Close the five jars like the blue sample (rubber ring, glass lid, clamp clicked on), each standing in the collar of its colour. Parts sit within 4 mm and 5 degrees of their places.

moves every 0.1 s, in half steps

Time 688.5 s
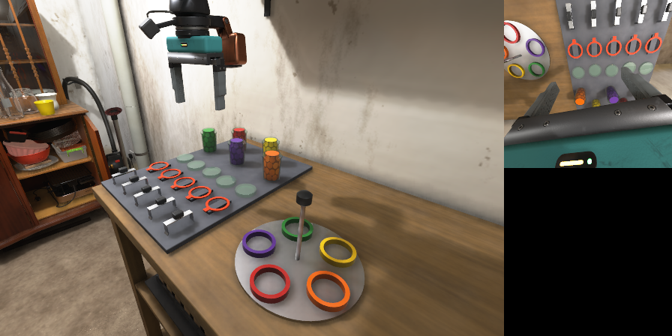C527 R472530385500600500418500558110

R499498497500500500466
R500500500500498500500
R506502502500496500500
R517510510500488500500
R533518520500478500500
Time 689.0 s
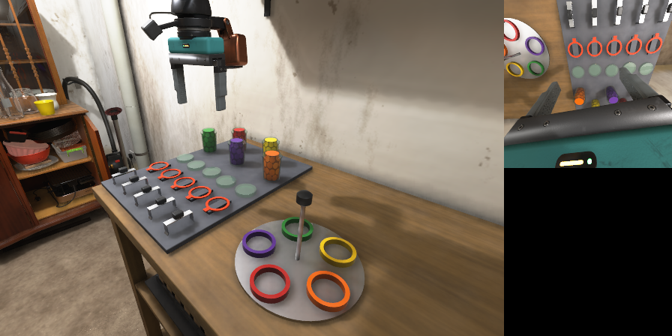C527 R473530386500600500417500555094

R551530531500468500500
R563538537500462500500
R569544539500458500500
R570544542500456500500
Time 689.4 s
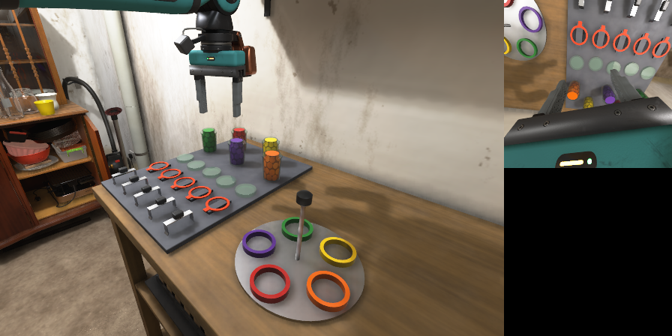C527 R484537393500600499406500535076

R570546542503456499500
R570548542503456499500
R572550543501456498500
R571550544500456500500
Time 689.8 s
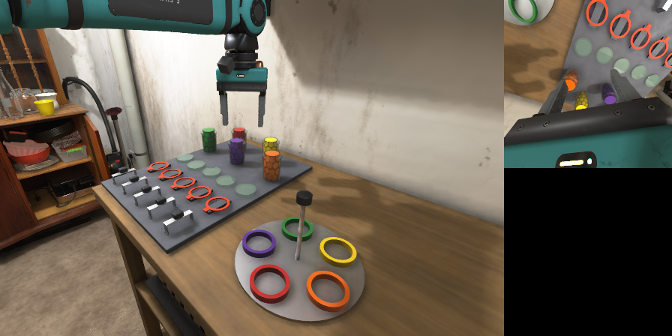C527 R495545399500600500401500512076

R571554544500456500500
R568556541500456500500
R563558537501460498500
R554556532501466498500
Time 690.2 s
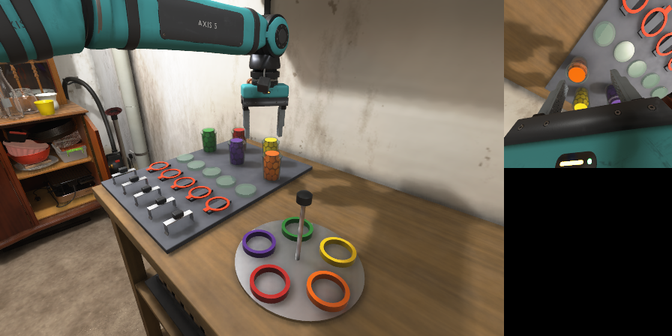C527 R509556408500600500402500481076

R539548522500476500500
R521534512500486500500
R507518505
hold
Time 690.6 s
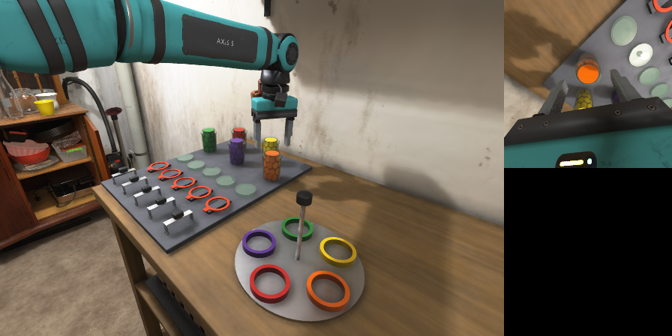C527 R515564412500600500405500470076

hold
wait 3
R497496497
R497494497
hold
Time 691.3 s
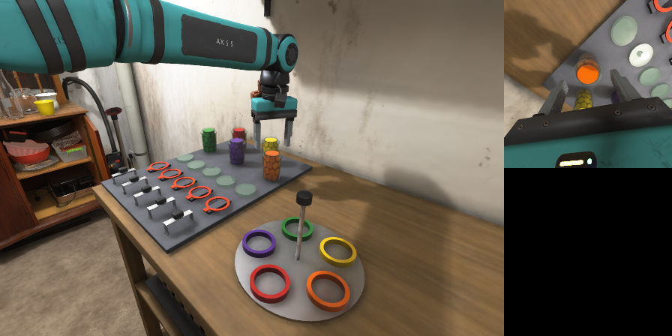C527 R515564412500600500405500470076

hold
hold
R498514499
R499530497
R499538497
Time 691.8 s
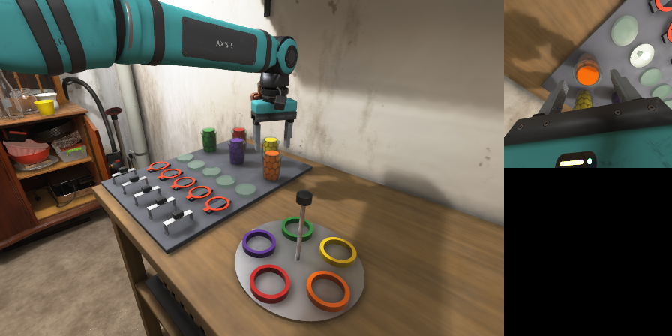C527 R515566412500600500405500470076

R499532497
R498520499
R498512499
hold
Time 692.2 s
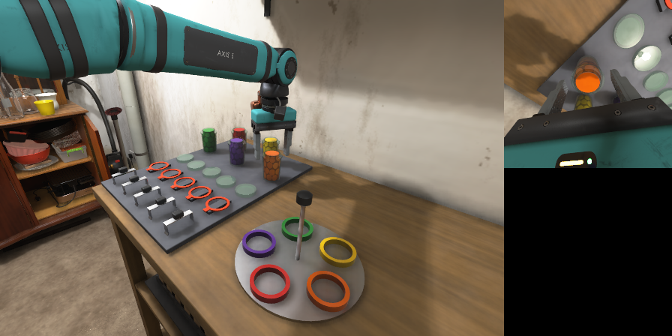C527 R515571411500600500405500470076

hold
hold
R499496497500500500475
hold
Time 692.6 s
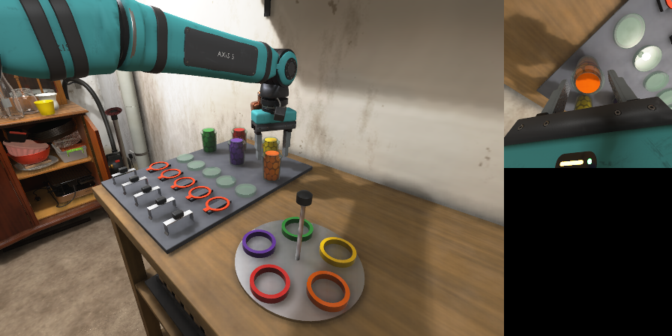C527 R515571411500600500405500470058

hold
R498498499
hold
R498498499500500500493
R498498499500500500504
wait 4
R496490499
R498482495
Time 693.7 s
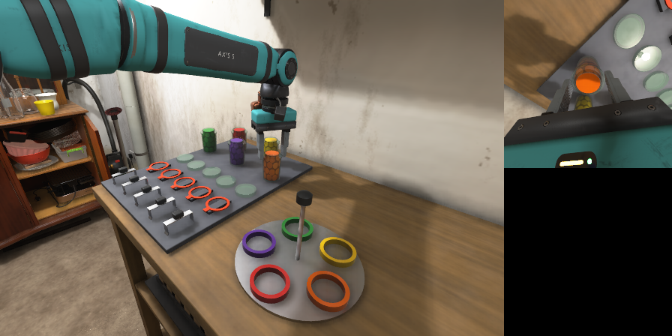C527 R515571411500600499405500470057

R503468480
R508458458
R521456429
R533462408
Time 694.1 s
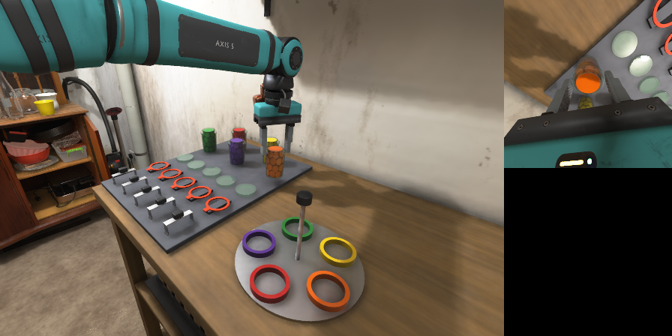C527 R517565403500600500405500470057

R546472393
R554480390
R560484390
R562488391
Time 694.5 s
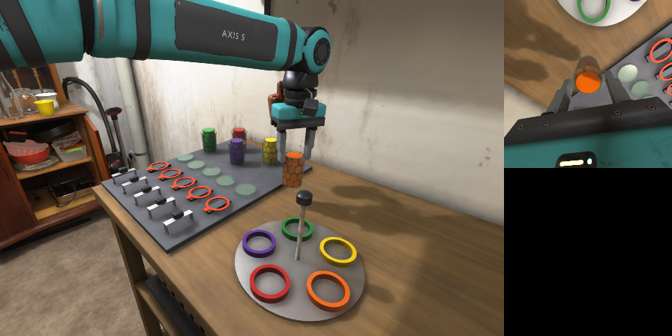C527 R526562386499600500405500470057

R562490391
R560494390
R555494388501500498500
R548496383
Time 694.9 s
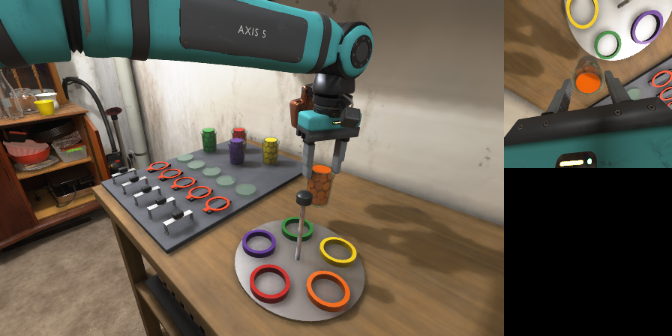C527 R538561364500600501405500470057

R537498379
R523500376
R504504376
R486504378
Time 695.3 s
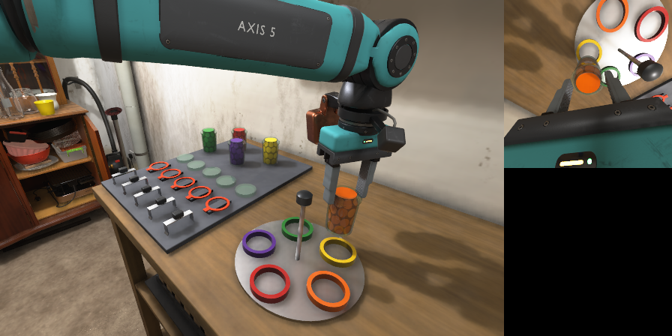C527 R542562342500600501405500470057

R466508382
R454512390
R448516407
R452516428
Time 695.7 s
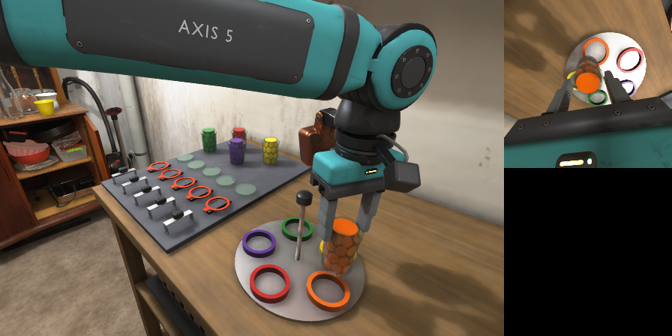C527 R535565323500600501405500470057

R464516453
R479512476
R491506490
hold
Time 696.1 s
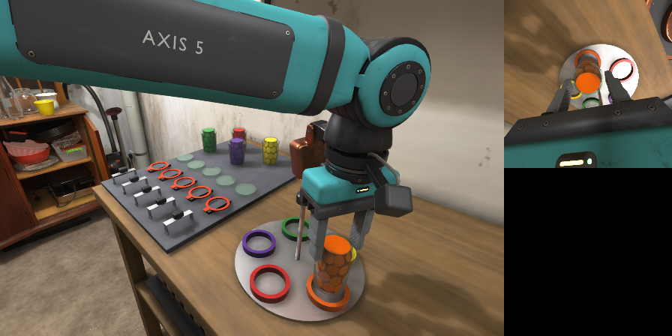C527 R531567318500600500405500470057

hold
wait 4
R496496501
hold
hold
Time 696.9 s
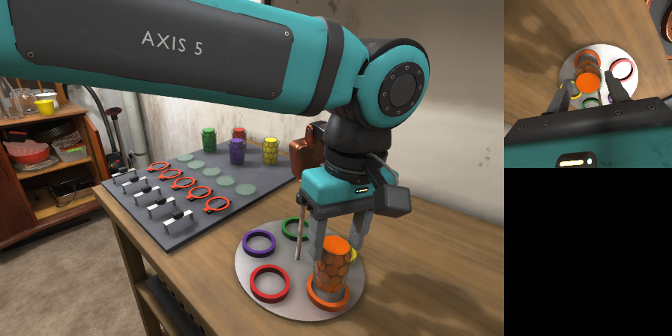C527 R531568318500600500405500470057

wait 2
R498500499
R499504502
R499508502
R497510501
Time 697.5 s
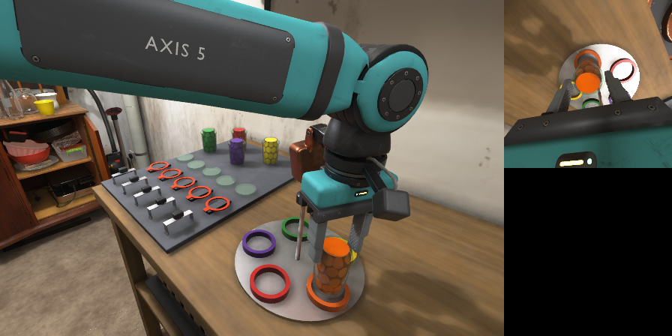C527 R531569319500600500405500470057

R498510499
R498510499
R498510499
R496510499
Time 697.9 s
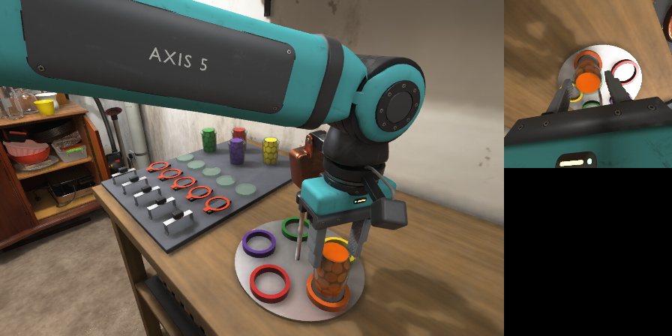C527 R531572319500600500405500470057

R496508499
hold
hold
R498498499
R498480499
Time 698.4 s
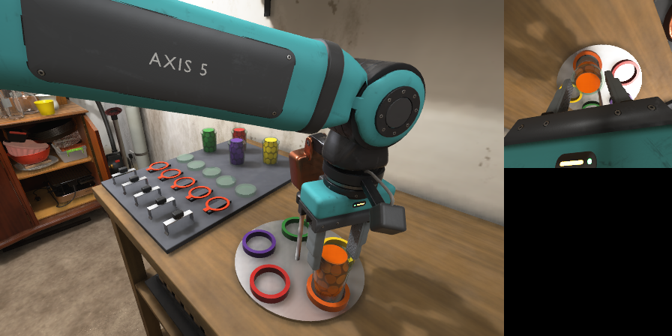C527 R531572319500600501405500470057

R498462499
R496460499
hold
hold
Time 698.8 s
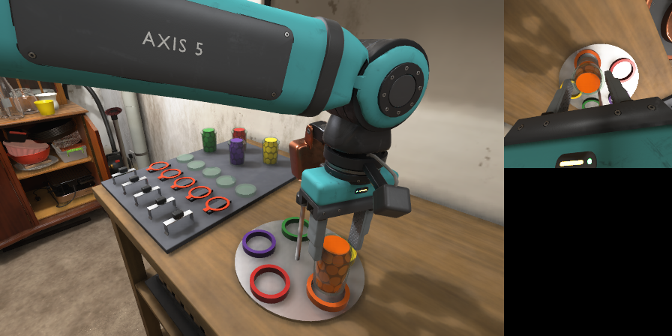C527 R531567318500600500405500470057

hold
hold
R498500499
R498506499
R498510499
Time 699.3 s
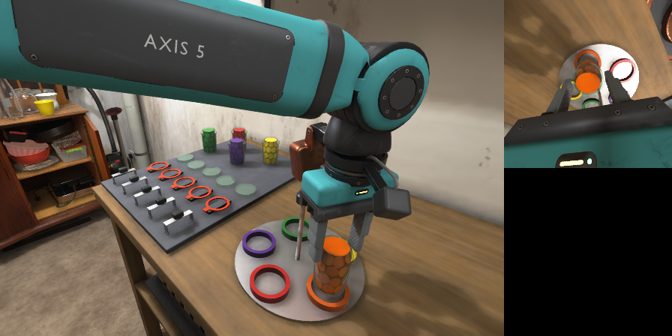C527 R531568318500600500405500470057

R498510499
R498508499
R498508499
R498510499
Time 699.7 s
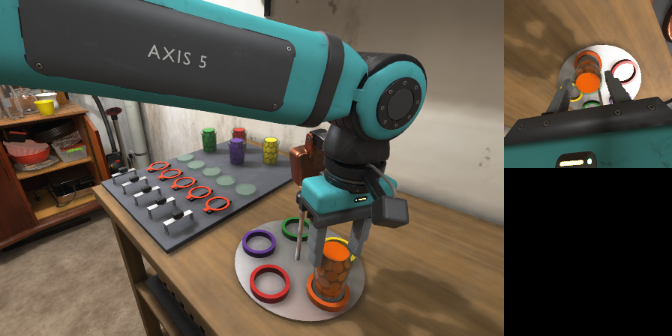C527 R531571318500600500405500470057

R496510501
R496508501
hold
hold
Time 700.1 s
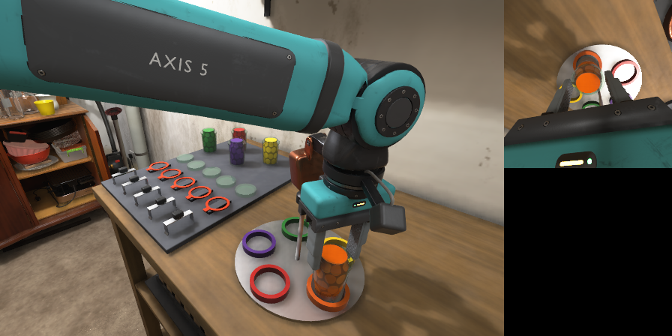C527 R531572319500600501405500470057

R499480497
R499462497
R498460499
hold
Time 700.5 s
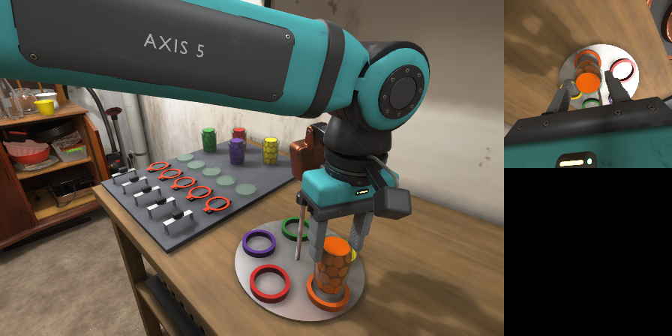C527 R531568318500600500405500470057

hold
hold
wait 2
R496500499
R498504499
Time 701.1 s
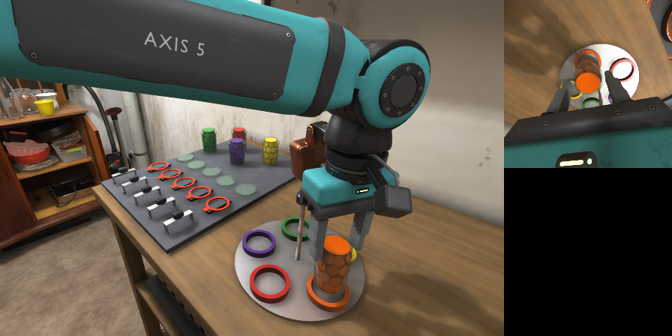C527 R531568318500600500405500470057

R498508499
R498510499
R498510499
R496510499
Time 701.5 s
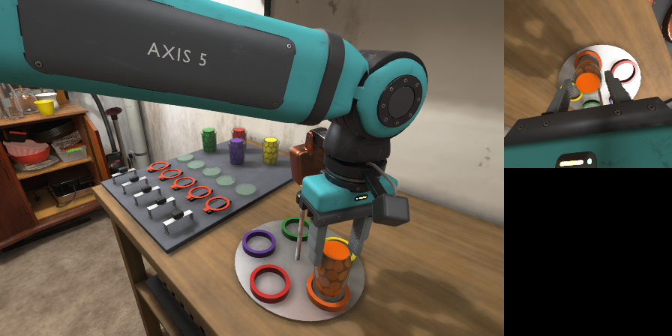C527 R532570318500600500405500470057

R498510499
R496510501
R497508501
hold
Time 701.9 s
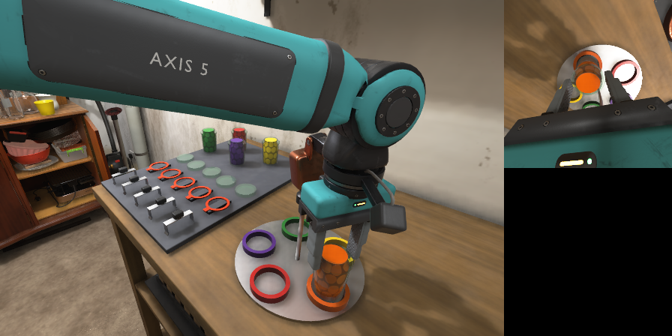C527 R531572319500600501405500470057

hold
hold
R498496499500500500500
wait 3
R496498499500500500513
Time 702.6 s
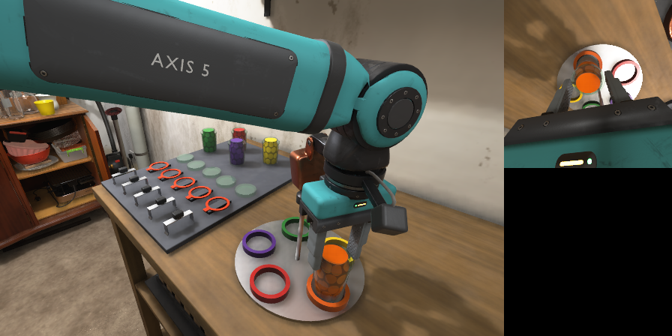C527 R531572319499600502405500470057

hold
hold
hold
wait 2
R498490499498500499500
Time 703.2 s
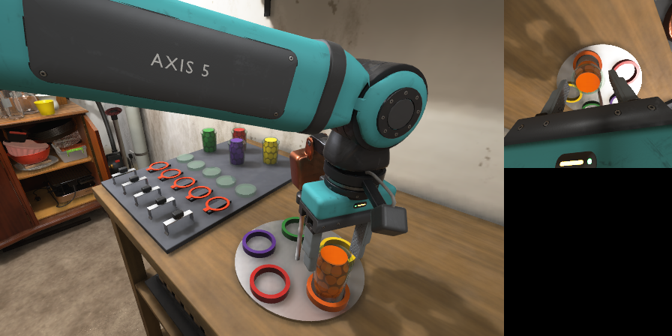C527 R531572319499600502405500470070

R498480499496500499500
R495454502
R488432510
R475418536
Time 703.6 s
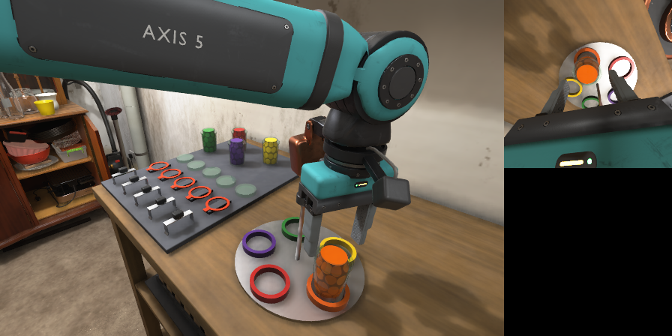C527 R530564320500600500405500470070

R460420560500500500506
R449432588
R446448604
R448462615
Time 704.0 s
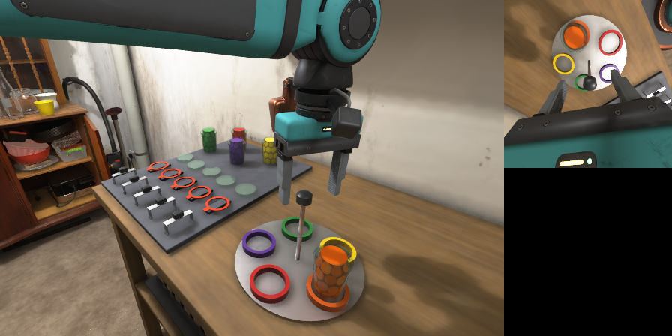C527 R522553335500600500405500470076

R455474620
R464482625
R471490630
R481496631
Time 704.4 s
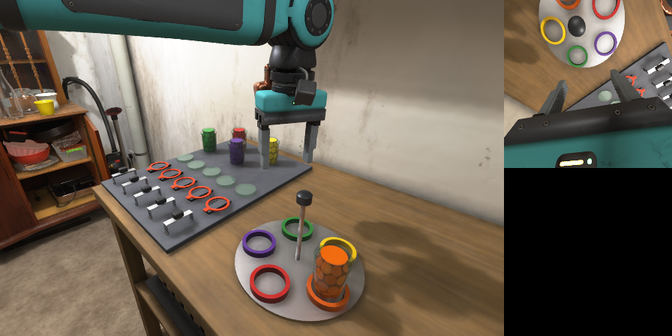C527 R516550358500600499405500470076

R486500633
R493502633
R495506632
R500510632
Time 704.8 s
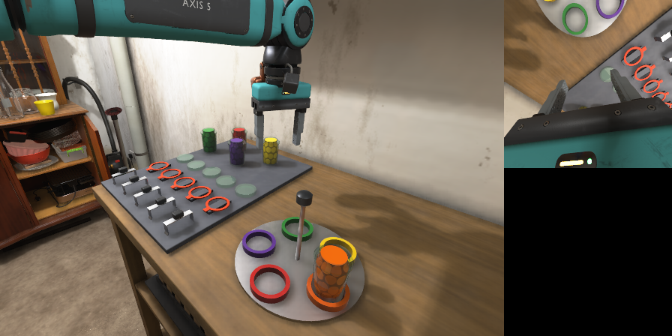C527 R515551382500600499405500470076

R502512630
R504514631
R504516631
R504520631
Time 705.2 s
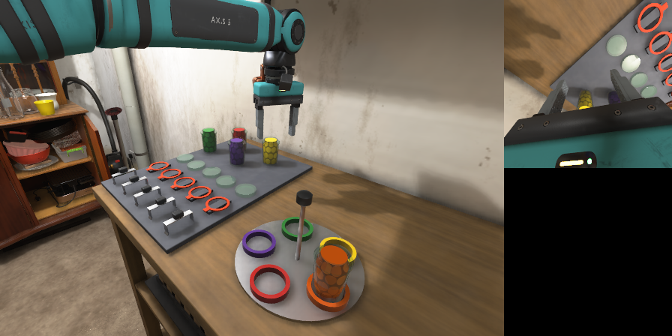C527 R516554406500600499405499470076

R502522630
R499526627
R495528621
R492532605
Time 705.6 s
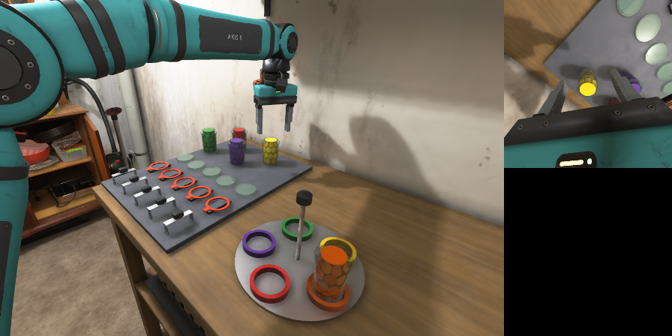C527 R516558426500600499405499470076

R493532587
R492526557
R496518530
R497508509
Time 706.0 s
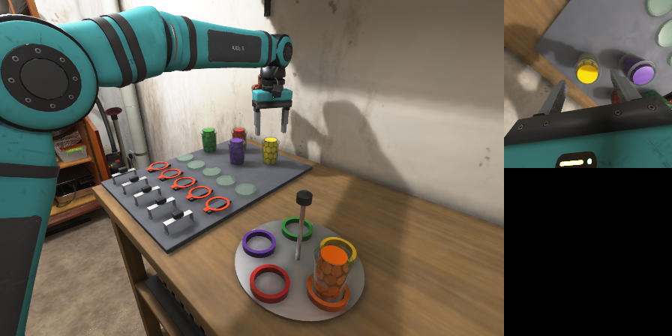C527 R515563439500600500405500470076

hold
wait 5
R501498498
hold
hold
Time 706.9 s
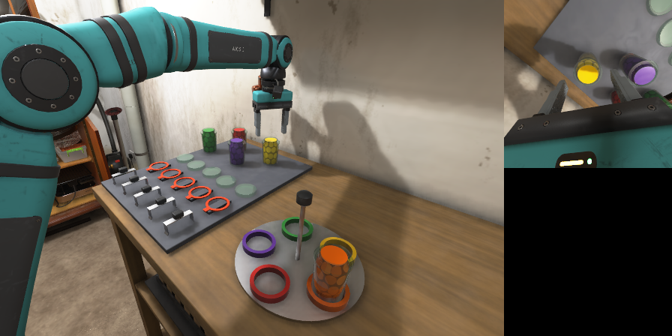C527 R516564439500600500405500470076

R499498497
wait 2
R499512497
R499528497
R499536497
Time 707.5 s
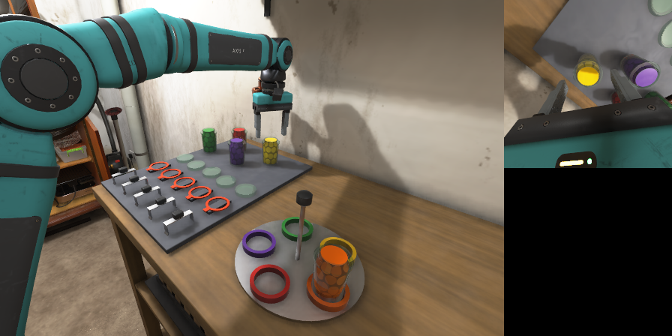C527 R515566439500600500405500470076

R498530499
R498520499
R498510499
R498504499
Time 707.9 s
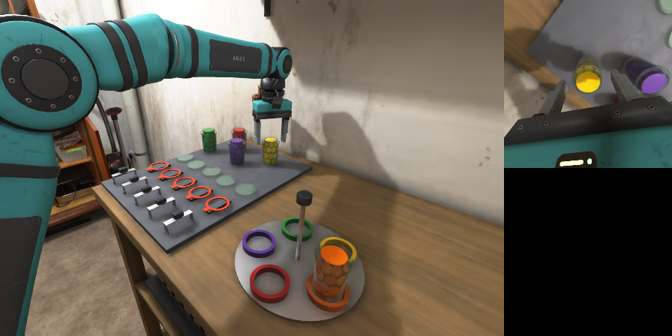C527 R515571439500600500405500470076

hold
hold
R499498497500500500475
hold
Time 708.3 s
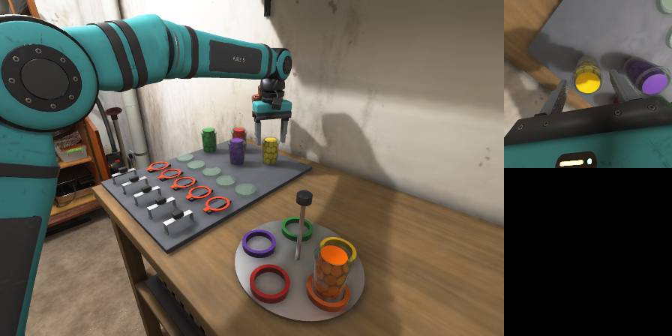C527 R515572439500600500405500470062

hold
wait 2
R498496499501500498493
R498496499501500498504
hold
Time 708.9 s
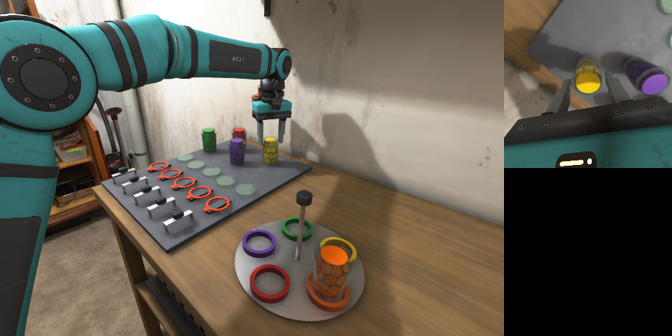C527 R515572439500600500405500470057

hold
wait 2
R499490497
R500482494
R504468478
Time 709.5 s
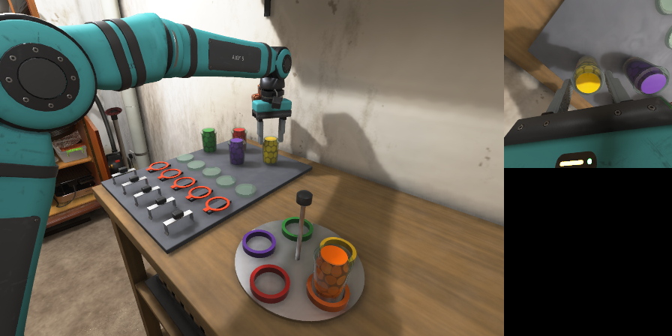C527 R515570438500600500405500470057

R511458457
R517456428
R524462402
R528472385
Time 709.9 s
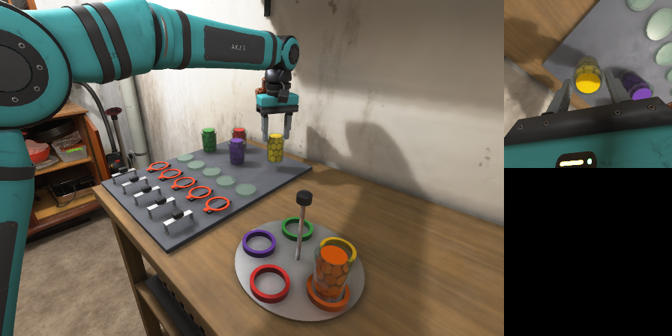C527 R519564425500600500405500470057

R530478379
R531484377
R531486377
R531490377
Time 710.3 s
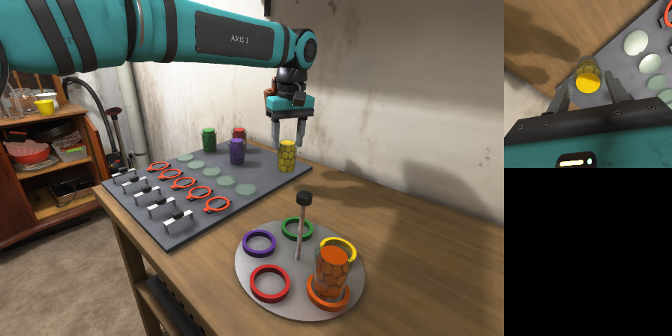C527 R525561403500600501405500470057

R531492377
R531494377
R531494377
R531498377
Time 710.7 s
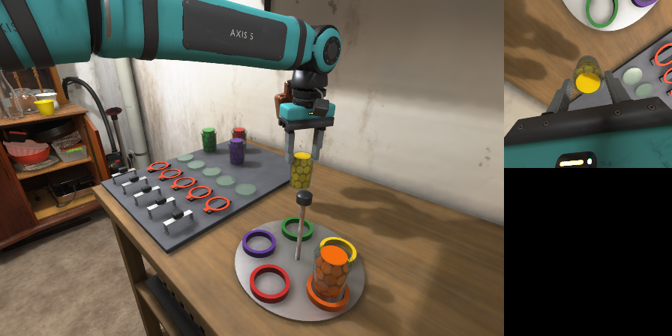C527 R531561381500600501405500470057

R531498377
R531502377
R530504379
R530508381
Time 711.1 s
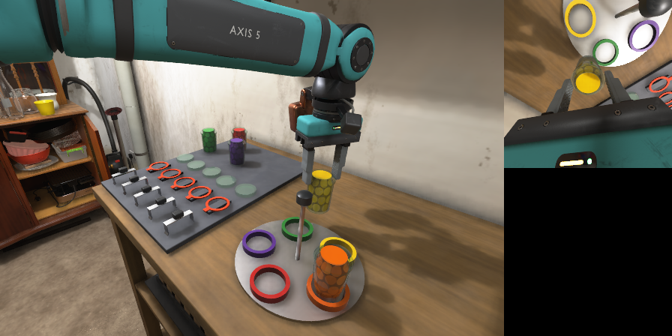C527 R537562359500600501405500470057

R528512385
R524514398
R519518418
R512518447
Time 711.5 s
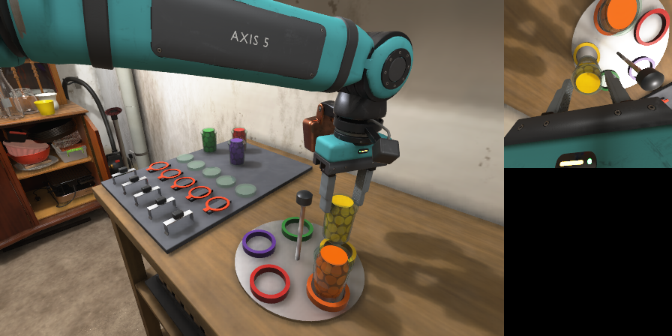C527 R541566342500600501405500470057

R506514472
R501506490
hold
hold
hold
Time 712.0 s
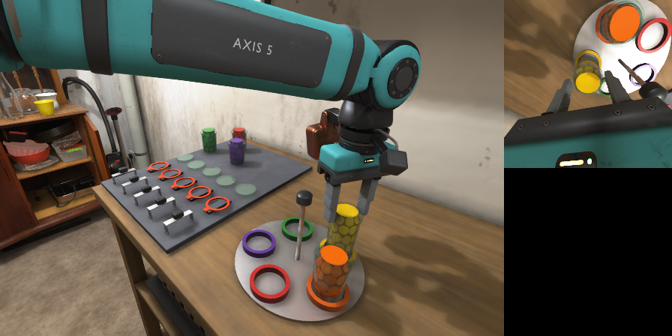C527 R542568339500600500405500470057

hold
hold
R496496501
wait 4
R497500501
R497506501
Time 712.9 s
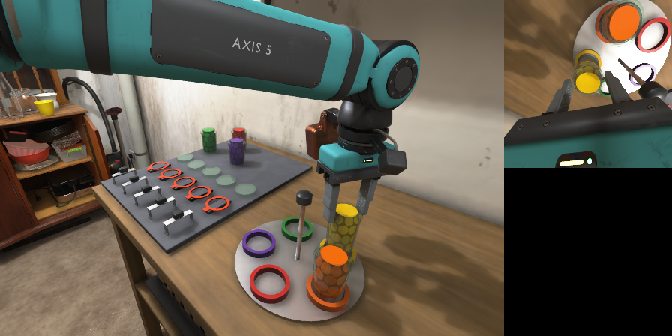C527 R542568339500600500405500470057

R497510501
R498510499
R496508499
R496508499
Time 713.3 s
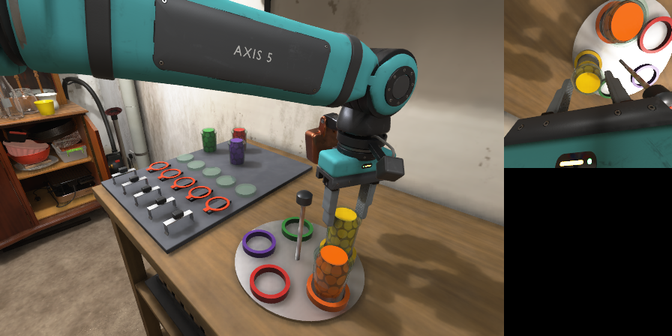C527 R542570340500600500405500470057

R496510499
R498510499
R498508499
hold
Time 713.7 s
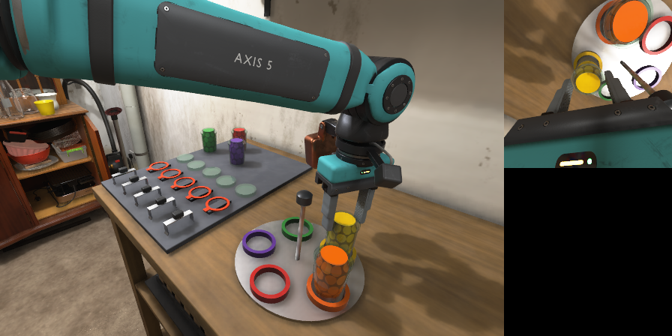C527 R542572340500600500405500470057

hold
hold
R497498501500500500513
hold
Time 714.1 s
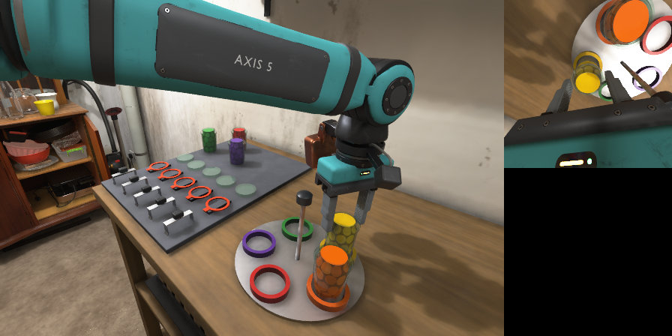C527 R542573340500600500405500470068

hold
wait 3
R498488499
R498478499
R497462508
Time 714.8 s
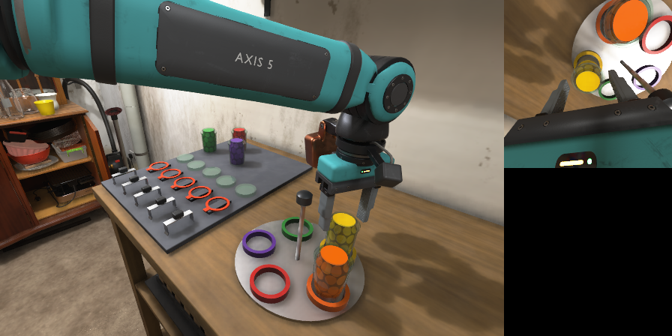C527 R542572340500600500405500470070

R496450522
R495450556
R491458584500500500506
R484468611
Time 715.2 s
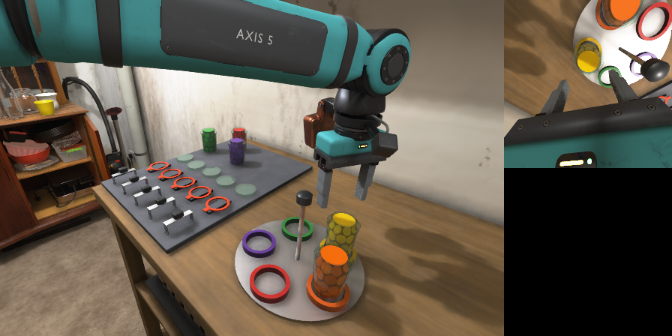C527 R542564348500600500405500470076

R474474620
R463478623
R453484619
R444486616
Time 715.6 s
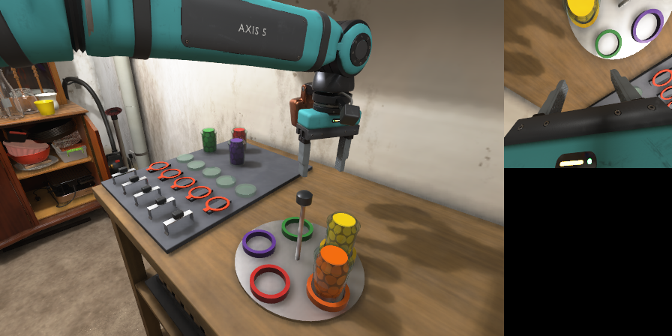C527 R536560370500600500405500470076

R436488613
R429490610
R424492607
R420494605
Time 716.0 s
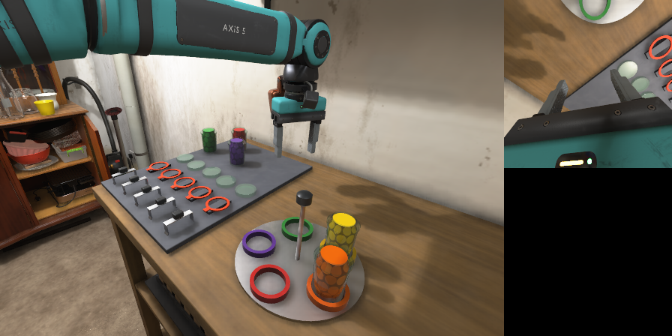C527 R524559390500600500405500470076

R417496602
R416498599
R414498597
R414500599
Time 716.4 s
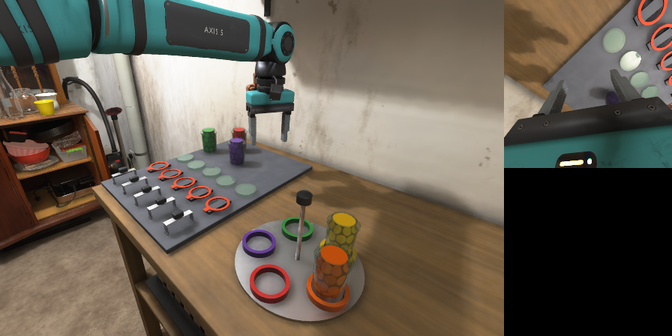C527 R512558406500600500405500470076

R416502599
R419508601
R425510598
R437514588
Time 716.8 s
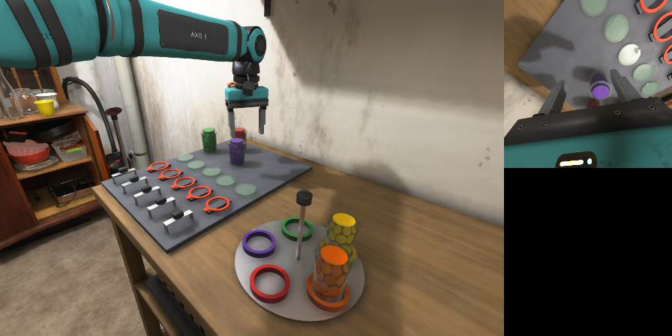C527 R497560424500600500405500470076

R450518574
R468518548
R482514526
R493508508
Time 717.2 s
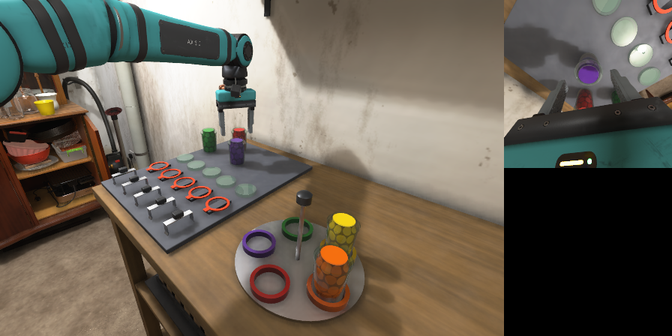C527 R489563437500600500405500470076

hold
hold
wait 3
R501498496
hold
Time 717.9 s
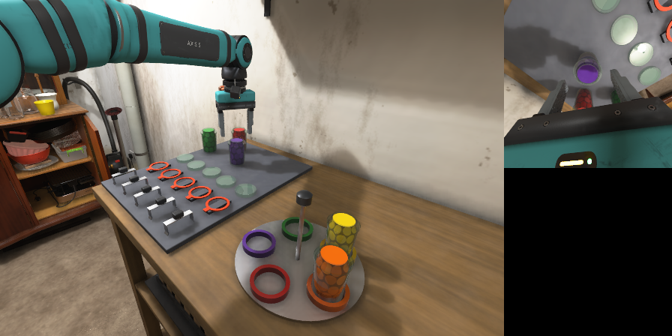C527 R488564438500600500405500470076

hold
hold
R499514497
R499528497
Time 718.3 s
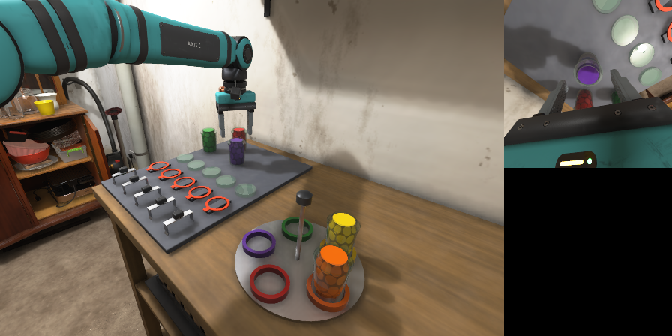C527 R488565437500600500405500470076

R499536497
R499530497
R499520497
R501512498
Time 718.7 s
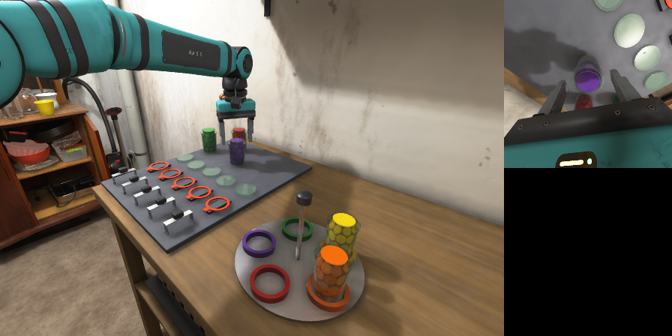C527 R488571437500600500405500470076

hold
hold
hold
R499496497500500500475
hold
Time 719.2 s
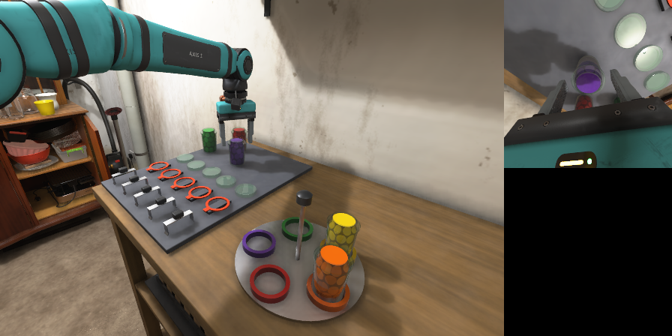C527 R488572437500600500405500470075

hold
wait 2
R498498499500500500493
R498498499500500500504
hold
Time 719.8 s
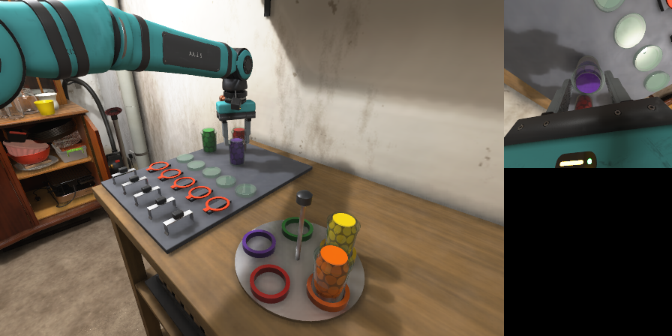C527 R488571437500600500405500470057

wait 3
R501490498
R500482494
R504466476
R506456453
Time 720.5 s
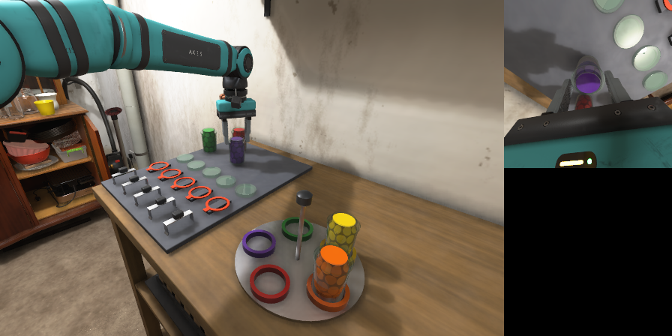C527 R488570437500600500405500470057

R513454422
R517462398
R521472380
R522478374
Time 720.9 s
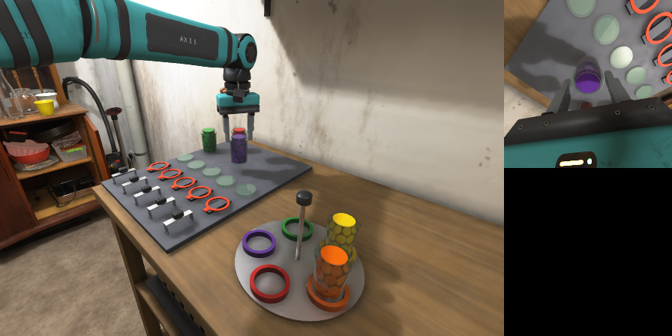C527 R491563420500600500405500470057

R522486372
R520488371
R520492371
R520492371
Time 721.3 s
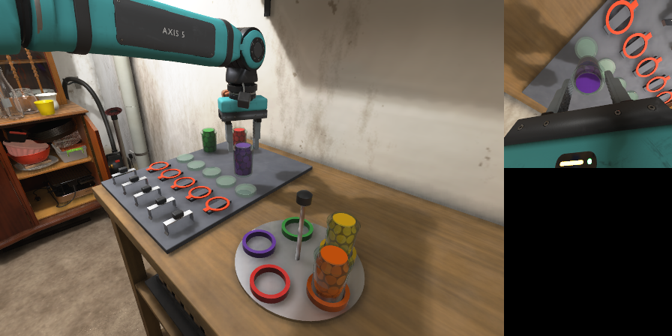C527 R495561400500600500405500470057

R522496372
R522498372
R522502372
R522504372
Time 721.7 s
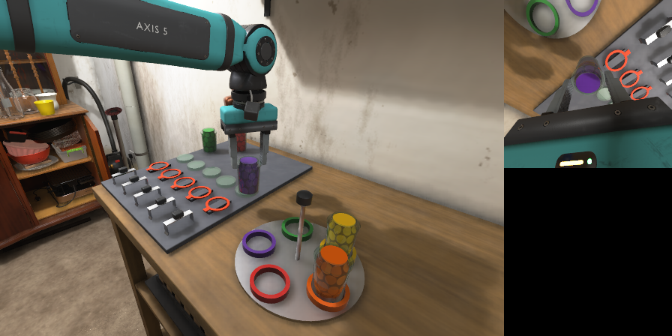C527 R499561377500600500405500470057

R522506374
R520510378
R517516392
R513520411
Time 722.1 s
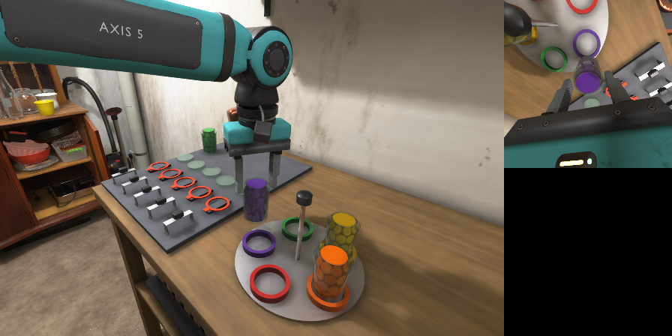C527 R503564353500600501405500470057

R510520442
R505516468
R502508488
hold
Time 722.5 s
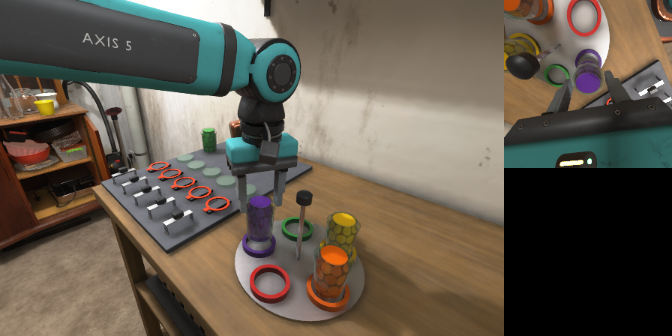C527 R505567345500600500405500470057

hold
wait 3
R496496501
hold
hold
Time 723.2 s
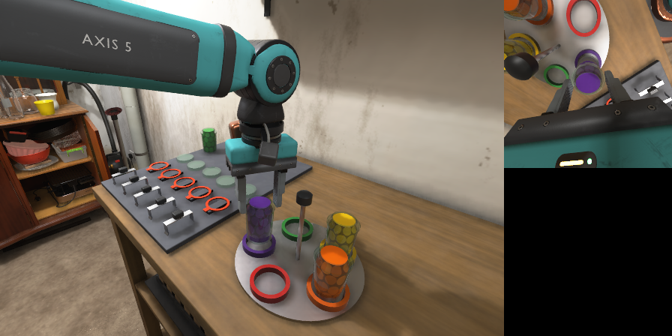C527 R504568345500600500405500470057

hold
R498498499
R498502499
R498506499
R498508499
R498510499
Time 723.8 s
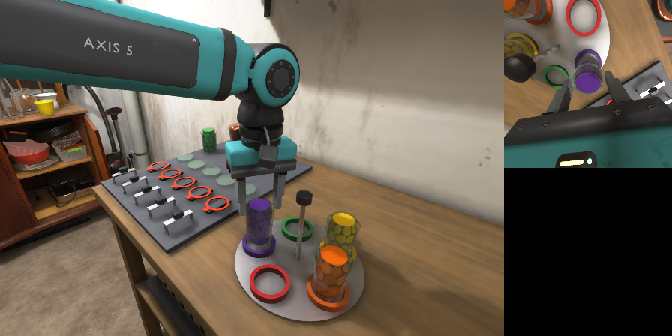C527 R504569345500600500405500470057

R498510499
R498510499
R498510499
R497510497
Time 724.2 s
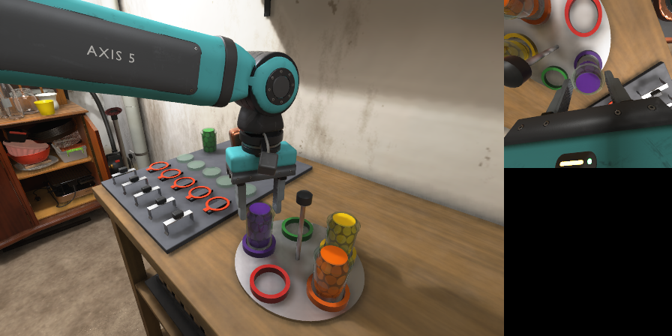C527 R504571345500600500405500470057

R497508497
hold
R498500499
hold
hold
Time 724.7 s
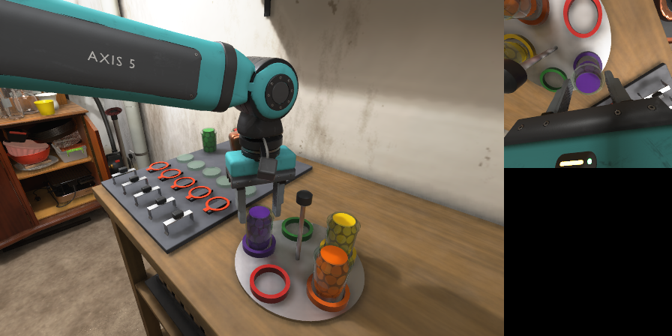C527 R504573345500600500405500470057

R498498499500500500513
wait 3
R498498499
hold
hold
R498490499
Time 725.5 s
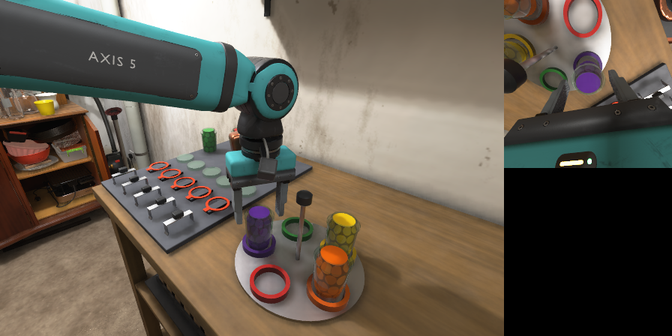C527 R504573345500600500405500470070

R497482501
R497464508
R496452518
R492450546
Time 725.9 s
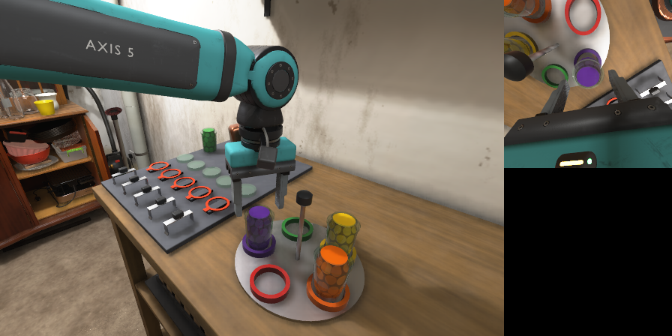C527 R504568346500600500405500470070

R488456576500500500506
R485468603
R484476615
R482482621
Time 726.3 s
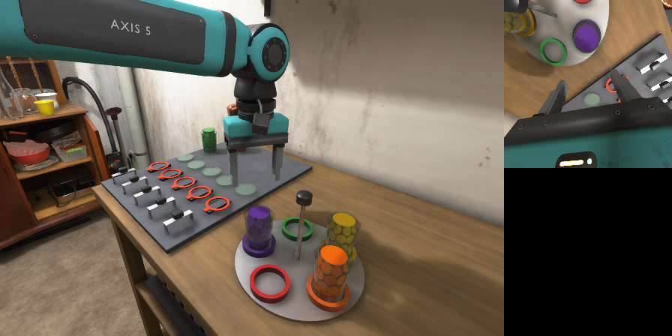C527 R502562362500600499405500470076

R481484625
R481486625
R483488626
R484490624
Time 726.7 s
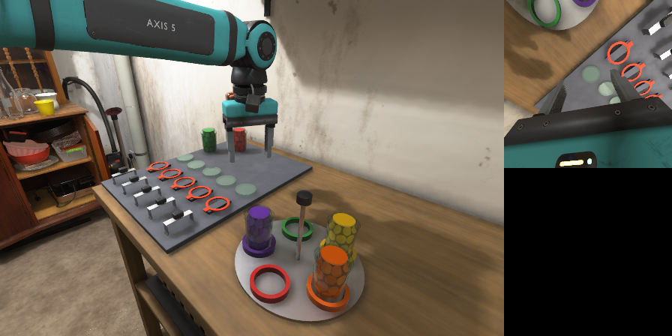C527 R499559385500600499405500470076

R482492623
R482494623
R482496623
R484498624
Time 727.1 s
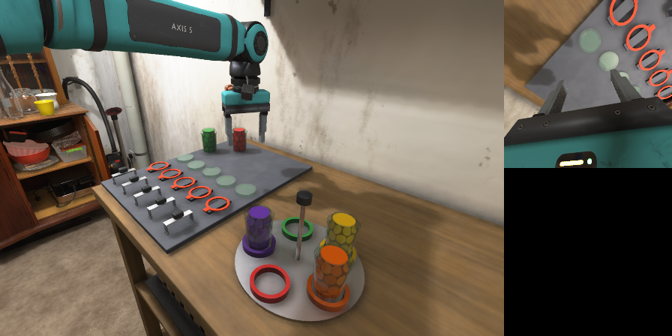C527 R496558408500600499405500470076

R482498623
R482500623
R482500623
R484502624
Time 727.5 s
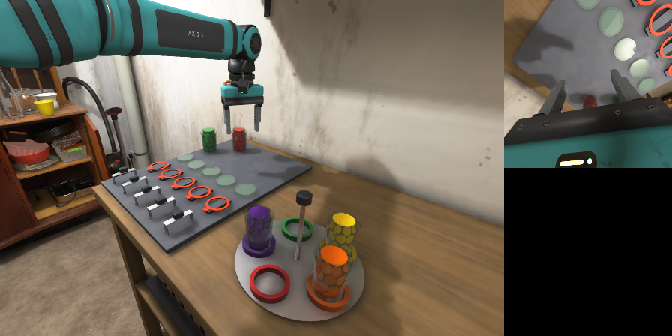C527 R493559430500600499405500470076

R484504624
R482508621
R484512615
R485514601
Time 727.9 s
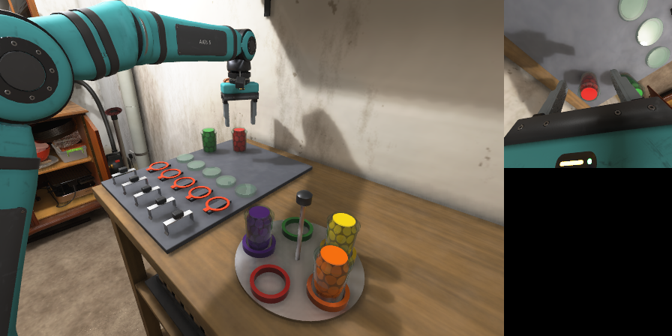C527 R490560453500600499405500470076

R488518581
R492516552
R497514527
R499506508
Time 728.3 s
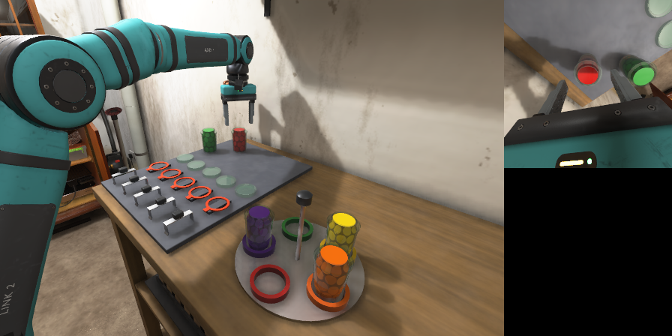C527 R489564464500600499405500470076

hold
hold
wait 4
R501496496
hold
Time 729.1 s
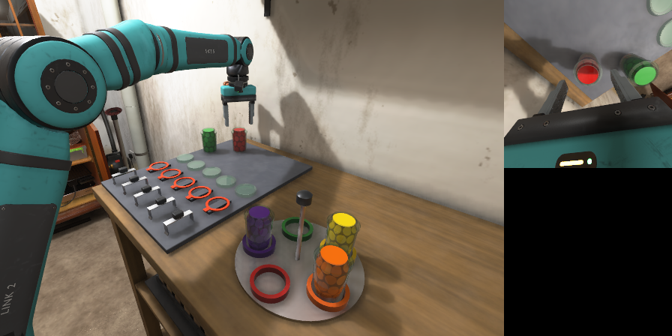C527 R489564465500600500405500470076

hold
hold
R499514497
R499528497
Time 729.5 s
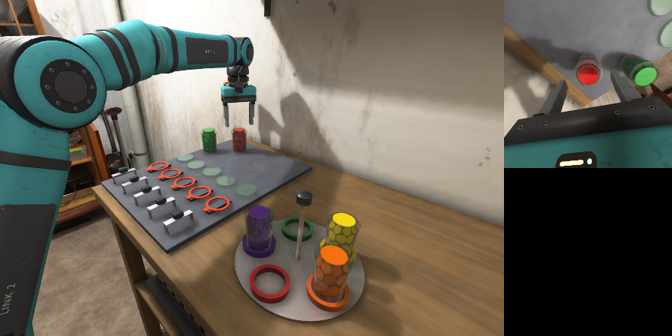C527 R489565464500600500405500470076

R499536497
R501530498
R499520497
R501512498
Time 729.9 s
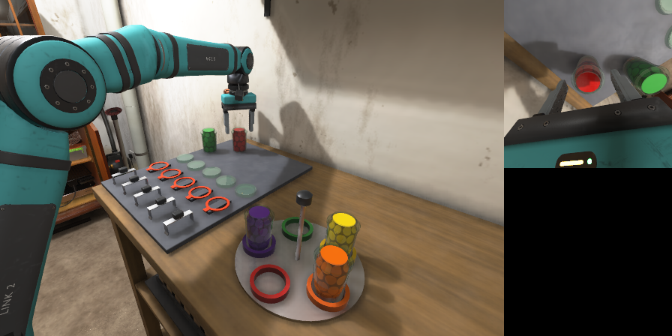C527 R489571464500600500405500470076

hold
hold
hold
R499496497500500500475
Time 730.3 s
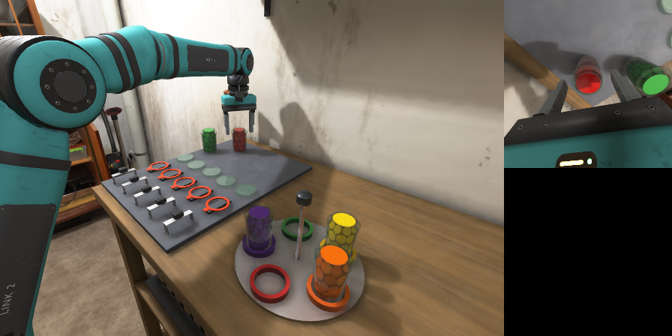C527 R489572465500600500405500470075

hold
hold
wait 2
R501498498502500501493
R501498498502500501504
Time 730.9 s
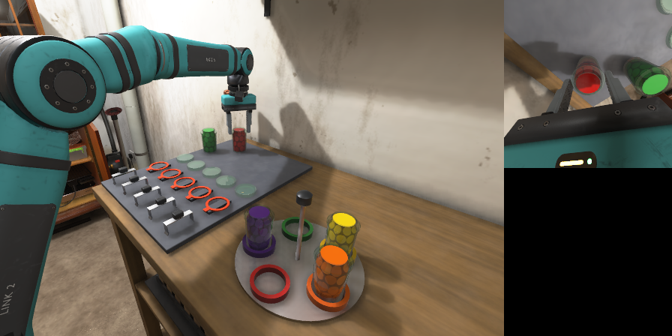C527 R489572464500600500405500470057

hold
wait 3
R499490497
R500480494
R502464475
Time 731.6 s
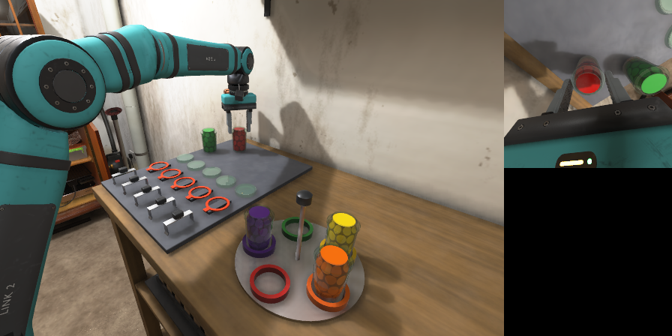C527 R489571464500600500405500470057

R505452449
R511448417
R515450393
R518456379
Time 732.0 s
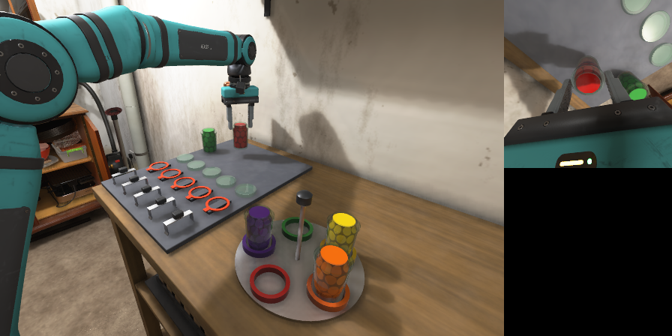C527 R491562450500600501405500470057

R517462374
R518466373
R516470372
R516470372
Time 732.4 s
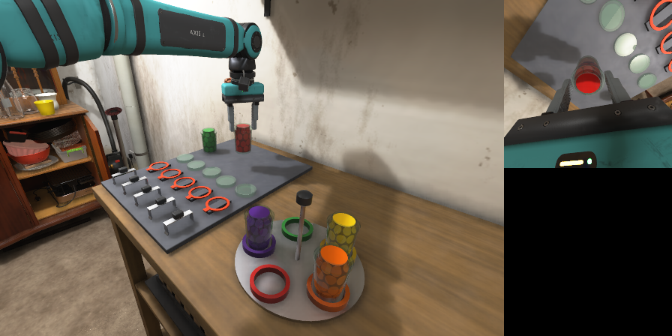C527 R494557427499600501405500470057

R516472372
R516474372
R516476372
R517476370
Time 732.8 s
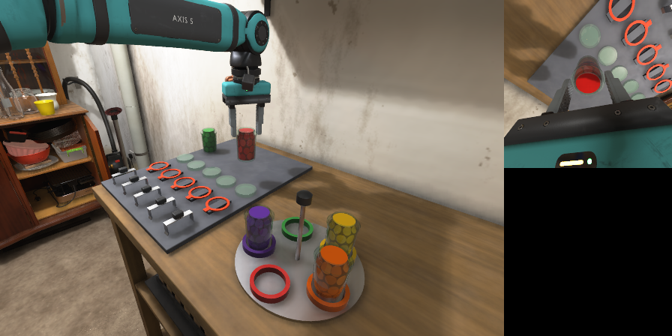C527 R497553404499600501405500470057

R517476370
R517478370
R516480372
R516482372
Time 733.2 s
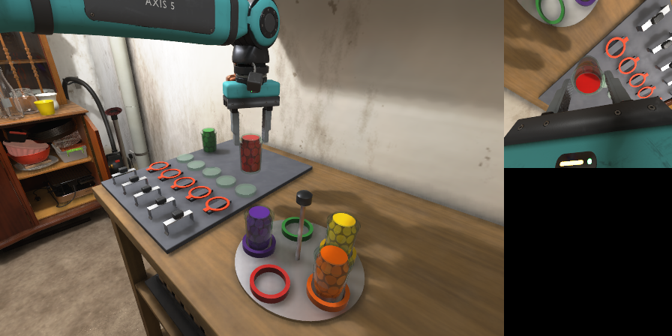C527 R500550381499600501405500470057

R517484370
R517486370
R517486370
R519488371
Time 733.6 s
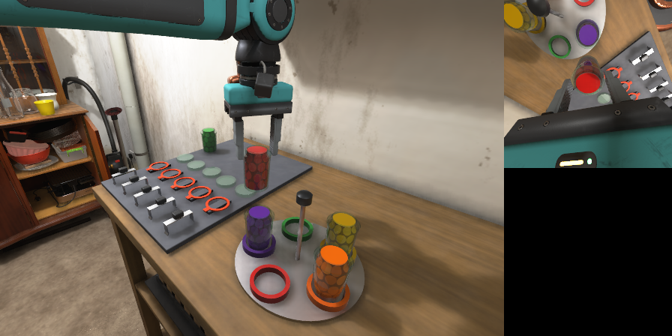C527 R503548357499600501405500470057

R519492371
R517496370
R516500372
R515508380
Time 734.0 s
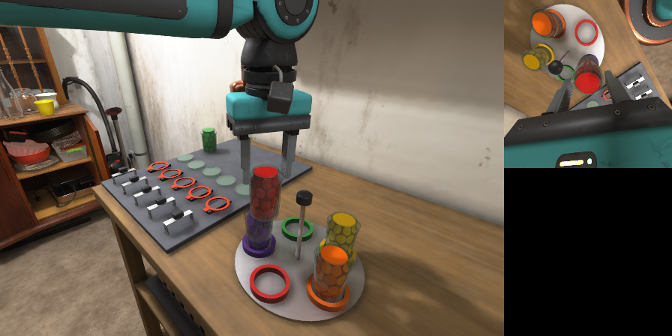C527 R507548334499600501405500470057

R514520395
R510544425
R505566455
R502578482498500499500
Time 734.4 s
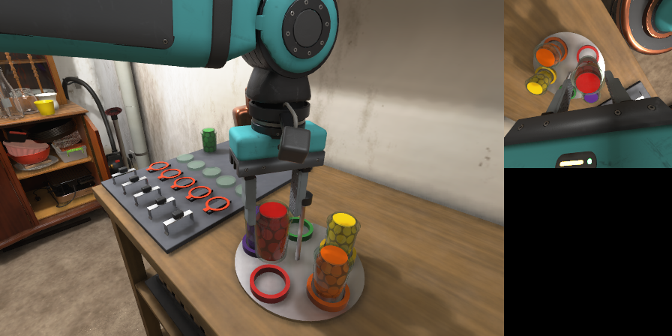C527 R508557322499600501405500470057

R500576494
R498556499
R498534499
R498514499
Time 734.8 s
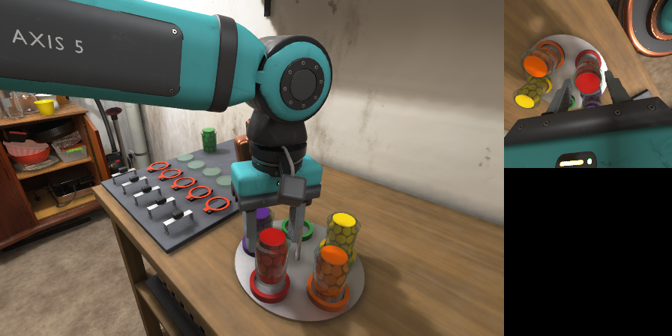C527 R508567321500600500405500470057

hold
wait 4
R497496501
R495496502
hold
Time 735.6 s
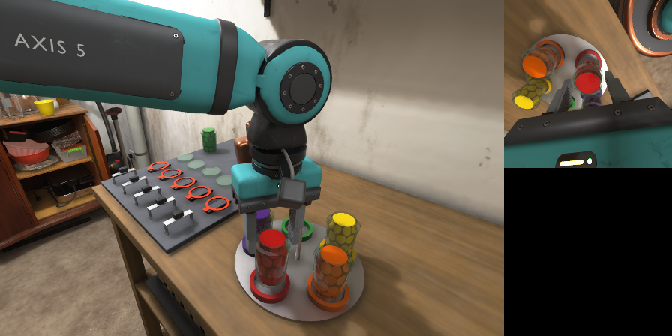C527 R509568322500600500405500470057

hold
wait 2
R498500499
R498506499
R498510499
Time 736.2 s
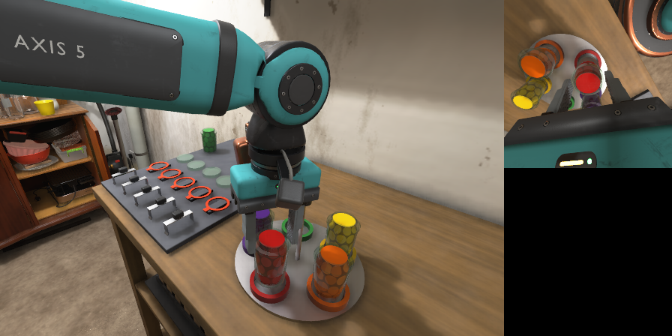C527 R508568322500600500405500470057

R498510499
R498510499
R498510499
R498510499
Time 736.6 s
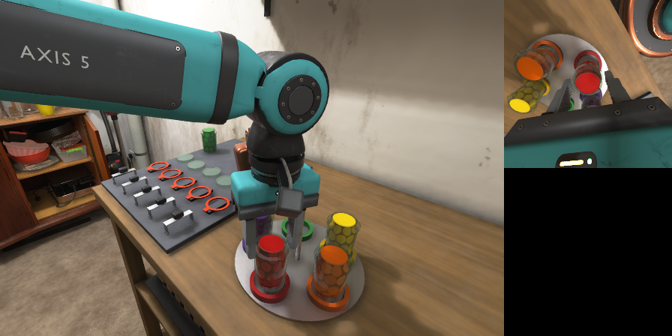C527 R508571322500600500405500470057

R498510499
R498508499
R496504499
hold
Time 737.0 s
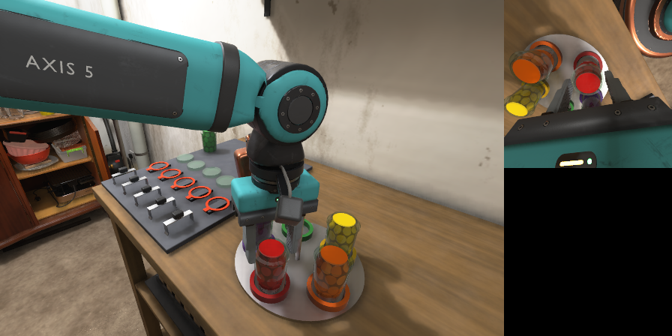C527 R508573322500600500405500470057

hold
hold
R498498499500500500513
hold
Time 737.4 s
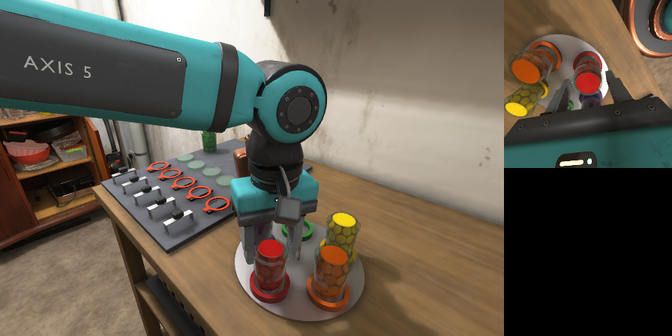C527 R508573322500600500405500470070

hold
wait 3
R498492499
R498482499
R492464504
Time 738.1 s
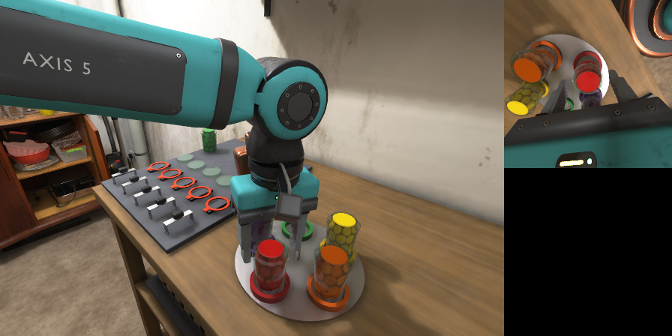C527 R508571322500600500405500470070

R481452512
R455452531
R431462550500500500506
R414470567
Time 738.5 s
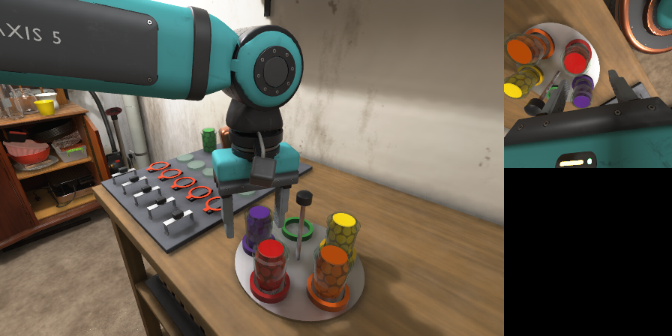C527 R500564328500600500405500470076

R409478578
R408482586
R410484591
R416486598
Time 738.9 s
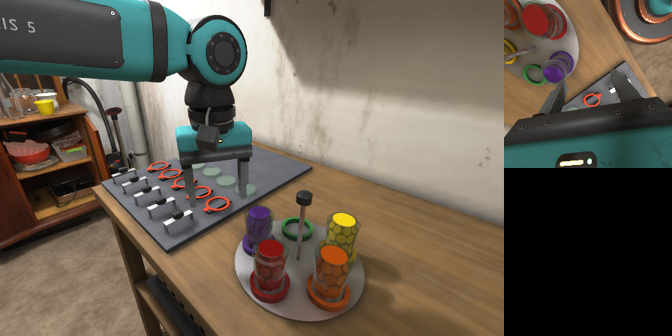C527 R484561344500600499405500470076

R421488601
R426490605
R431492609
R440492615
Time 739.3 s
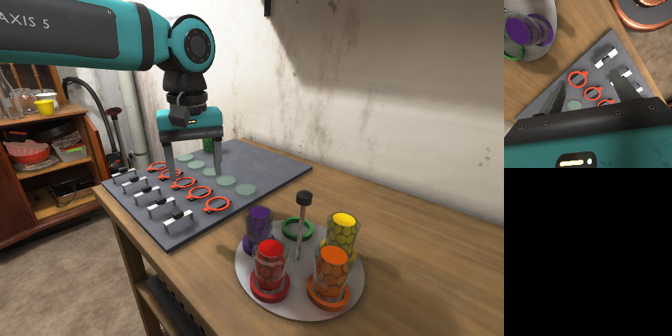C527 R471559363500600499405500470076

R447494619
R453496621
R459496621
R466496624
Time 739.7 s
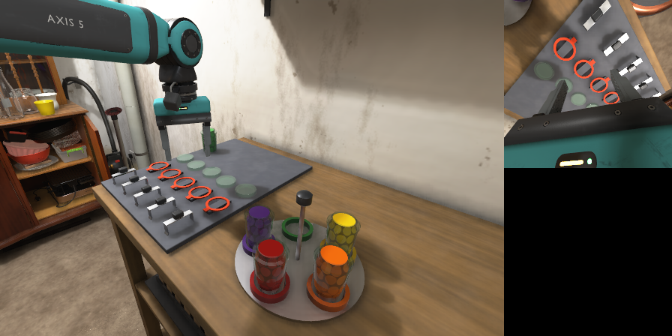C527 R464559382500600499405500470076

R472498626
R478498628
R482500627
R487500627
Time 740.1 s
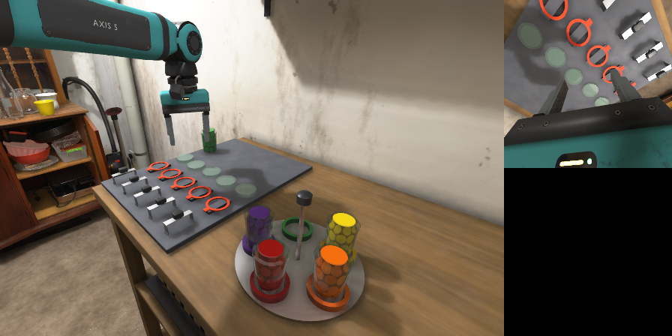C527 R459558407500600500405500470076

R493500627
R497502626
R499502627
R502504626
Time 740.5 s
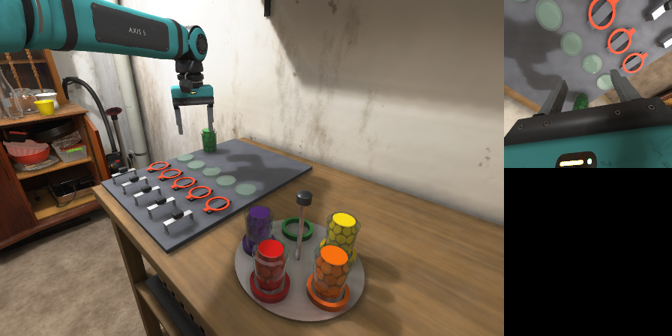C527 R459559431500600500405500470076

R504506625
R509508622
R511510619
R511514606
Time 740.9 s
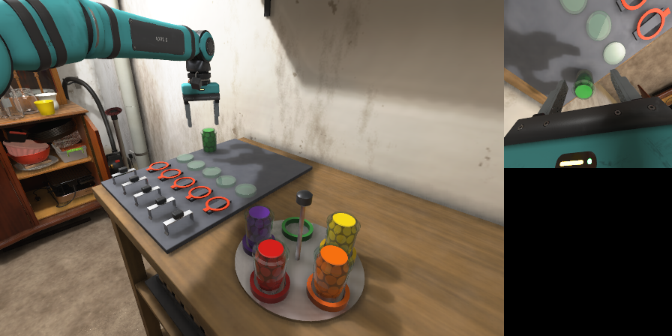C527 R460560451500600500405500470076

R510516586
R508514556
R504510529
R501506509
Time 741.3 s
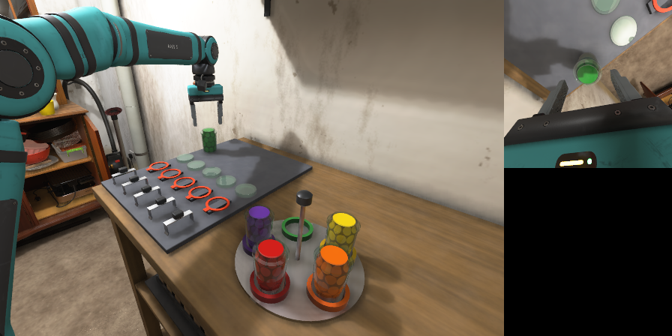C527 R462564463500600500405500470076

hold
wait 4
R501496496
R504496495
hold
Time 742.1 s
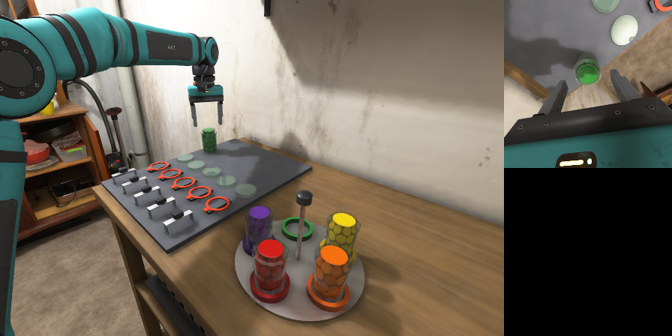C527 R462564463500600500405500470076

hold
hold
R499512497
R499528497
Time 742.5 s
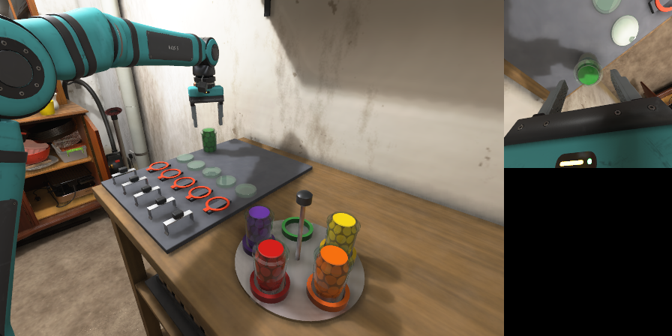C527 R462565463500600500405500470076

R499536497
R499530496
R499520496
R501510496
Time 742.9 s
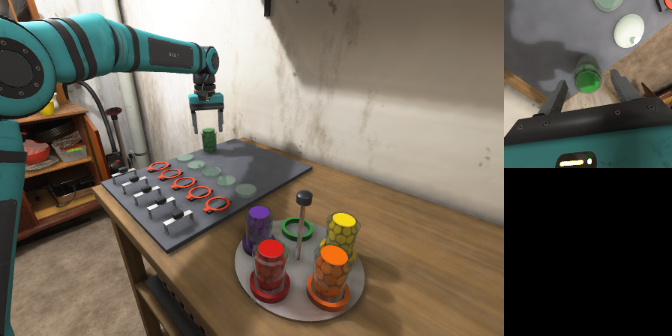C527 R462571463500600500405500470076

R501504498
R501500498
R501498498500500500475
hold
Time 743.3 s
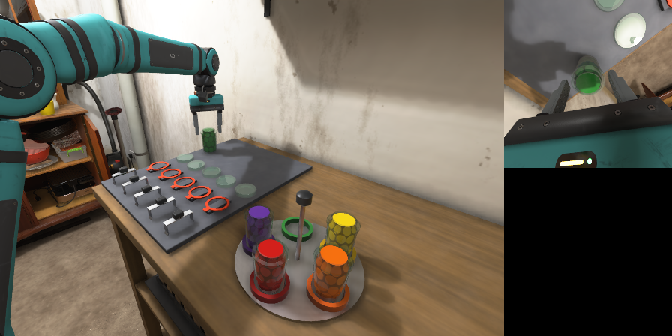C527 R462572463500600500405500470058

hold
hold
hold
R501496498500500500493
R501496498500500500504
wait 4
R499490496
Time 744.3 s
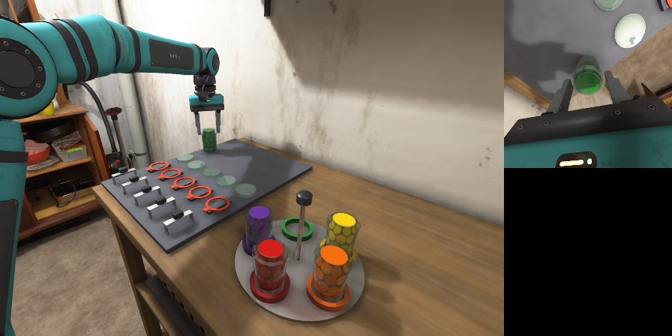C527 R462572463500600500405500470057

R502482494
R510468478
R523460459
R539458433
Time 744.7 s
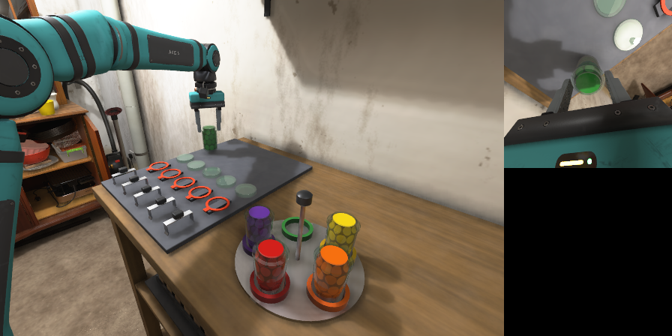C527 R463568460500600500405500470057

R551466412
R557472399
R562478392
R564482391
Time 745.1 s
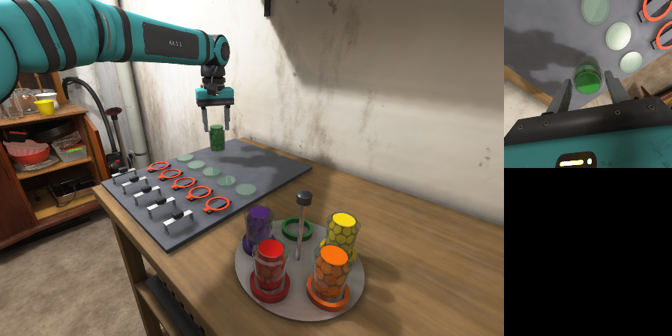C527 R473563444500600500405500470057

R565486389
R564490391
R562490391
R562492391
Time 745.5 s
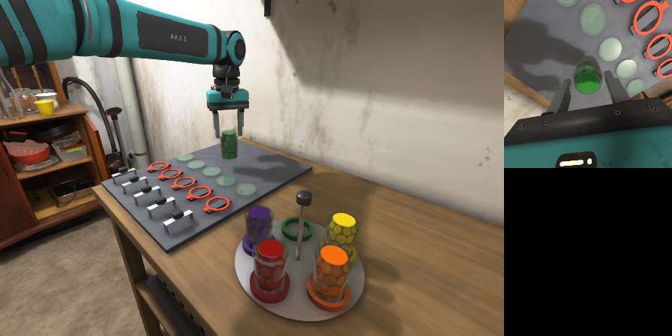C527 R485562425499600500405499470057

R563492389
R564494391
R564496391
R564498391
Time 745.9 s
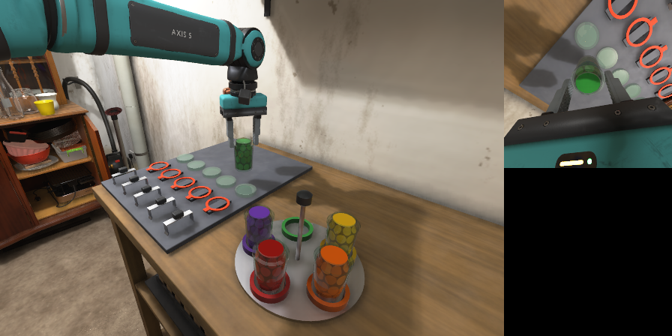C527 R496561405499600500405500470057

R562498391
R562498391
R562502391
R562504391
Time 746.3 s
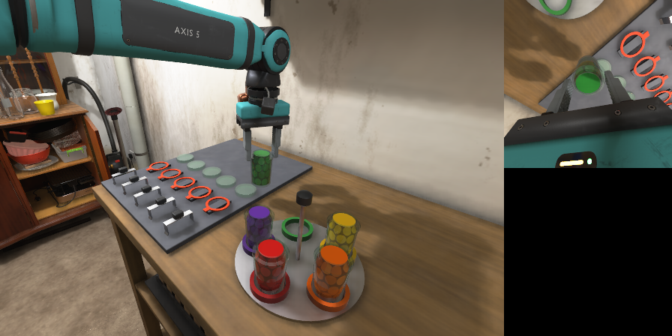C527 R508562385499600500405499470057

R562504392
R561508394
R560510398
R551514410
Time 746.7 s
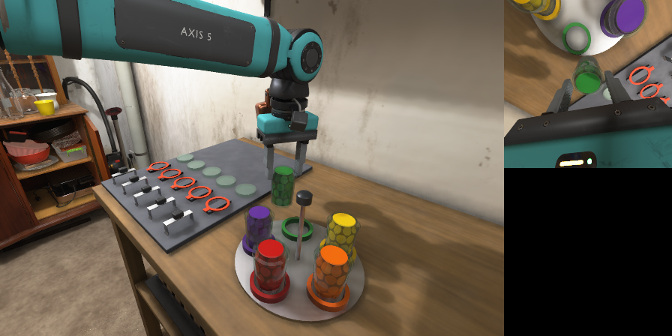C527 R519564366499600500405499470057

R541518426
R528516452
R516512474
hold
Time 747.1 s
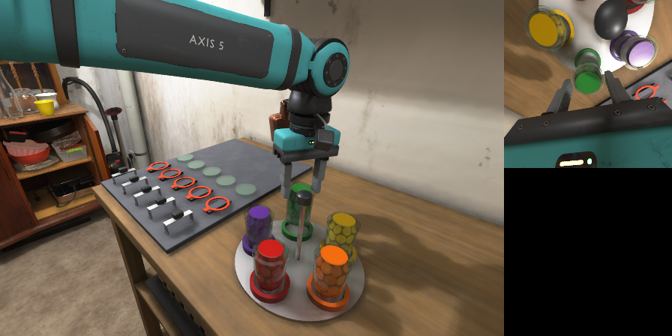C527 R525567356499600500405499470057

R499500497
hold
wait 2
R496496501
R493496502
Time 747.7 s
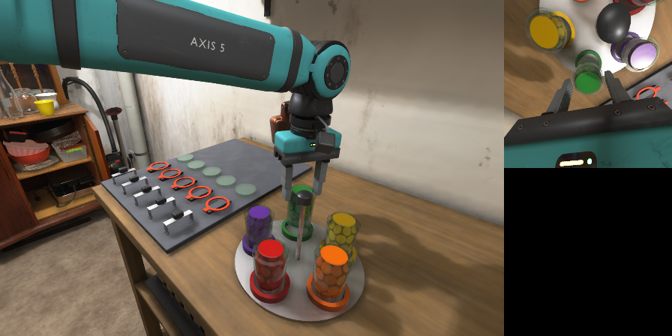C527 R525568356500600500405500470057

hold
hold
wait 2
R498500499
R498506499
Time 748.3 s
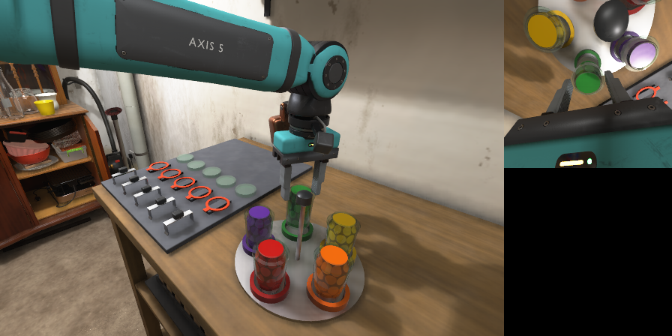C527 R525568356500600500405500470057

R498510499
R498510499
R497508501
R497508501
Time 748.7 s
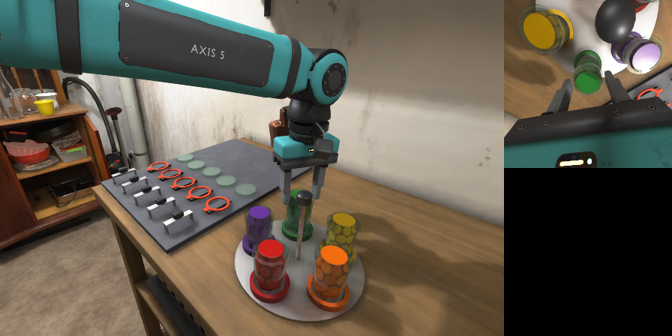C527 R525570356500600500405499470057

R498510499
R498510499
R496510499
hold
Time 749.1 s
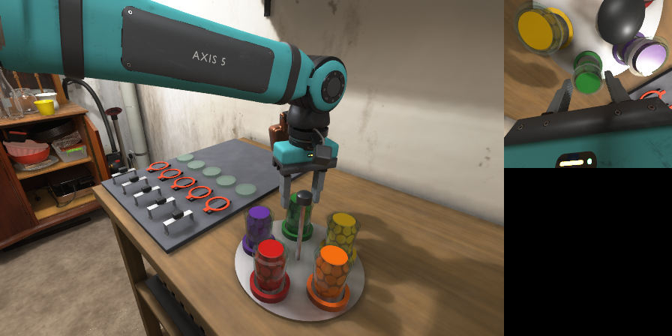C527 R525573356500600500405500470057

R496500499
hold
hold
R498500499500500500513
hold
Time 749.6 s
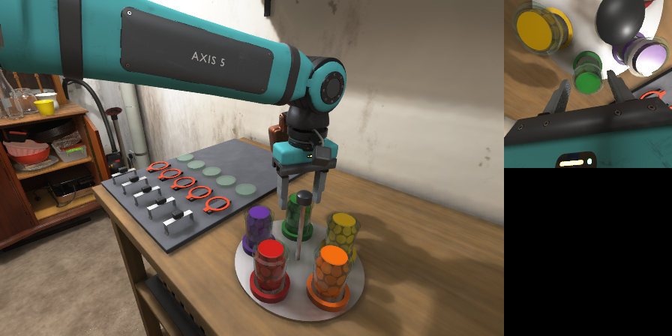C527 R525573356500600500405500470070

hold
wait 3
R498488499
R496476499
R493456502500504500500
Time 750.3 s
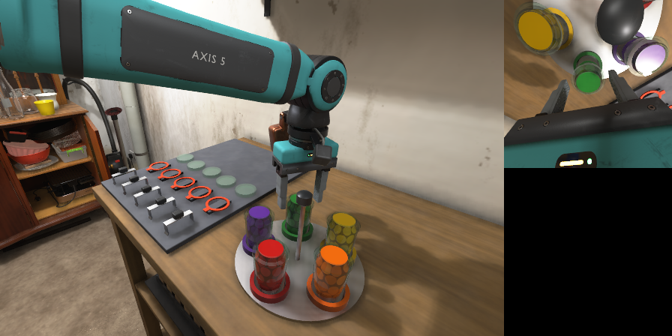C527 R525572356500600500405500470070

R484440503500508500500
R470442506501516498500
R452456508501526498500
R438478514500536500500
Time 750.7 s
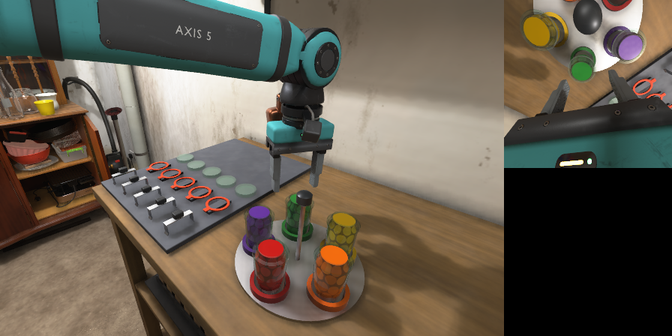C527 R521563357500600500402500478070

R430492518500542500500
R426504518500544500500
R424510517500544500500
R420514516500546500500
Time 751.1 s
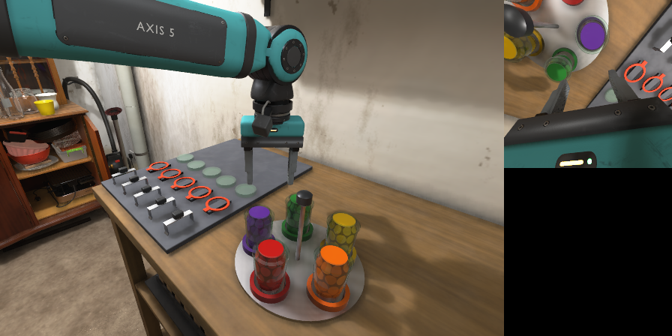C527 R510563360500600500400500502070

R422520517500546500500
R422524517502546501500
R423528519502544501500
R423530519502546501500
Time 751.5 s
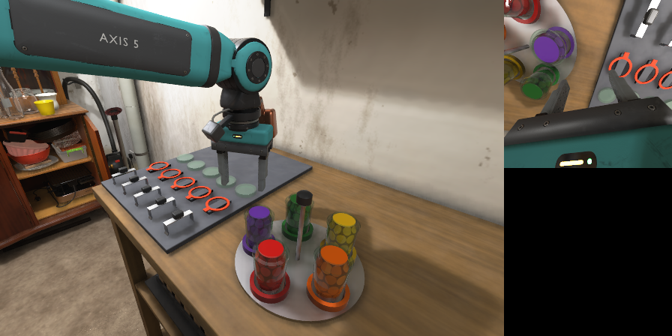C527 R494567364500600500406500534070

R424534517500546500474
R422538517500546500500
R424540516500544500500
R433544514500538500500
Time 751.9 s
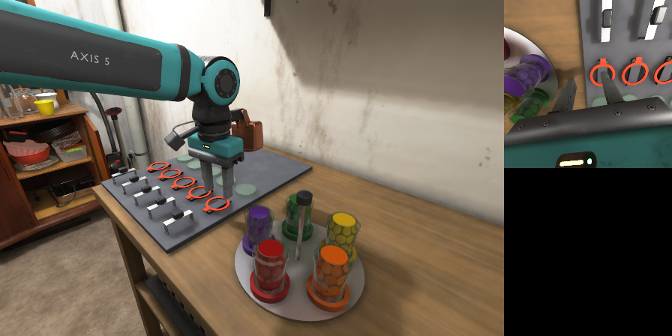C527 R480575367500600500419501559044

R445546512502532501500
R461538507502522501500
R478526503502512501500
R491512501
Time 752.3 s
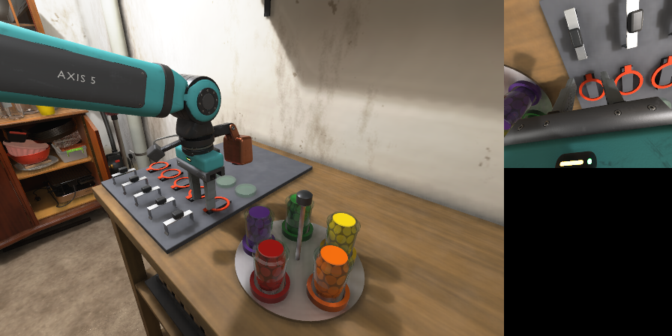C527 R473582369500600500430500571044

R498504499500502500500
hold
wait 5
R501498498
hold
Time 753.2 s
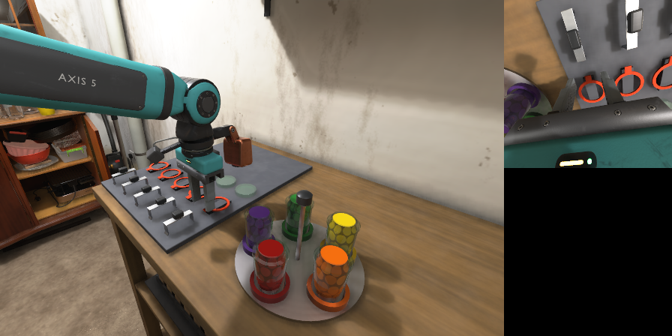C527 R473583369500600500430500572044

hold
hold
R499508497500498500474
R499518497500496500500
R499522497
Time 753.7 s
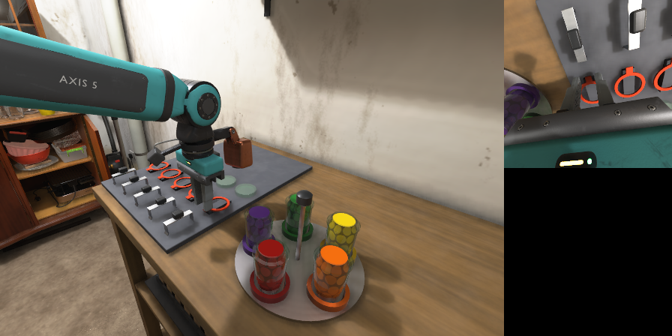C527 R473584369500600500429500571018

R499518497
R498510499
R498506499
hold
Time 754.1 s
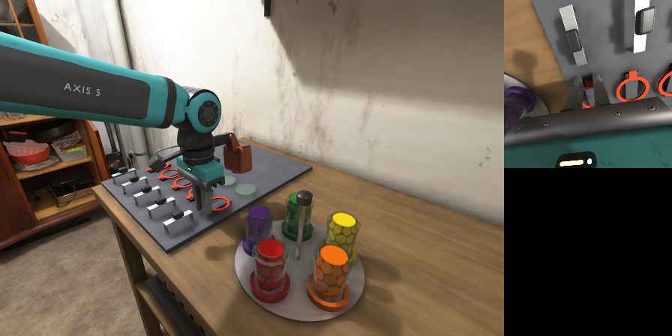C527 R473587369500600500429500570018

hold
R501500498500500500482
hold
hold
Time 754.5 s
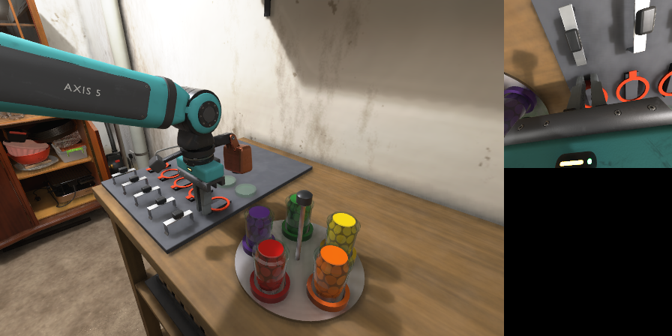C527 R473587369500600500429500570011

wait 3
R498492499
R499482497
R500458489
R504436476
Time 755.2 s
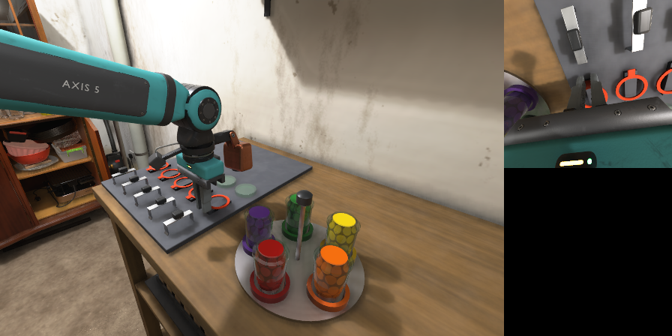C527 R473584368500600500429500570011

R511422451
R517420428
R525428407
R531440396
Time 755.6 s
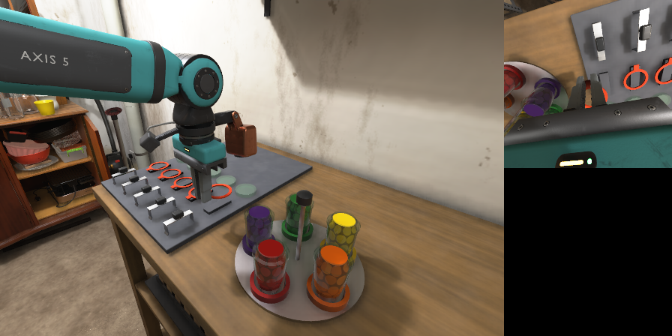C527 R476571357500600500429500570011

R539454391
R546462389
R556470390
R564476393
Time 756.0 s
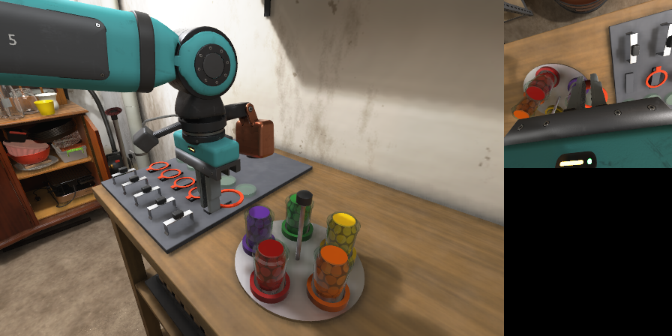C527 R484564338500600501429499570011

R574482399
R584486407498498499500
R595494419
R603500431
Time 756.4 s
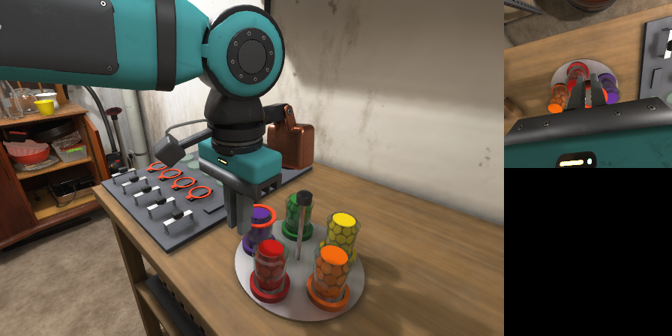C527 R498561321500600501428499570011

R609508443
R611514457
R599524472
R581528482
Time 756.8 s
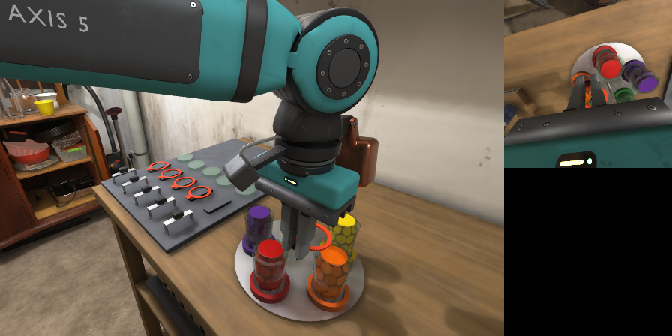C527 R518563313499600500428499570011

R550526490
R525518496
R506510500
hold
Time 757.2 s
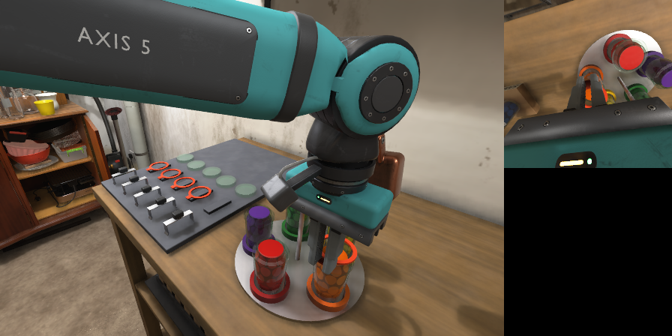C527 R525567312500600500428500570011

hold
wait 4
R496496501
hold
hold
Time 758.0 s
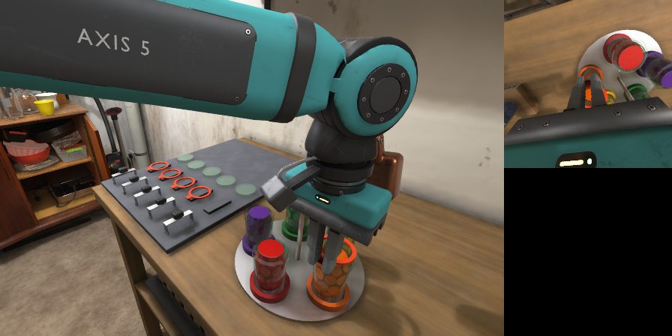C527 R524567312500600500428500570011

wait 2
R496502499
R496506499
R496510499
R498510499
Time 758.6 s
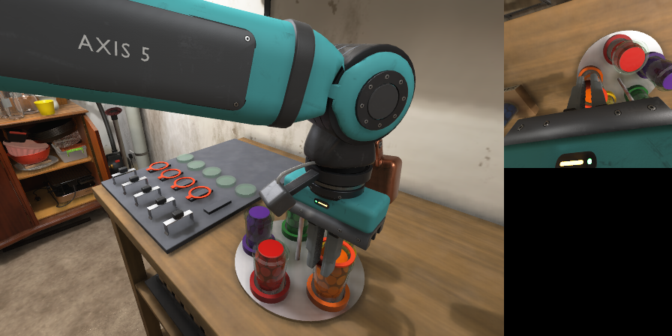C527 R524569312500600500428500570011

R498508499
R498508499
R498508499
R498508499
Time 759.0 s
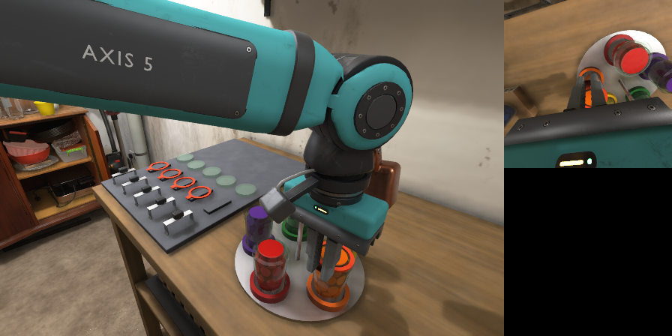C527 R524571312500600500428500570011

hold
hold
hold
R498498499500500500510
hold
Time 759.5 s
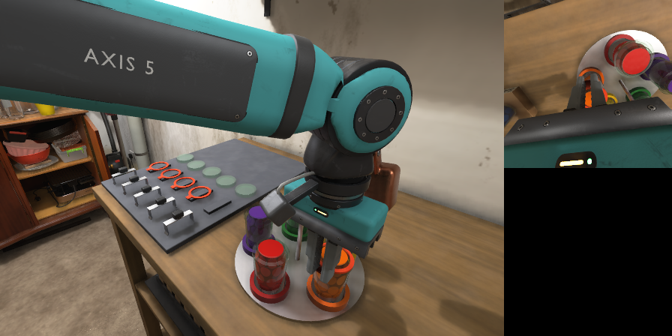C527 R524572312500600500428500570019

hold
hold
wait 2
R496490501
R495482502
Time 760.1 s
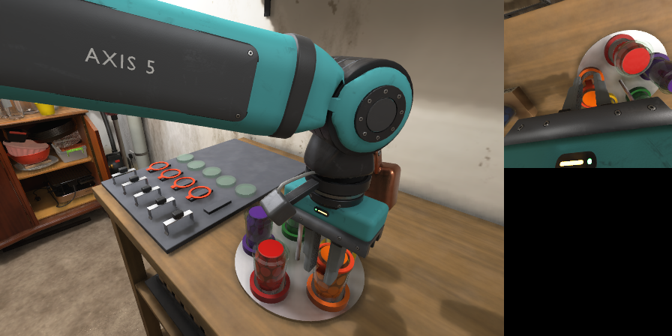C527 R524571312500600500428500570021

R488466509
R478456520
R457458542
R437468564
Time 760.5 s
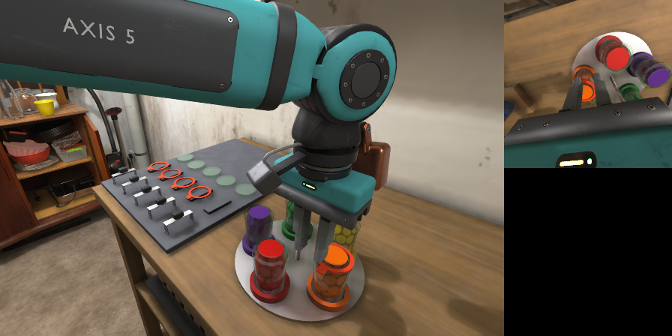C527 R520564317500600500428500570021

R422482583
R415488589
R413494590
R412500592
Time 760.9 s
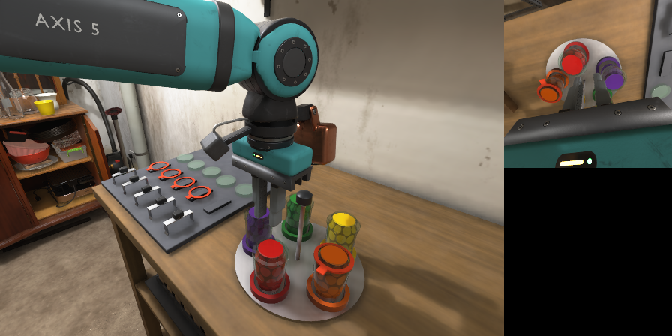C527 R507563330500600499428501570021

R412504592502502501500
R412508592
R412510592
R412514592502500501523
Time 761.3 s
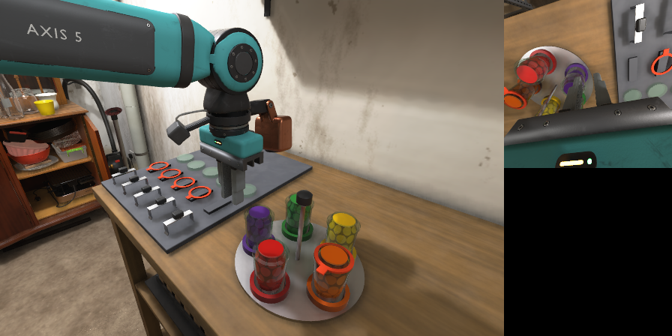C527 R490565349500600499429501570022

R412518592
R415522591
R415526591
R415532589
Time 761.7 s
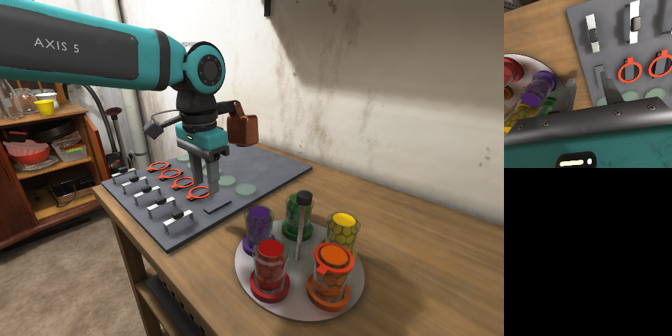C527 R474569366501600500429501570044

R419540586502502501500
R423546579
R439552565
R453554549
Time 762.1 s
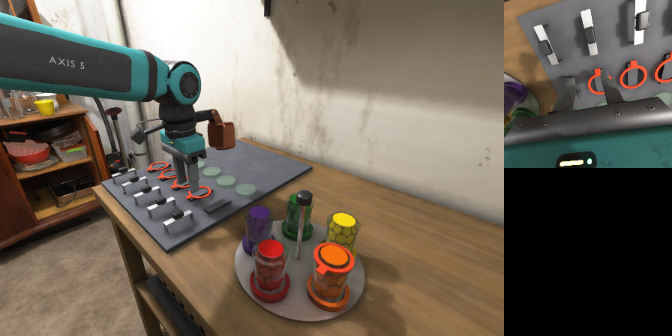C527 R462577379501600500429501571044

R473544529
R487528512
R496512501
hold
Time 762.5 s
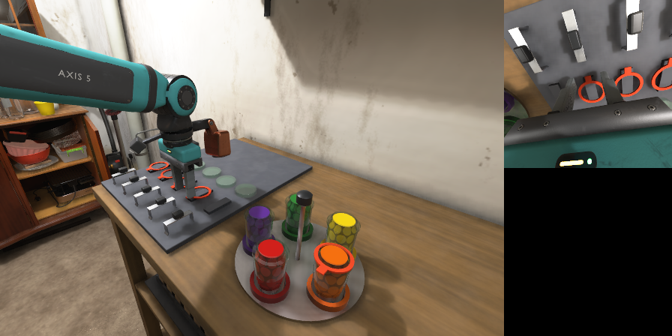C527 R459583382500600500429500571044

hold
R500498500
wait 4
R501498498
hold
hold
hold
R499508497500500500474
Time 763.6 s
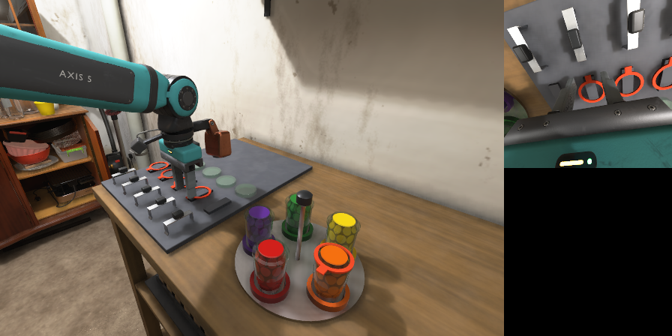C527 R460583382500600500429500571044

R499516497
R499520497
R499518497
R499512497
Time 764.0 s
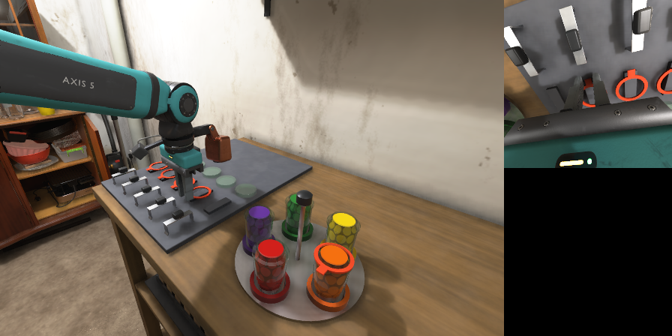C527 R460586382500600500429500571018

R499508497
R501502498500498500500
hold
hold
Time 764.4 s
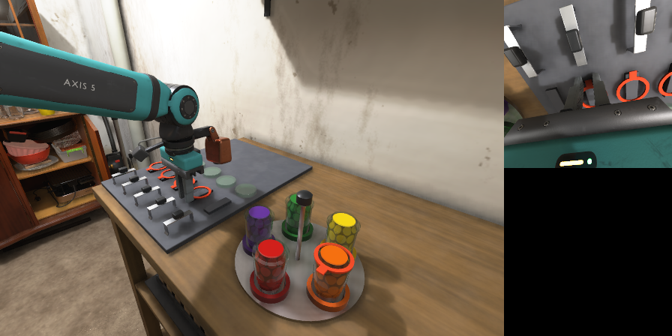C527 R460587381500600500429500570018

hold
R498498499500500500482
hold
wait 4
R501492498
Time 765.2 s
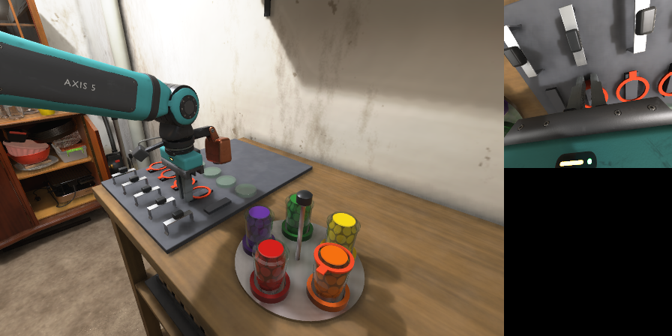C527 R460587382500600500429500570011

R501482496
R512462491
R525446483
R552438474
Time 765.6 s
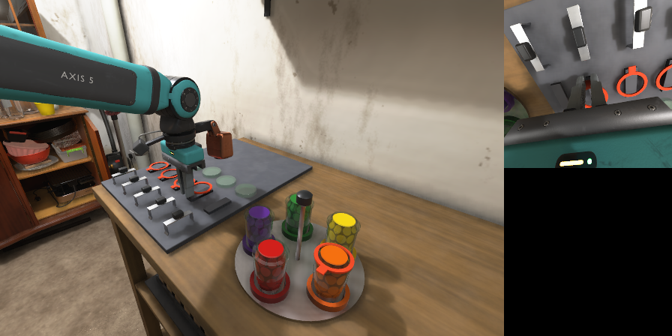C527 R461583381500600500429500570011

R578440466
R600448463
R609456467
R616464471
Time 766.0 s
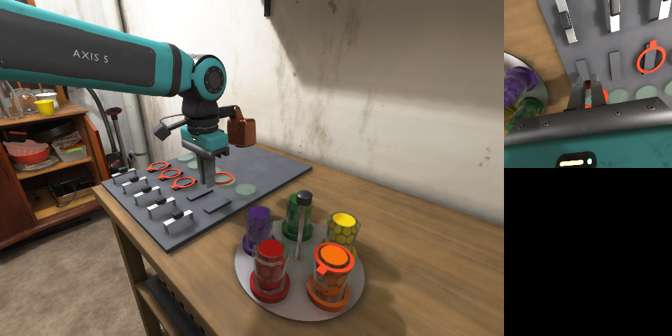C527 R477572375499600501429499570011

R619470475
R620474473
R620476473
R618480468
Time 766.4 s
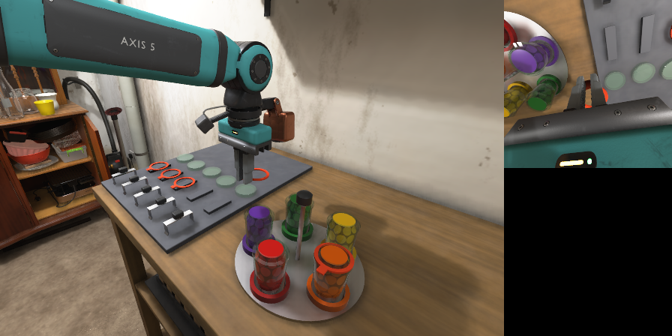C527 R499567370499600500429499570011

R616482461
R612486449
R603486437
R592490420
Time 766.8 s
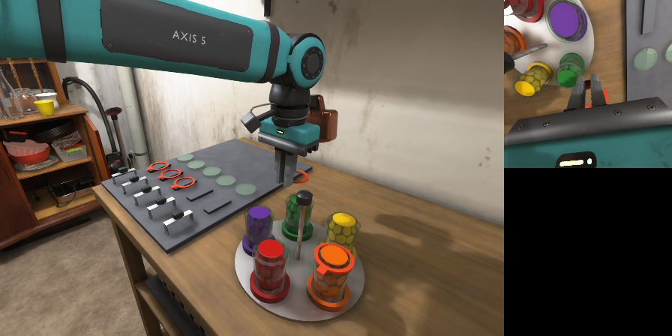C527 R520565362499600500429499570011

R579494409
R562498397
R546502393
R529508400498498499500
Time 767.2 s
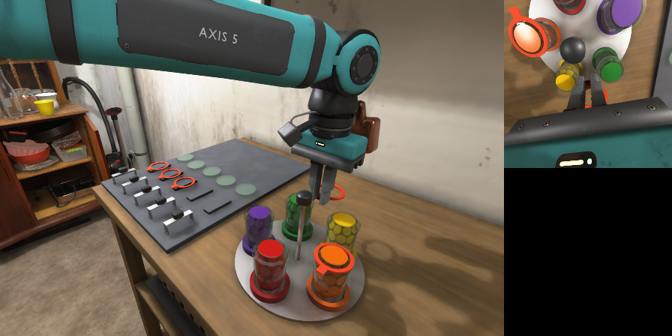C527 R532565347500600501429499570011

R517512417
R507512445
R500510470
R498506489
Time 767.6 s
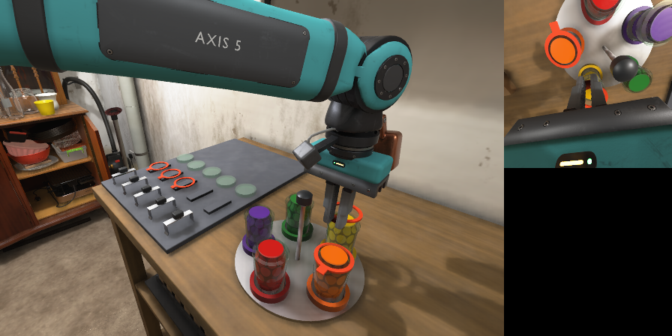C527 R535567333500600500428500570011

hold
hold
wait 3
R496498501
hold
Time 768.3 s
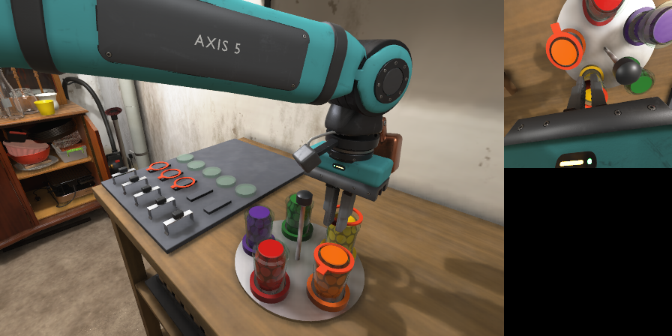C527 R535568332500600500428500570011

hold
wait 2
R498500499
R498504499
R498508499
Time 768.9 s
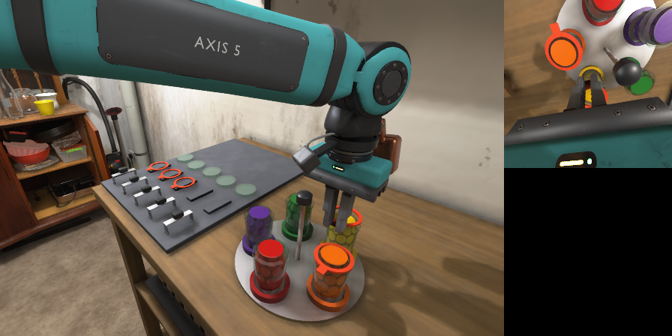C527 R535568332500600500428500570011

R498510499
R496508499
R496508499
R496508499
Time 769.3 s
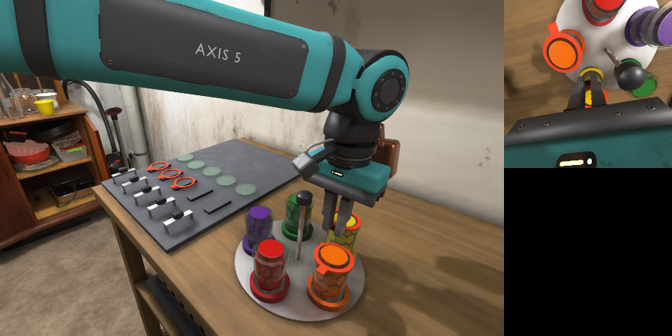C527 R535570332500600500428500570011

R498508499
hold
hold
hold
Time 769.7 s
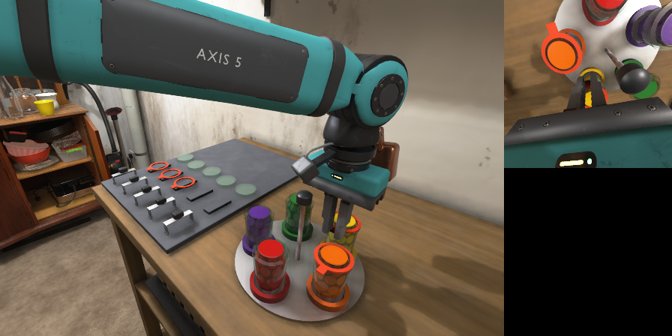C527 R535571332500600500428500570011

R497498501500500500510
hold
hold
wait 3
R496488499
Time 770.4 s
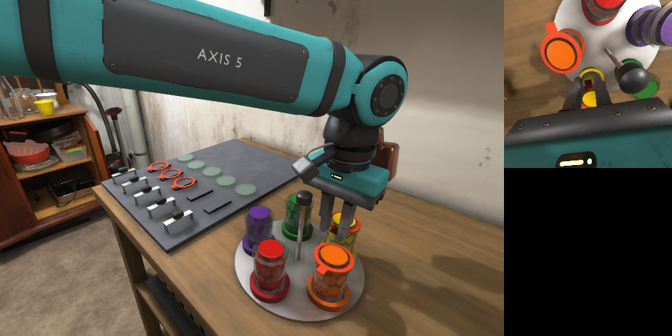C527 R535572332500600500428500570021

R496476499
R496446499
R498422499
R495400502
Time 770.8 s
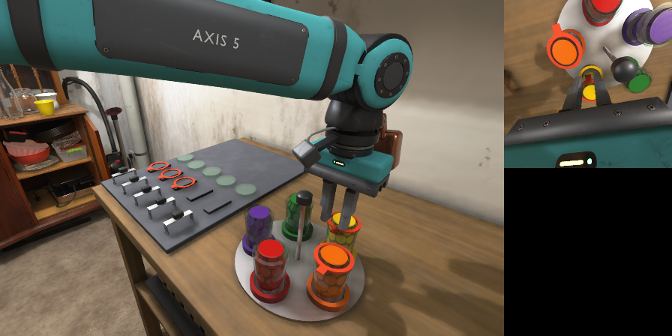C527 R535564332500600500428500570021

R488396510
R468410531
R446436555
R423466574
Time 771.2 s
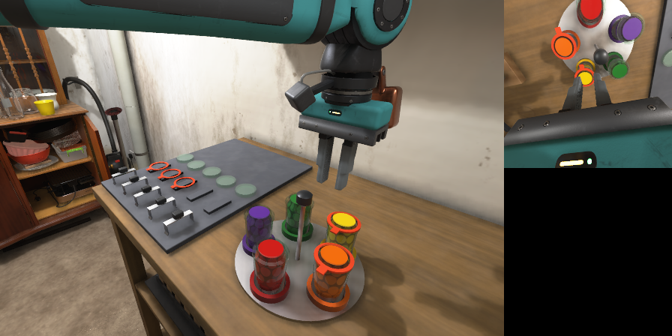C527 R531548337500600500428500570021

R408488584
R400508585
R394518583
R391526578
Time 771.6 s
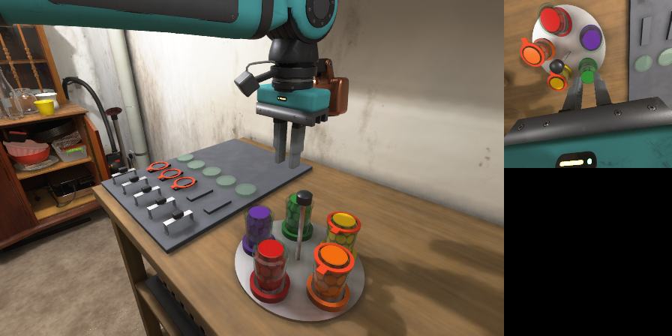C527 R516548351500600499428500569021

R391532574502502501523
R390536569
R389540569
R387542566
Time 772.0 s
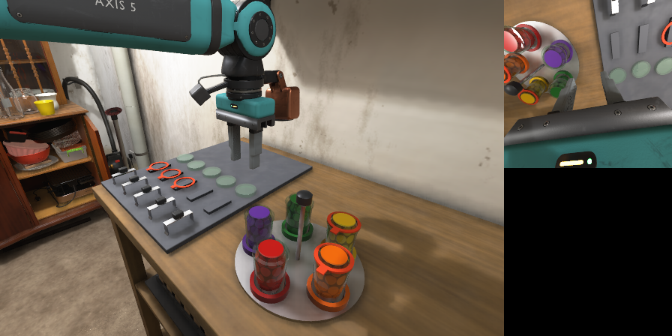C527 R495555366500600500429500570044

R388544564
R389548562
R391550561
R391552561
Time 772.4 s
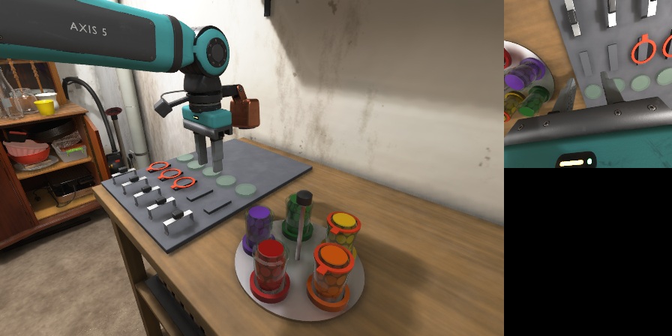C527 R477562376500600499429501570044

R394554560
R396558560
R401560558
R413560554
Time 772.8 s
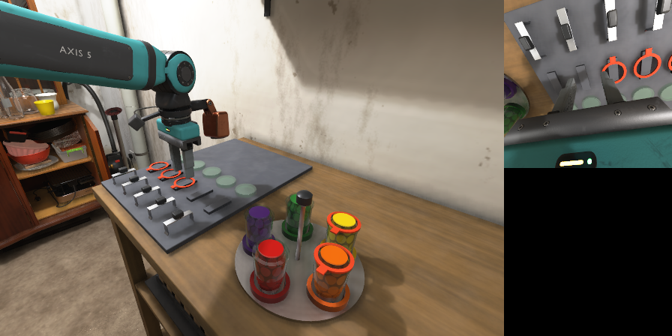C527 R456573388500600500429501570044

R429554545
R454542528
R476528515
R490514503
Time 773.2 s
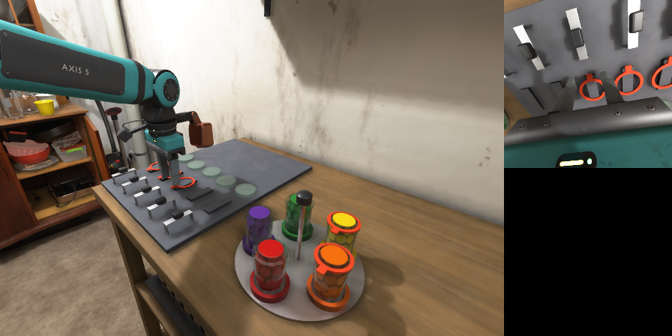C527 R446582394500600500429500570044

hold
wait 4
R501498498
hold
hold
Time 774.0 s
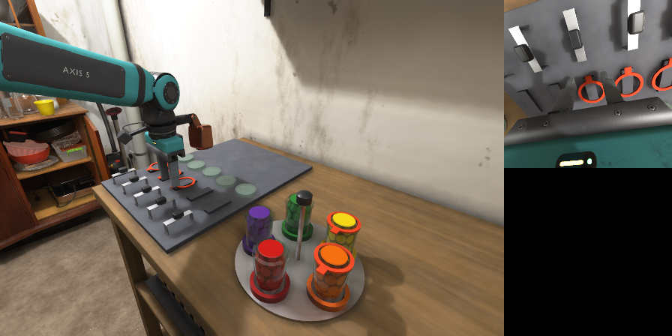C527 R446583395500600500429500570044

R501508498500500500474
R501518498
R501522498
R501518498
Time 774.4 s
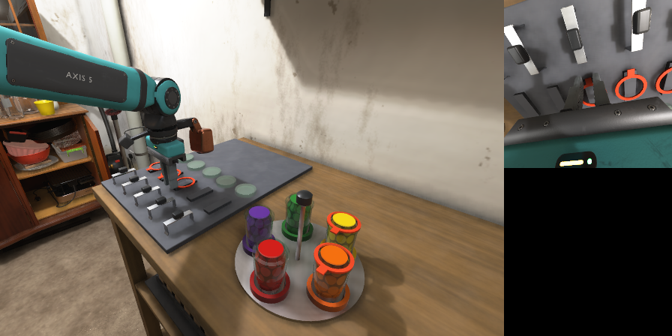C527 R446586395500600500429500570018

R499512497
hold
R499502497
hold
R501500498500500500482
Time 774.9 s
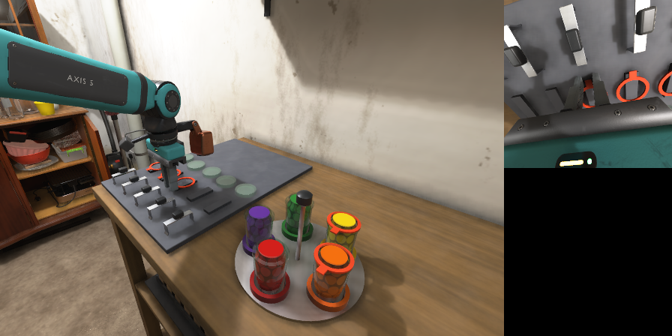C527 R446587394500600500429500570018

hold
hold
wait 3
R498492499
R501482496
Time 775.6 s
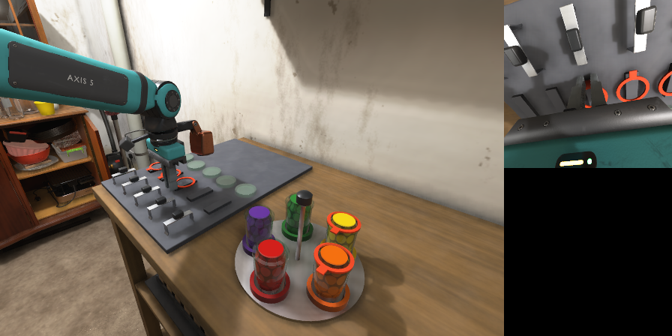C527 R446587394500600500429500570011

R512462479
R528448457
R546442429
R559446413
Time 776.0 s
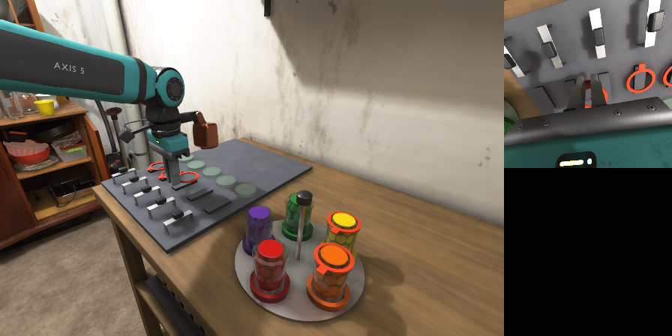C527 R452578386499600500429499570011

R568454399
R570458393499500497500
R572462392
R573466390
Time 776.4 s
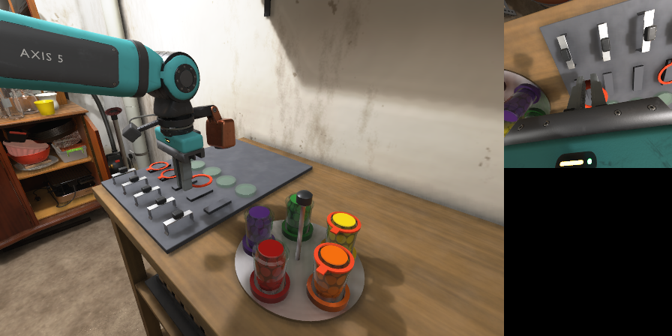C527 R465571368500600500429499570011

R575470391
R576472389
R574474388
R574476388
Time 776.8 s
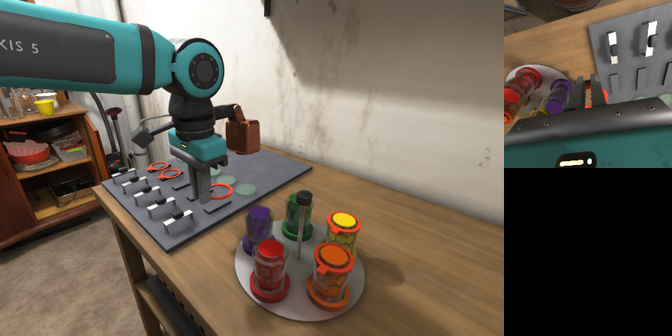C527 R478566348500600501429499570011

R574480388
R576484389
R576490389
R572496392
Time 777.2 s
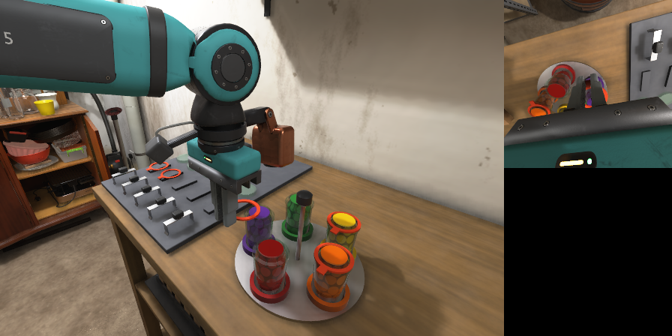C527 R492564329500600501429499570011

R565506402
R555514418
R537518445
R519518471
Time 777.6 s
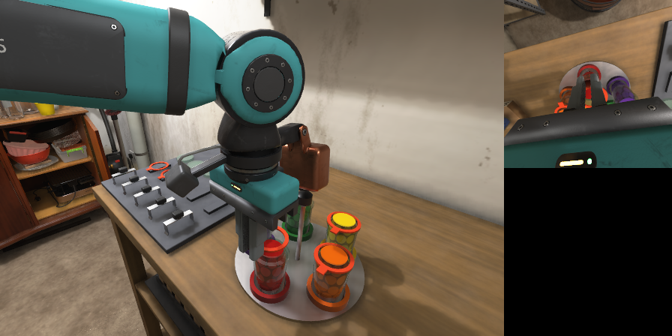C527 R501566315500600500429500570011

hold
hold
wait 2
R498500499
R498506499
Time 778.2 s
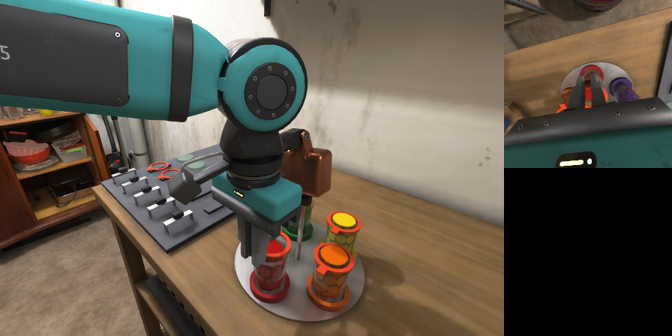C527 R501568315500600500429500570011

R498510499
R498510499
R498508499
R498508499
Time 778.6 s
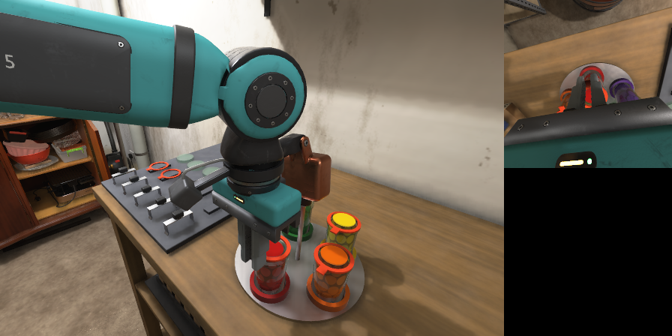C527 R501570315500600500429500570011

R498508499
R499510497
R499508497
hold
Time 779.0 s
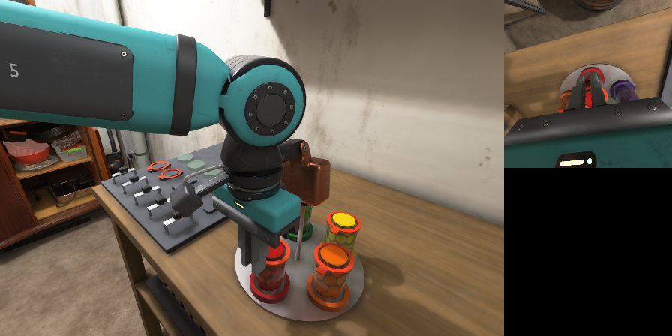C527 R501571315500600500429500570011

R498500499
hold
hold
R498500499499500502510
hold
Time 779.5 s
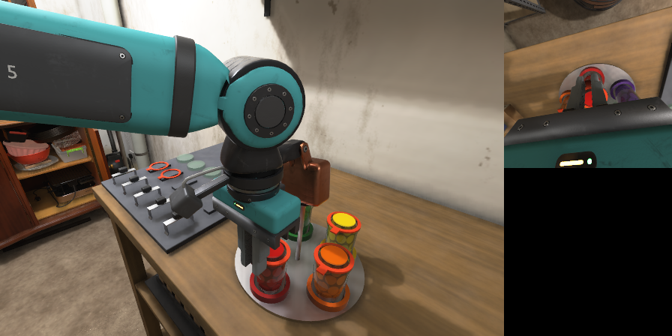C527 R501572315501600500429500570021

hold
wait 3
R499492497
R496482501
R490466509
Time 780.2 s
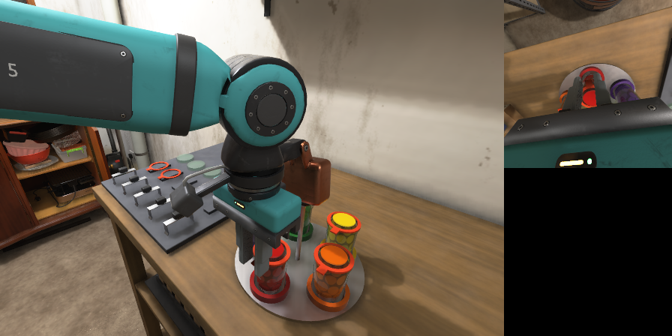C527 R501571315500600500429500570021

R479454524
R461458550
R442470575
R428486593
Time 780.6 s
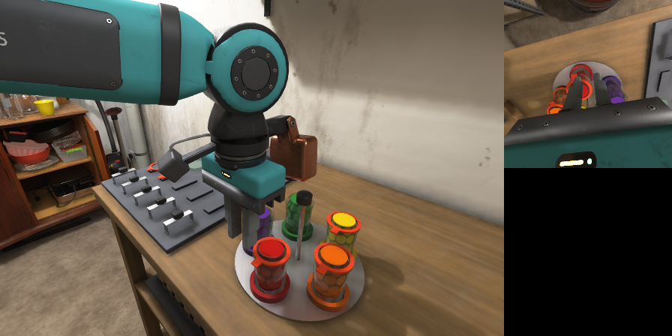C527 R496564323500600500429500570021

R421494601
R421502603
R420506605
R422510606
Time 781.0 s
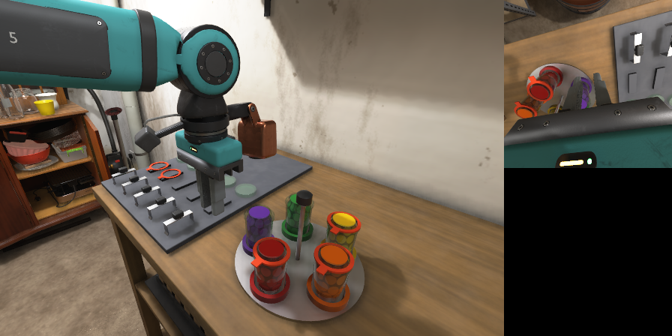C527 R482564341500600499429501570021

R422512606
R421514603
R421516603
R421518603
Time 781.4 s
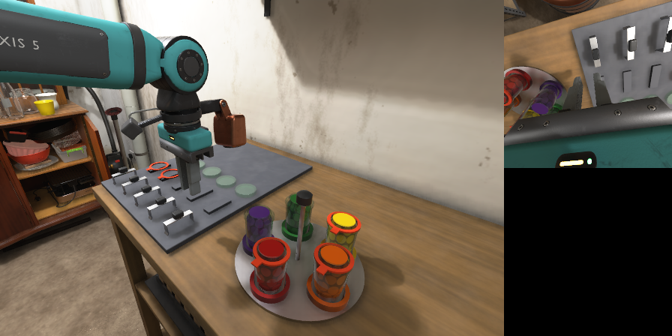C527 R468567360500600499429501570021

R422520606
R422522606
R423524604502500501523
R421526601
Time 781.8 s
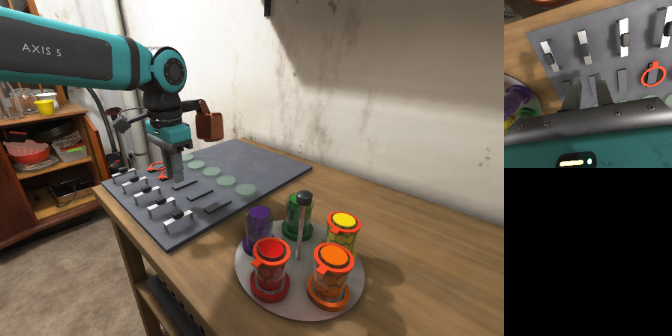C527 R454571379500600499429501570035

R423530602
R423532602
R426534599
R436536585
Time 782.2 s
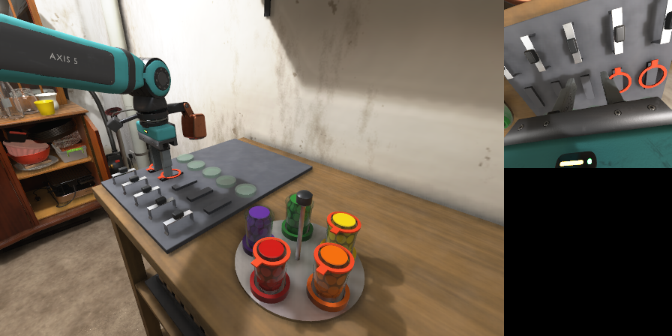C527 R441576397501600499429501570044

R447536570
R465530545
R481520525
hold
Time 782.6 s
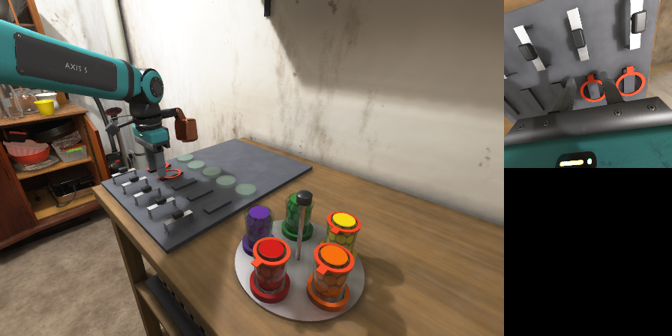C527 R433582407500600499429501570044

hold
hold
R501508498500500500474
R498518499
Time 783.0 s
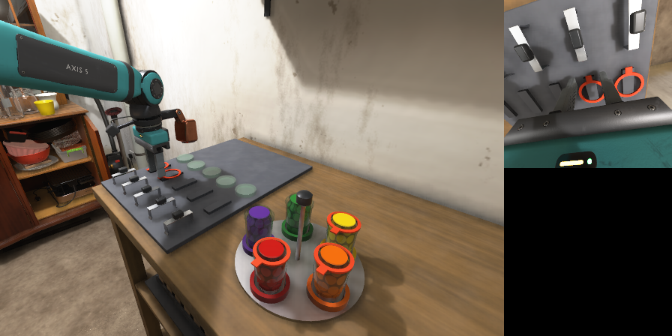C527 R433583407500600500429500570030

R498522499
R499518497502500501500
R499510496
R501506498
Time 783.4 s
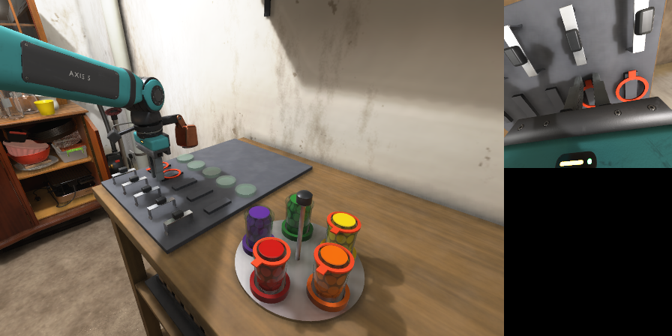C527 R433587407500600500429500570018

hold
hold
R501500498500500500482
hold
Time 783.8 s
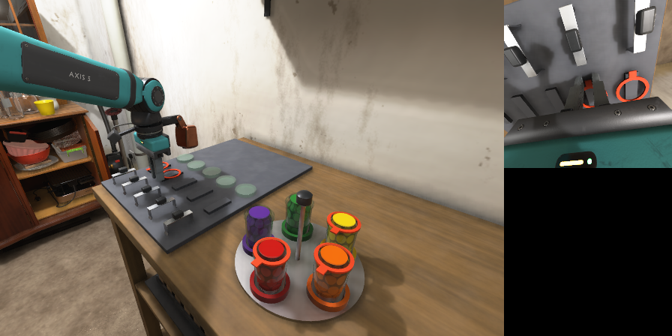C527 R433587407500600500429500570011

hold
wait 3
R498492499
R501482496
R517466487
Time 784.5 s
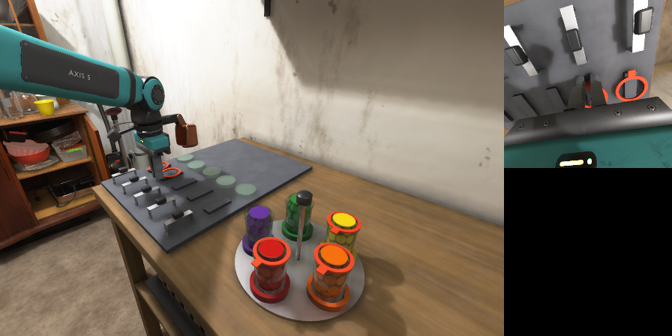C527 R433586407500600500429500570011

R537454473
R560450456
R580452442
R594458434
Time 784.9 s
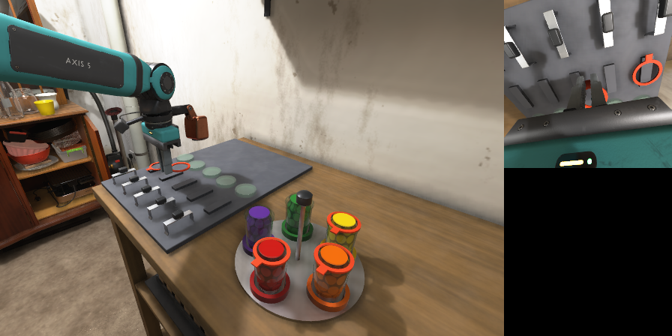C527 R445577400499600500429499570011

R600462429
R602466428
R603470426
R605474427
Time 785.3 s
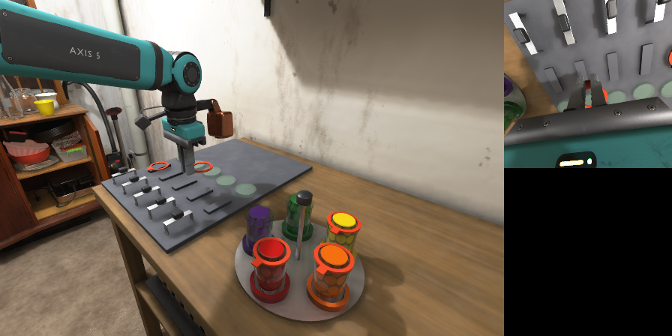C527 R463572387499600501429499570011

R603476426
R603476426
R603478426
R605480427
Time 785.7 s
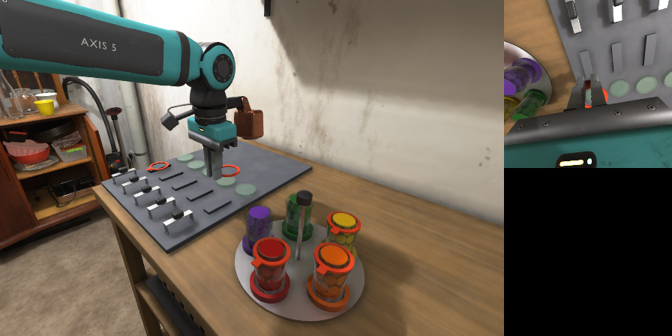C527 R481568374499600501429499570011

R605482427
R605484425
R605488425
R605492427
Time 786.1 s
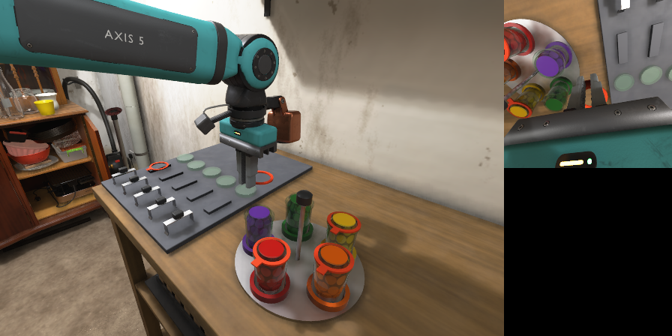C527 R500565361499600501429499570011

R601496430
R590502439
R574508448
R548512466499498497500
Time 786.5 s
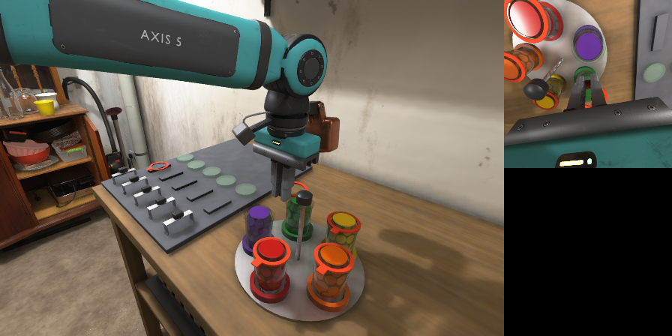C527 R515566351499600501429499570011

R524512479
R507508492
hold
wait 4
R496498501
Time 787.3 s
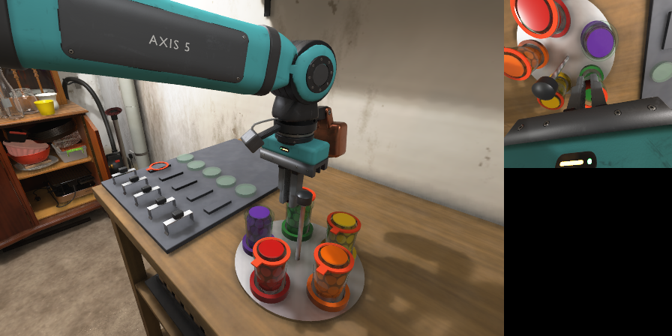C527 R518568349500600500428500570011

hold
hold
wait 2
R498500499
R498506499
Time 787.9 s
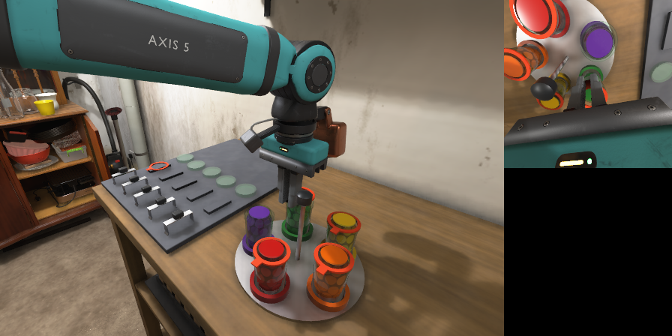C527 R518568349500600500428500570011

R498508499
R498510499
R498508499
R498508499
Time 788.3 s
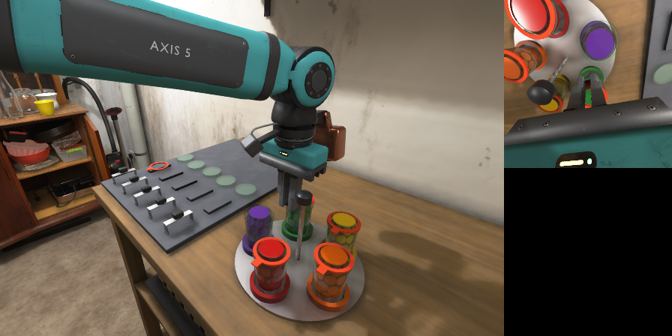C527 R518570349500600500428500570011

R498508499
R498508499
hold
hold
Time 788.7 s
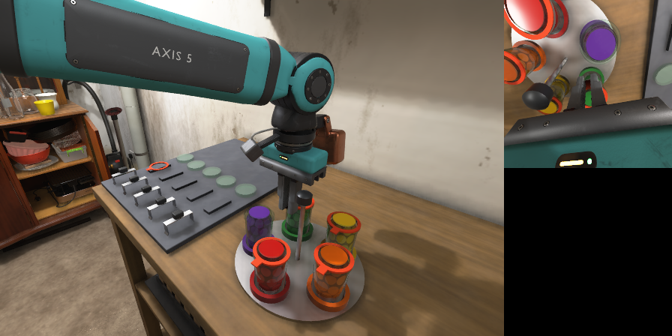C527 R518572349500600500428500570011

hold
R498498499500500500510
hold
hold
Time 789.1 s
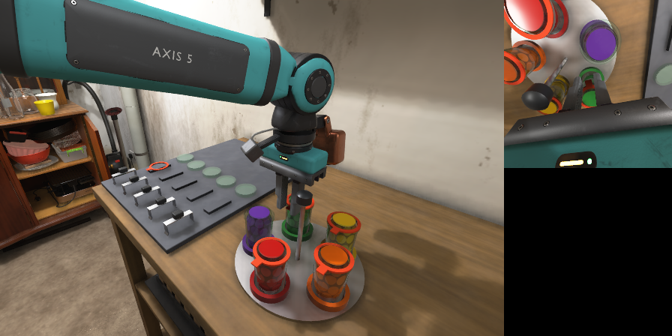C527 R518572349500600500428500570021

hold
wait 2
R496488499
R496476499
R498450499
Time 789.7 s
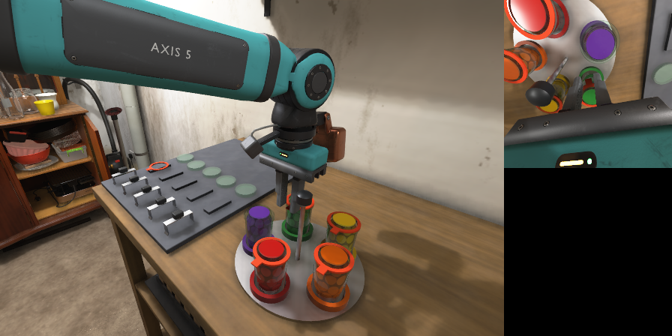C527 R518570349500600500428500570021

R497428501
R495412502
R487412508
R464436523
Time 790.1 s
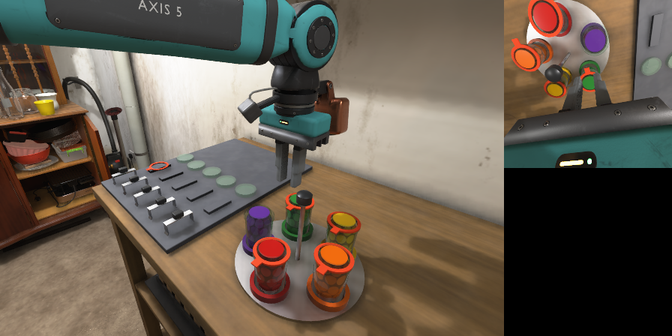C527 R517555350500600500428500570021

R438464544
R413490560
R400502571
R395512575
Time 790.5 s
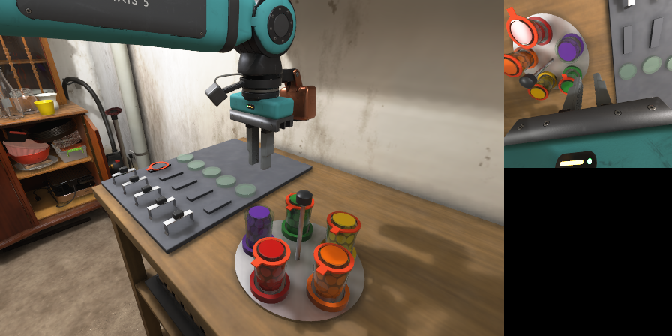C527 R502553361500600500428500570021

R392518576
R392520576
R393524574502498501500
R395526575
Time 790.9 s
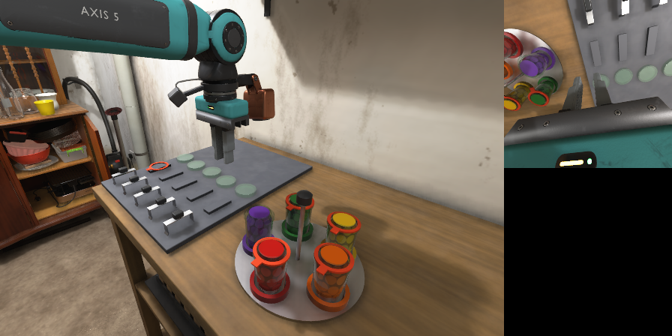C527 R483557374501600500428501569021

R393528574501498503523
R393528574
R393530574
R395532575
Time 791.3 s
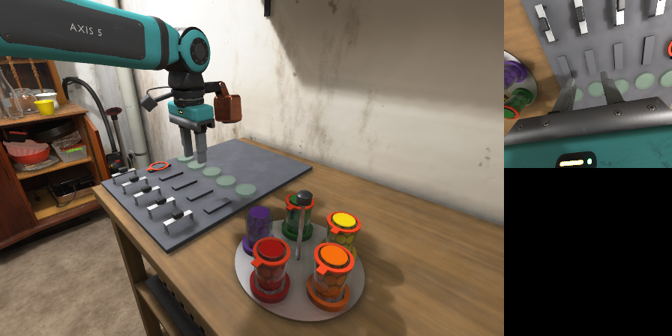C527 R467562386500600500427500569044

R395532575
R397534574
R397536574
R397538574502498501500
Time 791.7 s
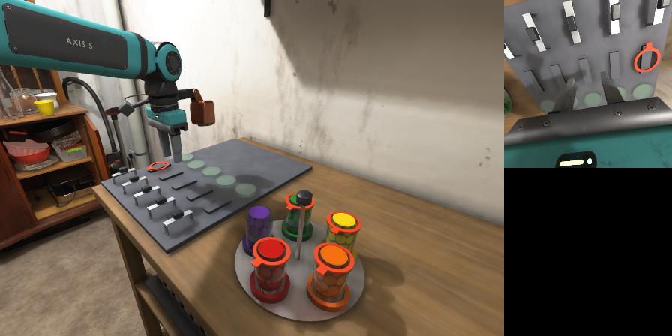C527 R448568400500600500427500569044

R395538573
R398540572
R403544569
R415544561
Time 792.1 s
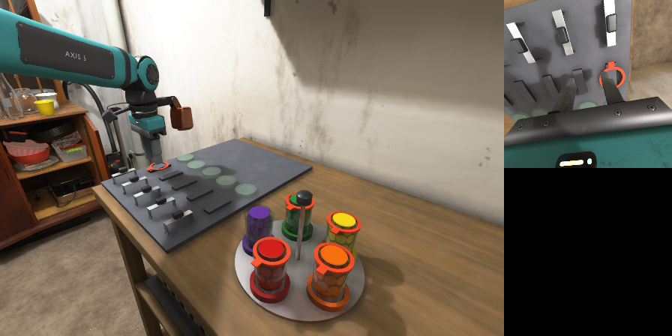C527 R430575413501600500427500568044

R429542549
R455532531
R475522517
R492512506
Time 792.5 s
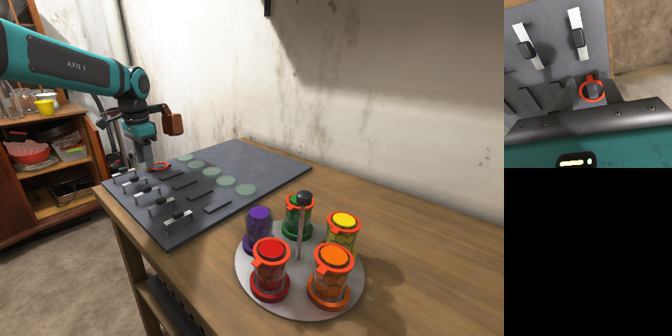C527 R420582420500600500427500568044

hold
hold
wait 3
R501496496
hold
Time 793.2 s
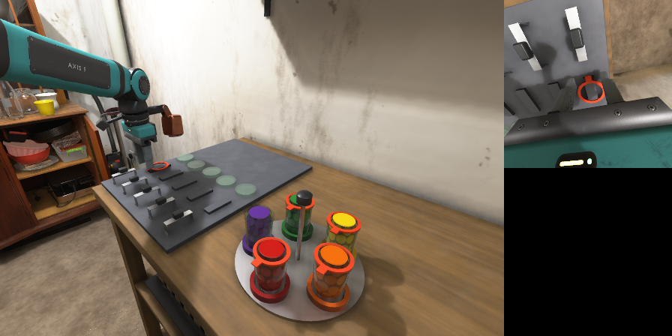C527 R420583420500600500427500568044

hold
R501498496
hold
hold
hold
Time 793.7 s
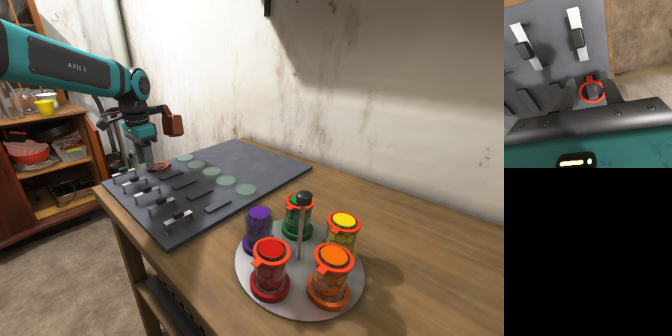C527 R420583420500600500427500568044

R500506500500502500474
R498514499498506499500
R498520499
R499518497500504500500
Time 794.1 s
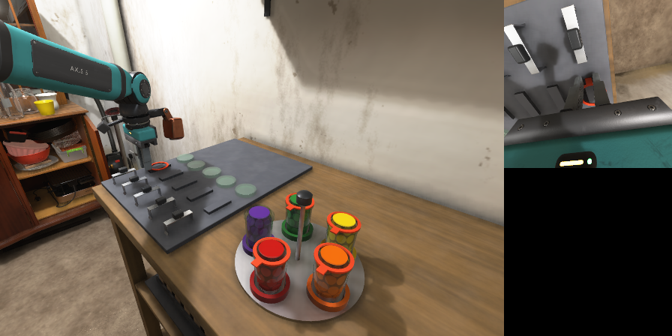C527 R420585420500600500428500570018

hold
R501506496
hold
hold
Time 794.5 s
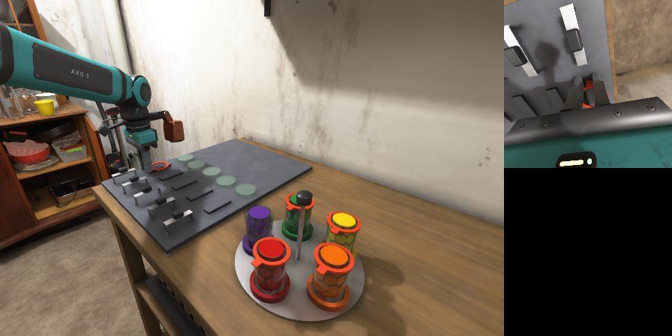C527 R420587420500600500429500570018

hold
R499498497500500500482
hold
hold
R501498498
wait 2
R501490498
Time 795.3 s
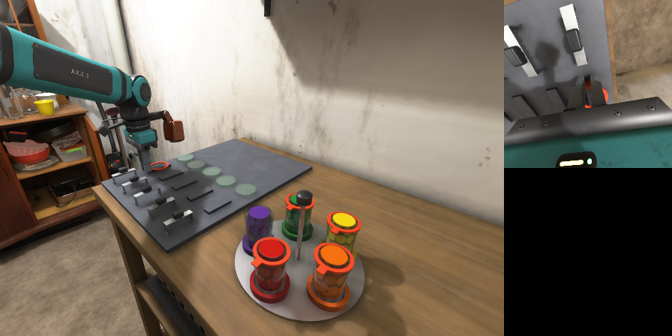C527 R420587420500600500429500570011

R501482496
R514466484
R529456466
R550452443
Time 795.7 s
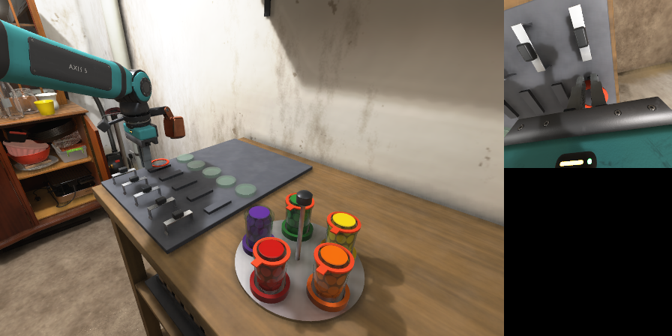C527 R422582418500600500429500570011

R567454426
R577460415
R583464411
R584468409
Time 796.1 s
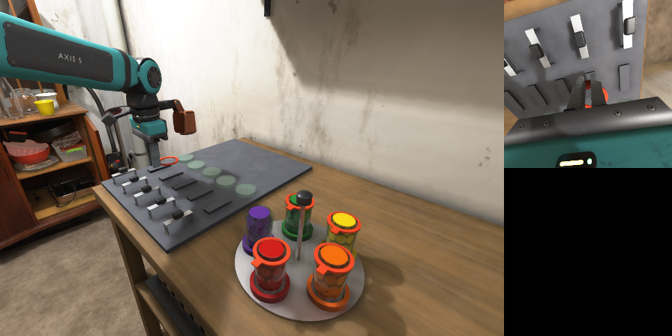C527 R433576406499600500429499570011

R586472408
R584474407
R586476408
R586476408
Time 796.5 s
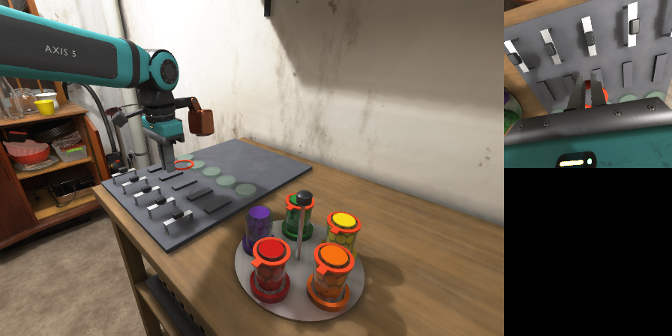C527 R450571388499600500429499570011

R586478408
R586480408
R586482408
R585484405
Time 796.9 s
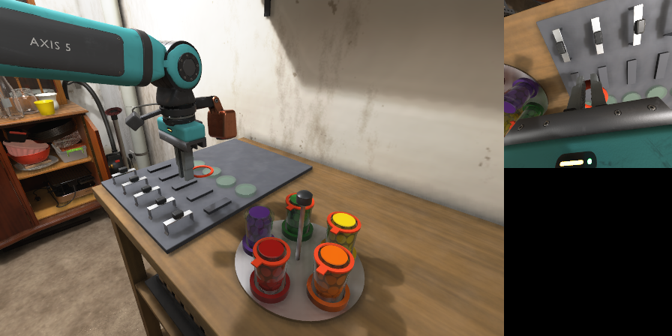C527 R464568374499600501429499570011

R585486405
R587488406
R586490408
R586494408
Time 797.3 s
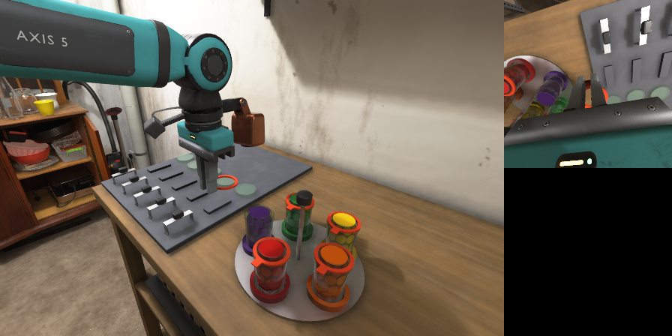C527 R481565355499600501429499570011

R583496411498498499500
R573502420
R560508434
R539512457
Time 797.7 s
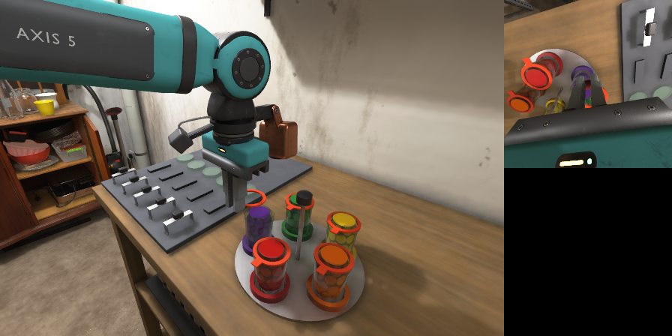C527 R493565342499600501428499570011

R521512476499500497500
R508508490
hold
hold
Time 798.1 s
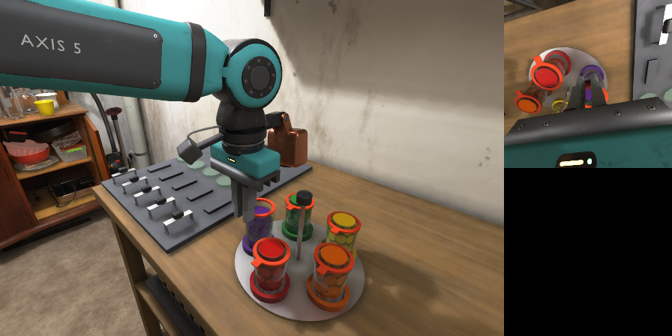C527 R497567338500600500428500570011

hold
hold
hold
R497498501
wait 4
R496502499
R499508497
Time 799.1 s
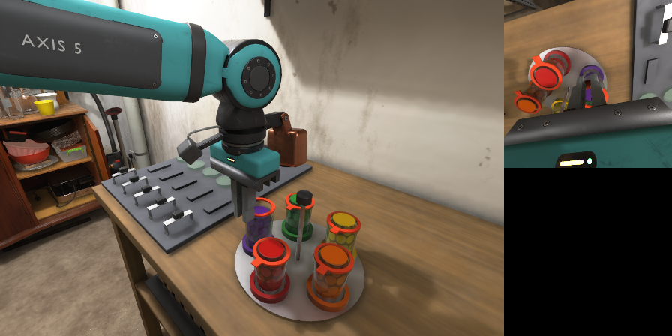C527 R497568338500600500428500570011

R499510497
R499510497
R498508499
R498508499
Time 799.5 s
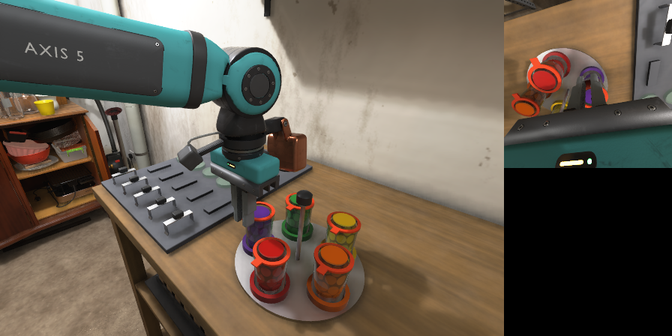C527 R497570338500600500428500570011

R498508499
R498508499
hold
hold
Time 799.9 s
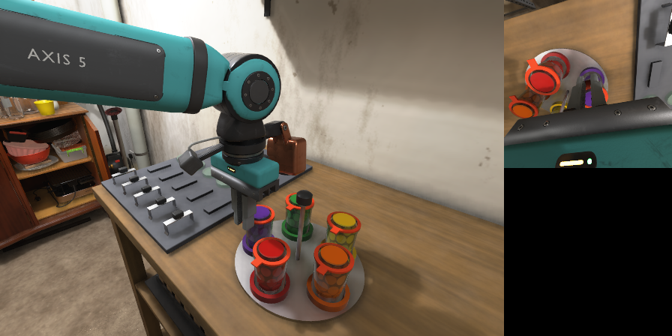C527 R497572338500600500428500570011

hold
R498498499500500500510
hold
hold
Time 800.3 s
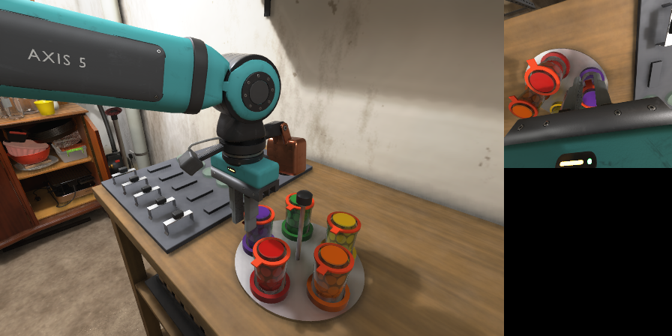C527 R497572338500600500428500570021

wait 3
R498492499
R498484499
R498468506500498500500
R498458518500494500500
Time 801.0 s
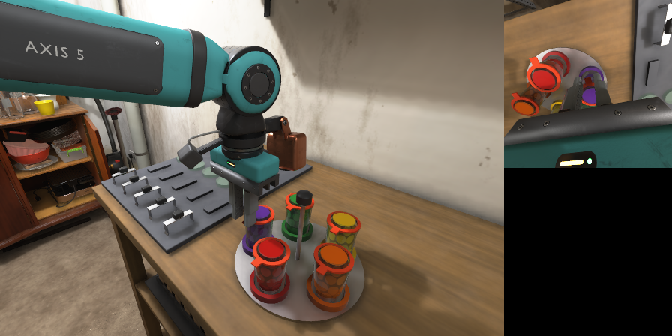C527 R497568338500600500428500569021

R498458548500484500500
R497472575500476500500
R499488599500468500500
R496502611500464500500
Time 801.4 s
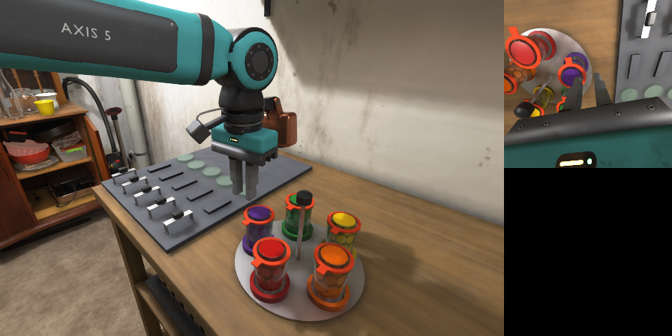C527 R497564352500600499418501557021

R496512618502462501500
R496520618502464501500
R497528616502464501500
R496536611502464501500
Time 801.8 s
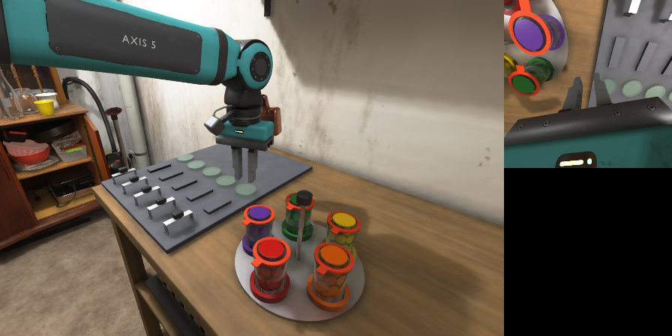C527 R497568374500600500407500537021

R496546607502466501500
R497552597502468501540
R498556578500476500540
R498554554500482500537
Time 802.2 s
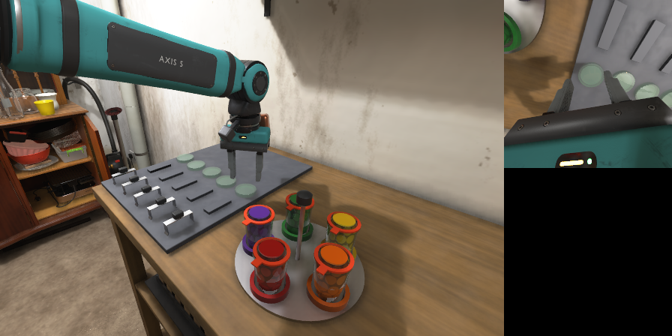C527 R496578390500600499402500519061

R496542528
R499526510
hold
R500502500
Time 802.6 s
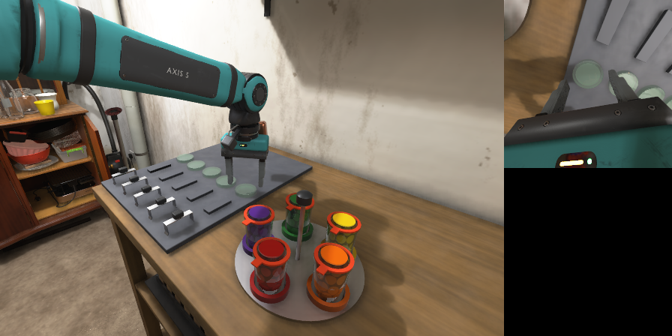C527 R496583393500600499401500517070

hold
R498498499
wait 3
R498510499
R498520499
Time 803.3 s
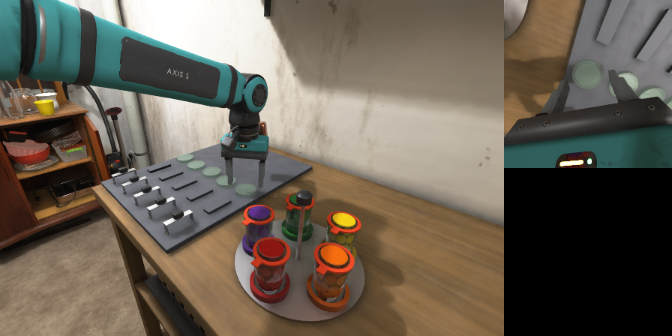C527 R496584393500600500401500517070

R498526499
R500522500
R499516497
R499508497
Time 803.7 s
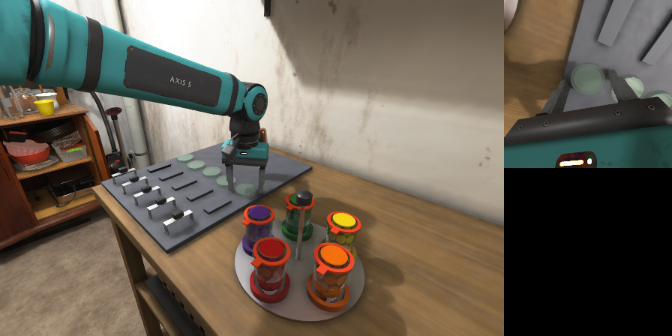C527 R496588393500600499401500517070

hold
hold
R500498500500500500482
hold
hold
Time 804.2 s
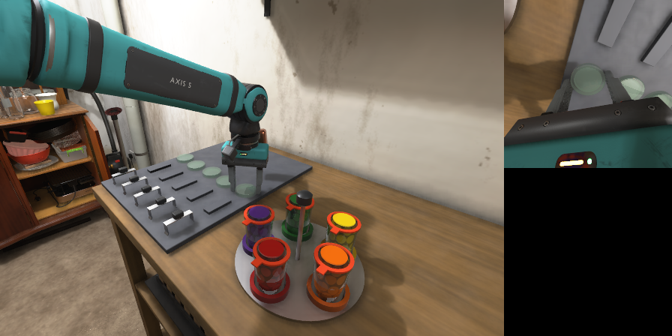C527 R496588393500600499401500517058

R498498499
hold
R498498499500500500495
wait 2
R498490499
R499478496
R505454485
R514432467
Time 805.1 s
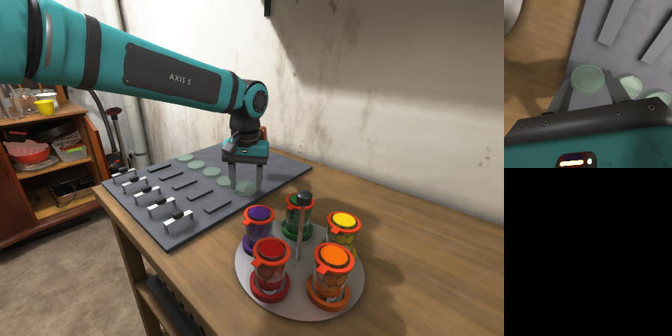C527 R497585392500600499401500517057

R524414445
R533408427
R539410414
R542416407
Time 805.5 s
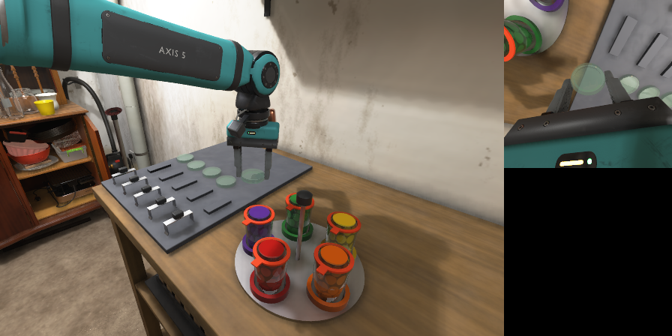C527 R502570381499600500401500517057

R545422404
R544424401
R547430398
R548436394
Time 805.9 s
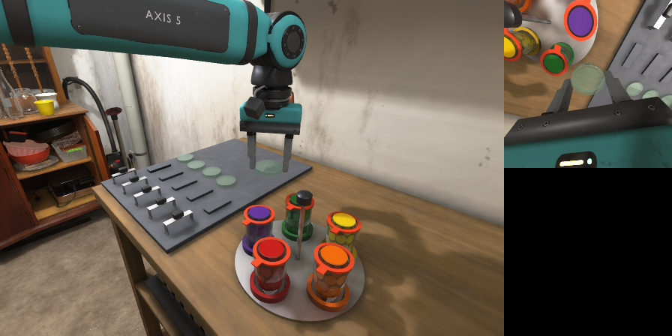C527 R510556363499600500401499517057

R550440390
R550448388
R551458387
R554472385
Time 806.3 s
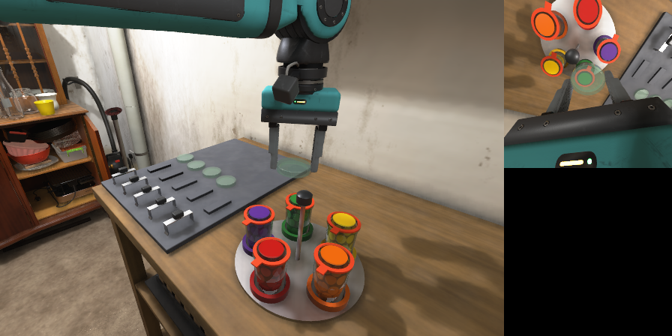C527 R520547344499600500401499517057

R552494385
R550518390
R540552410
R531578432
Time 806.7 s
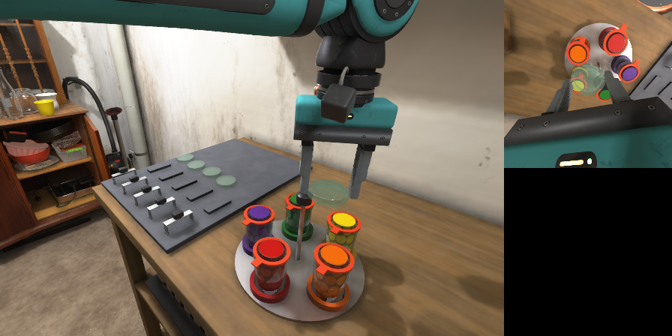C527 R529549324499600500401499517057

R519592460
R507588479
R501564492
R497538497
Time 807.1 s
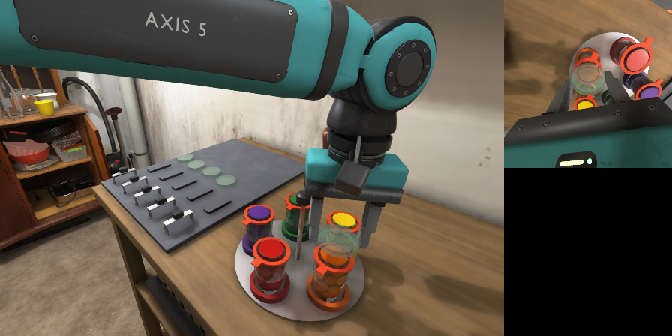C527 R532565319499600499401499517057

hold
hold
R497498501
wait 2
R498500499
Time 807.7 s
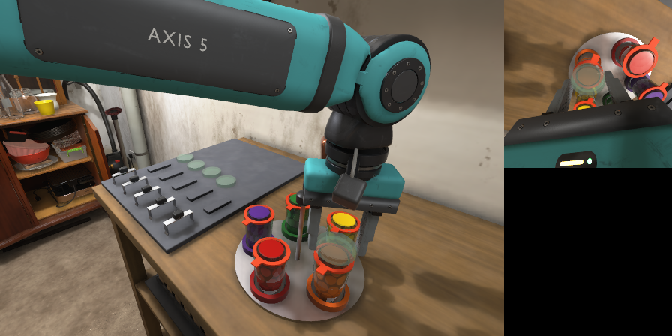C527 R531567319500600499401500517057

R498502499
R498506499
R496506499
R496506499
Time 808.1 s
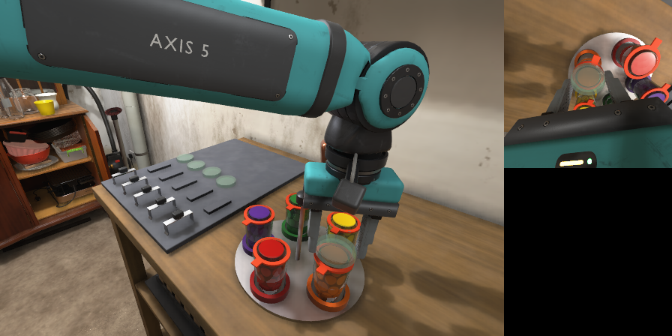C527 R532568319500600499401500517057

R496504499
R498504499
R498506499
hold
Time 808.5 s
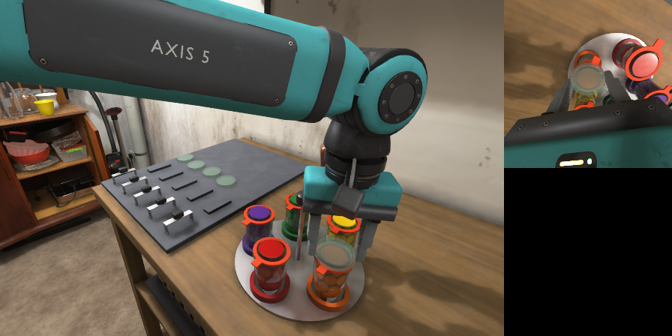C527 R532570319499600499401500517057

hold
R497498501
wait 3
R498498499501500498511
hold
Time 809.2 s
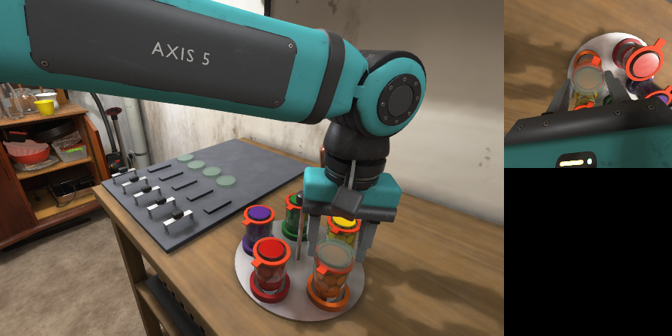C527 R532570319500600499401500517067

hold
hold
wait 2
R496490499
R496478499
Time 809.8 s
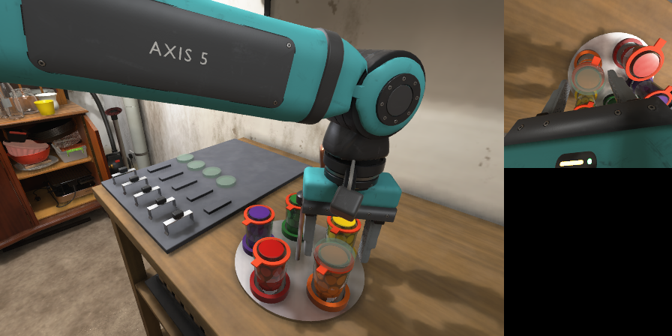C527 R532570319500600500401500517068

R493452502
R488428510
R471414528
R453414547
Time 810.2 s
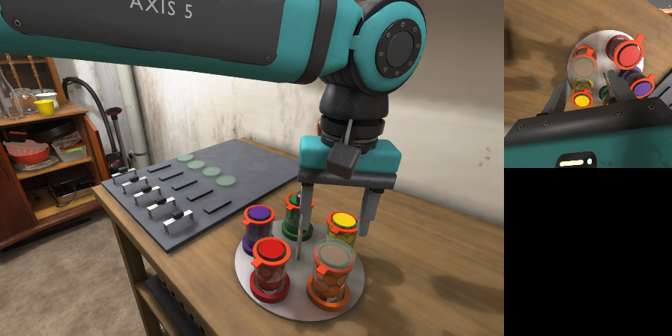C527 R529558322500600500401500517068

R435430568
R427450586
R425474598
R427490603
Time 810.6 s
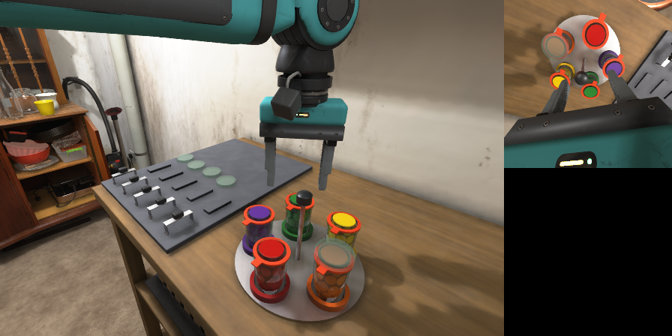C527 R516549337501600499401501517068

R430504607
R433512610
R437522611
R441528613502500501503
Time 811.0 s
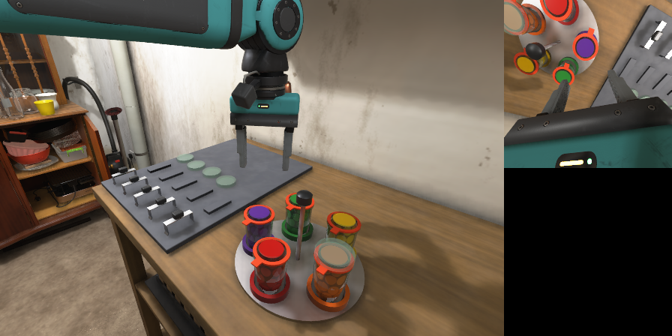C527 R505552357501600499401501517070

R445534612
R447540613
R448546609
R448550609
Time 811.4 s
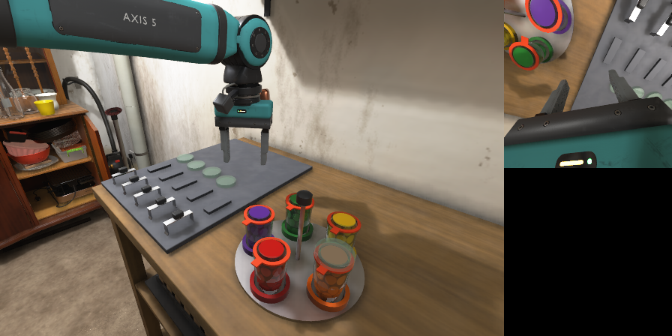C527 R496559377501600499401501517071

R450554605
R450558603
R452566598
R453570589
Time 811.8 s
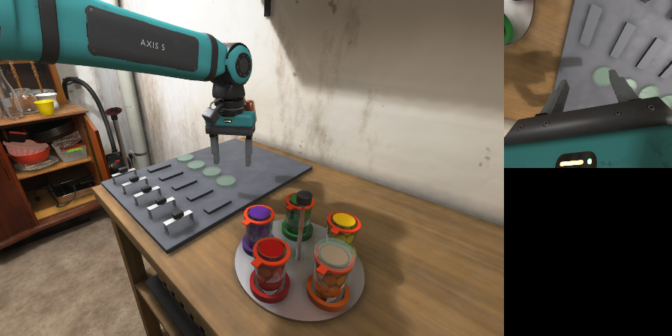C527 R487570395501600499401501517071

R462572571
R471568551
R483550530
R491532514
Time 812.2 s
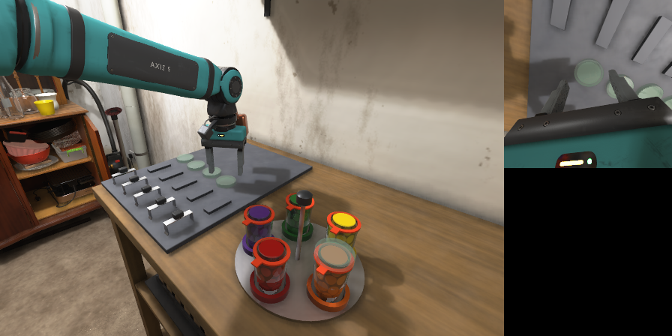C527 R482581405501600499401501517071

R497514503
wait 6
R501498498
hold
hold
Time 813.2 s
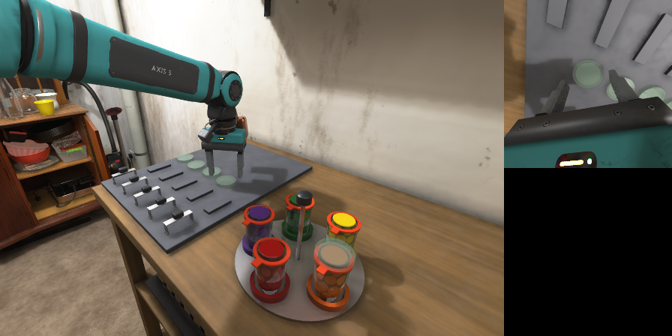C527 R482583405500600500401500517071

R499496497
hold
R499498497
R498510499
R498522499
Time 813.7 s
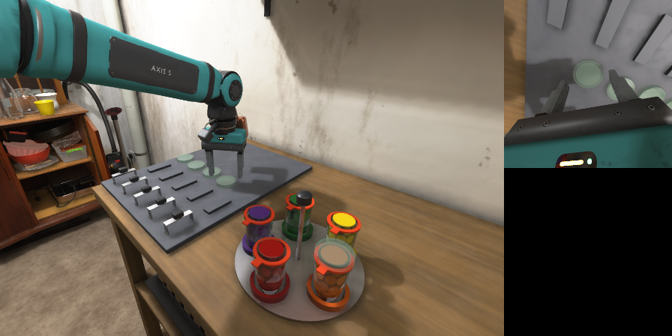C527 R482583405500600500401500517071

R498526499
R499522497
R499514497
R499508497
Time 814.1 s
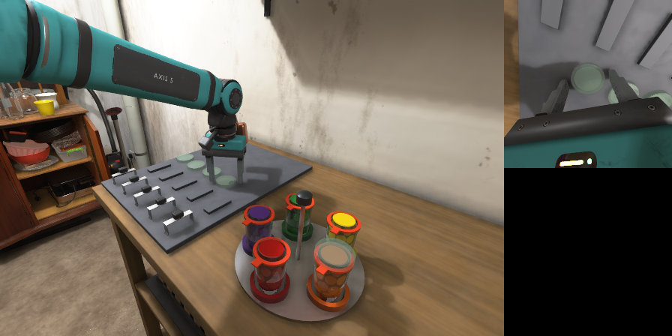C527 R482588405500600500401500517071

hold
hold
R500498500500500500481
hold
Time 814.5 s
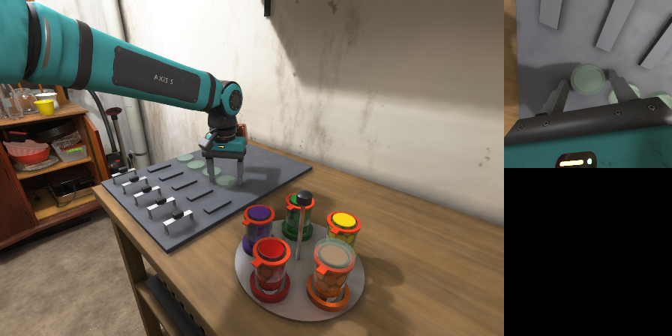C527 R482588405500600500401500517061

hold
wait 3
R499490497
R501480496
R508458488
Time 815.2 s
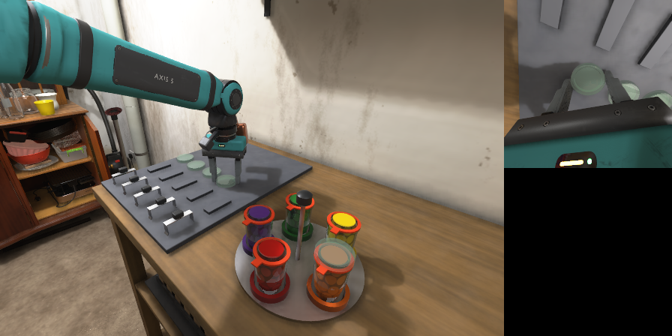C527 R482587405500600500401500517057

R519438477
R537428456
R556428437
R571440421
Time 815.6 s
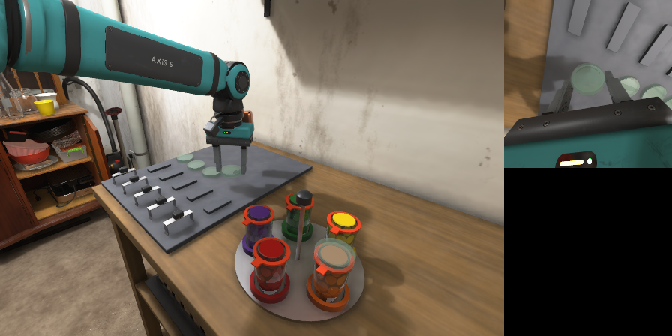C527 R488576398500600500401500517057

R578448413
R581458410
R582464408
R584470407
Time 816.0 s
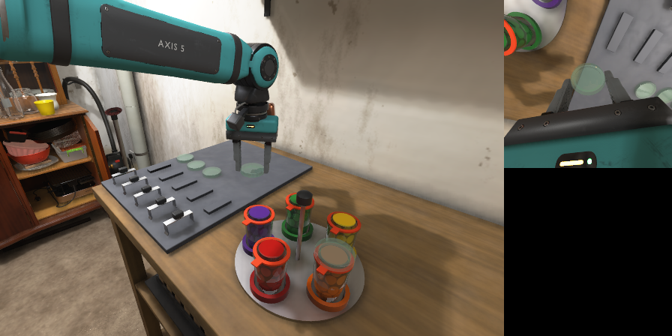C527 R503568383500600500401500517057

R584474407
R585478405
R585484405
R585486405
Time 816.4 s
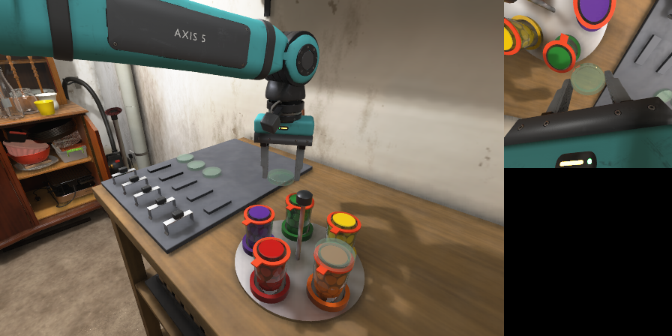C527 R516564368500600500401500517057

R585490405
R584496407
R582502408
R571508419
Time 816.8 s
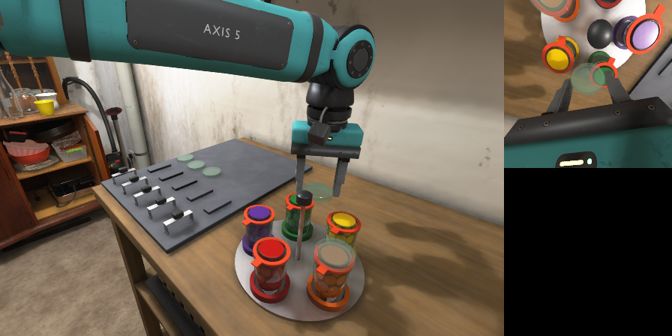C527 R533563349500600500401500517057

R558514434
R536516458
R519514477
hold
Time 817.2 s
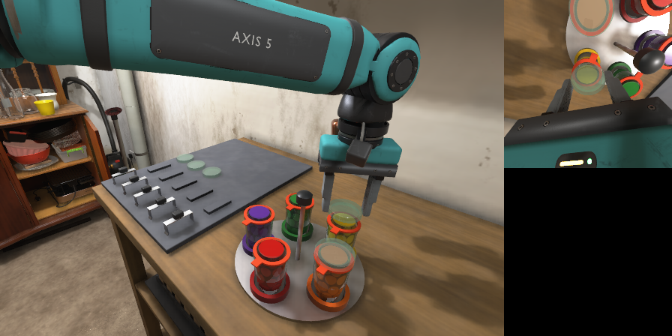C527 R542566340500600500401500517057

hold
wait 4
R496498501
hold
hold
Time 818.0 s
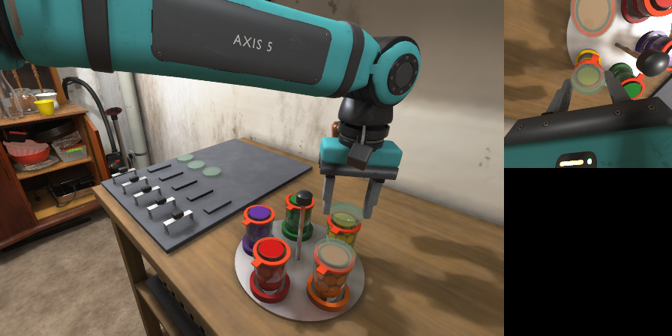C527 R542567340500600500401500517057

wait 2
R498500499
R498504499
R498506499
R498506499
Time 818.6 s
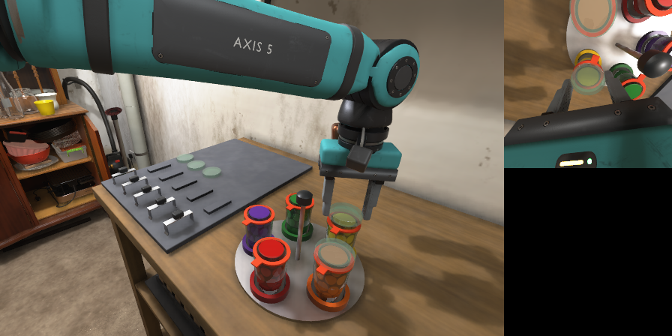C527 R542568340500600500401500517057

R498506499
R496506499
R496506499
R496504499
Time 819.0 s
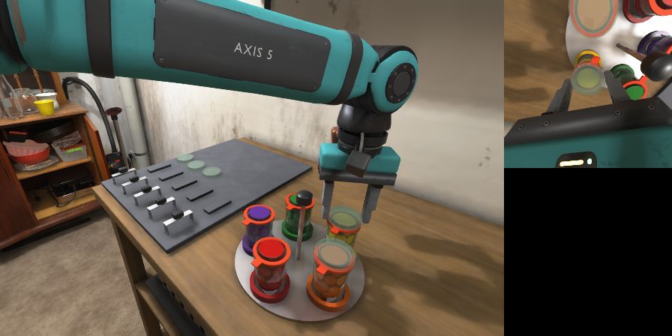C527 R542569340500600500401500517057

R497502501
hold
hold
hold
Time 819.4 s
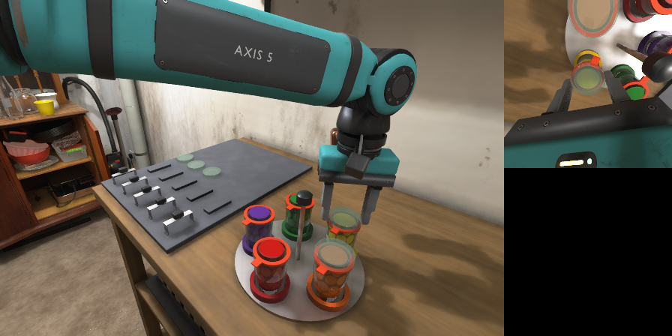C527 R542570340500600500401500517057

R498496499500500500511
hold
hold
R496498499
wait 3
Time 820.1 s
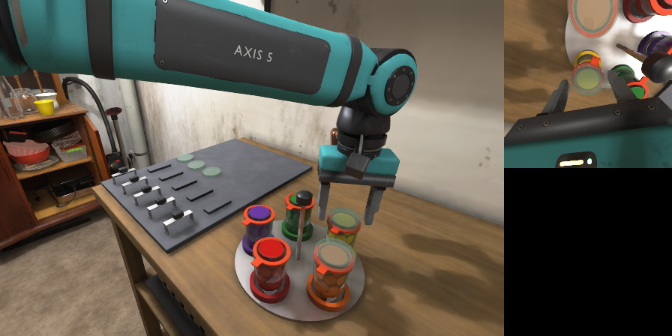C527 R542570340500600500401500517068

R498490499
R495480502
R485468514
R470462530
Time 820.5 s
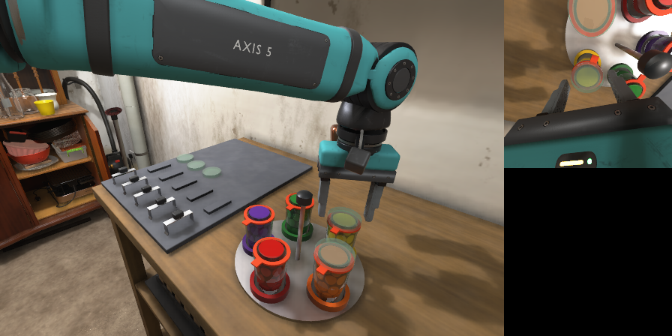C527 R541568340500600500401500517068

R449468554
R429480574
R415492589
R409500595
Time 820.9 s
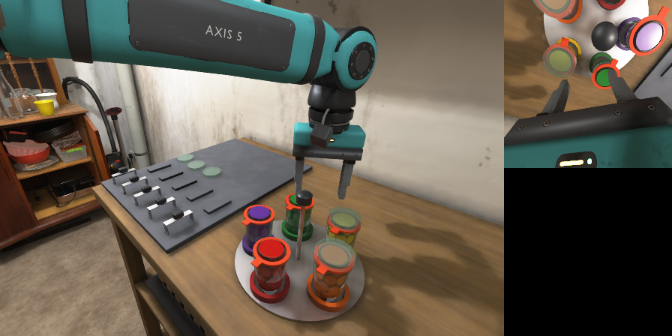C527 R532564350500600499401500517068

R408506597
R407510599
R407514599
R407516599
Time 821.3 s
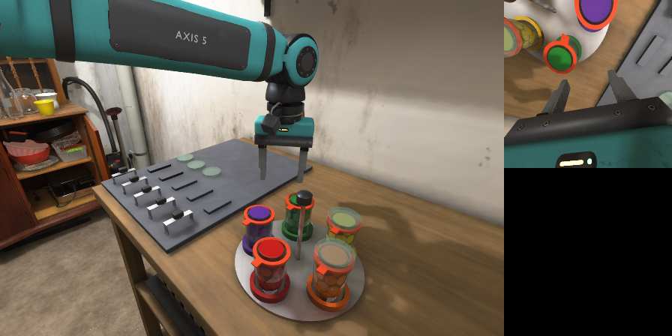C527 R514565370500600499401501517068

R408518597
R408520597
R410522597
R410524597
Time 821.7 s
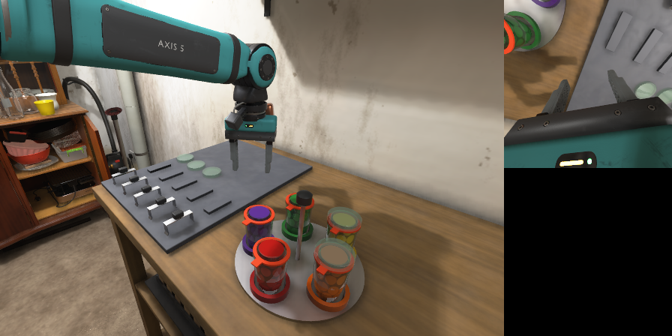C527 R498569387501600499401501517068

R411526596
R411528596
R411530594
R415534591502500501503
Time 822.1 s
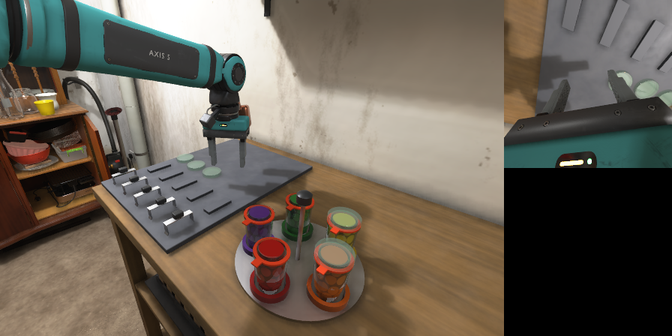C527 R482574405501600499401501517068

R424536581
R438536567
R459528543
R479522522
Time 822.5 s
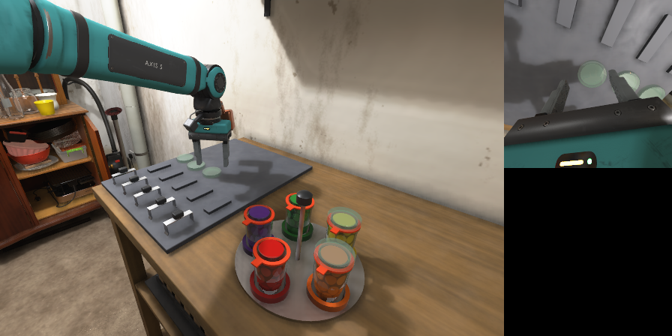C527 R471581418501600499401501517071

R493510508
hold
hold
R499498497
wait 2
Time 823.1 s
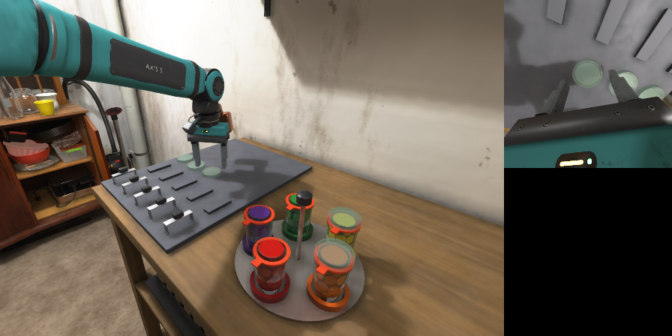C527 R470583419500600500401500517071

hold
R501498498
R501498496
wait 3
R501508498
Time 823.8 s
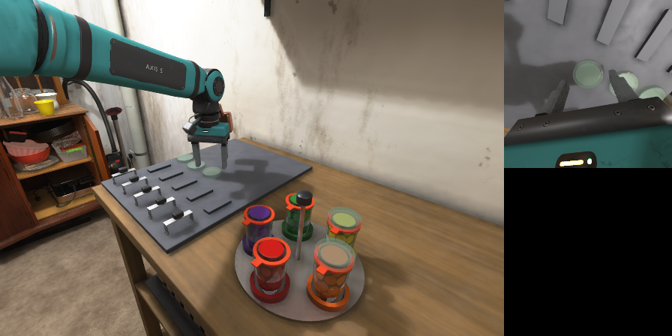C527 R470583419500600500401500517071

R500520500
R500526500
R498522499
R499514497
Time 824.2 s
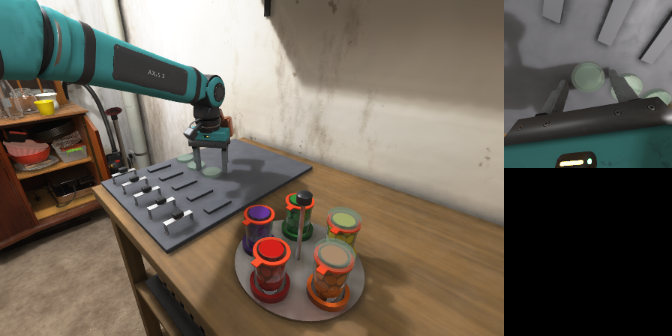C527 R470587419500600500401500517071

R499508497
hold
hold
R501498498500500500481
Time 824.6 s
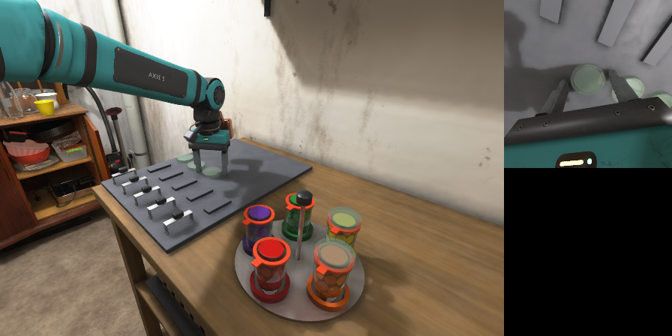C527 R470588419500600500401500517071

hold
hold
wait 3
R499490497
R499480496
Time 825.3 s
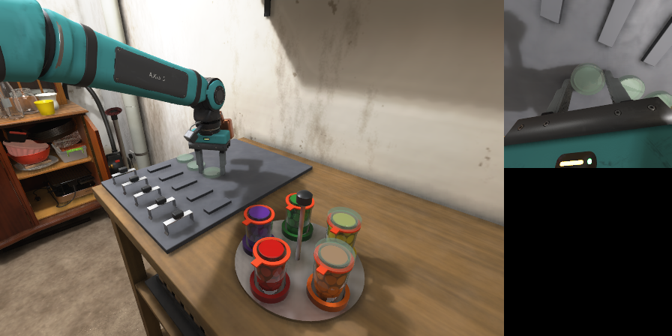C527 R470588419500600500401500517057

R505462480
R515446459
R525438430
R534440406
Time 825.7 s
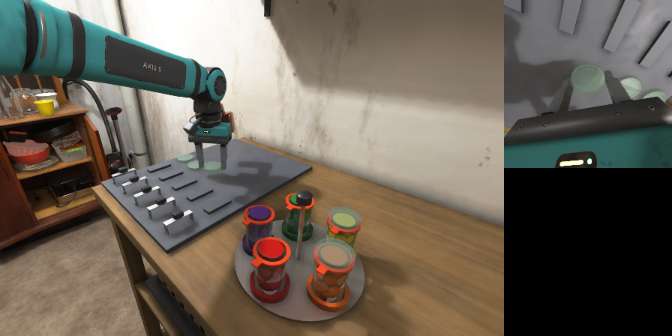C527 R472580413500600500401500517057

R537450390
R540456383
R539462380
R539464380
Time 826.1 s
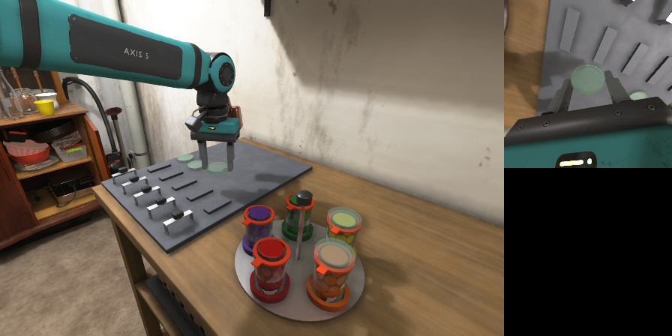C527 R479572393500600500401500517057

R539468378
R539470378
R540472376
R542476377
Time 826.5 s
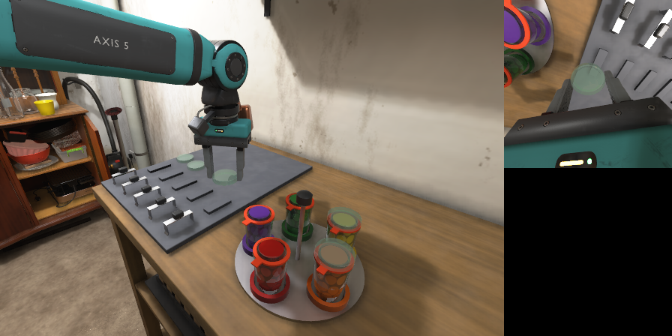C527 R486567371500600500401500517057

R544478378
R546482378
R547484379
R550486378
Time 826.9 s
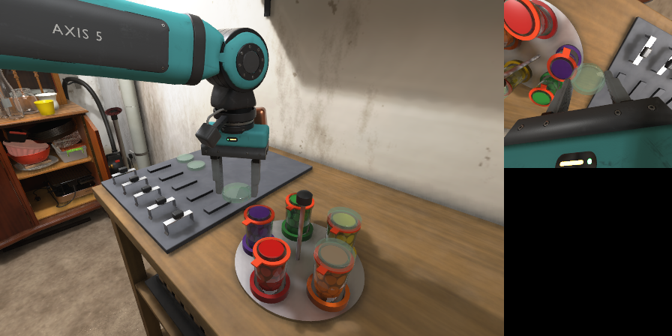C527 R495564349500600501401500517057

R553492381
R554498385
R551506399
R544514418
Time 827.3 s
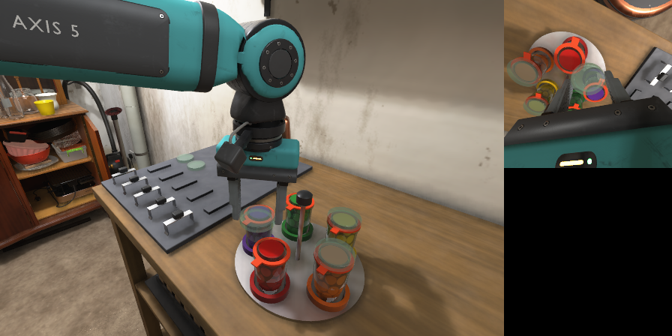C527 R504563329500600501401500517057

R530518447
R515518471
hold
hold
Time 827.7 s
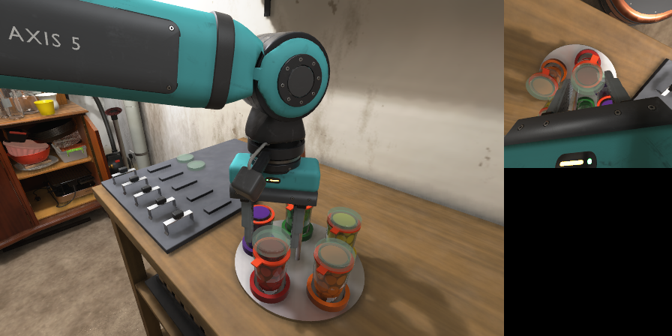C527 R508566322500600500401500517057

R500498500
hold
hold
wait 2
R496498501
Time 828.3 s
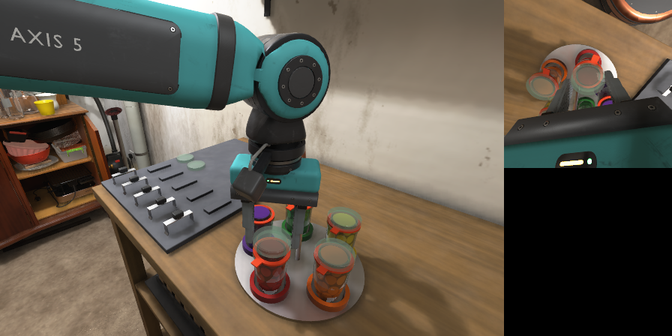C527 R508566322500600500401500517057

hold
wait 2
R498498499
R498502499
R498504499
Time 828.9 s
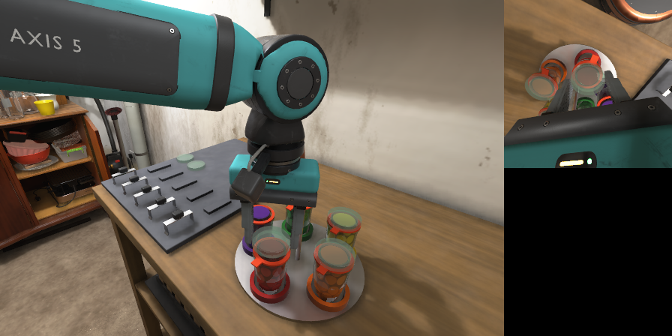C527 R508567322500600500401500517057

R498506499
R498506499
R498508499
R498508499
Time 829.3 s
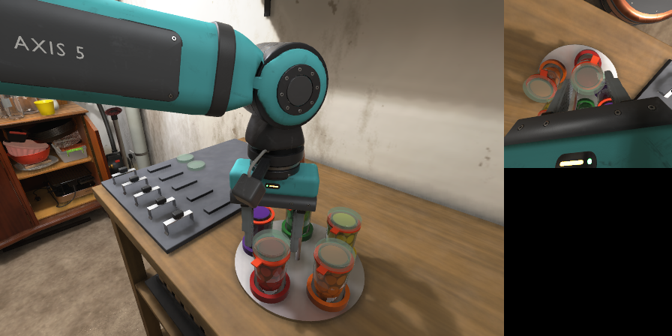C527 R508569322500600500401500517057

R498506499
R498506499
hold
hold
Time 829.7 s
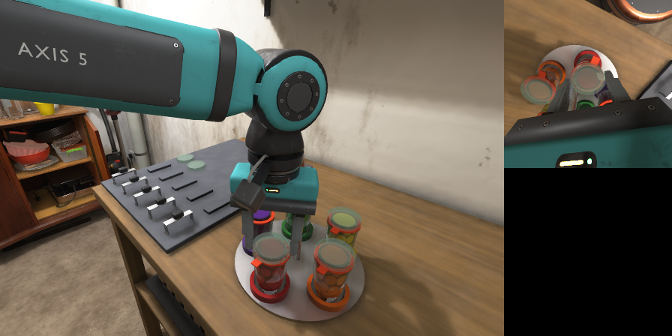C527 R508570322500600500401500517057

hold
R498498499500500500511
hold
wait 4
R496492499
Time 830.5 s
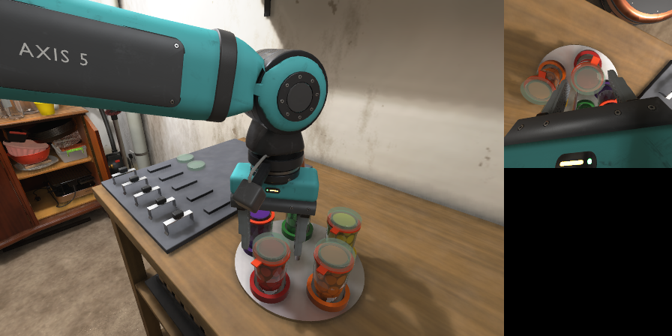C527 R508570322500600500401500517068

R496482501
R490470511
R482464527
R466468554
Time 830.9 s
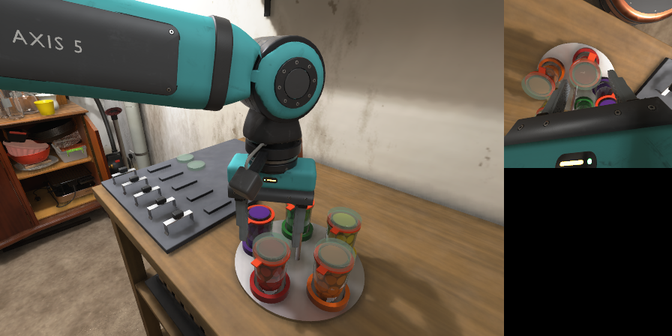C527 R507566324500600500401500517068

R452478576
R441488594
R436496602
R435502606
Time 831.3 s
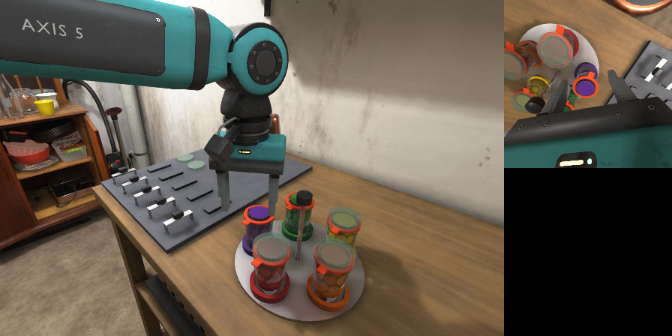C527 R498563339500600499401500517068

R436506609
R436508609
R438510609
R438512609
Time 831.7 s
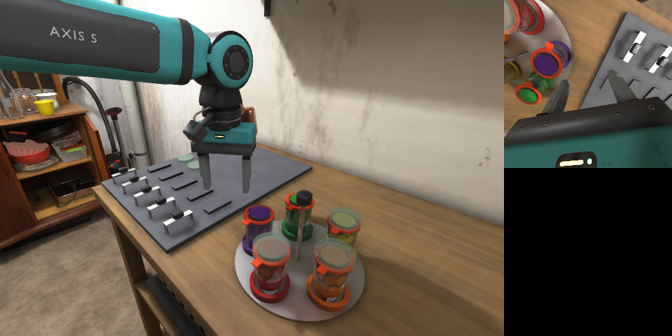C527 R487565359500600499401501517068

R440514608
R441516611
R443516611
R445518612
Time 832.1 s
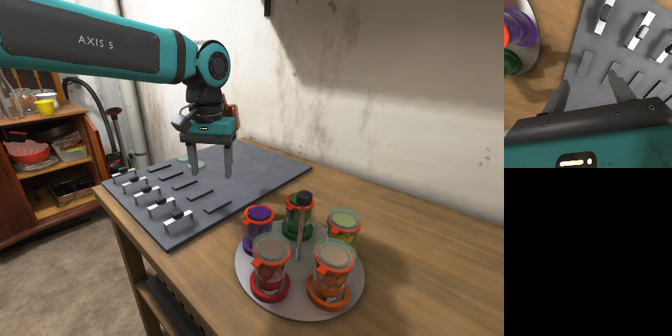C527 R477567376501600499401501517068

R446520610
R448522611
R449522613
R453524615
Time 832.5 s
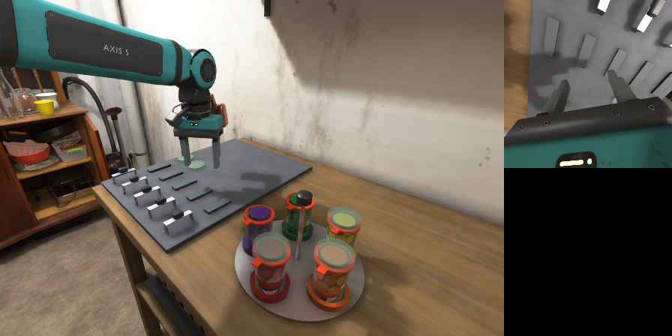C527 R468571396500600499401501517068

R455526614502500501503
R458528610
R460530607
R466532594
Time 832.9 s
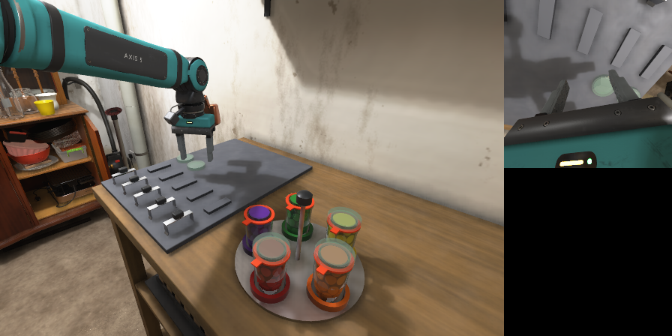C527 R460576417500600499401501517071

R473532575
R483524547
R491516524
R497508508
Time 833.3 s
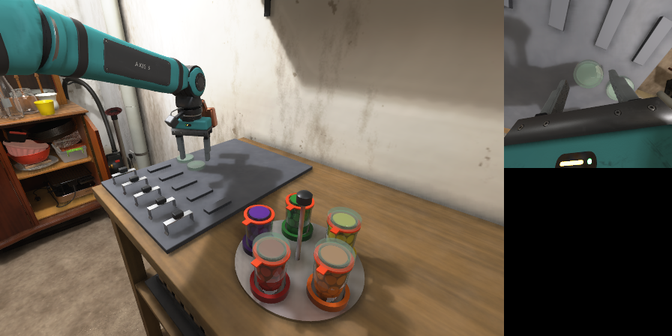C527 R456582430500600499401500517071

hold
hold
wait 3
R501498496
hold
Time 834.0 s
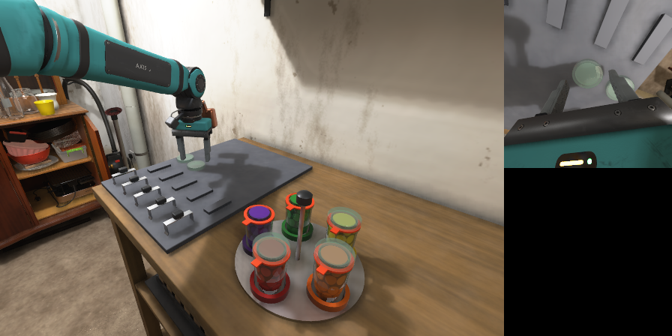C527 R456583431500600500401500517071

R501496496
hold
hold
R501498498
R501500498
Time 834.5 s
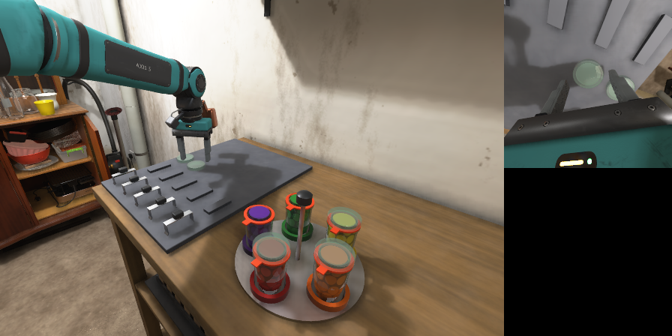C527 R456583430500600500401500517071

R501510498
R499520497
R499526497
R501522498
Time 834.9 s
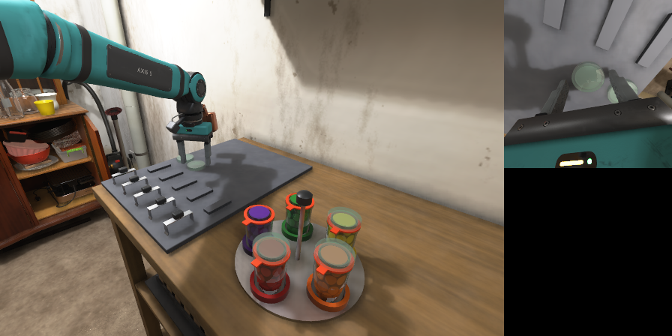C527 R456586430500600500401500517071

R500514500
R501508498
hold
hold
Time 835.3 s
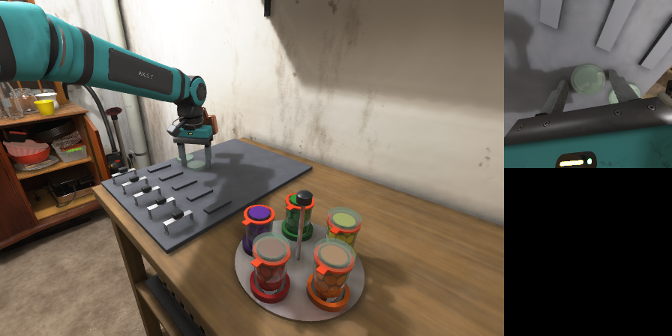C527 R456588430500600500401500517071

hold
R501498498500500500481
hold
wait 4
R499490497
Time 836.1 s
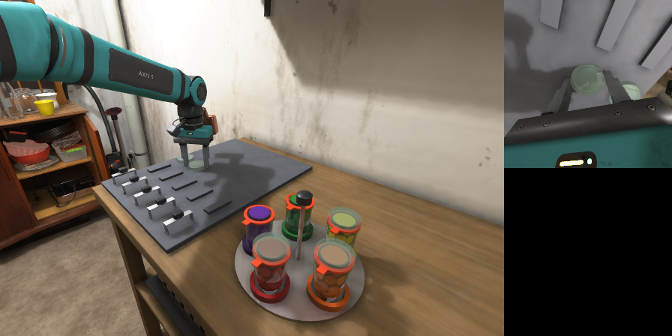C527 R456588430500600500401500517057

R501480496
R512464483
R529452468
R549448445
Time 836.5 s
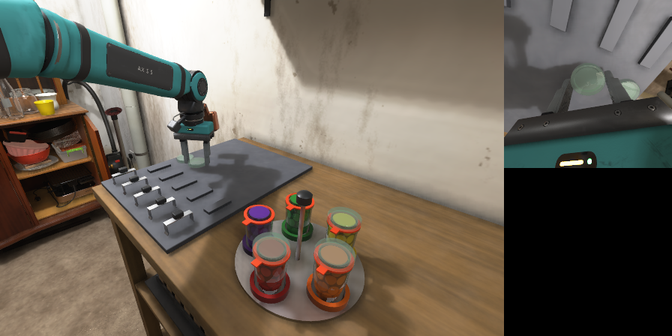C527 R458584428500600500401500517057

R566450428
R577456415
R581460410
R582464408
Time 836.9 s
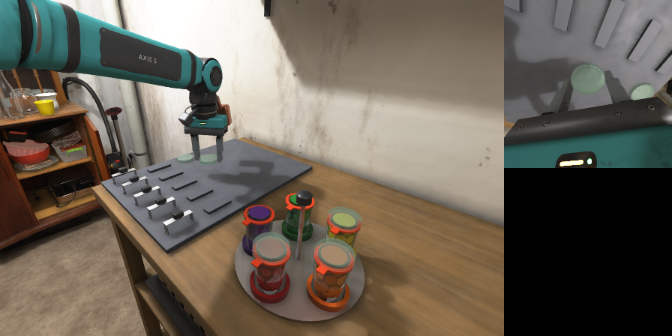C527 R471576414500600500401500517057

R584466409
R584468409
R584472407
R584474407
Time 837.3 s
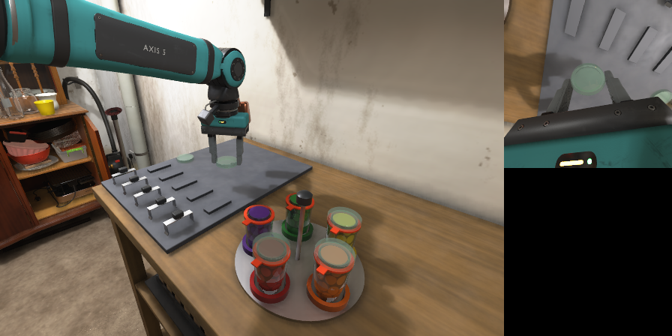C527 R486570398500600500401500517057

R584476407
R584478407
R584480407
R586482408
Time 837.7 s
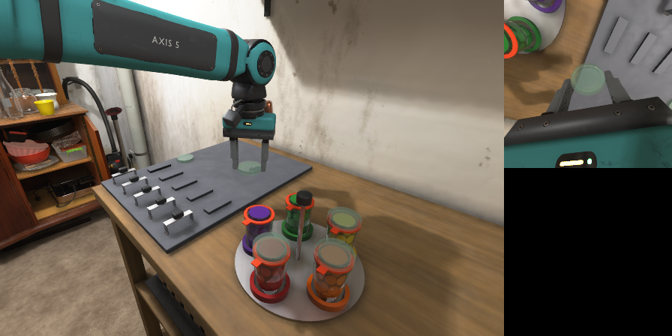C527 R501567382500600500401500517057

R586484408
R584488407
R581492410
R571498419
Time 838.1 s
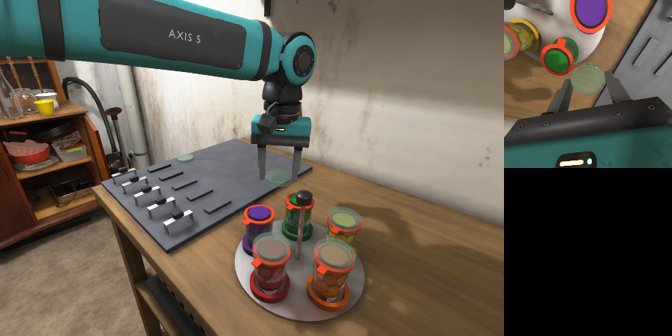C527 R515565367500600500401500517057

R560506434
R539510457
R521512478
hold
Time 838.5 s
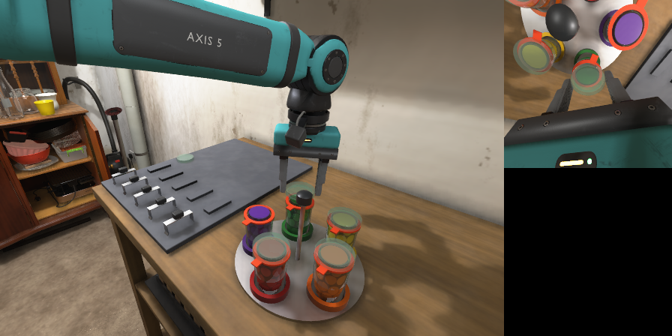C527 R525566356500600500401500517057

hold
hold
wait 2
R496498501
hold
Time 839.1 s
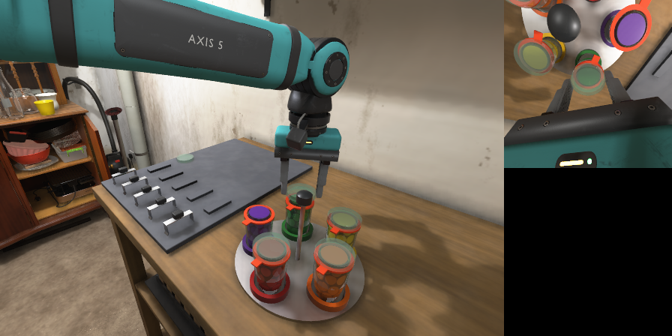C527 R525567356500600500401500517057

R496498501
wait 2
R497498501
R497502501
R498506499
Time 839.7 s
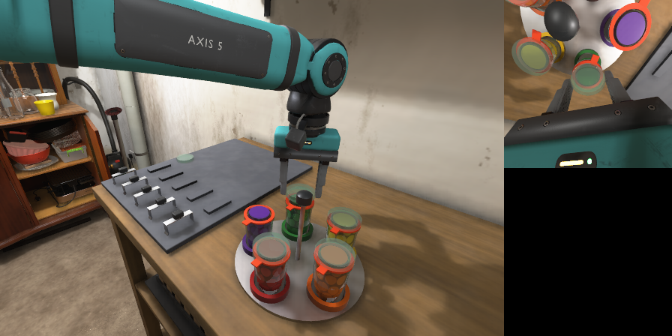C527 R525567356500600500401500517057

R498508499
R496506499
R496506499
R496506499
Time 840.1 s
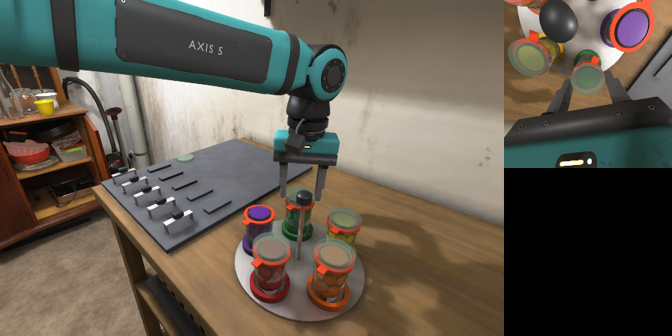C527 R525569356500600500401500517057

R498506499
R498504499
hold
R498498499
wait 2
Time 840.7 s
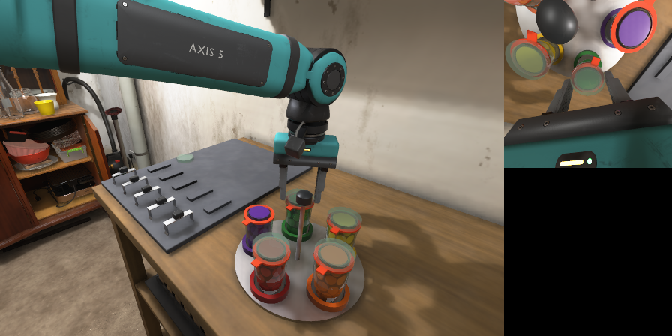C527 R525570356500600500401500517057

R498498499500500500511
hold
hold
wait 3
R498490499
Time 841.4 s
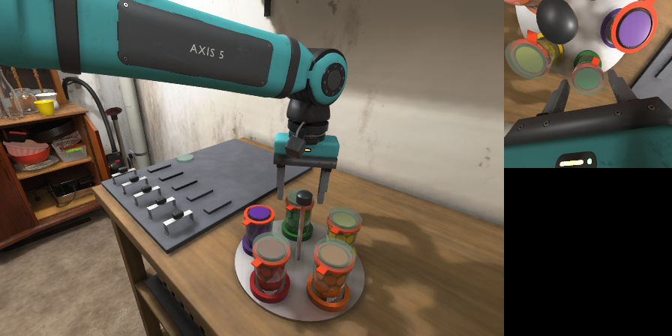C527 R525570356500600500401500517068

R495480502
R485468514
R470460530
R447466553
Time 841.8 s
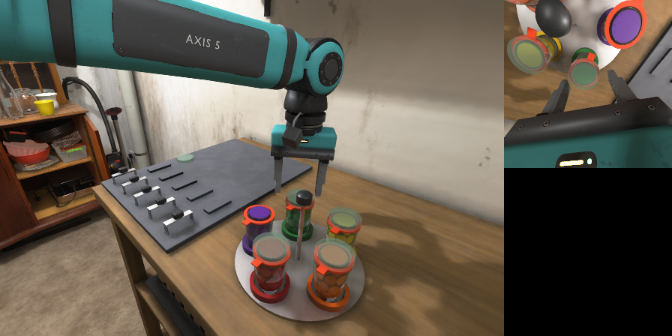C527 R523566358500600500401500517068

R429478574
R413492590
R409500595
R406504596
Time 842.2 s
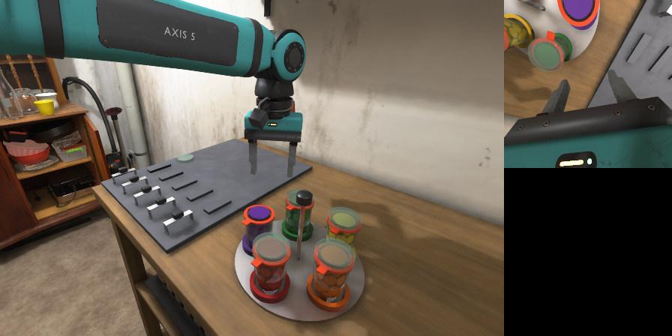C527 R509564373500600499401500517068

R406508598
R406510598
R407514599
R408514597
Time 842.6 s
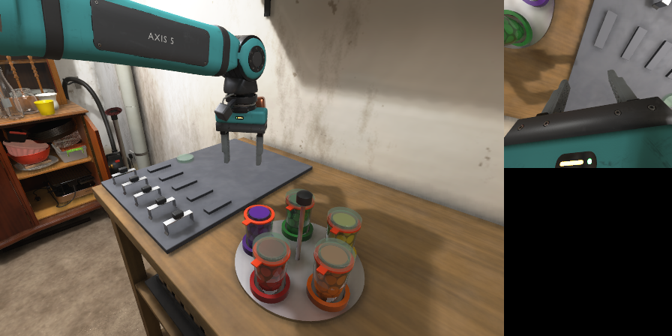C527 R495565389500600499401500517068

R407516599
R408518597
R408520597
R408522597
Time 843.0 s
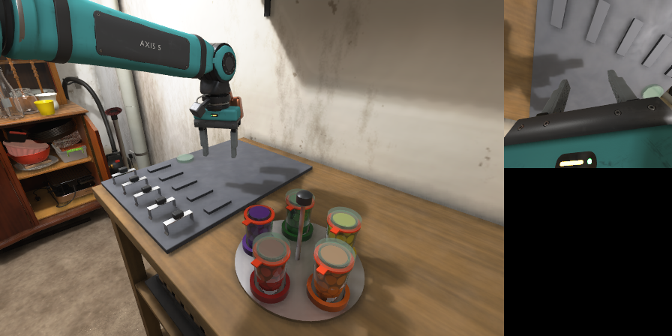C527 R477569408500600499401501517068

R408522597
R408524597
R411526596502500501503
R411530596
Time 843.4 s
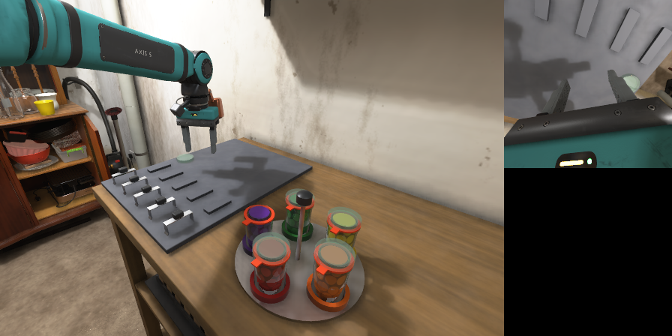C527 R460574426500600499401501517068

R414532592
R424534581
R438534567
R459526543
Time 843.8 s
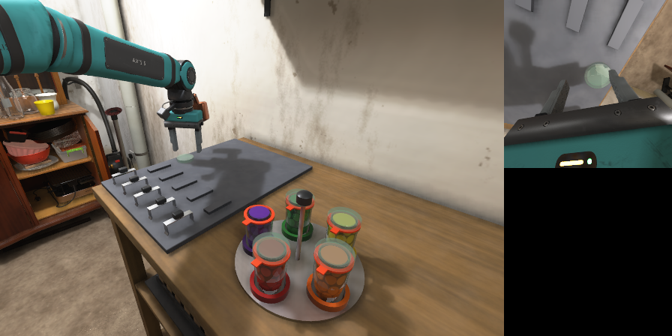C527 R447579440501600499401501517071

R477518522
R492510506
hold
hold
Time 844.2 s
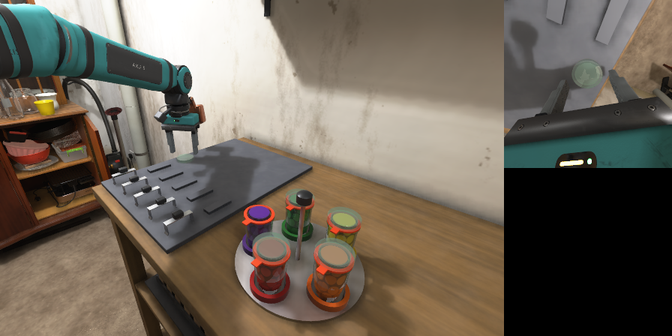C527 R443583445500600500401500517071

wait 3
R503496497
R504496495
hold
hold
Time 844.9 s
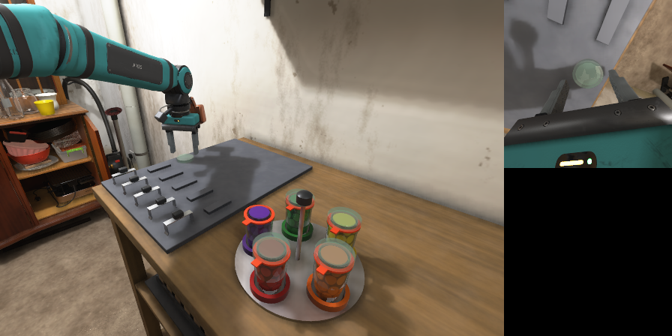C527 R443583444500600500401500517071

hold
R501508498
R501520498
R501526498
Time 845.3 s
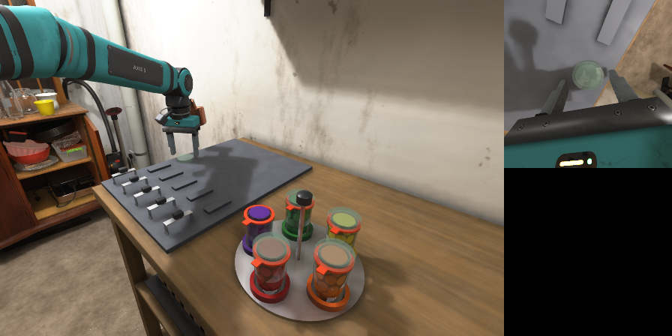C527 R444584444500600500401500517071

R501522498
R499514497
R499508497
hold
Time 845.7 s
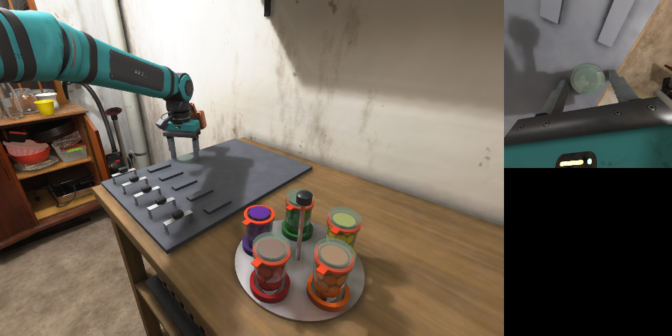C527 R443588444500600500401500517071

hold
R501498498500500500481
hold
hold
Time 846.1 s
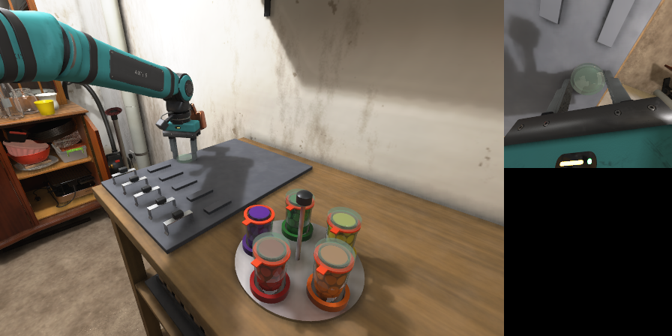C527 R443588445500600500401500517057

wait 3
R501490498
R504480495
R512464479
R524454457
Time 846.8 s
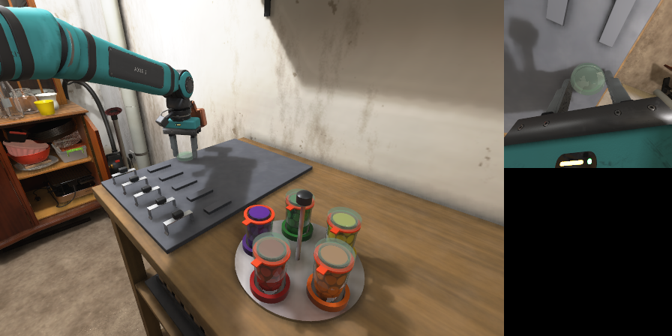C527 R445585443500600500401500517057

R540448429
R553452411
R562458399
R565462394
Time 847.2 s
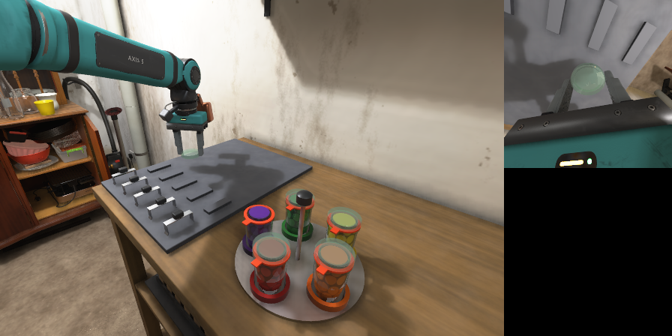C527 R454577427500600500401500517057

R566466392
R565468389
R565472389
R565474389
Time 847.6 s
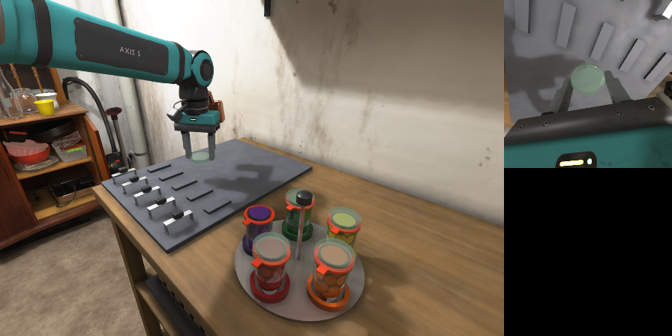C527 R464572410500600500401500517057

R567474390
R567476390
R567478388
R567478388
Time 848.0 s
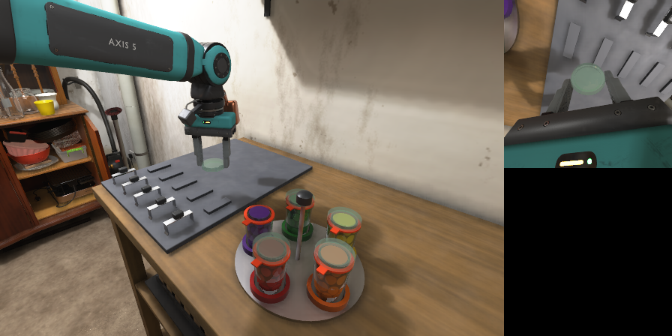C527 R478568388500600500401500517057

R567480388
R565482389
R567486390
R567486390
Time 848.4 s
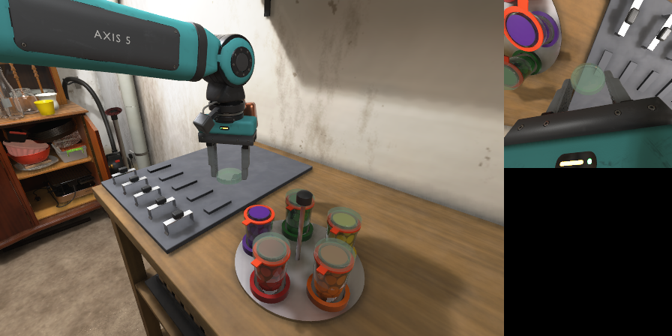C527 R490565368500600500401500517057

R567490390
R564494393
R558500404
R548506419
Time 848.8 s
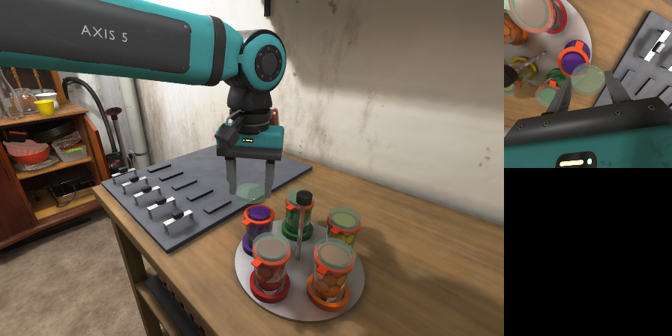C527 R501565350500600500401499517057

R531510448
R517510470
R506506489
hold
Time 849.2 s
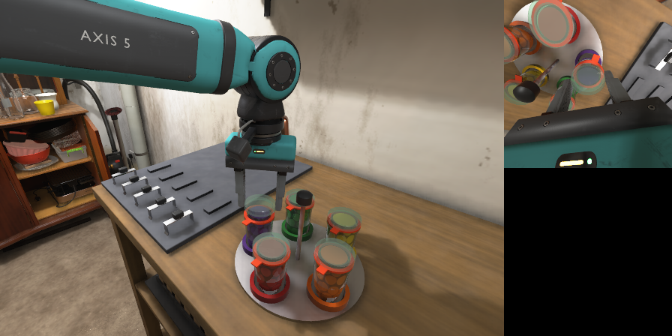C527 R504566345500600500401500517057

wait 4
R496498501
hold
hold
hold
R498498499
R498502499
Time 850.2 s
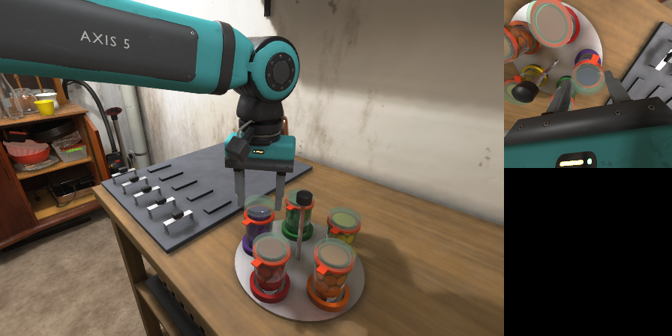C527 R504567345500600500401500517057

R498506499
R498508499
R498508499
R496506499
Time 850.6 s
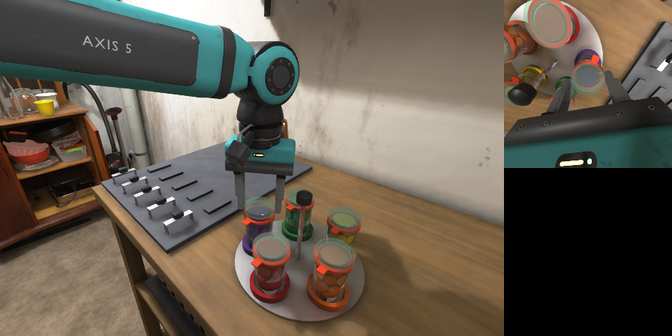C527 R504568345500600500401500517057

R496506499
R498506499
R498506499
hold
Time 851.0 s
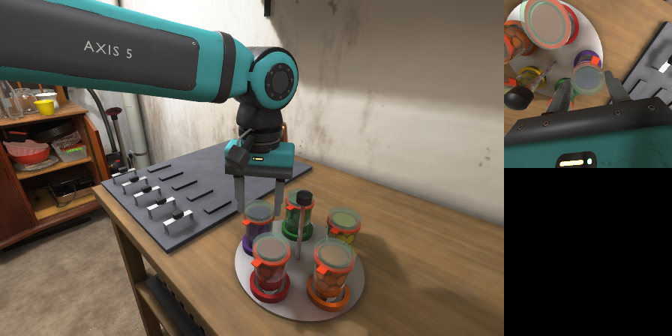C527 R504570345500600500401500517057

R499500497
hold
hold
hold
R498500499500500500511
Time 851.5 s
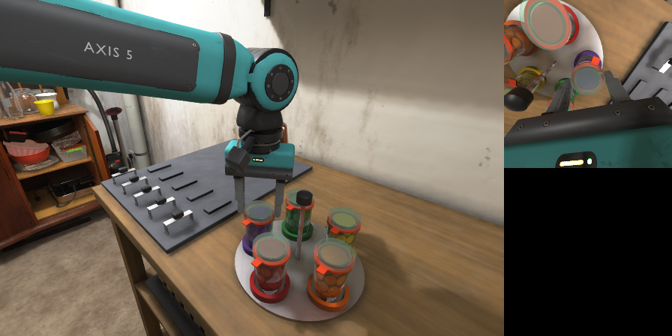C527 R504570345500600500401500517057

hold
hold
hold
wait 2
R498490499
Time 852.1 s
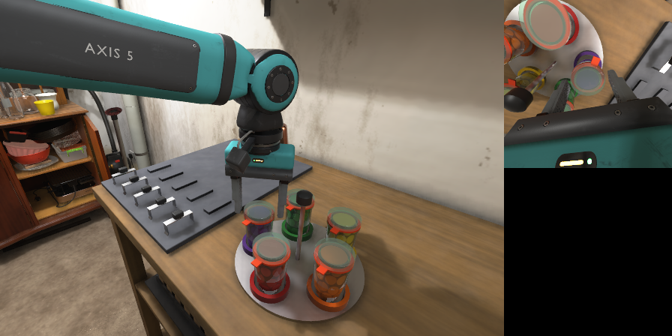C527 R504570345500600500401500517068

R496480499500498500500
R489466500500494500500
R480460503500488500500
R465464509500478500500
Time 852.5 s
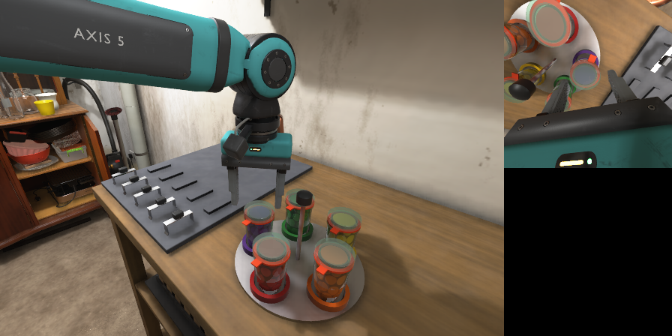C527 R502565345500600500401500512068

R453478513500470500500
R441490517500462500500
R432496518500458500500
R429502519502456501500
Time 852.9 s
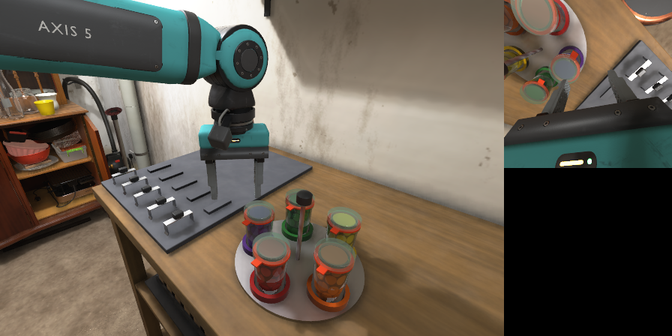C527 R492563349500600499401500488068

R430506518502456501500
R430510518502456501500
R430514518500456500500
R430516518500456500500
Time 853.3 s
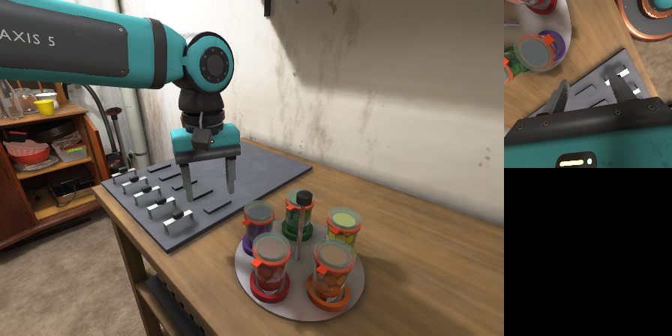C527 R479566352500600500408500461068

R429520519499456502465
R431522520501456503500
R432526518501458503500
R440530515502462501500
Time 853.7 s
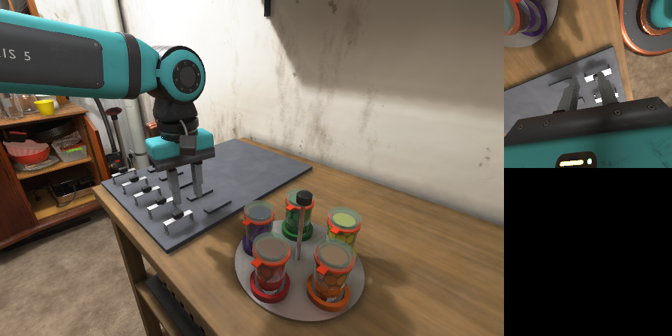C527 R467570356500600500422500438033

R449532512500468500500
R466528507500480500500
R482520504500490500500
hold
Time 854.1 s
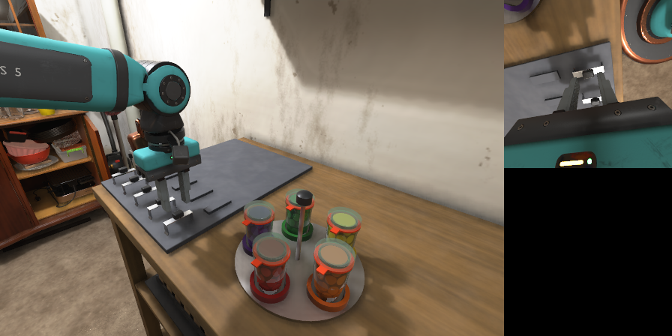C527 R461575357500600500430500429033

R498504499
R498500499
R498498499
hold
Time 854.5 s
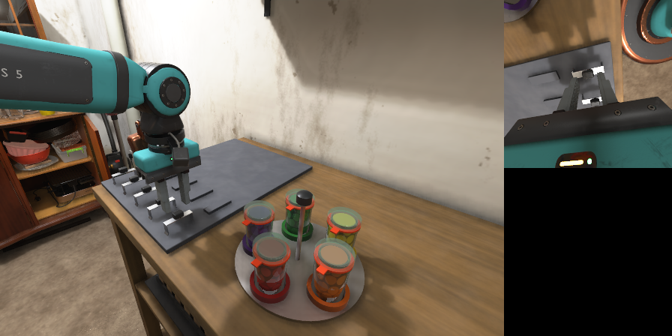C527 R461576357500600500430500429033

hold
hold
R499512497
R499526497
R499532497
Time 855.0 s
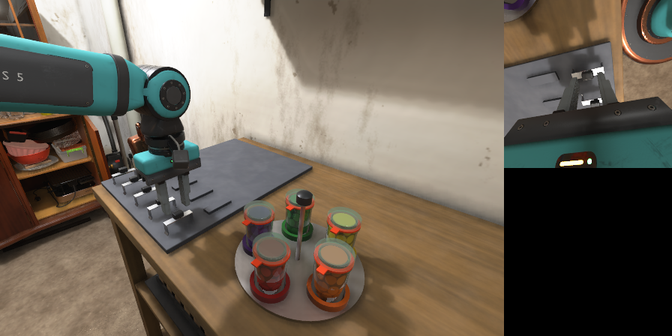C527 R461578357500600500430500429033

R501526498
R499518497
R499510497
hold
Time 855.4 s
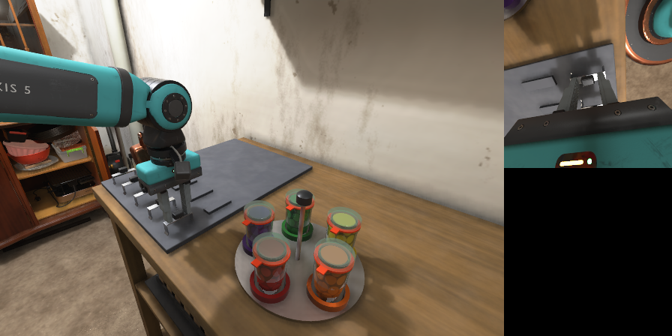C527 R461582357500600500430500429033

hold
R500498500500498500467
hold
hold
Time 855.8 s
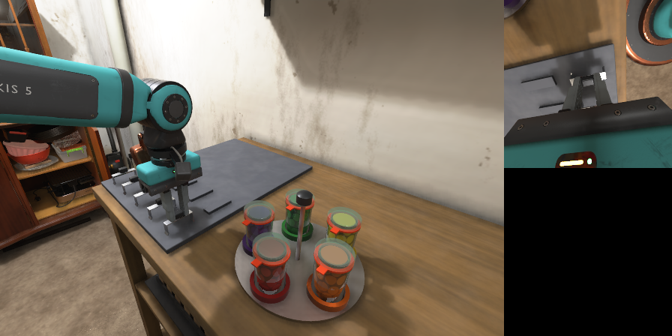C527 R461582357500600500431500428021

hold
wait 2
R499490497
R499478497502502501500
R506450494502506501500
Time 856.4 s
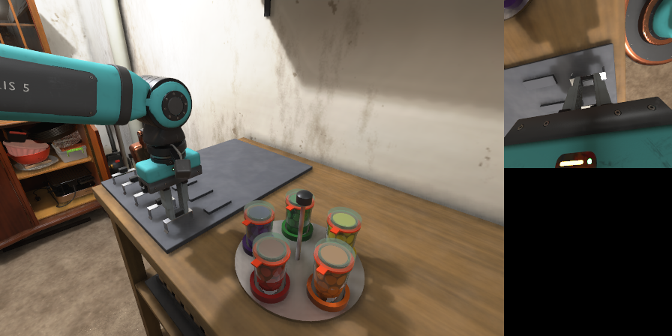C527 R461580357500600500430500428021

R517426489500512500500
R535414479500522500500
R551416469500534500500
R563428461500542500500
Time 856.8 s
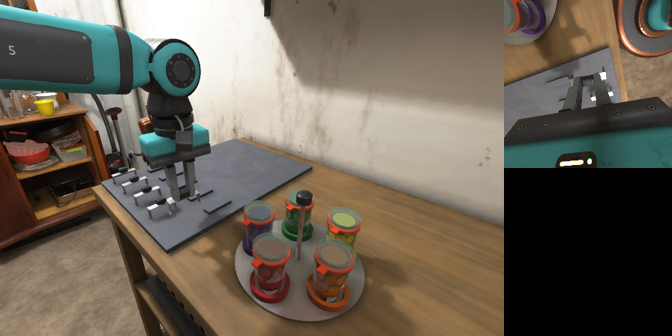C527 R468565353499600501420500440021

R567442456498544499500
R567456454498544499500
R567466454498546499500
R567472456499546497500
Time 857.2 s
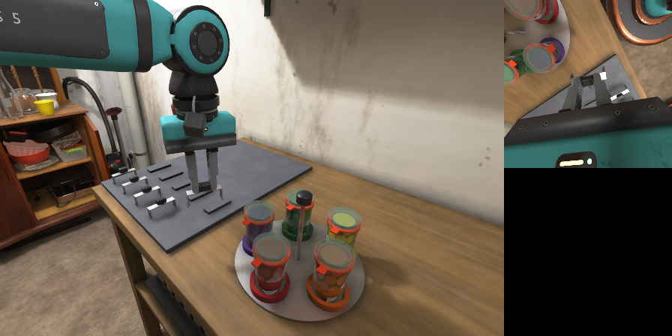C527 R481558345499600501406499465021

R567478456499546497500
R565482455499544497500
R565486455500544500500
R567488456500544500500
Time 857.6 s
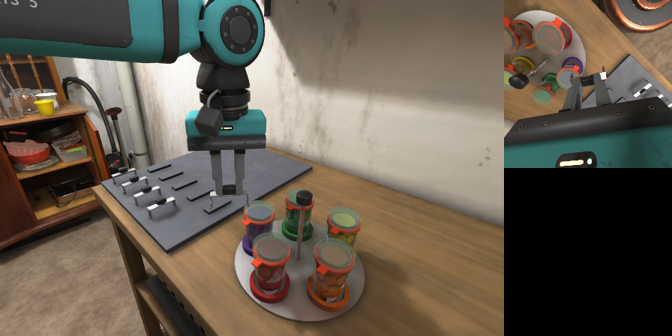C527 R493555338499600501400500493021

R569490457500544500500
R568492458498546499500
R568494458499546497500
R567498460499544497500
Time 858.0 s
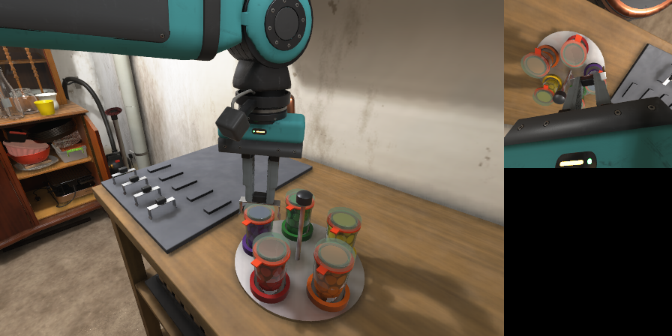C527 R505554330500600500402499521021

R569498461499544497500
R568500463500544500500
R570504465500544500500
R571508468500544500500
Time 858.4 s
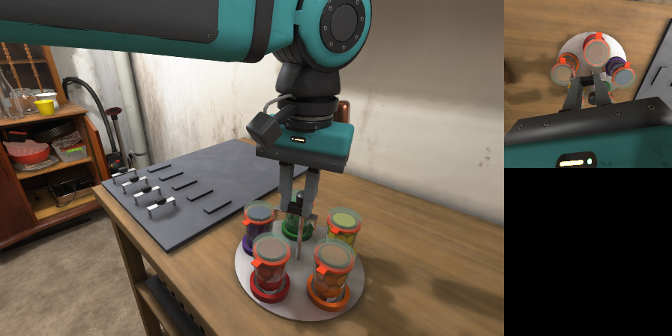C527 R518554324500600501412499547021

R570512470498544499500
R564516476498540499500
R554518479499532497500
R534518487501522498500
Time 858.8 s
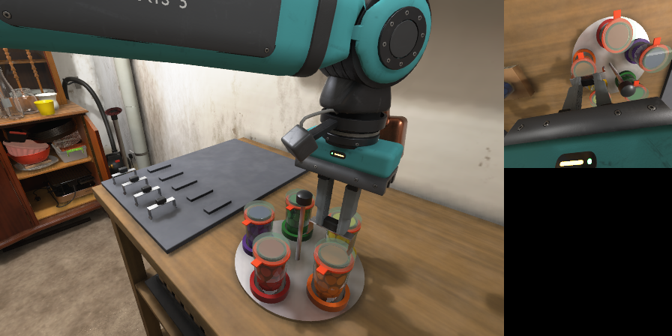C527 R529557320499600500424500565021

R518514492501512498500
R505508498
hold
hold
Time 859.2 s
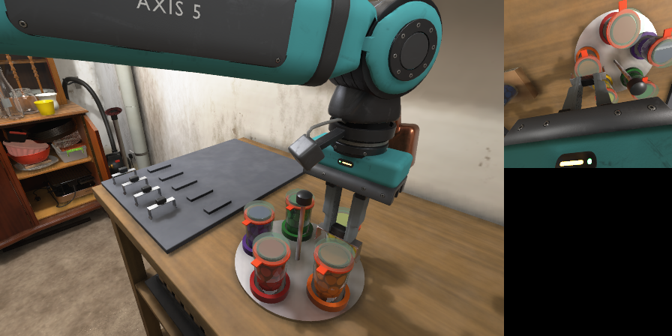C527 R532560319500600500428500569021

hold
R498508499
R498520499
R498526499
R496526499
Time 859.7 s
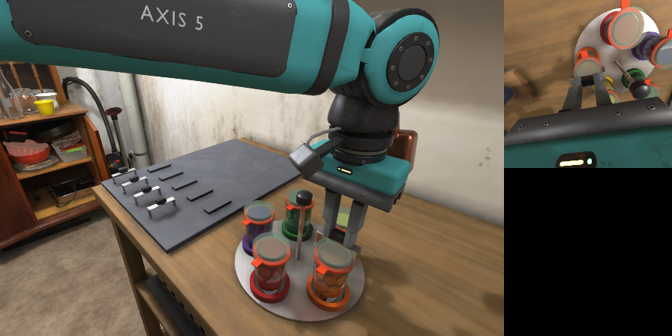C527 R532563319500600500428500569021

R496522501
R496518501
R497518501
R498518499
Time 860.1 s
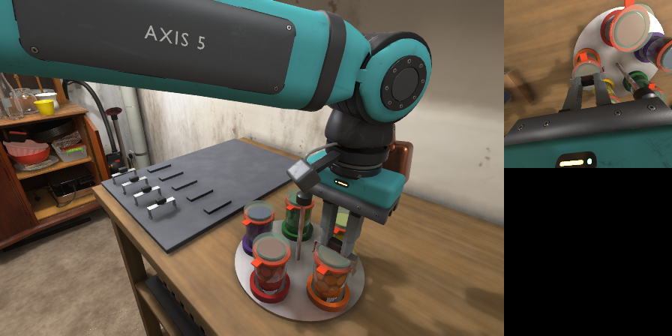C527 R532566319500600500428500569021

R498518499
R498522499
R498524499
hold
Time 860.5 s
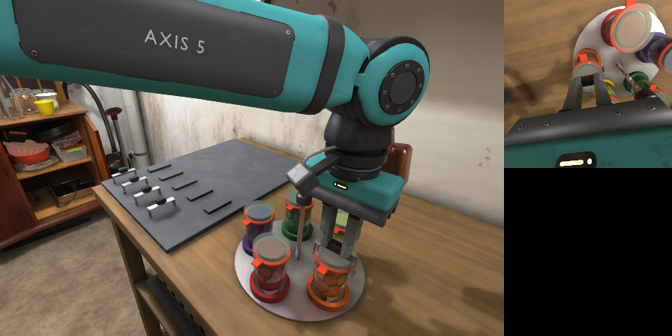C527 R532567319501600500428500569021

hold
R498506499
R498494499
R498492499
hold
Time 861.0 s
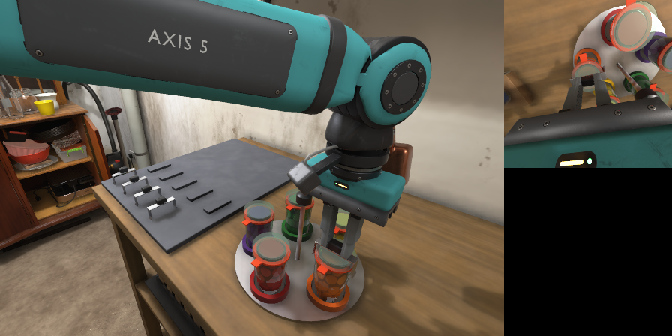C527 R532567319500600500428500569021

R496492499
R496492499
hold
hold
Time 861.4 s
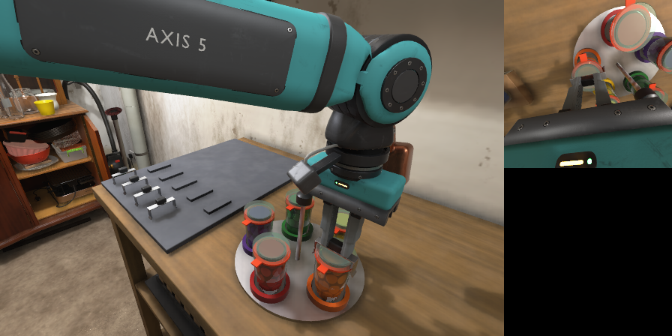C527 R532567319500600500428500569021

R496498499
R496502499
hold
R498498499500500500511
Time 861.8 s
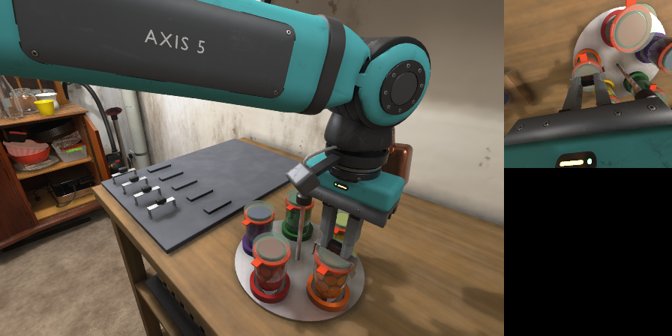C527 R532567319500600500428500569021

hold
hold
hold
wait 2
R497490501
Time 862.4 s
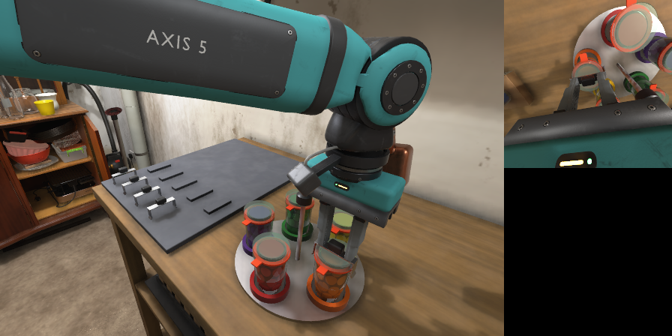C527 R532567319500600500428500569032

R496480501
R487460502500496500500
R475446506500490500500
R450446514500478500500
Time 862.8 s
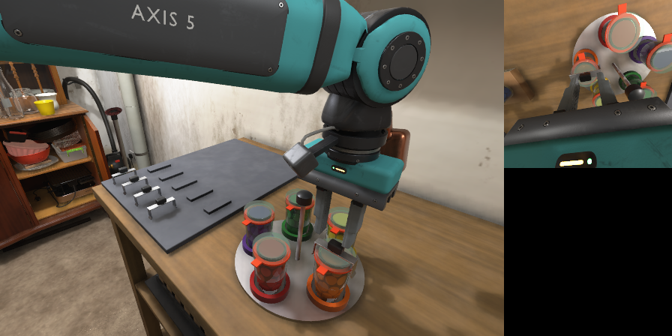C527 R530562319500600500426500568032

R428460523500468500500
R413476530500460500500
R408488537500456500500
R409496540500454500500
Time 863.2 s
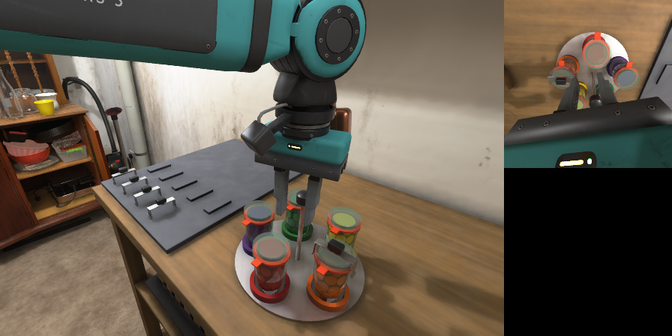C527 R514557325500600500411500546032

R410500544500454500500
R411504547502454501500
R412506551502456501500
R414510552502456501500
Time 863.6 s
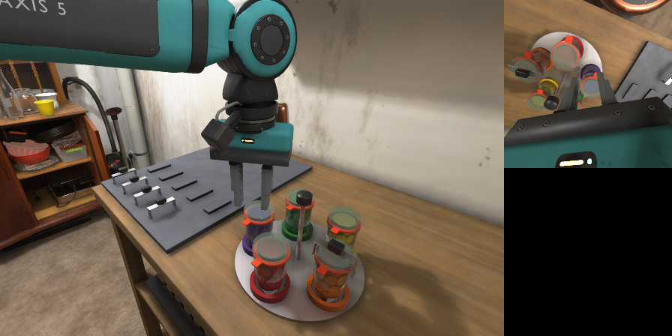C527 R499558334500600500402500519032

R415510555500456500500
R417512555500454500500
R418514558502454501500
R418518558501454503500
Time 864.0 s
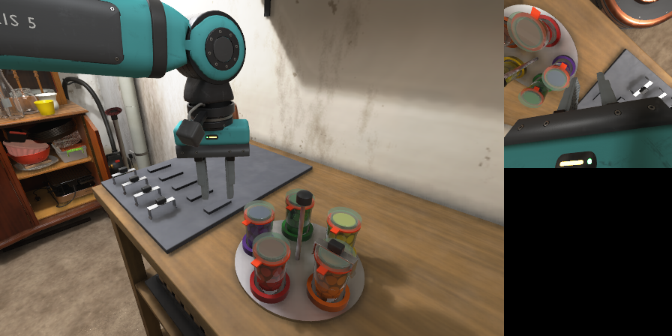C527 R484560344501600500400501490032

R420518558501456503500
R420520558501456503500
R419520560502454501500
R419524560502454501500
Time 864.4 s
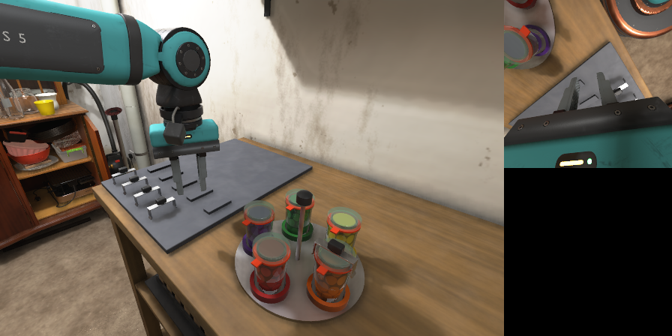C527 R470564355500600500407500463032

R417526560500454500500
R418530558500456500500
R421532555501456503500
R428534548501462503500
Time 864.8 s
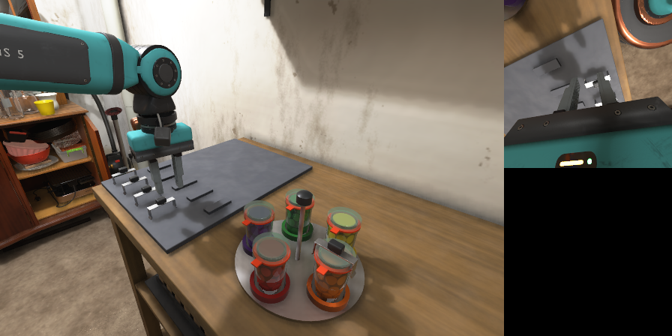C527 R457569364501600499419500441032

R439534540501468503500
R456528527502478501500
R476522515502486501500
hold
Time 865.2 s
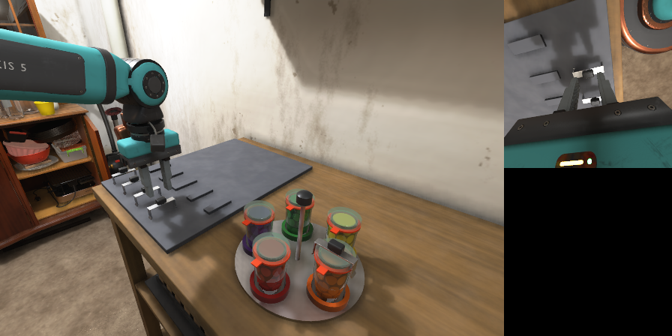C527 R448575370500600500430500428032

hold
hold
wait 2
R501512498
R501526498
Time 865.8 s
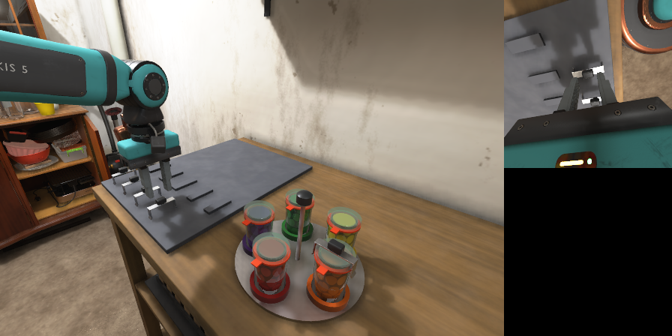C527 R448576370500600500430500428032

R499532497
R499528497
R499518497
R500512500
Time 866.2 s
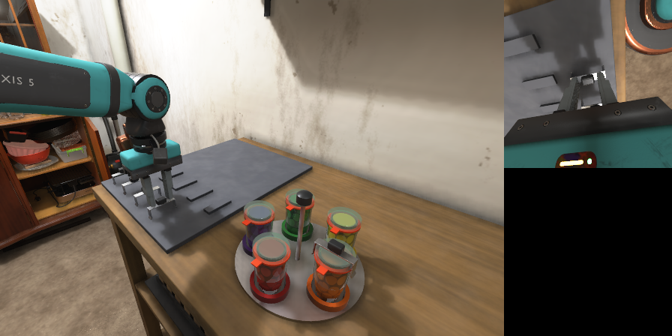C527 R448581370500600500430500428032

R498504499
hold
hold
R501498498500500500468
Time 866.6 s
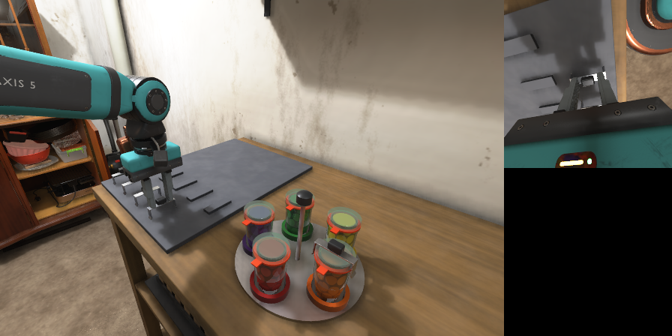C527 R448582370500600500430500428032

hold
hold
hold
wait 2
R499490497
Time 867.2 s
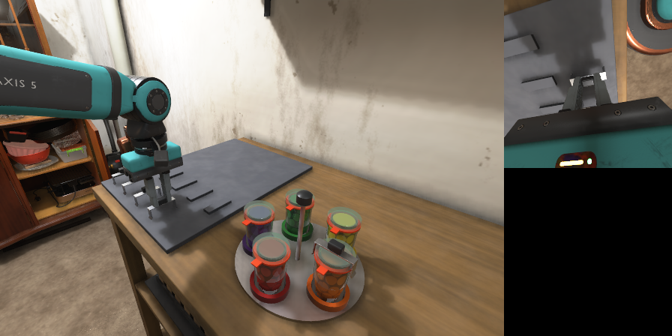C527 R448582370500600500430500428021

R501478498500502500500
R513456494500508500500
R529438489500516500500
R555430482500526500500
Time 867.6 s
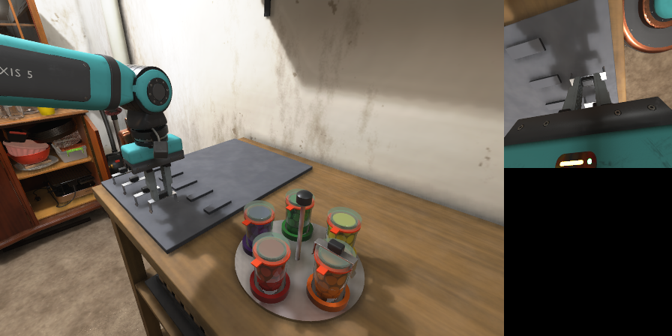C527 R450578370500600500428500430021

R576434476500536500500
R590444473500542500500
R593454472498544499500
R595462472499544497500
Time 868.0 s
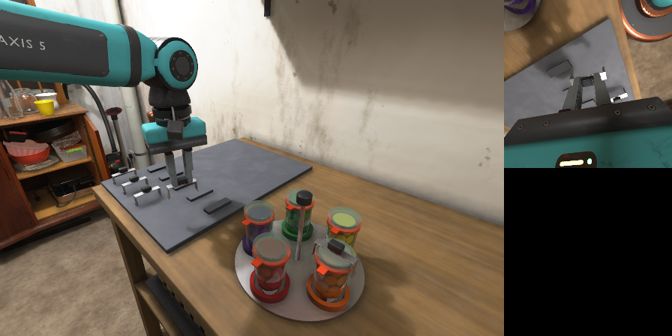C527 R463566366499600501415499448021

R594468474499544497500
R594470474499546497500
R594472474499546497500
R595476472498546499500
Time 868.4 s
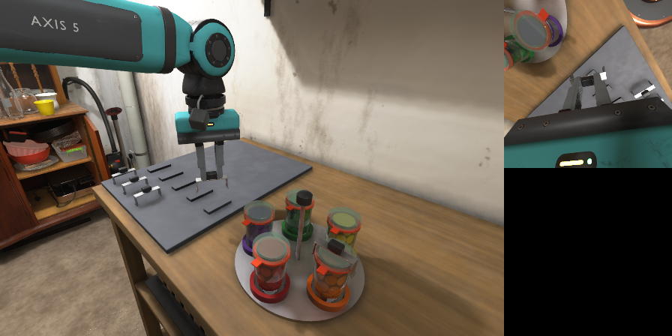C527 R482560361499600500403500477021

R594480474500544500500
R594482474500544500500
R594484474499544497500
R593486472499544497500
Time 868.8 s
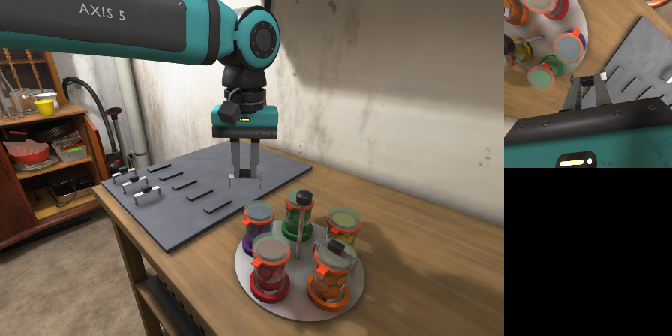C527 R499557356499600500400499505021

R594486470499544497500
R592490469501544498500
R590490468500546500500
R591494466500544500500
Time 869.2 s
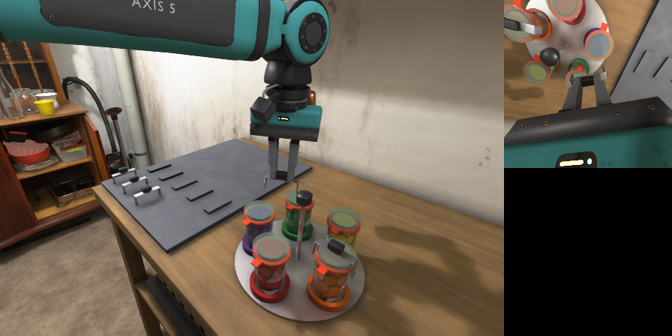C527 R514555352500600501404499529021

R589496464498544499500
R588502461499544497500
R584504462499544497500
R575512463499538497500
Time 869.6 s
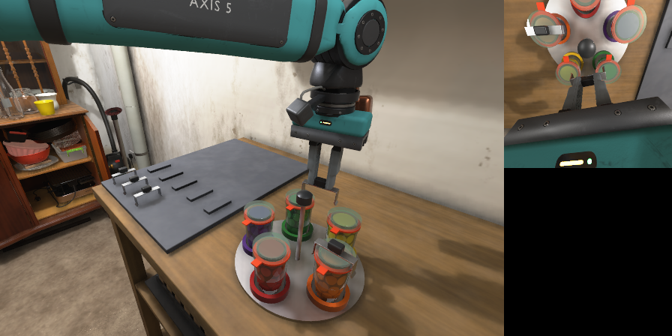C527 R533555344500600500418499558021

R560518468498532499500
R540520478500520500500
R519516488500512500500
hold
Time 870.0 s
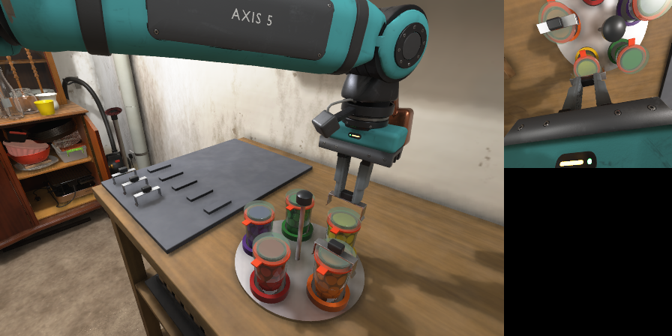C527 R542559340499600500428499569021

hold
R498498499
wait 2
R497508501
R497518501
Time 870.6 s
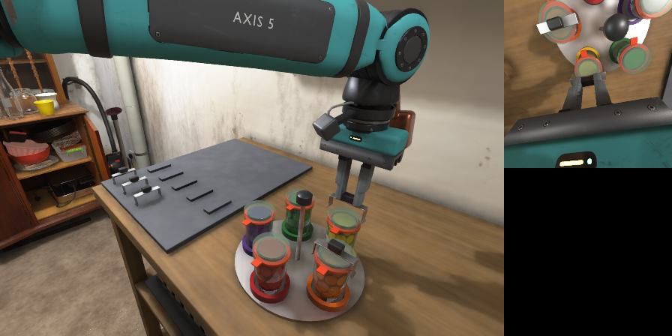C527 R542560340500600500429500570021

R498526499
R496526499
R496522499
R496518499
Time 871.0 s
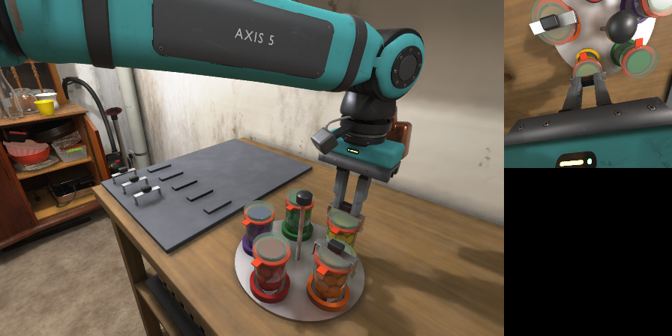C527 R542565340499600500429500570021

R498518499
R498518499
R498518499
R498522499
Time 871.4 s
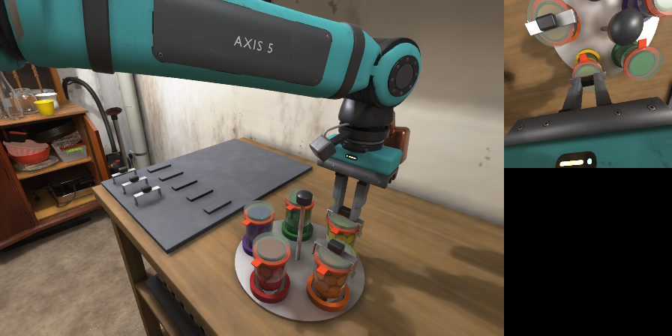C527 R542567340500600500429500570021

R498524499
hold
R498522499
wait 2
R498506499
R498494499
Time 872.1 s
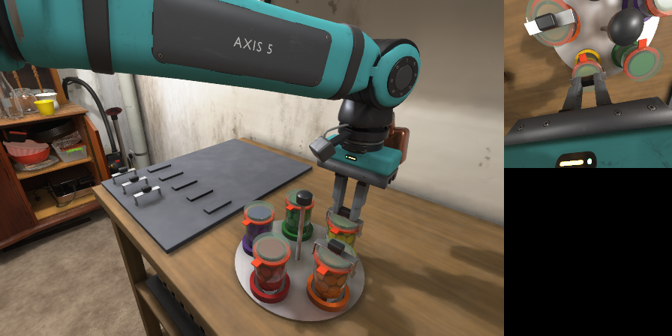C527 R542567340500600500429500570021

R498492499
hold
hold
hold
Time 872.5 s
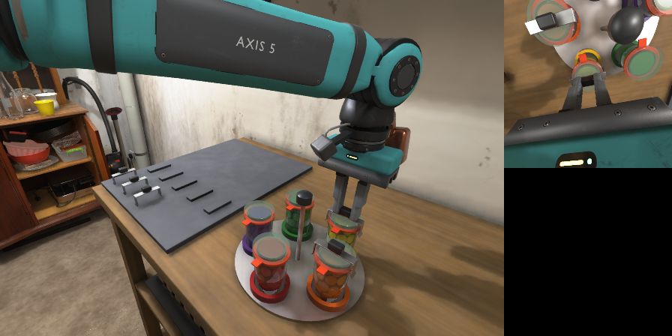C527 R542567340499600500429500570021

R496496499
R498500499
hold
R498498499501500498511
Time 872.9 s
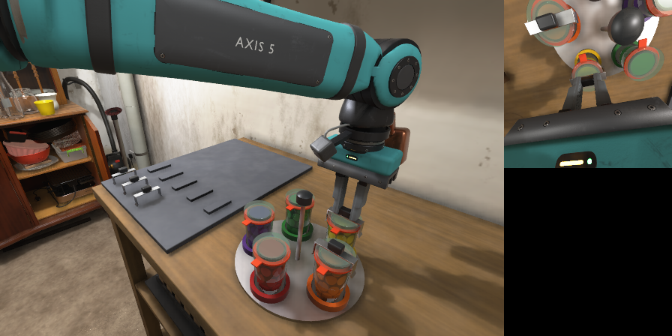C527 R542567340500600500429500570022

hold
hold
hold
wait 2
R496490501
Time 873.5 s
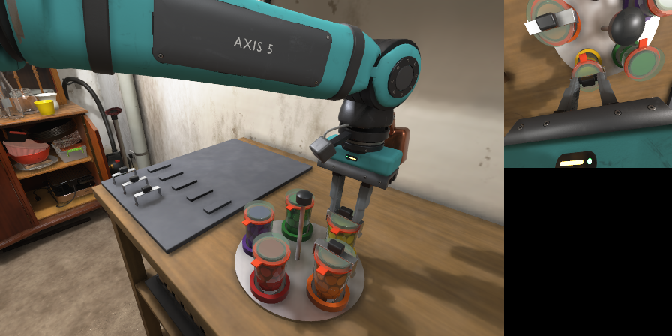C527 R542567340500600500429500570032

R496480501
R490462503500496500500
R480448508500492500500
R457446521500482500500
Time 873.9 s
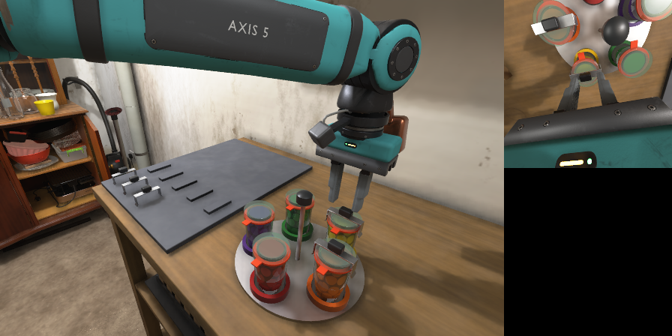C527 R540561341500600500426500568032

R433454533500472500500
R412468545500462500500
R402480548500458500500
R398486548500458500500
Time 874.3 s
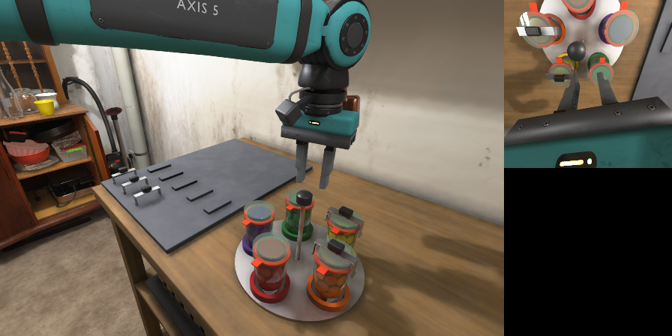C527 R525556348500600500413500549032

R398492547500458500500
R398496547502458501500
R398500547502458501500
R398504547501458503500
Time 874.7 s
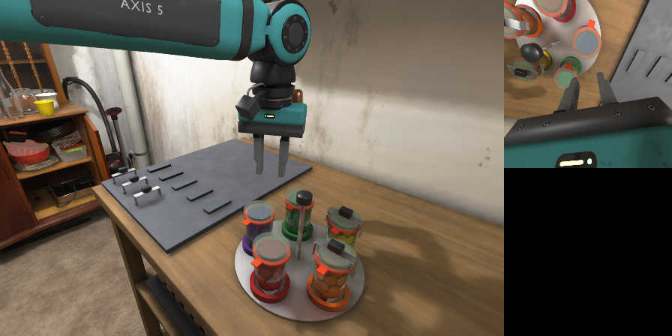C527 R507556357501600500403501524032

R398504547499456502500
R397508544500456500500
R395508543502456501500
R396512541502458501500
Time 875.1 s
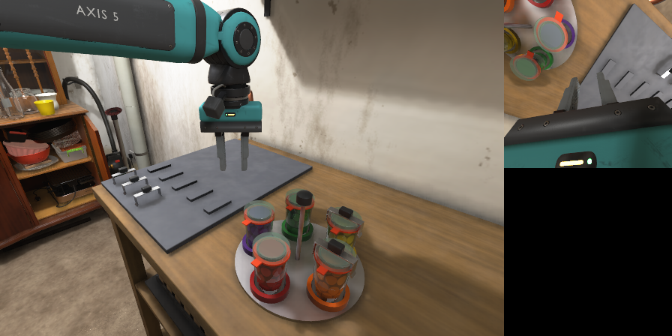C527 R489557365501600500400501497032

R396512541501458503500
R397516540499458502500
R395516537502458501500
R394520536502458501500
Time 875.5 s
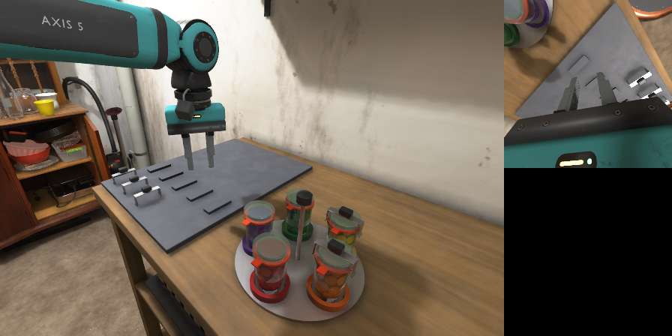C527 R471560372501600500404501471032

R394522534502456501500
R394524534499456502500
R395528533499458502500
R394534530501458503500
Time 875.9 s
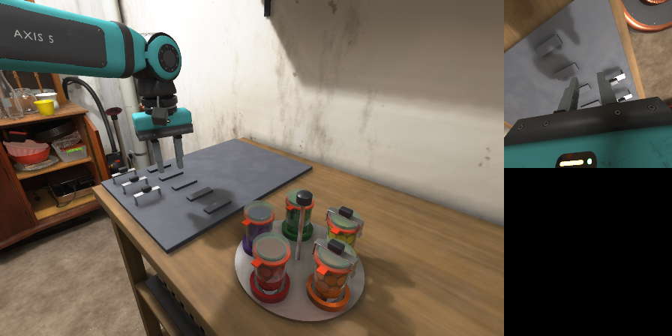C527 R452565379501600499416500446032

R397538527502460501500
R410542521502464501500
R428542517501472503500
R456536510501484503500
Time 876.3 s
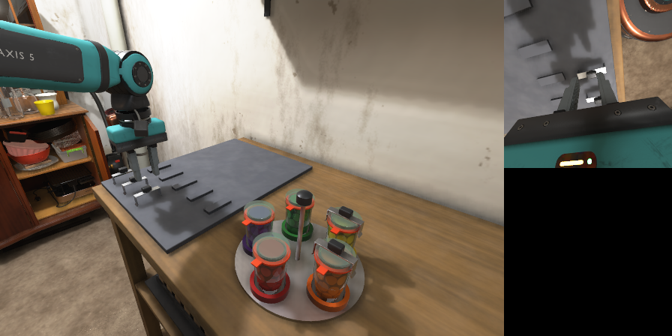C527 R438572382501600500428501431032

R479526505499492502500
hold
R498504499
hold
hold
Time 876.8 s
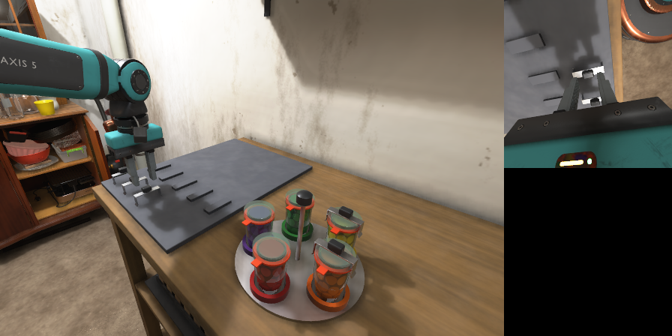C527 R435576383500600500430500428032

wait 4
R501498498
hold
hold
hold
R499512497
R499524497
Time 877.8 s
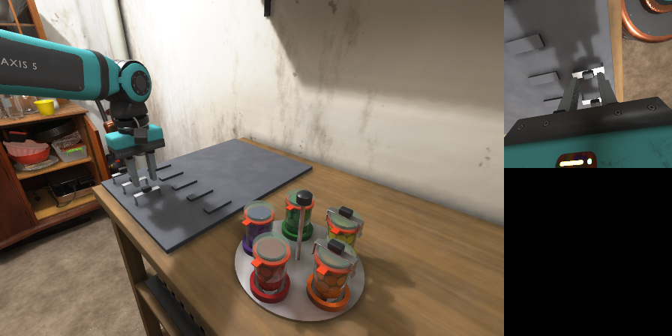C527 R435577383500600500430500428032

R499530497
R499526497
R499518497
R501510498
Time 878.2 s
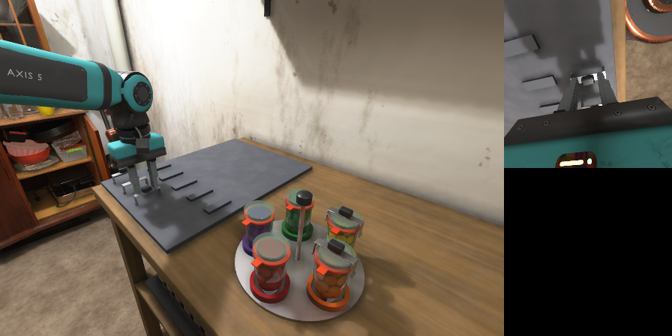C527 R435582383500600500430500428032

R501504498
hold
hold
R499498497502500501468
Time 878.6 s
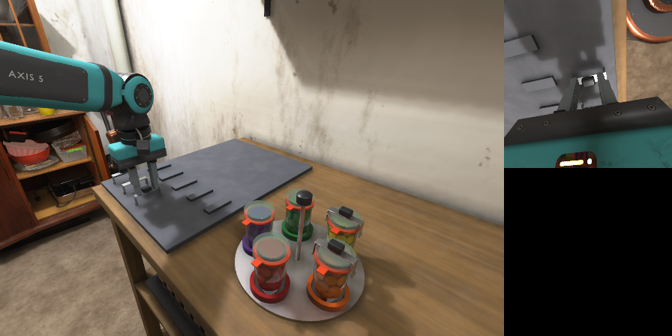C527 R435582383500600500430500428032

hold
hold
hold
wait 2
R499490497
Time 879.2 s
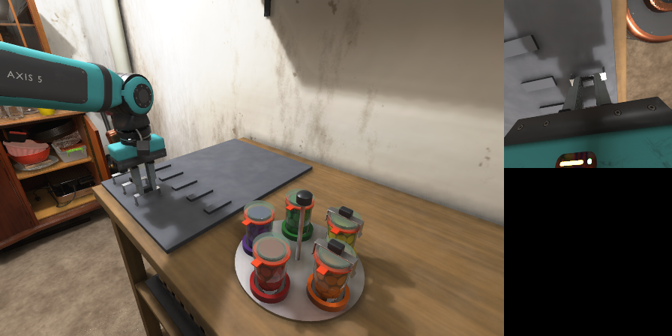C527 R435582383499600500430500428021

R501480496500502500500
R514464486500510500500
R530454475500518500500
R549448458500530500500
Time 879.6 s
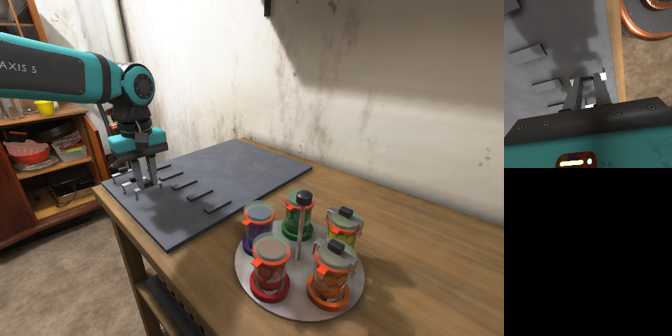C527 R438576380499600501425500433021

R561452448499538497500
R568458439499542497500
R571462438499544497500
R571466438500544500500
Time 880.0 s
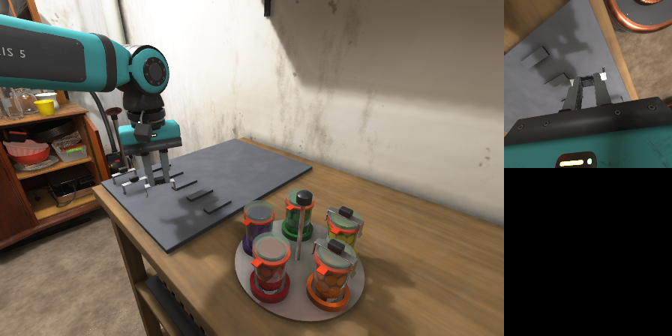C527 R451569370500600501411500455021

R573468439500544500500
R573470439498544499500
R571472438499544497500
R571474438499544497500
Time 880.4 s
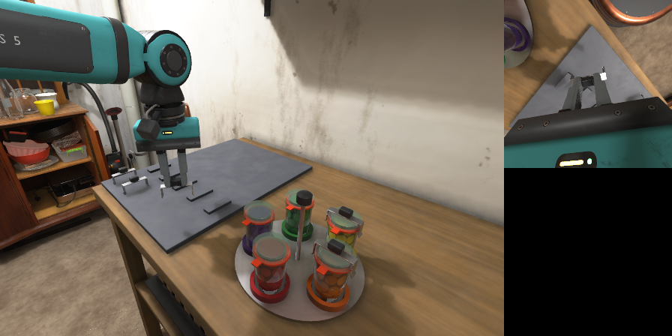C527 R463564359499600501402500481021

R571476438499544497500
R573478439498544499500
R571480438498546499500
R572480436498546499500
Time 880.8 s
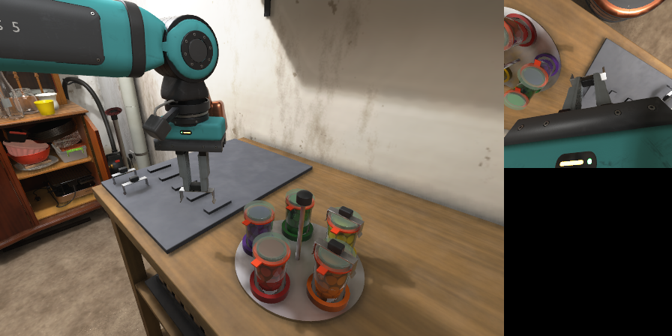C527 R476560348499600500400499509021

R572480436499544497500
R573484439499544497500
R573486439499544497500
R573488439500544500500
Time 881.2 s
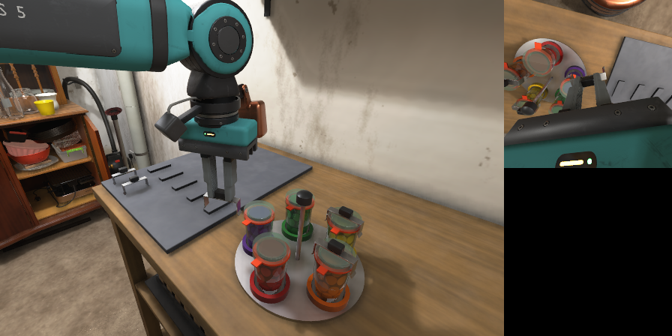C527 R490557337500600500407500536021

R571488438500544500500
R570494440498544499500
R570498442499542497500
R561506448499538497500
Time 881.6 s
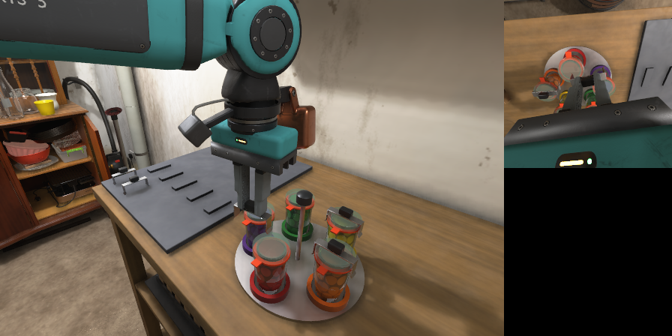C527 R502556327500600501420500560021

R550512454498532499500
R532516469498522499500
R519516483
hold
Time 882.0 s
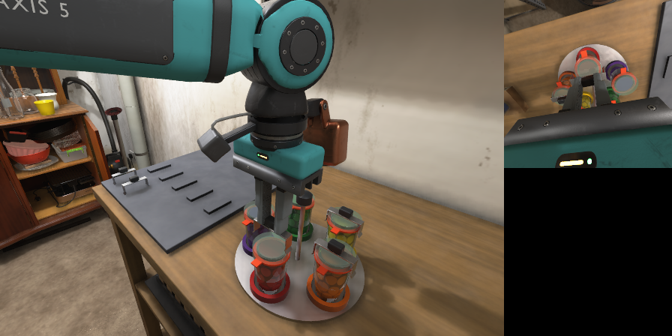C527 R508559322500600500428500569021

hold
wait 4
R496498501
hold
hold
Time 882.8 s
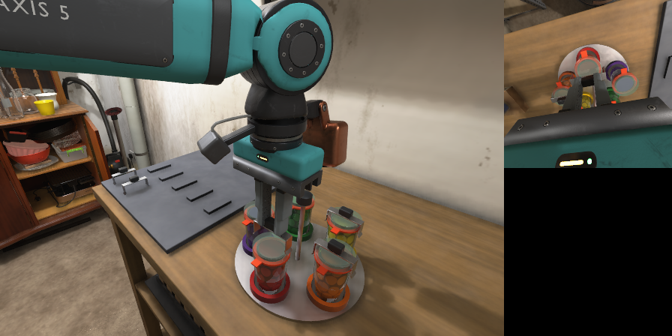C527 R508560322500600500428500569021

R498498499
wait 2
R498508499
R498520499
R498528499
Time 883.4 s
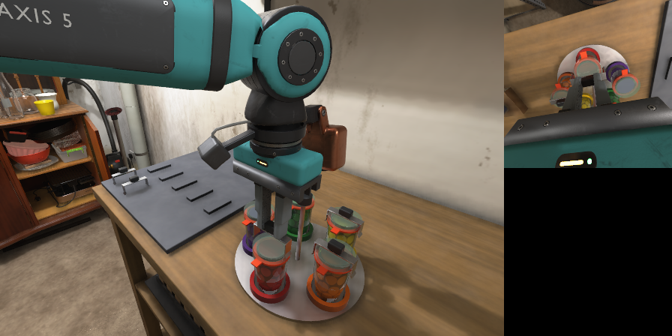C527 R508562322500600500428500569021

R498526499
R498522499
R498518499
R498518499
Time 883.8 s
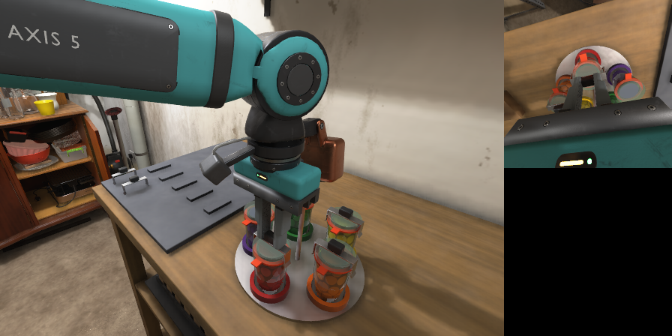C527 R508566322500600500428500569021

R498518499
R498518499
R498520499
R498522499
hold
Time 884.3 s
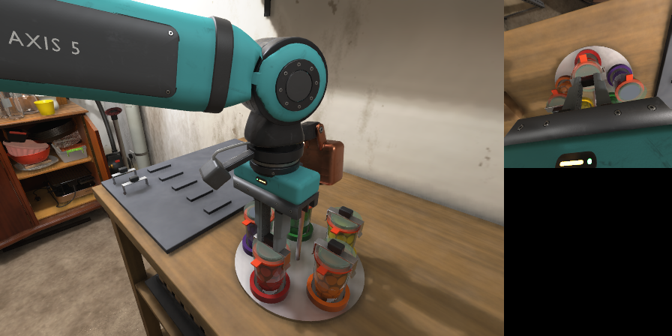C527 R508567322501600500428501569021

hold
R498506499
R498494499
R498492499
hold
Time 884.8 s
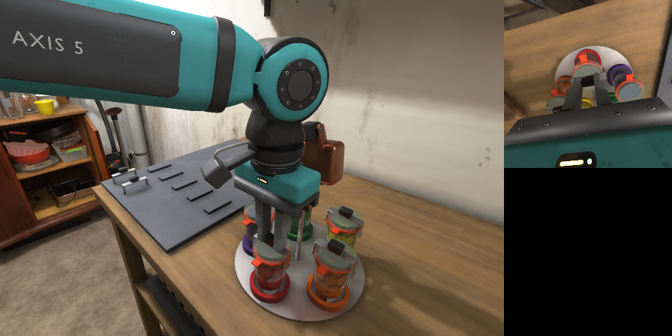C527 R508567322500600500428500569021

hold
hold
hold
R498498499
R498500499
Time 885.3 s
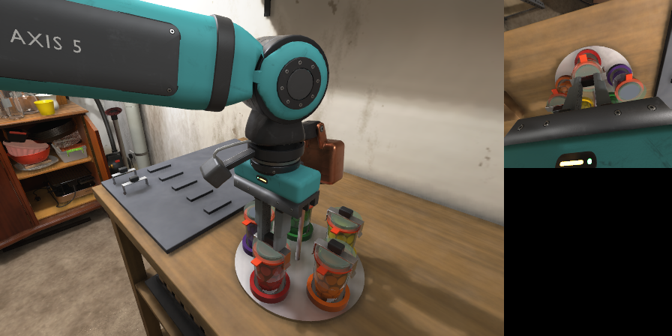C527 R508567322500600500428500569021

hold
R498498499500502500511
hold
hold
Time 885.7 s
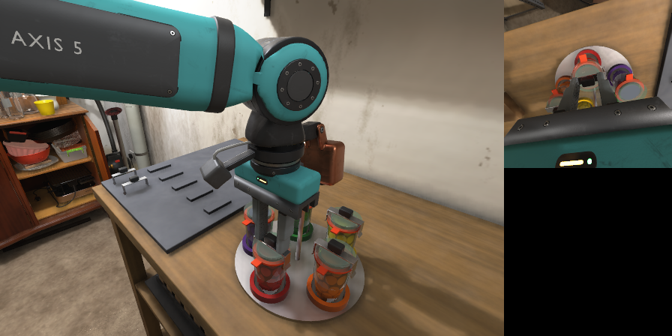C527 R508567322500600500429500570032

hold
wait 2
R496490499
R496480501500498500500
R489460507500494500500
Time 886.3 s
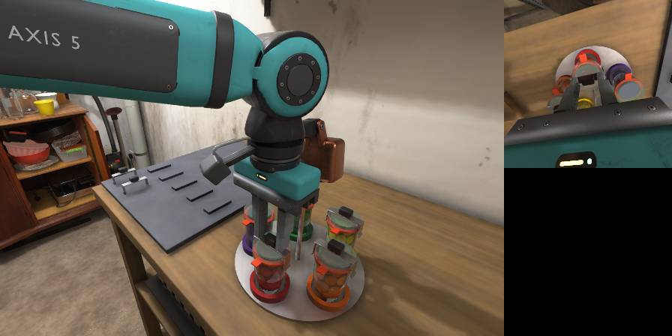C527 R508565322500600500428500570032

R479448516500490500500
R456448533500478500500
R435460551500468500500
R420476565500460500500
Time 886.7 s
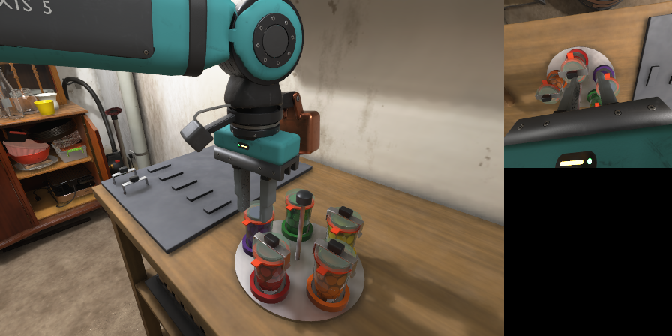C527 R500557329500600499419501558032

R413488571502456501500
R410496574502454501500
R410500574502454501500
R409504576502454501500
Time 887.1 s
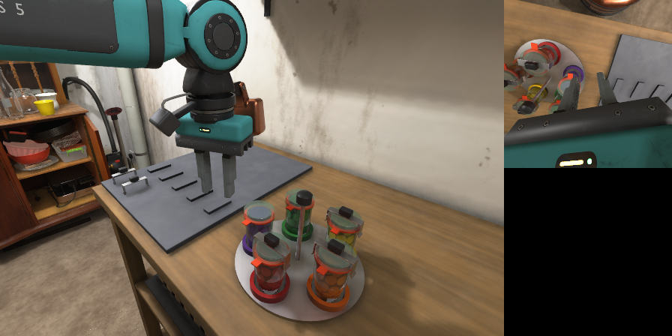C527 R486557340501600500407501537032

R410508574502454501500
R410510574502454501500
R412512575501454503500
R410514574501454503500
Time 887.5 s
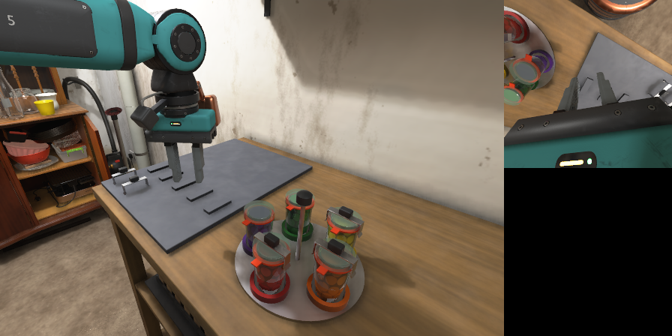C527 R469559356501600500400501505032

R410518574501454503500
R410518574502456501500
R409520576502456501500
R411520577502454501500
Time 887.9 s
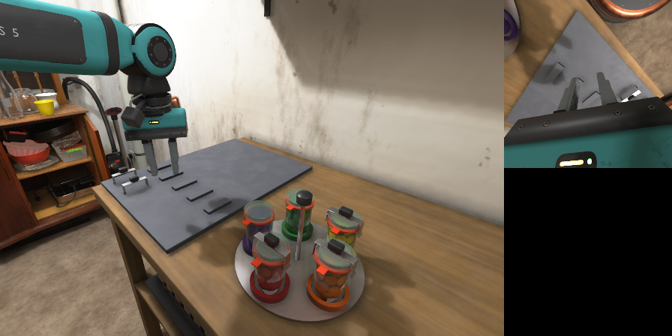C527 R453562369501600500403501477032

R410524574501454503500
R412526575501454503500
R410528574499454502500
R412530575500454500500
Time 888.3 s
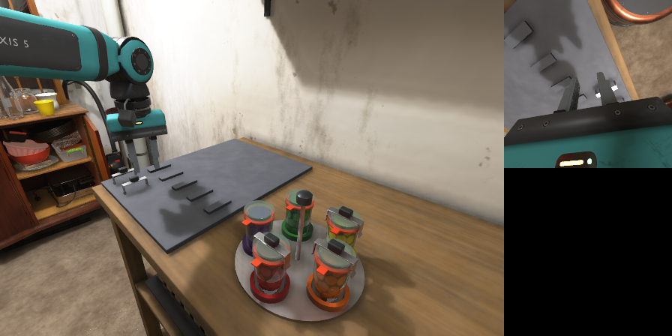C527 R437567383500600500413500450032

R412532573502456501500
R421536565501460503500
R434536553501466503500
R458530536501478503500
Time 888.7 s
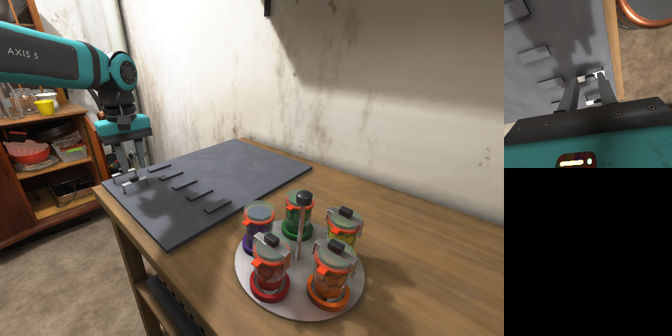C527 R425572393500600500426500432032

R476522519502488501500
R489512507
hold
hold
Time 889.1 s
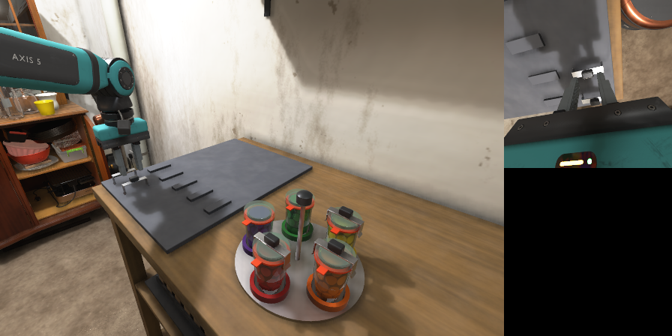C527 R421576396500600500430500428032

R501498498
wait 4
R501498496
hold
hold
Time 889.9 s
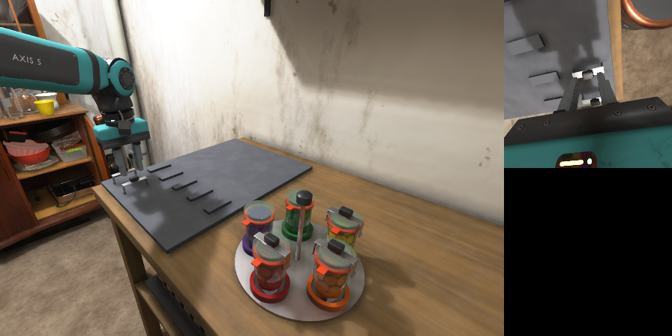C527 R422576396500600500430500429032

hold
R501510498
R501524498
R501530498
R500526500
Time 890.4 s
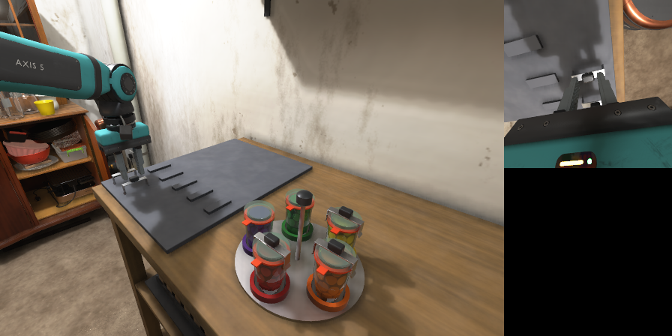C527 R422579396500600500430500429032

R499518497
R499510497
R499504497
hold
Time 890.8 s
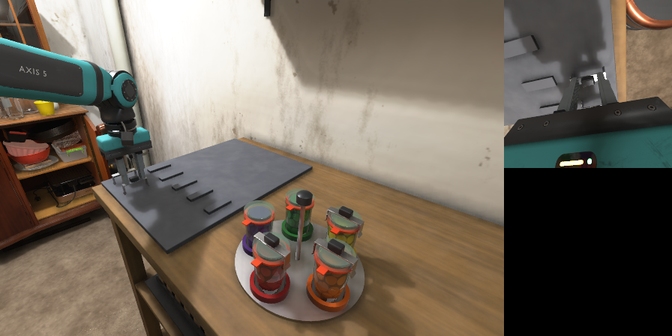C527 R422582396500600500430500429032

R501498498500500500468
hold
hold
hold
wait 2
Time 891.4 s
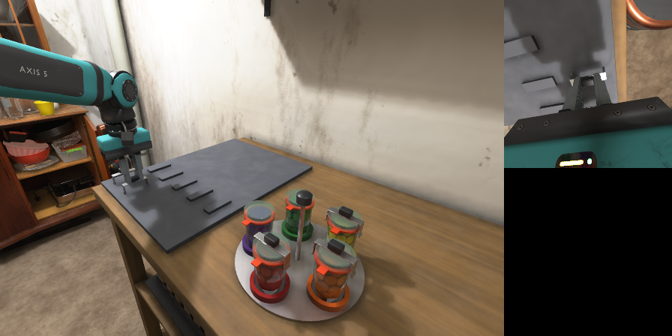C527 R422582396500600500430500429021

R499490497
R503482497500502500500
R520466490500508500500
R542454483500518500500
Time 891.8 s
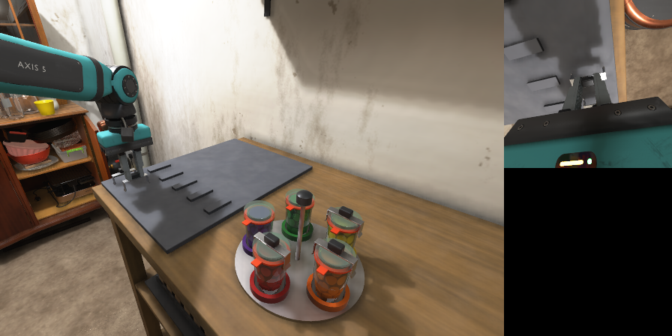C527 R424578395500600500428500431021

R567450473500528500500
R584454466500538500500
R595460460500542500500
R600464459500544500500
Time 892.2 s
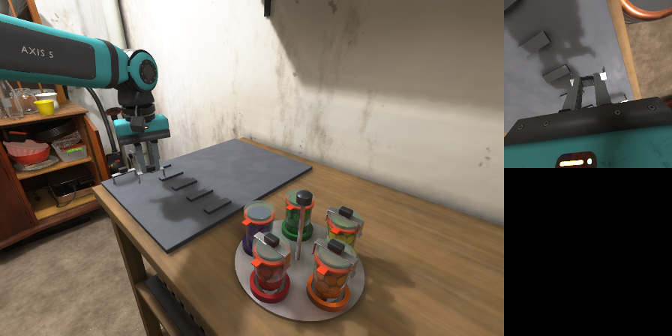C527 R439571389499600501414499449021

R602468458499544497500
R602470458499544497500
R602474458499544497500
R601474460499544497500
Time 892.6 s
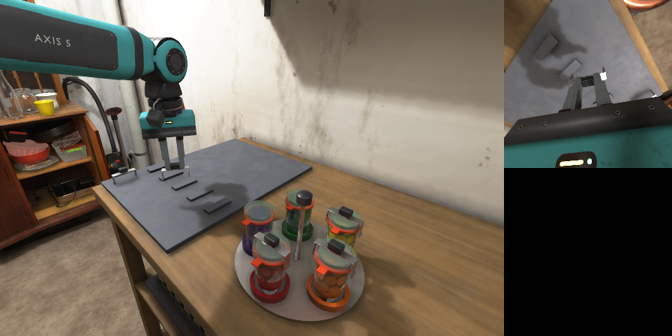C527 R457565382499600501403499475021

R601476460499544497500
R601478460498544499500
R602478458500544500500
R602480458501544498500
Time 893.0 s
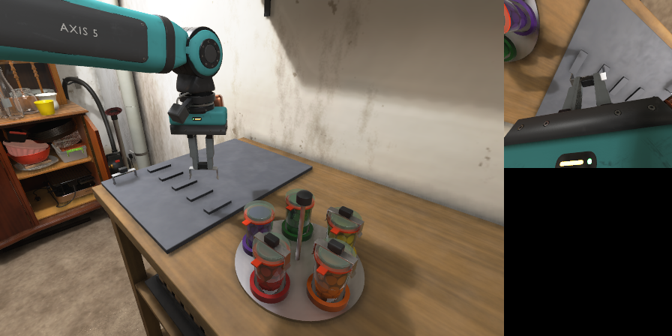C527 R476562375499600501400499502021

R602482458499544497500
R601484460499544497500
R601484460498544499500
R601484460498544499500
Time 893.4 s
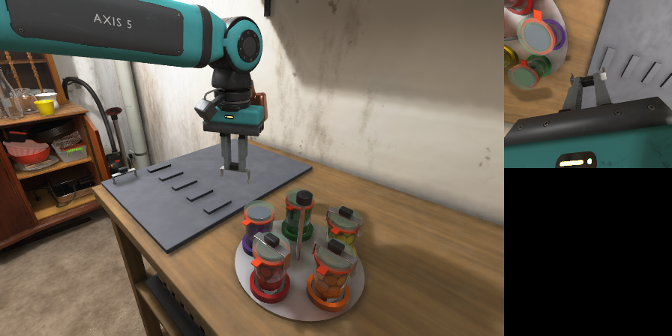C527 R494559368499600501404499529021

R601486460498544499500
R601490460499544497500
R599492461499544497500
R596496462501542498500
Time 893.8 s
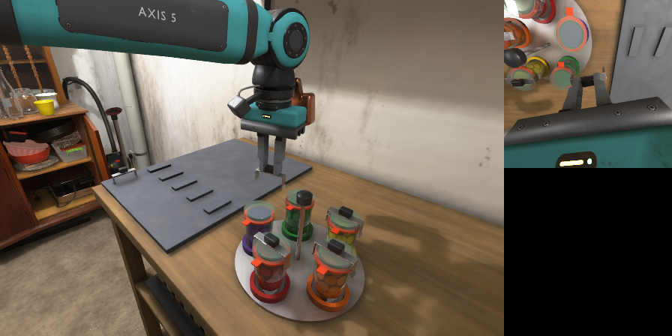C527 R512557361500600500416499554021

R587502465500538500500
R572506471501532498500
R547510481499522497500
R525508490499512497500
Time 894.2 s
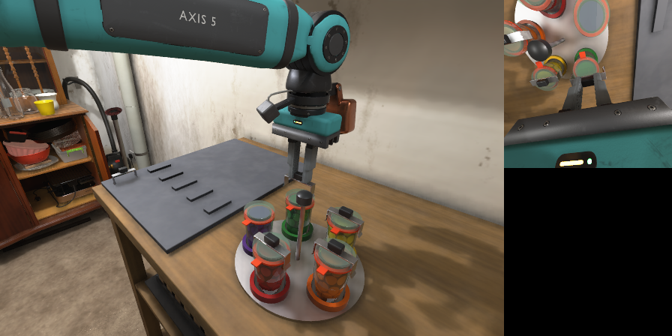C527 R524559356500600501428500569021

R508506494
R501502498
hold
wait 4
R496496501
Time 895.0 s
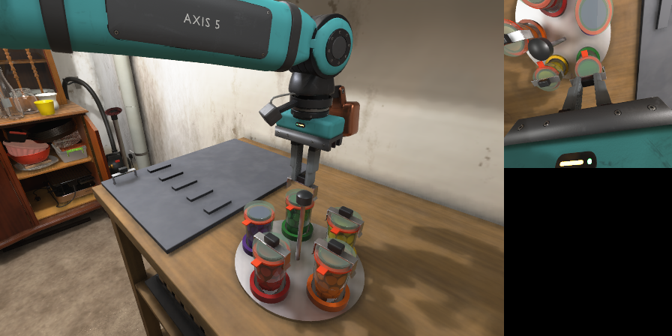C527 R525560356500600500428500570021

hold
hold
hold
R497510501
R497520501
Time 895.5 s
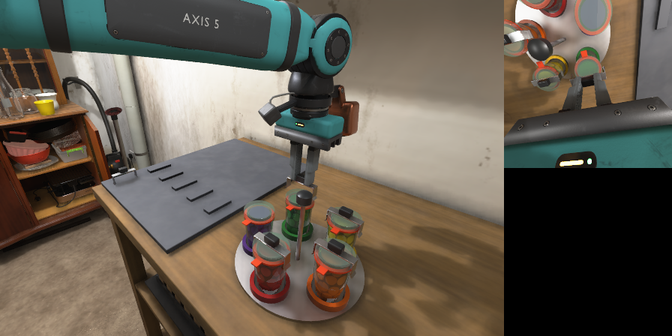C527 R525559356500600500428500570021

R498528499
R498526499
R496522499
R496518499
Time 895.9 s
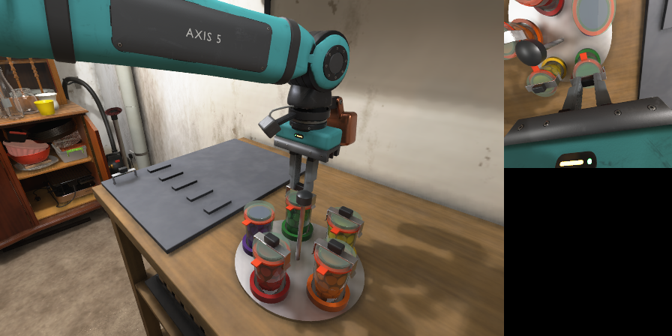C527 R525565356500600500428500570021

R498516499
R498518499
R498518499
R498522499
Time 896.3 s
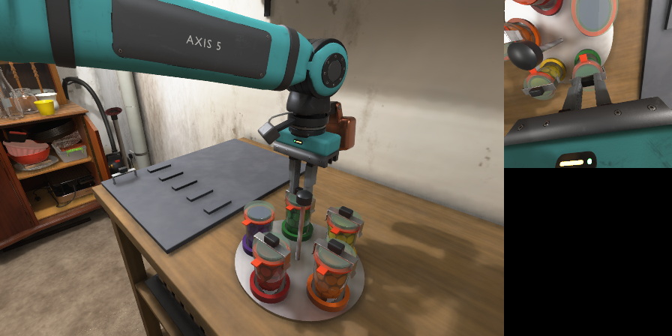C527 R525567356501600500428500570021

R498522499
hold
hold
R498506499
R498494499
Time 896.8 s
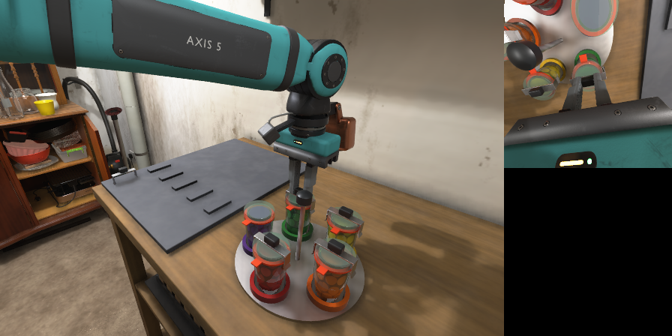C527 R525567356500600500428500570021

R498490499
hold
hold
hold
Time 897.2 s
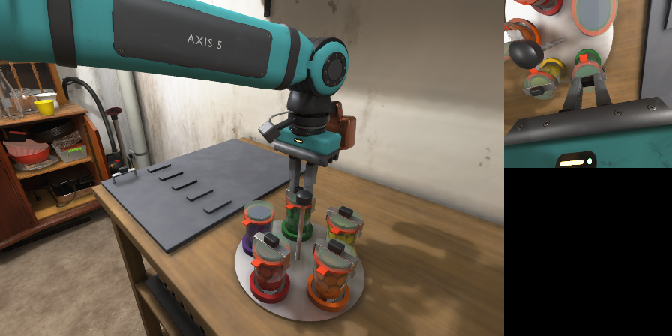C527 R525567356500600500428500570021

hold
R496498499
R496502499
hold
R498500499500500500511
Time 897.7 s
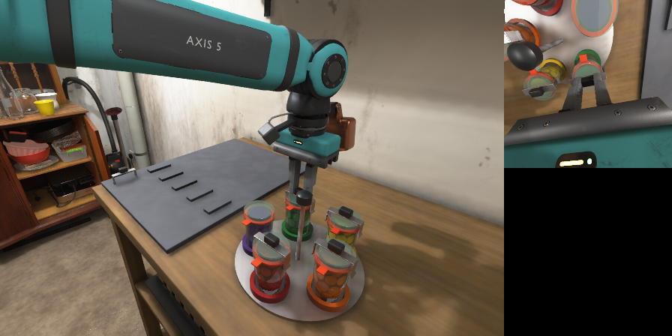C527 R525567356500600500428500570021

hold
hold
hold
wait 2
R497490501
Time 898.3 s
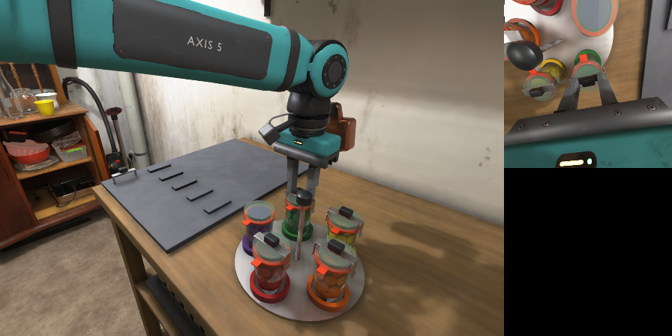C527 R525567356500600500428500570032

R496480501
R490462503500498500500
R478448507500494500500
R452448521500482500500
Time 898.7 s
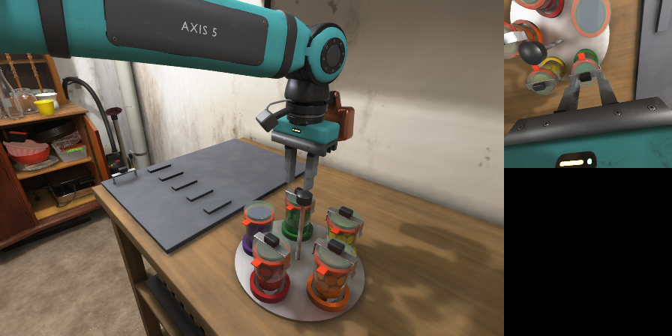C527 R523561357500600500427500568032

R425456533500472500500
R402470542500464500500
R392480546500460500500
R387490549500458500500
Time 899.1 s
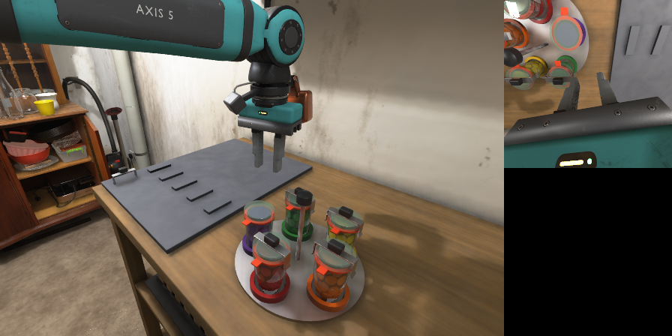C527 R509556363500600500415500553032

R386496551502456501500
R386500551502456501500
R387502549502458501500
R387506549500458500500
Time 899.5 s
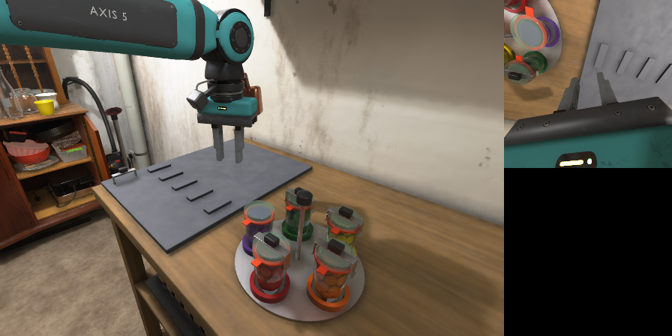C527 R486556374501600500403501525032

R387508549499458502500
R386510551499456502500
R386510551501456503500
R387512549502456501500
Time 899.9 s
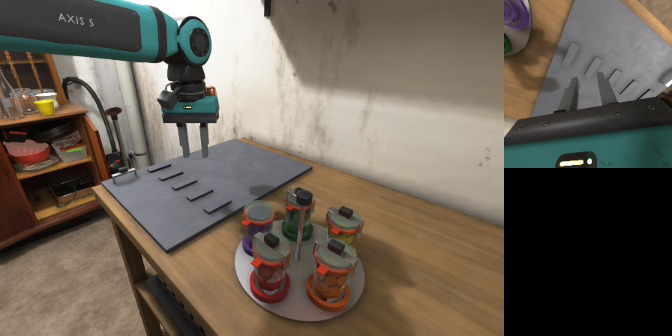C527 R466558383500600499400500498032

R387514549502458501500
R387516549501458503500
R386518551501458503500
R386520551501456503500
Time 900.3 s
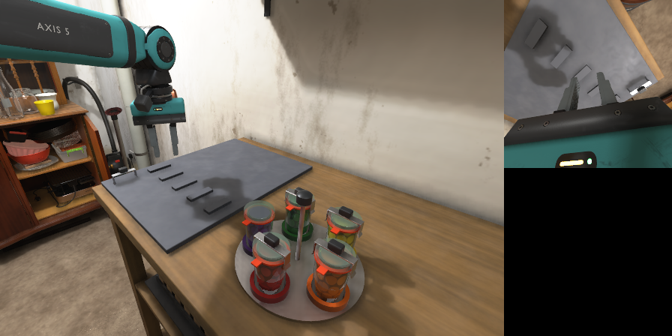C527 R446562392500600500404500471032

R388522551502456501500
R389524550502456501500
R389528550499458502500
R390532548499458502500
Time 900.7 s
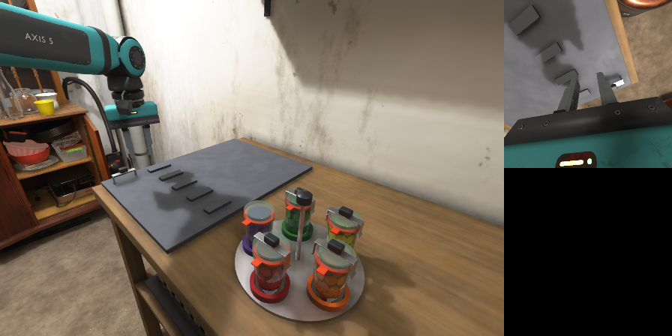C527 R428565400501600500414501449032

R394536547499460502500
R409538540501466503500
R427536531501472503500
R455530520
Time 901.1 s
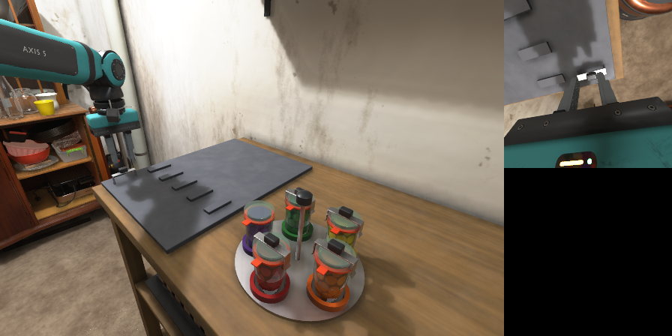C527 R410573408500600499428500430032

R476522508502490501500
R491510501
hold
R501498498
hold
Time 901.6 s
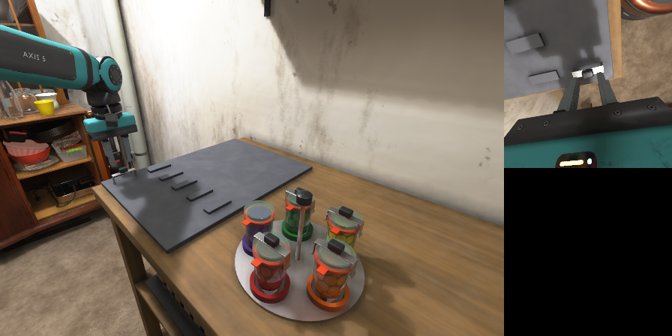C527 R408575409500600500430500428032

hold
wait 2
R503498497
hold
hold
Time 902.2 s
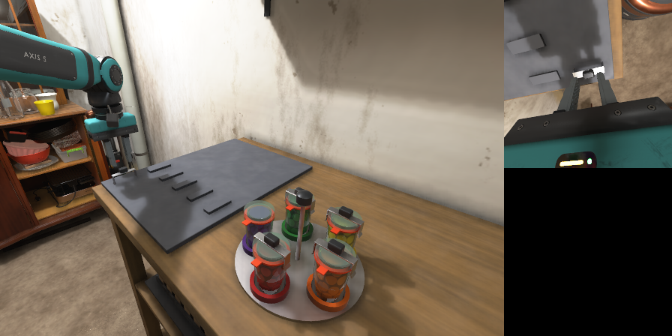C527 R409576409500600500430500428032

hold
R499512496
R499524496
R499532496
R501526498
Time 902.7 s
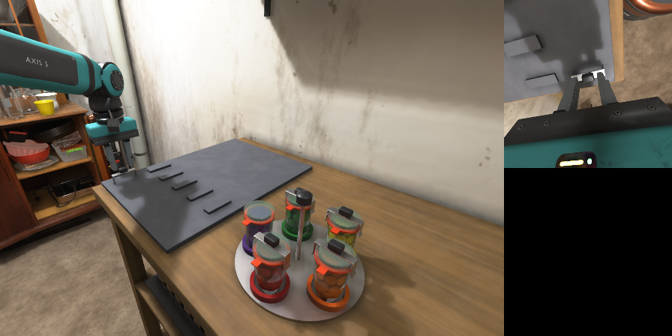C527 R409578409500600500430500428032

R501518498
R501510498
hold
hold
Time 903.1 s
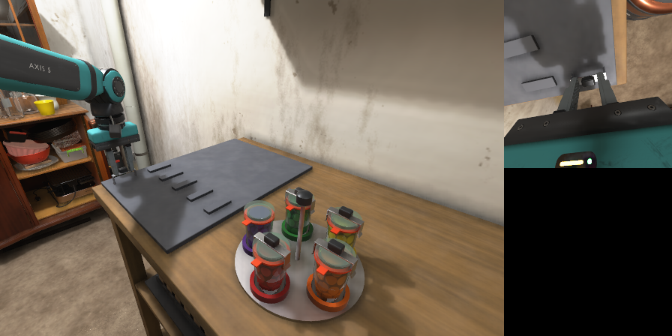C527 R409582409500600500430500428032

R499498497500500500468
hold
hold
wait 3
R501490498
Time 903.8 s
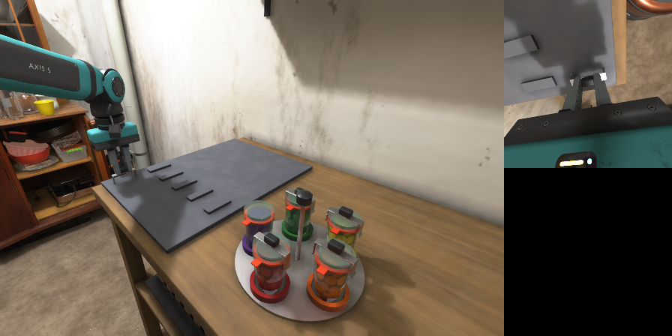C527 R409582409500600500430500428021

R504480495500502500500
R518464485500510500500
R538454471500518500500
R562450456500528500500
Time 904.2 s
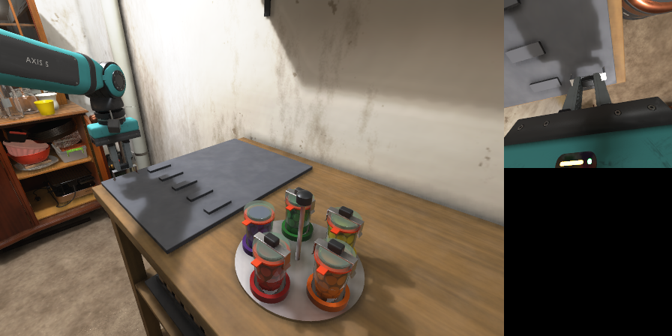C527 R411577407500600500427500432021

R579454445500536500500
R590460439500542500500
R593464436500544500500
R595468436498544499500
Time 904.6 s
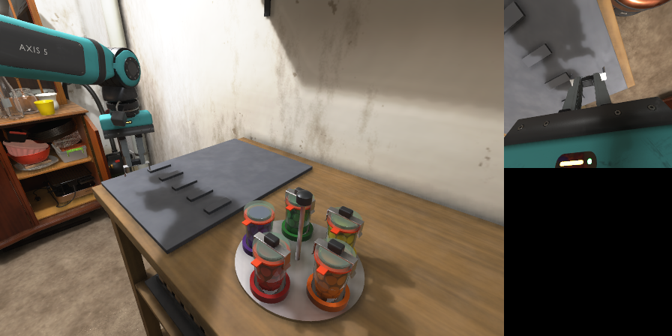C527 R426570397499600500412499452021

R595470436499544497500
R595472436499544497500
R594474434499544497500
R594476434501546498500
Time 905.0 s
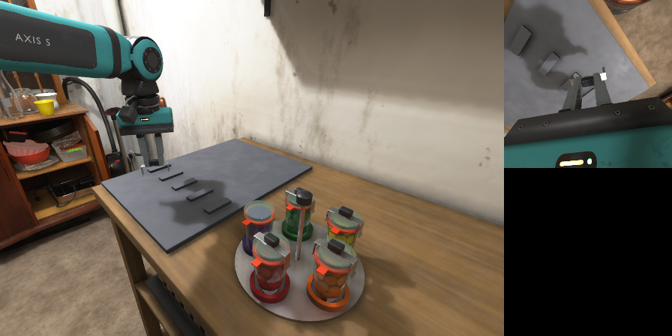C527 R441566387499600500403499474021

R596478434501546498500
R595478436499544497500
R595480436498544499500
R595480436498544499500
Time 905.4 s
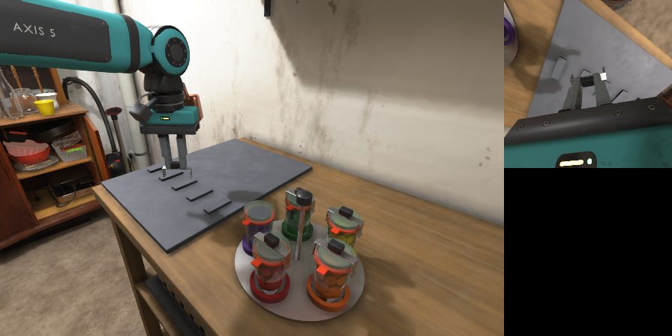C527 R460561374499600501400499506021

R595482436498544499500
R596484434499544497500
R595486436499544497500
R593488436499544497500
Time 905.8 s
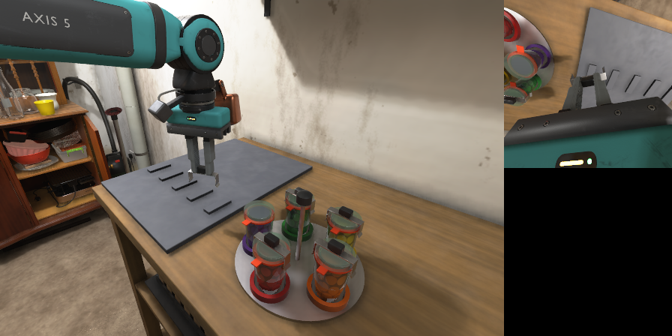C527 R475559364499600501404499529021

R593490436498544499500
R593492436498544499500
R592494437498544499500
R582500444499538497500
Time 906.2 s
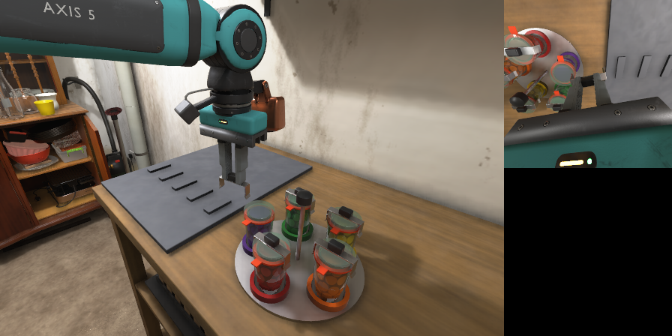C527 R494557351499600501418499557021

R567508454499532497500
R545510469499522497500
R526510482
R509508493
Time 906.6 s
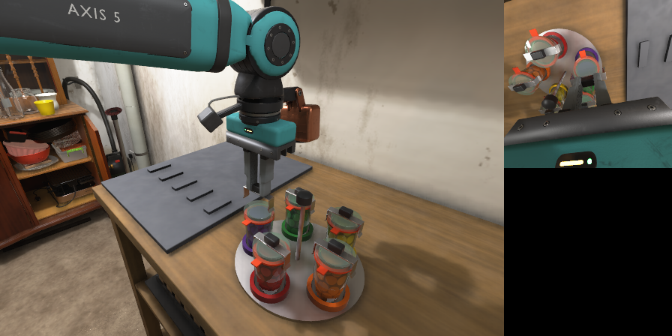C527 R504559345500600500428500570021

hold
hold
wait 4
R497496501
hold
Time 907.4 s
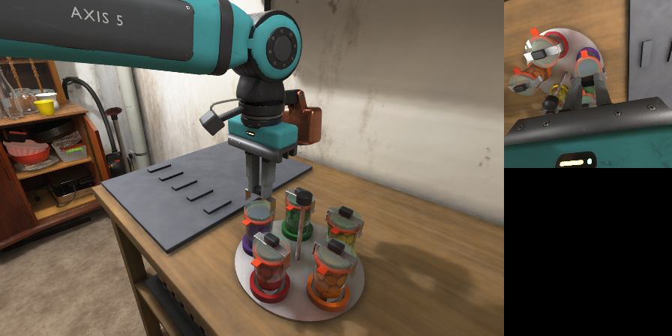C527 R504560345500600500428500570021

hold
hold
R496510499
R496520499
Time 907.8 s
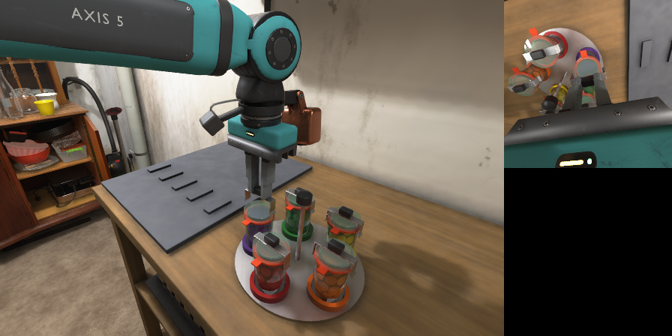C527 R504561345500600500428500570021

R498528499
R499526497
R499522497
R498518499
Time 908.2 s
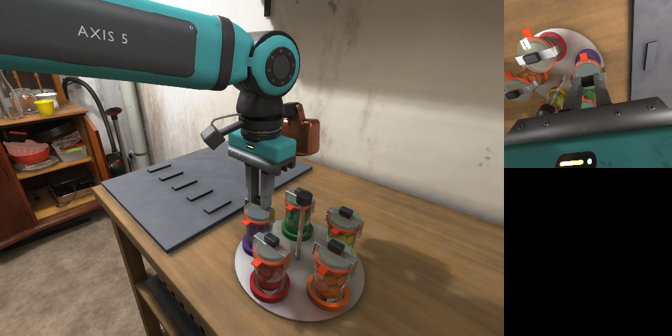C527 R504565345500600500428500570021

R498518499
R498520499
R498518499
R498522499
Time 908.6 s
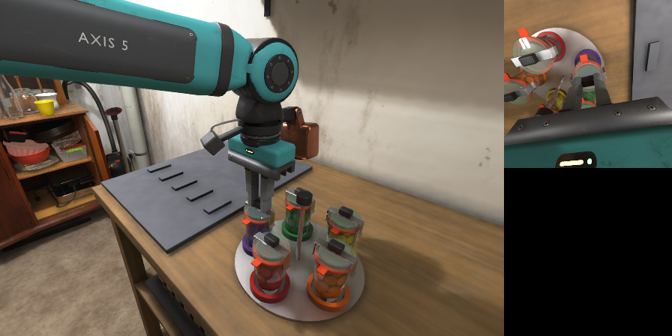C527 R504567345500600500428500570021

R498524499
hold
hold
R499506497
R499494497
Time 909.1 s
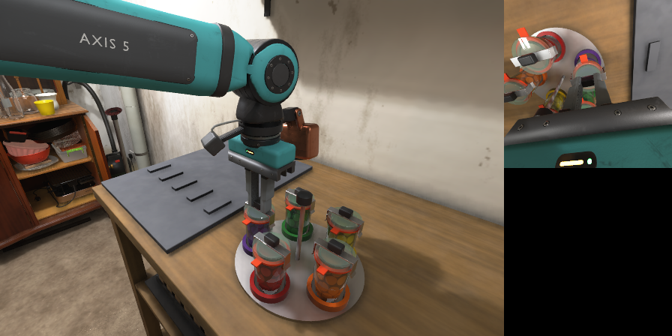C527 R504567345500600500428500570021

R499492497
R497492497
hold
hold
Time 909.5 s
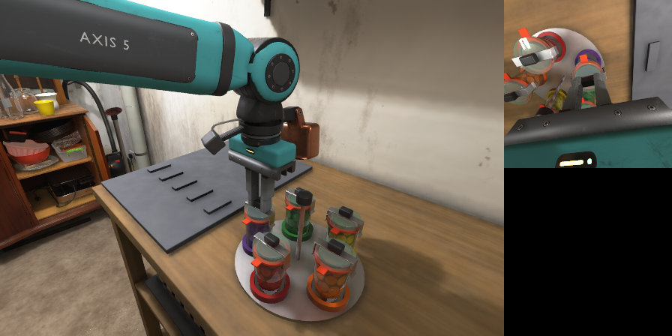C527 R504567345500600500428500570021

hold
R498498499
R498502499
hold
R498498499500502500511
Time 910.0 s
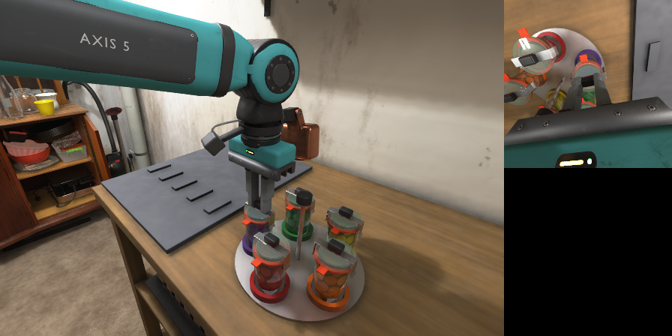C527 R504567345500600500428500570021

hold
hold
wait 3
R498492499
R496482499
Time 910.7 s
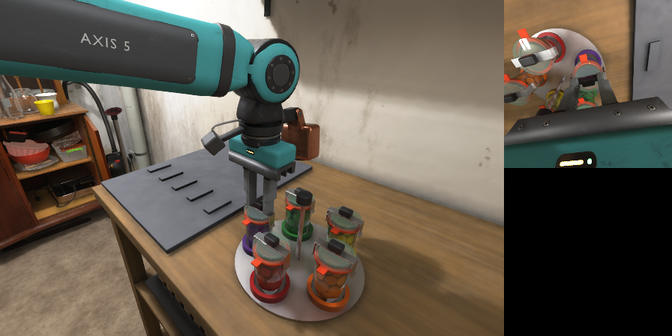C527 R504567345500600500429500570032

R491462497
R483444494
R462426487
R443420480500500500538
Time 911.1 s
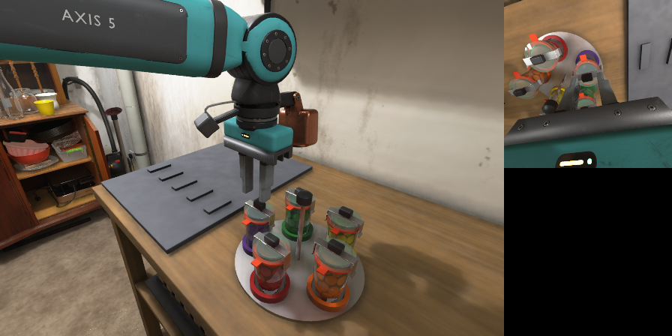C527 R502559344500600500429500570032

R427418474
R422424474
R428436476
R438452478
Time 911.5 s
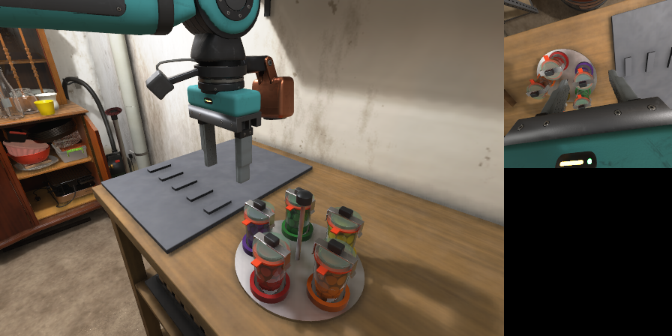C527 R488545340500600500429500570070

R459474485
R474490491
R489500496
hold
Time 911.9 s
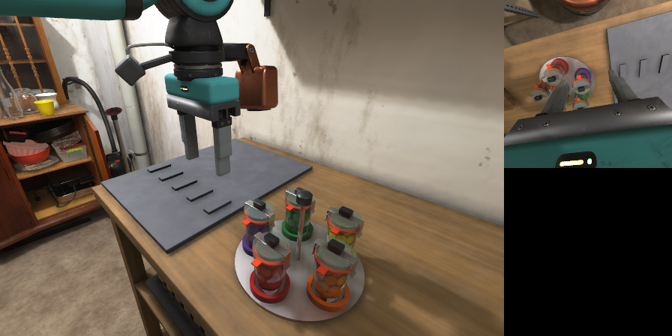C527 R483542338500600500429500570070

hold
hold
hold
hold
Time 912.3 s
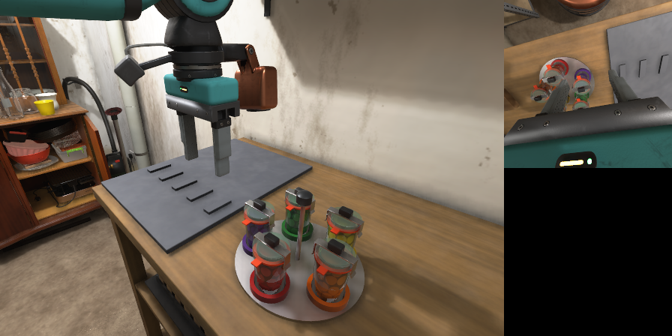C527 R483542338500600500429500570070

hold
hold
hold
hold
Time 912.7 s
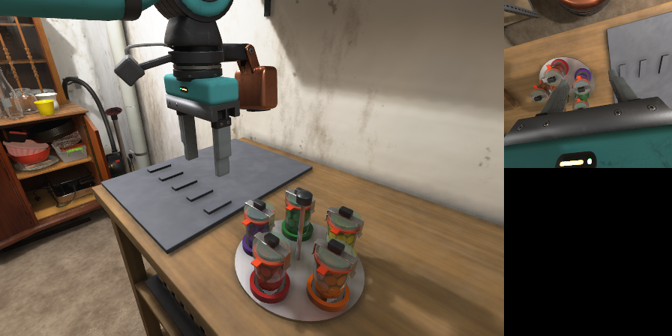C527 R483542338500600500429500570070

done
